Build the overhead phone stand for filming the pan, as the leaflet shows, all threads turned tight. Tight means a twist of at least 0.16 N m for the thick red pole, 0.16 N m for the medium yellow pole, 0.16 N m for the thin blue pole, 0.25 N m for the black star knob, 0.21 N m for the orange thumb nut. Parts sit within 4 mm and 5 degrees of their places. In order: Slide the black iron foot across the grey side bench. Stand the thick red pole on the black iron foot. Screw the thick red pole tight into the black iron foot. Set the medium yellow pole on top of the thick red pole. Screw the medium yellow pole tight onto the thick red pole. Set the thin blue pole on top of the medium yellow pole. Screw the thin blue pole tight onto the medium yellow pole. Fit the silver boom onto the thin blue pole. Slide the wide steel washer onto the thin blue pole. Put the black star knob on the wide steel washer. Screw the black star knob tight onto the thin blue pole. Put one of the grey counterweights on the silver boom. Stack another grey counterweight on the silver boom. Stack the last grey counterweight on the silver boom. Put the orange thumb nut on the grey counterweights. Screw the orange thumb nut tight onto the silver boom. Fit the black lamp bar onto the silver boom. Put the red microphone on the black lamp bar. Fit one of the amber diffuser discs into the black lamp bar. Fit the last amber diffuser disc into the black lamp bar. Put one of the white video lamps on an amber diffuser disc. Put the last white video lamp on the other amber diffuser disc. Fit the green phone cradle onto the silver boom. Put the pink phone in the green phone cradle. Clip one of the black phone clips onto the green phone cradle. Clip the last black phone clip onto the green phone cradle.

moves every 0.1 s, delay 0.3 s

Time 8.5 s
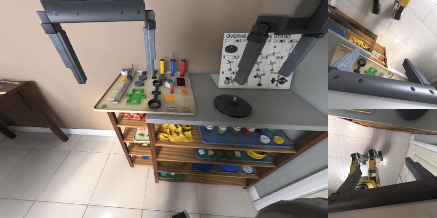C541 R553529307500600500596500529110e612491269 L480525302500600500404500471110e419483265 E483541

hold
R500498500 L500498500
R500493500e500493500 L500493500e500493500
R500485500e500485500 L500485500e500484500
R500479500e500479500 L500479500e500479500
R500475500e499477499 L500475500e501478500
R500475500e499477499 L500475500e501479500
R500478500e500479500 L500478500e501479500
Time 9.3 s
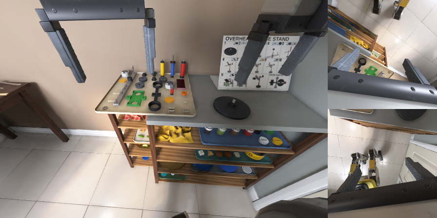C541 R553528307500600500596500529110e612492269 L480524302500600500404500471110e419484265 E483541

R500479500e500479500 L500479500e500479500
R500480500e500479500 L500480500e500479500
R500480500e500479500 L500480500e500479500
R500480500e500480500 L500480500e500479500
R500480500e500480500 L500480500e500480500
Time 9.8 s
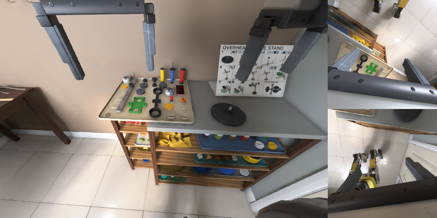C541 R553527307500600500596500529110e611492269 L480523302500600500404500471110e420484265 E483541

R500481500e500481500 L500480500e500481500
R500482500e500481500 L500482500e500481500
R500486500e502483501 L500487500e498482501
Re502490501 L500494500e498489501
hold
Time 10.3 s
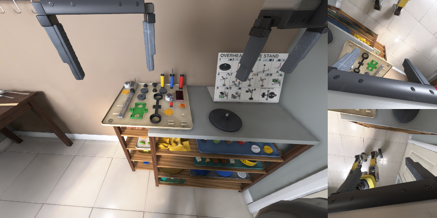C541 R553527307500600500596500529110e611490269 L480523302500600500404500471110e420482265 E483541

R500500500
hold
hold
hold
B500500492
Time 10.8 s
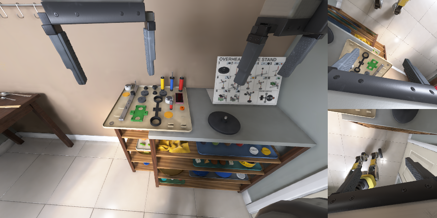C541 R553529307500600500596500529110e612491269 L480525302500600500404500471110e419483265 E483541

B500500477
B500500459
R502500500 L502500500 B500500446
B500500439
B500500440
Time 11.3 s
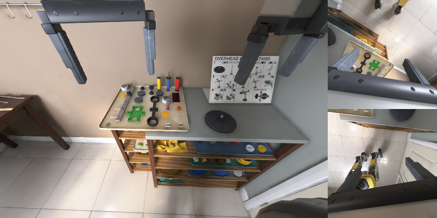C541 R553529307500600500596500529110e611491271 L480525302500600500404500471110e419483264 E483541

B500500447
B500500460
B500500478
B501500491
R498500500 L498499500 B504500491
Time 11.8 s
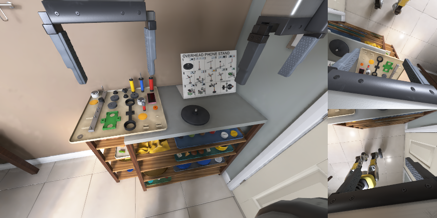C541 R553529307500600500596500529110e612491269 L480525302500600500404500471110e419483265 E483541

B509500481
B513500470
R501500501 L501501501 B517499459
B521499450
R501500500 B525499442
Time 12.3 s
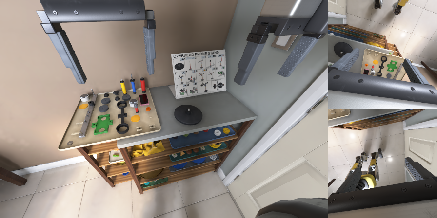C541 R553529307500600500596500529110e612491269 L480525302500600500404500471110e419483265 E483541

L501500501 B528498435
B530498429
B531498425
R501500500 B532498423
B533497422
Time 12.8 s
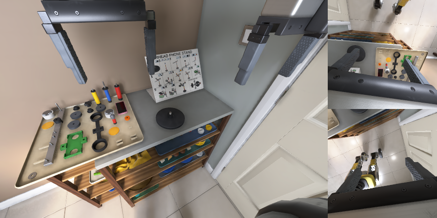C541 R553529307500600500596500529110e611491270 L480525302500600500404500471110e419483261 E483541

B533497422
B532498424
B530498427
B528498432
B526498438
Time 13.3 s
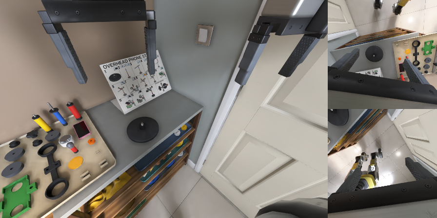C541 R553529307500600500596500529110e612491269 L480525302500600500404500471110e420483265 E483541

B523499446
B519499454
B515500463
B511500473
R499500500 B507500484
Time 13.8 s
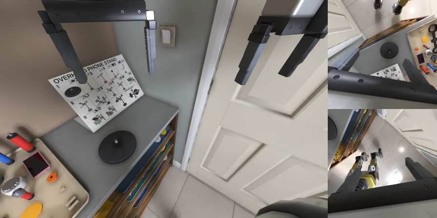C541 R553529307500600500596500529110e611491269 L480525302500600500404500471110e419483262 E483541

L499500499
L499500499
R499499499
hold
hold
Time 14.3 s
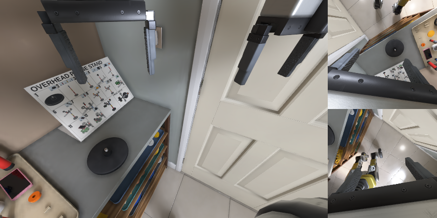C541 R553529307500600500596500529110e612491269 L480525302500600500404500471110e419483265 E483541

hold
hold
E503500
E519498
E548495
E582492
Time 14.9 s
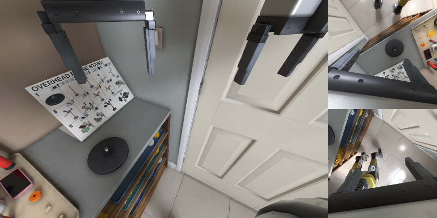C541 R553529307500600500596500529110e612491269 L480525302500600500404500471110e419483265 E483541

E612489
E631487
E638486
E630487
E609489
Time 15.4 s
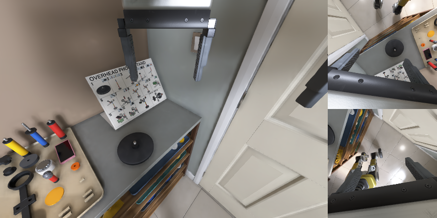C539 R577529283500600500600500492110e618492226 L507526304500600500400500507110e438484291 E504539

E576493
hold
hold
hold
hold
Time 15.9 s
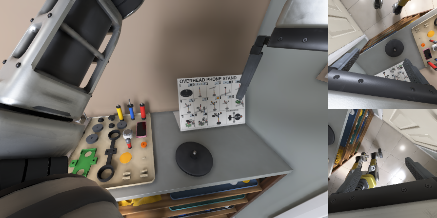C535 R595531229500600500578500437110e596493159 L549527286500600500422500563110e484485315 E538536

hold
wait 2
R500512497500502500500 L499509504500494500500
R500526495500504500500 L498520509500488500500
R500538493500505500500 L497529515500482500500
R501545493500507500500 L497535518500478500500
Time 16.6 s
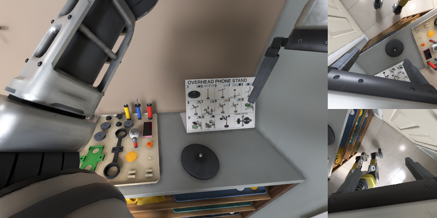C535 R595531226500600500575500434110e594493156 L551527284500600500424500565110e487485316 E541536

R503549495500507500500 L497539519500476500500e492508511
R505549497500507500500 L497539518500475500460e492507509
R504549497500507500500 L496538518500475500460
R502549497500506500500 L496538519500476500460
R500549495500506500500 L496538519500476500475
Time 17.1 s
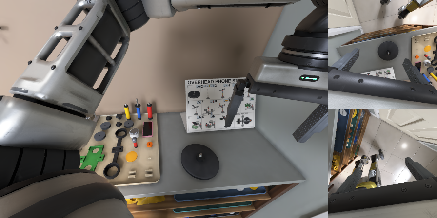C535 R595555222500600500567500426110e599507151 L549545293500600500405500531110e484490322 E541536

R498548493500506500500 L496538518500476500500
R495548492500507499500e498580496 L497538518500476500500e498509506
R494547491500508499500e488565494 L497539519500475500500
R494545490500508500500e481542488 L496538519501475500500
R495540491500507500500e481528489 L496538518501476500500
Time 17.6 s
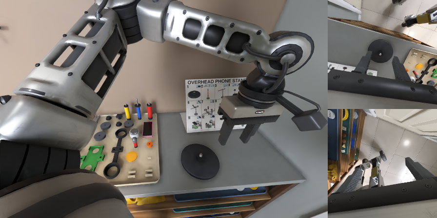C535 R595584219500600500557500417110e603541148 L547569304500600500402500480052e481496328 E541536

R496530493500505500500e485519492 L496538518500476500500
R497520495500503500500e489512495 L496538519500476500500
R499509498e495505498 L497538519500476499500
Re499501500 L497538519500476499500e500526511
R500500500 L497536518500477500500e499532512
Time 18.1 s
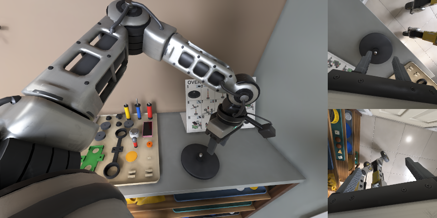C535 R592602215499600500547500412110e595555144 L545588313499600500419499442052e482502330 E541536

L497533516501479500500e498530510
L498524511501484500500e499521506
L498514507500490500500
L499506503
L500502501
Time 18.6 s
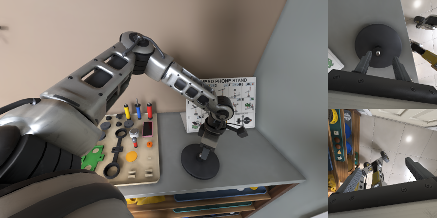C535 R592604215499600500547500411110e593557143 L544607323500600500450500413052e482516335 E541536

hold
hold
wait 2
L498508504
L496518507
L496525506e498520504
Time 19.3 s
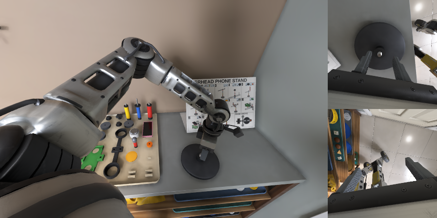C535 R592604215499600500547500411110e594557143 L543610324500600500455500411052e482519336 E541536

L499526504e498525504
L499522502
L500515500
L500508499
L500504500
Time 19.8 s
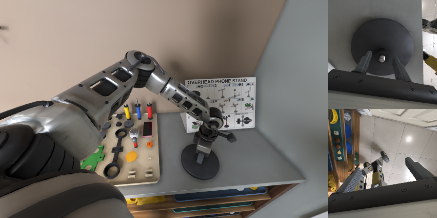C535 R592604215499600500547500412110e594557143 L542622326500600500455499411052e482528337 E541536

hold
hold
L500500500500500500472
hold
hold
hold
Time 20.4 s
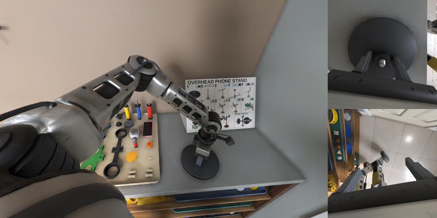C535 R592604215499600500547500411110e594557143 L542624326500600500455500411052e483530337 E541536

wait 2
L500494500
L500488500
L501487499500505500500
L504487498500511500500
L506488498501514499500
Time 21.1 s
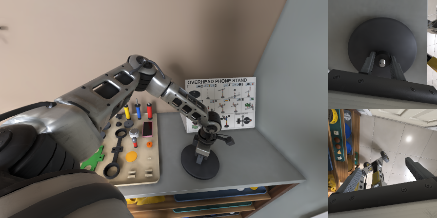C535 R592604215499600500547500411110e593557143 L542624326500600500455500411035e482529337 E541536

L505489499501514499500
L504490499500513499500
L504483498500513499500
L503484497500513500500
L504487498500513499500
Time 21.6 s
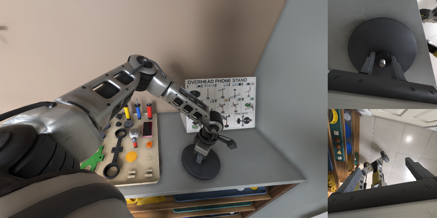C535 R592604215499600500547500412110e593557143 L543623325499600500436500423035e483529337 E541536

L503492498500513500500
L503492498501513499500
L503491497501513499500
L503491497500513500500
L503491498500513500500e506497498
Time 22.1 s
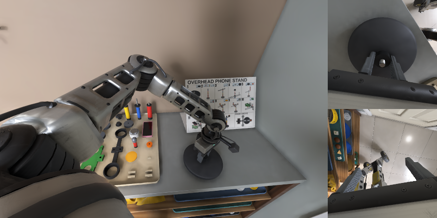C535 R592604215499600500547500412110e593557143 L544621325499600500419499442035e483529337 E541536

L503492498500512500500e503498499
L502492498500507499500e501499500
L501494499500502499500e501499500
L500497499e501495499
L500499499
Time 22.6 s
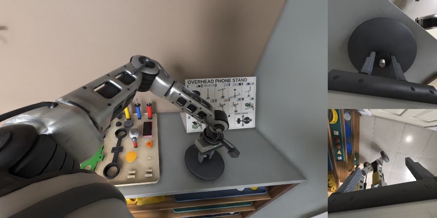C535 R592604215499600500547500411110e593557143 L546621324499600500407499463035e485530336 E541536

L500499499
L500499499
L499499500
hold
hold
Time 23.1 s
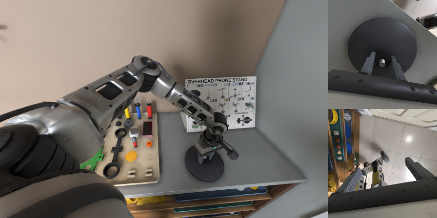C535 R592603215500600500547500411110e594557143 L546623324500600500407500463035e486530336 E541536

R500500500 L500492500
hold
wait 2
R500500499 L499491499
hold
hold
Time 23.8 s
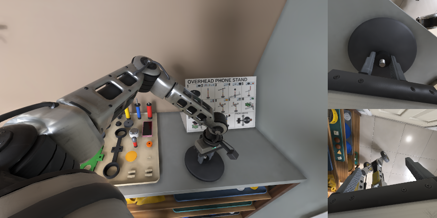C535 R592603215499600500547500411110e594557143 L546623324500600500407500463035e486530336 E541536

hold
hold
L501499499500500500517
hold
hold
hold
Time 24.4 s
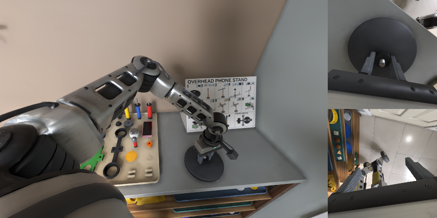C535 R592603215499600500547500412110e594557143 L546623324500600500407500463036e486530336 E540536

L498499500
L498492500
L499484500
L499478500
L492477508501501500500
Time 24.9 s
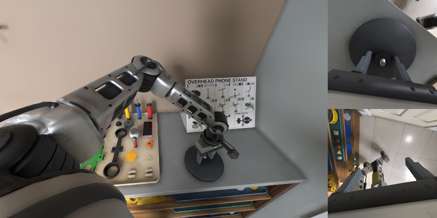C535 R592603215499600500547500411110e594557143 L546622324500600500407500463052e486530336 E541536

L481481521
L472486532501500501500
L467488537501500501500
L465488539501501501494e462494504
L465488540e464494502
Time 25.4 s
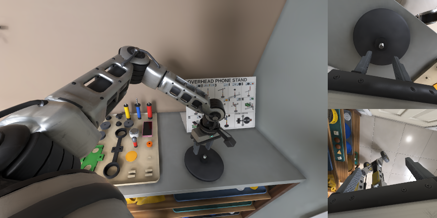C535 R592603215499600500547500412110e594557143 L541611330500600501407501464052e479524338 E541536

L465488540501501501500e466496500
L465488539e466502499
L466488539502501501500e466507498
L465488540e471505497
L465488540501501501500e476501496
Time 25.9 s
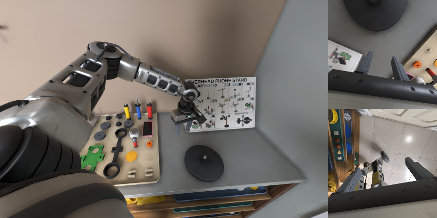C535 R592603215499600500547500411110e594557143 L522605352499600503406500465046e459521340 E541536

L465488540502501501500
L465488539
L466488539
L466488540501501501500
L465488540502501501500
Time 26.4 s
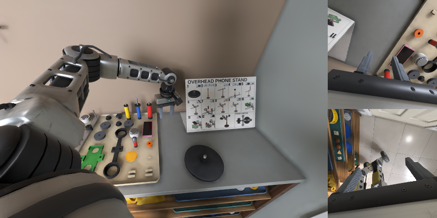C535 R592603215499600500547500412110e594557143 L501597376498600505406500467046e442523338 E541536

L467489537
L471490533502501500500
L478492526
L485495517e505496501
L493498509e505496501
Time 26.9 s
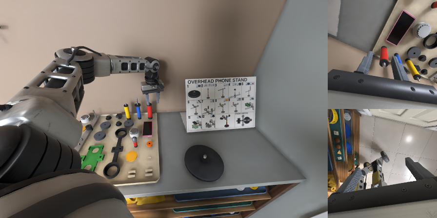C535 R592603215499600500547500411110e594557143 L484591395498600507405500468046e439524337 E541536

L498498503e501498500
Le500501501
hold
hold
L501510500
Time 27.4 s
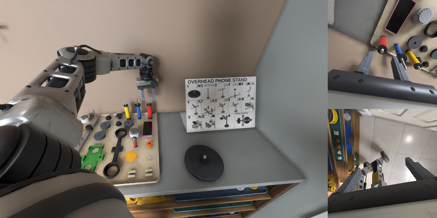C535 R592603215499600500547500412110e594557143 L479589401498600508405500469046e440524338 E541536

L501521500
L501527500
L501527500
L500523500
L500517500
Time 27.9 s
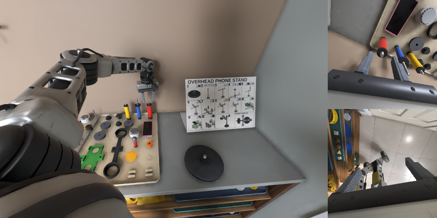C535 R592603215499600500547500411110e594557143 L479595401498600508405500469046e441526338 E541536

L500509500
L500504500
hold
hold
L501499500500500500472
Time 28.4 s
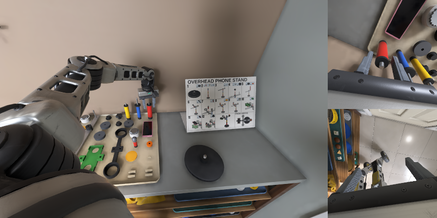C535 R592603215499600500547500411110e594557143 L479605401498600508405500469046e442530339 E541536

hold
L500500500
hold
hold
hold
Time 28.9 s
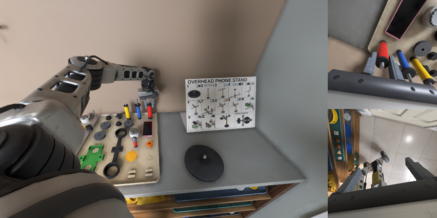C535 R592603215499600500547500411110e594557143 L479605401498600508405500469029e443530339 E541536

L500489500
L501479498
L507475493500496500500
L513476486500491501500
L522478476500485500500
L529480469500480500500e500485498
L532481465500478500500e503484498
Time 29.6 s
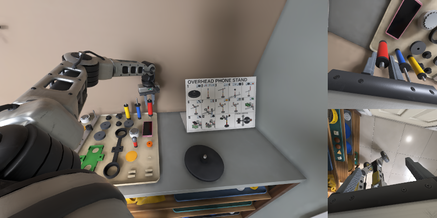C535 R592603215499600500547500411110e594557143 L482595398497600508407500463029e441526338 E541536

L533481463500478500500
L532483462499478500500
L532485462499478500500
L530487462500478500500
L528489461500478500500
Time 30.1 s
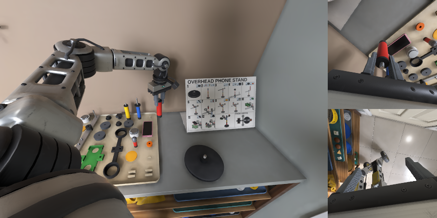C535 R592603215499600500547500411110e594557143 L499585379494600506429500430029e442519337 E541536

L527490460500478499500e514487499
L528492460500478499500e518486499
L530495460500478500500
L531499460499478500500
L532504462499478500500
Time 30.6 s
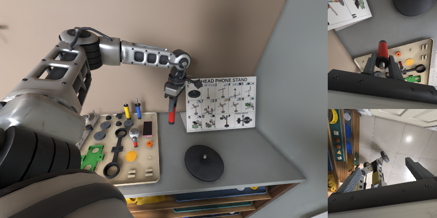C535 R592603215499600500547500411110e594557143 L513579360492600504459500409029e448514337 E541536

L532508464500478500500
L532511467500478499500e534495497
L531514470500478499500e533497496
L531517472500479500500
L530518474500480500500
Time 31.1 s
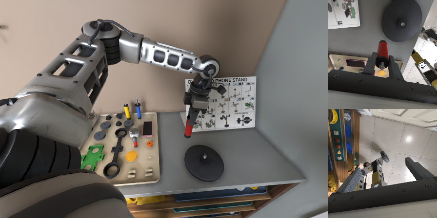C535 R592603215500600500547500412110e594557143 L532582337491600500503500400029e467509336 E541536

L525515480500484499500
L517511487500489499500
L509506493500494500500
hold
hold
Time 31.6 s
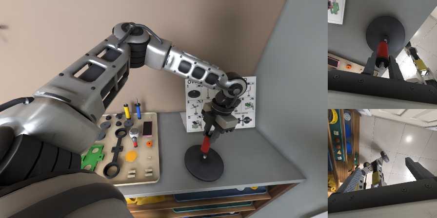C535 R592603215499600500547500412110e594557143 L545590325492600497533500406029e481511334 E541536

hold
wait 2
L499502500
L499504500
L499505500
L500505500
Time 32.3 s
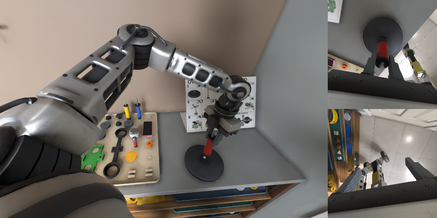C535 R592603215499600500547500411110e594557143 L546591324492600497537500407029e484512334 E541536

L500506500
L500506500
L500505500
L500505500
L500504500
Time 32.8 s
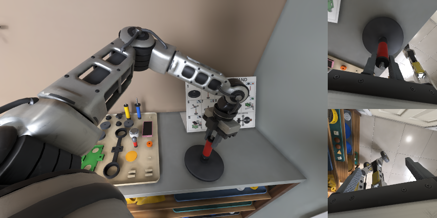C535 R592603215499600500547500411110e594557143 L546594324492600497537500407029e484513334 E541536

L500502500
hold
hold
L500502500500500499512
hold
hold
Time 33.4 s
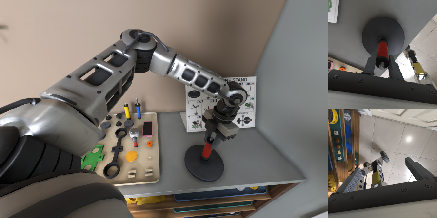C535 R592603215499600500547500411110e594557143 L546596324491600497537500407029e484514334 E541536

hold
L500499500500500499500
L500499500502500495500
L500499500504492492500
L499499500503473495500
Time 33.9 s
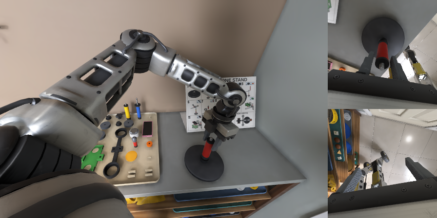C535 R592603215499600500547500411110e594557143 L546596324492600497536500407041e484514334 E541536

L500499500501457498500e500491497
L500501500500450500500
L500500500499449500500
L500500500499449500500
L500500500500449500500
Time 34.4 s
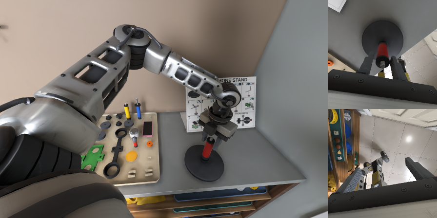C535 R592603215499600500547500411110e594557143 L546596324500600500567500426041e481511334 E541536

L500500500500450500500e501500500
L500500499500450500500
L500500500500449500500
L501499500500449500500
L500500500500449500500
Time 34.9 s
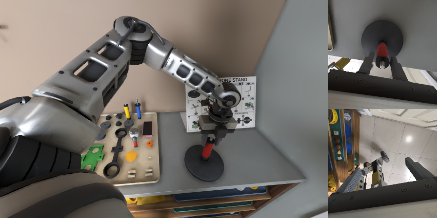C535 R592603215500600500547500412110e594557143 L546596324500600500598500522041e482509333 E540536

L500500500500457500500
L499500500500477500500
hold
L500500500
L500500500500500500477
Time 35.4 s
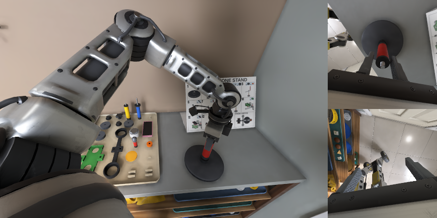C535 R592603215499600500547500411110e594557143 L546596324500600500551500586041e483506331 E541536

hold
hold
hold
hold
hold
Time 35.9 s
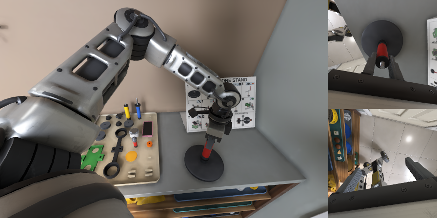C535 R592603215499600500547500411110e594557143 L546596324500600500545499589029e483505331 E541536

L500500499499523501500
L500500499500546501500
L500500499500554500500e497508504
L500500499500554501500
L500500499500554501500
L500500499500554501500
L500500499500555501500
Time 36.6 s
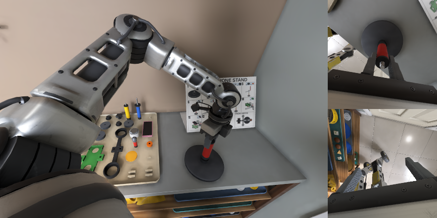C535 R592603215499600500547500411110e594557143 L546596324501600500585499553029e482508333 E541536

L499500499500555501500
L499500499500554501500e499505502
L499500499500554501500
L499500499500554501500
L499500499500554500500
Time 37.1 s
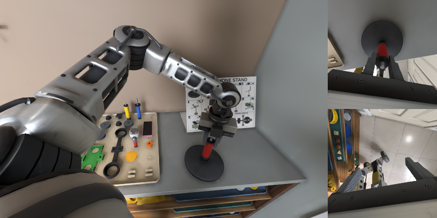C535 R592603215499600500547500411110e594557143 L546596324500600500590499455029e480513335 E541536

L499500500501554500500
L499500500501555500500e499503501
L499500500501555500500
L499500500501554500500
L499500500501554500500
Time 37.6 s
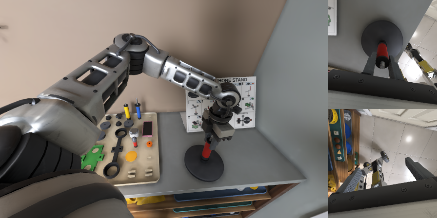C535 R592603215499600500547500412110e594557143 L546596324500600499509499400029e479517336 E541536

L499500500501554500500
L499500500500554500500e499504501
L500500500500554500500
L500500500500554499500
L500500500500554499500e498502501
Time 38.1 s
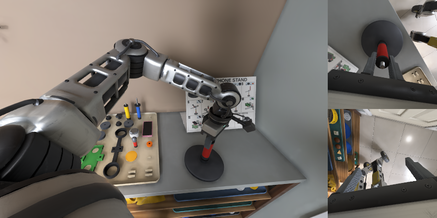C535 R592603215499600500547500411110e594557143 L546596324500600500414499449029e478520337 E541536

L500500500500554499500
L500500500500555499500
L500500500500555500500
L500500500500554500500
L500500500500554500500e500501500
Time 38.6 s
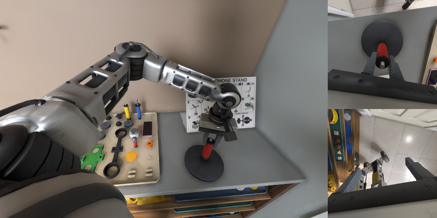C535 R592603215499600500547500412110e594557143 L546596324500600500407500537029e478522338 E541536

L500500500500550500500
L500500500500532500500
hold
hold
hold
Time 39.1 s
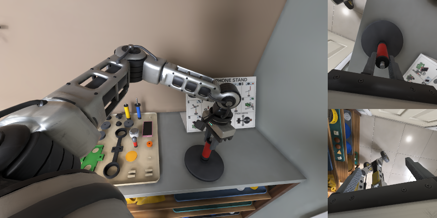C535 R592603215499600500547500411110e594557143 L546596324500600500487500599029e477523338 E541536

L500500500499500500512
hold
hold
hold
L500500500500488500500
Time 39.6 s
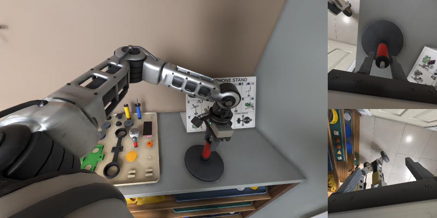C535 R592603215499600500547500411110e594557143 L546596324500600500491500600041e477523338 E541536

L500500500500467500500
L500500500500452500500
L500500499500447500500e501495499
L500500499500447500500
L500500500500447500500
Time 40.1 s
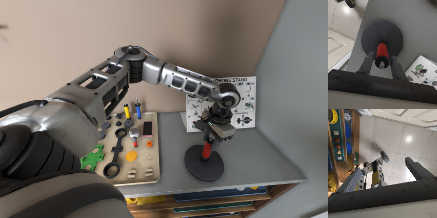C535 R592603215499600500547500411110e594557143 L546596324500600500460500592041e477524338 E541536

L500500500500447500500
L500500500500447500500e503493498
L500500500500447500500
L500500500500446500500
L500500501500446500500
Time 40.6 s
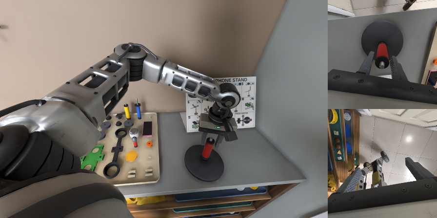C535 R592603215499600500547500412110e594557143 L546596324500600500401500515041e478522338 E541536

L500500501500447500500
L500500500500447500500e503494498
L500500499500447500500
L500500499500447500500
L500500500500447500500
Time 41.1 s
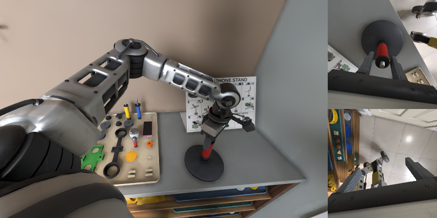C535 R592603215499600500547500411110e594557143 L546596324500600500434500425041e478519337 E541536

L500500501500447500500e502493498
L500500500500447500500
L500500500500447500500
L500500500500447500500
L500500500500446500500e503493497
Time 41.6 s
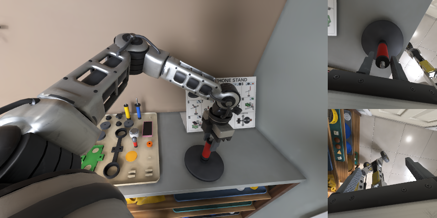C535 R592603215499600500547500412110e594557143 L546597324500600500537500407041e480516336 E541536

L500500499500446500500
L500500500500447500500
L500500500500447500500
L500500500500447500500e504490495
L500499500500447500500
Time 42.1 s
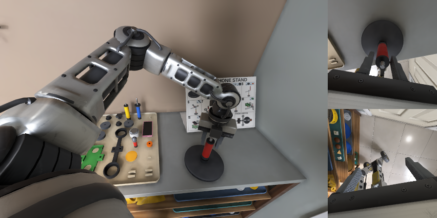C535 R592603215499600500547500411110e594557143 L546596324500600500596500472041e480513335 E541536

L500499500500447500500
L500500500500447500500
L500501500500459500500
L500500500500480500500
L500500500
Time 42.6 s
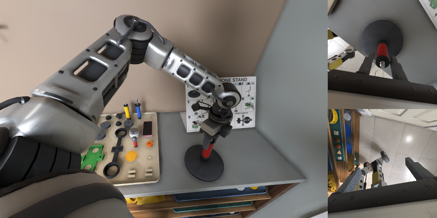C535 R592603215499600500547500411110e594557143 L546596324500600500575500566041e482508333 E541536

hold
L500500500500500500477
hold
hold
hold
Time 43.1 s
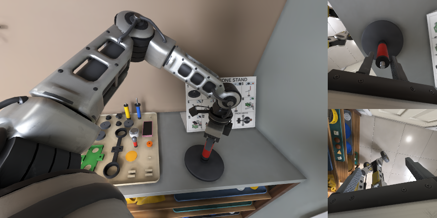C535 R592603215499600500547500412110e594557143 L546596324500600500554500584029e483506332 E541536

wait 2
L500500500500523500500
L500500500500545500500
L499500500500553500500e497507504
L500500500500553500500
L500500500500553500500
L500500500500553500500
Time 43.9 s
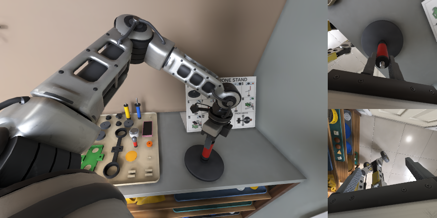C535 R592603215499600500547500412110e594557143 L546596324500600500578500562029e482508333 E541536

L500500500500553500500
L500500500500553500500
L500500500500554500500e499505502
L500500500500554500500
L500500500500553500500
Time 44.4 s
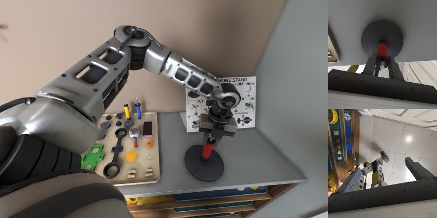C535 R592603215499600500547500411110e594557143 L546596324500600500595500468029e480513335 E541536

L500500500500553500500
L500500500500553500500
L500500500500553500500e499503501
L500500500500554500500
L500500500501554500500
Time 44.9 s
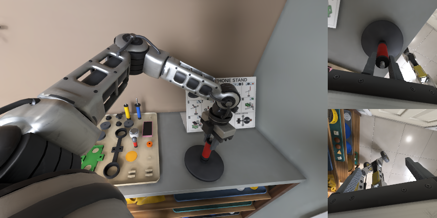C535 R592603215499600500547500412110e594557143 L546597324500600500523500403029e479517336 E541536

L500500500500553500500
L500500500500553500500
L500500500500553500500e500501500
L500500500500553500500
L500500499500554500500
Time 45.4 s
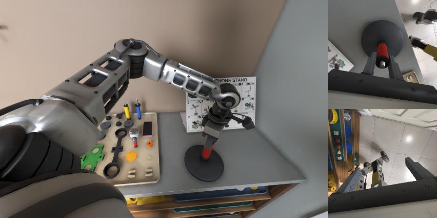C535 R592603215499600500547500411110e594557143 L546597324500600500431500428029e479520337 E541536

L500500500500554500500
L500500500500553500500
L500500500500553500500e498503501
L500500500500553500500
L500500499500554500500
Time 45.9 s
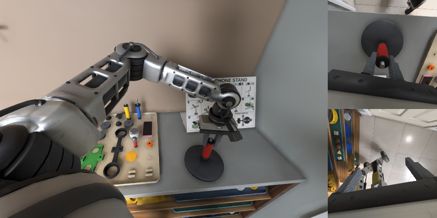C535 R592603215499600500547500411110e594557143 L546597324500600500405500530029e478522338 E541536

L500500499500554500500e500501500
L500500500500550500500
L500500500500531500500
hold
hold
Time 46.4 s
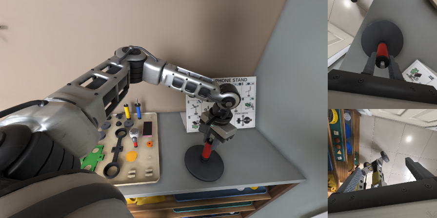C535 R592603215499600500547500411110e594557143 L546597324500600500465500594029e478523338 E541536

L500500500500500500500
hold
L500500500500500500512
hold
hold
hold
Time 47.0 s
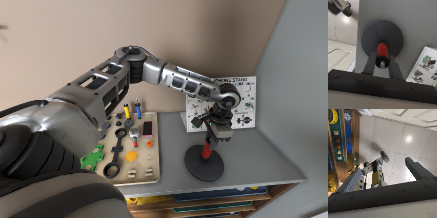C535 R592603215499600500547500412110e594557143 L546597324500600500491500600029e478524338 E541536

L500500500500496500500
L500500500500478500500
L500500500500458500500
L500500500500449500500e501494499
L500500500500447500500
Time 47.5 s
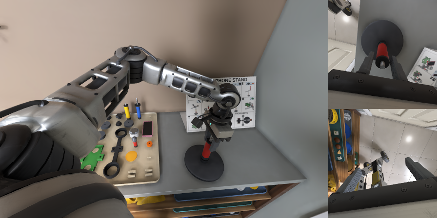C535 R592603215499600500547500411110e594557143 L546597324500600500485500599041e478524338 E541536

L500500500500446500500
L499500500500447500500
L500500500500447499500
L500500500500447499500e500495499
L500500500500447500500
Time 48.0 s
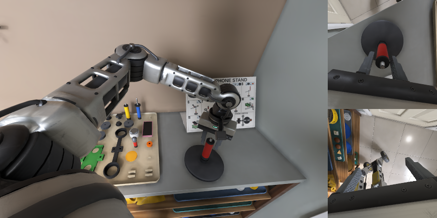C535 R592603215499600500547500412110e594557143 L546597324500600500410500544041e478522338 E541536

L500500500500446500500
L500500500500446500500
L500500500500447500500e503494498
L500500500500447500500
L500500500500447500500
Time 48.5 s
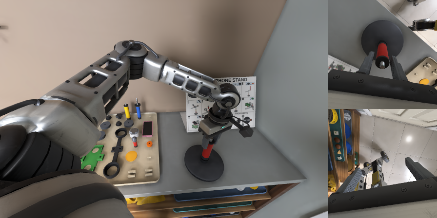C535 R592603215499600500547500411110e594557143 L546597324500600500415500448041e478520338 E541536

L500500499500447500500
L500500500500447500500e502493498
L500500500500447500500
L500500500500447500500
L500500500500446500500
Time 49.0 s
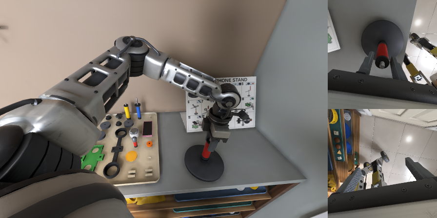C535 R592603215499600500547500411110e594557143 L546597324500600500498500400041e479518337 E541536

L500500500500446500500e502492497
L500499500500447500500
L500500500500447500500
L500500500500447500500
L500500500500447500500
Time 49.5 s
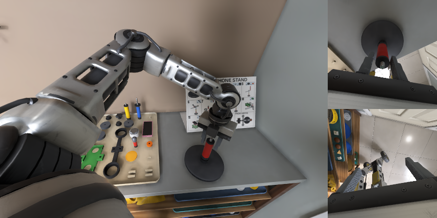C535 R592603215499600500547500411110e594557143 L546597324500600500589500454041e480513335 E541536

L500500500500447500500
L500500500500447500500e505489495
L500500499500447500500
L500500500500450500500
L500500500500469500500
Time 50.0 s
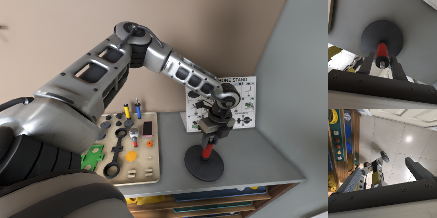C535 R592603215500600500547500412110e594557143 L546597324500600500587500550041e482509333 E541536

L500499501500489500500
L500500500
L500500500500500500477
hold
hold
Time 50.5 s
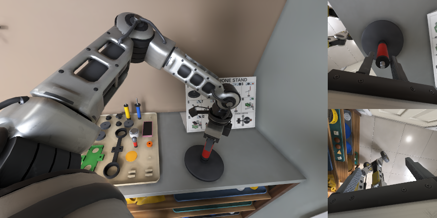C535 R592603215499600500547500412110e594557143 L546597324500600500554500584041e483507332 E541536

hold
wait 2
L499500500500523500500
L499500500500545500500
L500500500500552500500
L500500500500553500500
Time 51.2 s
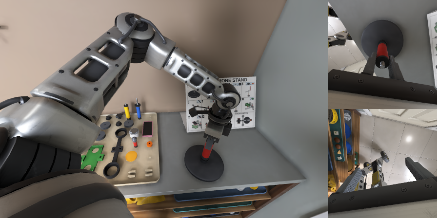C535 R592603215499600500547500411110e594557143 L546597324500600500557500582029e483507332 E541536

L500500500500554500500
L500500500500553500500e498505502
L500500500500553500500
L500500500500554500500
L500500500500554500500
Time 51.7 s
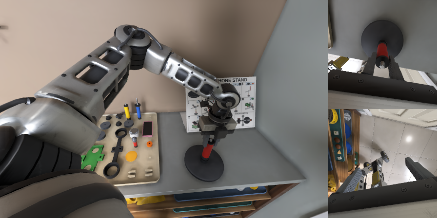C535 R592603215499600500547500411110e594557143 L546597324500600500600500497029e481512335 E541536

L500500500500553500500
L500500500500553500500
L500500500500553500500e499503501
L500500500500553500500
L500500500500554500500
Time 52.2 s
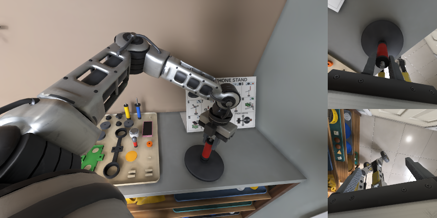C535 R592603215499600500547500411110e594557143 L546597324500600500542500409029e480517336 E541536

L500500500500554500500
L500500500500553500500
L500500500500553500500e498502501
L500500500500553500500
L500500500500553500500
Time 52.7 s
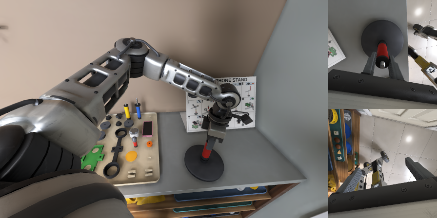C535 R592603215499600500547500411110e594557143 L546597324500600500446500416029e479520337 E541536

L500500500500554500500
L500500499500554500500e498503501
L500500499500553500500
L500500500500553500500
L500500500500553500500e498503501
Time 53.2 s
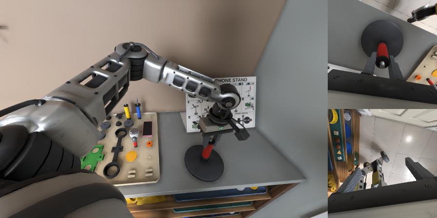C535 R592603215499600500547500412110e594557143 L546597324500600500400500491029e478521338 E541536

L500500500500553500500
L500500499500554500500
L500500499500554500500e500500500
L500500500500550500500
L500500500500531500500
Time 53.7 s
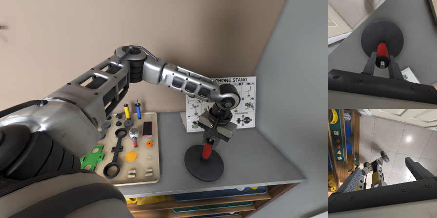C535 R592603215499600500547500412110e594557143 L546597324500600500447500585029e478524338 E541536

L500500500500511500500
hold
hold
L500500500500500500512
hold
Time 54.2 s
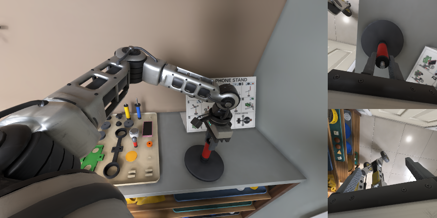C535 R592603215499600500547500411110e594557143 L546597324500600500492500600029e477524338 E541536

hold
hold
L500500500500496500500
L500500500500477500500
L500500500500458500500
L500500500500449500500
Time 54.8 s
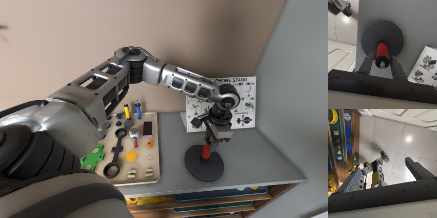C535 R592603215499600500547500411110e594557143 L546597324500600500492500600041e478524338 E541536

L500500500500447500500e501495499
L500500500500446500500
L500500500500446500500
L499500500500447500500
L499500500500447500500e500495499
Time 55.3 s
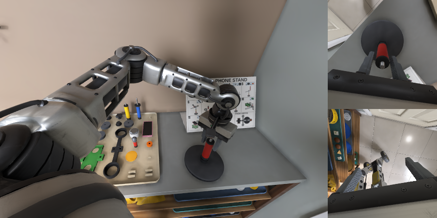C535 R592603215499600500547500411110e594557143 L546597324500600501421500561041e478522338 E541536

L500500500500446500500
L501500500500446499500
L500500500500447499500e501495499
L499500500500447500500
L500500499500447500500
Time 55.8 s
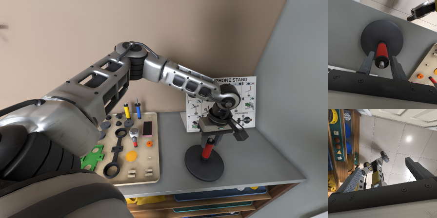C535 R592603215499600500547500411110e594557143 L546597324500600500403500475041e479521338 E541536

L501500500500447500500
L500500500500446500500e502493498
L500500500500450500500
L500500500500469500500
L500500500500489500500
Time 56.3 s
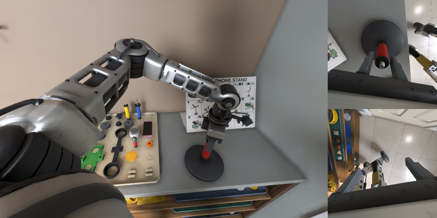C535 R592603215499600500547500412110e594557143 L546597324500600500479500402041e479518337 E541536

hold
L500500500500500500477
hold
hold
hold
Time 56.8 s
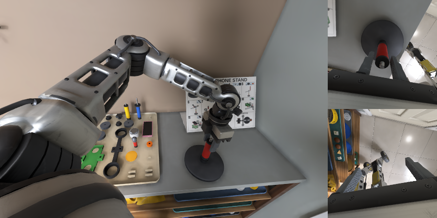C535 R592603215499600500547500411110e594557143 L546597324500600500517500401041e480517337 E541536

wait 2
L500500500500521500500
L500500500500541500500
L500500500500548500500
L500500500500549500500e498502501
L500500500500549500500
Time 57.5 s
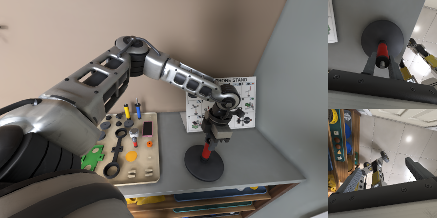C535 R592603215499600500547500411110e594557143 L546597324500600500487500401029e479518337 E541536

L500500499500549500500
L500500499500549500500
L500500499500549500500
L500500499500548500500e500501500
L500500499500548500500
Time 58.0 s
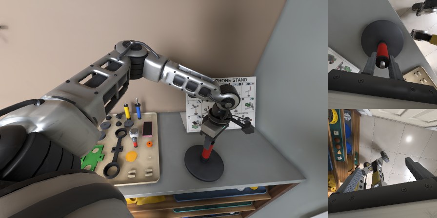C535 R592603215499600500547500412110e594557143 L546597324500600500418500443029e479520337 E541536

L500500499500549500500
L500500499500550500500
L500500500500551500500
L500500500500548500500
L500500500500530500500
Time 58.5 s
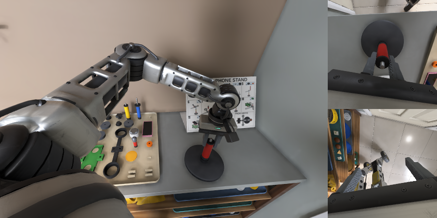C535 R592603215499600500547500411110e594557143 L546597324500600500404500529030e478522338 E541536

L500500500500512500500
hold
hold
L500500500500502500515
hold
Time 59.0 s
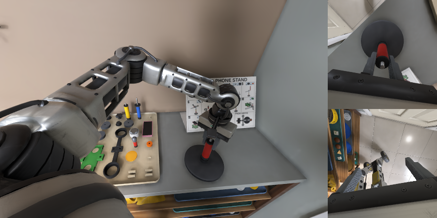C535 R592603215499600500547500411110e594557143 L546597324500600500432500573029e478524338 E541536

hold
hold
L500492500e500493499
L500478500e499486498
R500500500 L500464500
L499453500
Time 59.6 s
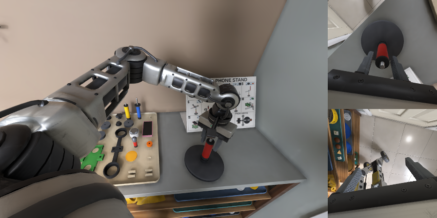C535 R592603215499600500547500411110e594557143 L546597324500600500433500574044e477523338 E541536

L492452504500498500500
L481458510500495500500
L468473517500492500500
L458491522501488500500e455497502
L452504524501487500497e450504501
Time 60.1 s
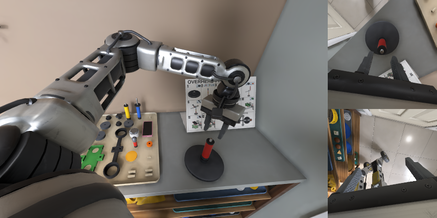C535 R592603215499600500547500411110e594557143 L545578325500600500432500573044e474514337 E541536

L451508524501487500500e449508498
L450508524501487500500
L450507523501488500500
L450506522501487500500
L449505522501486500500
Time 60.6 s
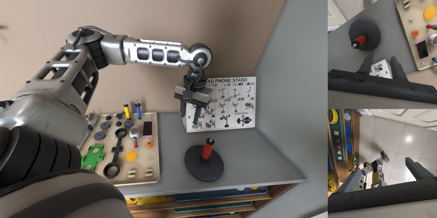C535 R592603215499600500547500411110e594557143 L520573337501600502417500556041e444516337 E541536

L449505521501485500500
L449505521501486500500
L449504522501486500500
L450504524501486500500
L452506527501486500500
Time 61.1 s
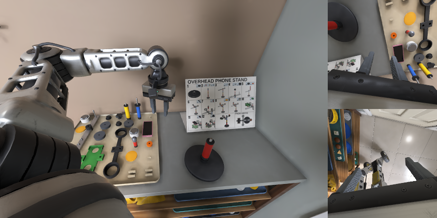C535 R592603215499600500547501411110e594557143 L494576349502600504406500535041e423524331 E541536

L455508531501486501500
L459510535501486501500
L462511538501486501500
L465512541502485500500
L470513544502485500500
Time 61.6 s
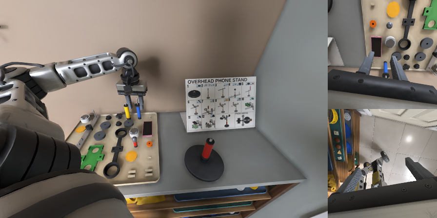C535 R592603215499600500547500411110e594557143 L468579363501600505400500509041e408533320 E541536

L474513546502486501500
L479513546502487501500e521490517
L484512539502489500500e521489516
L490508529501492500500
L495504517501496500500
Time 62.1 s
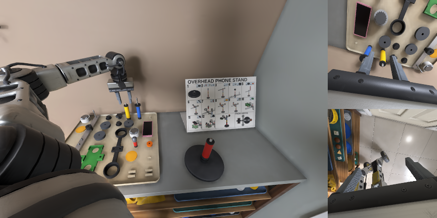C535 R592603215499600500547500411110e594557143 L449585386499600507402500481041e410532322 E541536

hold
L501500502
hold
hold
hold
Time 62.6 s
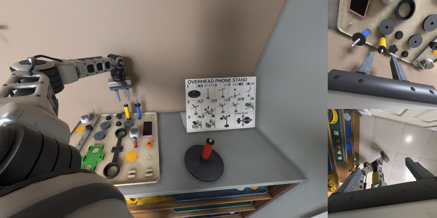C535 R592603215499600500547500411110e594557143 L444590399498600508405500469041e418529328 E541536

L500510500500499500500
L500520500
L500527500
L500527500
L500523500
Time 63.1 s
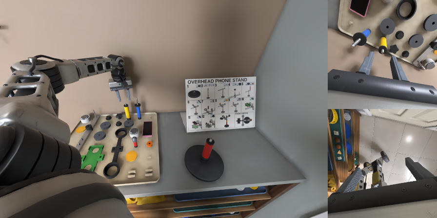C535 R592603215499600500547500411110e594557143 L444591399498600508405500469041e418529328 E541536

L500516500
L500509500
hold
L501501500
L501500500500500500473
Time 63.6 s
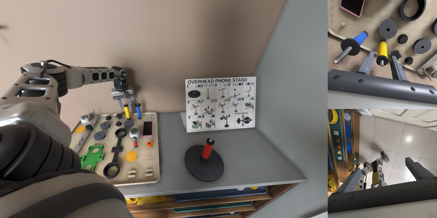C535 R592603215499600500547500412110e594557143 L444604399497600508405500468041e420532329 E541536

L500500500
hold
hold
hold
hold
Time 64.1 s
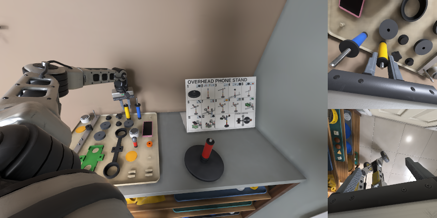C535 R592603215499600500547500411110e594557143 L444605399497600508405500469025e420532329 E541536

L500489500
L500479498
L503474491500497500500
L506474483500494500500
L510473470500489500500
L513472459500485500500
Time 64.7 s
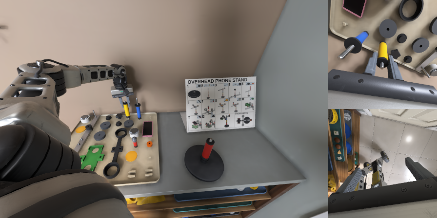C535 R592603215499600500547500411110e594557143 L445598397497600508406500467025e417531328 E541536

L515472455500483500500
L516473455499483500500
L519473456499483500500
L523473457499483500500
L528474459499483500500
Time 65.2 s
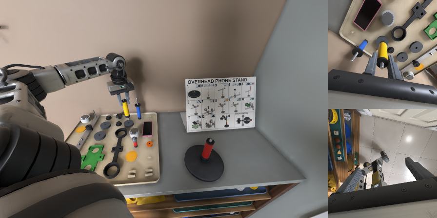C535 R592603215499600500547500411110e594557143 L452583377495600508418500443025e407534318 E541536

L532475463499484500500
L536476468499483500500
L539478471499482500500
L543480474499482500500e526477520
L546481476499481499500e530473520
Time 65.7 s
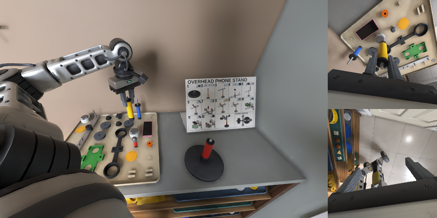C535 R592603215499600500547500411110e594557143 L465570357493600506437500422025e407533319 E541536

L548481480500481499500e535471519
L549483482500482500500e540471518
L550484483500482500500e544471515
L551485484500482499500
L549487485500482499500
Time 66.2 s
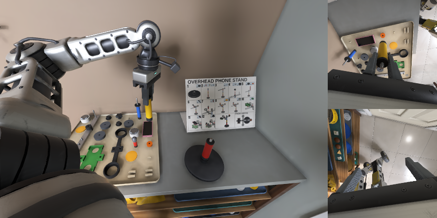C535 R592603215499600500547500411110e594557143 L489559344491600503467500405025e422520329 E541536

L547489486500481499500
L544492487500482499500
L543494486500483500500
L546500484500485500500
L549507483500487499500e546491495
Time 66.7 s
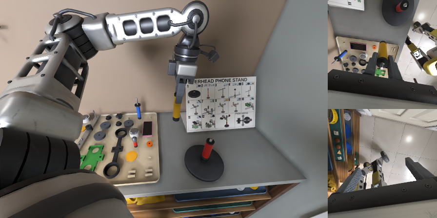C535 R592603215500600500547500411110e594557143 L518551335491600500505500400025e451505335 E541536

L545517483500486499500
L537525485500484500500
L525526489500489500500
L515521494500495499500
L507511497500499499500
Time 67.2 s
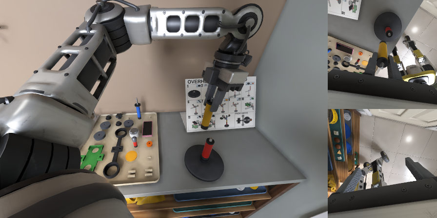C535 R592603215499600500547500411110e594557143 L540556326491600497530500404025e471502333 E541536

hold
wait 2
L499501501
L499503501
L500505500
L500506500
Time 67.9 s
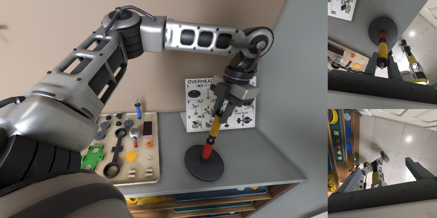C535 R592603215499600500547500412110e594557143 L546563324492600497537500407025e479505333 E541536

L500506500
L500505500
L500505500
L500506500
L500506500
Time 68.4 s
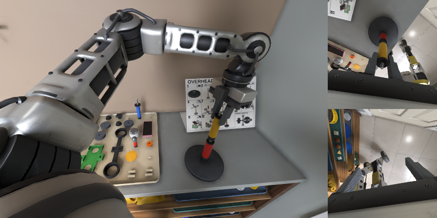C535 R592603215499600500547500411110e594557143 L546566324492600497537500407025e479506333 E541536

L500504500
hold
hold
L500500500
hold
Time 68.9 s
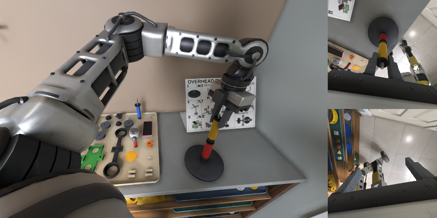C535 R592603215499600500547500411110e594557143 L546568324492600497537500407025e479507334 E541536

hold
hold
L500500500500500500512
hold
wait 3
L500501500502500496500
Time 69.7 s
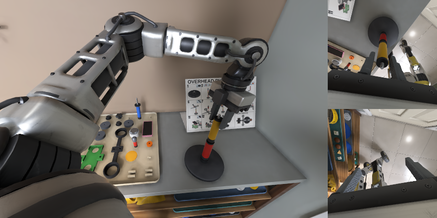C535 R592603215499600500547500411110e594557143 L546568324492600497537500407037e479507334 E541536

L500501500503498492500
L500500500503481493500
L500500500501461497500
L500500500500451500500
L500500500500449501500
L500500500500449500500e501489495
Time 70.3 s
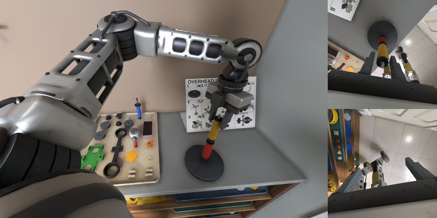C535 R593603215499600500547500411110e594557143 L546568324500600500554500416037e475507334 E541536

L500500500500449500500
L500500499500449500500
L500500500500449500500
L500500500500449500500
L500500500500449500500e502488493
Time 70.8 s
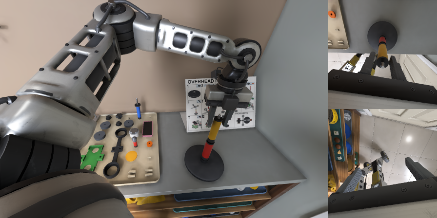C535 R592603215499600500547500411110e594557143 L546569324500600500600500496037e475502332 E541536

L500499500500449500500
L500499500500452500500
L500500500500469500500
L500500500500488500500
hold
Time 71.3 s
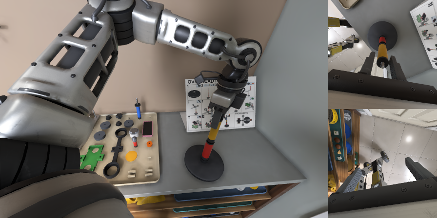C535 R592603215499600500547500411110e594557143 L546568324500600500561500580037e476497329 E541536

L500500500500500500477
hold
hold
hold
hold
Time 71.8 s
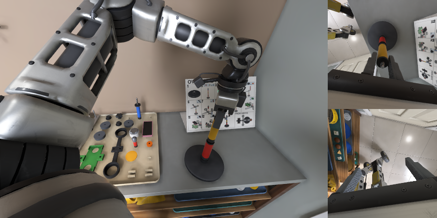C535 R592603215499600500547500411110e594557143 L546568324500600500544500590025e476495328 E541536

hold
L500501500500523500500
L500501500500545500500
L500501500500553500500
L500501500500554500500
L500501500500554500500e499509505
L500501500500553500500
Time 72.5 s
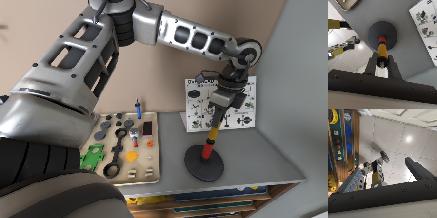C535 R592603215499600500547500412110e594557143 L546568324500600500577500563025e476497330 E541536

L500501499500553500500
L500501500500554500500
L500501500500554500500
L500501500500553500500e499507503
L500501500500553500500
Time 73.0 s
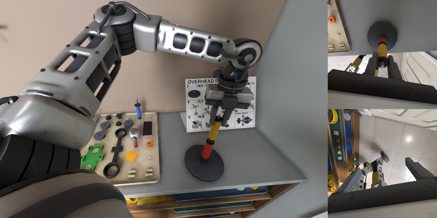C535 R592603215499600500547500411110e594557143 L546568324500600500595500468025e475503333 E541536

L500501500500554500500
L500501500500554500500
L500501500500554500500
L500501500500553500500e500505502
L500501500500553500500
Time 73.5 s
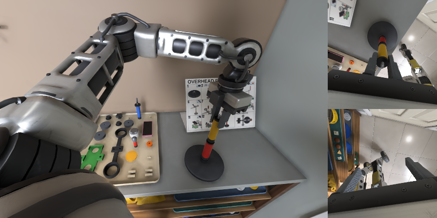C535 R592603215499600500547500411110e594557143 L546568324500600500513500401025e475509335 E541536

L500501500500554500500
L500501500500554500500
L500501500500553500500
L500501500500553500500e500504501
L500501500500554500500
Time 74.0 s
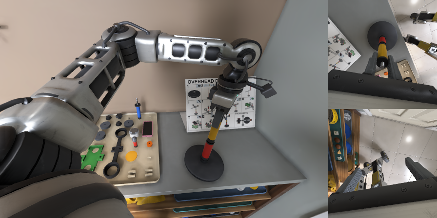C535 R592603215499600500547500412110e594557143 L546569324500600500430500429025e475512336 E541536

L500501500500554500500
L500501500500554500500
L500501500500553500500
L500501500500553500500e500504501
L500501500500554500500
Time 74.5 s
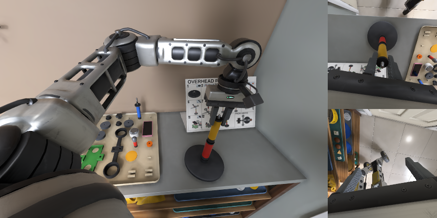C535 R592603215499600500547500411110e594557143 L546569324500600500402500521025e475515337 E541536

L500501500500554500500
L500501500500550500500
L500501500500531500500
L500501500500511500500
hold
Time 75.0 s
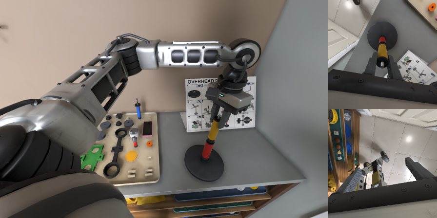C535 R592603215499600500547500412110e594557143 L546569324500600500465500594025e475518338 E541536

hold
L500501500500500500512
hold
L500501500
hold
L500499500500496500500
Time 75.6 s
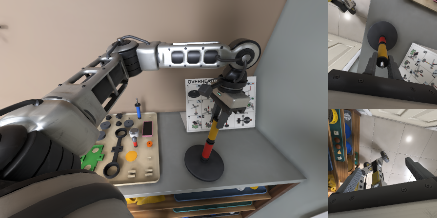C535 R592603215499600500547500411110e594557143 L546569324500600500483500599030e475519338 E541536

L500499500500478500500
L500500500500458500500e499494499
L500500500500449500500
L500500500500448500500
L500500500500448500500e500492498
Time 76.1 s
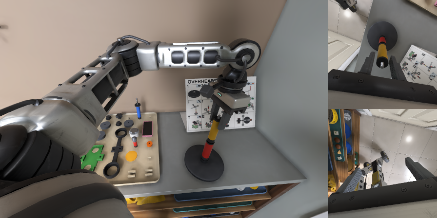C535 R592603215499600500547500411110e594557143 L546569324500600500461500592037e475518338 E541536

L500500500500447500500
L500499500500447500500
L500500500500447500500
L500500500500447500500
L500500500500448500500
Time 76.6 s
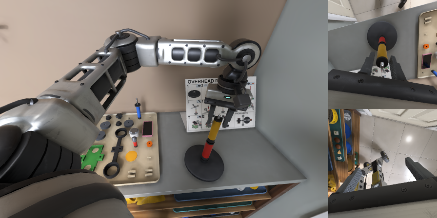C535 R592603215499600500547500411110e594557143 L546569324500600500404500528037e475515337 E541536

L500500500500448500500e500493498
L500500500500447500500
L500500500500447500500
L500500500500448500500e500491497
L500500500500448500500
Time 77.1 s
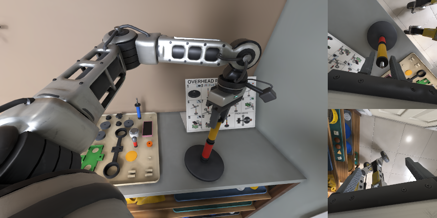C535 R592603215499600500547500411110e594557143 L546569324500600500424500435037e475513336 E541536

L500500499500447500500
L500500500500447500500
L500500500501448500500
L500500500500448500500e501490496
L501500500500447500500
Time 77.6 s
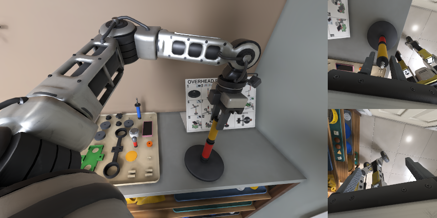C535 R592603215499600500547500411110e594557143 L546569324500600499523499403037e475508335 E541536

L500500500500447500500
L500500500500448500500
L500500500500448500500
L500499500500447500500e501488494
L500500500500447500500
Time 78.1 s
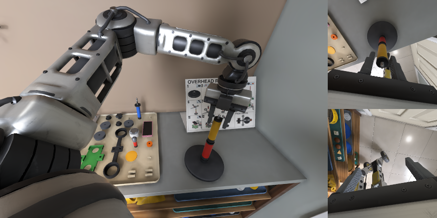C535 R592603215499600500547500412110e594557143 L546569324500600500590500457037e475504333 E541536

L500500500500447500500
L500500500500448500500
L500500500500451500500
L500500500500469500500
L500500500
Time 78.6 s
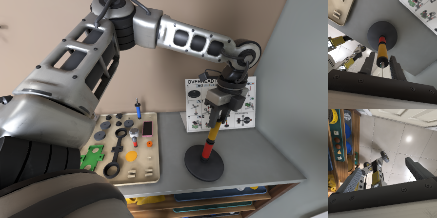C535 R592603215499600500547500411110e594557143 L546569324500600500585500552037e475499331 E541536

hold
L500500500500500500477
hold
hold
hold
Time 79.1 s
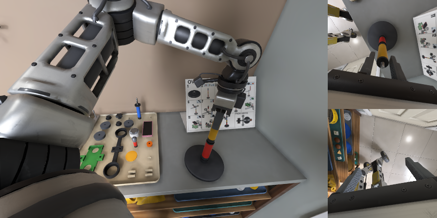C535 R592603215499600500547500411110e594557143 L546569324500600500553500585037e476496329 E541536

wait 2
L500500500500522500500
L500500500500545500500
L500500500500552500500e499508505
L500500500500552500500
L500500500500553500500
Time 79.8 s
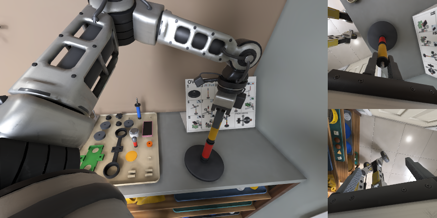C535 R592603215499600500547500411110e594557143 L546569324500600500570500571025e476499330 E541536

L500500500500553500500
L500500500500553500500
L500500500500553500500
L500500500500553500500e499507503
L500500500500553500500
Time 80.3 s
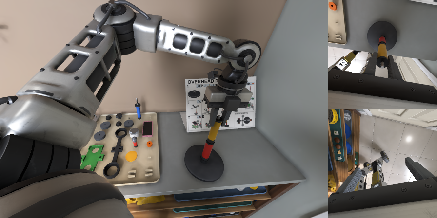C535 R592603215499600500547500412110e594557143 L546569324500600500599500490025e475503333 E541536

L500500500500553500500
L500500500500552500500
L500500500500552500500
L500500500500553500500e500506502
L500500500500553500500
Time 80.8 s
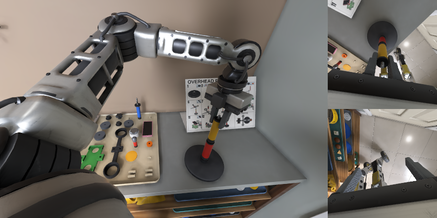C535 R592603215499600500547500411110e594557143 L546569324500600500545500411025e475508335 E541536

L500500500500553500500
L500500500500553500500e501504501
L500500500500553500500
L500500499500553500500
L500500500500553500500
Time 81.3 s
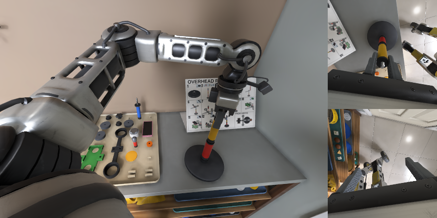C535 R592603215499600500547500411110e594557143 L546569324500600500450500413025e475512336 E541536

L500500500500553500500
L500500500500553500500e500504501
L500500500500553500500
L500500500500552500500
L500500500500552500500
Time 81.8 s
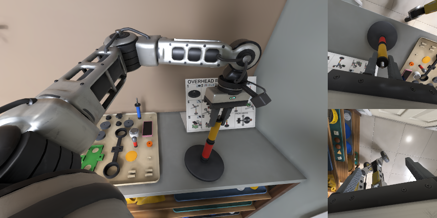C535 R592603215499600500547500411110e594557143 L546569324500600500400500495025e475515337 E541536

L500500500500553500500
L500500499500553500500e499503501
L500500499500549500500
L500500500500531500500
L500500500500511500500
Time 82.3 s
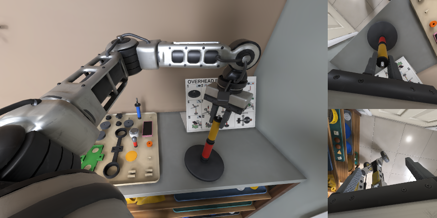C535 R592603215499600500547500411110e594557143 L546569324500600500441500581025e475518338 E541536

L500500500500502500500
hold
hold
L500500500500500500512
hold
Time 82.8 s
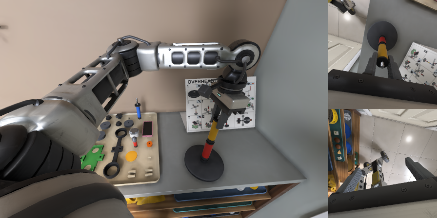C535 R592603215499600500547500411110e594557143 L546569324500600500485500599025e475519338 E541536

hold
hold
L500500500500496500500
L500500500500478500500
L500500500500458500500
L500500500500449500500e498494499
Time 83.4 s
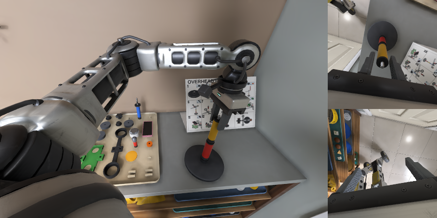C535 R592603215499600500547500411110e594557143 L546569324500600500484500599037e475519338 E541536

L500500500500447500500
L500499500500447500500
L500500500500447500500
L500500500500447500500e499492498
L500500500500448500500
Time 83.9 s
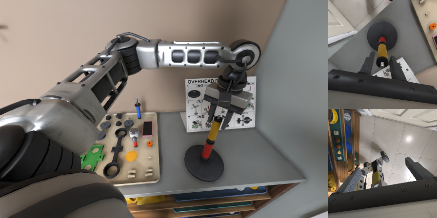C535 R592603215499600500547500411110e594557143 L546569324500600500417500556037e475517338 E541536

L500500500500448500500
L500500500500447500500
L500500500500447500500
L500500500500447500500e499492498
L500500500500447500500
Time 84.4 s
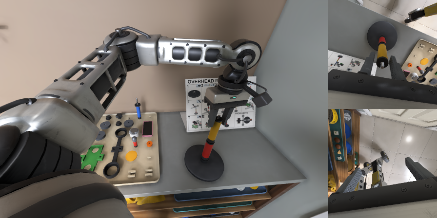C535 R592603215499600500547500411110e594557143 L546569324499600500404499471037e475514337 E541536

L500500500500447500500
L500500500500448500500
L500499500501448500500e499490497
L500500499501447500500
L500500499500447500500
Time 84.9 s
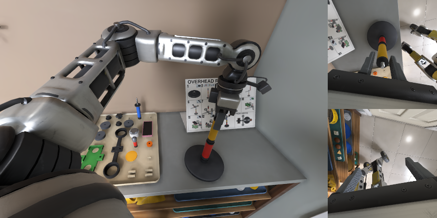C535 R592603215499600500547500412110e594557143 L546569324500600499483499402037e475511336 E541536

L500500500500447500500
L500500500500447500500e500490496
L500500500500448500500
L500500500500448500500
L500500501500447500500
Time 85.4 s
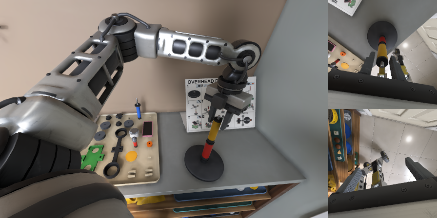C535 R592603215499600500547500411110e594557143 L546569324500600500566500425037e475507334 E541536

L500500500500447500500
L500500500500447500500e501488493
L500500500500447500500
L500499500500447500500
L500500500500451500500
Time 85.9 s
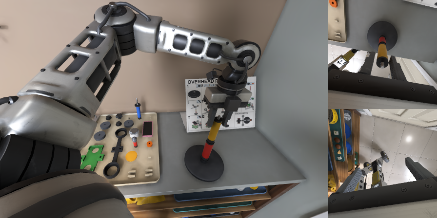C535 R592603215499600500547500411110e594557143 L546569324500600500599500514037e475502332 E541536

L500500500500470500500
L500500500500489500500
hold
L500500500500501500477
L500500500500501500500
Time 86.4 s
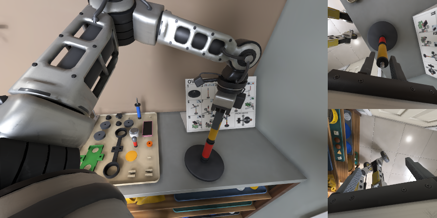C535 R592603215499600500547500411110e594557143 L546569324500600500553500585037e476497329 E541536

hold
hold
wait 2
L500500500500522500500
L500500500500544500500
L500500500500552500500
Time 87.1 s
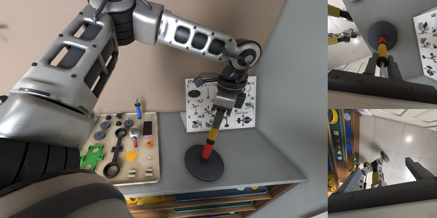C535 R592603215499600500547500411110e594557143 L546569324500600500553500585025e476497329 E541536

L500500500500553500500
L500500500500553500500e499507504
L500500500500552500500
L500500500500552500500
L500500500500553500500
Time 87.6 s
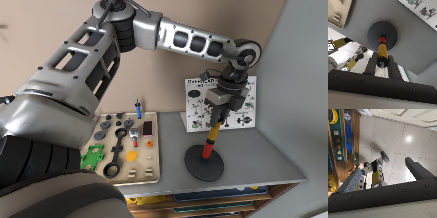C535 R592603215499600500547500411110e594557143 L546569324500600500596500529025e475501332 E541536

L500500500500553500500
L500500500500553500500
L500500500500553500500e499507503
L500500500500553500500
L500500500500553500500
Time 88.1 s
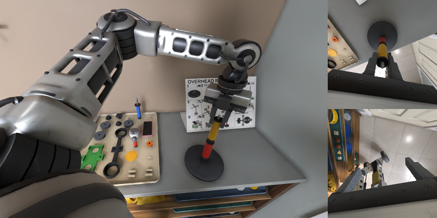C535 R592603215499600500547500411110e594557143 L546569324500600500570500428025e475508335 E541536

L500500500500553500500e499505502
L500500500500552500500
L500500499500552500500
L500500500500553500500
L500500500500553500500
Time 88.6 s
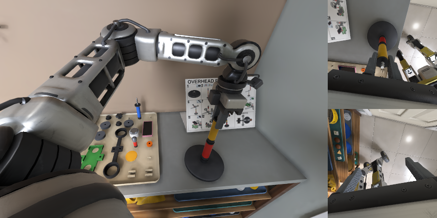C535 R592603215499600500547500411110e594557143 L546569324500600500487500401025e475510336 E541536

L500500500500553500500e500504501
L500500500500553500500
L500500500500553500500
L500500500500553500500
L500500500500553500500
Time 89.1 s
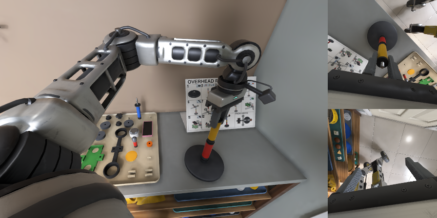C535 R592603215499600500547500411110e594557143 L546569324500600500410500456025e475514337 E541536

L500500500500552500500e500503501
L500500500500552500500
L500500500500553500500
L500500500500553500500
L500500500500549500500
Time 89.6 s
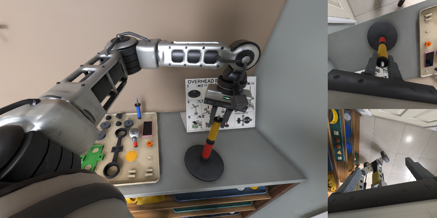C535 R592603215499600500547500412110e594557143 L546570324500600500414500551025e475517338 E541536

L500500500500531500500
hold
hold
L500500500500500500500
L500500500500500500512
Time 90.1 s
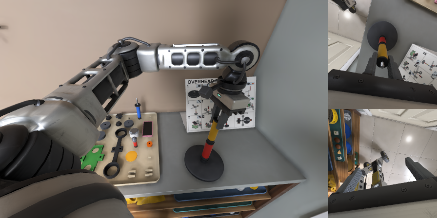C535 R592603215499600500547500411110e594557143 L546570324500600500484500599025e475520338 E541536

hold
hold
hold
L500500499500497500500
L500500500500479500500e499495499
L500500500500460500500
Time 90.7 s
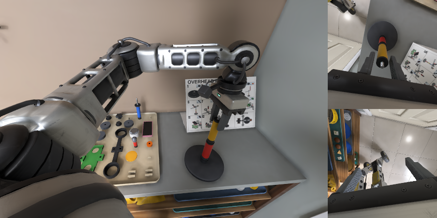C535 R592603215499600500547500411110e594557143 L546570324500600500484500599037e475520338 E541536

L500500500500452500500
L500500500500450500500
L500500500500450500500e501492498
L500500500500450500500
L500500500500450500500
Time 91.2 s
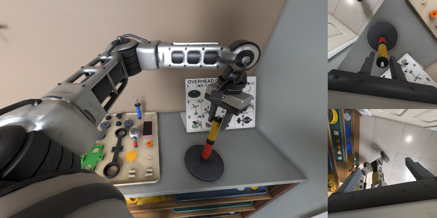C535 R592603215499600500547500411110e594557143 L546569324500600500439500579037e475518338 E541536

L500500500500450500500
L500500500500450500500
L500500500500450500500
L500500500500450500500e499492498
L500500500500450500500
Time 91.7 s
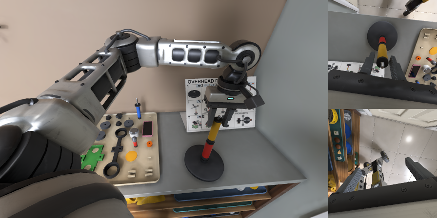C535 R592603215499600500547500412110e594557143 L546570324500600500401500488037e475515337 E541536

L500500500500450500500
L500500500500450500500
L500499500500450499500
L500500500500450500500e499491497
L499500500500450500500
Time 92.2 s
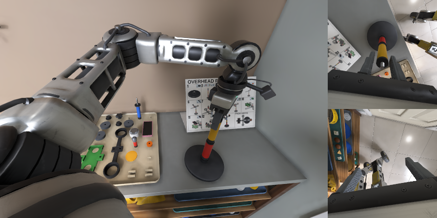C535 R592603215499600500547500412110e594557143 L546570324499600500444500417037e475512336 E541536

L500500499500454500500
L500500500500471500500
hold
hold
L500500499500500500477
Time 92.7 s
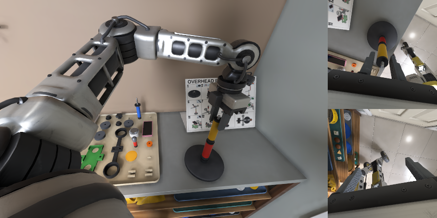C535 R592603215499600500547500411110e594557143 L546569324500600500537500407037e475508335 E541536

hold
L500500500
hold
hold
hold
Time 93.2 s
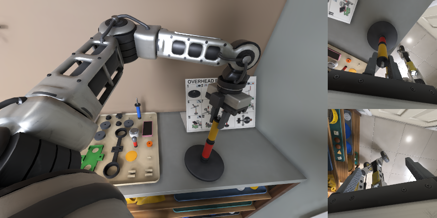C535 R592603215499600500547500411110e594557143 L546569324500600500541500409025e475508335 E541536

L500500500500522500500
L500500500500544500500
L500500500500552500500
L500500500500552500500e499505502
L500500500500552500500
L500500500500552500500
L500500500500552500500
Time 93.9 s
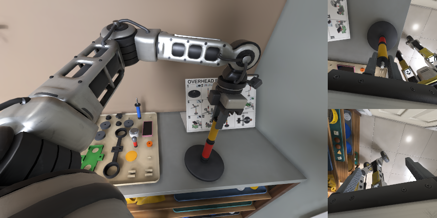C535 R592603215499600500547500411110e594557143 L546569324500600500490500401025e475511336 E541536

L500500500500552500500e500504501
L500500500500552500500
L500500499500552500500
L500500499500552500500
L500500499500553500500
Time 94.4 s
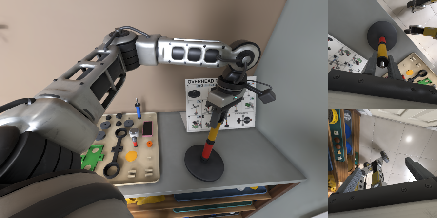C535 R592603215499600500547500411110e594557143 L546569324500600500408500462025e475514337 E541536

L500500500500553500500e500503501
L500500500500550500500
L500500500500532500500
L500500500500513500500
hold
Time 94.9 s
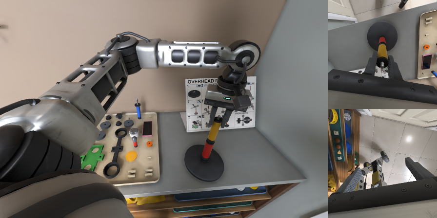C535 R592603215500600500547500412110e594557143 L546570324500600500411500546026e475517338 E541536

hold
L500500500500501500515
hold
hold
hold
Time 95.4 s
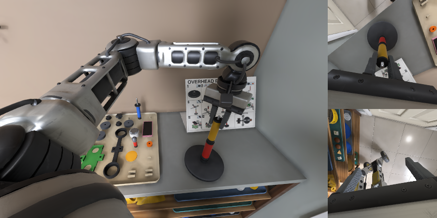C535 R592603215499600500547500411110e594557143 L546570324500600500427500568027e475518338 E541536

L500498500
L500488500
L500476500
L500467499
L499463500
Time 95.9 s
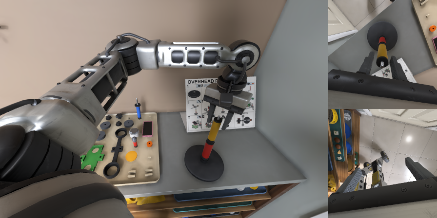C535 R592603215499600500547500411110e594557143 L546568324500600500428500569040e475517338 E541536

L492464504500498500500
L484467509500496500500
L471475516501492500500e472489500
L461484521501488500512
L457495526501488500500
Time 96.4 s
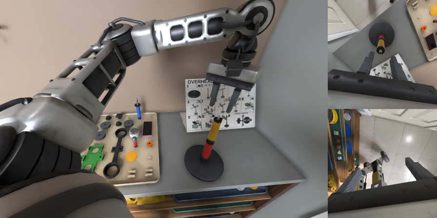C535 R592603215499600500547500411110e594557143 L544551325500600500426500568040e474511336 E541536

L458504530500489500500
L462512533501487500500
L465517534501485500500
L467521534501485500500e469514498
L469523534501485500500e471512496
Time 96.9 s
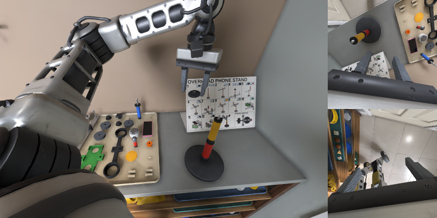C535 R592603215499600500547500412110e594557143 L523546339501600501414500551052e455511337 E541536

L470525534502486499500
L470526535502486500500
L470526535501487500500
L470525534501487500500
L469523534502486500500
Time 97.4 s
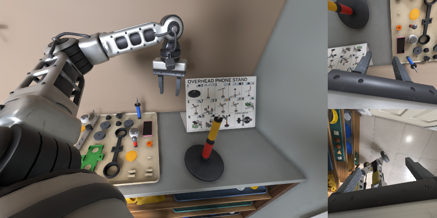C535 R592603215499600500547501411110e594557143 L505558358501600504403500525052e438518336 E541536

L467522534502486500500
L466521534501487500500
L465519534501487500500
L463516534501487500500e493504497
L463514533502487500500e495502498
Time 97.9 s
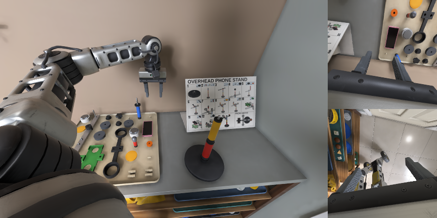C535 R592603215499600500547500412110e594557143 L488571377500600506400500499052e429525334 E541536

L464512531502488501500e498502499
L466510528501489501500e501501500
L474507521501492500500
L483504514501495500500
L491502507
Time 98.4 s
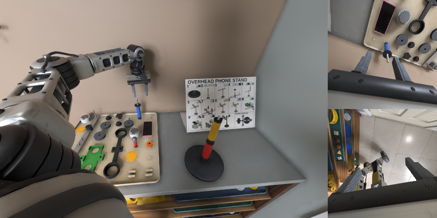C535 R593603215499600500547500412110e594557143 L468580395498600508403500475052e426528333 E541536

hold
hold
L501500500500499500500
L500500500
hold
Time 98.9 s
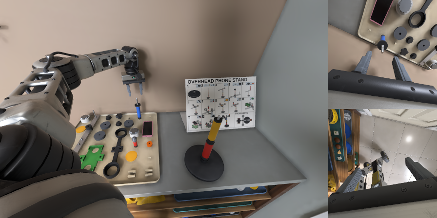C535 R592603215499600500547500411110e594557143 L462582400497600508405500469052e427529333 E541536

L500501500
L500509500
L500519500
L500526500
L500529500
L500529500
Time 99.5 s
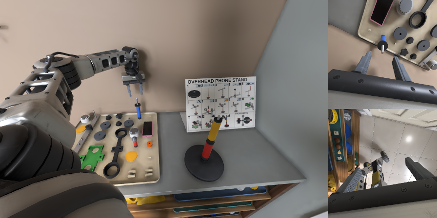C535 R592603215499600500547500412110e594557143 L462584400497600508405500468052e427530333 E541536

L500528500
L500522500
L500516499
L501509499
hold
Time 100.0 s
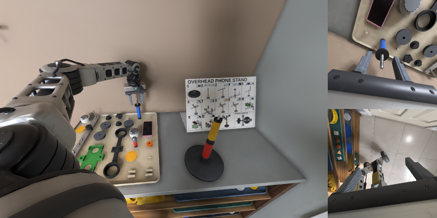C535 R592603215499600500547500412110e594557143 L462598400497600508405500468052e428533334 E541536

hold
L500500500500500500472
hold
hold
hold
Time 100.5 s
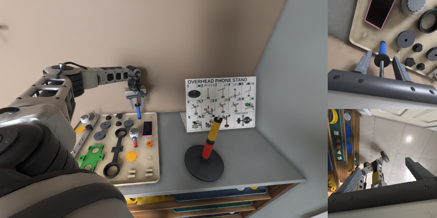C535 R592603215499600500547500411110e594557143 L462603400497600508405500468052e428534334 E541536

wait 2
L500489500
L501479499
L505475494500497500500
L511475486500493500500
L520475475500488500500
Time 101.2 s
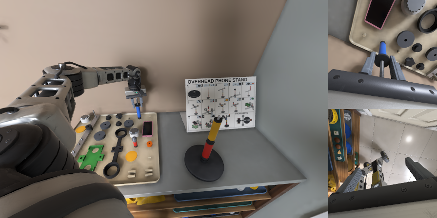C535 R592603215499600500547500411110e594557143 L462600400497600508405500468035e428533333 E541536

L528475466500484500500
L531475462500483500500
L531476461500482500500
L531476462499482500500e504489501
L532475462499482500500e509488504
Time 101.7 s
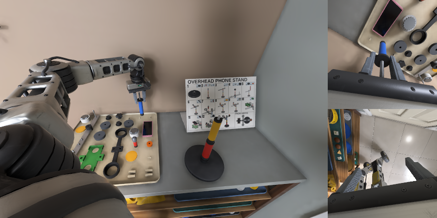C535 R592603215499600500547500411110e594557143 L470588390496600508412500453035e424531332 E541536

L533473463499482500500
L533472465500482500500
L533471468500482500500
L533469470499482500500
L534468471499482500500
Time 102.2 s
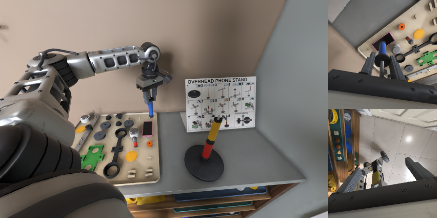C535 R592603215500600500547500412110e594557143 L487574369493600506432500426035e427526333 E541536

L534466473500481499500e530478505
L534465475500481499500e531474502
L534464477500482500500e533469498
L535464479500482500500e534463493
L535464480500481500500e533461488
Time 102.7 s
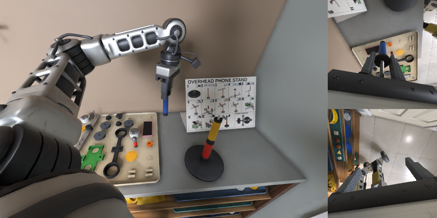C535 R592603215499600500547500411110e594557143 L505556352492600503461500408035e441517336 E541536

L533467481500481500500e532466486
L532472481500482500500e531475487
L531478482500482499500e530482489
L530484481500481499500e529486489
L533493476500482500500
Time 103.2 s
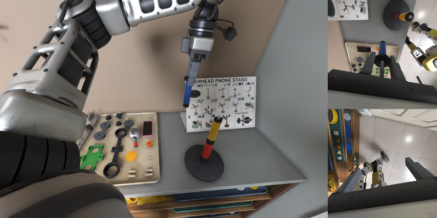C535 R592603215500600500547500411110e594557143 L524537340491600500495500400035e459498332 E541536

L535501473500484500500
L527509478500487500500
L516512486500491500500
L506509493
L502503498500499499500
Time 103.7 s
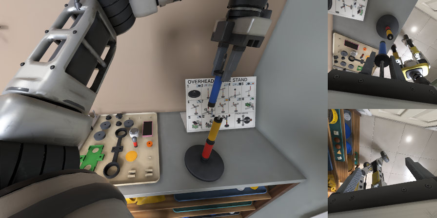C535 R592603215499600500547500411110e594557143 L543531327491600497531500405035e478491325 E541536

hold
hold
hold
L500502500
L500504500
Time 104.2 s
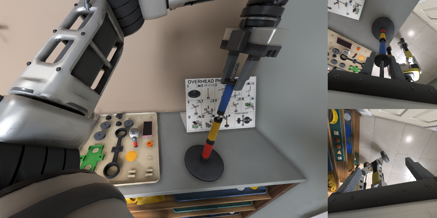C535 R592603215499600500547500411110e594557143 L546534324492600497537500407035e480492325 E541536

L500506501
L500506501
L500506500
L500505500
L500505500
L499506500
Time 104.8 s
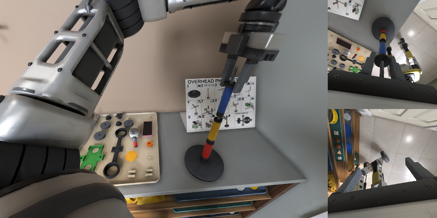C535 R592603215499600500547500411110e594557143 L546536324492600497537500407035e479493326 E541536

L499505500
L500503500
hold
hold
L500501500500500500512
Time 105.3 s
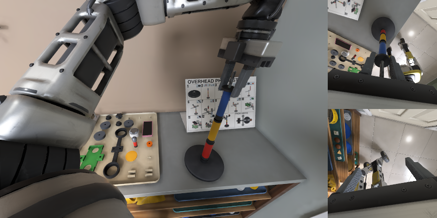C535 R592603215499600500547500411110e594557143 L546539324492600496537500407035e479494327 E541536

hold
hold
hold
L500500500501500499500
L500500500502500495500
L499500499503493493500
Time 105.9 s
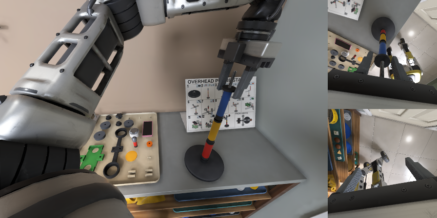C535 R592603215499600500547500411110e594557143 L546539324492600497537500407047e479494327 E541536

L499499500503473495500
L500500500501456498500e495489493
L501500500500449500500
L500500500500447500500
L500500500500447500500
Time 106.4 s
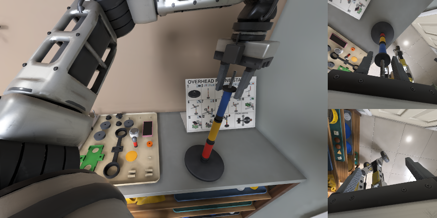C535 R593603215499600500547500411110e594557143 L546539324500600500560500420047e475493327 E541536

L500500500500447500500
L500499500500447500500e500486489
L500500500500447500500
L500500499500447500500
L500500500500447500500
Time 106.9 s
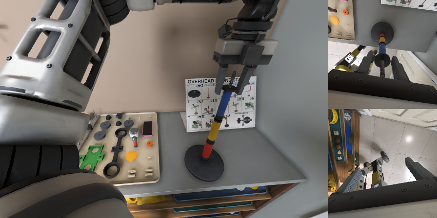C535 R592603215499600500547500411110e594557143 L546539324500600500600500507047e474487323 E541536

L500500500500447500500
L500500500500454500500
L500500500500474500500
L500500500500492500500
L500500500500499500500
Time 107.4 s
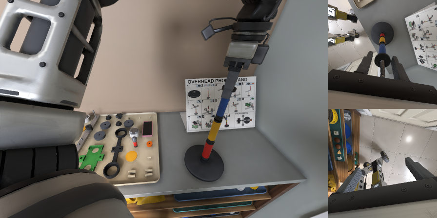C535 R592603215499600500547500411110e594557143 L546539324500600500549500587047e474480316 E541536

L500500500500500500477
hold
hold
hold
hold
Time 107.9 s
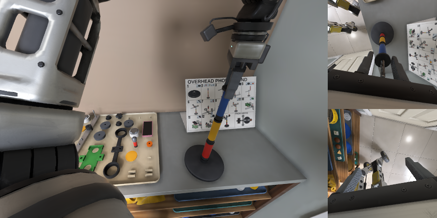C535 R592603215499600500547500411110e594557143 L546539324500600500535500594035e475479315 E541536

hold
L500500500500522500500
L500500500500544500500e498508509
L500500500500552500500
L500500500500552500500
L500500500500553500500
L500500500500553500500
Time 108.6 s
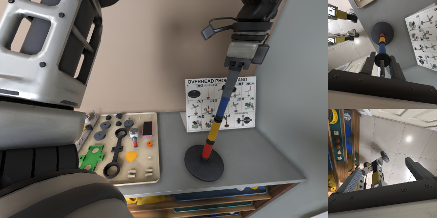C535 R592603215499600500547500411110e594557143 L546539324500600500571500571035e474482318 E541536

L500500500500552500500
L500500500500552500500e500509507
L500500500500553500500
L500500500500553500500
L500500500500552500500
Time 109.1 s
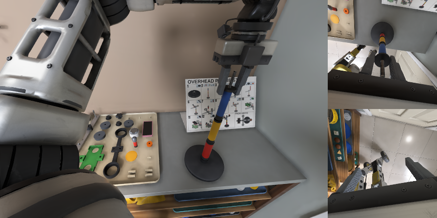C535 R592603215499600500547500411110e594557143 L546539324500600500599500490035e474488323 E541536

L500500500500552500500
L500500500500553500500e501508505
L500500500500553500500
L500500500500552500500
L500500500500552500500
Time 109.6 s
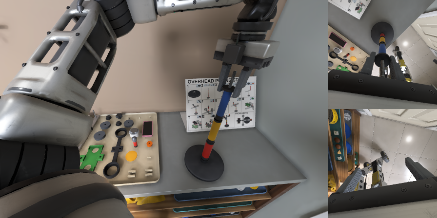C535 R592603215499600500547500411110e594557143 L546539324500600500546500411035e474493327 E541536

L500500500500553500500
L500500500500553500500e502506503
L500500500500553500500
L500500500500552500500
L500500500500552500500
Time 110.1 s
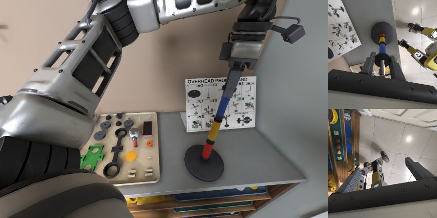C535 R592603215499600500547500411110e594557143 L546539324500600500442500418035e476499331 E541536

L500500500500553500500
L500500500500553500500e502505502
L500500500500552500500
L500500500500552500500e499497499
L500500500500553500500
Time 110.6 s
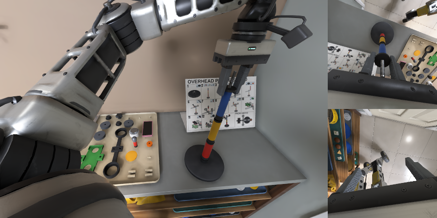C535 R592603215499600500547500412110e594557143 L546539324500600500400500504035e477503332 E541536

L500500499500553500500
L500500500500549500500
L500500500500531500500
hold
hold
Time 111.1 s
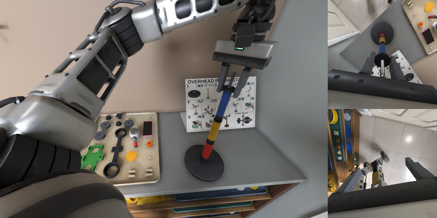C535 R592603215499600500547500412110e594557143 L546540324500600500440500580035e477505333 E541536

L500500500500500500500
L500500500500500500512
hold
L500500500500497500500
L500500500500479500500e498494498
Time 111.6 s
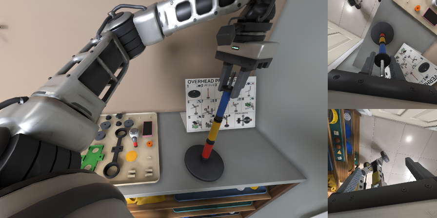C535 R592603215499600500547500411110e594557143 L546540324500600500464500593035e478506333 E541536

L500500500500459500500
L500499500500450500500
L500500500500449500500
L500500500500449500500e497490496
L500500499500449500500
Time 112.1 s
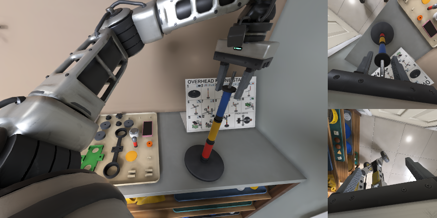C535 R592603215499600500547500411110e594557143 L546540324500600500430500571047e477504333 E541536

L500500500500449500500
L500500500500449500500
L500500500500449500500e497490495
L500500500500449500500
L500500500500449500500
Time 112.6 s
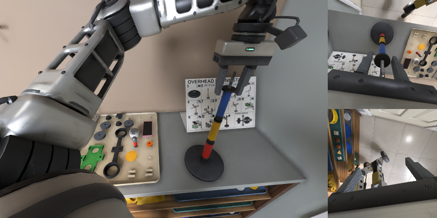C535 R592603215499600500547500411110e594557143 L546540324500600500402500483047e476499331 E541536

L500500500500448500500
L500500500501448500500
L500500499501449500500e498488493
L500499499500449499500
L500499500500449500500
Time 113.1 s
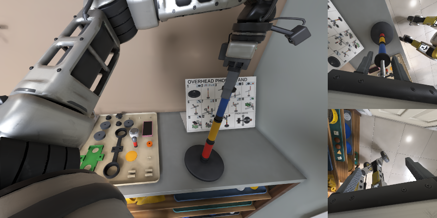C535 R592603215499600500547500411110e594557143 L546540324500600500450499413047e475495329 E541536

L500500501500449500500
L500500500500449500500e499489491
L500500500500449500500
L500500500500449500500
L500500500500449500500
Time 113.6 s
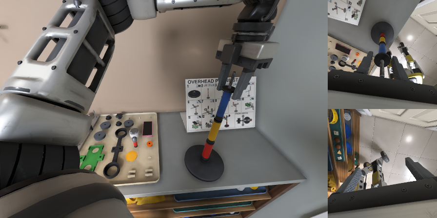C535 R592603215499600500547500412110e594557143 L546540324500600500552500414047e474489324 E541536

L500500500500449500500e500487489
L500500500500449500500
L500500500500449500500
L500500500500449500500e500495495
L500500500500449500500e500500500
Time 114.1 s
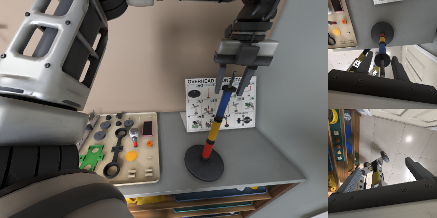C535 R592603215500600500547500412110e594557143 L546540324500600500600500494047e474483319 E541536

L500500500500449500500e500500500
L500500500500452500500
L500500500500470500500
hold
L500500500500499500500
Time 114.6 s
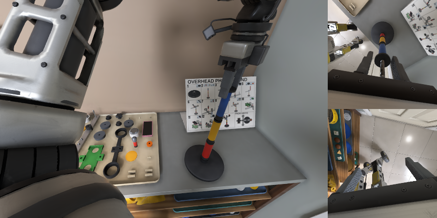C535 R592603215499600500547500411110e594557143 L546540324500600500569500572047e474481318 E541536

L500500500500500500477
hold
hold
hold
hold
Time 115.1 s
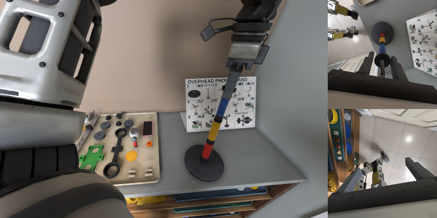C535 R592603215499600500547500411110e594557143 L546540324500600500548500588035e474480316 E541536

hold
L500500500500522500500
L500500500500543500500
L500500500500551500500
L500500500500551500500
L500500500500551500500
L500500500500551500500e500509508
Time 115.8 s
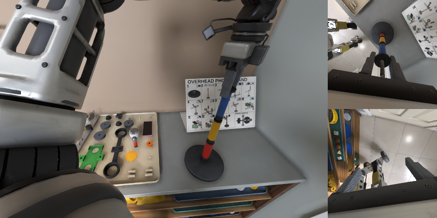C535 R592603215499600500547500411110e594557143 L546540324500600500579500561035e474482319 E541536

L500500500500552500500
L500500500500552500500
L500500500500551500500
L500500500500551500500
L500500500500551500500e501508505
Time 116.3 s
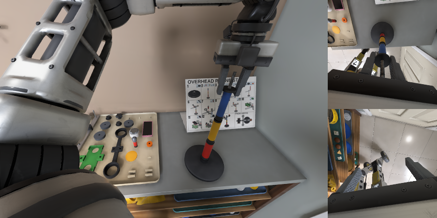C535 R592603215499600500547500412110e594557143 L546540324500600500595500469035e474488324 E541536

L500500500500551500500
L500500500500552500500
L500500500500552500500
L500500500500551500500
L500500500500551500500e501507504
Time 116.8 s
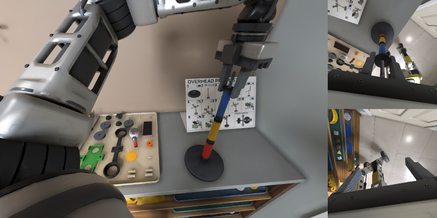C535 R592603215499600500547500411110e594557143 L546540324500600500529500404035e475494328 E541536

L500500500500552500500
L500500500500552500500
L500500500500551500500
L500500500500551500500e501507503
L500500500500552500500
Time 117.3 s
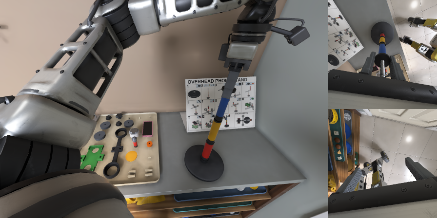C535 R592603215499600500547500412110e594557143 L546540324500600500437500422035e476499331 E541536

L500500500500552500500
L500500500500551500500
L500500500500551500500e499497499
L500500500500551500500
L500500500500552500500e500502501
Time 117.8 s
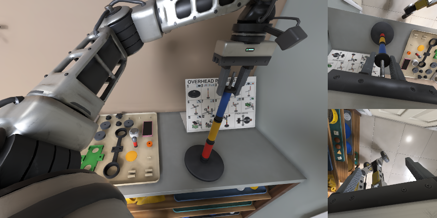C535 R592603215499600500547500411110e594557143 L546540324500600500400500508035e477504333 E541536

L500500500500552500500
L500500500500548500500
L500500500500530500500
hold
hold
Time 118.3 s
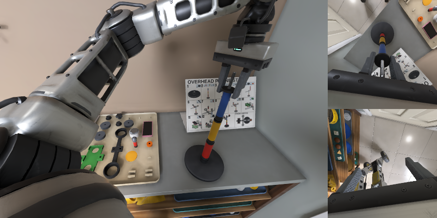C535 R592603215499600500547500412110e594557143 L546540324500600500450500586035e477505333 E541536

L500500500500500500500
hold
L500500500500500500512
hold
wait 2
L500500500500497500500
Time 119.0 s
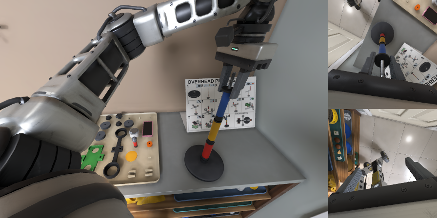C535 R592603215499600500547500411110e594557143 L546540324500600500465500594047e478506334 E541536

L500500500500479500500
L500500500500459500500e498492497
L500500500500450500500
L500499500500449500500
L500500500500449500500
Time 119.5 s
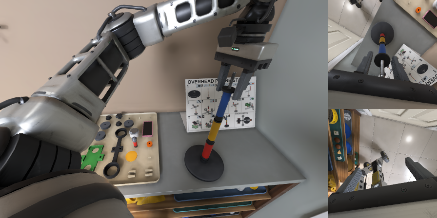C535 R592603215499600500547500411110e594557143 L546540324500600500453500588047e478506333 E541536

L500500500500448500500e497491496
L500500499500448500500
L500499500500449500500
L500500500500449500500
L500500500500449500500e497490495
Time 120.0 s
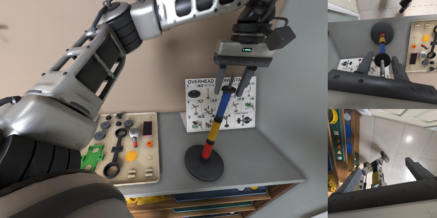C535 R592603215499600500547500411110e594557143 L546540324500600500400500503047e476500331 E541536

L500500500500449500500
L500500500500449500500
L500500500500448500500
L500500500500448500500e498489494
L500500499500449500500
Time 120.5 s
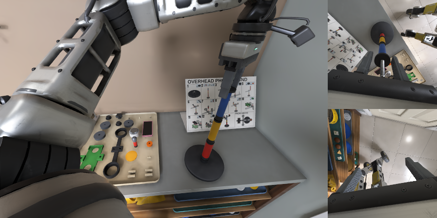C535 R592603215499600500547500411110e594557143 L546540324500600500433500425047e475497329 E541536

L500500499501449500500
L500500500501449500500
L500500501500449500500e498489492
L500500500500449500500
L500499500500449500500
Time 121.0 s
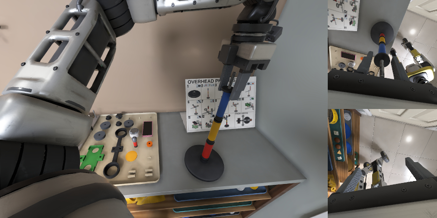C535 R592603215500600500547500412110e594557143 L546540324500600500524500403047e474492326 E541536

L500500500500449500500
L500500500500448500500e500488489
L500500500500448500500
L500500500500449500500
L500500500500449500500
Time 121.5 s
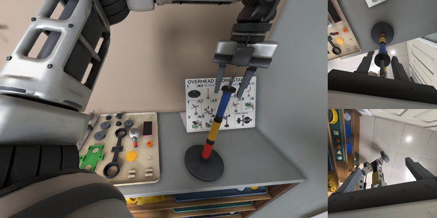C535 R592603215499600500547500411110e594557143 L546540324500600500594500465047e474486322 E541536

L500500500500449500500e500495495
L500500500500449500500
L500500500500452500500
L500500500500470500500
hold
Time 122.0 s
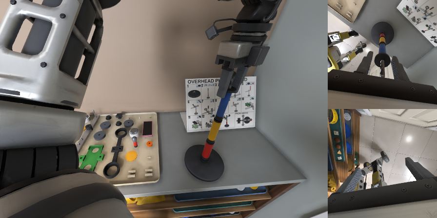C535 R592603215499600500547500411110e594557143 L546540324500600500576500565047e474480317 E541536

L500500500500499500500
L500500500500500500477
hold
hold
hold
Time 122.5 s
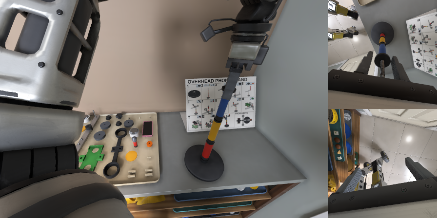C535 R592603215499600500547500412110e594557143 L546540324500600500548500588047e475479315 E541536

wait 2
L500500500500522500500
L500500500500543500500
L500500500500550500500
L500500500500551500500
L500500500500551500500
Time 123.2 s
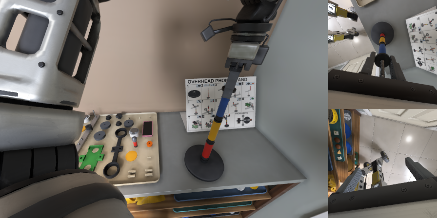C535 R592603215499600500547500411110e594557143 L546540324500600500566500575035e474481317 E541536

L500500500500551500500e499509509
L500500500500551500500
L500500500500551500500
L500500500500551500500
L500500500500551500500
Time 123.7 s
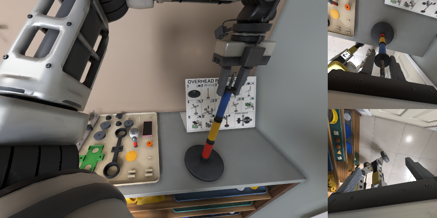C535 R592603215499600500547500412110e594557143 L546540324500600500599500489035e474487323 E541536

L500500500500552500500e501508505
L500500500500552500500
L500500500500551500500
L500500500500551500500
L500500500500551500500
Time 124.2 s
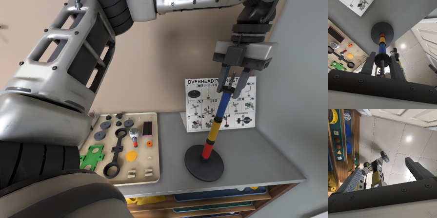C535 R592603215499600500547500411110e594557143 L546540324500600500556500417035e474492326 E541536

L500500500500551500500e501507504
L500500500500551500500
L500500500500551500500
L500500500500551500500
L500500500500551500500
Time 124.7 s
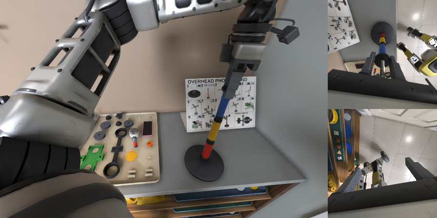C535 R592603215499600500547500411110e594557143 L546540324500600500463500407035e475497329 E541536

L500500500500552500500e502506503
L500500500500552500500
L500500500500551500500
L500500500500551500500
L500500500500551500500e501503501
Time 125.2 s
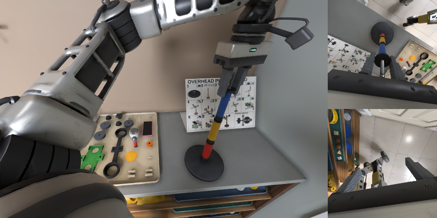C535 R592603215499600500547500412110e594557143 L546540324500600500403500477035e476502332 E541536

L500500500500551500500e499496498
L500500500500551500500
L500500500500548500500
L500500500500530500500
hold
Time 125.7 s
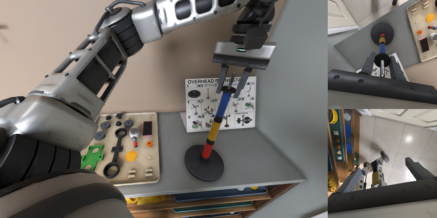C535 R592603215499600500547500411110e594557143 L546540324500600500426500567035e477504333 E541536

L500500500500502500500
L500500500
hold
L500500500500500500512
hold
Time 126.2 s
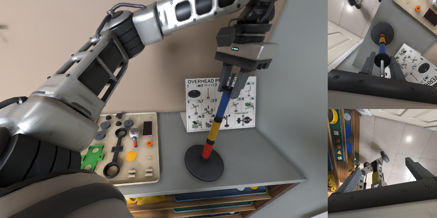C535 R592603215499600500547500411110e594557143 L546540324500600500463500593035e477506333 E541536

hold
hold
L500500500500496500500
L500500500500478500500e498493498
L500500500500460500500
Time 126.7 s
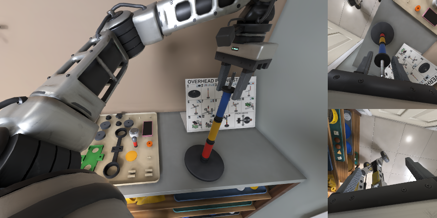C535 R592603215499600500547500411110e594557143 L546540324500600500464500593047e477506333 E541536

L500500499500452500500
L500500500500450500500
L500499500500449500500
L500500500500449500500e497490495
L500500500500450500500
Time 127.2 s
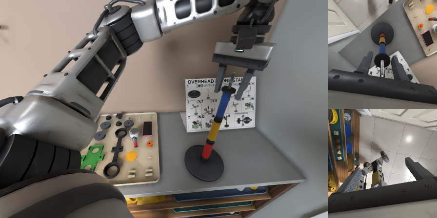C535 R592603215499600500547500412110e594557143 L546540324500600500423500564047e477503332 E541536

L500500500500450500500
L500500500500450500500
L500500500500450500500e497490495
L500500500500449500500
L500500499500449500500
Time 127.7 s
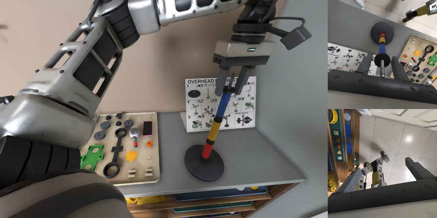C535 R592603215499600500547500411110e594557143 L546540324500600500403500475047e476499330 E541536

L500500500500450500500
L500500500500450500500e498489493
L500500500500450500500
L500499500500450500500
L500500500500449500500
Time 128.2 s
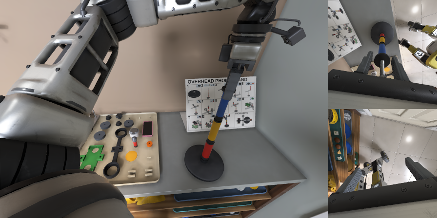C535 R592603215499600500547500412110e594557143 L546540324500600500465500406047e475494328 E541536

L500500500500449500500
L500500500501450500500e499487490
L500500500501454500500
L500500500500471500500
L500500500
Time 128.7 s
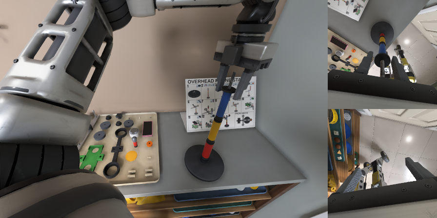C535 R592603215499600500547500411110e594557143 L546540324500600499556500417047e474489324 E541536

L500500500500498500500
L500500500500500500477
hold
hold
L500500500
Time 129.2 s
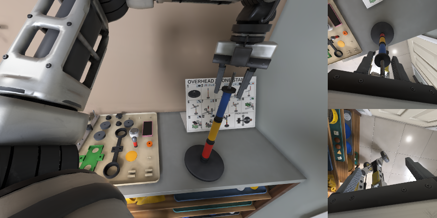C535 R592603215499600500547500411110e594557143 L546540324500600500587500450047e474485322 E541536

hold
hold
L500500500500522500500
L500500500500544500500
L500500500500552500500
L500500500500552500500e500509507
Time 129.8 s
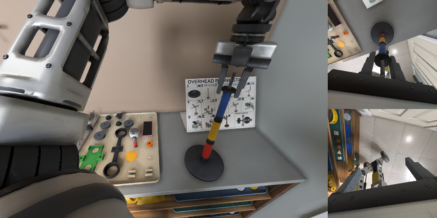C535 R592603215499600500547500411110e594557143 L546540324500600500584500446035e474486322 E541536

L500500500500552500500
L500500500500552500500
L500500500500552500500
L500500500500552500500e501508505
L500500500500553500500
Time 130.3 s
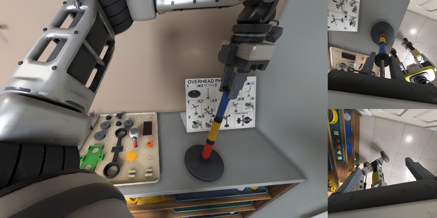C535 R592603215499600500547500412110e594557143 L546540324500600500503500400035e474491326 E541536

L500500500500553500500
L500500500500552500500
L500500500500552500500e502507504
L500500500500552500500
L500500500500553500500
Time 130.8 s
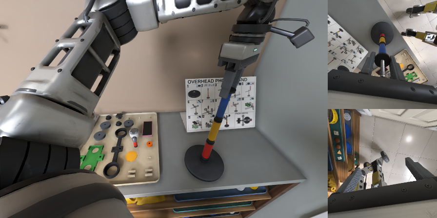C535 R592603215499600500547500411110e594557143 L546540324500600500418500442035e475497329 E541536

L500500500500554500500
L500500499500551500500e502506502
L500500499500533500500
L500500499500514500500
hold
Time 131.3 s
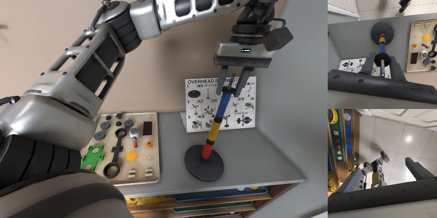C535 R592603215499600500547500411110e594557143 L546540324500600500406500533036e476502332 E541536

hold
L500500500500502500515
hold
hold
hold
L500493500
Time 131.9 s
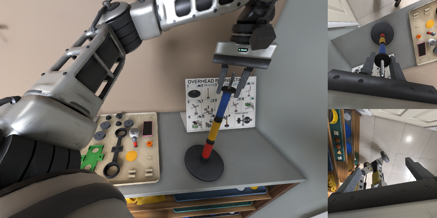C535 R592603215499600500547500411110e594557143 L546540324500600500414500550036e476502332 E541536

L500480500
L500468500e503481489
L500460500e502470482
L499456500e502465477
L499455502e504468475
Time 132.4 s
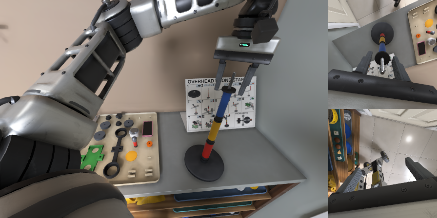C535 R592603215499600500547500411110e594557143 L546536324500600500414500552050e477501331 E541536

L495461512500497500500e503475479
L490473526500492500500e499486487
L484486539500487500500e496493495
L480497546500485500500e494500502
L476506546501485500500e488505508
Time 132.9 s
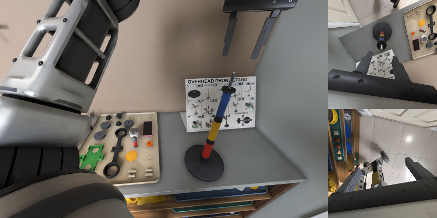C535 R592603215499600500547500411110e594557143 L545514326500600500413500550050e478485320 E541536

L470514541501486500500e479508513
L465519534500488500500e470509515
L461523528500489500500
L461524522501488500500
L465522516500486501500
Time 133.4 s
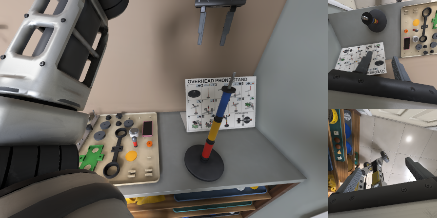C535 R592603215499600500547500412110e594557143 L531514351500600500403500524050e468486323 E541536

L467521512500484500500
L467523511500482500500
L464524511500482500500
L462525511500482501500e466513499
L461527510500482500500
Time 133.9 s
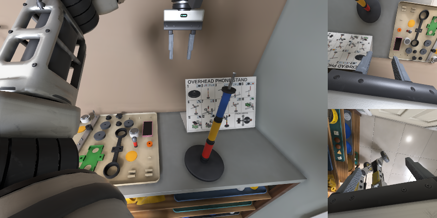C535 R592603215499600500547501412110e594557143 L511527361500600500400500498050e449494328 E540536

L459529509500482500500
L457530508500482500500
L457530508500483500500
L457530507500484500500
L457531507500484501500e471537494
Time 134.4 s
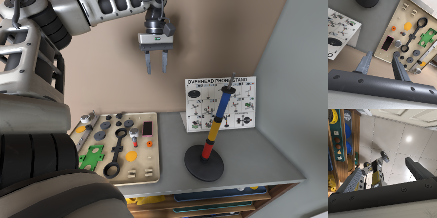C535 R592603215499600500547501411110e594557143 L492540366500600500406500467050e433501328 E541536

L457531507500484501500e473539492
L457531506500483500500
L457531505500483500500
L457531505500483501500
L458531505500483501500
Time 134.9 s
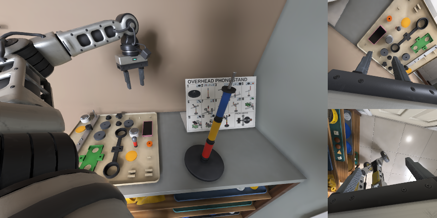C535 R592603215499600500547500411110e594557143 L466559371500600500423500436050e413524323 E541536

L458530505500482500500
L457530504500482500500e485520483
L458530504500482500500e487514483
L459530504500483501500e490516484
L459530503500485500500e491516484
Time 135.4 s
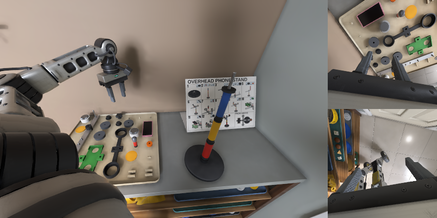C535 R592603215499600500547500412110e594557143 L445574373500600500445500416050e405537316 E541536

L459531502500487500500e492513485
L457532501500488501500e494512488
L457532501500488501500
L458531501500487500500
L459531500501486500500
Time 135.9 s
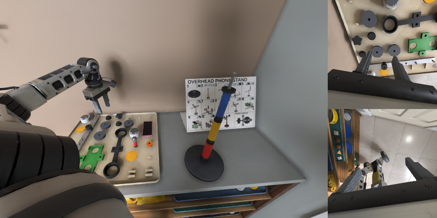C535 R592603215499600500547500412110e594557143 L420593375500600500475500403050e398546306 E541536

L461530498501487500500
L467524498500489500500
L477517499500492501500e501504499
L488509500500495501500e502506500
L495504499e501504499
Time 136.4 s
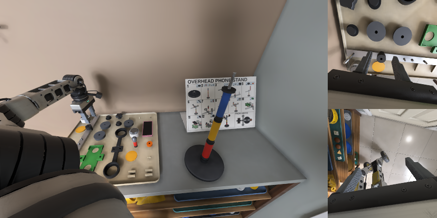C535 R592603215499600500547500411110e594557143 L399608375500600500497500400050e397549303 E541536

Le500500499
L500500500
hold
L501505500
L501516500
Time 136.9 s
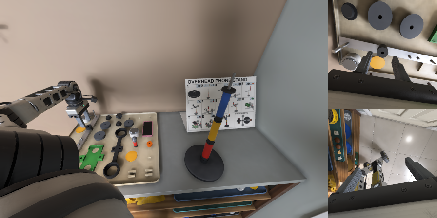C535 R592603215499600500547500412110e594557143 L392613375500600499506500400050e397550303 E541536

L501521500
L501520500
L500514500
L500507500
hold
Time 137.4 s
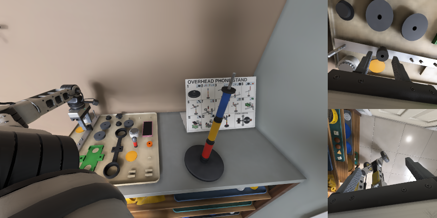C535 R592603215499600500547500412110e594557143 L393619375500600499506499400050e398550304 E541536

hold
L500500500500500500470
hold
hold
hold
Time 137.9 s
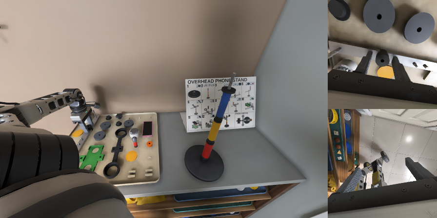C535 R592603215499600500547500411110e594557143 L393623375500600500506500400050e399551305 E541536

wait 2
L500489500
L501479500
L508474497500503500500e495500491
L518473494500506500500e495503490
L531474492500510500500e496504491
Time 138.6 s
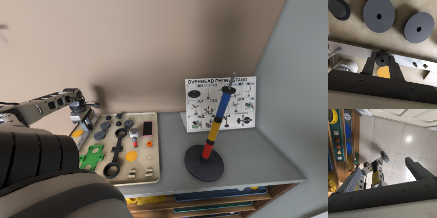C535 R592603215499600500547500411110e594557143 L393621375500600500506500400031e398550304 E541536

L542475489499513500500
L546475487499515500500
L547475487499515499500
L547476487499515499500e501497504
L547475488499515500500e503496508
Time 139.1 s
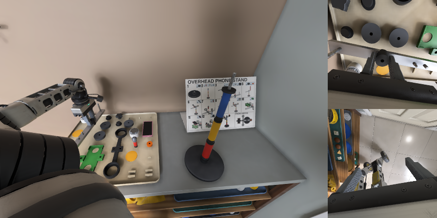C535 R592603215500600500547500411110e594557143 L408606370499600501489501401031e395551299 E541536

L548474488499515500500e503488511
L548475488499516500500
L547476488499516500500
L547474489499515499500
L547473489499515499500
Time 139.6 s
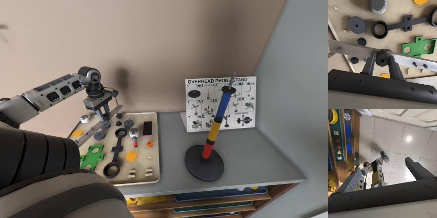C535 R592603215500600500547500411110e594557143 L431594364499600501464501407031e396548301 E541536

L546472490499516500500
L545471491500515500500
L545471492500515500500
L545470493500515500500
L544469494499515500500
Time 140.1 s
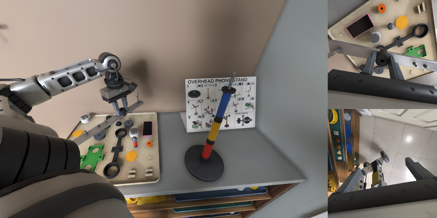C535 R592603215500600500547500411110e594557143 L456580358500600500438500421031e402538313 E541536

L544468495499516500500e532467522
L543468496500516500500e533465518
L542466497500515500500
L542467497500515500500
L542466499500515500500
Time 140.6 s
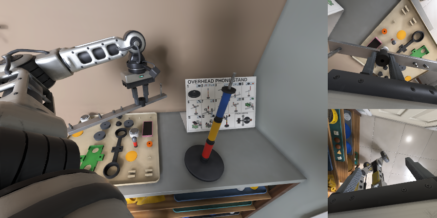C535 R592603215499600500547500411110e594557143 L483562354500600500416500445031e420520328 E541536

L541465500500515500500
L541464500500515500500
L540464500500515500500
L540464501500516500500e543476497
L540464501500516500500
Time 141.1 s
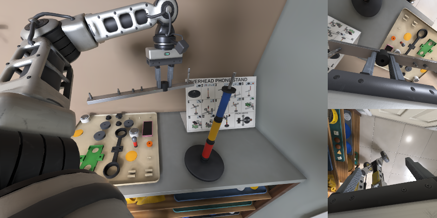C535 R592603215500600500547500411110e594557143 L504545353500600500405500469031e437508332 E541536

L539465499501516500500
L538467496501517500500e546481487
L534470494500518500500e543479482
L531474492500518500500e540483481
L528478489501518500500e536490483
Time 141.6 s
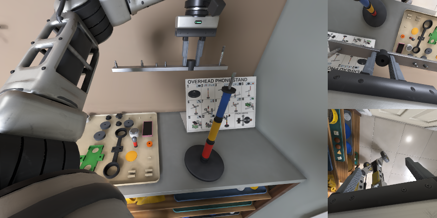C535 R592603215500600500547500412110e594557143 L526526353500600500400500499031e462496331 E541536

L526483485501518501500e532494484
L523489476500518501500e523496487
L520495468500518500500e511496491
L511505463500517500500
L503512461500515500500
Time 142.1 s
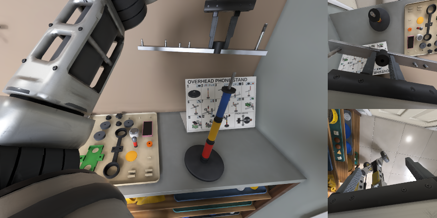C535 R592603215499600500547500411110e594557143 L543513347500600500406500534031e483489321 E541536

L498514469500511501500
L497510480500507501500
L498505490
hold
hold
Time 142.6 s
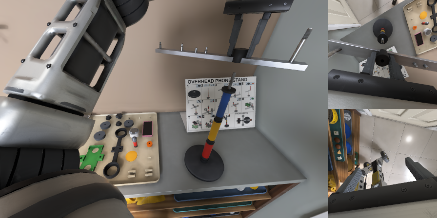C535 R592603215499600500547500411110e594557143 L548517329500600500420500560031e482488321 E541536

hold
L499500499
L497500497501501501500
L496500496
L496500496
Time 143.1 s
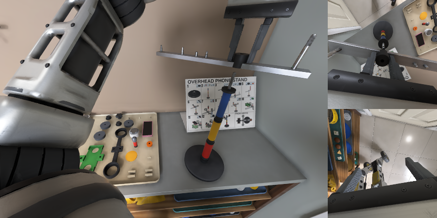C535 R592603215499600500547500411110e594557143 L548518326500600499422501562031e480488322 E541536

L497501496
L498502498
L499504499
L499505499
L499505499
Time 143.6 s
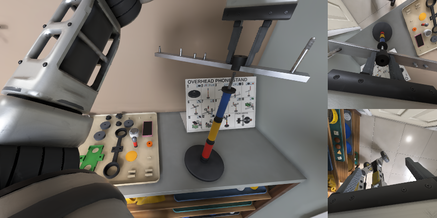C535 R592603215499600500547500411110e594557143 L546519324500600500422500563031e478488322 E541536

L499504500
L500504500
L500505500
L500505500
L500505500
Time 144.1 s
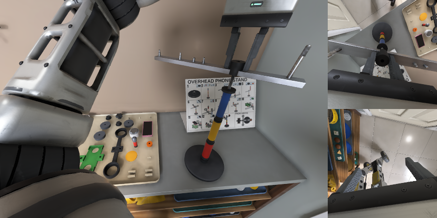C535 R592603215499600500547500411110e594557143 L546522324500600500422500563031e477489323 E541536

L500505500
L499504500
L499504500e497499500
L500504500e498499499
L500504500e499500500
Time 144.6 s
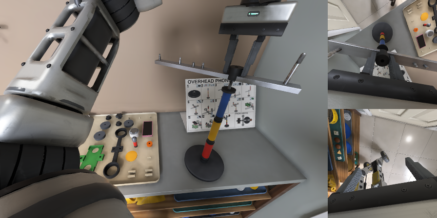C535 R592603215499600500547500411110e594557143 L546526324500600500422500563031e477490325 E541536

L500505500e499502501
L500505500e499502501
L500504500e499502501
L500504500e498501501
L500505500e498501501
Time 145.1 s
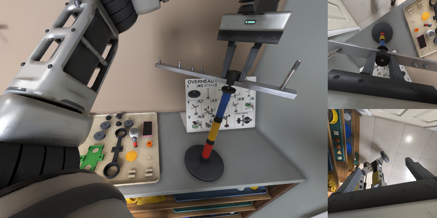C535 R592603215499600500547500411110e594557143 L546529324500600500422500563031e476491325 E541536

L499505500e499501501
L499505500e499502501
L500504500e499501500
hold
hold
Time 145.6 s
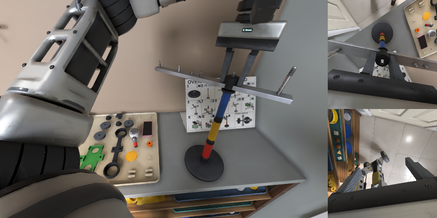C535 R592603215499600500547500412110e594557143 L546532324500600500422500563031e475492326 E541536

L500500499500500500514
hold
hold
L500501500
L500497501
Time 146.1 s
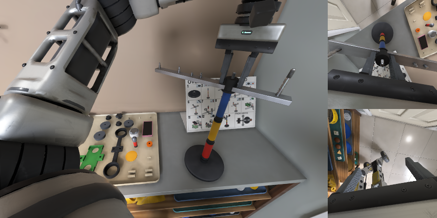C535 R592603215499600500547500411110e594557143 L546532324500600500422500563045e475492326 E541536

L500487501
L500478499
L499475498
L495477494500499500500
L484485482500495500500
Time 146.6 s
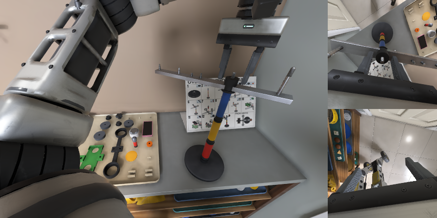C535 R592603215499600500547500411110e594557143 L546527324500600500422500563045e476490325 E541536

L473493471500492500500e474490497
L466497464500490500500e468490497
L464500462500489500500e467492496
L462502462500489500500e467494496
L460506466499489500500e466497497
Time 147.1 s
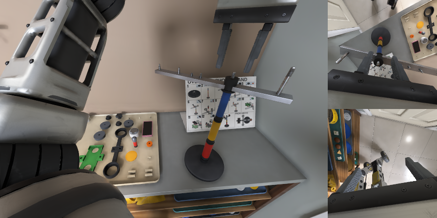C535 R592603215499600500547500411110e594557143 L535520313500600500416500554045e467485323 E541536

L457514475499489500500e462504500
L455523487499488501500e459512503
L457529499499487501500
L459532507500486500500
L462535514500485500500
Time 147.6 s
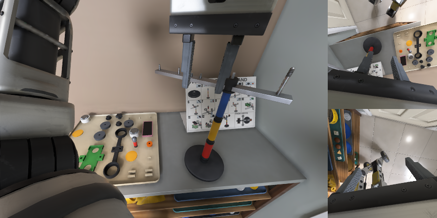C535 R592603215499600500547500412110e594557143 L513526298500600501406500535045e447486322 E541536

L464536519499485500488
L467536522499485501500e462539501
L468537524500486501500
L470536525501487501500
L471536527500488500500
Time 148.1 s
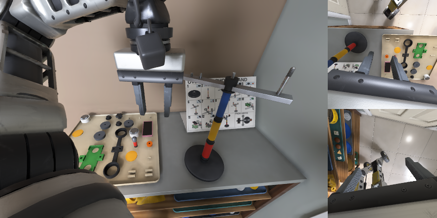C535 R592603215499600500547501412110e594557143 L494543305501600500401501511033e428501325 E541536

L472537529500489500500
L472537529501489501500
L472536528501488501500
L471536527500488500500
L468536525500488500500e480530470
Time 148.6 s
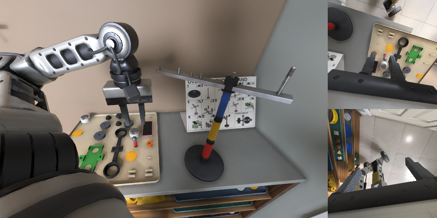C535 R592603215499600500547501411110e594557143 L477566321500600500401500485033e407531319 E541536

L466536523501487501500e479519467
L464535521501486501500e481514466
L462534519501486500500
L460533514501485500500
L457531508501485500500
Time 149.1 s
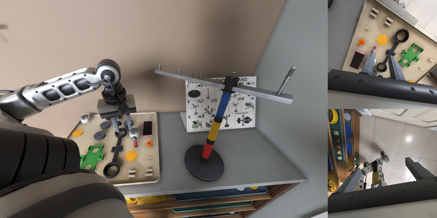C535 R592603215499600500547500411110e594557143 L461584332500600499407500463033e398544306 E541536

L455528502501487500500e491515460
L454525496500488501500e492514458
L453521488500488501500e493506455
L453516481500488500500e493494453
L454511475500488500500e493481452
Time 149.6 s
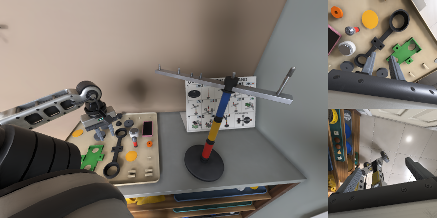C535 R592603215499600500547500411110e594557143 L438601337500600500420500440033e390552286 E541536

L459507473500490500500e495472457
L468503477500492501500e497469467
L475502481500493501500e499470476
L478502483500494500500e501474481
L478502484500495500500e501473483
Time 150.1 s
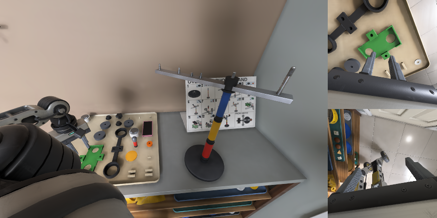C535 R592603215499600500547500411110e594557143 L414608325500600500434500425033e387547261 E541536

L478502483500495500500e503455493
L477502482500494500500e506437504
L476502481500494500500e510436511
L473505479500493500500e511449513
L469511476500491500500e509467510
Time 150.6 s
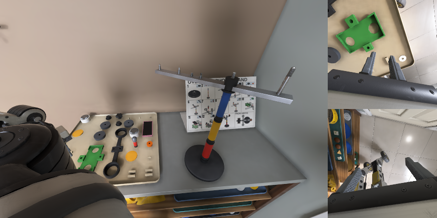C535 R592603215499600500547500411110e594556143 L401609316500600500443500418033e387528251 E541536

L470512477500492500500e506483505
L483507487500495500500e502495501
Le501497500
L500500500
hold
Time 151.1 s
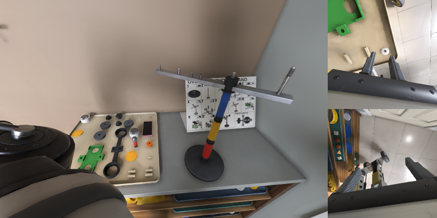C535 R592603215499600500547500411110e594557143 L386613305500600500455500411033e392505256 E541536

hold
L498509498e498501508
L497517497e497502515
L497513498e498501512
hold
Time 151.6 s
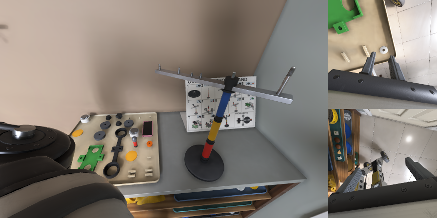C535 R592603215499600500547500411110e594557143 L386613305500600500456500410033e392505257 E541536

hold
hold
L501509500e499501511
L501518500e498502521
L501518500e498504522
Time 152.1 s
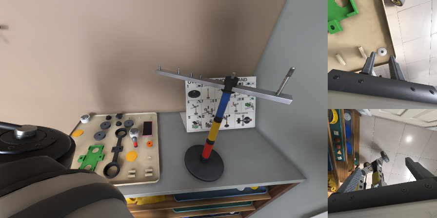C535 R592603215499600500547500412110e594557143 L385618304500600500456500410033e391505261 E541536

L501514500e499503517
L500508500e500501513
L500504500e501498510
Le500500504
hold
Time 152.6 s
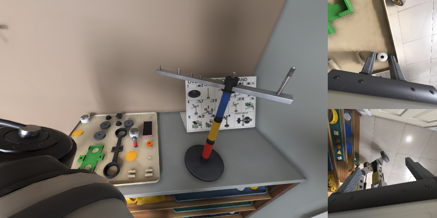C535 R592603215499600500547500411110e594557143 L385625304500600500456500410033e391507269 E541536

L500500500500500500488
hold
hold
hold
hold
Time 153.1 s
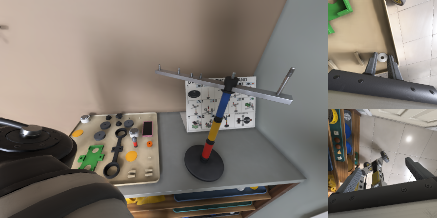C535 R592603215499600500547500412110e594557143 L385626303500600500456500410025e391507271 E541536

hold
L501490501
L504480503
L515480510500498500500
L528485520500496500500
L537489528500495500500
L541490531500495500500
L543490531500495500500e507497524
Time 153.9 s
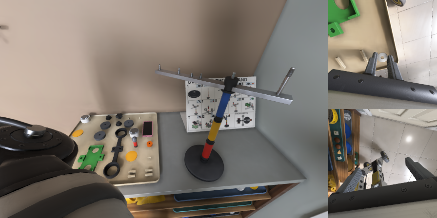C535 R592603215499600500547500411110e594557143 L388620306500600500457500410025e393502271 E541536

L543490531500494500500
L543490531501494499500
L544489530500494499500
L546487526500493500500
L547485522500493500500
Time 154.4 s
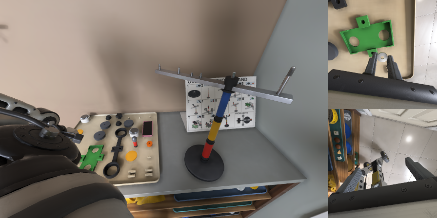C535 R592603215499600500547500411110e594557143 L410613322499600500466499406025e397498285 E541536

L548482516501494500500e500512515
L548479510501494499500
L548476504500493499500
L547475497500492500500
L546474492500493500500
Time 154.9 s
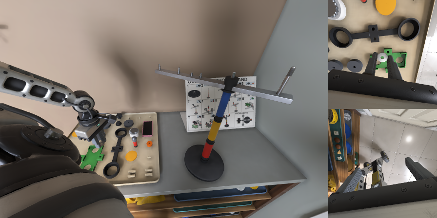C535 R592603215499600500547500412110e594557143 L435606334499600500477499403025e399503295 E541536

L544472487500493500500
L542471482500493499500
L540472479500493499500
L535475479499494500500
L529478481499495500500
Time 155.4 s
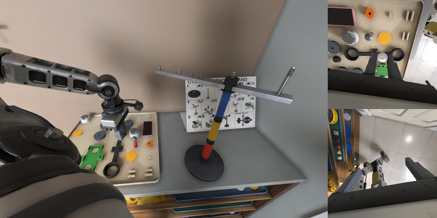C535 R592603215499600500547500411110e594557143 L463590331499600500491500400025e401512306 E541536

L525480482500496500500
L523482483500496500500e534563534
L522483486500496500500e539544530
L522483488500497500500e542525527
L522482488499497500500e540509524
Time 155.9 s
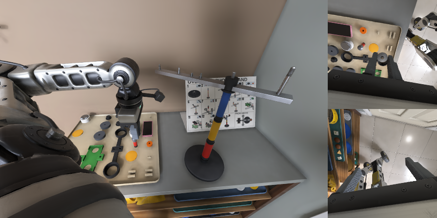C535 R592603215499600500547500412110e594557143 L480577320500600500501500400025e412540323 E541536

L524480488499496500500e539492522
L528476488500495500500e541478521
L532473488500495500500e544472519
Re500500500 L537469490500494500500e546470515
L540466494500494499500e547467510
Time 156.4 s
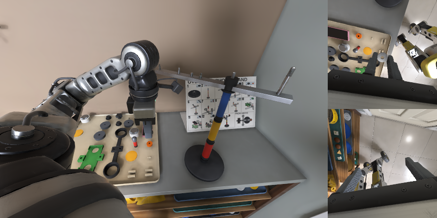C535 R592603215499600500547500411110e594557143 L491568314500600500507500400025e429545334 E541536

L541464498500494499500e542465505
L540464502500493499500e537465500
L540464507500493499500e534466496
L539465511500493500500e530466493
L538466515500494500500e527465489
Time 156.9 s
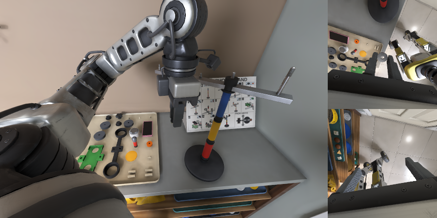C535 R592603215499600500547500411110e594557143 L511550309499600500518500402025e455527341 E541536

L537466518500494499500e523467487
L535468520500495499500e522469485
L531472520501496499500e521472484
L523480517501496499500e515480487
L514487512e510487491
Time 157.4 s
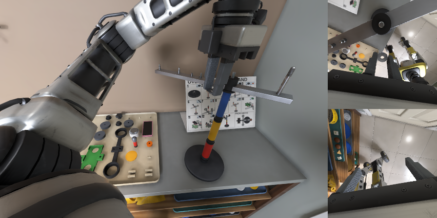C535 R592603215499600500547500411110e594557143 L532531316499600499531500405025e471508336 E541536

L506494506e504494495
L502498502
hold
hold
L500501500
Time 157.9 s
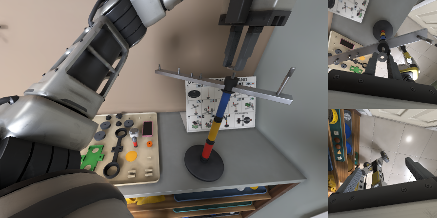C535 R592603215499600500547500411110e594557143 L543521323500600500536500407025e479498329 E541536

L502502501
L504502502
L505502502
L505502502e502497498
L504503502e501496498
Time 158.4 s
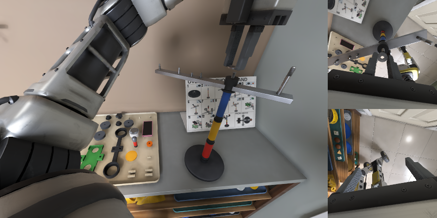C535 R592603215499600500547500411110e594557143 L544521323500600500536500407025e479498329 E541536

L502504501
L501505500
L500505500
L500505500e497499500
L500506500e497498500
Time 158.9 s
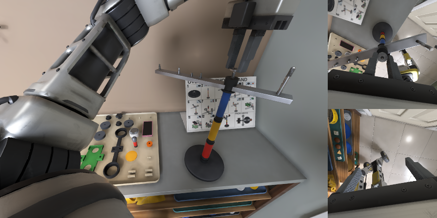C535 R592603215499600500547500412110e594557143 L546523324500600500536500407025e480498329 E541536

L500505500e498500501
L500506500e498501501
L500506500e498500501
L500505500e498500501
L500504500e499500500
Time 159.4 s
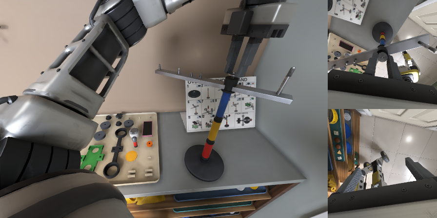C535 R592603215499600500547500412110e594557143 L546526324500600500536500407025e479498329 E541536

hold
hold
hold
L500501500500500500515
hold
hold
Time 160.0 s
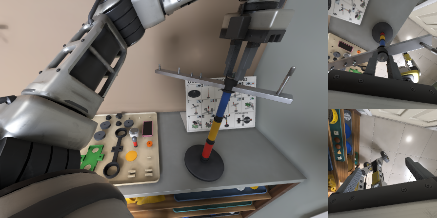C535 R592603215499600500547500411110e594557143 L546528324500600500536500407025e478498329 E541536

hold
L500496500
L500483500e501485491
L499470499e500473483
L495462497500499500500e497467478
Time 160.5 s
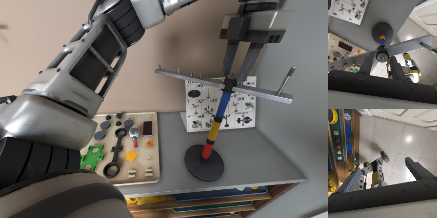C535 R592603215499600500547500411110e594557143 L546527324500600500536500407040e478498329 E541536

L487464494500497499500e488468478
L474479488502491497500e467478489
L462496484503486495500e451490500
L455507482503484494500e444499503
L454514483503484495500
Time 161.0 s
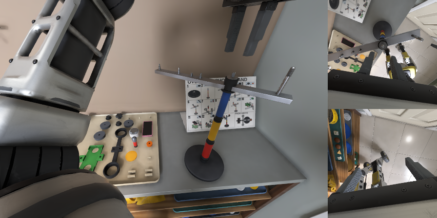C535 R592603215499600500547500412110e594557143 L540512321502600501542500409040e471483320 E541536

L454520490503484496500
L455525498503485496500
L458529507503486496500
L463531513503486497519
L469530516502485499500
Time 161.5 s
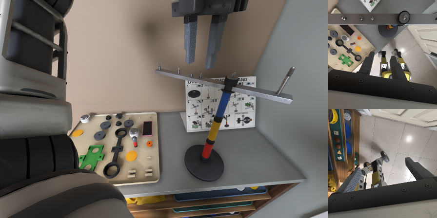C535 R592603215499600500547501411110e594557143 L517519315510599509565500424040e447485322 E541536

L472529518501483500500
L472530521501482500500
L472532524502481499500
L471534526502481499500
L472535528502482500500
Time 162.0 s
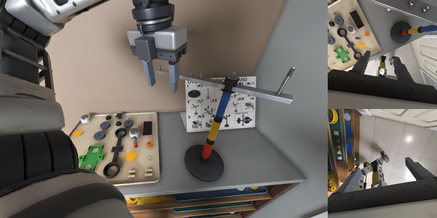C535 R592603215499600500547501411110e594557143 L499535323511598516584500446059e426501324 E541536

L473536529502483500500
L473536530502484500500
L473536531502484500500
L473535532502484500500
L473535532502484500500
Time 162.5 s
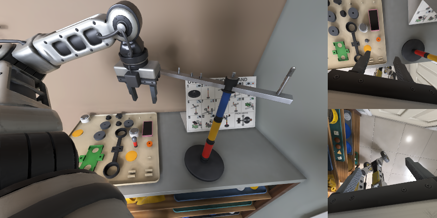C535 R592603215499600500547501411110e594557143 L484554338506597522597499478059e413521323 E541536

L473535532502483501500
L472534533502483501500
L472533533503483500500
L471532533503483500500
L471531534502483501500
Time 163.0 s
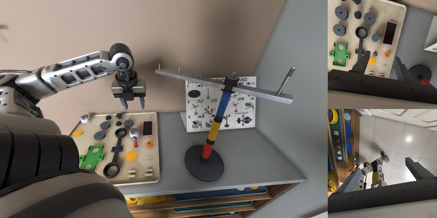C535 R592603215499600500547500411110e594557143 L467576357497597525599500512059e404537316 E541536

L471531534502484501500
L471530534502485501500
L470529535502485500500
L470528536503486501500
L470527536503485501500
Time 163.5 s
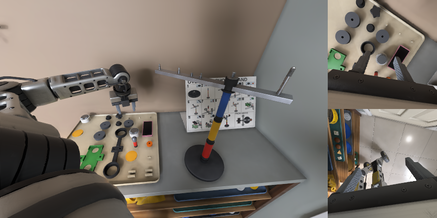C535 R592603215499600500547500412110e594557143 L453592374488596526592501540059e403539314 E541536

L471525535502485501500
Re500499500 L472524534502486501500e520494519
L475520531502487501500
L482515523501490500500
L490508515501494500500
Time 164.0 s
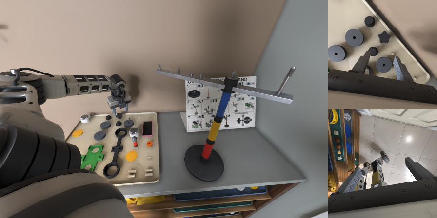C535 R592603215499600500547500411110e594557143 L436607393479595525577501564059e408534320 E541536

L496503507501498500500
hold
hold
L501500500
hold
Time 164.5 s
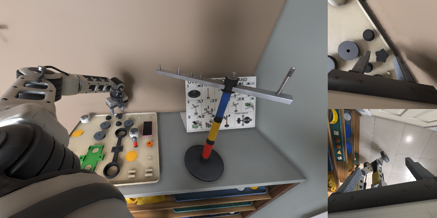C535 R592603215499600500547500411110e594557143 L428613401475594523568500573059e416534327 E541536

L501503500
L501512500
L500520500
L500520500
L500515500
L500509500
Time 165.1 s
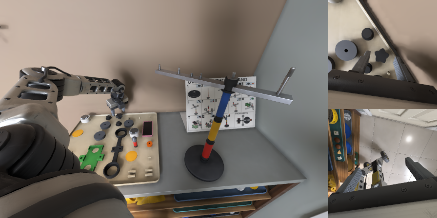C535 R592603215499600500547500411110e594557143 L429616401475594523568500573059e417534328 E541536

hold
hold
L500500500500500500472
hold
hold
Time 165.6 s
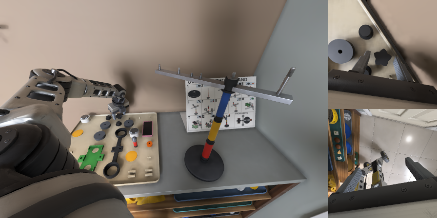C535 R592603215499600500547500412110e594557143 L429622401475594524568500573059e420536329 E541536

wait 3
L500488499
L502475498
L508470490
L515471480500499500500
L523475470
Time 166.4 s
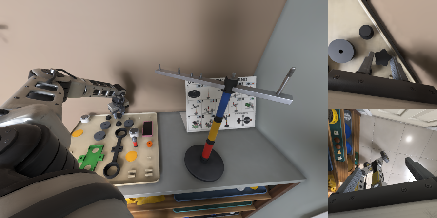C535 R592603215499600500547500411110e594557143 L429620401475594524568500573042e419536328 E541536

L528479463
L531481459
L532482458499499500500
L532482458
L532481458
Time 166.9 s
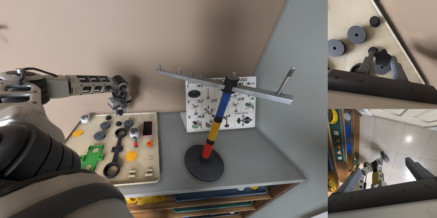C535 R592603215499600500547500411110e594556143 L438606389475594524568499573042e409534321 E541536

L532481458499499500500
L532481458
L532481458
L532480458
L532478459499499500500
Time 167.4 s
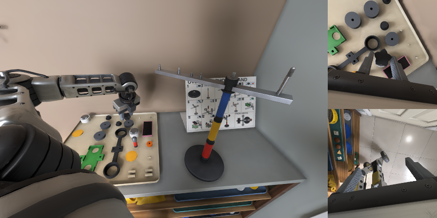C535 R592603215499600500547500411110e594557143 L455595366475594524567499574042e407535318 E541536

L532476460e522486518
L531474461e527483520
L530472462499499500500e532480520
L530470463e535476519
L530467465e538471516
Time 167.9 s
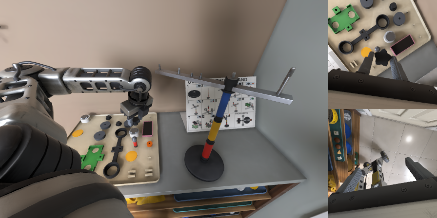C535 R592603215499600500547500411110e594557143 L472583344475594524566499575042e414531325 E541536

L528463468e537462509
L526460471498499500500e534452500
L524456474e529447491
L522453478499499500500e523447483
L521451483e518449476
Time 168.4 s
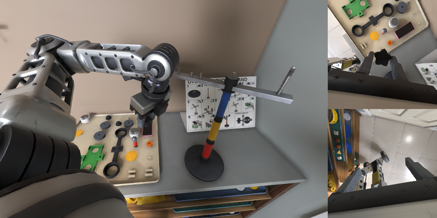C535 R592603215499600500547500411110e594556143 L487565325474594524566499575042e433515333 E541536

L522451487e516451470
L526452491500499500500e519455468
L531455494e526466474
L537460498e533478482
L541465501500500500500e538481481
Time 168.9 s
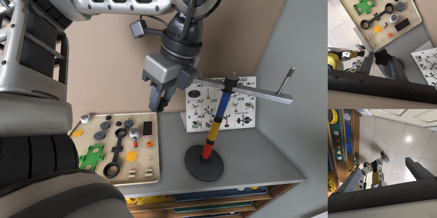C535 R592603215499600500547500411110e594556143 L499539314474594522565500576042e445488323 E541536

L546472505500499500500e542483480
L549478509e547491483
L550483512e550496483
L551487514e551500481
L550494514
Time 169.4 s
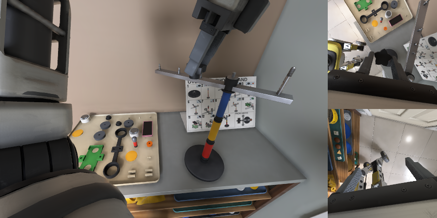C535 R592603215500600500547500411110e594556143 L520518313474594522563500577042e464474310 E541536

L546503512501499500500
L531513509
L514518505
L503513503500500499500
L500505501
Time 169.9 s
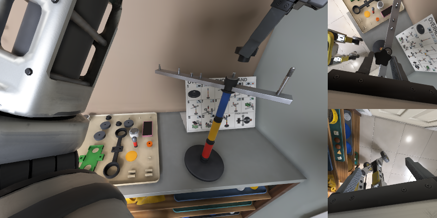C535 R592603215500600500547500411110e594556143 L547513319473594521563500578042e492476302 E541536

hold
hold
L493500506
L487501511
L487503510
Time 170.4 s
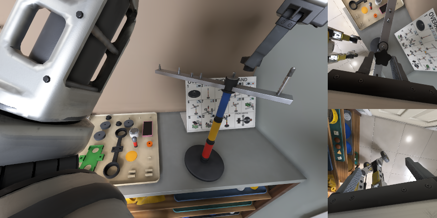C535 R592603215499600500547500411110e594557143 L551518320474594522563500578042e495478303 E541536

L492506506
L497505503
L499502501
hold
hold
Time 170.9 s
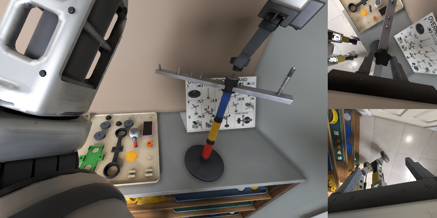C535 R592603215499600500547500411110e594557143 L546519324474594522563500578042e490478306 E541536

hold
L500502500
L500504500
L500506500
L500506500
L500506500
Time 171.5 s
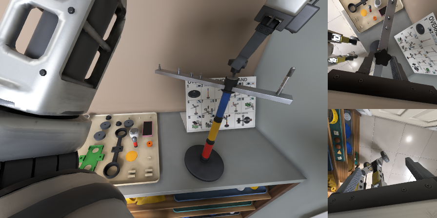C535 R592603215499600500547500411110e594557143 L546520324474594522563500578042e489478306 E541536

L500504500
hold
hold
L500500500
hold
hold
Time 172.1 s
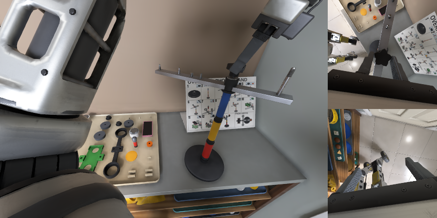C535 R592603215499600500547500412110e594557143 L546522324474594522562500578042e489478307 E541536

hold
L500500500500500500515
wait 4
L500502500496500496500
L501503500492500491500
L500502501491500488500
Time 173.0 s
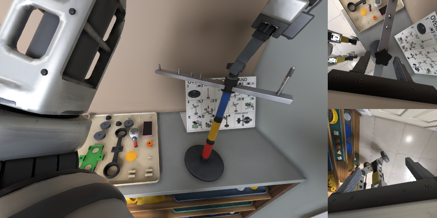C535 R592603215499600500547500411110e594557143 L546522324474594521562500578057e489478307 E541536

L500501501491500488500
L500500500491500488500
L500501500491500488500
L500500500494500492500
hold
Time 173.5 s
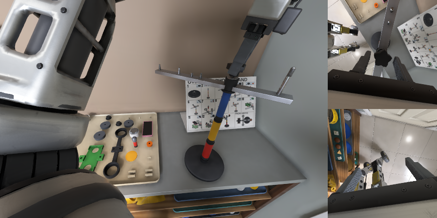C535 R593603215499600500547500412110e594557143 L546523324489599509563500578057e481479313 E541536

hold
L500501500500500500474
hold
L500500500
hold
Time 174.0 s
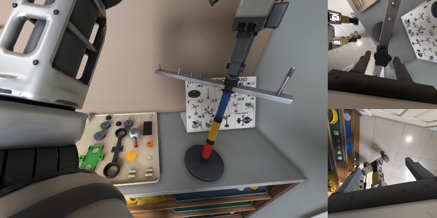C535 R592603215499600500547500411110e594557143 L546523324500600500563499578057e475481317 E541536

hold
hold
L500500500500522500500
L500500500500545500500
L500500501500553500500
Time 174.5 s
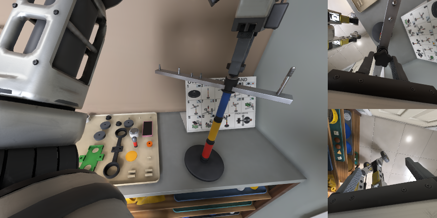C535 R592603215499600500547500411110e594557143 L546523324500600500563499578042e475481317 E541536

L500500500500554501500
L500500500500554501500
L499500500500554500500e502507506
L499500500500553500500
L500500500500553501500
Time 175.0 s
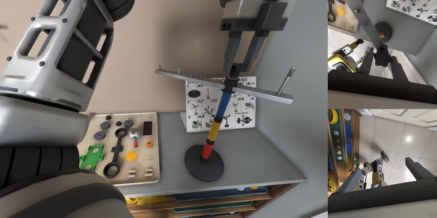C535 R592603215499600500547500411110e594557143 L546523324500600500600500506042e476485321 E541536

L500500501500554501500
L500500500500554500500
L500500500501554500500e501500500
L500500500501554500500
L500500500501554500500e500498499
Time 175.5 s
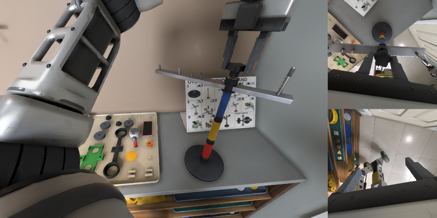C535 R592603215499600500547500412110e594557143 L546524324500600499549499413042e477492326 E541536

L500500501501554500500e500498499
L501500500501553500500e501500500
L501500500501553500500e501499499
L501500500501554500500e500499499
L500500500500554500500e499498499
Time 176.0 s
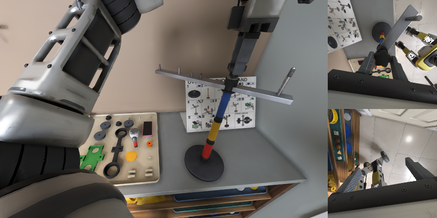C535 R592603215499600500547500412110e594557143 L546524324500600499461499408042e477491325 E541536

L500500500500554500500
L500500500500554500500e499499499
L500500500500554500500
L500500500500554500500e499500500
L500500500500554500500e499499499
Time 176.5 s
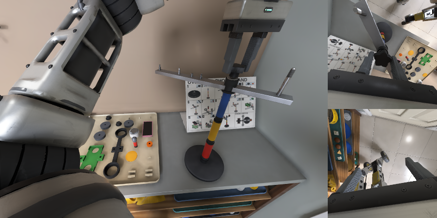C535 R592603215499600500547500411110e594557143 L546524324499600500401499484042e478492325 E541536

L500500500500554500500
L500500500500554500500
L500500500500550500500e502506504
L500500500500531500500
L500500500500511500500
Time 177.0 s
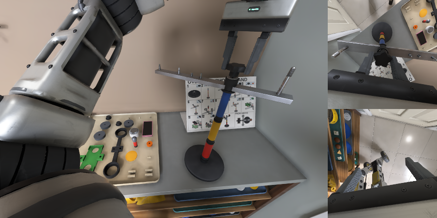C535 R592603215499600500547500411110e594557143 L546524324500600500434499575042e478492326 E541536

L500500500
hold
L500500500500500500515
hold
hold
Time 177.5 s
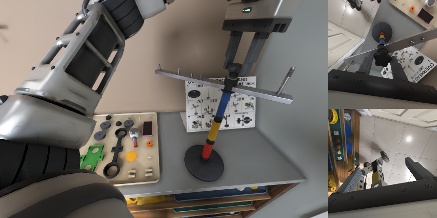C535 R592603215499600500547500412110e594557143 L546524324500600500467500594042e478494327 E541536

hold
L500500500500496500500
L500500500500478500500
L500500500500460500500
L500500499500451500500e497491495
L500500500500449500500
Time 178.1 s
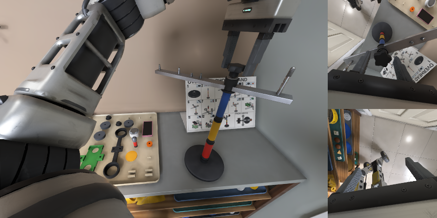C535 R592603215499600500547500411110e594557143 L546524324500600500465500594057e478494327 E541536

L500500500500449500500
L500500500500449500500e497491494
L500499500500449499500
L500499499500449499500
L500500500500448500500e498491492
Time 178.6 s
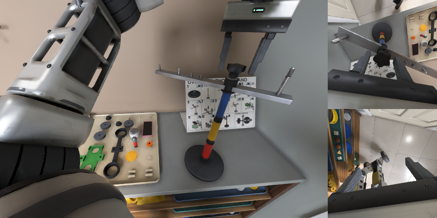C535 R592603215499600500547500411110e594557143 L546524324499600500403499524057e477489324 E541536

L500501500500449500500
L500500500500449500500
L500500500500449500500e499490491
L500500500500449500500
L500499500500449500500
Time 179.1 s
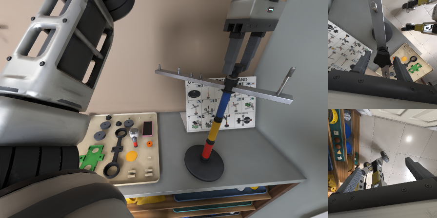C535 R592603215499600500547500411110e594557143 L546524324500600500419500441057e476485321 E541536

L500500500500449500500e499490490
L500500500500449500500
L500500500500449500500
L500500500500449500500
L500500500500449500500e500495494
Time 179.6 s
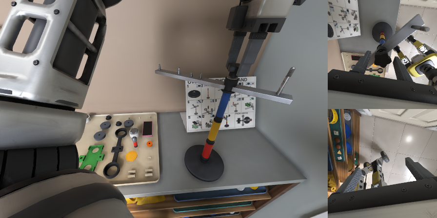C535 R592603215499600500547500411110e594557143 L546524324500600500503500400057e475480316 E541536

L500500500500449500500e500500499
L500500500500449500500e500500500
L500500500500449500500e500500500
L500500500500449500500e500500500
L500500500500449500500e500501501
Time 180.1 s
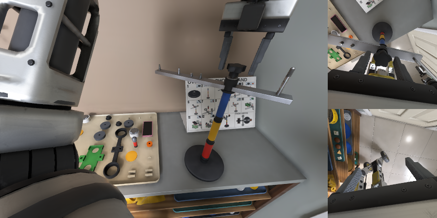C535 R592603215499600500547500411110e594557143 L546524324500600500584500445057e475477312 E541536

L500500500500448500500e500501501
L500500500500452500500e500500500
L500500500500470500500
hold
hold
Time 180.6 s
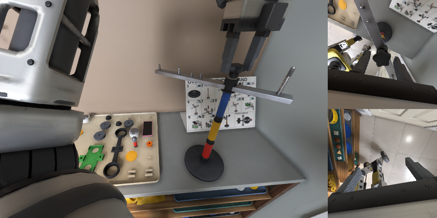C535 R592603215499600500547500411110e594557143 L546524324501600500592500538057e475477312 E541536

L500500500500500500474
hold
hold
hold
hold
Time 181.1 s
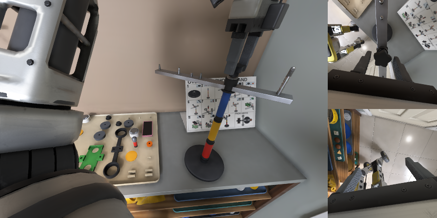C535 R592603215499600500547500411110e594557143 L546524324501600500579500561042e475477312 E541536

hold
L500500500500523500500
L500500500500546500500
L500500501500554500500
L500500500500554500500
L500500500500555500500
L500500500500555500500
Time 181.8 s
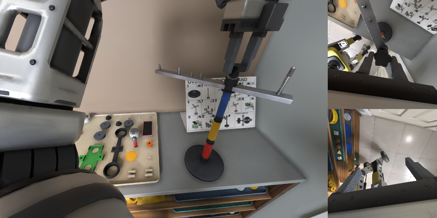C535 R592603215499600500547500412110e594556143 L546524324501600500598500521042e475479314 E541536

L500500500500555500500e502508508
L500500500500555500500
L500500500501554500500
L500500500501554500500
L500500500500555500500
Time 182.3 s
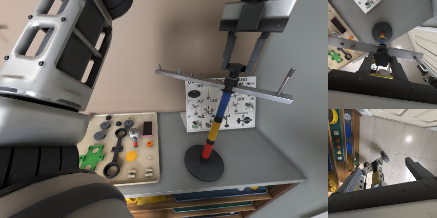C535 R592603215500600500547500412110e594557143 L546524324500600499560499420042e476486321 E541536

L500500501500555500500e503507505
L500500500500555500500
L501500500501555500500e503506503
L501500500501555500500e501501500
L500500500500554500500e500499499
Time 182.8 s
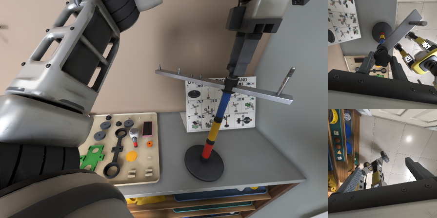C535 R592603215499600500547500411110e594557143 L546524324500600499473499404042e477490325 E541536

L500500500500554500500e499498499
L500500500500555500500
L500500500500555500500e500499500
L500500500500555500500
L500500499500555500500e500499499
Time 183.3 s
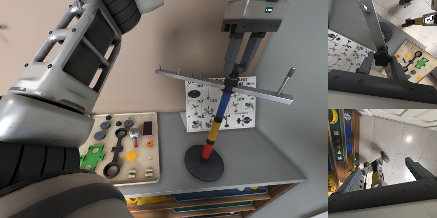C535 R592603215499600500547500412110e594557143 L546524324500600500401500484042e478492326 E541536

L500500500500555500500e499499499
L500500500500555500500
L500500500500551500500
L500500500500532500500
hold
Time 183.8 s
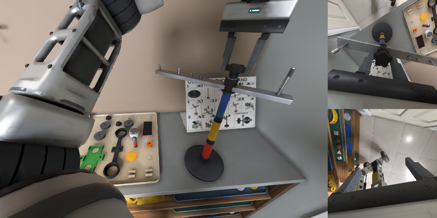C535 R592603215499600500547500411110e594557143 L546524324500600500436500577042e478492326 E541536

hold
L500500500500500500500
L500500500500500500515
hold
hold
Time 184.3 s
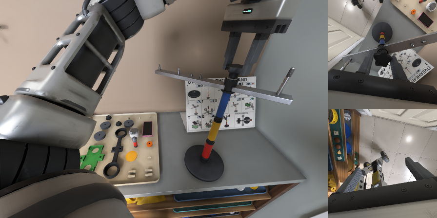C535 R592603215499600500547500411110e594557143 L546524324500600500460500591042e478494327 E541536

hold
L500500500500496500500e499496498
L500500500500479500500e498494496
L500500500500460500500
L500500500500451500500
L500500500500449500500e497490494
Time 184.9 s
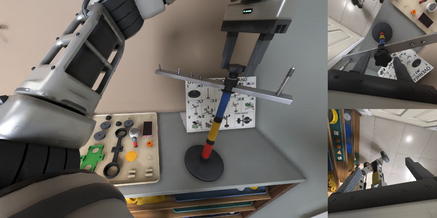C535 R592603215499600500547500411110e594557143 L546524324500600500457500590057e478493327 E541536

L500500500500448500500
L500500499500449500500
L500500500500449500500
L500500501500449500500e497490492
L500500500500449499500
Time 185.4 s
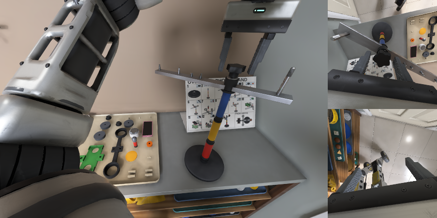C535 R592603215500600500547500412110e594557143 L546524324500600500403500525057e477489324 E541536

L500499499500449499500
L500500500500449500500
L500500501500449500500e500489490
L500500500500449500500
L500499499500449500500
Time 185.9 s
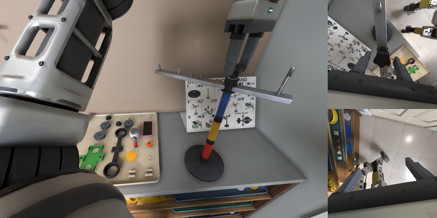C535 R592603215499600500547500411110e594557143 L546524324500600500424500435057e475484320 E541536

L500500500500449500500
L501500500500449500500e500489487
L500500500500449500500
L500499500500449500500e500495495
L500500500500449500500e500500501
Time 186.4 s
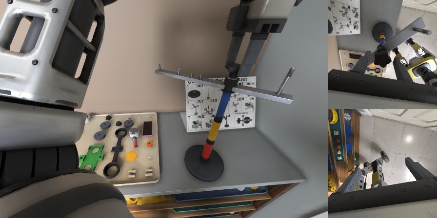C535 R592603215499600500547500411110e594557143 L546524324500600500510500401057e475479315 E541536

L500501501500449500500e500501501
L500501500500449500500e500501501
L500500500500448500500e500501501
L500500500500448500500e500500499
L500500500500449500500e500500500
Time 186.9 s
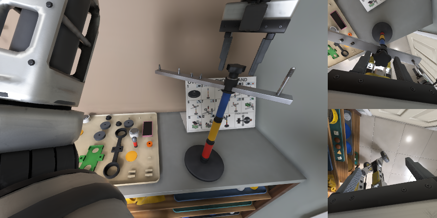C535 R592603215499600500547500412110e594557143 L546524324500600500588500452057e475477312 E541536

L500499500500449500500e500499500
L499500500500452500500e500500501
L500500500500470500500
hold
hold
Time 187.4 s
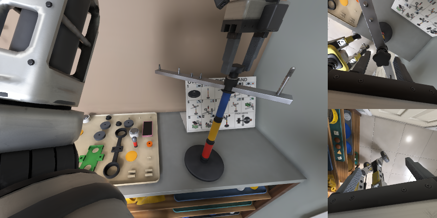C535 R592603215499600500547500412110e594557143 L546524324500600500589500545057e475477312 E541536

L500500500500500500474
hold
hold
hold
hold
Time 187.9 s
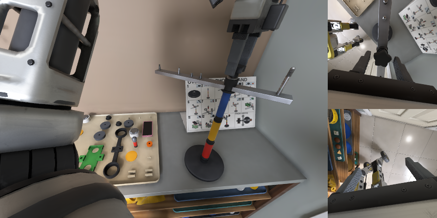C535 R592603215499600500547500411110e594557143 L546524324500600500574500567049e475477312 E541536

hold
L500500500500522500500
L500500500500543500500
L500500500500551500500
L500500500500551500500
L500500500500551500500
L500500500500551500500
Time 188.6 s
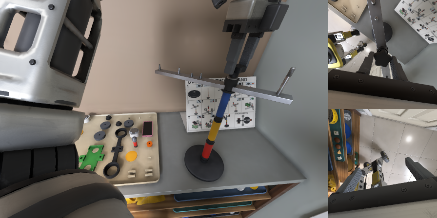C535 R592603215499600500547500411110e594557143 L546524324500600500591500540041e475479315 E541536

L500500500500551500500e502508507
L500500500500551500500
L500500500500552500500
L500500500500552500500
L500500500500551500500e502507505
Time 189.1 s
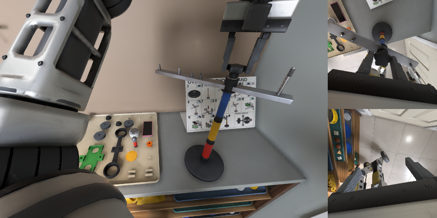C535 R592603215499600500547500411110e594557143 L546524324500600500585499448041e475484320 E541536

L500500500501551500500
L500500500501551500500
L500500500500551500500
L501500500500552500500e502502502
L501500500501552500500e500498499
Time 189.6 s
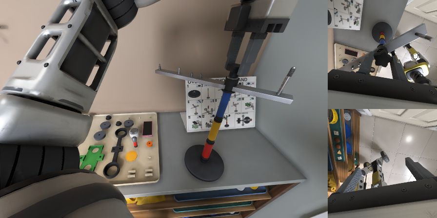C535 R592603215499600500547500411110e594557143 L546524324500600500505500400041e477489324 E541536

L500500500501551500500
L500500500500551500500e500500500
L500500501500551500500
L500500500501552500500e500499499
L500500500500552500500e499498498
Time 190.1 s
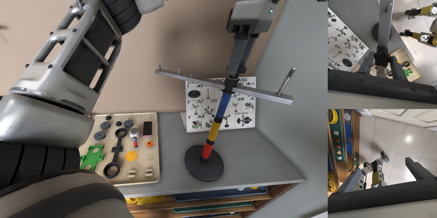C535 R593603215499600500547500412110e594557143 L546524324500600500421500439041e478492326 E541536

L501500500500551500500
L500500500500551500500e499499500
L500500500500551500500
L500500499500552500500
L500500500500548500500e502506503
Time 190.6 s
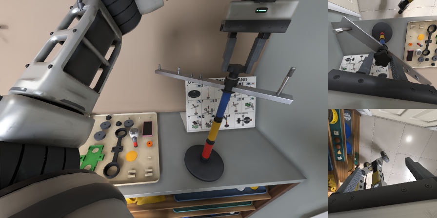C535 R592603215499600500547500411110e594556143 L546524324500600500408500540041e478492325 E541536

L500500500500530500500
hold
hold
hold
L500500500500500500516
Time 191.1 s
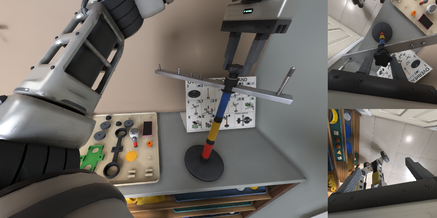C535 R592603215499600500547500411110e594557143 L546524324500600500459500591041e478494327 E541536

hold
hold
hold
L500500500500489500500
L500500500500468500500
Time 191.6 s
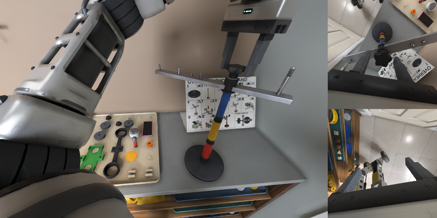C535 R592603215499600500547500411110e594557143 L546524324500600500460500592057e478494327 E541536

L500500500500454500500
L500500500500449500500e497491494
L500500500500449500500
L500500500500449500500
L500500500500449499500e497490494
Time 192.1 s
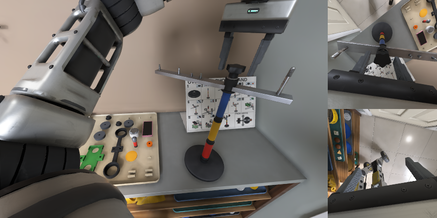C535 R592603215499600500547500411110e594556143 L546524324500600500421500561057e478492326 E541536

L500500500500449500500
L500500500500449500500
L500500500500449500500
L500500500500449500500e498489491
L500500500500449500500
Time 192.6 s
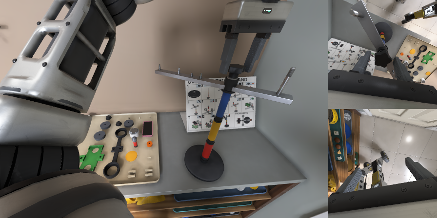C535 R592603215499600500547500412110e594557143 L546524324500600500408500460057e476487322 E541536

L500499500501449500500
L500500500500449500500
L500500500500449500500e499489489
L500500500500449500500
L501500499500449500500
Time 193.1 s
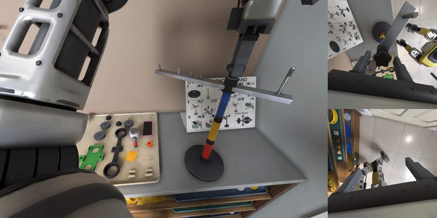C535 R592603215499600500547500411110e594557143 L546524324500600500471500404057e475482318 E541536

L500500500500449500500
L500500501501449500500e500495494
L500500500501449500500e500500499
L500500500500448500500
L500500500500448500500e499500500
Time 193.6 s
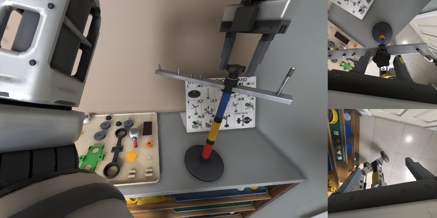C535 R592603215499600500547500411110e594557143 L546524324500600500562500422057e475477313 E541536

L500500500500449500500e499501502
L500500500500449500500e499501501
L500500500500449500500e500501501
L500500500500449500500e500501501
L500500500500460500500e499502502
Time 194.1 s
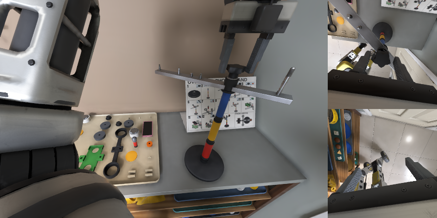C535 R592603215499600500547500412110e594557143 L546524324500600500600500507057e475477312 E541536

L500500500500481500500
hold
hold
L500500500500500500474
hold
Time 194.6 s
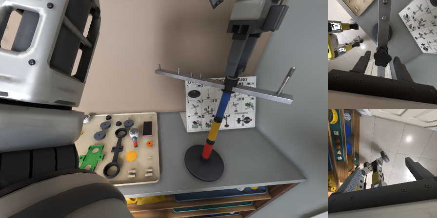C535 R592603215499600500547500411110e594557143 L546524324500600500575500566057e475478313 E541536

hold
hold
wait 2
L500500500500522500500
L500500500500543500500
L500500500500551500500
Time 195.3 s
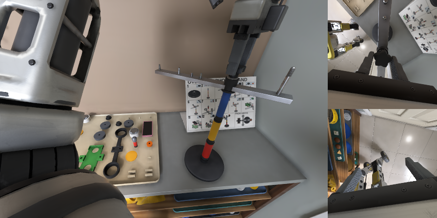C535 R592603215499600500547500412110e594557143 L546524324500600500575500566042e475477313 E541536

L500500500500551500500
L500500500500551500500
L500500500500551500500e501508508
L500500500500551500500
L500500500500551500500
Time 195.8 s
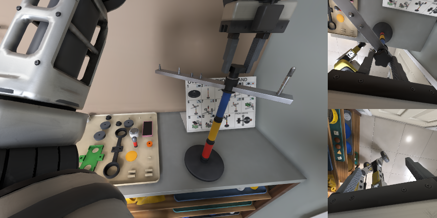C535 R592603215499600500547500411110e594557143 L546524324500600500600500493042e475482318 E541536

L500500500500552500500
L500500500500552500500
L500500500500551500500e503507505
L500500500500551500500
L500500500500551500500
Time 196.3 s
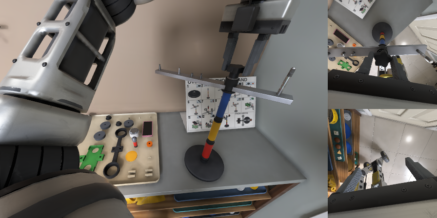C535 R592603215499600500547500411110e594557143 L546524324500600500550500414042e476487323 E541536

L500500500500552500500
L500500500500552500500e501500500
L500500500500551500500
L500500500501551500500e501501500
L500500500501551500500e500498499
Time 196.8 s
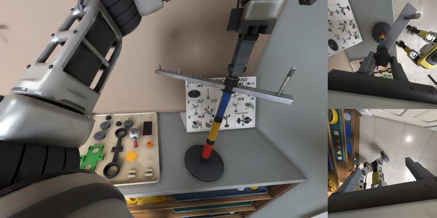C535 R592603215499600500547500411110e594557143 L546524324500600499457500410042e477492326 E541536

L501500500500551500500
L501500500500552500500e500498499
L500500500500552500500
L500500499501551500500e499499499
L500500500500551500500e499498498
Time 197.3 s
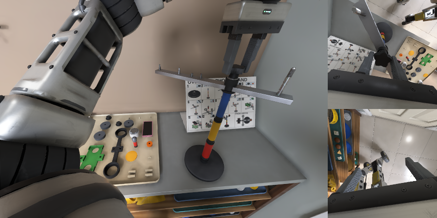C535 R592603215500600500547500412110e594557143 L546525324500600499400500493042e478492326 E541536

L500500500500552500500
L500500500500552500500
L500500500500548500500
L500500500500530500500
hold
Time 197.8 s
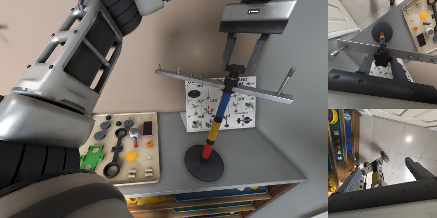C535 R592603215499600500547500411110e594557143 L546524324500600500431500572042e478492326 E541536

hold
hold
L500500500500500500515
hold
hold
hold
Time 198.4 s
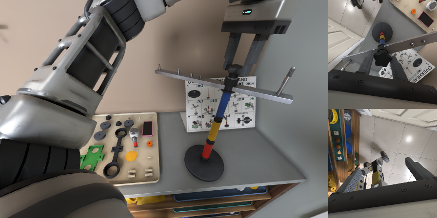C535 R592603215499600500547500411110e594557143 L546524324500600500461500592042e479495327 E541536

L500500500500488500500e498495497
L500500500500468500500
L500499500500454500500
L500500500500450500500
L500500500500449500500e497490494
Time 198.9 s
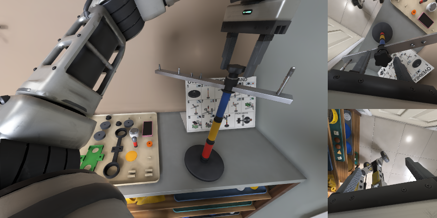C535 R592603215499600500547500411110e594557143 L546524324500600500449500586057e478493326 E541536

L500500500500449500500
L500500500500449500500
L500500500500449500500e497490493
L500500500500449500500
L500500499500449500500
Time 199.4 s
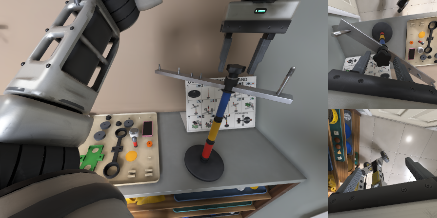C535 R592603215499600500547500412110e594556143 L546524324500600500402500518057e477490324 E541536

L500500500500449500500
L500500500500448500500e498489491
L500500500500448500500
L500500500501449500500
L500500500500449500500
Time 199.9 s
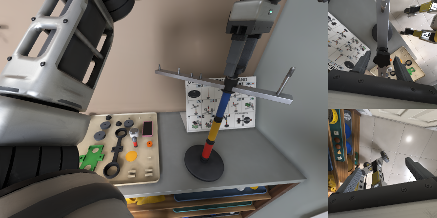C535 R592603215499600500547500411110e594556143 L546525324500600500436499423057e476484320 E541536

L500500500500449500500e499489489
L500500500500449500500
L500499499500449500500
L500500500500449500500e500496494
L500500500500449500500e500499497
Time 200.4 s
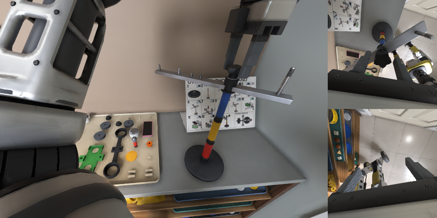C535 R592603215499600500547500411110e594557143 L546525324500600500519500402057e475480316 E541536

L500500500500449500500e500499499
L500500500500449500500e500500501
L500500500500449500500
L500500501500449500500e500500500
L500500500500449500500e501502502
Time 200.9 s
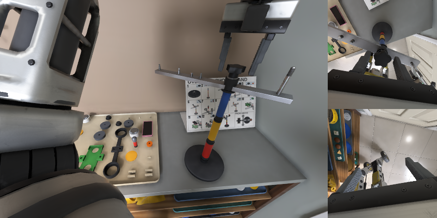C535 R592603215499600500547500411110e594557143 L546524324500600500591500459057e475477312 E541536

L500500500500449500500e501501501
L500500500500460500500e501501501
L500500500500481500500
hold
hold
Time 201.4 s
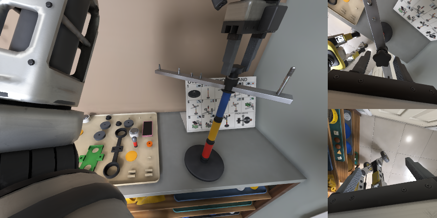C535 R592603215499600500547500411110e594557143 L546524324500600500581500558057e475477313 E541536

L500500500500500500474
hold
hold
hold
hold
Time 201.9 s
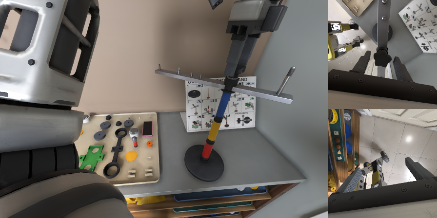C535 R592603215499600500547500412110e594557143 L546524324500600500575500566055e475477313 E541536

hold
L500500500500522500500
L500500500500543500500
L500500500500550500500
L500500500500551500500
L500500500500551500500
L500500500500551500500e501507508
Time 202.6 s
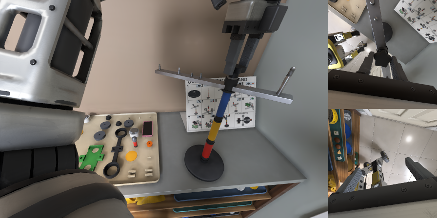C535 R592603215499600500547500412110e594556143 L546524324500600500592500539041e475479315 E541536

L500500500500551500500
L500500500500551500500
L500500500500551500500
L500500500500552500500
L500500500500552500500
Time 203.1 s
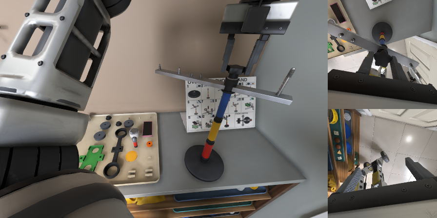C535 R592603215500600500547500412110e594557143 L546525324500600500585499447041e475485320 E541536

L500500500500551500500e502506504
L500500500501551500500
L500500500501551500500
L500500500500551500500e503506503
L500500500500551500500e501500499
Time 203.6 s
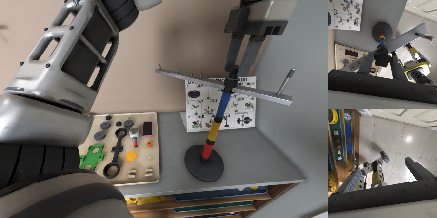C535 R592603215499600500547500411110e594557143 L546525324500600499495499400041e477490325 E541536

L500500500501551500500
L500500500501551500500e500498499
L500500501500551500500
L500500500500552500500e501501501
L500500500500552500500e500498499
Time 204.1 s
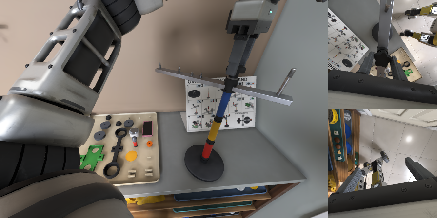C535 R592603215499600500547500411110e594557143 L546524324500600500420500439041e477492326 E541536

L500500500500551500500
L500500500500551500500e500499499
L500500500500551500500
L500500499500551500500e501503502
L500500500500548500500
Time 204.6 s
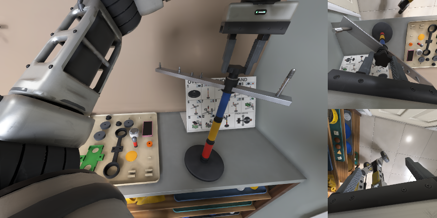C535 R592603215499600500547500412110e594557143 L546525324500600500405500531041e478492326 E541536

L500500500500530500500
L500500500500511500500
L500500500500503500500
hold
L500500500500501500516
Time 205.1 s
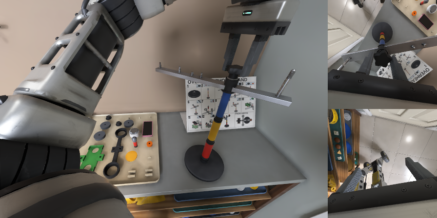C535 R592603215499600500547500412110e594557143 L546525324500600500459500591041e478494327 E541536

hold
hold
hold
L500500500500498500500
L500500500500483500500
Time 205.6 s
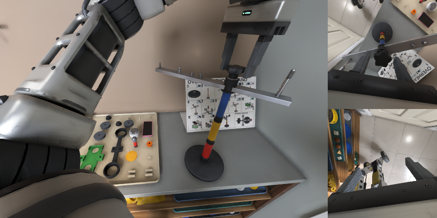C535 R592603215499600500547500411110e594557143 L546525324500600500460500592057e478494327 E541536

L500500500500467500500
L500500500500460500500e497492495
L500500500500458500500
L500499500500458500500
L501500500500459500500
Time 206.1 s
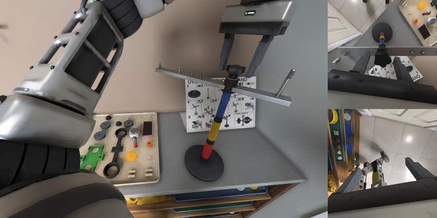C535 R592603215499600500547500411110e594557143 L546525324500600500433500574057e478493327 E541536

L500500500500459500500e498492495
L500500500500461500500
L500500499500476500500
hold
L500500500500499500500
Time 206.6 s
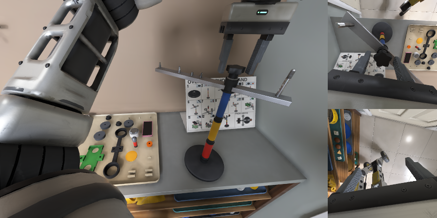C535 R592603215499600500547500412110e594557143 L546525324500600500400500505057e477489324 E541536

L500500500500500500474
hold
hold
hold
hold
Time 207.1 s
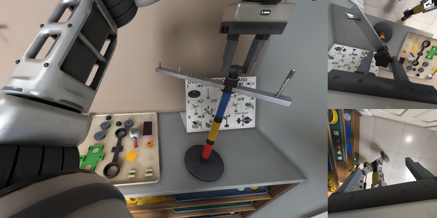C535 R592603215499600500547500411110e594557143 L546525324500600500400500490042e477488323 E541536

hold
L500500500500512500500
L500500500500524500500
L500500500500529500500
L500500500500528500500e500503502
L500500500500518500500
L500500500500508500500
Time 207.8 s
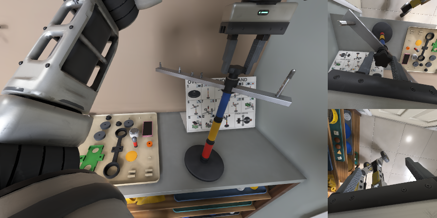C535 R592603215499600500547500411110e594557143 L546525324500600500401500512042e477489324 E541536

hold
hold
L500500500500503500515
hold
hold
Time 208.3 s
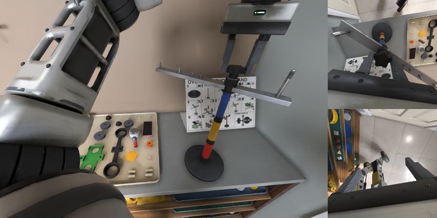C535 R592603215499600500547500411110e594557143 L546525324500600500405500530042e477490324 E541536

hold
L500492500
L500478500
L498466498e503485486
L492461493500499500500e500481484
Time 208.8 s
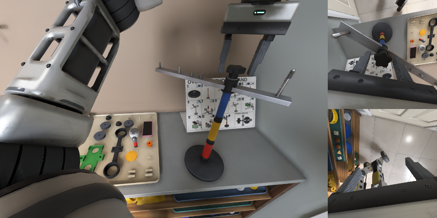C535 R592603215499600500547500411110e594557143 L546525324500600500405500533057e477490324 E541536

L482471485500496500500e487485490
L469491475500491500500e469492499
L461507469500489500500e458497504
L459514466500489500500e456499504
L458518467500488500500e458501503
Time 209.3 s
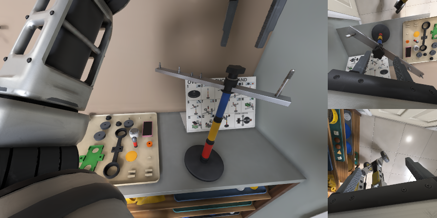C535 R592603215499600500547500412110e594556143 L540509319500600500404500528057e476483319 E541536

L458521469499488500500e459504502
L458525474499487500500e460509502
L458530482499486500500e460514503
L461536494499485501517e461520505
L467541506499485501500e465525507
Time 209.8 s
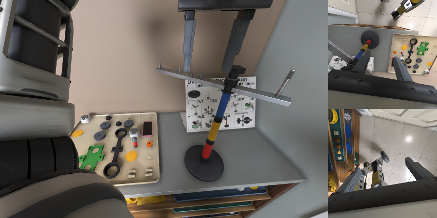C535 R592603215499600500547500412110e594557143 L518518302500600501400500507057e453483321 E541536

L474543517500486500500
L480543526500487500500
L482541532500488500500
L482540534500489501500
L479539533500490501500
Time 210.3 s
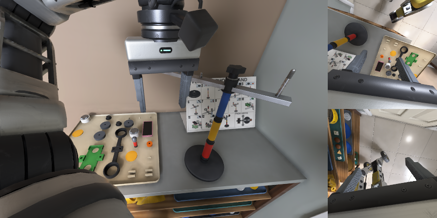C535 R592603215499600500547501411110e594557143 L499541306500600500403500477074e430499325 E541536

L474537532500490500500
L470535531501490500500
L467533529501489500500
L465532527500488500500
L462530526500488500500
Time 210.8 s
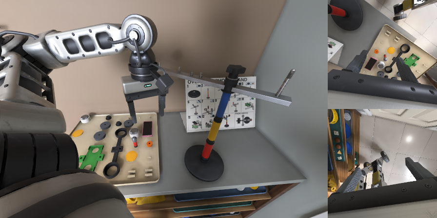C535 R592603215499600500547501412110e594557143 L488561322500600499408500460074e418516326 E540536

L460529525501488501500
L458528524501487501500
L456526523501488500500e479523467
L455525522500489500500
L455525521500489501500
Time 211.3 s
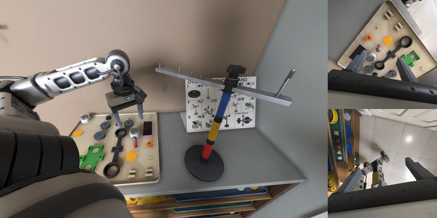C535 R592603215499600500547501411110e594557143 L465579338500600500421500438074e401542311 E541536

L455524521501489501500e488504475
L454524521501489500500e490503477
L454524521501489500500e493504482
L455525521500489500500e496505488
L455525520500489500500e498503493
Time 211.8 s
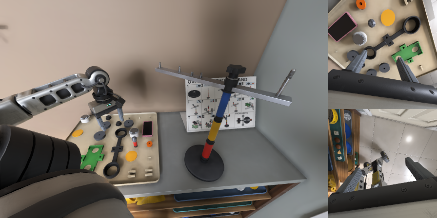C535 R592603215499600500547500412110e594557143 L443592348500600500435500424074e394547298 E541536

L458527519501489501500e499502496
L464532516501491501500e501503501
L474532512501494500500
L487528507500497500500
L496519503
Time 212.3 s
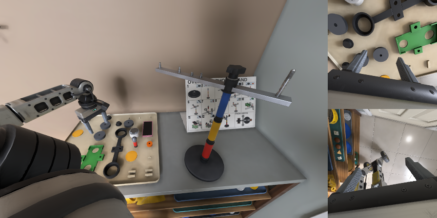C535 R592603215499600500547500412110e594557143 L419607359500600500452499412074e392549292 E541536

hold
L500501500501500500500
hold
hold
L501509501
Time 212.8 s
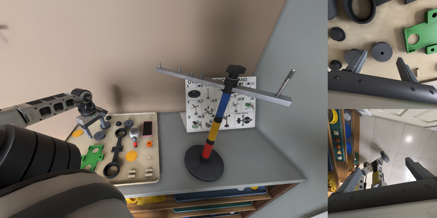C535 R592603215499600500547500411110e594557143 L413617361500600499455499411074e392549294 E541536

L501518500
L500519500e502503503
L500515500e502504502
L500509500
hold
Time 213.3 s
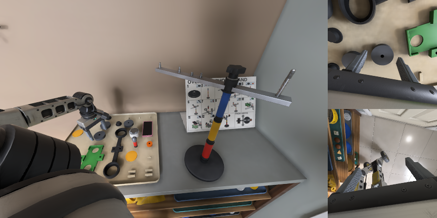C535 R592603215499600500547500412110e594557143 L413623361500600500455500411074e393549295 E541536

L500501500
L500500500500500500476
hold
hold
hold
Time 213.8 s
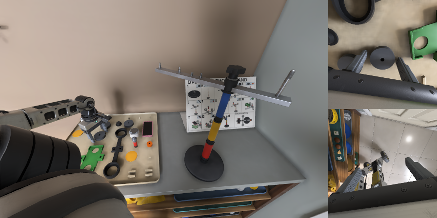C535 R592603215499600500547500412110e594557143 L413626361500600500455500410069e393550295 E541536

L500500500500500500494
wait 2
L500487500
L501473499
L507465496e497500493
L515464491e497502492
L527466486500499500500e498501494
L536469480500498500500e498499495
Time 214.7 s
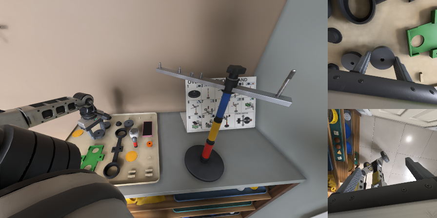C535 R592603215499600500547500411110e594557143 L413620361500600500455500410056e393549294 E541536

L541470478500497500500e500499500
L541471477e501498504
L542471477499498499500e502497508
L542471477499498499500e504496513
L542470478500498500500e506494518
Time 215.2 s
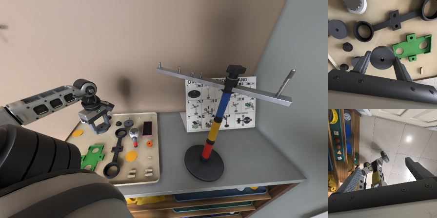C535 R592603215499600500547500411110e594556143 L431601352499600501458500409056e391549291 E541536

L541469478500498500500e507486522
L541468479499498499500
L540467480499498499500
L539465481500498500500
L538463481500498500500
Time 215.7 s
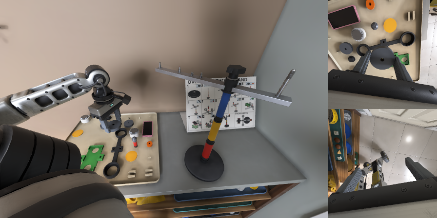C535 R592603215500600500547500412110e594556143 L451586340499600501461500408056e394545298 E541536

L538462482499498499500
L537461483499498499500
L536460485500498500500
L535458486500498500500e534463525
L534457486500498499500
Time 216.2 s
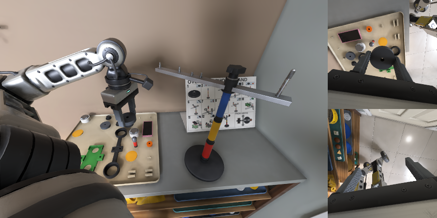C535 R592603215499600500547500411110e594556143 L471567330500600500465500406056e404534316 E541536

L532457486500497499500
L531457487
L531456488500498500500
L531455488500498500500
L530455489500498500500e533461494
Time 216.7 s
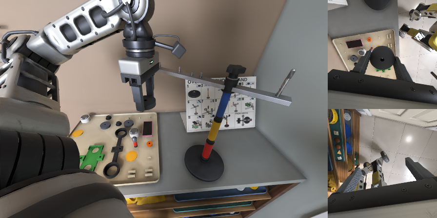C535 R592603215499600500547500411110e594556143 L490544321500600500469500405056e423515328 E541536

L530456490500498500500e529457485
L532457490500498499500e529457480
L534458490500498499500e532461478
L537461490500497500500e538468480
L541466491500497500500e544476482
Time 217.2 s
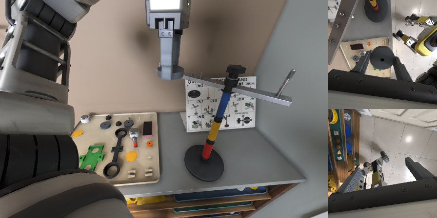C535 R592603215500600500547500412110e594556143 L507520315499600500473500404056e442494327 E541536

L546472491500497500500e547478477
L549483493500497500500e547482475
L552494495501496499500e548491479
L552509498e546502486
L549521500500497499500e542508492
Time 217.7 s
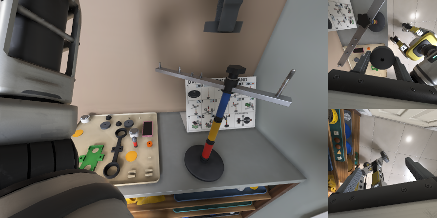C535 R592603215500600500547500411110e594556143 L531499309499600499478499402056e469476312 E541536

L543528503e535512497
L535530504500498500500e528513499
L525526503500498500500
L515518503
L507508502
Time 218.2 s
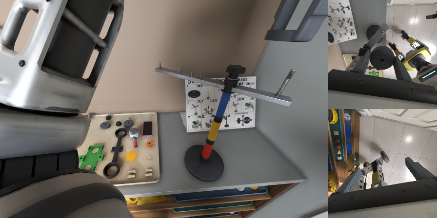C535 R592603215500600500547500412110e594556143 L555506308500600500483500401056e488478308 E541536

hold
hold
hold
L501500499
L503500499
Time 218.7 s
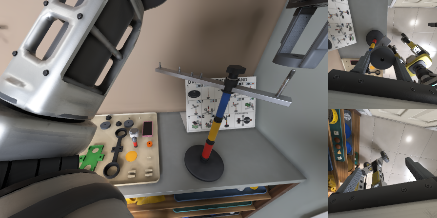C535 R592603215499600500547500411110e594557143 L563515309500600500485500401056e494482308 E541536

L505501499
L505501499
L504501499
L503502499
L502504499
L501505500
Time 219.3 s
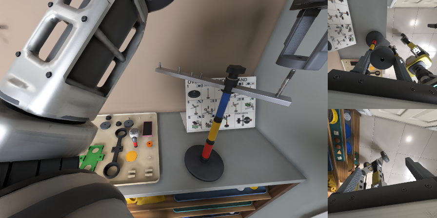C535 R592603215499600500547500411110e594556143 L565515309500600500485500401056e496483307 E541536

L500505500
L499505500
L499505500500496500500
L500504500500490500500
L500504500500486500500
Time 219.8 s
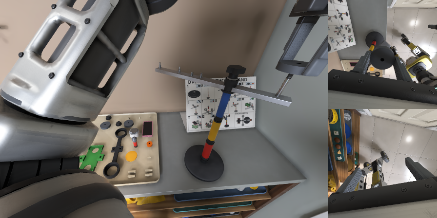C535 R592603215499600500547500411110e594556143 L565518308500600500485500401056e496483308 E541536

L500505500500484500500
L500505500500483500500
L500504499500483500500
L499504499500485500500
L499506500500488500500
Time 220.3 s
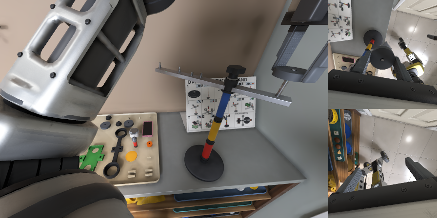C535 R592603215499600500547500411110e594556143 L565521308500600500507500400056e496483308 E541536

L500508501500492500500
L500510501
L500506500
L499504499
L499504500
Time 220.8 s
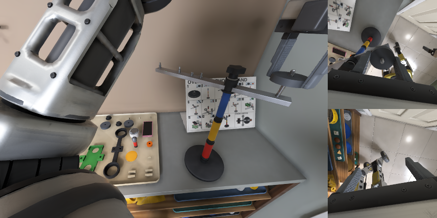C535 R592603215499600500547500411110e594556143 L565524308500600500529500404056e495483308 E541536

L500504500
L501505500
L500505500
L500505500e499499499
L500505500
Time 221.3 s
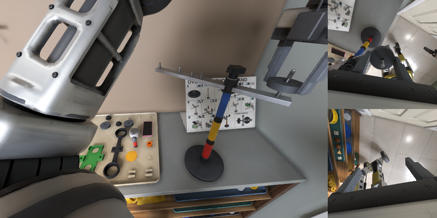C535 R592603215499600500547500411110e594557143 L565527308500600500529500404056e494483310 E541536

L500504499
L500504500
L499505500
L499505500
L500503500
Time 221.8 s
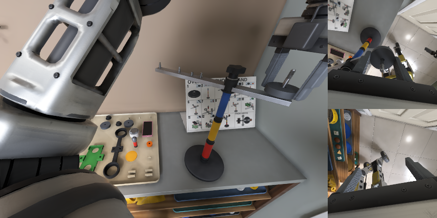C535 R592603215499600500547500411110e594557143 L565530308500600500529500404056e494484310 E541536

hold
L500500500
hold
hold
L500501500500500500516
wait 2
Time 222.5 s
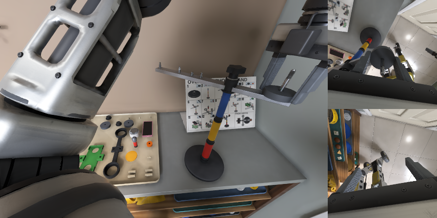C535 R592603215499600500547500412110e594556143 L565532308500600500529500404056e494484311 E541536

hold
L500493500
L500480500
L500468500
L500460499
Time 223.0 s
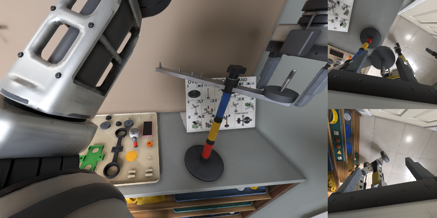C535 R592603215499600500547500411110e594556143 L565533308500600500529500404072e494484311 E541536

L498457498
L494457498
L486469496500499501500
L475490493
L466506492500498501500e461487512
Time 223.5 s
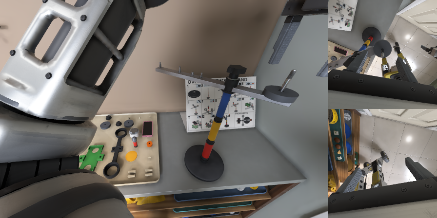C535 R592603215499600500547500411110e594556143 L565515308500600500529500404072e496481305 E541536

L462514491499498501500e456489513
L460518489499498501500
L458521488500498501500
L457523489500498501500
L456525490499498502500
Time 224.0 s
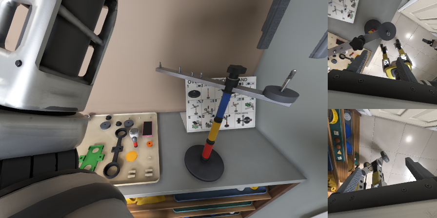C535 R593603215499600500547500411110e594557143 L549512304499600499532500405072e477475309 E541536

L456527491499498502503
L456528493499498502500
L456528496499498502500e460512507
L457530498499498501500e462519511
L459531501500498501500e464527517
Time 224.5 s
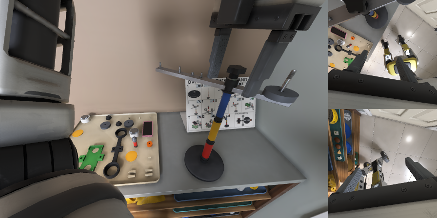C535 R592603215499600500547501411110e594557143 L525525299497600499536500407075e454478316 E541536

L460532505500498501500
L461533507500498501500
L463534510500498501500
L465535514500498500500e465547510
L466535518500498500500
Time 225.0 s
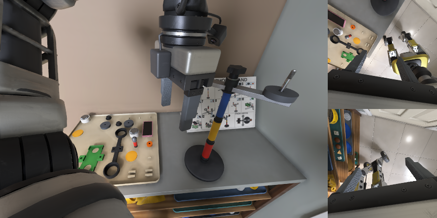C535 R592603215499600500547500412110e594557143 L504540299496600498539500408075e438489321 E541536

L468534522500498501500
L470533525500498501500
L472532529
L474532533501499500500
L477530536501498500500
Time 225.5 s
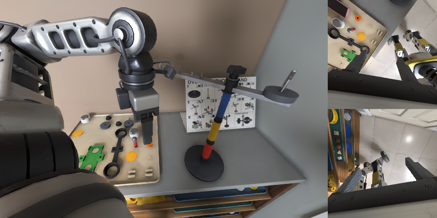C535 R592603215499600500547500412110e594557143 L485560307496600497543499410075e418514324 E541536

L478529538501497500500
L478528539501497499500
L479527541501498499500e488509485
L481526543501498500500e494501492
L483525544501498500500
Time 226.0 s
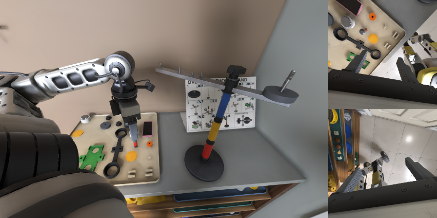C535 R592603215499600500547501411110e594557143 L471577325496600497546499411075e404538315 E541536

L484524545502498499500
L484525545501498499500
L484524545501498499500
L485524545
L485524545502498499500
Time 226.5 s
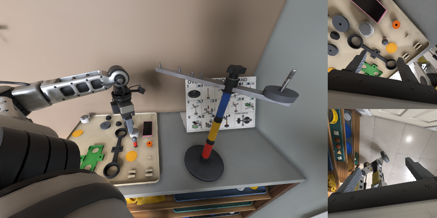C535 R592603215499600500547500412110e594556143 L461591347498600498550499413075e401540311 E541536

L485524546
L486524545501498499500
L487525542501498499500
Re500500499 L489524534502498499500e521500518
L494521522
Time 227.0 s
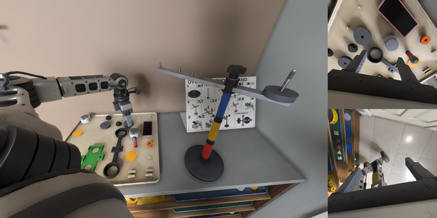C535 R592603215499600500547500412110e594556143 L452605371499600498553499415075e407535318 E541536

L498515512
hold
L501501502
hold
hold
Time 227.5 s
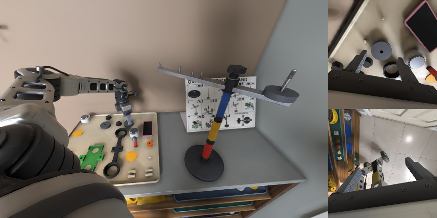C535 R592603215499600500547500412110e594556143 L447617385500600499555499417075e416534327 E541536

L500509500
L501518500
L501519500
L501514500
L500508500
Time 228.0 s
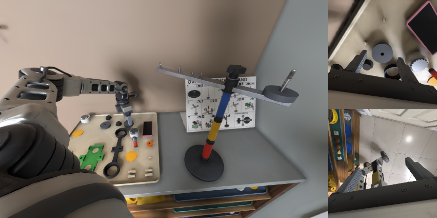C535 R592603215499600500547500412110e594556143 L447620386500600500555500417075e417534327 E541536

L500504500
hold
hold
L500500501500500500476
hold
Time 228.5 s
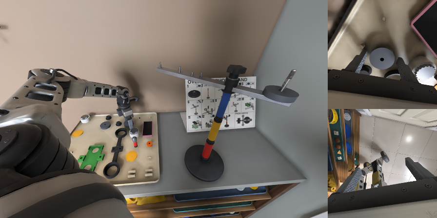C535 R592603215499600500547500412110e594556143 L447626386500600500555500417075e419536329 E541536

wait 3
L500500500500500500492
hold
hold
L500489499
L501479497
L504471488500501500500
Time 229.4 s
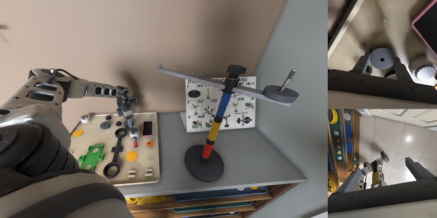C535 R592603215499600500547500411110e594556143 L447626386500600500555500417057e420536329 E541536

L507468477
L509466468500501500500
L511465462500502500500
L512465460
L511465461499501500500
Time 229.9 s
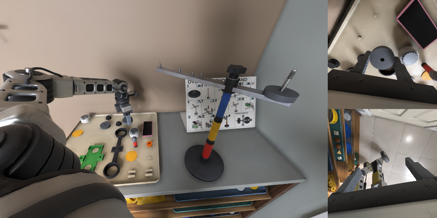C535 R592603215499600500547500411110e594556143 L449613379500600500554500416057e412534324 E541536

L511465461499502500500
L512465460
L512465460499502500500e492507488
L513465460e496506493
L514465461499502500500e498503497
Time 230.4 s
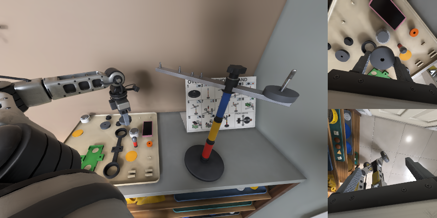C535 R592603215499600500547500411110e594556143 L455594358500600501552500414057e401537311 E541536

L516465462e502499503
L519465463499502500500e506495510
L522464465499502500500e511490517
L524464466499502500500
L527464468499502500500
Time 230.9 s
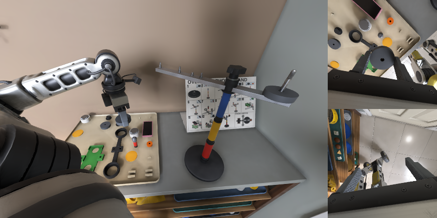C535 R593603215500600500547500412110e594556143 L463575337500600501549500413057e398540308 E541536

L530465470499502500500
L532466471499502500500
L535466473499502500500
L537466476498502500500e541459522
L539467478498502500500e544457516
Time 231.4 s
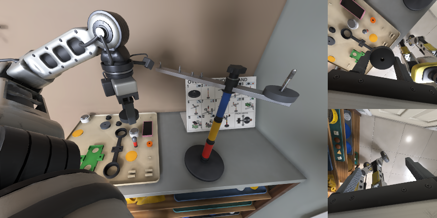C535 R592603215499600500547500411110e594556143 L476556319500600501546501411057e408530320 E541536

L541468480499502500500
L542469482
L543470484500502499500
L544471486500502499500
L545472488500502500500
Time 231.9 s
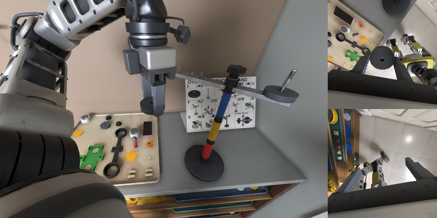C535 R592603215500600500547500411110e594556143 L497538307499600500543500410057e431509330 E541536

L546473490500502500500e545474490
L546475491500502499500e540473484
L546476492500502499500e538474480
L547477495500502499500e541478478
L549479499500502500500e541480475
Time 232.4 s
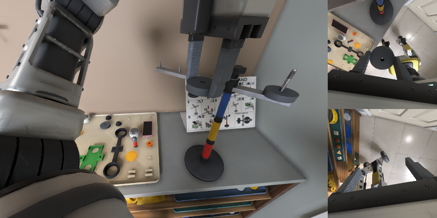C535 R592603215499600500547500411110e594556143 L521523300499600500540500408057e457493329 E541536

L550483503500502500500e542486475
L548491510500502499500e541497481
L542499517
L529505519
L516508517501501500500
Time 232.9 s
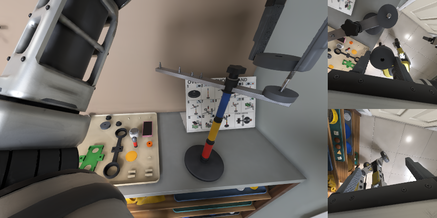C535 R592603215500600500547500412110e594556143 L548512299499600500537500407057e480482316 E541536

L507506510
hold
hold
L499499501
hold
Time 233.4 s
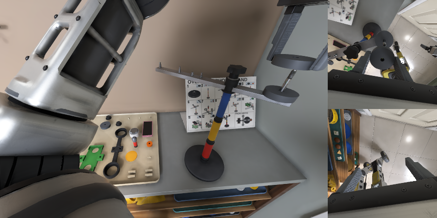C535 R592603215499600500547500412110e594556143 L559515306500600500535500406057e492485312 E541536

hold
hold
L499499500
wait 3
L509499503
L516500506
L516503505
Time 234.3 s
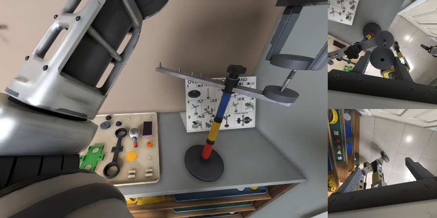C535 R592603215499600500547500411110e594556143 L559515306500600500535500406057e492485313 E541536

L511505504
L504504502
hold
L500499500
hold
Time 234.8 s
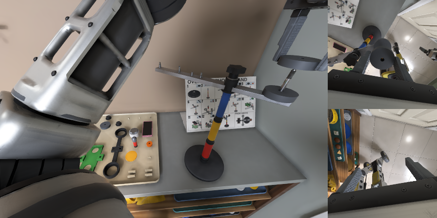C535 R592603215499600500547500411110e594556143 L565516308499600500535500406057e498487310 E540536

hold
L500501499
L500504499
L500505500
L500504501
L499504500500504500500
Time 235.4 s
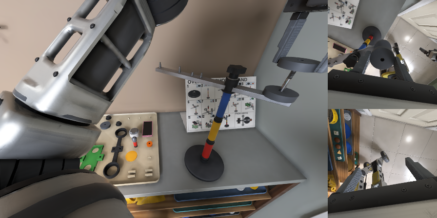C535 R592603215499600500547500412110e594556143 L565517308500600500535500406057e498487310 E541536

L499504500500509500500
L500504500500513500500
L500505500499515500500
L500505500499516500500
L500504500500516500500
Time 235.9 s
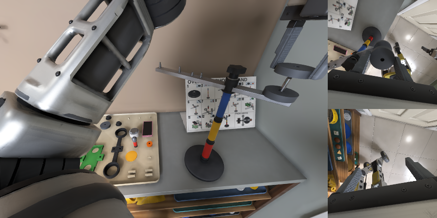C535 R592603215499600500547500412110e594556143 L565519308500600500529500404057e497488312 E541536

L500504499500516500500
L500505499500515500500
L500507500500509500500
L500509501
L500507501
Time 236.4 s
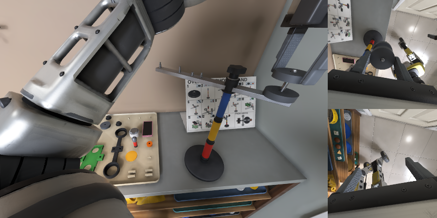C535 R592603215499600500547500411110e594556143 L566522308500600500497500400057e497490314 E541536

L499504500500500500500
L499504499
L500504500
L500504500
L500504500
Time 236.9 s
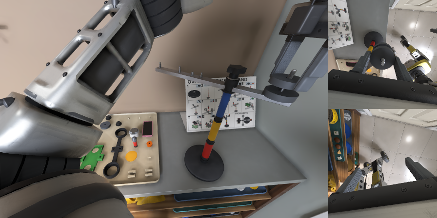C535 R592603215499600500547500411110e594556143 L565526308500600500491500400057e497492316 E541536

L500504500
L500504500
hold
hold
hold
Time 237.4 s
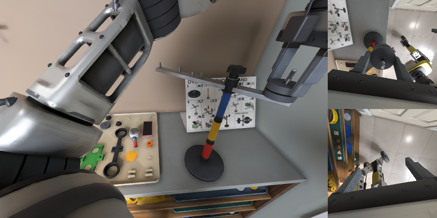C535 R592603215499600500547500411110e594556143 L565528308500600500491500400057e497493317 E541536

L500500500
L500501500500500500515
hold
hold
hold
L500493500
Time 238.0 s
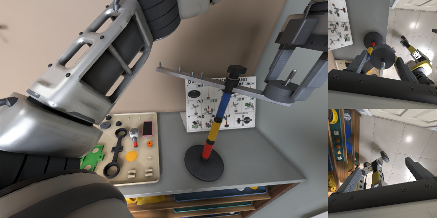C535 R592603215499600500547500411110e594556143 L566529308500600500491500400072e497493317 E541536

L500481500
L500470499
L500464499e506484480
L496462499e502479477
L489462496e494478479
L478469493500498499500e481478491
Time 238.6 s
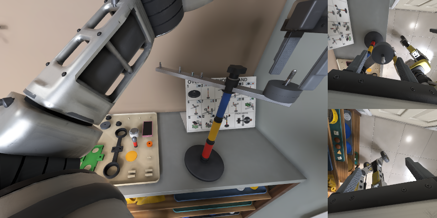C535 R592603215499600500547500411110e594556143 L566522308500600500491500400072e498491314 E541536

L467480490500496498500e464482505
L458488489500494497500
L454492487500494498500
L452495487500494498500
L452499488500494498500
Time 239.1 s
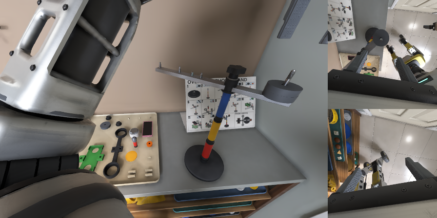C535 R592603215499600500547500412110e594556143 L556504306501600500494500400072e490479308 E541536

L452505490500494498500
L452513494499494498500e449507510
L455520498499494498500
L458526502500493499500
L462532505500493500500
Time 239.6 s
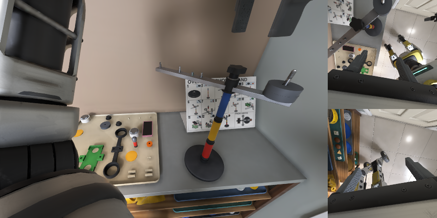C535 R592603215499600500547501411110e594556143 L531503299506600501506501400072e463477315 E541536

L466536508500493500500
L469538510500493500500
L472541512500493501500
L474542514500493501500
L475541515500494500500
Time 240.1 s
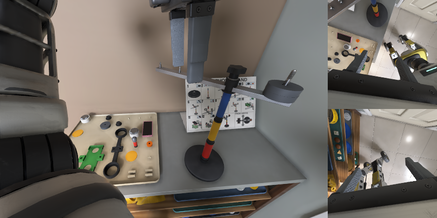C535 R592603215499600500547501411110e594556143 L507520301509600502520500402072e435491322 E541536

L475540517500495500500
L474540519500495500500
L473538521500495500500
L472536522500496501500
L471535524500496501500
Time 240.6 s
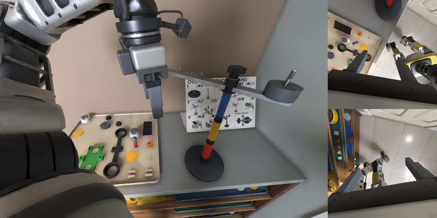C535 R592603215499600500547501411110e594556143 L492543310509600503531500405072e419512325 E541536

L471534525500496500500
L470532526500496500500
L470531527501496501500e481537475
L470530527501494501500e484531474
L469529528500493501500e484521473
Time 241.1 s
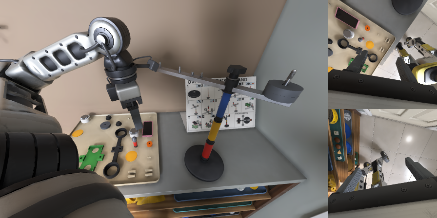C535 R592603215499600500547500411110e594556143 L477563323509600503539499408072e404536315 E541536

L468529529499493502500e487510477
L468528529500492502500
L468527530500492502500
L468527530500493501500
L468527531500493501500
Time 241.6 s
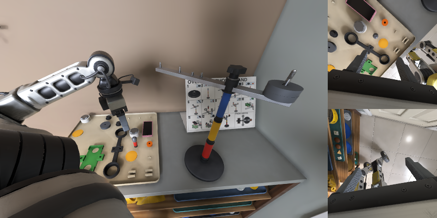C535 R592603215499600500547500411110e594556143 L461578336507600502548499412072e397546304 E541536

L468527531500493501500e499501497
L469526531500493502500e501502501
L469525531500493501500e503499506
L468524532500494501500e503496508
L468524532500494501500e505495512
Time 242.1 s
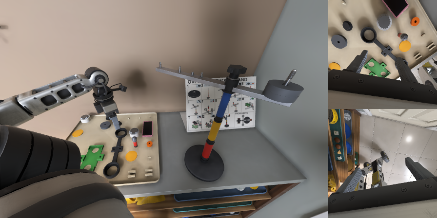C535 R592603215499600500547500412110e594556143 L444593352504600502560499420072e394548298 E541536

L468524532500494501500e507493515
L469523531500494501500e509487520
L471521530500494501500e511479523
L475519527500495501500e514480524
L483513520500497500500e513487520
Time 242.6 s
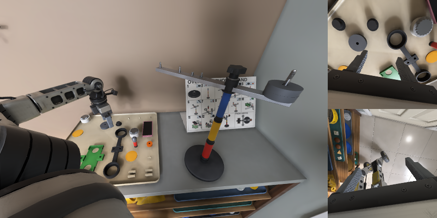C535 R592603215499600500547500412110e594556143 L424609371501600500570499428072e397544305 E541536

L493505510
hold
hold
hold
L500500500
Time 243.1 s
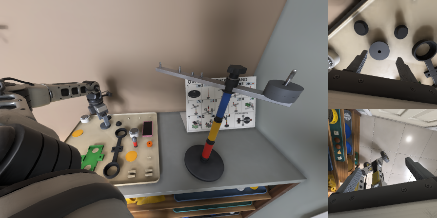C535 R592603215499600500547500411110e594556143 L414616380500600499574499433072e402538313 E541536

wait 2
L501500499
hold
L500500500
hold
L499501501
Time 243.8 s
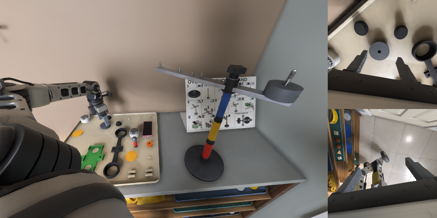C535 R592603215499600500547500411110e594556143 L415616380500600500574499433072e402538313 E541536

L496503503500499500500
L494504505
L496503504
hold
L500500500
hold
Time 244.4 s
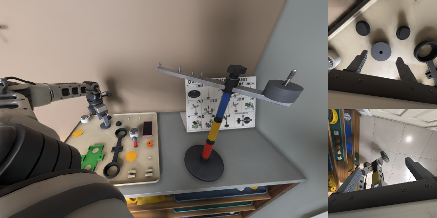C535 R592603215499600500547500412110e594556143 L413617382501600500575499433072e403538314 E541536

L500501500
L500509500
L500517500
L501518500
L500515500
L500509500
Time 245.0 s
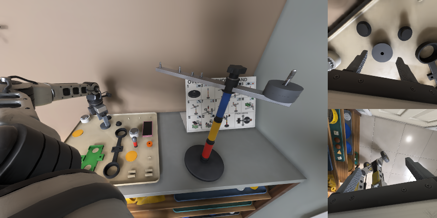C535 R592603215499600500547500411110e594556143 L413620382500600500575499434072e405537317 E541536

L500504500
hold
hold
L500500500500500500478
hold
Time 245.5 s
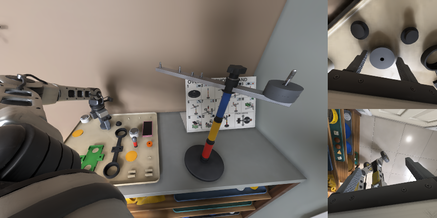C535 R592603215499600500547500411110e594556143 L413625382500600500575499434072e407536319 E541536

hold
hold
L500500500500500500494
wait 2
L501490500
L503479498
L511472489500501500500e483503481
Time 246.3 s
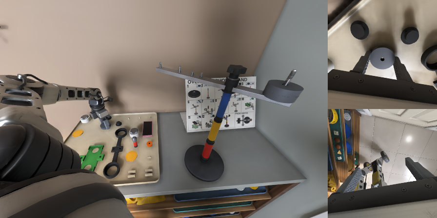C535 R592603215499600500547500411110e594556143 L413626382500600500575499433056e407536319 E541536

L519469480e481503477
L525468474500502500500
L528468470500503500500
L530468469500503500500
L531468468499503500500
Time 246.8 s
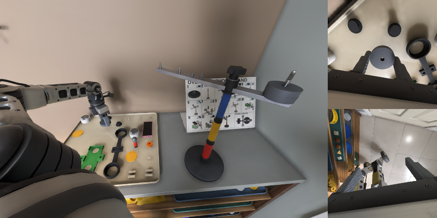C535 R593604215500600500547500412110e594556143 L419614376500600500574500433056e400538311 E541536

L531468467499503500500
L531468467499503500500
L531468468499503499500e497504494
L532469468499503499500e499505498
L532468468499503500500e502501505
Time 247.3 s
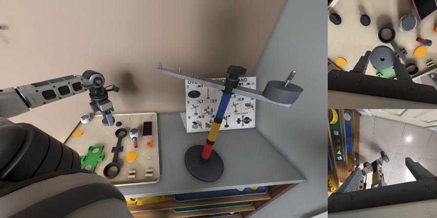C535 R592604215499600500547500411110e594556143 L435596359499600501570501429056e394540300 E541536

L532468468499503500500e504498509
L532469467499503499500e506498512
L532468468499504499500e510495518
L532468468498504500500
L533467468498503500500
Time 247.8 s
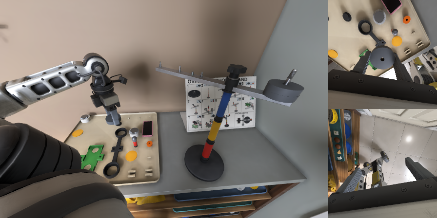C535 R592603215500600500547500412110e594557143 L451578341499600501566501425056e394541300 E541536

L534468468499503499500
L534467469499504499500
L534467470498504500500
L534467470498504500500
L535467470499504500500e539466529
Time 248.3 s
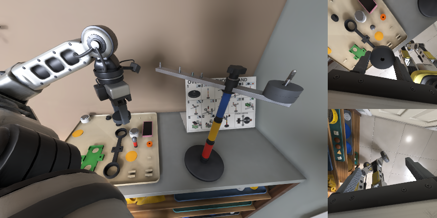C535 R592603215499600500547500411110e594556143 L468561324500600501562501421056e401535312 E541536

L535467471499504500500e543462524
L536466472499503500500e544461519
L537466472498503499500e546460512
L537466473498503499500e546461506
L536466474499503500500e546463501
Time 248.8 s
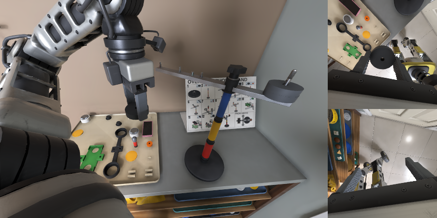C535 R592603215499600500547500411110e594556143 L486543309500600501556501417056e421519328 E541536

L536467476e546465496
L537467477500502500500e544467491
L538467478500503500500e540466484
L539468480500503500500e536466479
L540468482500503499500e534469475
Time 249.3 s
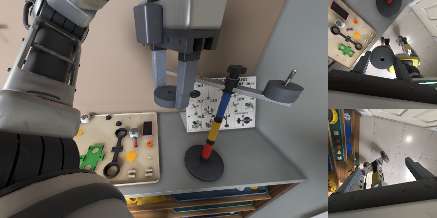C535 R592603215500600500547500411110e594556143 L506525295500600500553500415056e446498330 E541536

L541469484500503499500e532471471
L543471488500504499500e533475470
L545474493500504500500e537482472
L548483503500504500500e537489474
L548493514500505499500e535497479
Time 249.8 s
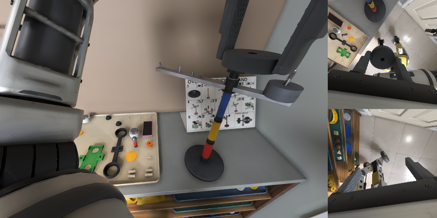C535 R592603215500600500547500411110e594556143 L530506284500600500547500412056e471478315 E541536

L542505526500505499500e527503488
L534516535500504499500e521509499
L525523538500504499500e515513509
L517526536500503500500
L510521528500502500500
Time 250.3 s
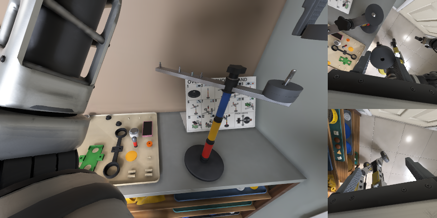C535 R592603215499600500547500411110e594556143 L552504291500600500540500408056e486476306 E541536

L505514519
L502506509
hold
L500499500
hold
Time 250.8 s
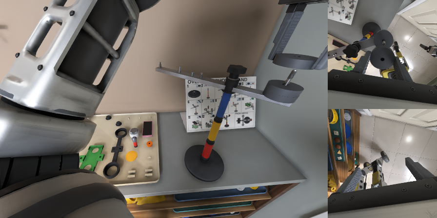C535 R592603215499600500547500412110e594556143 L559514305500600500536500407056e491482310 E541536

L501499501
L508499503
L515500505
L515504505
L510506504
L504503502
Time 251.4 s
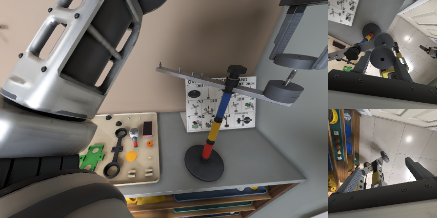C535 R592603215499600500547500411110e594556143 L563515307500600500536500407056e495484309 E541536

hold
hold
L500500500
L500501500
L500503500
L500505500
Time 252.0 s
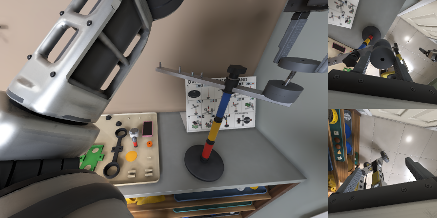C535 R592603215499600500547500412110e594556143 L565516308500600500536500407056e497485309 E541536

L499505500500501500500
L499504500500505500500
L500504500500509500500
L500504500500512500500
L500504500500515500500
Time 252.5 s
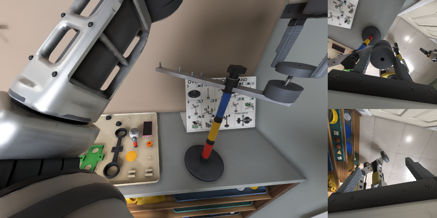C535 R592603215499600500547500412110e594556143 L565519308500600500533500406056e497486310 E541536

L500504500500516500500
L500505500500516500500
L500505500500516500500
L500504499500515500500
L500504500500509500500
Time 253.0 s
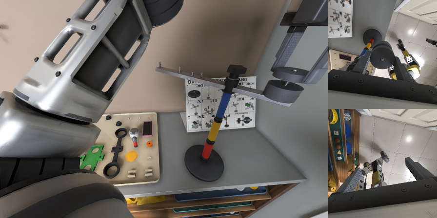C535 R592603215499600500547500411110e594556143 L565522308500600500509500400056e497487312 E541536

L499504500500503500500
L499504500
L500504500
hold
hold
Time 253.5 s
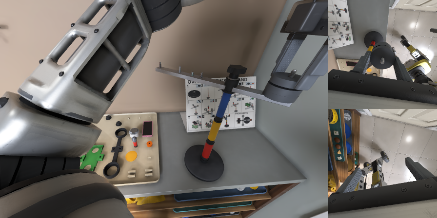C535 R592603215499600500547500411110e594556143 L565525308500600500491500400056e496489314 E541536

L500501500500500500516
hold
hold
hold
L500498499
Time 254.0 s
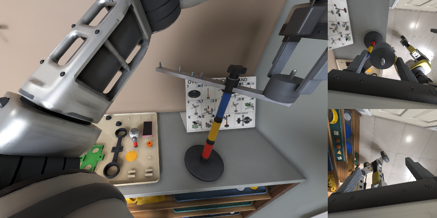C535 R592603215499600500547500411110e594556143 L565526308500600500492500400072e496490315 E541536

L500487499
L500474500
L498466499
L495465497e503486482
L483470490500499500500e486479487
L469477482500497500500e470478497
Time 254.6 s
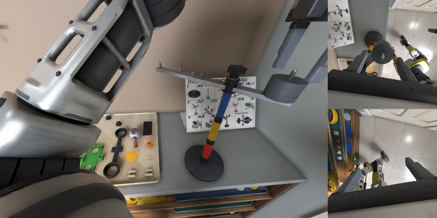C535 R592603215499600500547500411110e594556143 L565518308500600500492500400072e497488312 E541536

L458485477500495500500e459482506
L454492474500495500500e456486508
L453497473500495500500e456489507
L453502472500494500500e458492506
L456512472499494501500e461496506
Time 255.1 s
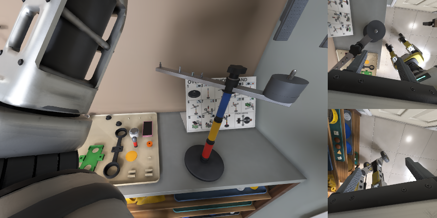C535 R592603215499600500547500412110e594556143 L548505298500600500497500400072e482477309 E541536

L462524473499494501474
L470537476499493500500
L477545479500493500500
L485549483500494501500
L491551486499494500500e496504504
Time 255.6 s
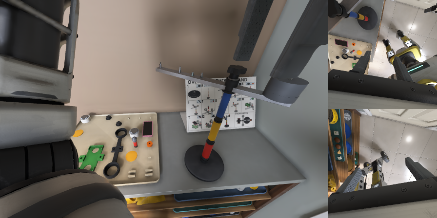C535 R592603215499600500547500411110e594556143 L528512285500600500507500400046e465475312 E541536

L493553490499495500500
L493553495500495500500
L491552504500495500500
L489551512499496500500e498512513
L486548519499496500500
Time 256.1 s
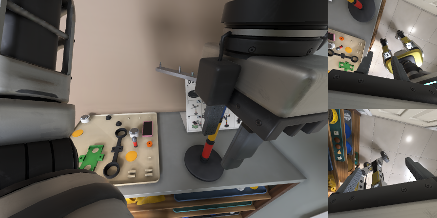C535 R592603215499600500547500411110e594556143 L520540277500600500519500402046e460478315 E541536

L484546524500496500500
L483543528501496500500
L482540531501495500500
L481538534500494499500
L481537535500493499500e468544521
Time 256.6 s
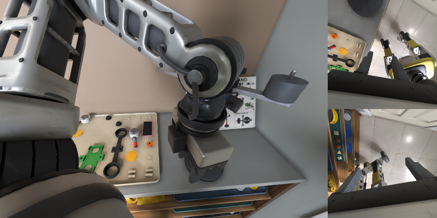C535 R592603215499600500547500412110e594556143 L513567286499600499527500404046e458485323 E541536

L481535537501493500500e464556520
L481534539501493500500e460558512
L480532540501493500500e460552502
L480531541501494500500e463542495
L480530542501494501500e468533492
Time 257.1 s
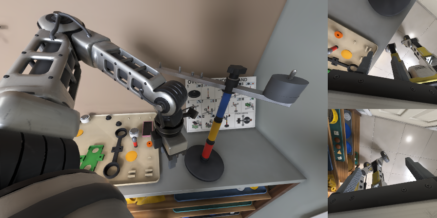C535 R592603215499600500547501411110e594556143 L502590307501600499539499408046e439513335 E541536

L479529543501494501500e475524490
L479529543500495500500e477520489
L480528542500495500500
L481525539501495500500
L484521534501496500500
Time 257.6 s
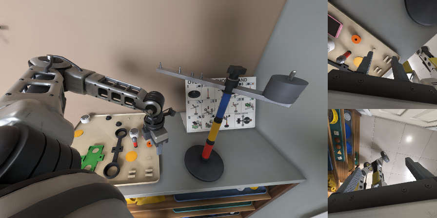C535 R592603215499600500547500411110e594556143 L492605328500600500549500413046e424528332 E541536

L489515524501497500500
L493509515
hold
hold
hold
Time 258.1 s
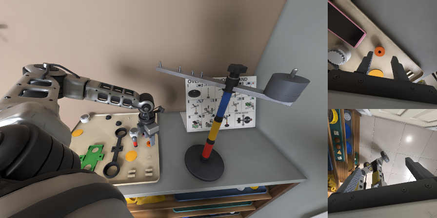C535 R592602215499600500547500412110e594556143 L484616345500600500555500416046e419533329 E541536

hold
L500500501
L501500501
hold
hold
hold
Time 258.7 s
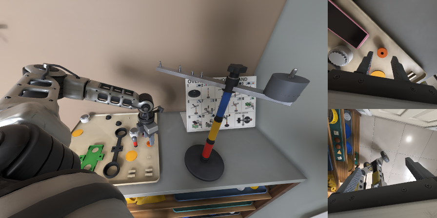C535 R592602215499600500547500411110e594556143 L483616346500600500555500416046e419533329 E541536

L500509499
L500517499
L499518500
L499514500
L500509500
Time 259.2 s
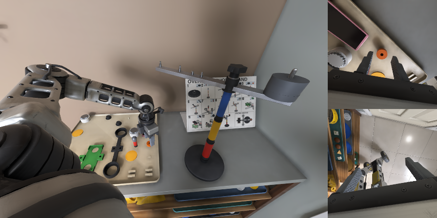C535 R592602215499600500547500411110e594556143 L483620346500600500555500416046e421533330 E541536

hold
L500501500
L500500500500500500472
hold
L500500500
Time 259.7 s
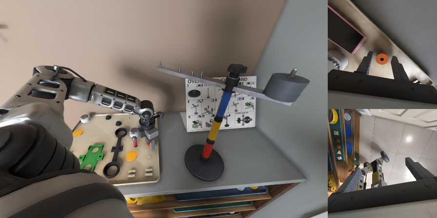C535 R592602215499600500547500412110e594556143 L483624346500600500555500416046e422534331 E541536

hold
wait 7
L499500500
hold
hold
hold
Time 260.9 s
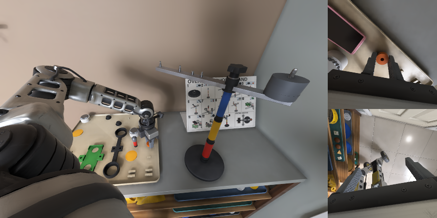C535 R592602215499600500547500411110e594556143 L483624346500600500555500416029e422534331 E541536

L500486500
L501472499
L503463494
L507461486499499500500
L513467472499498500500
L519474460500498500500
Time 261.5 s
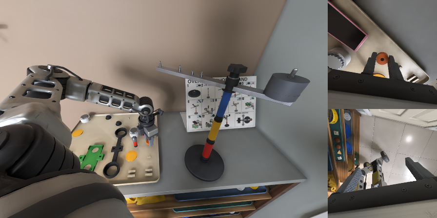C535 R592602215499600500547500411110e594556143 L483618346500600500555500416029e420533329 E541536

L522479455500498500500
L522480454499497500500
L522481454
L523480454500498500500
L523476455500497500500
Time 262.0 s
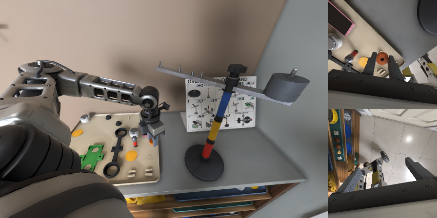C535 R592602215499600500547500411110e594556143 L492600327500600500558500418029e423530331 E541536

L522473457499497500500
L521468461499497500500e543474509
L520464465499497500500
L519460468499497500500
L518457472499497500500
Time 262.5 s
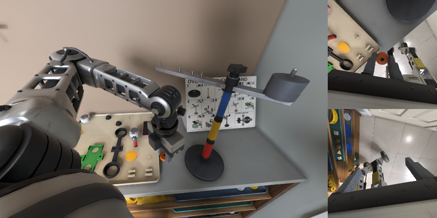C535 R592602215499600500547500412110e594556143 L503589305500600500561500421029e439524337 E541536

L517453476500497500500
L516451480500498500500
L514450483499498500500e515469486
L513449486499497500500
L513448490500497500500
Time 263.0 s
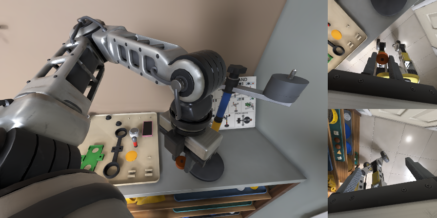C535 R592603215499600500547500411110e594556143 L513566288500600500565500424029e459507336 E541536

L514448492500498500500
L517448496500497500500
L521450500500497500500
L527454507500497500500
L533459513500497500500e520484483
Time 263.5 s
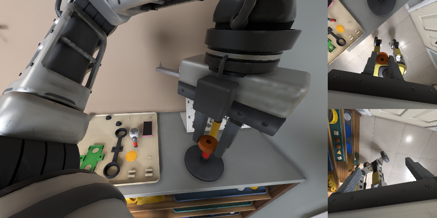C535 R592603215499600500547500411110e594556143 L520538281500600500569500427029e466492328 E541536

L539469520500496500500e519483480
L543478526500496499500e520485478
L545488531501497499500e524492481
L545496534501497499500e530500487
L543504534501497500500
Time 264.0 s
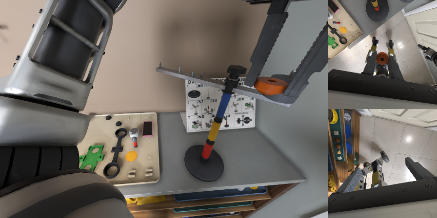C535 R592603215500600500547500411110e594556143 L536515285499600499573500432029e476483318 E541536

L538508533501497500500
L528508526
L518506518501499499500
L509504510
hold
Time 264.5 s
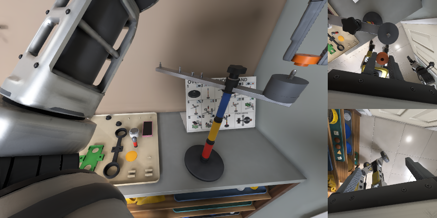C535 R592603215500600500547500411110e594556143 L559512301499600499577500436029e492483311 E541536

hold
hold
hold
L501501502
L503502504
L504502505
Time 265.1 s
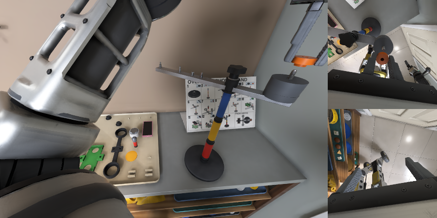C535 R592603215499600500547500411110e594556143 L564514306500600500577500436029e497485310 E541536

L503502504
L502502503
L502504502
L501506502
L501506501
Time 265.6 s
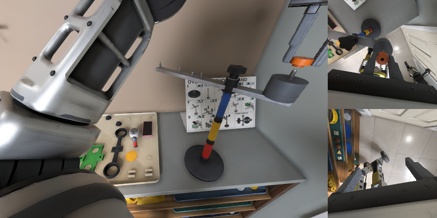C535 R592603215499600500547500411110e594556143 L565515308500600500577500437029e498486310 E541536

L501505501
L500505500
L500506500
L500506500
L500506500
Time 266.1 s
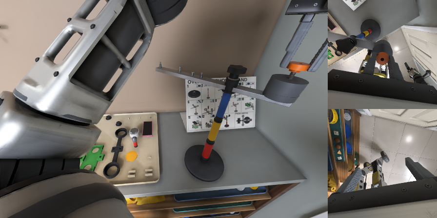C535 R592603215499600500547500411110e594556143 L566518308500600500577500437029e498487311 E541536

L500504500
hold
hold
L500501500499507500500
L500501500499518500500
L500501500499534500500
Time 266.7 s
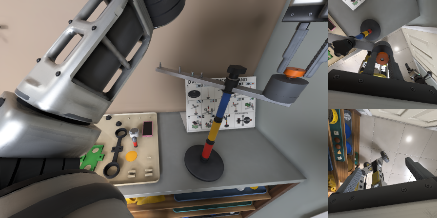C535 R592603215499600500547500411110e594556143 L566520308500600500577500437029e497488312 E541536

L500501500500547500500
L500501500500554500500e500500500
L499501500499555500500
L499501500500555500500e500502502
L500501500500555500500e500499500
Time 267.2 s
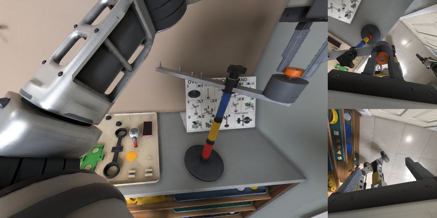C535 R592603215499600500547500411110e594556143 L566520308500600500540500409029e498490313 E541536

L500501500500555500500
L499501500500554500500e500499500
L499501501500554500500
L500501501500555500500e500499499
L500501501500555500500
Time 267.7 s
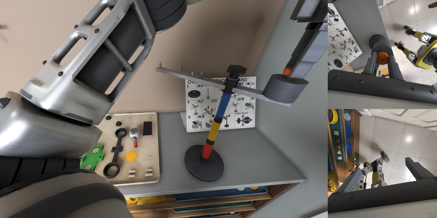C535 R592603215499600500547500412110e594556143 L566520308500600500434500425029e498490313 E541536

L500501500500555500500e500501501
L500501501500555500500e499498499
L500501501500555500500
L500501501500554500500e499500501
L500501501500554500500e498498500
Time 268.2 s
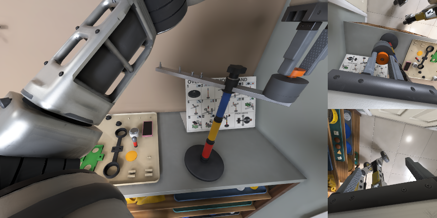C535 R592603215499600500547500412110e594556143 L566520308500600500402500518029e498490313 E541536

L500501500500555499500
L500501500500551499500
L500501501500532500500
hold
hold
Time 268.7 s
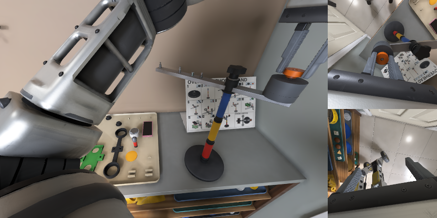C535 R592603215499600500547500412110e594556143 L566520308500600500455500590029e498490314 E541536

L500501500500500500500
hold
L500501500500500500512
hold
hold
hold
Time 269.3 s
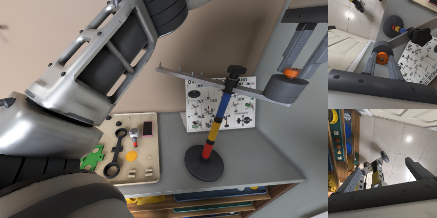C535 R592603215499600500547500411110e594556143 L566520308500600500483500598029e499491314 E541536

L500499500500496500500
L500499500500477500500
L500500500500457500500e497493496
L501500500500448499500
L500500500500447499500
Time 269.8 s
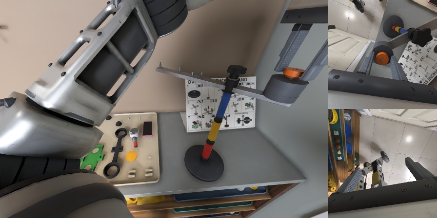C535 R592603215499600500547500411110e594556143 L565520308500600500476500597041e499491314 E541536

L500500500500447500500
L500500500500447500500e498492493
L500500500500446500500
L500499500500446500500
L500500500500447500500
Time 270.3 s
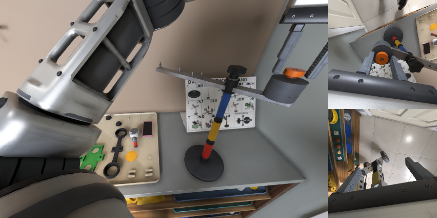C535 R592603215499600500547500411110e594556143 L566520308500600500410500544041e497488312 E541536

L500500500500447500500e497491492
L500500500500446500500
L500499500500446500500
L500500500500447500500
L500500500500447500500e498491491
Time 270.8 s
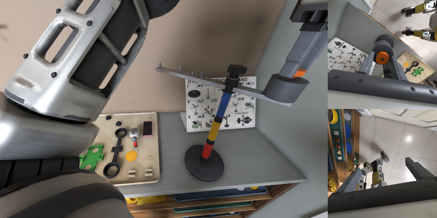C535 R592603215499600500547500412110e594556143 L566520308500600500415500448041e496484308 E541536

L500501500500447500500
L500500499501446500500
L500500500500446500500
L500500500500447500500e499493488
L500500500500447500500
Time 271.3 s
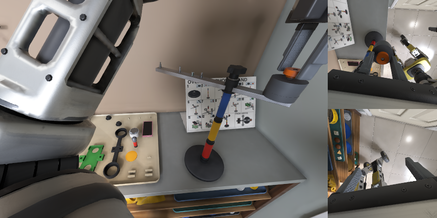C535 R593603215500600500547500412110e594556143 L566520308500600500499500400041e495480304 E541536

L500499500500447500500e500496494
L500500500500447500500e499499500
L500500501500446500500e500500500
L500500500500446500500e500501501
L500500499500447500500
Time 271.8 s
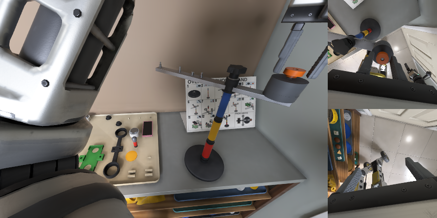C535 R592603215499600500547500411110e594556143 L566520308500600500584500446041e495476299 E541536

L500501500500447500500e500499499
L500500500500446500500e500501501
L500500501500446500500
L500500500500450500500
L500499500500469500500
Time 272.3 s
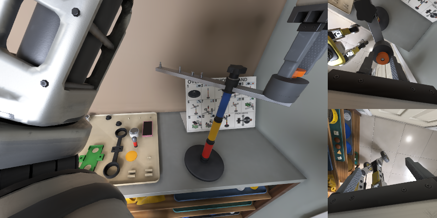C535 R592603215499600500547500411110e594556143 L566520308500600500591500542041e495476299 E541536

L500500500500489500500
hold
L500500500500500500477
hold
hold
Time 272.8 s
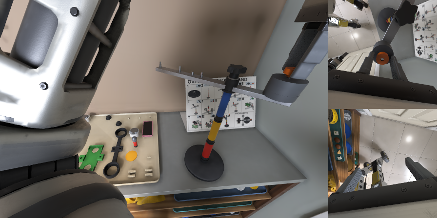C535 R592603215499600500547500412110e594556143 L566520308501600500543500590041e495475297 E541536

hold
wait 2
L500500500500522500500
L500500500500543500500
L500500500500551500500
L500500500500551500500
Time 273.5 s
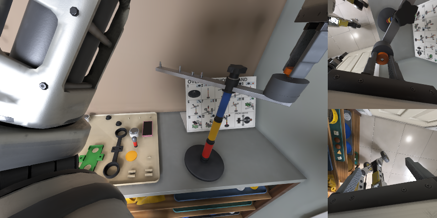C535 R592603215499600500547500412110e594556143 L566520308500600500546500589028e495475297 E541536

L500500500500551500500
L500500500500551500500
L500500500500551500500
L500500500500551500500
L500500500500552500500
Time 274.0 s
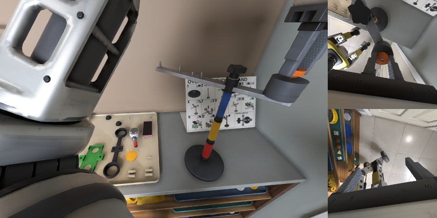C535 R592603215499600500547500411110e594556143 L566520308500600500599500513029e495479303 E541536

L500500500500552500500
L500500500500551499500e500504506
L500500500500551499500
L500500500500551500500
L500500500500551500500
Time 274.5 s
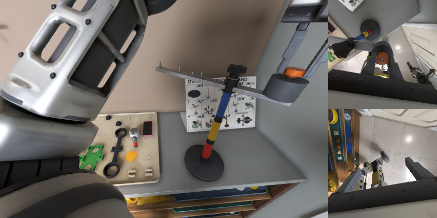C535 R592603215499600500547500411110e594556143 L566520308500600500567500426029e496483308 E541536

L500500500500551500500
L499500500500551500500
L499500500500551500500
L500500500500552500500
L500500500500552500500e501504503
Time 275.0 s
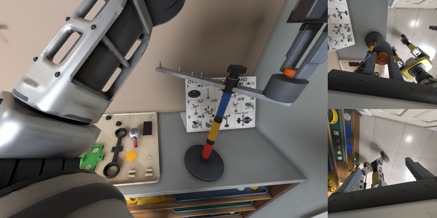C535 R592603215499600500547500411110e594556143 L566520308499600500477500403028e497487311 E541536

L500500500500551500500e499499500
L500500500500551500500
L500500500499551500500e500502502
L500500501499551500500e498498499
L500500500500551500500
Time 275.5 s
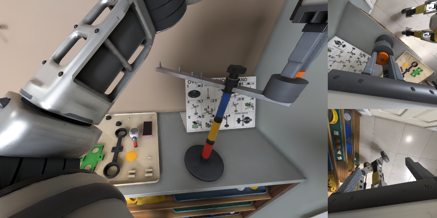C535 R592603215499600500547500412110e594556143 L566520308500600500407500464028e498490313 E541536

L500500500500552500500e500502501
L500500500500552500500e499498499
L500500500500551500500
L500500500500547500500
L500500501500530500500
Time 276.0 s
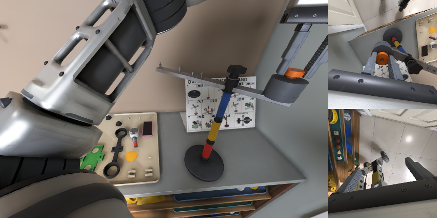C535 R592603215499600500547500411110e594556143 L566521308500600500417500556028e498490313 E541536

hold
hold
L500500500500500500500
L500500500500500500513
hold
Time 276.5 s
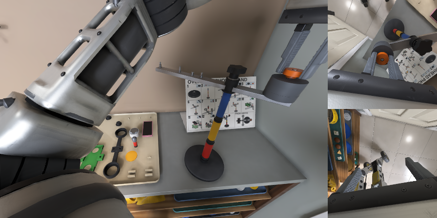C535 R592603215499600500547500411110e594556143 L566521308500600500459500591028e499491314 E541536

hold
hold
L500500500500497500500
L500500500500479500500
L500500500500459500500e497493496
L500500500500450500500
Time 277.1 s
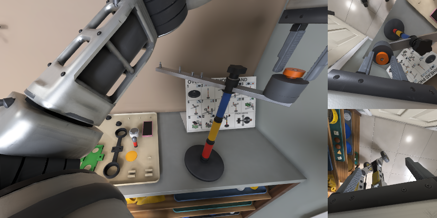C535 R592603215499600500547500411110e594556143 L566521308500600500459500591041e499491314 E541536

L500499500500449500500
L500500500500449499500
L500500500500449499500e496492495
L500500500500449500500
L500499499500449500500
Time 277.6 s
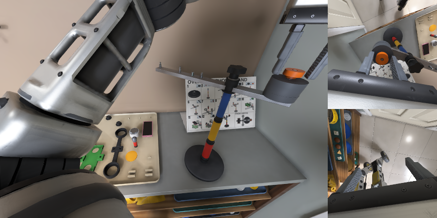C535 R592603215499600500547500412110e594556143 L566521308499600500410499543041e498489312 E541536

L500500500500449500500
L500500501500449500500e498491492
L500500500500449500500
L500500499500449500500
L500500500500449500500
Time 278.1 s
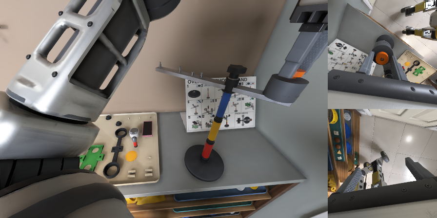C535 R592603215499600500547500411110e594556143 L566520308500600500418500443041e496484309 E541536

L500500500500449500500
L500500500500448500500e498492490
L500500500500448500500
L500500500500449500500
L500500500500449500500
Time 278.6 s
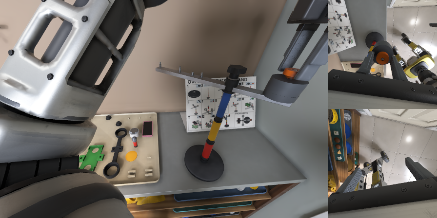C535 R592603215499600500547500411110e594556143 L566521308500600500491500400041e495481306 E541536

L500500500500449500500e500492488
L500500500500449500500e500494491
L500500500501449500500
L500500500500449500500e500500500
L500500500500449500500
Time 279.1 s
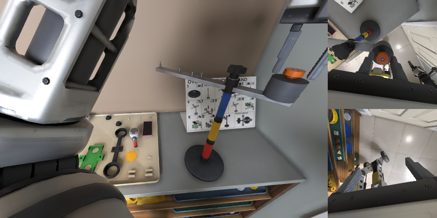C535 R592603215499600500547500411110e594556143 L566521308500600499577500437041e495477300 E541536

L500500501500449500500e500501501
L500499500500449500500e500501502
L500500500500449500500e500501502
L500500500500449500500e500501502
L500500500500452500500
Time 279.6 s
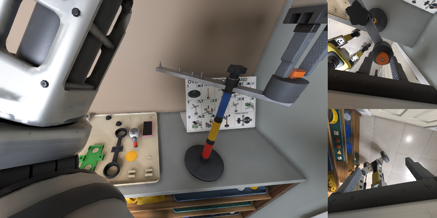C535 R592603215499600500547500411110e594556143 L566520308500600500596500527041e495476299 E541536

L500500500500470500500
L500500500
L500500500500498500500
L500500500500500500477
L500500500
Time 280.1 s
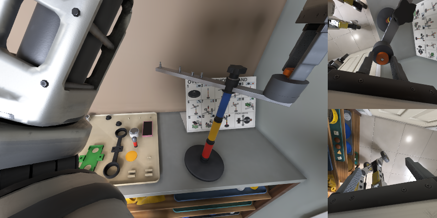C535 R592603215499600500547500411110e594556143 L566520308500600500543500590041e495476298 E541536

hold
hold
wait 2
L500500500500522500500
L500500500500543500500
L500500500500551500500
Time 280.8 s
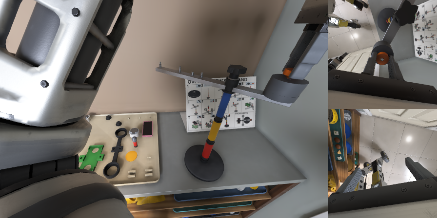C535 R592603215499600500547500411110e594556143 L566520308500600500543500590029e495476298 E541536

L500500500500551500500
L500500500500551500500
L500500500500551500500
L500500500500552500500e501506507
L500500500500552500500
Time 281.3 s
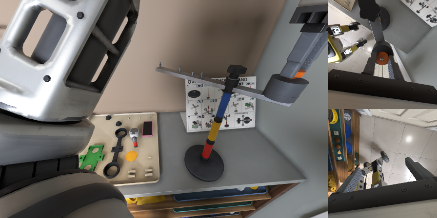C535 R592603215499600500547500411110e594556143 L566521308500600500595500532029e495479303 E541536

L500500500500551500500
L500500500500551500500
L500500500500552500500
L500500500500552500500
L500500500500551500500e500505505
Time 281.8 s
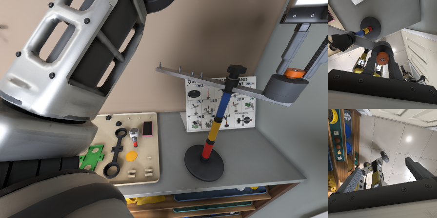C535 R592603215499600500547500411110e594556143 L566520308500600500580500440029e496483308 E541536

L500500500500551500500
L499500500500551500500
L500500500500552500500
L500500500500552500500
L500500500500551500500
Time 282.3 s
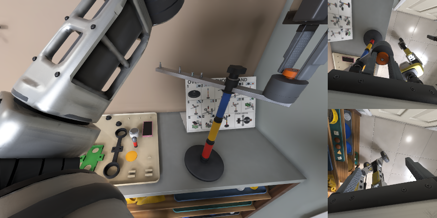C535 R592603215499600500547500412110e594556143 L566521308500600500486500401029e497488312 E541536

L500500500500551500500e500503502
L500500500500552500500e498498499
L500500500500552500500
L500500500499552500500e499500500
L500500501499551500500
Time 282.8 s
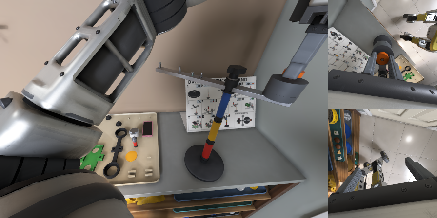C535 R592603215499600500547500411110e594556143 L566521308499600500415500448029e498490313 E541536

L500500500500551500500e500502501
L500500500500552500500e498498499
L500500500500552500500
L500500500500551500500
L500500500500548500500e501504503
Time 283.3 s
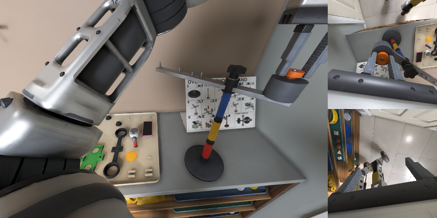C535 R592603215499600500547500411110e594556143 L566521308500600500413499550029e498490313 E541536

L500500500500530500500
L500500500500511500500
hold
hold
L500500500500500500512
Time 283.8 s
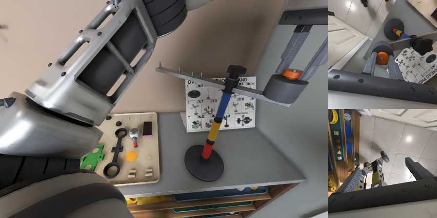C535 R592603215499600500547500412110e594556143 L566521308500600500461499592029e499491314 E541536

hold
hold
hold
L500500500500496500500
L500500500500478500500
L500500500500459500500
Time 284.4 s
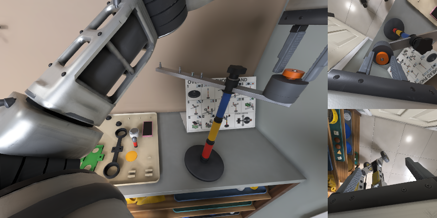C535 R592603215499600500547500411110e594556143 L566521308500600500462500592041e499492314 E541536

L500500500500450500500
L500500500500449499500e496492495
L500500500500449499500
L500499500500448500500
L500500500500448500500
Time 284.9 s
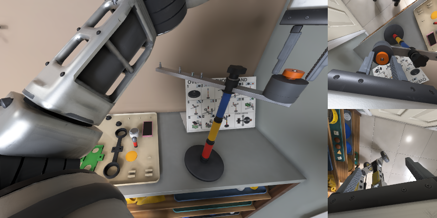C535 R592603215499600500547500411110e594556143 L566521308499600500421500562041e498490314 E541536

L500500500500449500500
L499500500500449500500e497491493
L500500500500449500500
L500499500500449500500
L500500500500448500500
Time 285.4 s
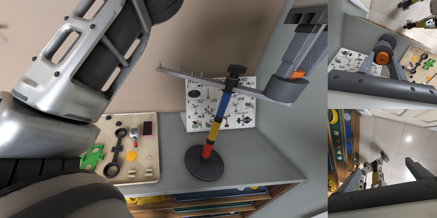C535 R592603215499600500547500412110e594556143 L566521308500600500405500470041e497486311 E541536

L500500500500448500500e497491492
L500500500500449500500
L500500500500449500500
L500500500500449500500
L500500500500449500500
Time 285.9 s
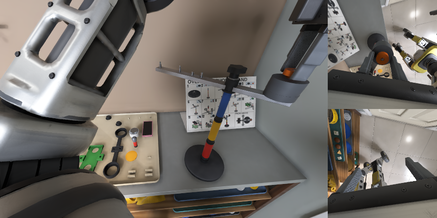C535 R592603215499600500547500412110e594556143 L566521308500600500471500404041e496482307 E541536

L500500500501449500500e499492488
L500500500501448500500
L500500500500448500500
L500500500500449500500
L500500500500449500500e500498497
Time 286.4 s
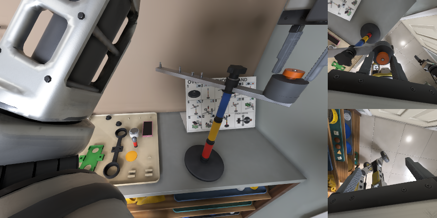C535 R592603215499600500547500411110e594556143 L566521308500600500562500422041e495478302 E541536

L500500499500449500500e499500501
L500500500500449500500e500501502
L500500500500448500500
L500500500500448500500e500500500
L500500500500449500500
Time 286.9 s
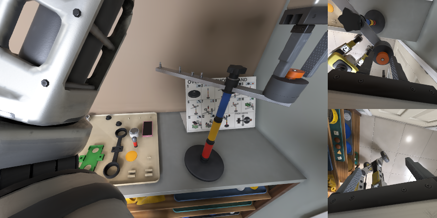C535 R592603215499600500547500412110e594556143 L566521308500600500599500517041e495476299 E541536

L500500501500452500500
L500500500500470500500
hold
L500500500500499500500
L500500500500500500477
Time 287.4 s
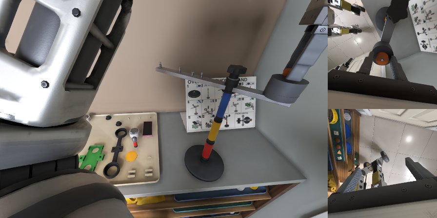C535 R592603215499600500547500411110e594556143 L566521308500600500551500586041e495476297 E541536

L500500500
hold
hold
hold
hold
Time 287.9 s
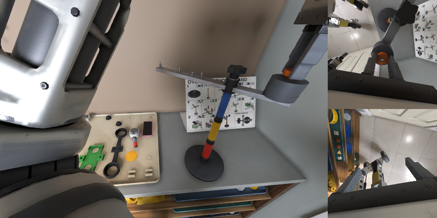C535 R592603215499600500547500411110e594556143 L566521308500600500543500590028e495475297 E541536

L500500500500522500500
L500500500500543500500
L500500500500550500500
L500500500500551500500
L500500500500551500500
L500500500500551500500
L500500500500551500500
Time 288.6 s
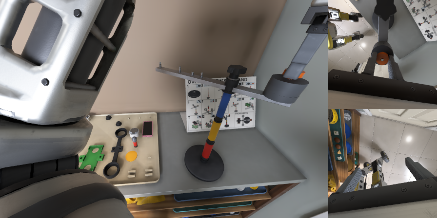C535 R592603215499600500547500411110e594556143 L566521308500600500582500558028e495477301 E541536

L500500500500551500500
L500500500500551499500e500505507
L500500500500552499500
L500500500500552500500
L500500500499551500500
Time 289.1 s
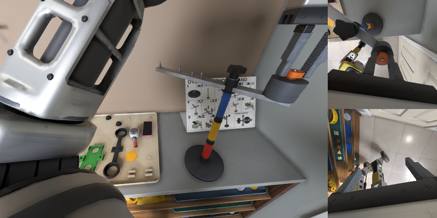C535 R592603215499600500547500411110e594556143 L566521308500600500594500466028e495482306 E541536

L500500500499551500500
L500500500499551500500
L500500500499551500500e501505505
L499500500499551500500
L499500500500551500500
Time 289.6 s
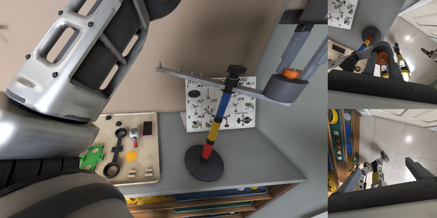C535 R592603215499600500547500411110e594556143 L566521308499600500515500401028e497486311 E541536

L500500500499551500500
L500500500499552500500
L500500500500552500500e501504502
L499500500500551500500e499499499
L499500500500551500500
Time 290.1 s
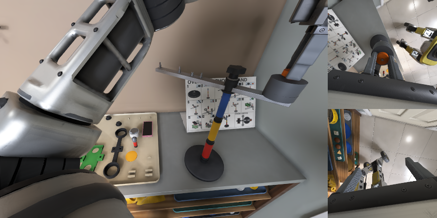C535 R592603215499600500547500412110e594556143 L566521308500600500435500424028e498489313 E541536

L500500500500551500500e500500500
L500500500500551500500e500498499
L500500500500551500500
L500500500500552500500e500499500
L500500501500552500500
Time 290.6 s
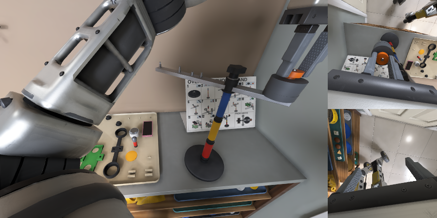C535 R592603215499600500547500411110e594556143 L566521308500600500401500511028e498490314 E541536

L500500500500548500500
L500500500500530500500e501502500
hold
L500500500
hold
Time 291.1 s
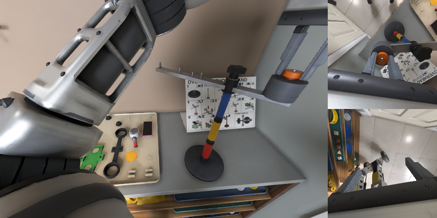C535 R592603215500600500547500412110e594556143 L566521308500600500451500587028e498491314 E541536

L500500500500500500513
hold
hold
hold
L500500500500496500500
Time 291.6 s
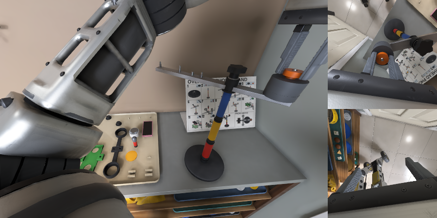C535 R592603215499600500547500411110e594556143 L566521308500600500460500591041e498491314 E541536

L500500500500478500500
L500500500500459500500
L500500500500451500500
L500500500500449500500e497492495
L500500500500449500500
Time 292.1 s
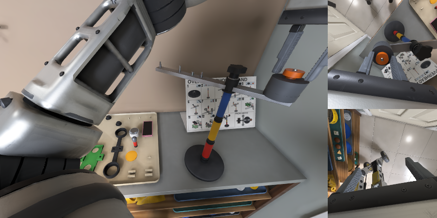C535 R592603215499600500547500412110e594556143 L566521308500600500440500580041e498490314 E541536

L500500500500449500500
L500500500500449500500
L500500500500449500500e497491493
L500500500500449500500
L500499500500448500500
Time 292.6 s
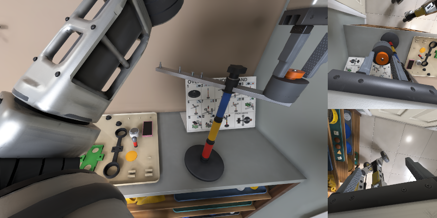C535 R592603215499600500547500412110e594556143 L566521308500600500400500497041e497487311 E541536

L500500501500448500500
L500500500500449500500
L500500499500449500500e498491491
L500500500501449500500
L500500500501449500500
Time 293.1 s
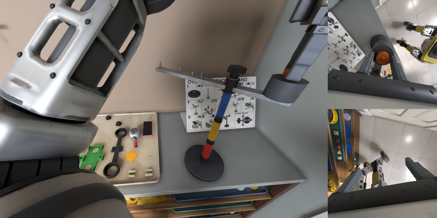C535 R592603215499600500547500411110e594556143 L566521308500600499446499416041e496483308 E541536

L500500500500449500500
L500500500500449500500e499493489
L500500500500449500500
L500500500500449500500
L500500500500449500500
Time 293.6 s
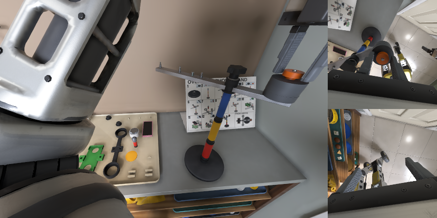C535 R592603215499600500547500411110e594556143 L566521308500600500539500408041e495479304 E541536

L500500500500449500500e500497496
L500500500500449500500e500500501
L500500501500448500500e500501502
L500500500500448500500e500501501
L500500500500449500500e500501501
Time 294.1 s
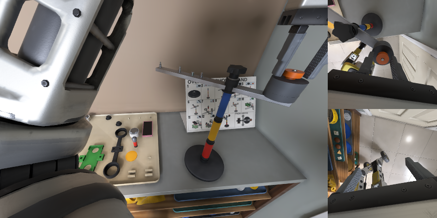C535 R592603215499600500547500412110e594556143 L566521308500600500599500489041e495476299 E541536

L500500500500449500500e500501502
L500500500500449500500
L500500500500452500500
L500500499500470500500
hold
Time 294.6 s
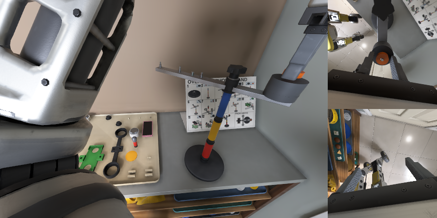C535 R592603215499600500547500411110e594556143 L566521308500600500565500576041e495476299 E541536

hold
L500500500500500500477
hold
hold
hold
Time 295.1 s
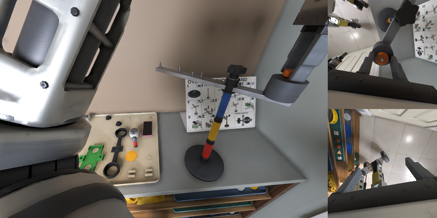C535 R592603215499600500547500412110e594556143 L566521308500600500543500590041e495475297 E541536

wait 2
L500500500500522500500
L500500500500543500500
L500500500500551500500
L500500500500551500500
L500500500500551500500
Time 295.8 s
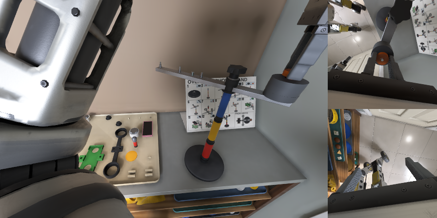C535 R592603215499600500547500412110e594556143 L566521308500600500562500579029e495476298 E541536

L500500500500551500500
L500500500500552500500
L500500500500552500500
L500500500500551500500
L500500500500551500500
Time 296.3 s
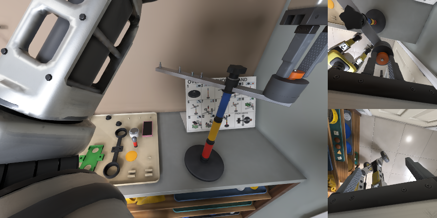C535 R592603215499600500547500411110e594556143 L566521308500600500599500484029e495481306 E541536

L500500500500551500500e501505506
L500500500500551500500
L500500500500552500500
L500500500500552500500
L499500500500551500500
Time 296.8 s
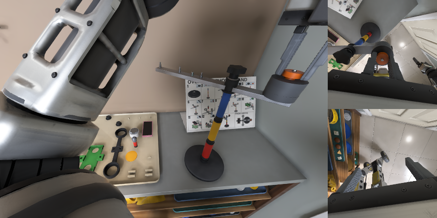C535 R592603215499600500547500412110e594556143 L566521308500600500552500414029e496484309 E541536

L499500500500551500500
L500500500499551500500e501505503
L500500500500552500500
L500500500500552500500
L500500501499551500500e501503502
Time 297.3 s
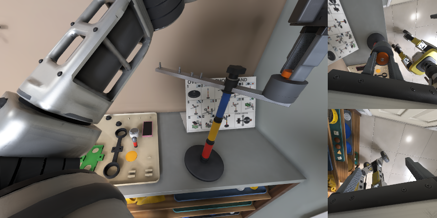C535 R592603215499600500547500411110e594556143 L566521308500600500459500409029e497489313 E541536

L500500500500551500500
L499500500500552500500e499500500
L500500500500552500500e498497498
L500500500500551500500
L500500500500551500500e500500500
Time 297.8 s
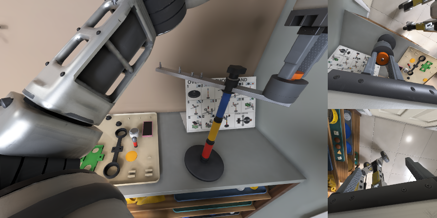C535 R592603215499600500547500411110e594556143 L566521308500600500400500493029e498490314 E541536

L500500501500552500500e499499500
L500500500500552500500
L500500500500548500500
L500500500500530500500
L500500500500512500500
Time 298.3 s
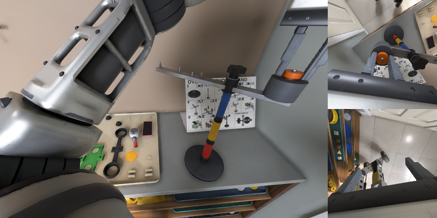C535 R592603215499600500547500412110e594556143 L566521308500600500430500572029e498490314 E541536

hold
hold
L500500500500500500513
hold
hold
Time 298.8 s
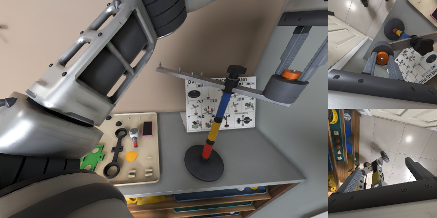C535 R592603215499600500547500412110e594556143 L566521308500600500460500592028e498492315 E541536

hold
L500500500500497500500
L500500500500479500500
L500500500500459500500e497493496
L500500500500450500500
L500500500500448500500
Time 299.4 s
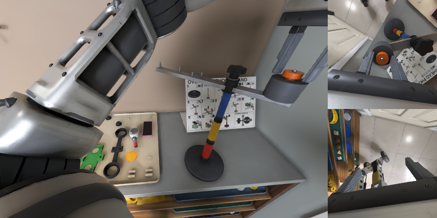C535 R592603215499600500547500411110e594556143 L566521308500600500455500589041e498492315 E541536

L500500500500448500500
L500500500500452500500e497492494
L500500500500470500500
hold
hold
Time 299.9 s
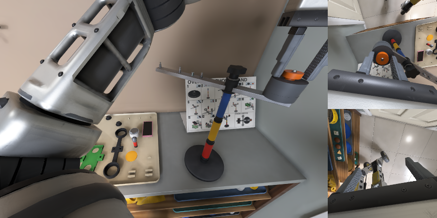C535 R592603215499600500547500411110e594556143 L566522308500600500403499526041e497489313 E541536

L500500500500500500477
hold
hold
hold
hold
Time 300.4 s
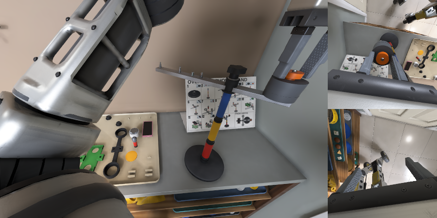C535 R592603215499600500547500411110e594556143 L566521308499600500400499499029e497487311 E541536

hold
L500500500500514500500
L500500500500529500500
L500500500500536500500
L500500500500534500500
L500500500500521500500
hold
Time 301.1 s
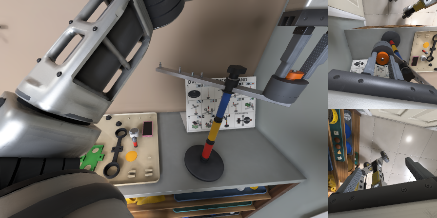C535 R592603215499600500547500412110e594556143 L566521308500600500403500526029e497488312 E541536

L500500499500503500500
hold
L500500500500502500516
hold
hold
hold
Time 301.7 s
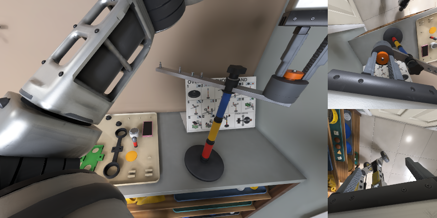C535 R592603215499600500547500411110e594556143 L566521308500600501412500548028e498489313 E541536

L500498500
L500487500
L499475500
L493469500e498484484
L486469500500499500500e490481486
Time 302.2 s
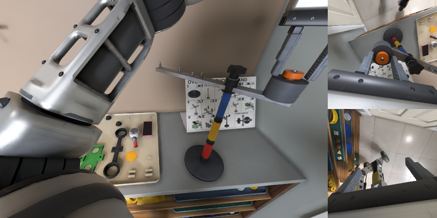C535 R592603215499600500547500411110e594556143 L566521308500600500413499549044e498489312 E541536

L474480501500497500500e474481498
L463496501500496500500e459485512
L456505502500496500500e451492519
L453508502499495500500e450497519
L451510501499495500500
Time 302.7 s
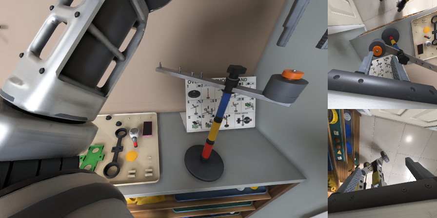C535 R592603215499600500547500412110e594556143 L557507309500600501412500547044e488480310 E541536

L450511501500495500500
L451512501500496501500
L452513502500496501524
L452516502500495501500e453513507
L453519503500495501500e453516505
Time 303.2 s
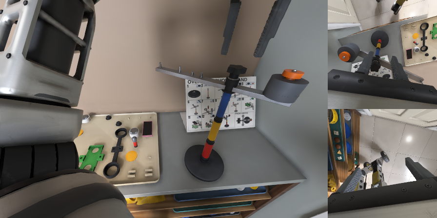C535 R592603215499600500547500412110e594556143 L531512309501600500408501539044e461481319 E541536

L455522503500495500500e456521505
L457525504500495500500e458526505
L459529504499495501500e461530504
L462532504499495501500e463532502
L465535505500494501500
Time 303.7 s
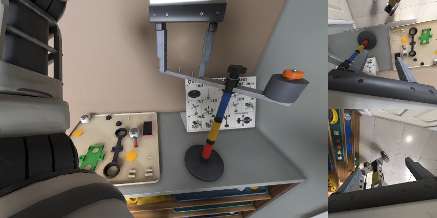C535 R592603215499600500547501411110e594556143 L508522311501600501405500531068e440489323 E541536

L467537505500494500500
L469539505500495500500
L472541506500495501500
L475543506500495501500
L477544506500496500500
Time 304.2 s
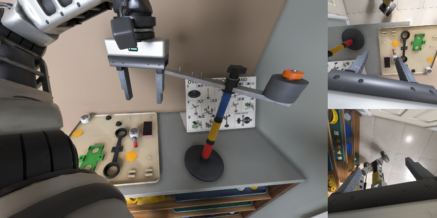C535 R592603215499600500547501411110e594556143 L487540313501600500402501521068e419508324 E541536

L477544508500496500500
L477544509500495501500
L478544510500495501500
L478543511501495500500e480527466
L478543513501495500500e479514464
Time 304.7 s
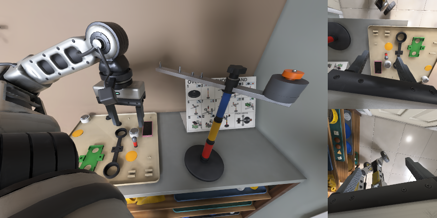C535 R592603215499600500547500411110e594556143 L473564317500600500401500512068e405534317 E541536

L477542515500495500500e481505466
L477541518500495500500e487505472
L477540519501495500500
L477539520501495500500
L477538521500496500500e496502489
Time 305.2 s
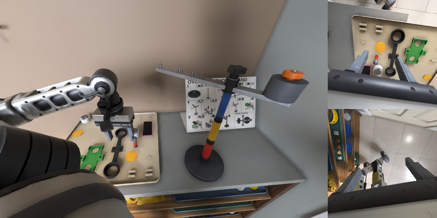C535 R592603215499600500547500411110e594556143 L460590325500600499400500502068e393547297 E541536

L478535522500496500500e499503495
L481531521501496500500e500501499
L485523517501497500500
L490515511500498500500
L496508506
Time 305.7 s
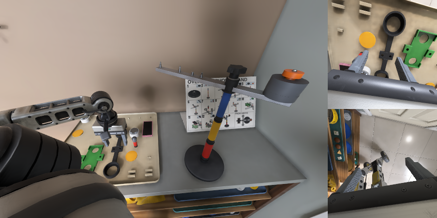C535 R592603215499600500547500412110e594556143 L448609335500600499400500494068e391548292 E541536

L499502502
hold
hold
hold
hold
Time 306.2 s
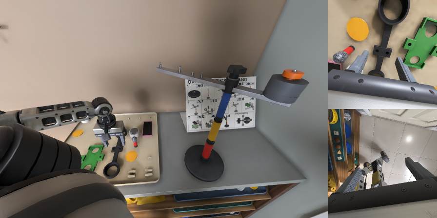C535 R592603215499600500547500411110e594556143 L444617340500600500400500491068e392547293 E541536

L500510500e501492506
L500520499e502486511
L500521500e503485513
L500516500e505489513
L501510500e503491509
hold
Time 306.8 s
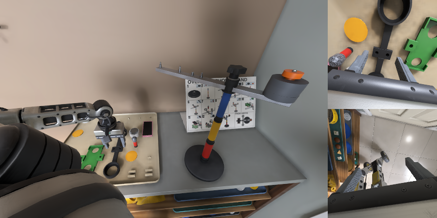C535 R592603215499600500547500411110e594556143 L444622340500600499400500491068e392542297 E541536

hold
L500500500
L500500500500500500477
hold
hold
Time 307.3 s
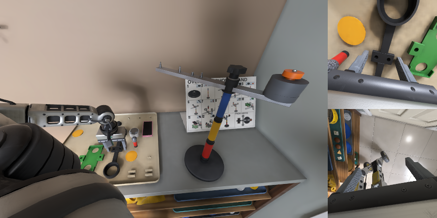C535 R592603215499600500547500412110e594556143 L444626340500600500400500491068e393540299 E541536

hold
L500500500500500500493
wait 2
L500487500
L500473500
L501463502
L503459505500501500500
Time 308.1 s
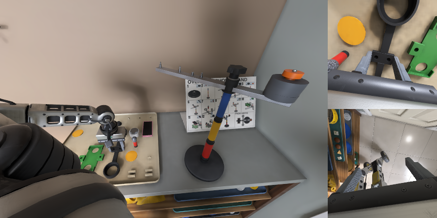C535 R592603215499600500547500412110e594556143 L444625340500600500400500491051e393540299 E541536

L506456513500503500500e502501504
L509455520500505501500e506502514
L512455525500507501500e510500522
L513455526500507500500
L512455527500506500500
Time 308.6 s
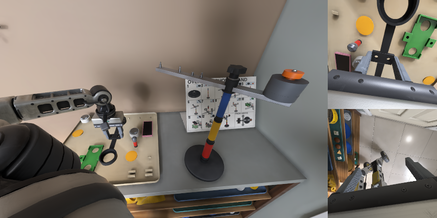C535 R592603215499600500547500411110e594556143 L446603344500600500400500494051e392540296 E541536

L512456527500506500500
L513455526500507500500
L514455525500507500500
L515454522501507500500
L515455519501507500500
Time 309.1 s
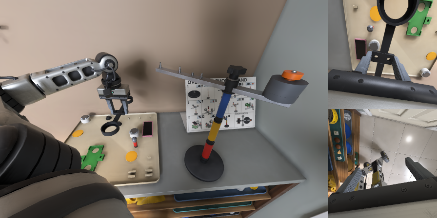C535 R592603215499600500547500411110e594556143 L452579359500600500400500506051e399537309 E541536

L514460514500506500500
L512466510500505500500
L512469508500505500500e517482511
L513468506500505500500e516473508
L514465504501504500500e515469505
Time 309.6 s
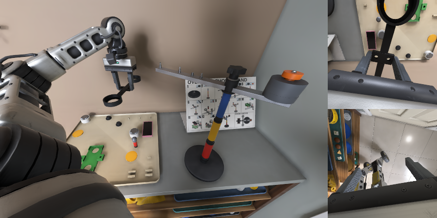C535 R592603215499600500547500411110e594556143 L460555369500600500402500519051e411530322 E541536

L516463501501504500500e515467502
L519459497500505500500e518461499
L522455493500506500500e521457496
L525454488501507500500e522457492
L527458484501507500500e523460491
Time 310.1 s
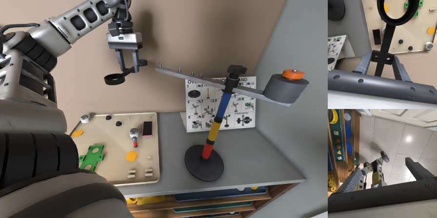C535 R593603215500600500547500412110e594556143 L468536371500600500404500528051e420515326 E541536

L532464480500507500500e524466491
L538472478500507500500e526473494
L544484478500508500500e527480497
L547495478500508500500e527486499
L547504478500509500500e526490501
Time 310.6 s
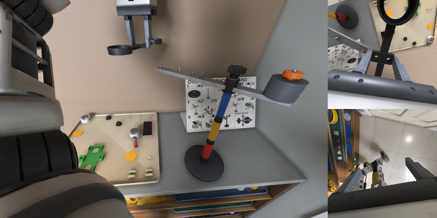C535 R593603215500600500547500412110e594556143 L484514362500600501408500540051e432493322 E541536

L547511479499509500500e525494502
L546517481499508499500e525496503
L545522482500508499500e525498503
L541523484500507499500
L536522486500506500500
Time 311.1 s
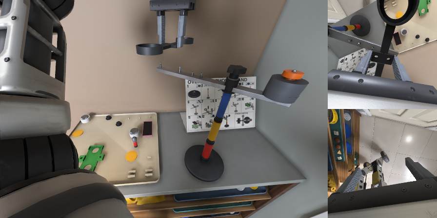C535 R592603215500600500547500412110e594556143 L509514350499600500416499554051e447485322 E541536

L526517490500504500500
L516510494
L507504497500501499500
hold
hold
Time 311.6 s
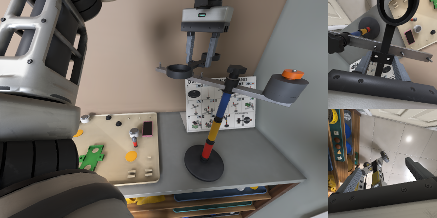C535 R592603215499600500547500412110e594556143 L528526342499600500422499563051e461486323 E540536

hold
L498500499
L497501497
L496501496
L496501496
L497503497
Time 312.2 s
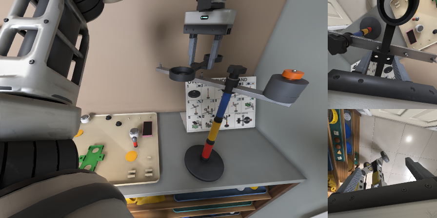C535 R592603215499600500547500411110e594556143 L529526342500600500423500563051e460486324 E541536

L498504498
L499505498
L499505499
L499505499
L500506500
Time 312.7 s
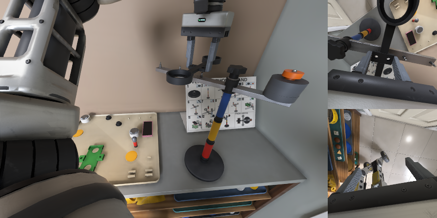C535 R592603215499600500547500411110e594556143 L527528340500600500423500563051e458486324 E541536

L500506500e500499499
L500505500
L500505500
L500505500
L500505500
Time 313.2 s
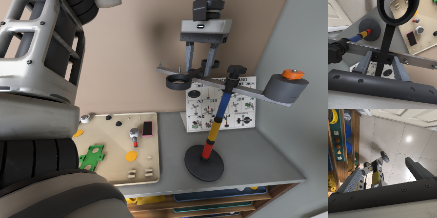C535 R592603215499600500547500411110e594556143 L527530340500600500422500563051e457487324 E541536

hold
hold
L500501500500500500515
L500502500
L500501500
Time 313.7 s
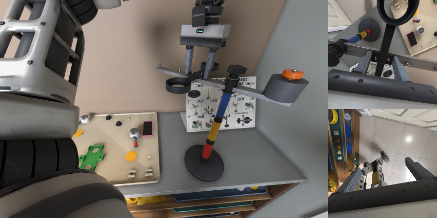C535 R592603215499600500547500411110e594556143 L527532340500600500423500563051e457487325 E541536

L500494500
L500484500
L496476500500498500500
L488473500500495500500
L476471501500490500500e485491491
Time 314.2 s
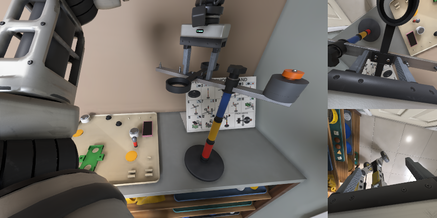C535 R592603215499600500547500411110e594556143 L527532340500600500422500563066e457487324 E541536

L465468502500484500500e477491489
L457472503500481500500e470496491
L452481505500480500474e465502493
L453495507500479500500e464510497
L457510508500479501500e465520504
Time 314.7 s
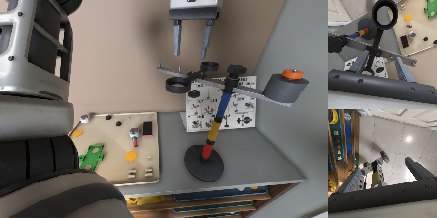C535 R592603215499600500547500412110e594556143 L515515340500600501412500548066e447483320 E541536

L461523509499478501500e466531510
L464531510500477500500e466535509
L465537510500478500500e468539507
L467540510500480500500e471541505
L470544509500481500500e475544504
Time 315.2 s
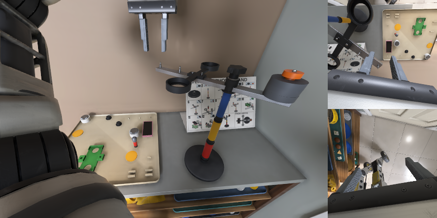C535 R592603215499600500547501411110e594556143 L493517344500600500401500513040e431492321 E541536

L473546508500481501500e476544500
L476547506500481501500
L479549503500482500500
L483551501500482500500
L486552500500481500500
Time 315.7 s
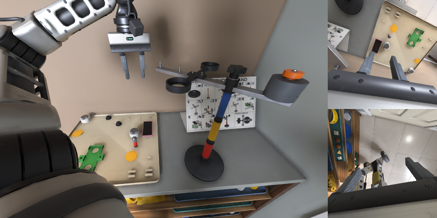C535 R592603215499600500547500411110e594556143 L476540349500600500403500474040e415515323 E541536

L489552498500479500500
L492553496500479500500
L495553495500479500500e488515487
L497553494500479500500e491506489
L499551493500481500500e494502492
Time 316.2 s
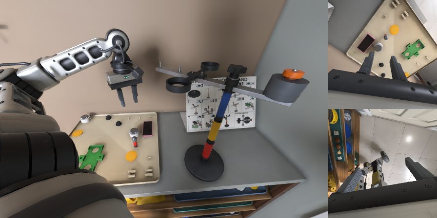C535 R592603215499600500547500412110e594556143 L467568350500600500419500441040e406534318 E541536

L501548493500482500500
L502538494500486500500
L502527495500491499500
L501515497500495499500
hold
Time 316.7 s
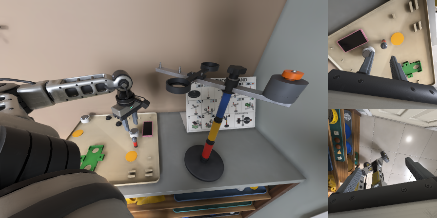C535 R593603215500600500547500412110e594556143 L465597347499600500447499415040e402539313 E541536

hold
hold
hold
L500509500
L500518500
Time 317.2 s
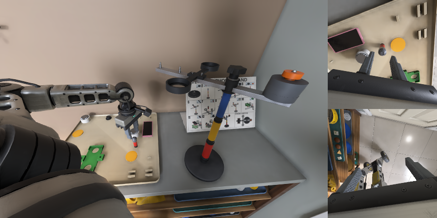C535 R592603215499600500547500411110e594556143 L466604345500600500455500411040e402539313 E541536

L500523500
L499523500
L499520500
L500514500
L501508500
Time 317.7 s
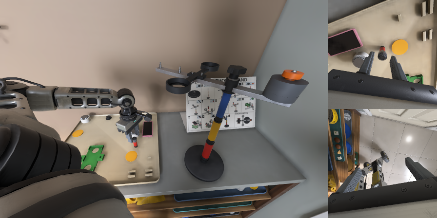C535 R592603215499600500547500411110e594556143 L465613345500600500455500411040e403538315 E541536

hold
hold
L499500500500500500472
hold
L500500500
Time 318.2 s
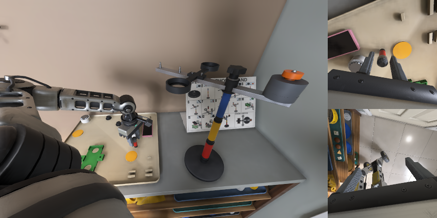C535 R592603215499600500547500411110e594556143 L466617345500600500455500411040e405537316 E541536

hold
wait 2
L500488500
L500475499
L498468497500498500500e491501491
L497464495500496500500e491501489
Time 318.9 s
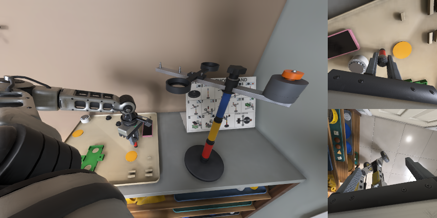C535 R592603215499600500547500411110e594556143 L466617345500600500455500411022e405537316 E541536

L493459490500492501500e488503485
L491454486500488501500e490506485
L496451486500488500500
L504450489499490500500
L510451493499489500500
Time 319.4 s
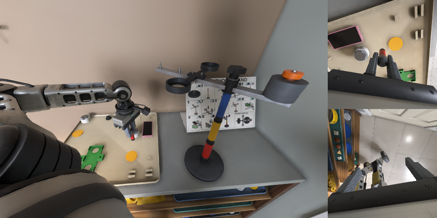C535 R592603215499600500547500411110e594556143 L464599343500600500461500408022e400538310 E541536

L515452497500488500500
L518453499500486500500
L519454499499483501500
L521453500499483500500
L522452501500484500500
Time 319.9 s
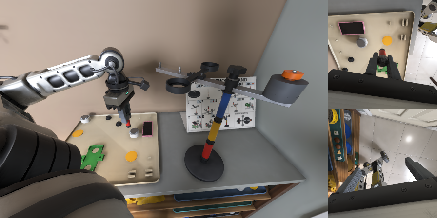C535 R592603215499600500547500411110e594556143 L466573338500600500482500402022e401537312 E541536

L523453501500484500500e526468518
L524453501500485500500e525460512
L524453502501485500500e524456506
L525455502500485500500e525456502
L527455502500484500500e527456498
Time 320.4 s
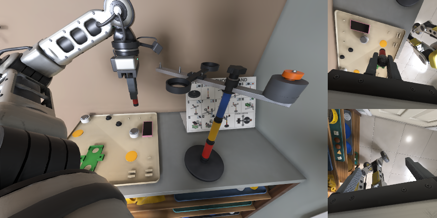C535 R592603215499600500547500411110e594556143 L478547338500600499513499401022e415523325 E541536

L528457502500483500500e529458495
L528461501500483500500e530462493
L528464501501483500500e530466491
L533468501501485500500e535469491
L539472500500487499500e540472490
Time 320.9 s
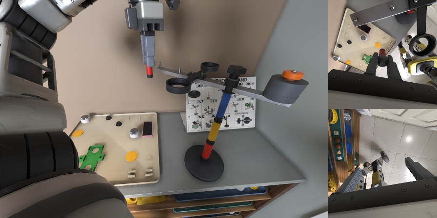C535 R592603215499600500547500411110e594556143 L493519339500600499545500411022e433495324 E541536

L545486499500488500500e541479492
L547501498500487500500e540487496
L545515498500486500500
L539523499500487499500
L526524499500493499500
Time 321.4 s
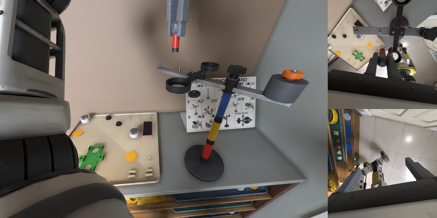C535 R592603215499600500547500411110e594556143 L512506338500600500565500424022e450483320 E541536

L514520499
L505512499
hold
hold
hold
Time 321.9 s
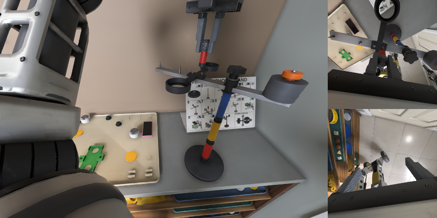C535 R592603215499600500547500412110e594556143 L530517337500600499577500437022e463483321 E541536

L500501500
L500503500
L500505500
L500506500
L500506500
L500506500
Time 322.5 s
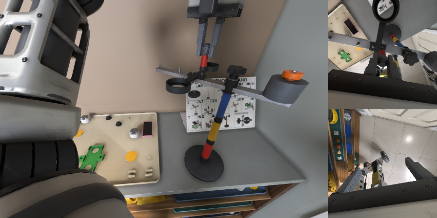C535 R592603215499600500547500411110e594556143 L530518337500600499577500436022e462484322 E541536

L500506500
L500505500
L500504500
L500503500
hold
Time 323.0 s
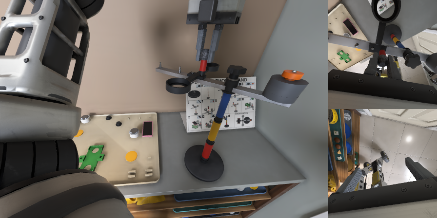C535 R592603215499600500547500411110e594556143 L530521337500600500577500436022e461485323 E541536

hold
L500505500
L500507500
L501510500
L501512501
L501514501
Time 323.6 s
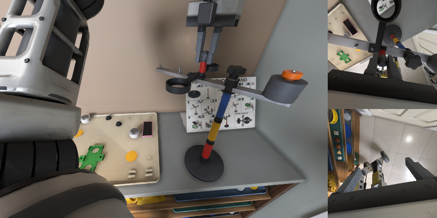C535 R592603215499600500547500411110e594556143 L529522337500600500577500437022e461485323 E541536

L502516500
L502516500
hold
L502517501499500501500
hold
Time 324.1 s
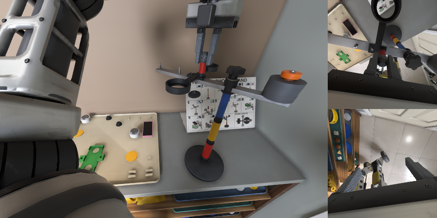C535 R593604215500600500547501412110e594556144 L530522338501600500577499437022e461485324 E541536

L502516500
L502511500
L502507500
L501502500
L501498500
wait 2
L500498500500500500516
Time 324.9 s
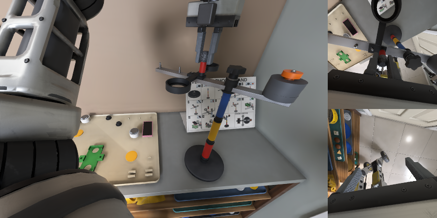C535 R592603215499600500547500411110e594556143 L530522337501600500578500437022e461485323 E541536

L500498500
hold
hold
L500499500
L500491500e503495495
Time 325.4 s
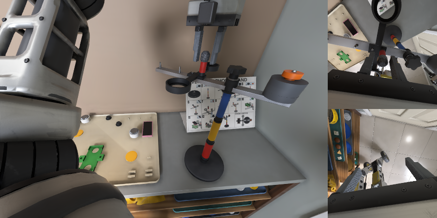C535 R592603215500600500547500412110e594556143 L530521337500600500577500437038e461485323 E541536

L500481500
L499476499
L496476500
L483480503500501500500
L469485506500502500500
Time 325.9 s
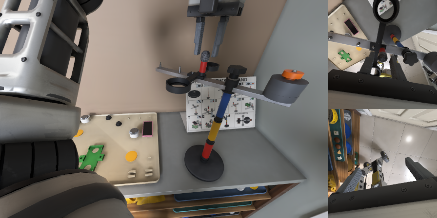C535 R592603215499600500547500411110e594556143 L530514337500600500577500437038e463482320 E541536

L457488508500502500500
L451492508500503500500
L450502505500503500500e456510501
L452513501500503501532
L458526496500503501500
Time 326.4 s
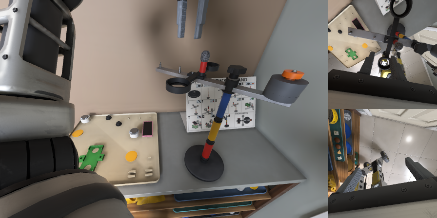C535 R592603215499600500547500412110e594556143 L515506340500600500576500435038e455482320 E541536

L464536492499503500500
L471541490499504500500
L476544488500504501500
L480546487500503501500
L482547486500503500500
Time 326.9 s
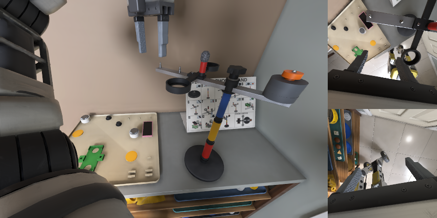C535 R592603215499600500547500412110e594556143 L492519339501600500571499430070e430494322 E540536

L483548486500503500500
L485548487499503500500
L486548488499503500500
L486549489500503500500
L486550491500503500500
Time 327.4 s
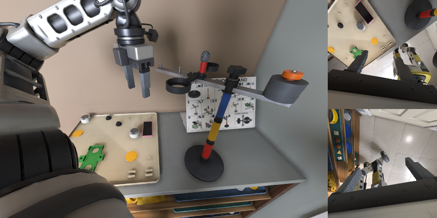C535 R592603215499600500547500411110e594556143 L481545331500600500567500426070e415514323 E541536

L486550493500503500500
L487550495500503500500
L487550497500503500500e485521479
L487550500500503500500e485512478
L487550502500503500500e487507480
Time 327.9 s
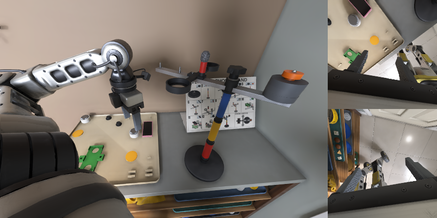C535 R592603215499600500547500411110e594556143 L473572326500600500563500422070e405535317 E541536

L488550504500503500500
L489550506500503500500
L490547508500502500500e499490500
L491542508500502500500e502486506
L494532507501502500500e504490508
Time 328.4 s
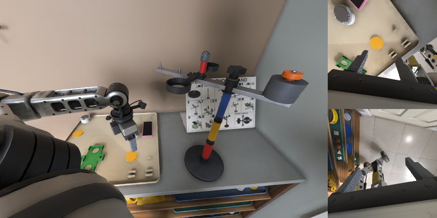C535 R592603215499600500547500412110e594556143 L467600327500600499558499418070e398542307 E541536

L496521505501501500500
L498510503
hold
hold
hold
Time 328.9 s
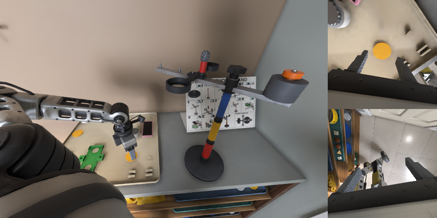C535 R592603215499600500547500411110e594556143 L463618331500600500555500417070e399538309 E541536

hold
L501509500
L501517500
L500518499
L500514500
L500508500
L500504500e502497504
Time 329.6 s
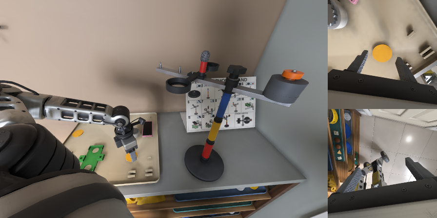C535 R592603215499600500547500412110e594556143 L463623331500600500555500417070e401537312 E541536

Le501497503
hold
hold
L500499500500500500480
hold
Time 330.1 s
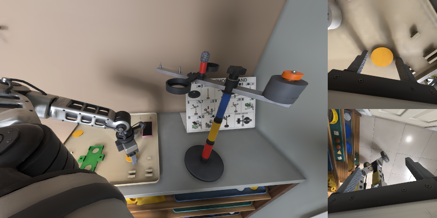C535 R592603215500600500547500412110e594556143 L463626331500600500555500417070e402537314 E541536

L500500500
hold
hold
L500500500500500500497
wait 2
L500487500
L500474501
L500465503
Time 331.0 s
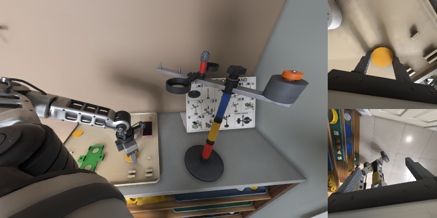C535 R592603215499600500547500411110e594556143 L463626331500600500555500417053e402537313 E541536

L500461506
L500459514500501500500
L500460523
L501461529499502500500
L502462532
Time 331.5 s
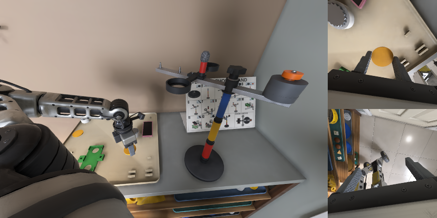C535 R592603215499600500547500411110e594556143 L463610333500600500555500417053e398536308 E541536

L501463534500502500500
L501463534
L501463534500501501500
L501463534500502501500
L501462533
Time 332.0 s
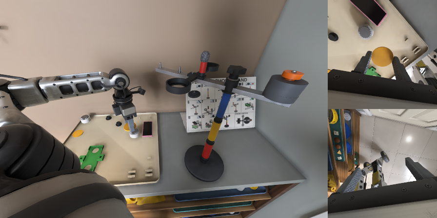C535 R592603215499600500547500412110e594556143 L464588350501600500552499415053e402535314 E541536

L501461532501501500500
L502460530501502500500
L503459528500502500500
L504457524500502500500e524482516
L505456520501502500500
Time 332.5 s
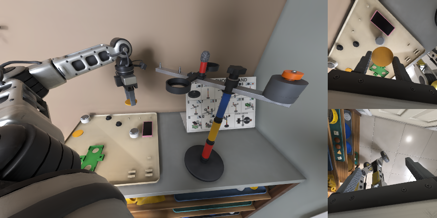C535 R592603215499600500547500412110e594556143 L464569366500600500550500414053e410532322 E541536

L506455515501502501500e522471509
L507457509500502501500e520464504
L508456502e516461498
L509456495500501500500e514459492
L512456488501502500500e512458488
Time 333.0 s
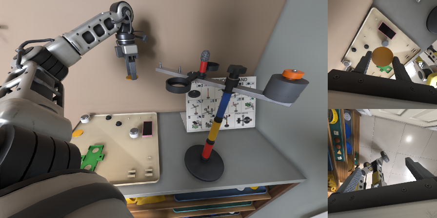C535 R592603215499600500547500411110e594556143 L467545378500600499547499412053e423521330 E541536

L516458483e513460486
L523463480500501500500e516465487
L530469480500502500500e520471490
L538477482500502500500e525477494
L543484484500502500500e529482497
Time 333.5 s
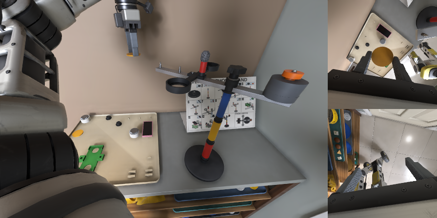C535 R592603215499600500547500411110e594556143 L473521374500600500544500410053e431498325 E541536

L547492487500502500500
L549498490500502500500
L550504494500502500500
L550507495500502500500
L550509496
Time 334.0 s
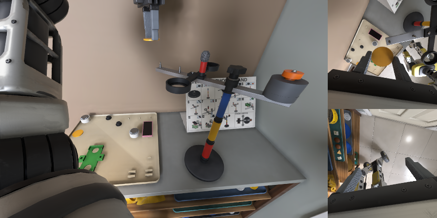C535 R592603215499600500547500411110e594556143 L494510365500600500541500409053e445486322 E541536

L549509496500502499500
L549510496
L548512497500502500500
L544517497
L538521497500501500500
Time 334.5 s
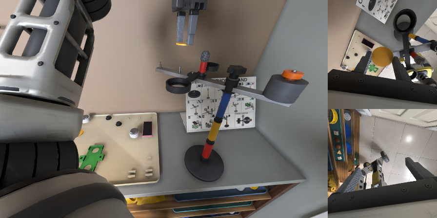C535 R592603215500600500547500411110e594556143 L521513362500600500538500407053e467486323 E541536

L524521499
L511519500
L503512500
L500504500
hold
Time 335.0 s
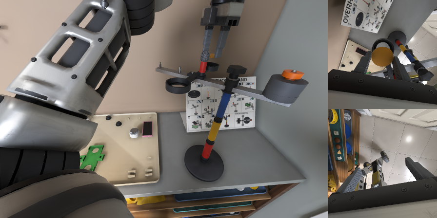C535 R592603215499600500547500412110e594556143 L543523360499600500536500407053e486491322 E541536

hold
L500501500
L500503500e498498499
L499505501e497498500
L499505501
L499506501
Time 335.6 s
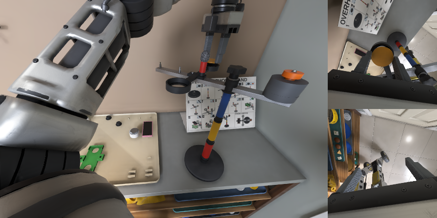C535 R592603215499600500547500411110e594556143 L544526360500600500536500407053e486492323 E541536

L500506500
hold
hold
hold
L500500500500500500515
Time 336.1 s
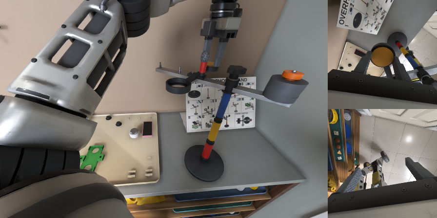C535 R592603215499600500547500411110e594556143 L543529360500600500536500407053e484492323 E541536

hold
hold
hold
L500495500
L500484500
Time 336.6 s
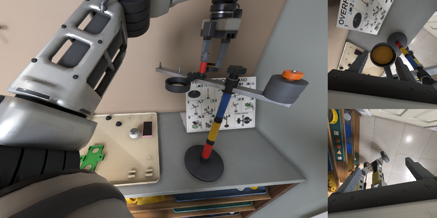C535 R592603215499600500547500411110e594556143 L543529360500600500536500407068e484492323 E541536

L492478503
L477481508
L463485513
L453487517
L449488518500501500500
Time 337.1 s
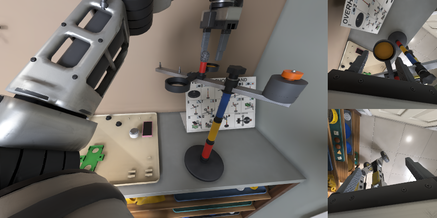C535 R592603215499600500547501412110e594556143 L539522362500600500536500407068e483490323 E540536

L449489518
L449489518
L449489518e473498500
L449490518e476498499
L448491517e477501500
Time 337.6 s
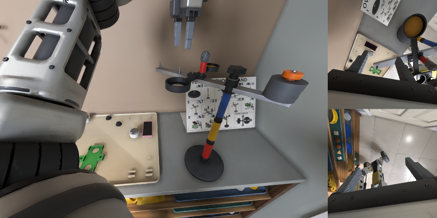C535 R592603215499600500547500411110e594556143 L515516370500600500535500406068e468489325 E541536

L447496516e474505500
L447503513e470506500
L449513509500501500503
L452523504
L458533499
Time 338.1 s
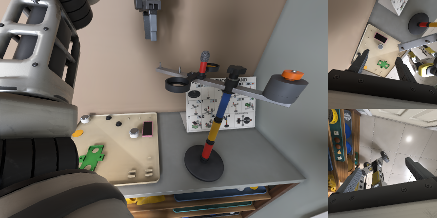C535 R592603215499600500547500411110e594556143 L486512380500600500535500406068e453489326 E541536

L467541493e452533499
L477547488e456543500
L485549485e463544498
L490551483e470544497
L494551481
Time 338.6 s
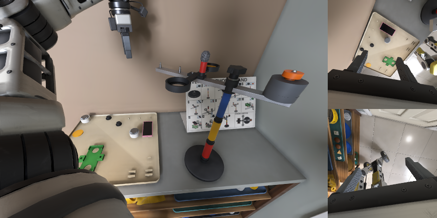C535 R592603215499600500547500411110e594556143 L464529380500600500534500406071e429500325 E541536

L495552481499501500500
L494551481
L491551482
L486551483
L481549485e481530479
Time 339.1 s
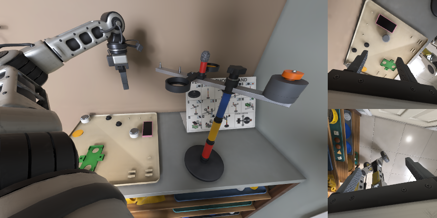C535 R592603215499600500547500412110e594556143 L459560369500600500533500406071e410527321 E541536

L476547488e481524475
L470544490
L464541493500501500500
L459537496
L456532499e489518473
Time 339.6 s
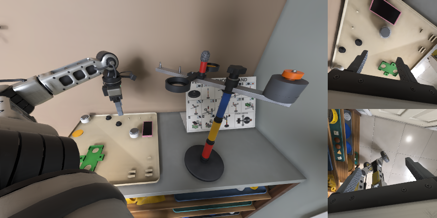C535 R592603215499600500547500411110e594556143 L447586362500600500533499406071e399543309 E541536

L453527502e492515477
L450522505e494510482
L448518506e495505485
L448516507e497503490
L448516507e499502495
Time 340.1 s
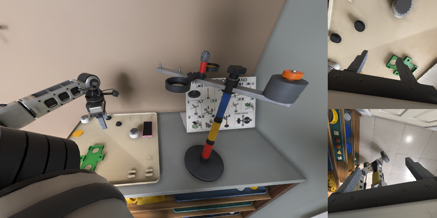C535 R592603215499600500547500412110e594556143 L422603362501600499532499405071e394551296 E541536

L447516507e500501499
L448515508501501501500e501499504
L450515508e503499509
L458515507
L471515505
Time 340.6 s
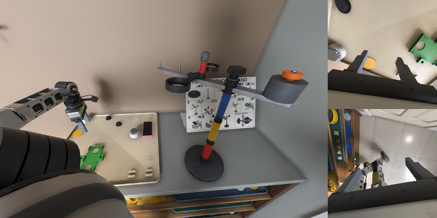C535 R592603215499600500547500411110e594556143 L393612366500600500532499405071e393552294 E541536

L484510504
L494504502
hold
L501500500500500500500
L500500500
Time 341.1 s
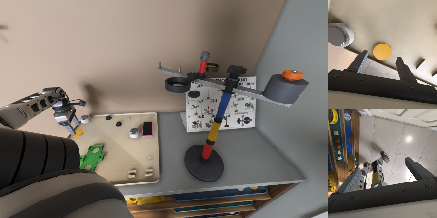C535 R592603215499600500547500411110e594556143 L379618368500600500532500405071e395551298 E541536

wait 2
L500508499
L500517499
L500518499
L500514500
L500508500
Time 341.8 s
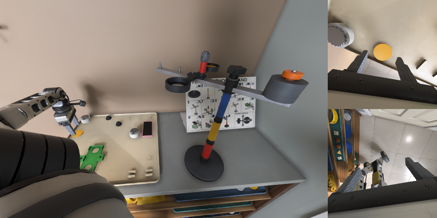C535 R592603215499600500547500411110e594556143 L379619368500600500532500405071e395552299 E541536

L500504500
hold
L500500500
L500499500500500500479
hold
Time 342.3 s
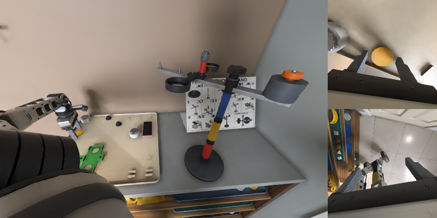C535 R592603215499600500547500412110e594556143 L379626368500600500532500405071e396553300 E541536

hold
hold
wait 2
L500488500e498500496
L501475500e496496494
L507468500e495493494
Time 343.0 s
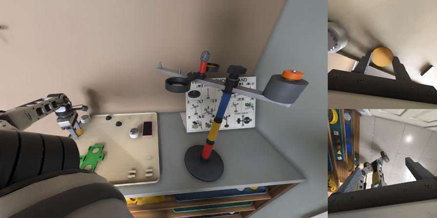C535 R592603215499600500547500411110e594556143 L379626368500600500532500405053e396553300 E541536

L516466502e496494495
L529469505
L541473507
L547475508
L548476508e503494509
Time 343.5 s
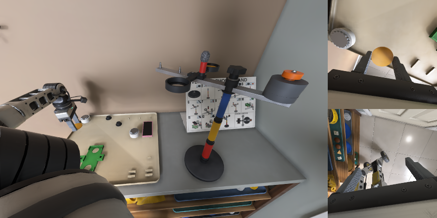C535 R592603215499600500547500411110e594556143 L384611368500600500532500405053e394551297 E541536

L547477507e505496512
L547476507e506493514
L547475507e508489518
L547475508500499500500e510488520
L547474507
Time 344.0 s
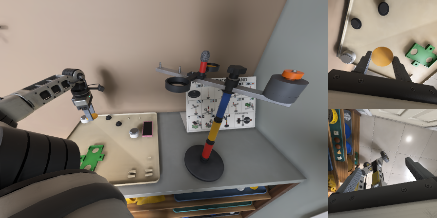C535 R592603215499600500547500411110e594556143 L412596372500600500532500405053e396547302 E541536

L545473505
L544471504
L542468503
L541465501
L539464499
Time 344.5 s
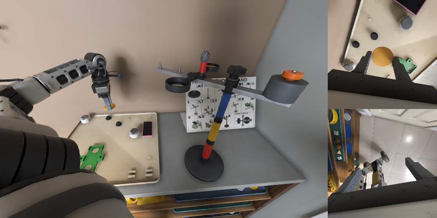C535 R592603215499600500547500412110e594556143 L435583375499600500533500405053e401540311 E541536

L537462498500499499500
L534459497
L531457495
L529456493
L526455491e519475509
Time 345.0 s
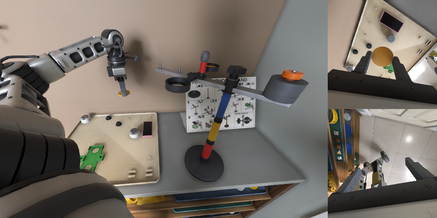C535 R592603215499600500547500411110e594556143 L456563375500600500533500406053e410529322 E541536

L523453490e519471506
L520452488e518465501
L518453486e516459494
L518453483500499500500e516456490
L519455480e516458487
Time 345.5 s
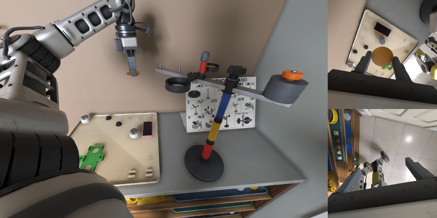C535 R592603215499600500547500411110e594556143 L471538370500600500533500406053e421516327 E541536

L523461475e516463486
L526468470e515469486
L529478464e513478489
L531489460e510489496
L532501459
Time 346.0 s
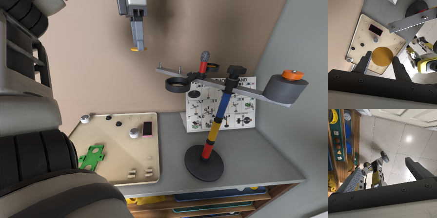C535 R592603215500600500547500412110e594556143 L482514359500600500534500406053e429494322 E541536

L531511459499499500500
L529518459
L527523461e507501505
L525525464
L522525469
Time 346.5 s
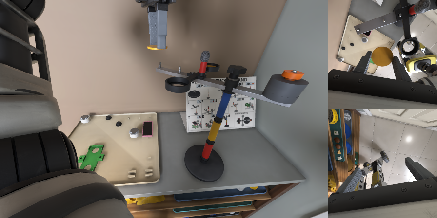C535 R592603215499600500547500412110e594556143 L499513337499600500535500406053e435487318 E541536

L516520477
L510513485
L504507493
hold
hold
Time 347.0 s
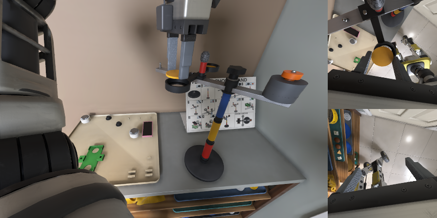C535 R592604215499600500547500411110e594556143 L510525320499600500535500406053e439486320 E541536

hold
L500501501
L500503501
L499505501
L499506501
L499506501
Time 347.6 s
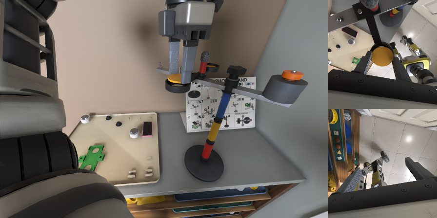C535 R592603215499600500547500411110e594556143 L510527319500600500535500406053e440486320 E541536

L500504500
hold
hold
L500500500500500500515
hold
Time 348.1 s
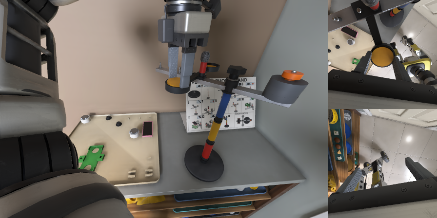C535 R592603215499600500547500411110e594556143 L510529320500600500535500406053e439487321 E541536

hold
hold
L500499500
L500491500
L499481501
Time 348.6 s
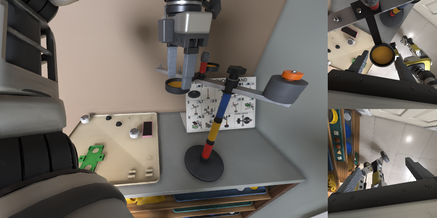C535 R592603215499600500547500411110e594556143 L510529320500600500535500406068e439487321 E541536

L493478511500499500500
L486480523e493501497
L480484535500499500500e490505499
L476485542501498500500e491508502
L474485545e493508504
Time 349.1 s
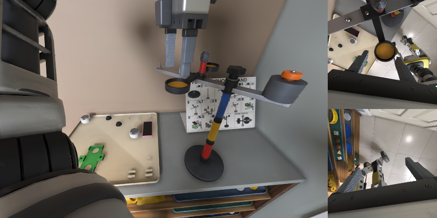C535 R592604215499600500547501411110e594556143 L508521323500600499536499407068e439486320 E541536

L474486545500498500500e496506504
L473489545500498501500e498504503
L472493545501498501503e499501500
L470502544501498500500e497503501
L469512541500498500500e494509504
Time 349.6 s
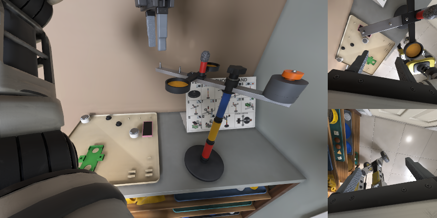C535 R592603215500600500547500412110e594556143 L495513346501600499539499408068e435490321 E541536

L469524536500497501500
L471533530501497501500
L473539524501498500500e480529508
L475543519501498500500
L477547514500497500500
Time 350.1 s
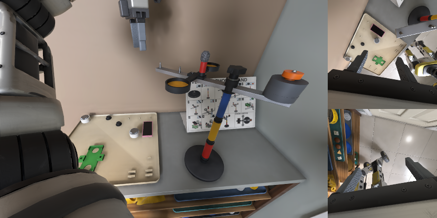C535 R592603215499600500547500412110e594556143 L478519368500600499543499410071e432494323 E541536

L479548510e480533502
L480549507500498500500e481533500
L481550506501498500500e481532497
L483550504501498500500e483531496
L485551502500498500500e485527494
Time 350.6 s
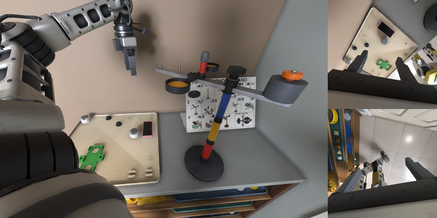C535 R592603215499600500547500411110e594556143 L466544376500600499547499411071e421510326 E541536

L487552500500498500500e487527495
L489552498500498500500
L491552496500497500500
L494552493500497500500
L499552489500498500500
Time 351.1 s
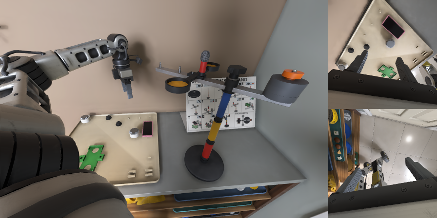C535 R592603215499600500547500411110e594556143 L457572378500600500550500413071e412527323 E541536

L503550485500498500500
L508546482
L512541480500499500500
L512530483
L509519487500499499500
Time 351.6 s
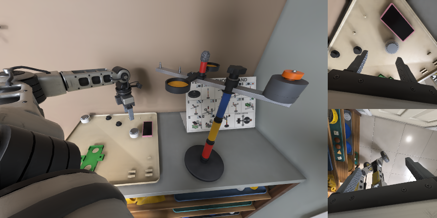C535 R592603215499600500547500411110e594556143 L457603371500600499554500416071e408534320 E541536

L505509493
L502503497
hold
hold
L499512500
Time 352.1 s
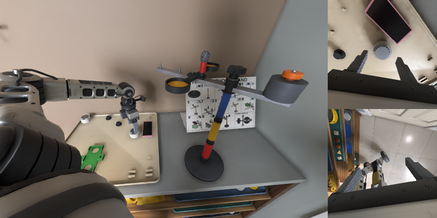C535 R592603215499600500547500411110e594556143 L461613365500600499555499417071e409534321 E541536

L499523500
L499525500e507502506
Re499502500 L500520500e505504505
L500511500
L500505500
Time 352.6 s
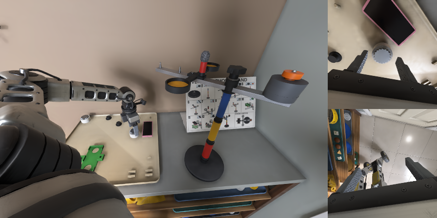C535 R592603215499600500547500411110e594556143 L460620365500600499555499416071e411534322 E541536

L501501501501500500500
L500500500
hold
L500500500500500500478
L500500500
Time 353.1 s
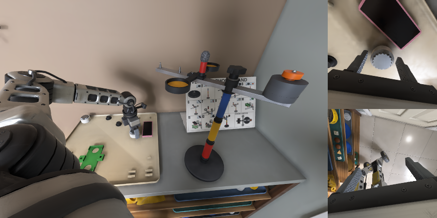C535 R592603215499600500547500411110e594557143 L460623365500600500555500416071e412535323 E541536

hold
hold
L500500500500500500495
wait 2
L500489500
L500477501
L502466503
L505459506500501500500
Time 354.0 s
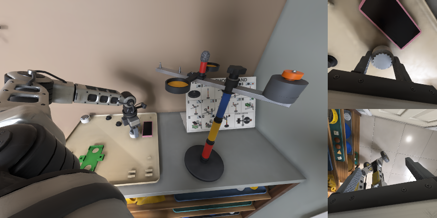C535 R592603215499600500547500411110e594557143 L460623365500600500555500416053e412535323 E541536

L507452509500502500500
L507448510
L506447511499502500500
L507447511
L507447511500502501500
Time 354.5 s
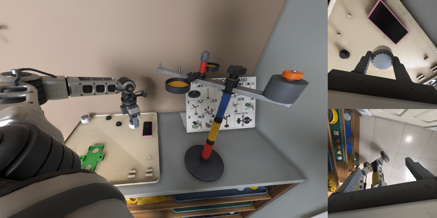C535 R592603215499600500547500411110e594557143 L462604367500600500554500416053e409534321 E541536

L507446511500502501500
L508446510500502500500e516484511
L508447511500502500500e517479510
L508447510500502500500
L510447509500502500500
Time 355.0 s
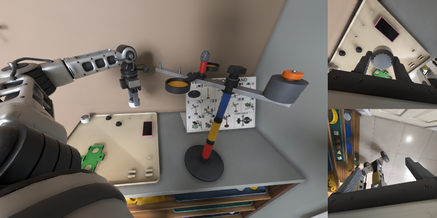C535 R592603215499600500547500411110e594557143 L466575373500600500551500414053e414530325 E541536

L513448508500502500500
L516448507500503500500
L520450505500503501500e531464504
L524451503501503501500e533456498
L530454499501502500500e536457494
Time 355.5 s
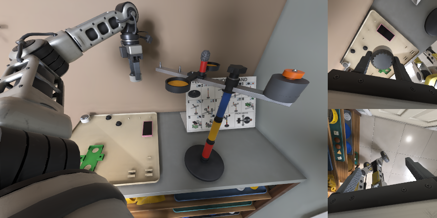C535 R592603215499600500547500411110e594556143 L471545378501600499547499412053e425517330 E541536

L535459495501502500500e539462492
L542469491500502500500e540470492
L547478486500502500500e538479494
L550488483500502500500e534487494
L551495481500502500500
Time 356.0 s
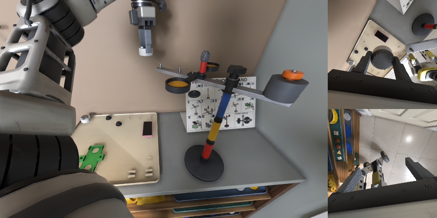C535 R592603215499600500547500411110e594556143 L486519379500600500543500410053e445497329 E541536

L551499480500502500500
L552499481500503499500
L552502482
L552505483500501500500
L549511486500502500500
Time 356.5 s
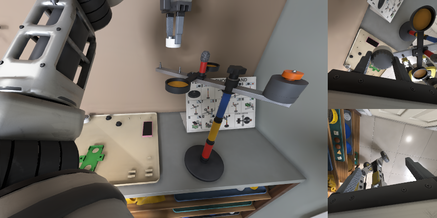C535 R592603215499600500547500411110e594556143 L516513368499600500539500408053e469489326 E541536

L544517490
L529521494
L514520498
L503512500
hold
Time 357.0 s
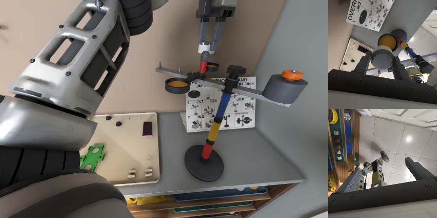C535 R592603215499600500547500411110e594556143 L542519360500600500536500407053e488493322 E541536

hold
hold
L500500500
L500502500
L500505500
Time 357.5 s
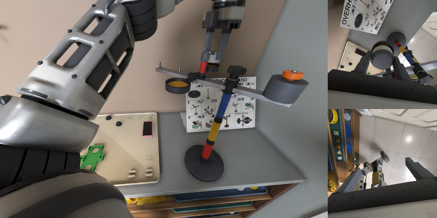C535 R592603215499600500547500411110e594557143 L544523360500600500536500407053e487494323 E541536

L500506500
L500505500
L500505499
L500506500
L500506500500501500500
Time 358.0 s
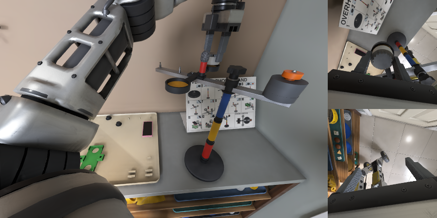C535 R592603215499600500547500411110e594557143 L544525360500600500536500407053e486494324 E541536

L500505500
L500503500
hold
hold
L500500500500500500515
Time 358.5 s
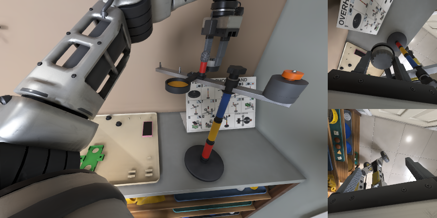C535 R592603215499600500547500411110e594557143 L544528360500600500535500406053e484495325 E541536

hold
hold
hold
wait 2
L500499500
L500490500
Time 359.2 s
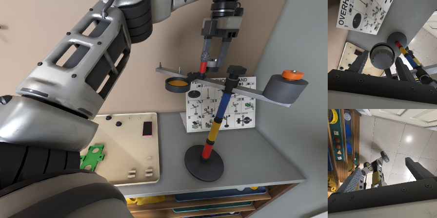C535 R592603215499600500547500411110e594557143 L544528360500600500535500406068e484495325 E541536

L499481500
L494477499501499499500
L486479498501497499500
L472484498501494498500
L461489496501491497500e448487505
L453491495501489496500
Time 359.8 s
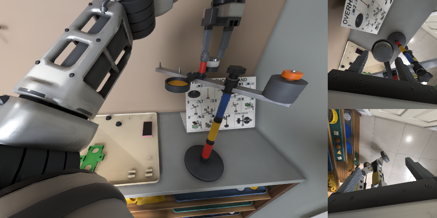C535 R592603215499600500547500412110e594557143 L542521360501600501536500407068e486493323 E541536

L450492494502489497500
L449492494502489497500
L448493494502488497500
L448496495502487496500
L449501495503487496500
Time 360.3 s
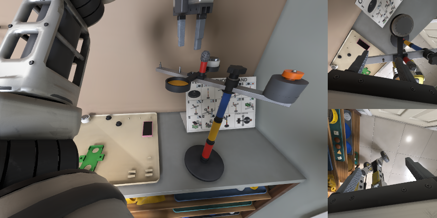C535 R592603215499600500547500411110e594557143 L519515357506600504553500415068e459488325 E541536

L452511495503485497500
L457521496503484497494
L466531497504483497500
L475540498503483498500
L485547498503484499500
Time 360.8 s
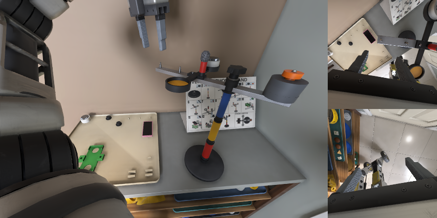C535 R592603215499600500547501411110e594557143 L491516355512599512573500432068e430496323 E541536

L493550499502484499500e485537502
L499552500502485499500e489531501
L501553502502487499500
L499552503502488499500
L495551505502488499500
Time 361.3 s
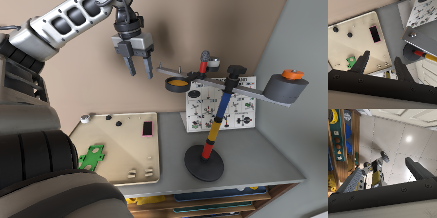C535 R592603215499600500547500411110e594557143 L482540354510597522591500458062e414516323 E541536

L487549508502488499500
L479547511502488500500
L472542513502489500500
L466538515502490500500
L462533516502488500500e482520477
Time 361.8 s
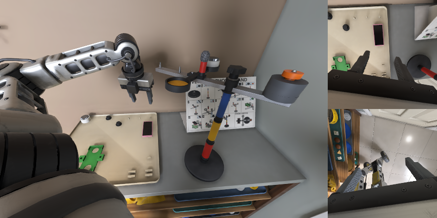C535 R592603215499600500547500412110e594557143 L478569357506596527598500480062e409530320 E541536

L459529516502486500500e486517478
L457526517501484500500
L456523518501483500500
L454521518501483500500
L453519517501483500500e494510486
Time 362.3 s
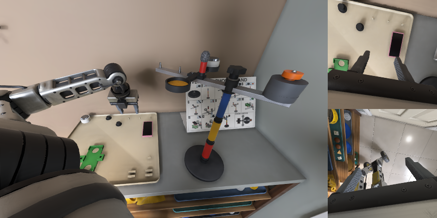C535 R592603215499600500547500412110e594557143 L458588365499595531600500504062e400543309 E541536

L452518518501484501500e496510489
L452516518501485501500e497506492
L451515518500486500500e498503495
L450514518500486500500e500502499
L450513518501487501500e501500502
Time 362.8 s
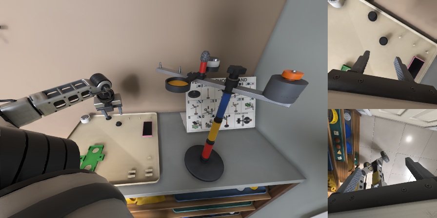C535 R592603215499600500547500411110e594557143 L432599376489595530594500535062e396548301 E541536

L451512518501487501500e502498505
L451510518501487501500e504496510
L451509519501488501500e506494513
L454509518501489500500e507488516
L458508516501490500500e509481520
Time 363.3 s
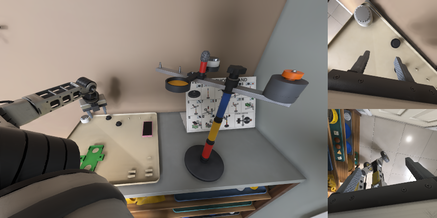C535 R592603215499600500547500411110e594556143 L405606386481594527582500558062e396549301 E541536

L464506514500492501500e513478524
L471505512500494501500e515480523
L480504508501495500500e512488518
L486502505501497500500
L493500504
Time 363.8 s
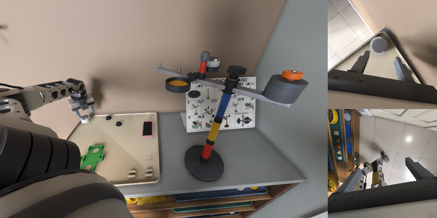C535 R592603215500600500547500412110e594557143 L382611394476594523569500572062e401541311 E541536

L498500502500499501500
hold
L501500500500500500500
L501501500
L500511499
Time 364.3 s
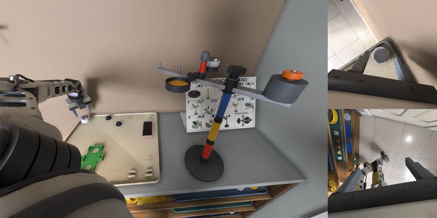C535 R592603215499600500547500411110e594557143 L376612396474594523566500575062e405537317 E541536

L500522498
L499524499
L499520500
L500513500
L501505499
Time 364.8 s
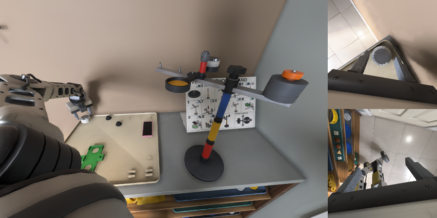C535 R592603215499600500547500412110e594556143 L376619396474594523566500575062e409536321 E541536

hold
L500500500
hold
L500500500500500500487
hold
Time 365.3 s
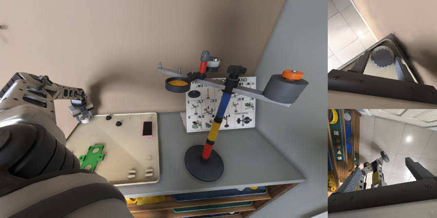C535 R592603215499600500547500411110e594557143 L376622396474594523566500575062e411537323 E541536

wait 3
L500500500500500500495
hold
hold
L500490500
L501479500
L504475498500501499500
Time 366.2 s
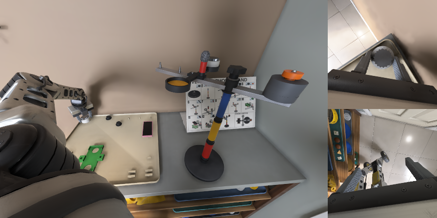C535 R592603215499600500547500411110e594556143 L376622396474594523566500575053e411537323 E541536

L507475496500502500500e480504479
Re500498500 L511476494500503500500e483503479
L517475492500505500500e483504479
L526475487500507501500e483508476
L535474484500509500500
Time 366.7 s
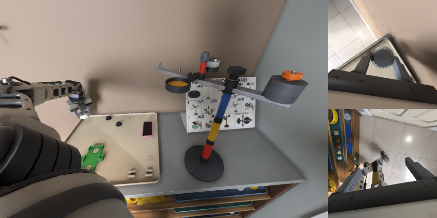C535 R592604215499600500547500412110e594557143 L379612394475594523568500574053e404538315 E541536

L540474482500511500500
L542474480500512500500
L544474479500512500500
L544475479499511499500
L544475479499511499500e497503493
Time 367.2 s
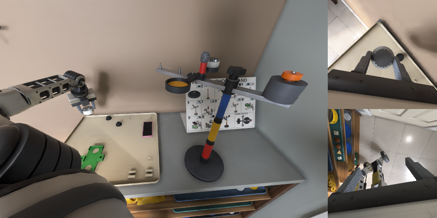C535 R592604215499600500547500412110e594556143 L396598386478594527579500562053e395541302 E541536

L545475479499512499500e499504497
L545475479499512500500e500503500
L545475479499512500500
L545474480499513499500
L545474480499513499500
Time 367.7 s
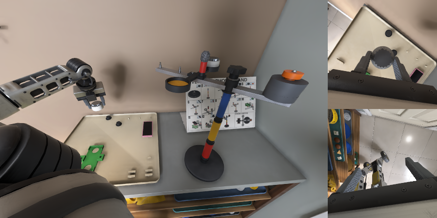C535 R592603215499600500547500411110e594556143 L421581373485594532591500542053e392542295 E541536

L545473481499513499500
L545472481499513499500
L544471482499513500500
L543470482499513500500
L543470483499513500500
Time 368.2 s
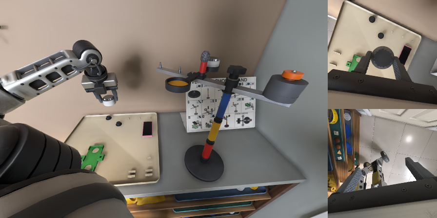C535 R592603215499600500547500411110e594556143 L442568363492594534598500522053e394540300 E541536

L543469484499512499500
L542468485500511499500
L541467485500510500500
L540466486500510500500e531475526
L539464488500511500500
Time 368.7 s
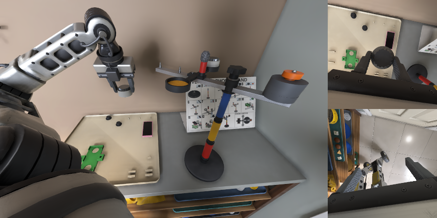C535 R592603215499600500547500411110e594556143 L466551354501594534600500499053e403533314 E541536

L538462489500511500500
L538463489499511500500e533468514
L538463490500512500500e532465508
L537462489500513499500e529463502
L537462486500514499500e526461496
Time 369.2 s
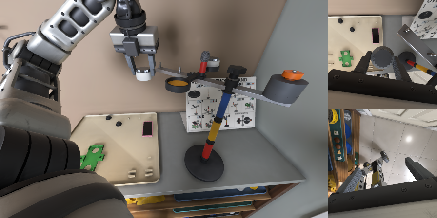C535 R592603215499600500547500411110e594556143 L487531347507594533598500479053e421520328 E541536

L535463483500515500500e523460490
L531466477500515500500e519462485
L524472470500513499500e513468483
L510490461501512499500e499481486
L497509456500512500500e488496493
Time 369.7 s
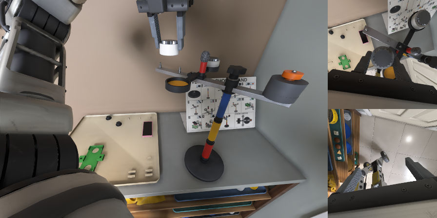C535 R592603215499600500547500411110e594556143 L507511338515594530589500454053e436499328 E541536

L491527464500509500500
L493537477499505500500
L496535488
L498525495
L499513499
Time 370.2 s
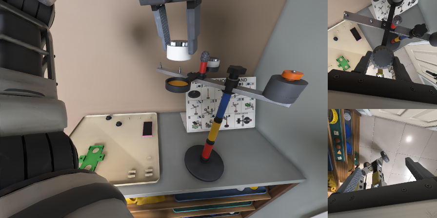C535 R593603215499600500547500412110e594556143 L509513319521594528578501437053e436491323 E541536

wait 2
L500500500
hold
L501501502
L502501504
L503501505
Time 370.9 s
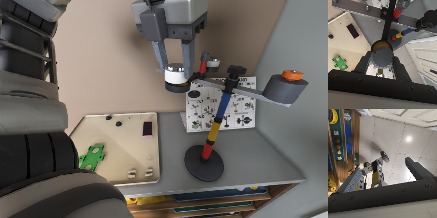C535 R592603215499600500547500411110e594556143 L508522317521594526577500437053e433496325 E541536

L503502505
L502503503
L501504502
L501505502
L501505502
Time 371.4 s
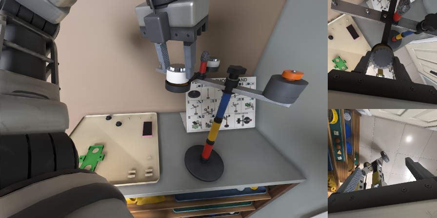C535 R592603215499600500547500411110e594556143 L510524319521594526577500437053e433496325 E541536

L501506501
L500506500
L500505499
L500503500
hold
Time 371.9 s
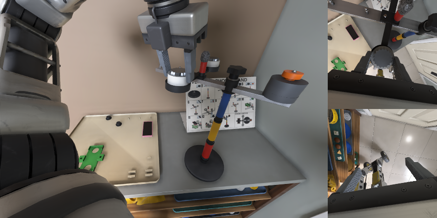C535 R592603215499600500547500411110e594556143 L510526320521594526577500437053e433498326 E541536

hold
L500501500500500500515
hold
L500500500
hold
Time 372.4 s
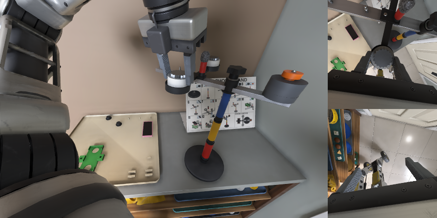C535 R592603215499600500547500411110e594556143 L510527320521594526577500437067e433498326 E541536

L500499500
L500488500
L500474500e502488493
L497465497
L492462494500501500500
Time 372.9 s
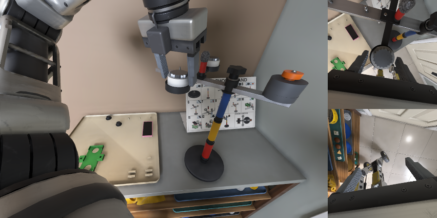C535 R592603215499600500547500411110e594556143 L510525320521594526577500437068e433497326 E541536

L481481486499504501500
L468508476498507502500
L462525473497508502500
L461532476497508503500
L464538485498508503500
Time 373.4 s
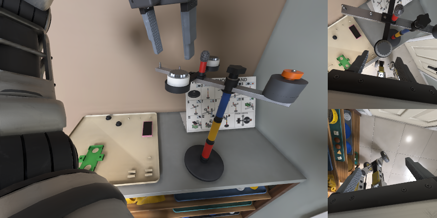C535 R592603215499600500547500412110e594556143 L504513315522595524575500434068e432493323 E541536

L467543495498507503476
L469546505497508503500
L473546513497510504500
L476546519497510504500
L479546523497510504500
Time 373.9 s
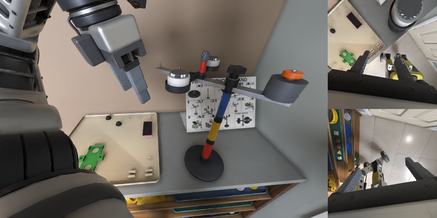C535 R592603215499600500547501411110e594556143 L484533307520596518564500423047e416511322 E541536

L480545526498509504500e481545477
L482543528499509503500
L484542529499509503500
L483543530499508504500e488515477
L482544530499508504500
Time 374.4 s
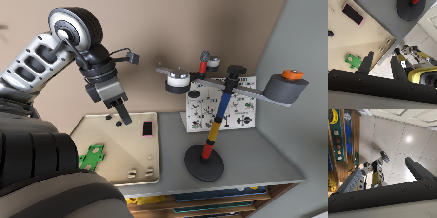C535 R592603215499600500547500412110e594556143 L472558319517598509549500413044e402539313 E541536

L481544529499509504500
L478544526499510504500
L476544523500511504500e495505487
L472544518500510504500e494507484
L469543511500508503500e493506480
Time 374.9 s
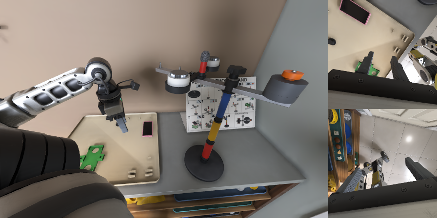C535 R592603215499600500547500411110e594556143 L462582334511599503533499406044e396548301 E541536

L464538498500507503500e491509470
L460532486500507503500e490510460
L460528478500508504500e491508456
L462525475500509504500e493502457
L471522480500506503500e495500466
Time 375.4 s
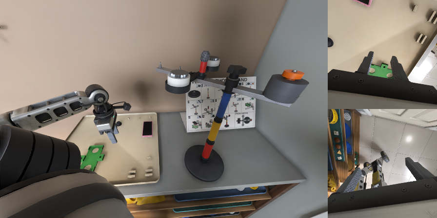C535 R592603215499600500547500411110e594556143 L443607337504600500516499401044e391553285 E541536

L482519487e497495481
L492512494e498494493
hold
L500500500
hold
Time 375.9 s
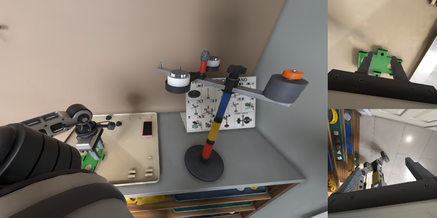C535 R592603215499600500547500411110e594556143 L429617329500600500507500400044e388553271 E541536

L500500500
L500507501500501500500e499495504
L500516501e498490508
L500518500e499492508
L500515500
L500510500
L500505500
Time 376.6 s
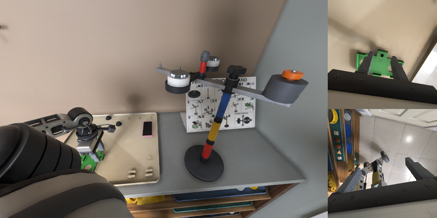C535 R592603215499600500547500412110e594556143 L429621329500600500506500400044e388550272 E541536

hold
hold
L500500500500500500477
hold
hold
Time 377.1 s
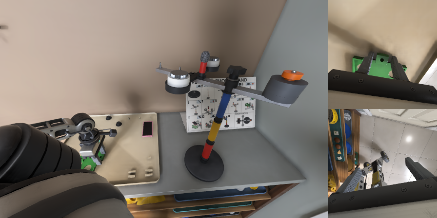C535 R592604215499600500547500411110e594556143 L429626329500600500506500400044e388550274 E541536

hold
hold
L500500500500500500492
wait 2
L501490500
L502480501
L510474503500502500500e500498504
L518470505500504500500e502501512
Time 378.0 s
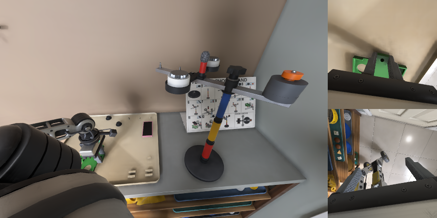C535 R592604215499600500547500411110e594556143 L429626329500600500506500400027e388550274 E541536

L526466508500505500500
L531464509500505500500
L533464510500506500500
L533463510500506500500e509497536
L532462510500506500500
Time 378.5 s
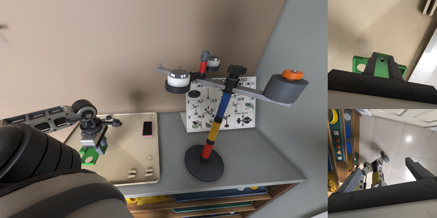C535 R592603215499600500547500411110e594556143 L438609331500600500501500400027e388547282 E541536

L530461509500506500500
L528460509499506500500
L526458509499506500500
L524456509500506500500
L521455508500506500500
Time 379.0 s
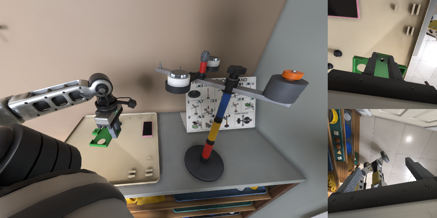C535 R592603215500600500547500412110e594556143 L456588336500600500489500401027e395542302 E541536

L518454508500507500500
L516454507500507500500
L513458506500506500500
L510464506500505500500
L507473504500504500500e511485508
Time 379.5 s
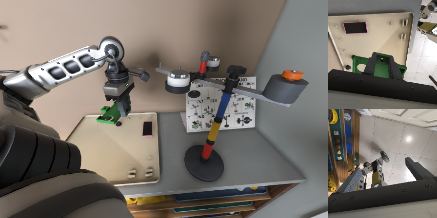C535 R592603215499600500547500411110e594556143 L467563341500600500477500403027e406533317 E541536

L504481503e506485503
L503484502500502500500e502483499
L504478503500503500500e504477499
L505469504501504500500e507469498
L507461505501505500500e510463497
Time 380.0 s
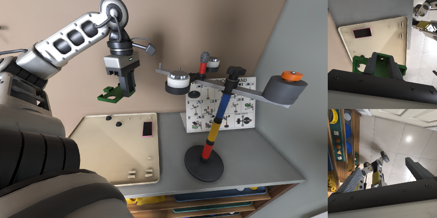C535 R592604215499600500547500412110e594556143 L471549343500600500470500404027e411526322 E541536

L510454506500506500500e515456495
L515453507500508500500e521455495
L520457508500509500500e526458496
L529466510500510500500e532465500
L537477511501510500500
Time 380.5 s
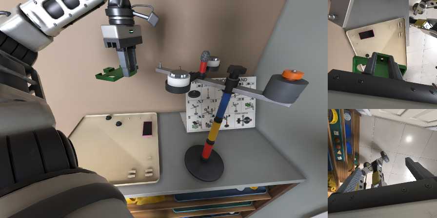C535 R593603215500600500547500411110e594556143 L476527346500600500461500408027e418503320 E541536

L543493510501510500500
L545507509500510500500
L542518508500508500500
L537522506500506499500
L527519504500505499500
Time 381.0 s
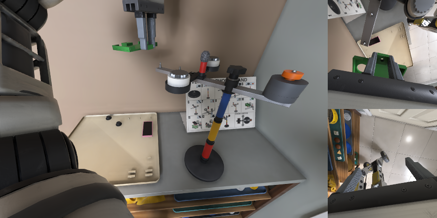C535 R592603215500600500547500412110e594556143 L492515350500600500446500416027e434490321 E541536

L517514502
L508507501
hold
L500500500500501500500
hold
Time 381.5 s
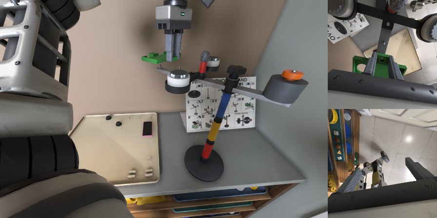C535 R592603215499600500547500412110e594556143 L510524353500600500437500422027e446490325 E541536

hold
L506500494500499500500e503495497
L512501489
L512503489
L508506493500499500500
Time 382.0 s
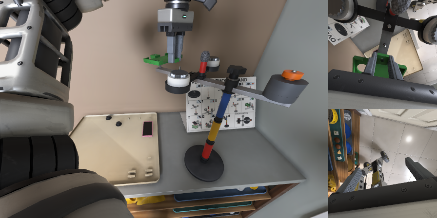C535 R592603215499600500547500411110e594556143 L510525353500600500436500423027e447490325 E541536

L504504497
hold
L500500500
hold
hold
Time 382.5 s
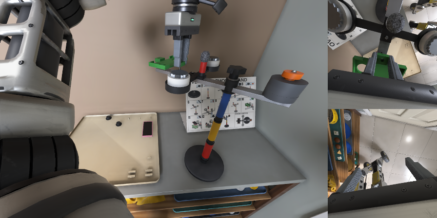C535 R592603215499600500547500411110e594556143 L515527349500600500438500422027e449489325 E541536

L500502500
L500504500
L500506500
L500506500
L500506500
L500505500
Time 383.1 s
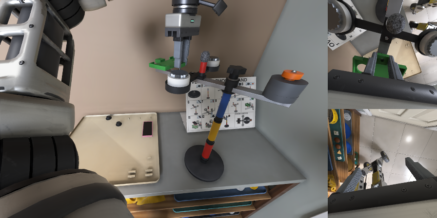C535 R592603215499600500547500411110e594556143 L515528349500600500438500422027e449489325 E541536

L500505500
L500506500
L500506500
L500505500
L500503500
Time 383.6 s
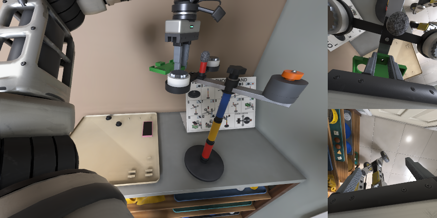C535 R592603215499600500547500411110e594556143 L515531349500600500438500422027e448490326 E541536

hold
hold
L500501500500500500515
hold
hold
hold
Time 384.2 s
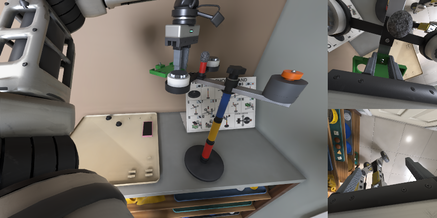C535 R592603215499600500547500411110e594556143 L515533349500600500438500422027e448491326 E541536

L500494500
L500483500
L497476503500499500500
L492475508500496500500e503491494
L483477518500491500500
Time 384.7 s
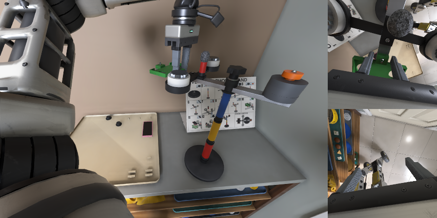C535 R592603215499600500547500411110e594556143 L515532349500600500438500422042e448491326 E541536

L473479529500485500500
L466482536500481500500
L464483539500480500500
L463485538500479500500
L461489536500477501500e503499499
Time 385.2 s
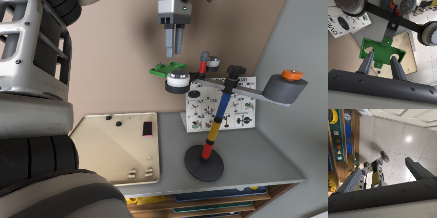C535 R592603215499600500547500412110e594556143 L508519357500600500449500414042e448488324 E541536

L458499531501475501528
L456511523501473501500
L456523515500472500500e468519504
L460533505500472500500e458526502
L465541497500474501500e454533500
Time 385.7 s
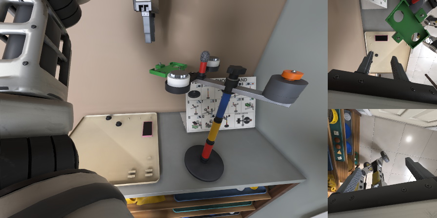C535 R592603215499600500547500412110e594556143 L487513376500600500489500401060e447489325 E541536

L471544491500477501500e456541499
L475546488500478500500
L480549487500479500500
L486551487500480500500
L491552488500481500500
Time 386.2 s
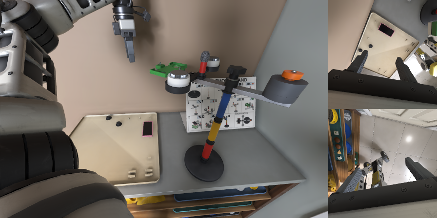C535 R592603215499600500547500411110e594556143 L466532378500600500538500407070e426504326 E541536

L496554490500481500500
L501554492500480500500
L506554494500479500500
L510553495500476500500
L513553495499475500500
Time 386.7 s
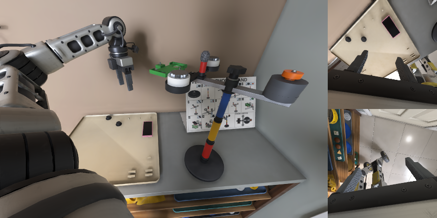C535 R592603215499600500547500411110e594556143 L459560372500600500569500428070e411525322 E541536

Re500500501 L516552497500475500500e506505506
L519551498500476500500
L523555498500475499500
L522551498500478499500
L521545499501481500500
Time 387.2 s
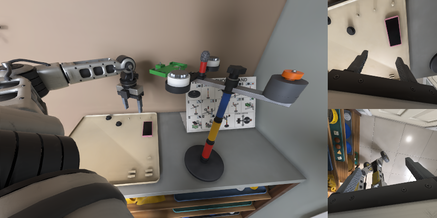C535 R592603215499600500547500412110e594556143 L465588369499600500593501463070e410531322 E541536

L518537500500485500500
L513525500500490500500
L507514500500494500500
L503505500
hold
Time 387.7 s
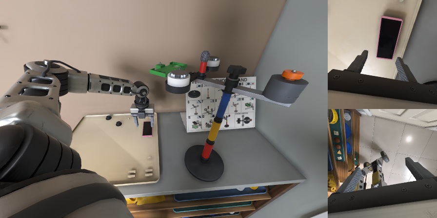C535 R592603215499600500547500412110e594556143 L476614368500600500600500501070e422531331 E541536

hold
hold
L500509500
L500518500501500499500
L500519500e502508502
Re499502500 L500514500e502509501
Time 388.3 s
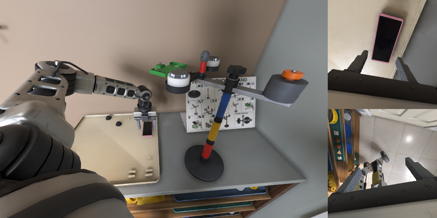C535 R592603215499600500547500411110e594556143 L478618368500600500600500507070e425532332 E541536

L500508500e502507501
L500504501e501504500
hold
hold
hold
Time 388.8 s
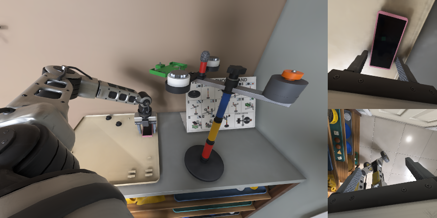C535 R593603215500600500547500412110e594557143 L478626368500600500600500507070e426535333 E541536

L500500499500500500480
hold
hold
hold
hold
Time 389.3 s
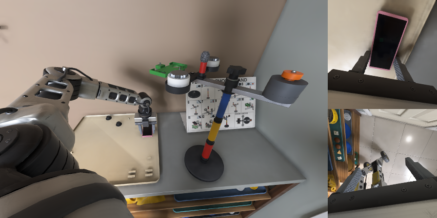C535 R592603215499600500547500411110e594557143 L478626368500600500600500507057e426536333 E541536

L500500500500500500492
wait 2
L500489500
L499478501500501500500
L496468502500502500500
L493461502501504500500
L490454504501506500500
L488450505501507501500
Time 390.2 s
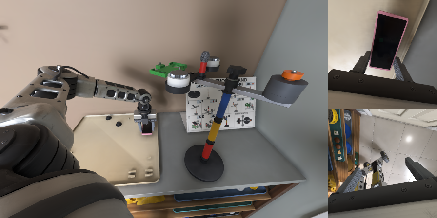C535 R592603215499600500547500411110e594557143 L478620369500600500600500506057e424535332 E541536

L487449504502507501500
L487449504502507500500
L487449505501508500500
L487449505501508500500
L488449504502507500500
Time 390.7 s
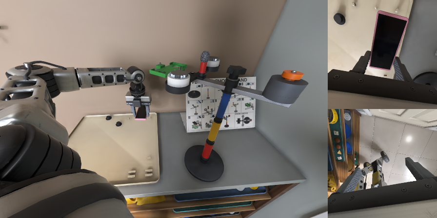C535 R592603215499600500547500411110e594557143 L471591371501600504600500493057e414532325 E541536

L488449503502507500500
L490448503502508500500
L491448503502509500500
L493448501502509500500
L495449499502509500500e508484504
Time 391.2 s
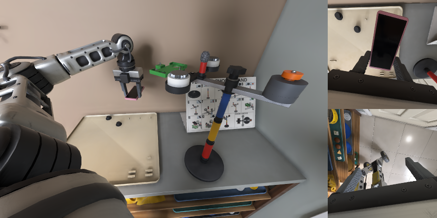C535 R592603215499600500547500411110e594557143 L465566373502600506598500480057e412530323 E541536

L499457497501508500500e507480502
L502466496501506500500e505477499
L503470495501504500500e503474496
L505467493501504499500e504470494
L510465488500505499500e506468493
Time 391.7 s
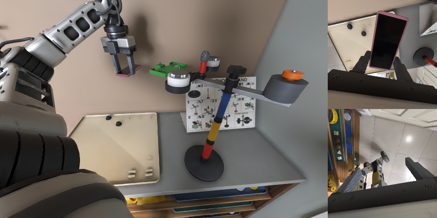C535 R592603215499600500547500411110e594557143 L462540373503600509593500464057e415522325 E541536

L519463482500505500500e510467493
L528467478500506500500e514468494
L536476475500508500500e516476498
L542488475499509501500
L545502477497509502500
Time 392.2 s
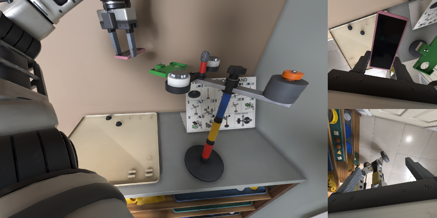C535 R593603215500600500547500411110e594557143 L469521366505600509590500456057e419506322 E541536

L545512480496508502500
L542519484496508502500
L536521489496507502500
L526518493497505501500e516495504
L516512496499503500500
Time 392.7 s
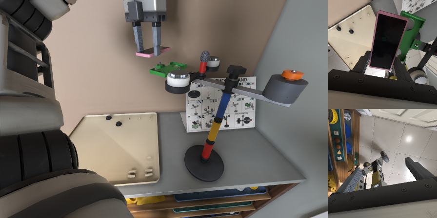C535 R592603215499600500547500412110e594557143 L492520353502600504581501442057e430496323 E541536

L506505498
L501501500500500500500
hold
hold
L500500500
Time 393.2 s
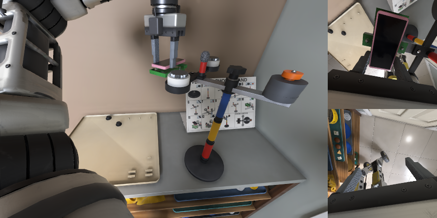C535 R592603215499600500547500412110e594557143 L502527350500600500577500437057e437494325 E541536

L500502500
L500505500
L500506500
L500505500
L500505500
L500505500
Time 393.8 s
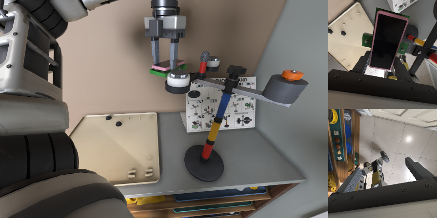C535 R592603215499600500547500411110e594557143 L502529350500600500577500437057e437494325 E541536

L500505500
L500504500
hold
hold
L500501500500500500515
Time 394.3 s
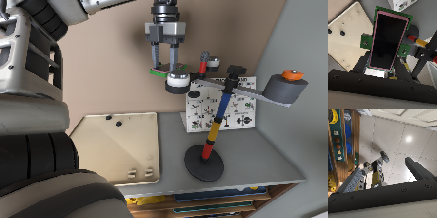C535 R592603215499600500547500411110e594557143 L502532350500600500577500437057e437495326 E541536

hold
L500500500
hold
L500497499
L500486500
L500473500
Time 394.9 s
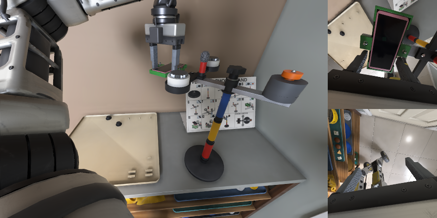C535 R592603215499600500547500411110e594557143 L502532350500600500577500437072e436496326 E541536

L498461501
L493455504
L480462510500501500500e502488491
L466476517500502500500e491490488
L457493522500503500500e482497490
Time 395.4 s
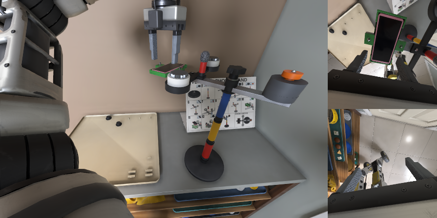C535 R592603215499600500547500411110e594557143 L501519351500600500577500437072e440490324 E541536

L455507523500503500500e477506495
L458520521500503501500
L463530517500503501468
L470539511500503500500e472536508
L477545506500503500500e474544510
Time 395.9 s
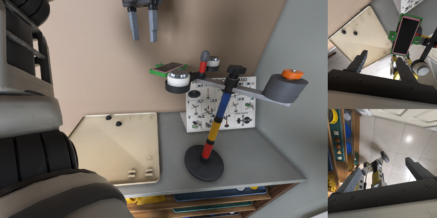C535 R592603215499600500547500411110e594557143 L484511360501600500575499434072e433489320 E541536

L483549503500503500500e476547507
L487550500500503500500
L490551498500503500500
L493551496500503500500
L495552495500503500500
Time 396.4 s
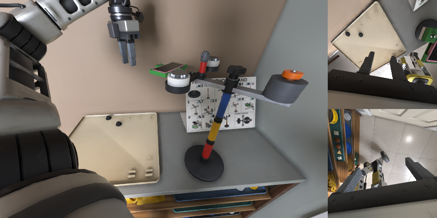C535 R592603215499600500547500412110e594557143 L468536365501600500570499429040e416514323 E541536

L495552495500503500500
L494551496500503500500
L493551498500503500500
L491551500500503500500
L489551502500504500500
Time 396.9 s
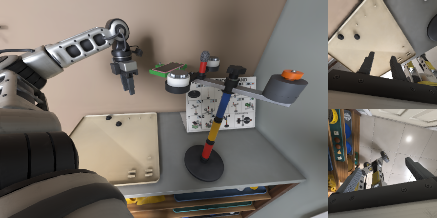C535 R592603215499600500547500411110e594557143 L464564363500600500566500425040e408530320 E541536

L485549506500504500500e492509492
L481546510500503500500e494505494
L476542515501502500500e495502496
L472537520501502500500
L468529526500503499500
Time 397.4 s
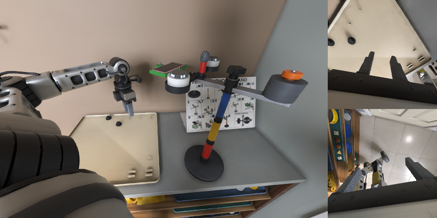C535 R592604215499600500547500412110e594557143 L458590364500600499561500421040e405537316 E541536

L466523530500503500500
L466520530500503500500
L468520528501503500500
L476518521e511499511
L485515513e510502508
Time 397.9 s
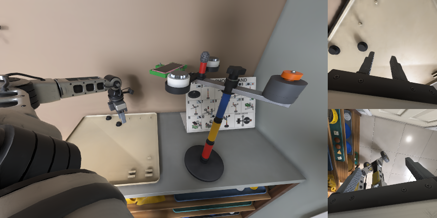C535 R592604215499600500547500411110e594557143 L441610378500600499557499418040e407535319 E541536

Re501497501 L494508506e505503504
hold
hold
hold
L500500500
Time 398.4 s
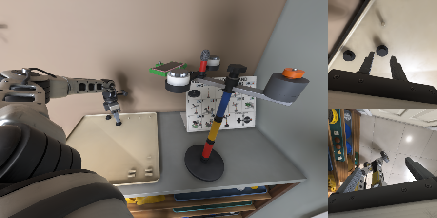C535 R592603215499600500547500412110e594557143 L432616386500600500555500417040e411535322 E541536

hold
L500505500
L500514500
L500519500
L501517500
L501511500
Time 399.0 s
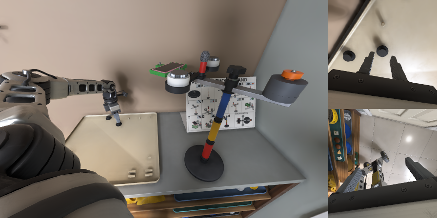C535 R592603215499600500547500411110e594556143 L432618386500600500555500417040e411535322 E541536

L500506500
hold
hold
L500500500500500500472
hold
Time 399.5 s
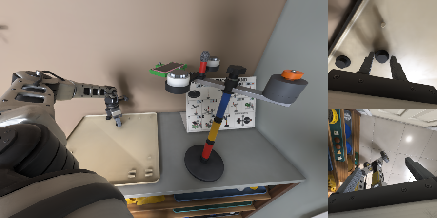C535 R592603215499600500547500411110e594556143 L432625386500600500555500417040e414536325 E541536

hold
hold
hold
hold
L500490500
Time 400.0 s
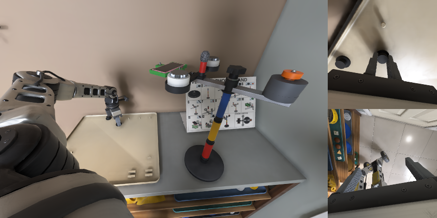C535 R592603215499600500547500411110e594556143 L432625386500600500555500417023e414536325 E541536

L501480499
L506471496500501500500
L511465493
L516460491499502500500
L519458490499502500500
L520456489500502500500
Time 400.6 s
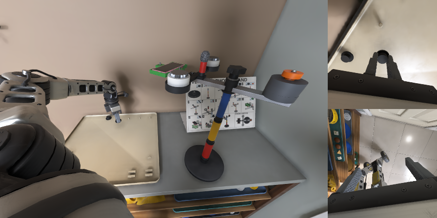C535 R592603215499600500547500411110e594556143 L434613384500600501555500416023e409535321 E541536

L520455488500502500500
L521455488499502500500
L521456488499502500500
L521456488500502500500
L521455488500502500500
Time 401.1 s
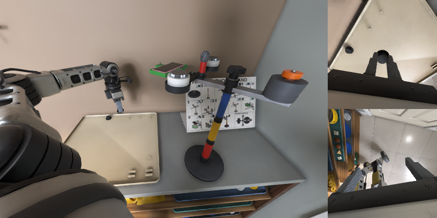C535 R592603215499600500547500411110e594556143 L444591379500600501552500414023e406535317 E541536

L521455488499502500500
L521456488499503500500
L521456488
L520457488500502500500
L517464490500502500500e513485509
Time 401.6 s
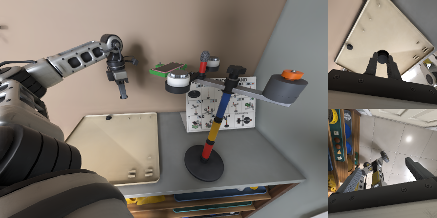C535 R592603215499600500547500411110e594556143 L455567372500600500548500412023e408532320 E541536

L515472492499502500500e510480505
L513475493e508476502
L514470492500502500500e508472500
L517463490e511467499
L521459487500503500500e514462497
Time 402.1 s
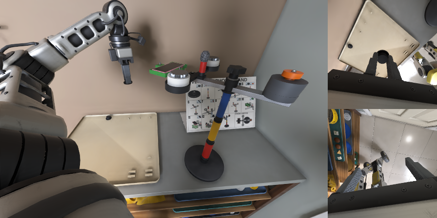C535 R592603215499600500547500411110e594556143 L465547367500600500545500411023e415524325 E541536

L523458486500503500500e517460495
L524459485500502500500e519461493
L526461484500502500500e521463492
L529466481e522468492
L533473479500501499500e523474494
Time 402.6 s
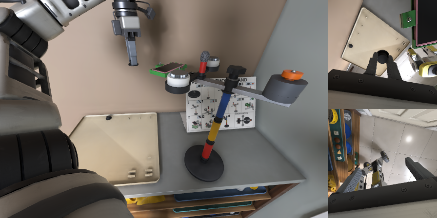C535 R592603215499600500547500411110e594556143 L477524359500600500541500409023e424501323 E541536

L538486480500502499500e523481497
L542501483500502500500e524486501
L543513488500502500500e524492504
L540521494500502500500e523496506
L528523499e516501506
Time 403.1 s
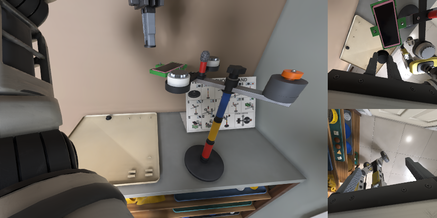C535 R592603215500600500547500411110e594556143 L496513349500600500538500407023e437488320 E541536

L515522500500501499500e506504505
L505515500
hold
hold
hold
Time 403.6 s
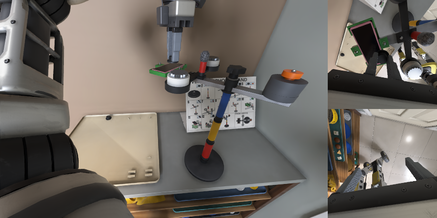C535 R592603215499600500547500411110e594556143 L509523347500600500535500406023e443488323 E541536

L508500504
L516501507
L516504507
L510506504
L504504502
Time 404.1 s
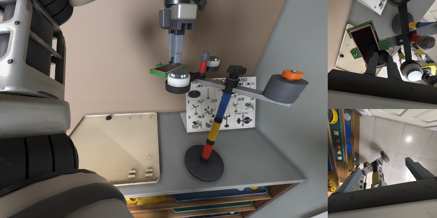C535 R593603215500600500547500411110e594556143 L511524348500600500535500406023e445488323 E541536

hold
L500500500
hold
hold
L500502500
L500505500
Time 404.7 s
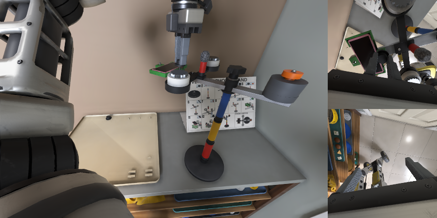C535 R592603215499600500547500411110e594556143 L515525350500600500535500406023e449488324 E541536

L500506500
L500506500
L500506500
hold
hold
hold
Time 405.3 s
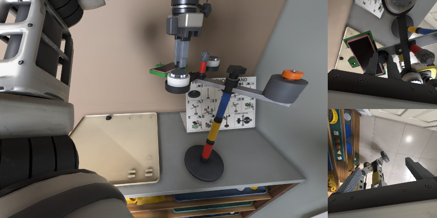C535 R592603215499600500547500411110e594556143 L515528350500600500535500406023e449488325 E541536

L500504500
L500507500
L501510500
L501513500
L501516500
L501518500
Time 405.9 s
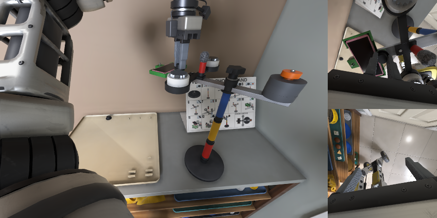C535 R593603215500600500547500412110e594556143 L515529350501600501536500407023e448489325 E541536

hold
L502517499
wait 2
L502511499
L502505499
L502501500
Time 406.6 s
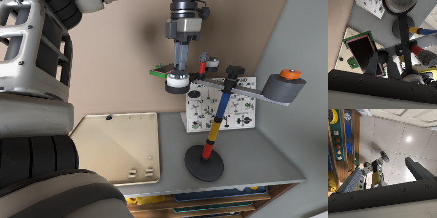C535 R593603215500600500547501411110e594557144 L514529350501600502536501407023e448490326 E541536

L501497500
L501496499
L500497499499500500500
hold
hold
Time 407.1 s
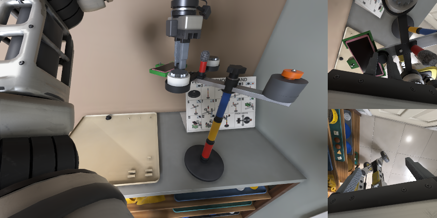C535 R592603215499600500547500411110e594556143 L515528350500600501536501407023e448489325 E541536

L500500500500500500500
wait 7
L500500500500500500515
hold
hold
hold
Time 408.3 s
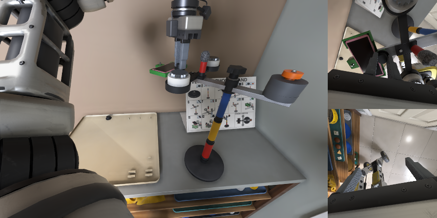C535 R592603215499600500547500411110e594556143 L515529350500600500536500407023e449489325 E541536

hold
L500493500
L499482500
L491478505500497499500
L480483512501493498500
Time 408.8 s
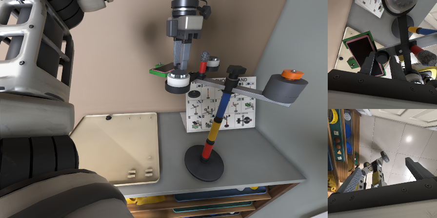C535 R592603215499600500547500411110e594556143 L515528350500600500536500407038e449489325 E541536

L468488520501489497500
L460490524502486496500
L457492525503484495500e470508496
L456493526503484496500e472510496
L457496526503484496500e475517501
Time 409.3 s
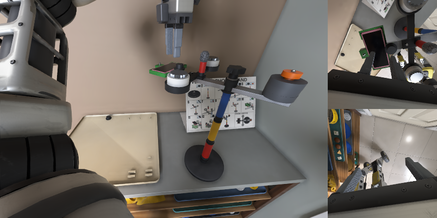C535 R592603215499600500547500412110e594556143 L507519355503600501544500410038e444489324 E541536

L457501525504483496500
L459508522504483497500e475524501
L462515518504483497503e474529500
L467523513504482498500e475532500
L472528509504482498500e477532499
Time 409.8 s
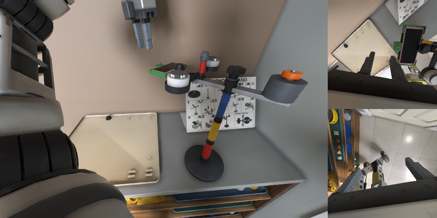C535 R592603215499600500547500411110e594556143 L483517369510599509570499428038e428497323 E541536

L477534505503482499500e479534498
L480538502502482499500e481537497
L483542499502482499500
L485546497502482499500
L487548496502483500500
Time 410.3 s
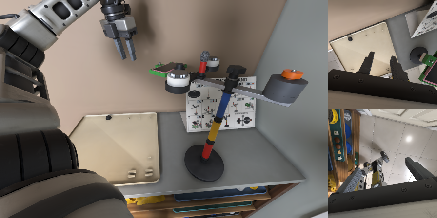C535 R592603215499600500547500411110e594556143 L466530375510598519590500456041e415514323 E541536

L488550495502484500500
L487550497503484500500
L484550499503484500500
L481548502502484500500
L479546506502484500500
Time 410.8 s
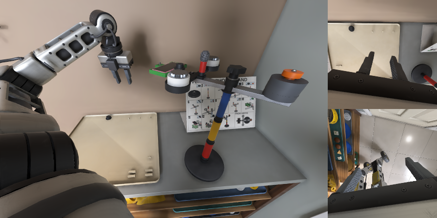C535 R592603215499600500547500411110e594556143 L458555374503597526599500487041e406533318 E541536

L476544510502483500500
L473542512502483500500
L471539514501483501500e496497495
L470536517501482501500e499489501
L469534520501482500500e501488504
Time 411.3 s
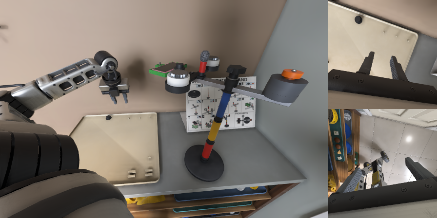C535 R592603215499600500547500412110e594556143 L447581376495595530598500519041e400544310 E541536

L467532521501482500500e505487510
L467529522501483501500e508486513
L467526524501484501500
L468524525501485500500
L469522524501486500500
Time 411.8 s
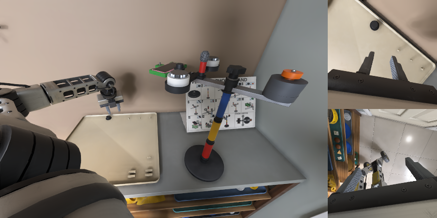C535 R592603215499600500547500412110e594556143 L430602386484595528586500551041e400540311 E541536

L474517519501488501500
L482511514501492501500
L491506508501496500500e509502507
L497502503e503503501
Le500501499
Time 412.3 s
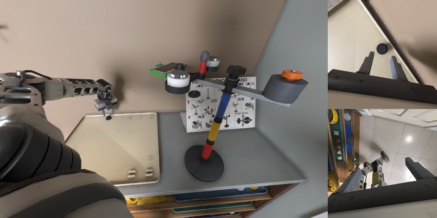C535 R592603215499600500547500411110e594556143 L413614398475594523569500572041e409535321 E541536

hold
hold
L500502500
L500509500
L500517500
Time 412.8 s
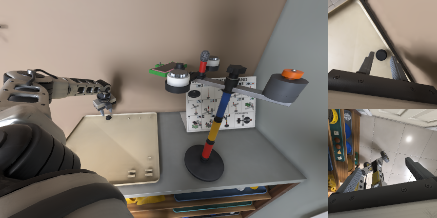C535 R592603215499600500547500412110e594556143 L410616401475594523566499575041e411535323 E541536

L500519501
L500515501
L501508500
L501504500
hold
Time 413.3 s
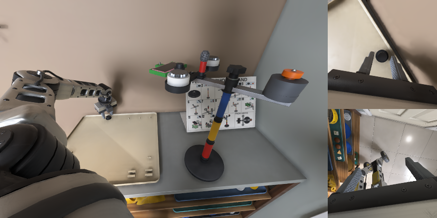C535 R592603215499600500547500412110e594556143 L410622401475594523566500575041e414536325 E541536

Le500503498
L499499500500500500471
hold
L501500500500500500500
hold
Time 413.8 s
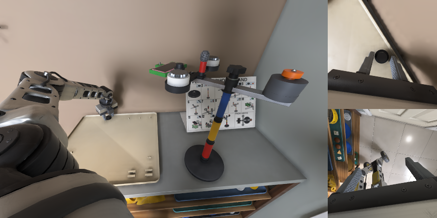C535 R592603215499600500547500412110e594556143 L411624401475594523566499575041e415537326 E541536

hold
hold
L500490500
L502480498500501500500
L512479487500504500500
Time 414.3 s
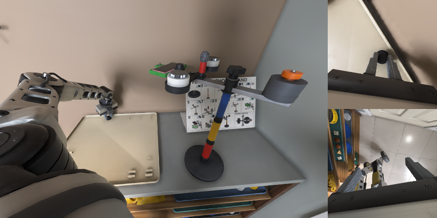C535 R592603215499600500547500411110e594556143 L410624401474594523566500575023e415537326 E541536

L523482477500507500500
L531484470500510500500
L535485466499512500500
L537486464499512500500
L538486464500512500500
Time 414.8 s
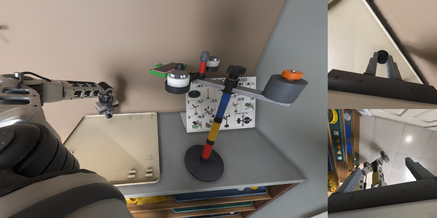C535 R592603215499600500547500411110e594556143 L417615394476594525572500569023e408536319 E541536

L538485464500512500500
L537484465499513500500e492504487
L536479468499515500500
L536473472499516499500
L530466481499517500500
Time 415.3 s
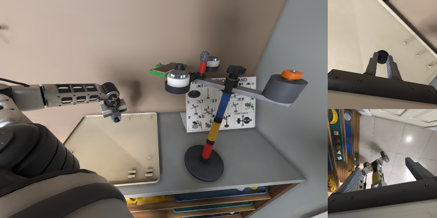C535 R592603215499600500547500411110e594556143 L439606373483594531587500549023e398537307 E541536

L524460492499518500500
L514456505499518500500
L506453516499517500500
L499454524499515500500
L495455528500514500500
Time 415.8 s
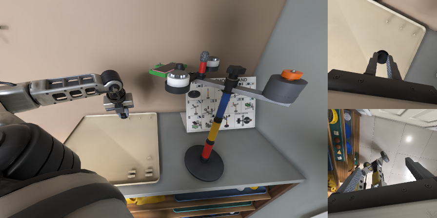C535 R592603215499600500547500412110e594556143 L453588364493594534598500522023e397537306 E541536

L496455527500514500500
L500453524500514500500
L508452517501516500500
L516452509501517500500
L525455498500517501500
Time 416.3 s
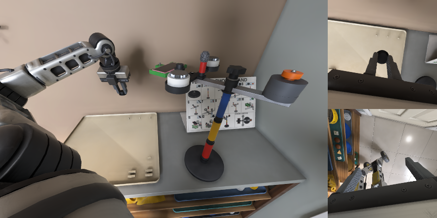C535 R592603215499600500547500411110e594556143 L453563377503594534600500493023e401535311 E541536

L532460489500516501500
L537466482500514500500
L539472477500513500500e517485512
L540475474500512500500e516483510
L540476472500512500500
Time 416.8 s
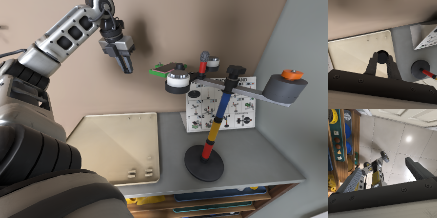C535 R592603215499600500547500411110e594556143 L465538378512594532593500463023e411529322 E541536

L540478472500513500500
L538481475500513499500
L529488480499509499500
L520495486499505500500
L510499493
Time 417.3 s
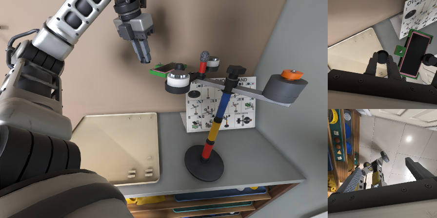C535 R592603215499600500547500411110e594556143 L487525363520594528581501442023e422520329 E541536

hold
hold
hold
hold
L505500508
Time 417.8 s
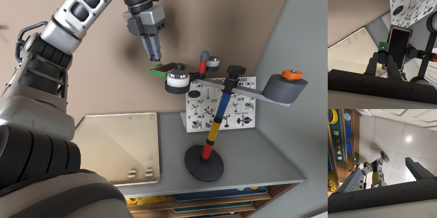C535 R592603215499600500547500412110e594556143 L494523358522594526577500436023e427516331 E541536

L510501514
L510504513
L507506508
L503505504
hold
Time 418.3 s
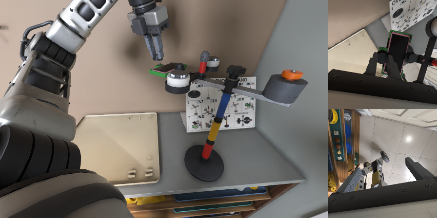C535 R592603215499600500547500411110e594556143 L497523361522594526577500436023e429516332 E541536

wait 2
L500501500
L500503500
L500505500
L500506500
L500506500
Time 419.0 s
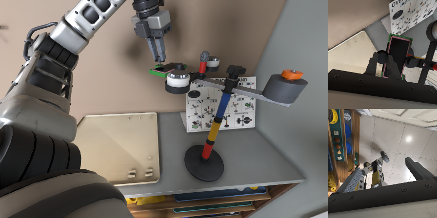C535 R592603215499600500547500411110e594556143 L498525363522594526577500437023e430516333 E541536

L500505500
hold
hold
L500504500
L500508500
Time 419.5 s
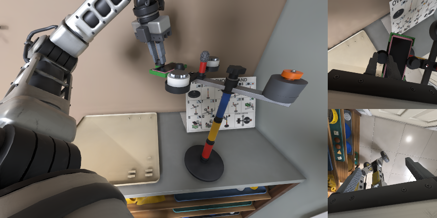C535 R592603215499600500547500411110e594556143 L498528363522594526577500437023e429518332 E541536

L501511500
L501514500
L501517500
L502519500
hold
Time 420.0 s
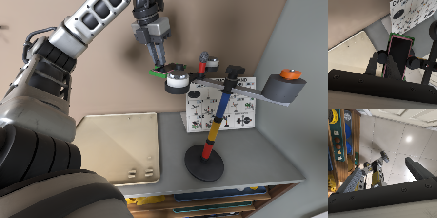C535 R593603215500600500547500412110e594556143 L498528363523593528578500437023e429518333 E541536

hold
L503511500
L503505500
L502500500e503495500
L502496500
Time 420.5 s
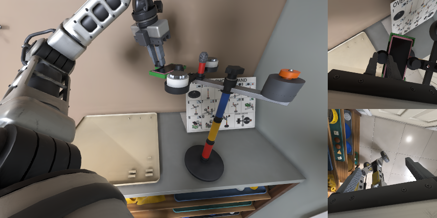C535 R593604215500600500547501411110e594557144 L498529364523593529578500437023e428519332 E541536

L501496500
hold
hold
L500500500500500500500
hold
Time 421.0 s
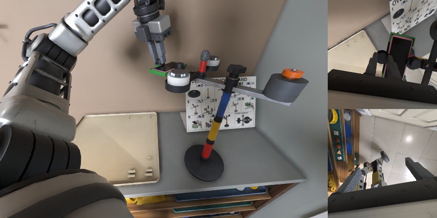C535 R592603215499600500547500411110e594556143 L498527363521594526577500437023e429517332 E541536

hold
hold
L499500500500500500515
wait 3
L501499500
L500490500500500499500
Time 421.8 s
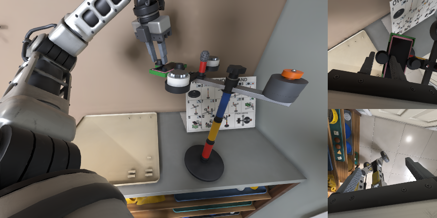C535 R592603215499600500547500412110e594556143 L498527363521594527577500437038e429517332 E541536

L498480501
L489481510499500501500
L477489520498500502500
L467498529497500502500
L460506532496500503500
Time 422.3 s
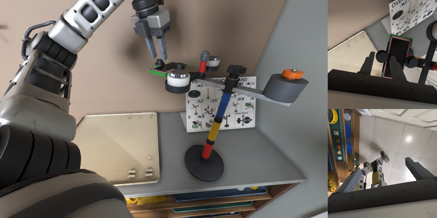C535 R592603215499600500547500411110e594556143 L498523363522594526577500437038e430515332 E541536

L461521524496500504500
L466535514496500504500
L472545503496500504500
L478550495496500504500
L482552490496500504500
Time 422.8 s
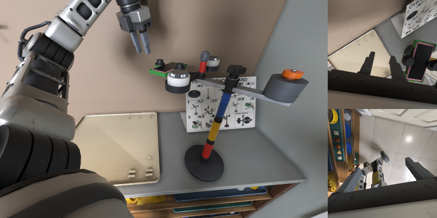C535 R592603215499600500547500412110e594556143 L479526377517597520577500436038e425519330 E541536

L483551486495499503500
L478546481495499503500
L472540476495500504500
L464529472495501504500
L458516469495500504500e474513469
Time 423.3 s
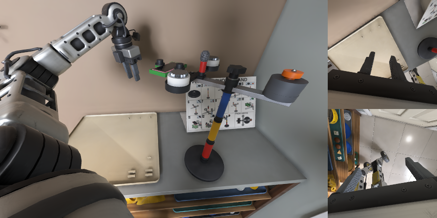C535 R592603215499600500547500411110e594556143 L468551374510599512577500437038e414529325 E541536

L457504469495500504500e479515470
L459495471496500503500e482511474
L467492478497500502500
L477492485497500502500
L488495493e495497492
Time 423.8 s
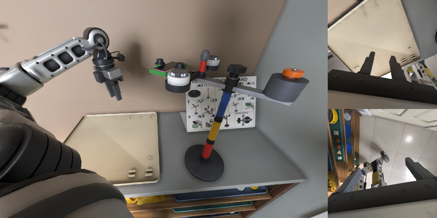C535 R592603215499600500547500411110e594556143 L448564359503600504577500437038e399536310 E541536

L496498498
hold
hold
hold
hold
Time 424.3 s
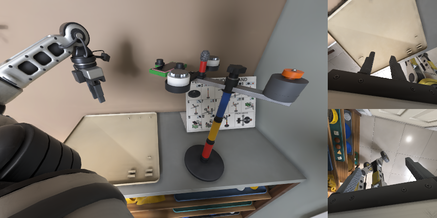C535 R593603215500600500547500412110e594556143 L437561352501600500577500437038e395537302 E541536

hold
hold
hold
hold
hold
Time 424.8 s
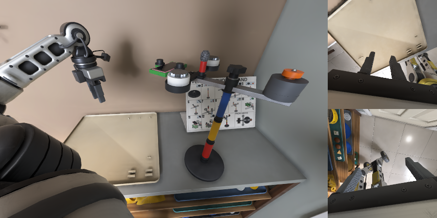C535 R592603215499600500547500411110e594556143 L437561352501600500577500437038e395537302 E541536

hold
hold
hold
hold
hold
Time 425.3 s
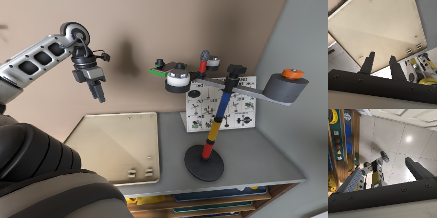C535 R592603215499600500547500411110e594556143 L437561352501600500577500437038e395537302 E541536

done
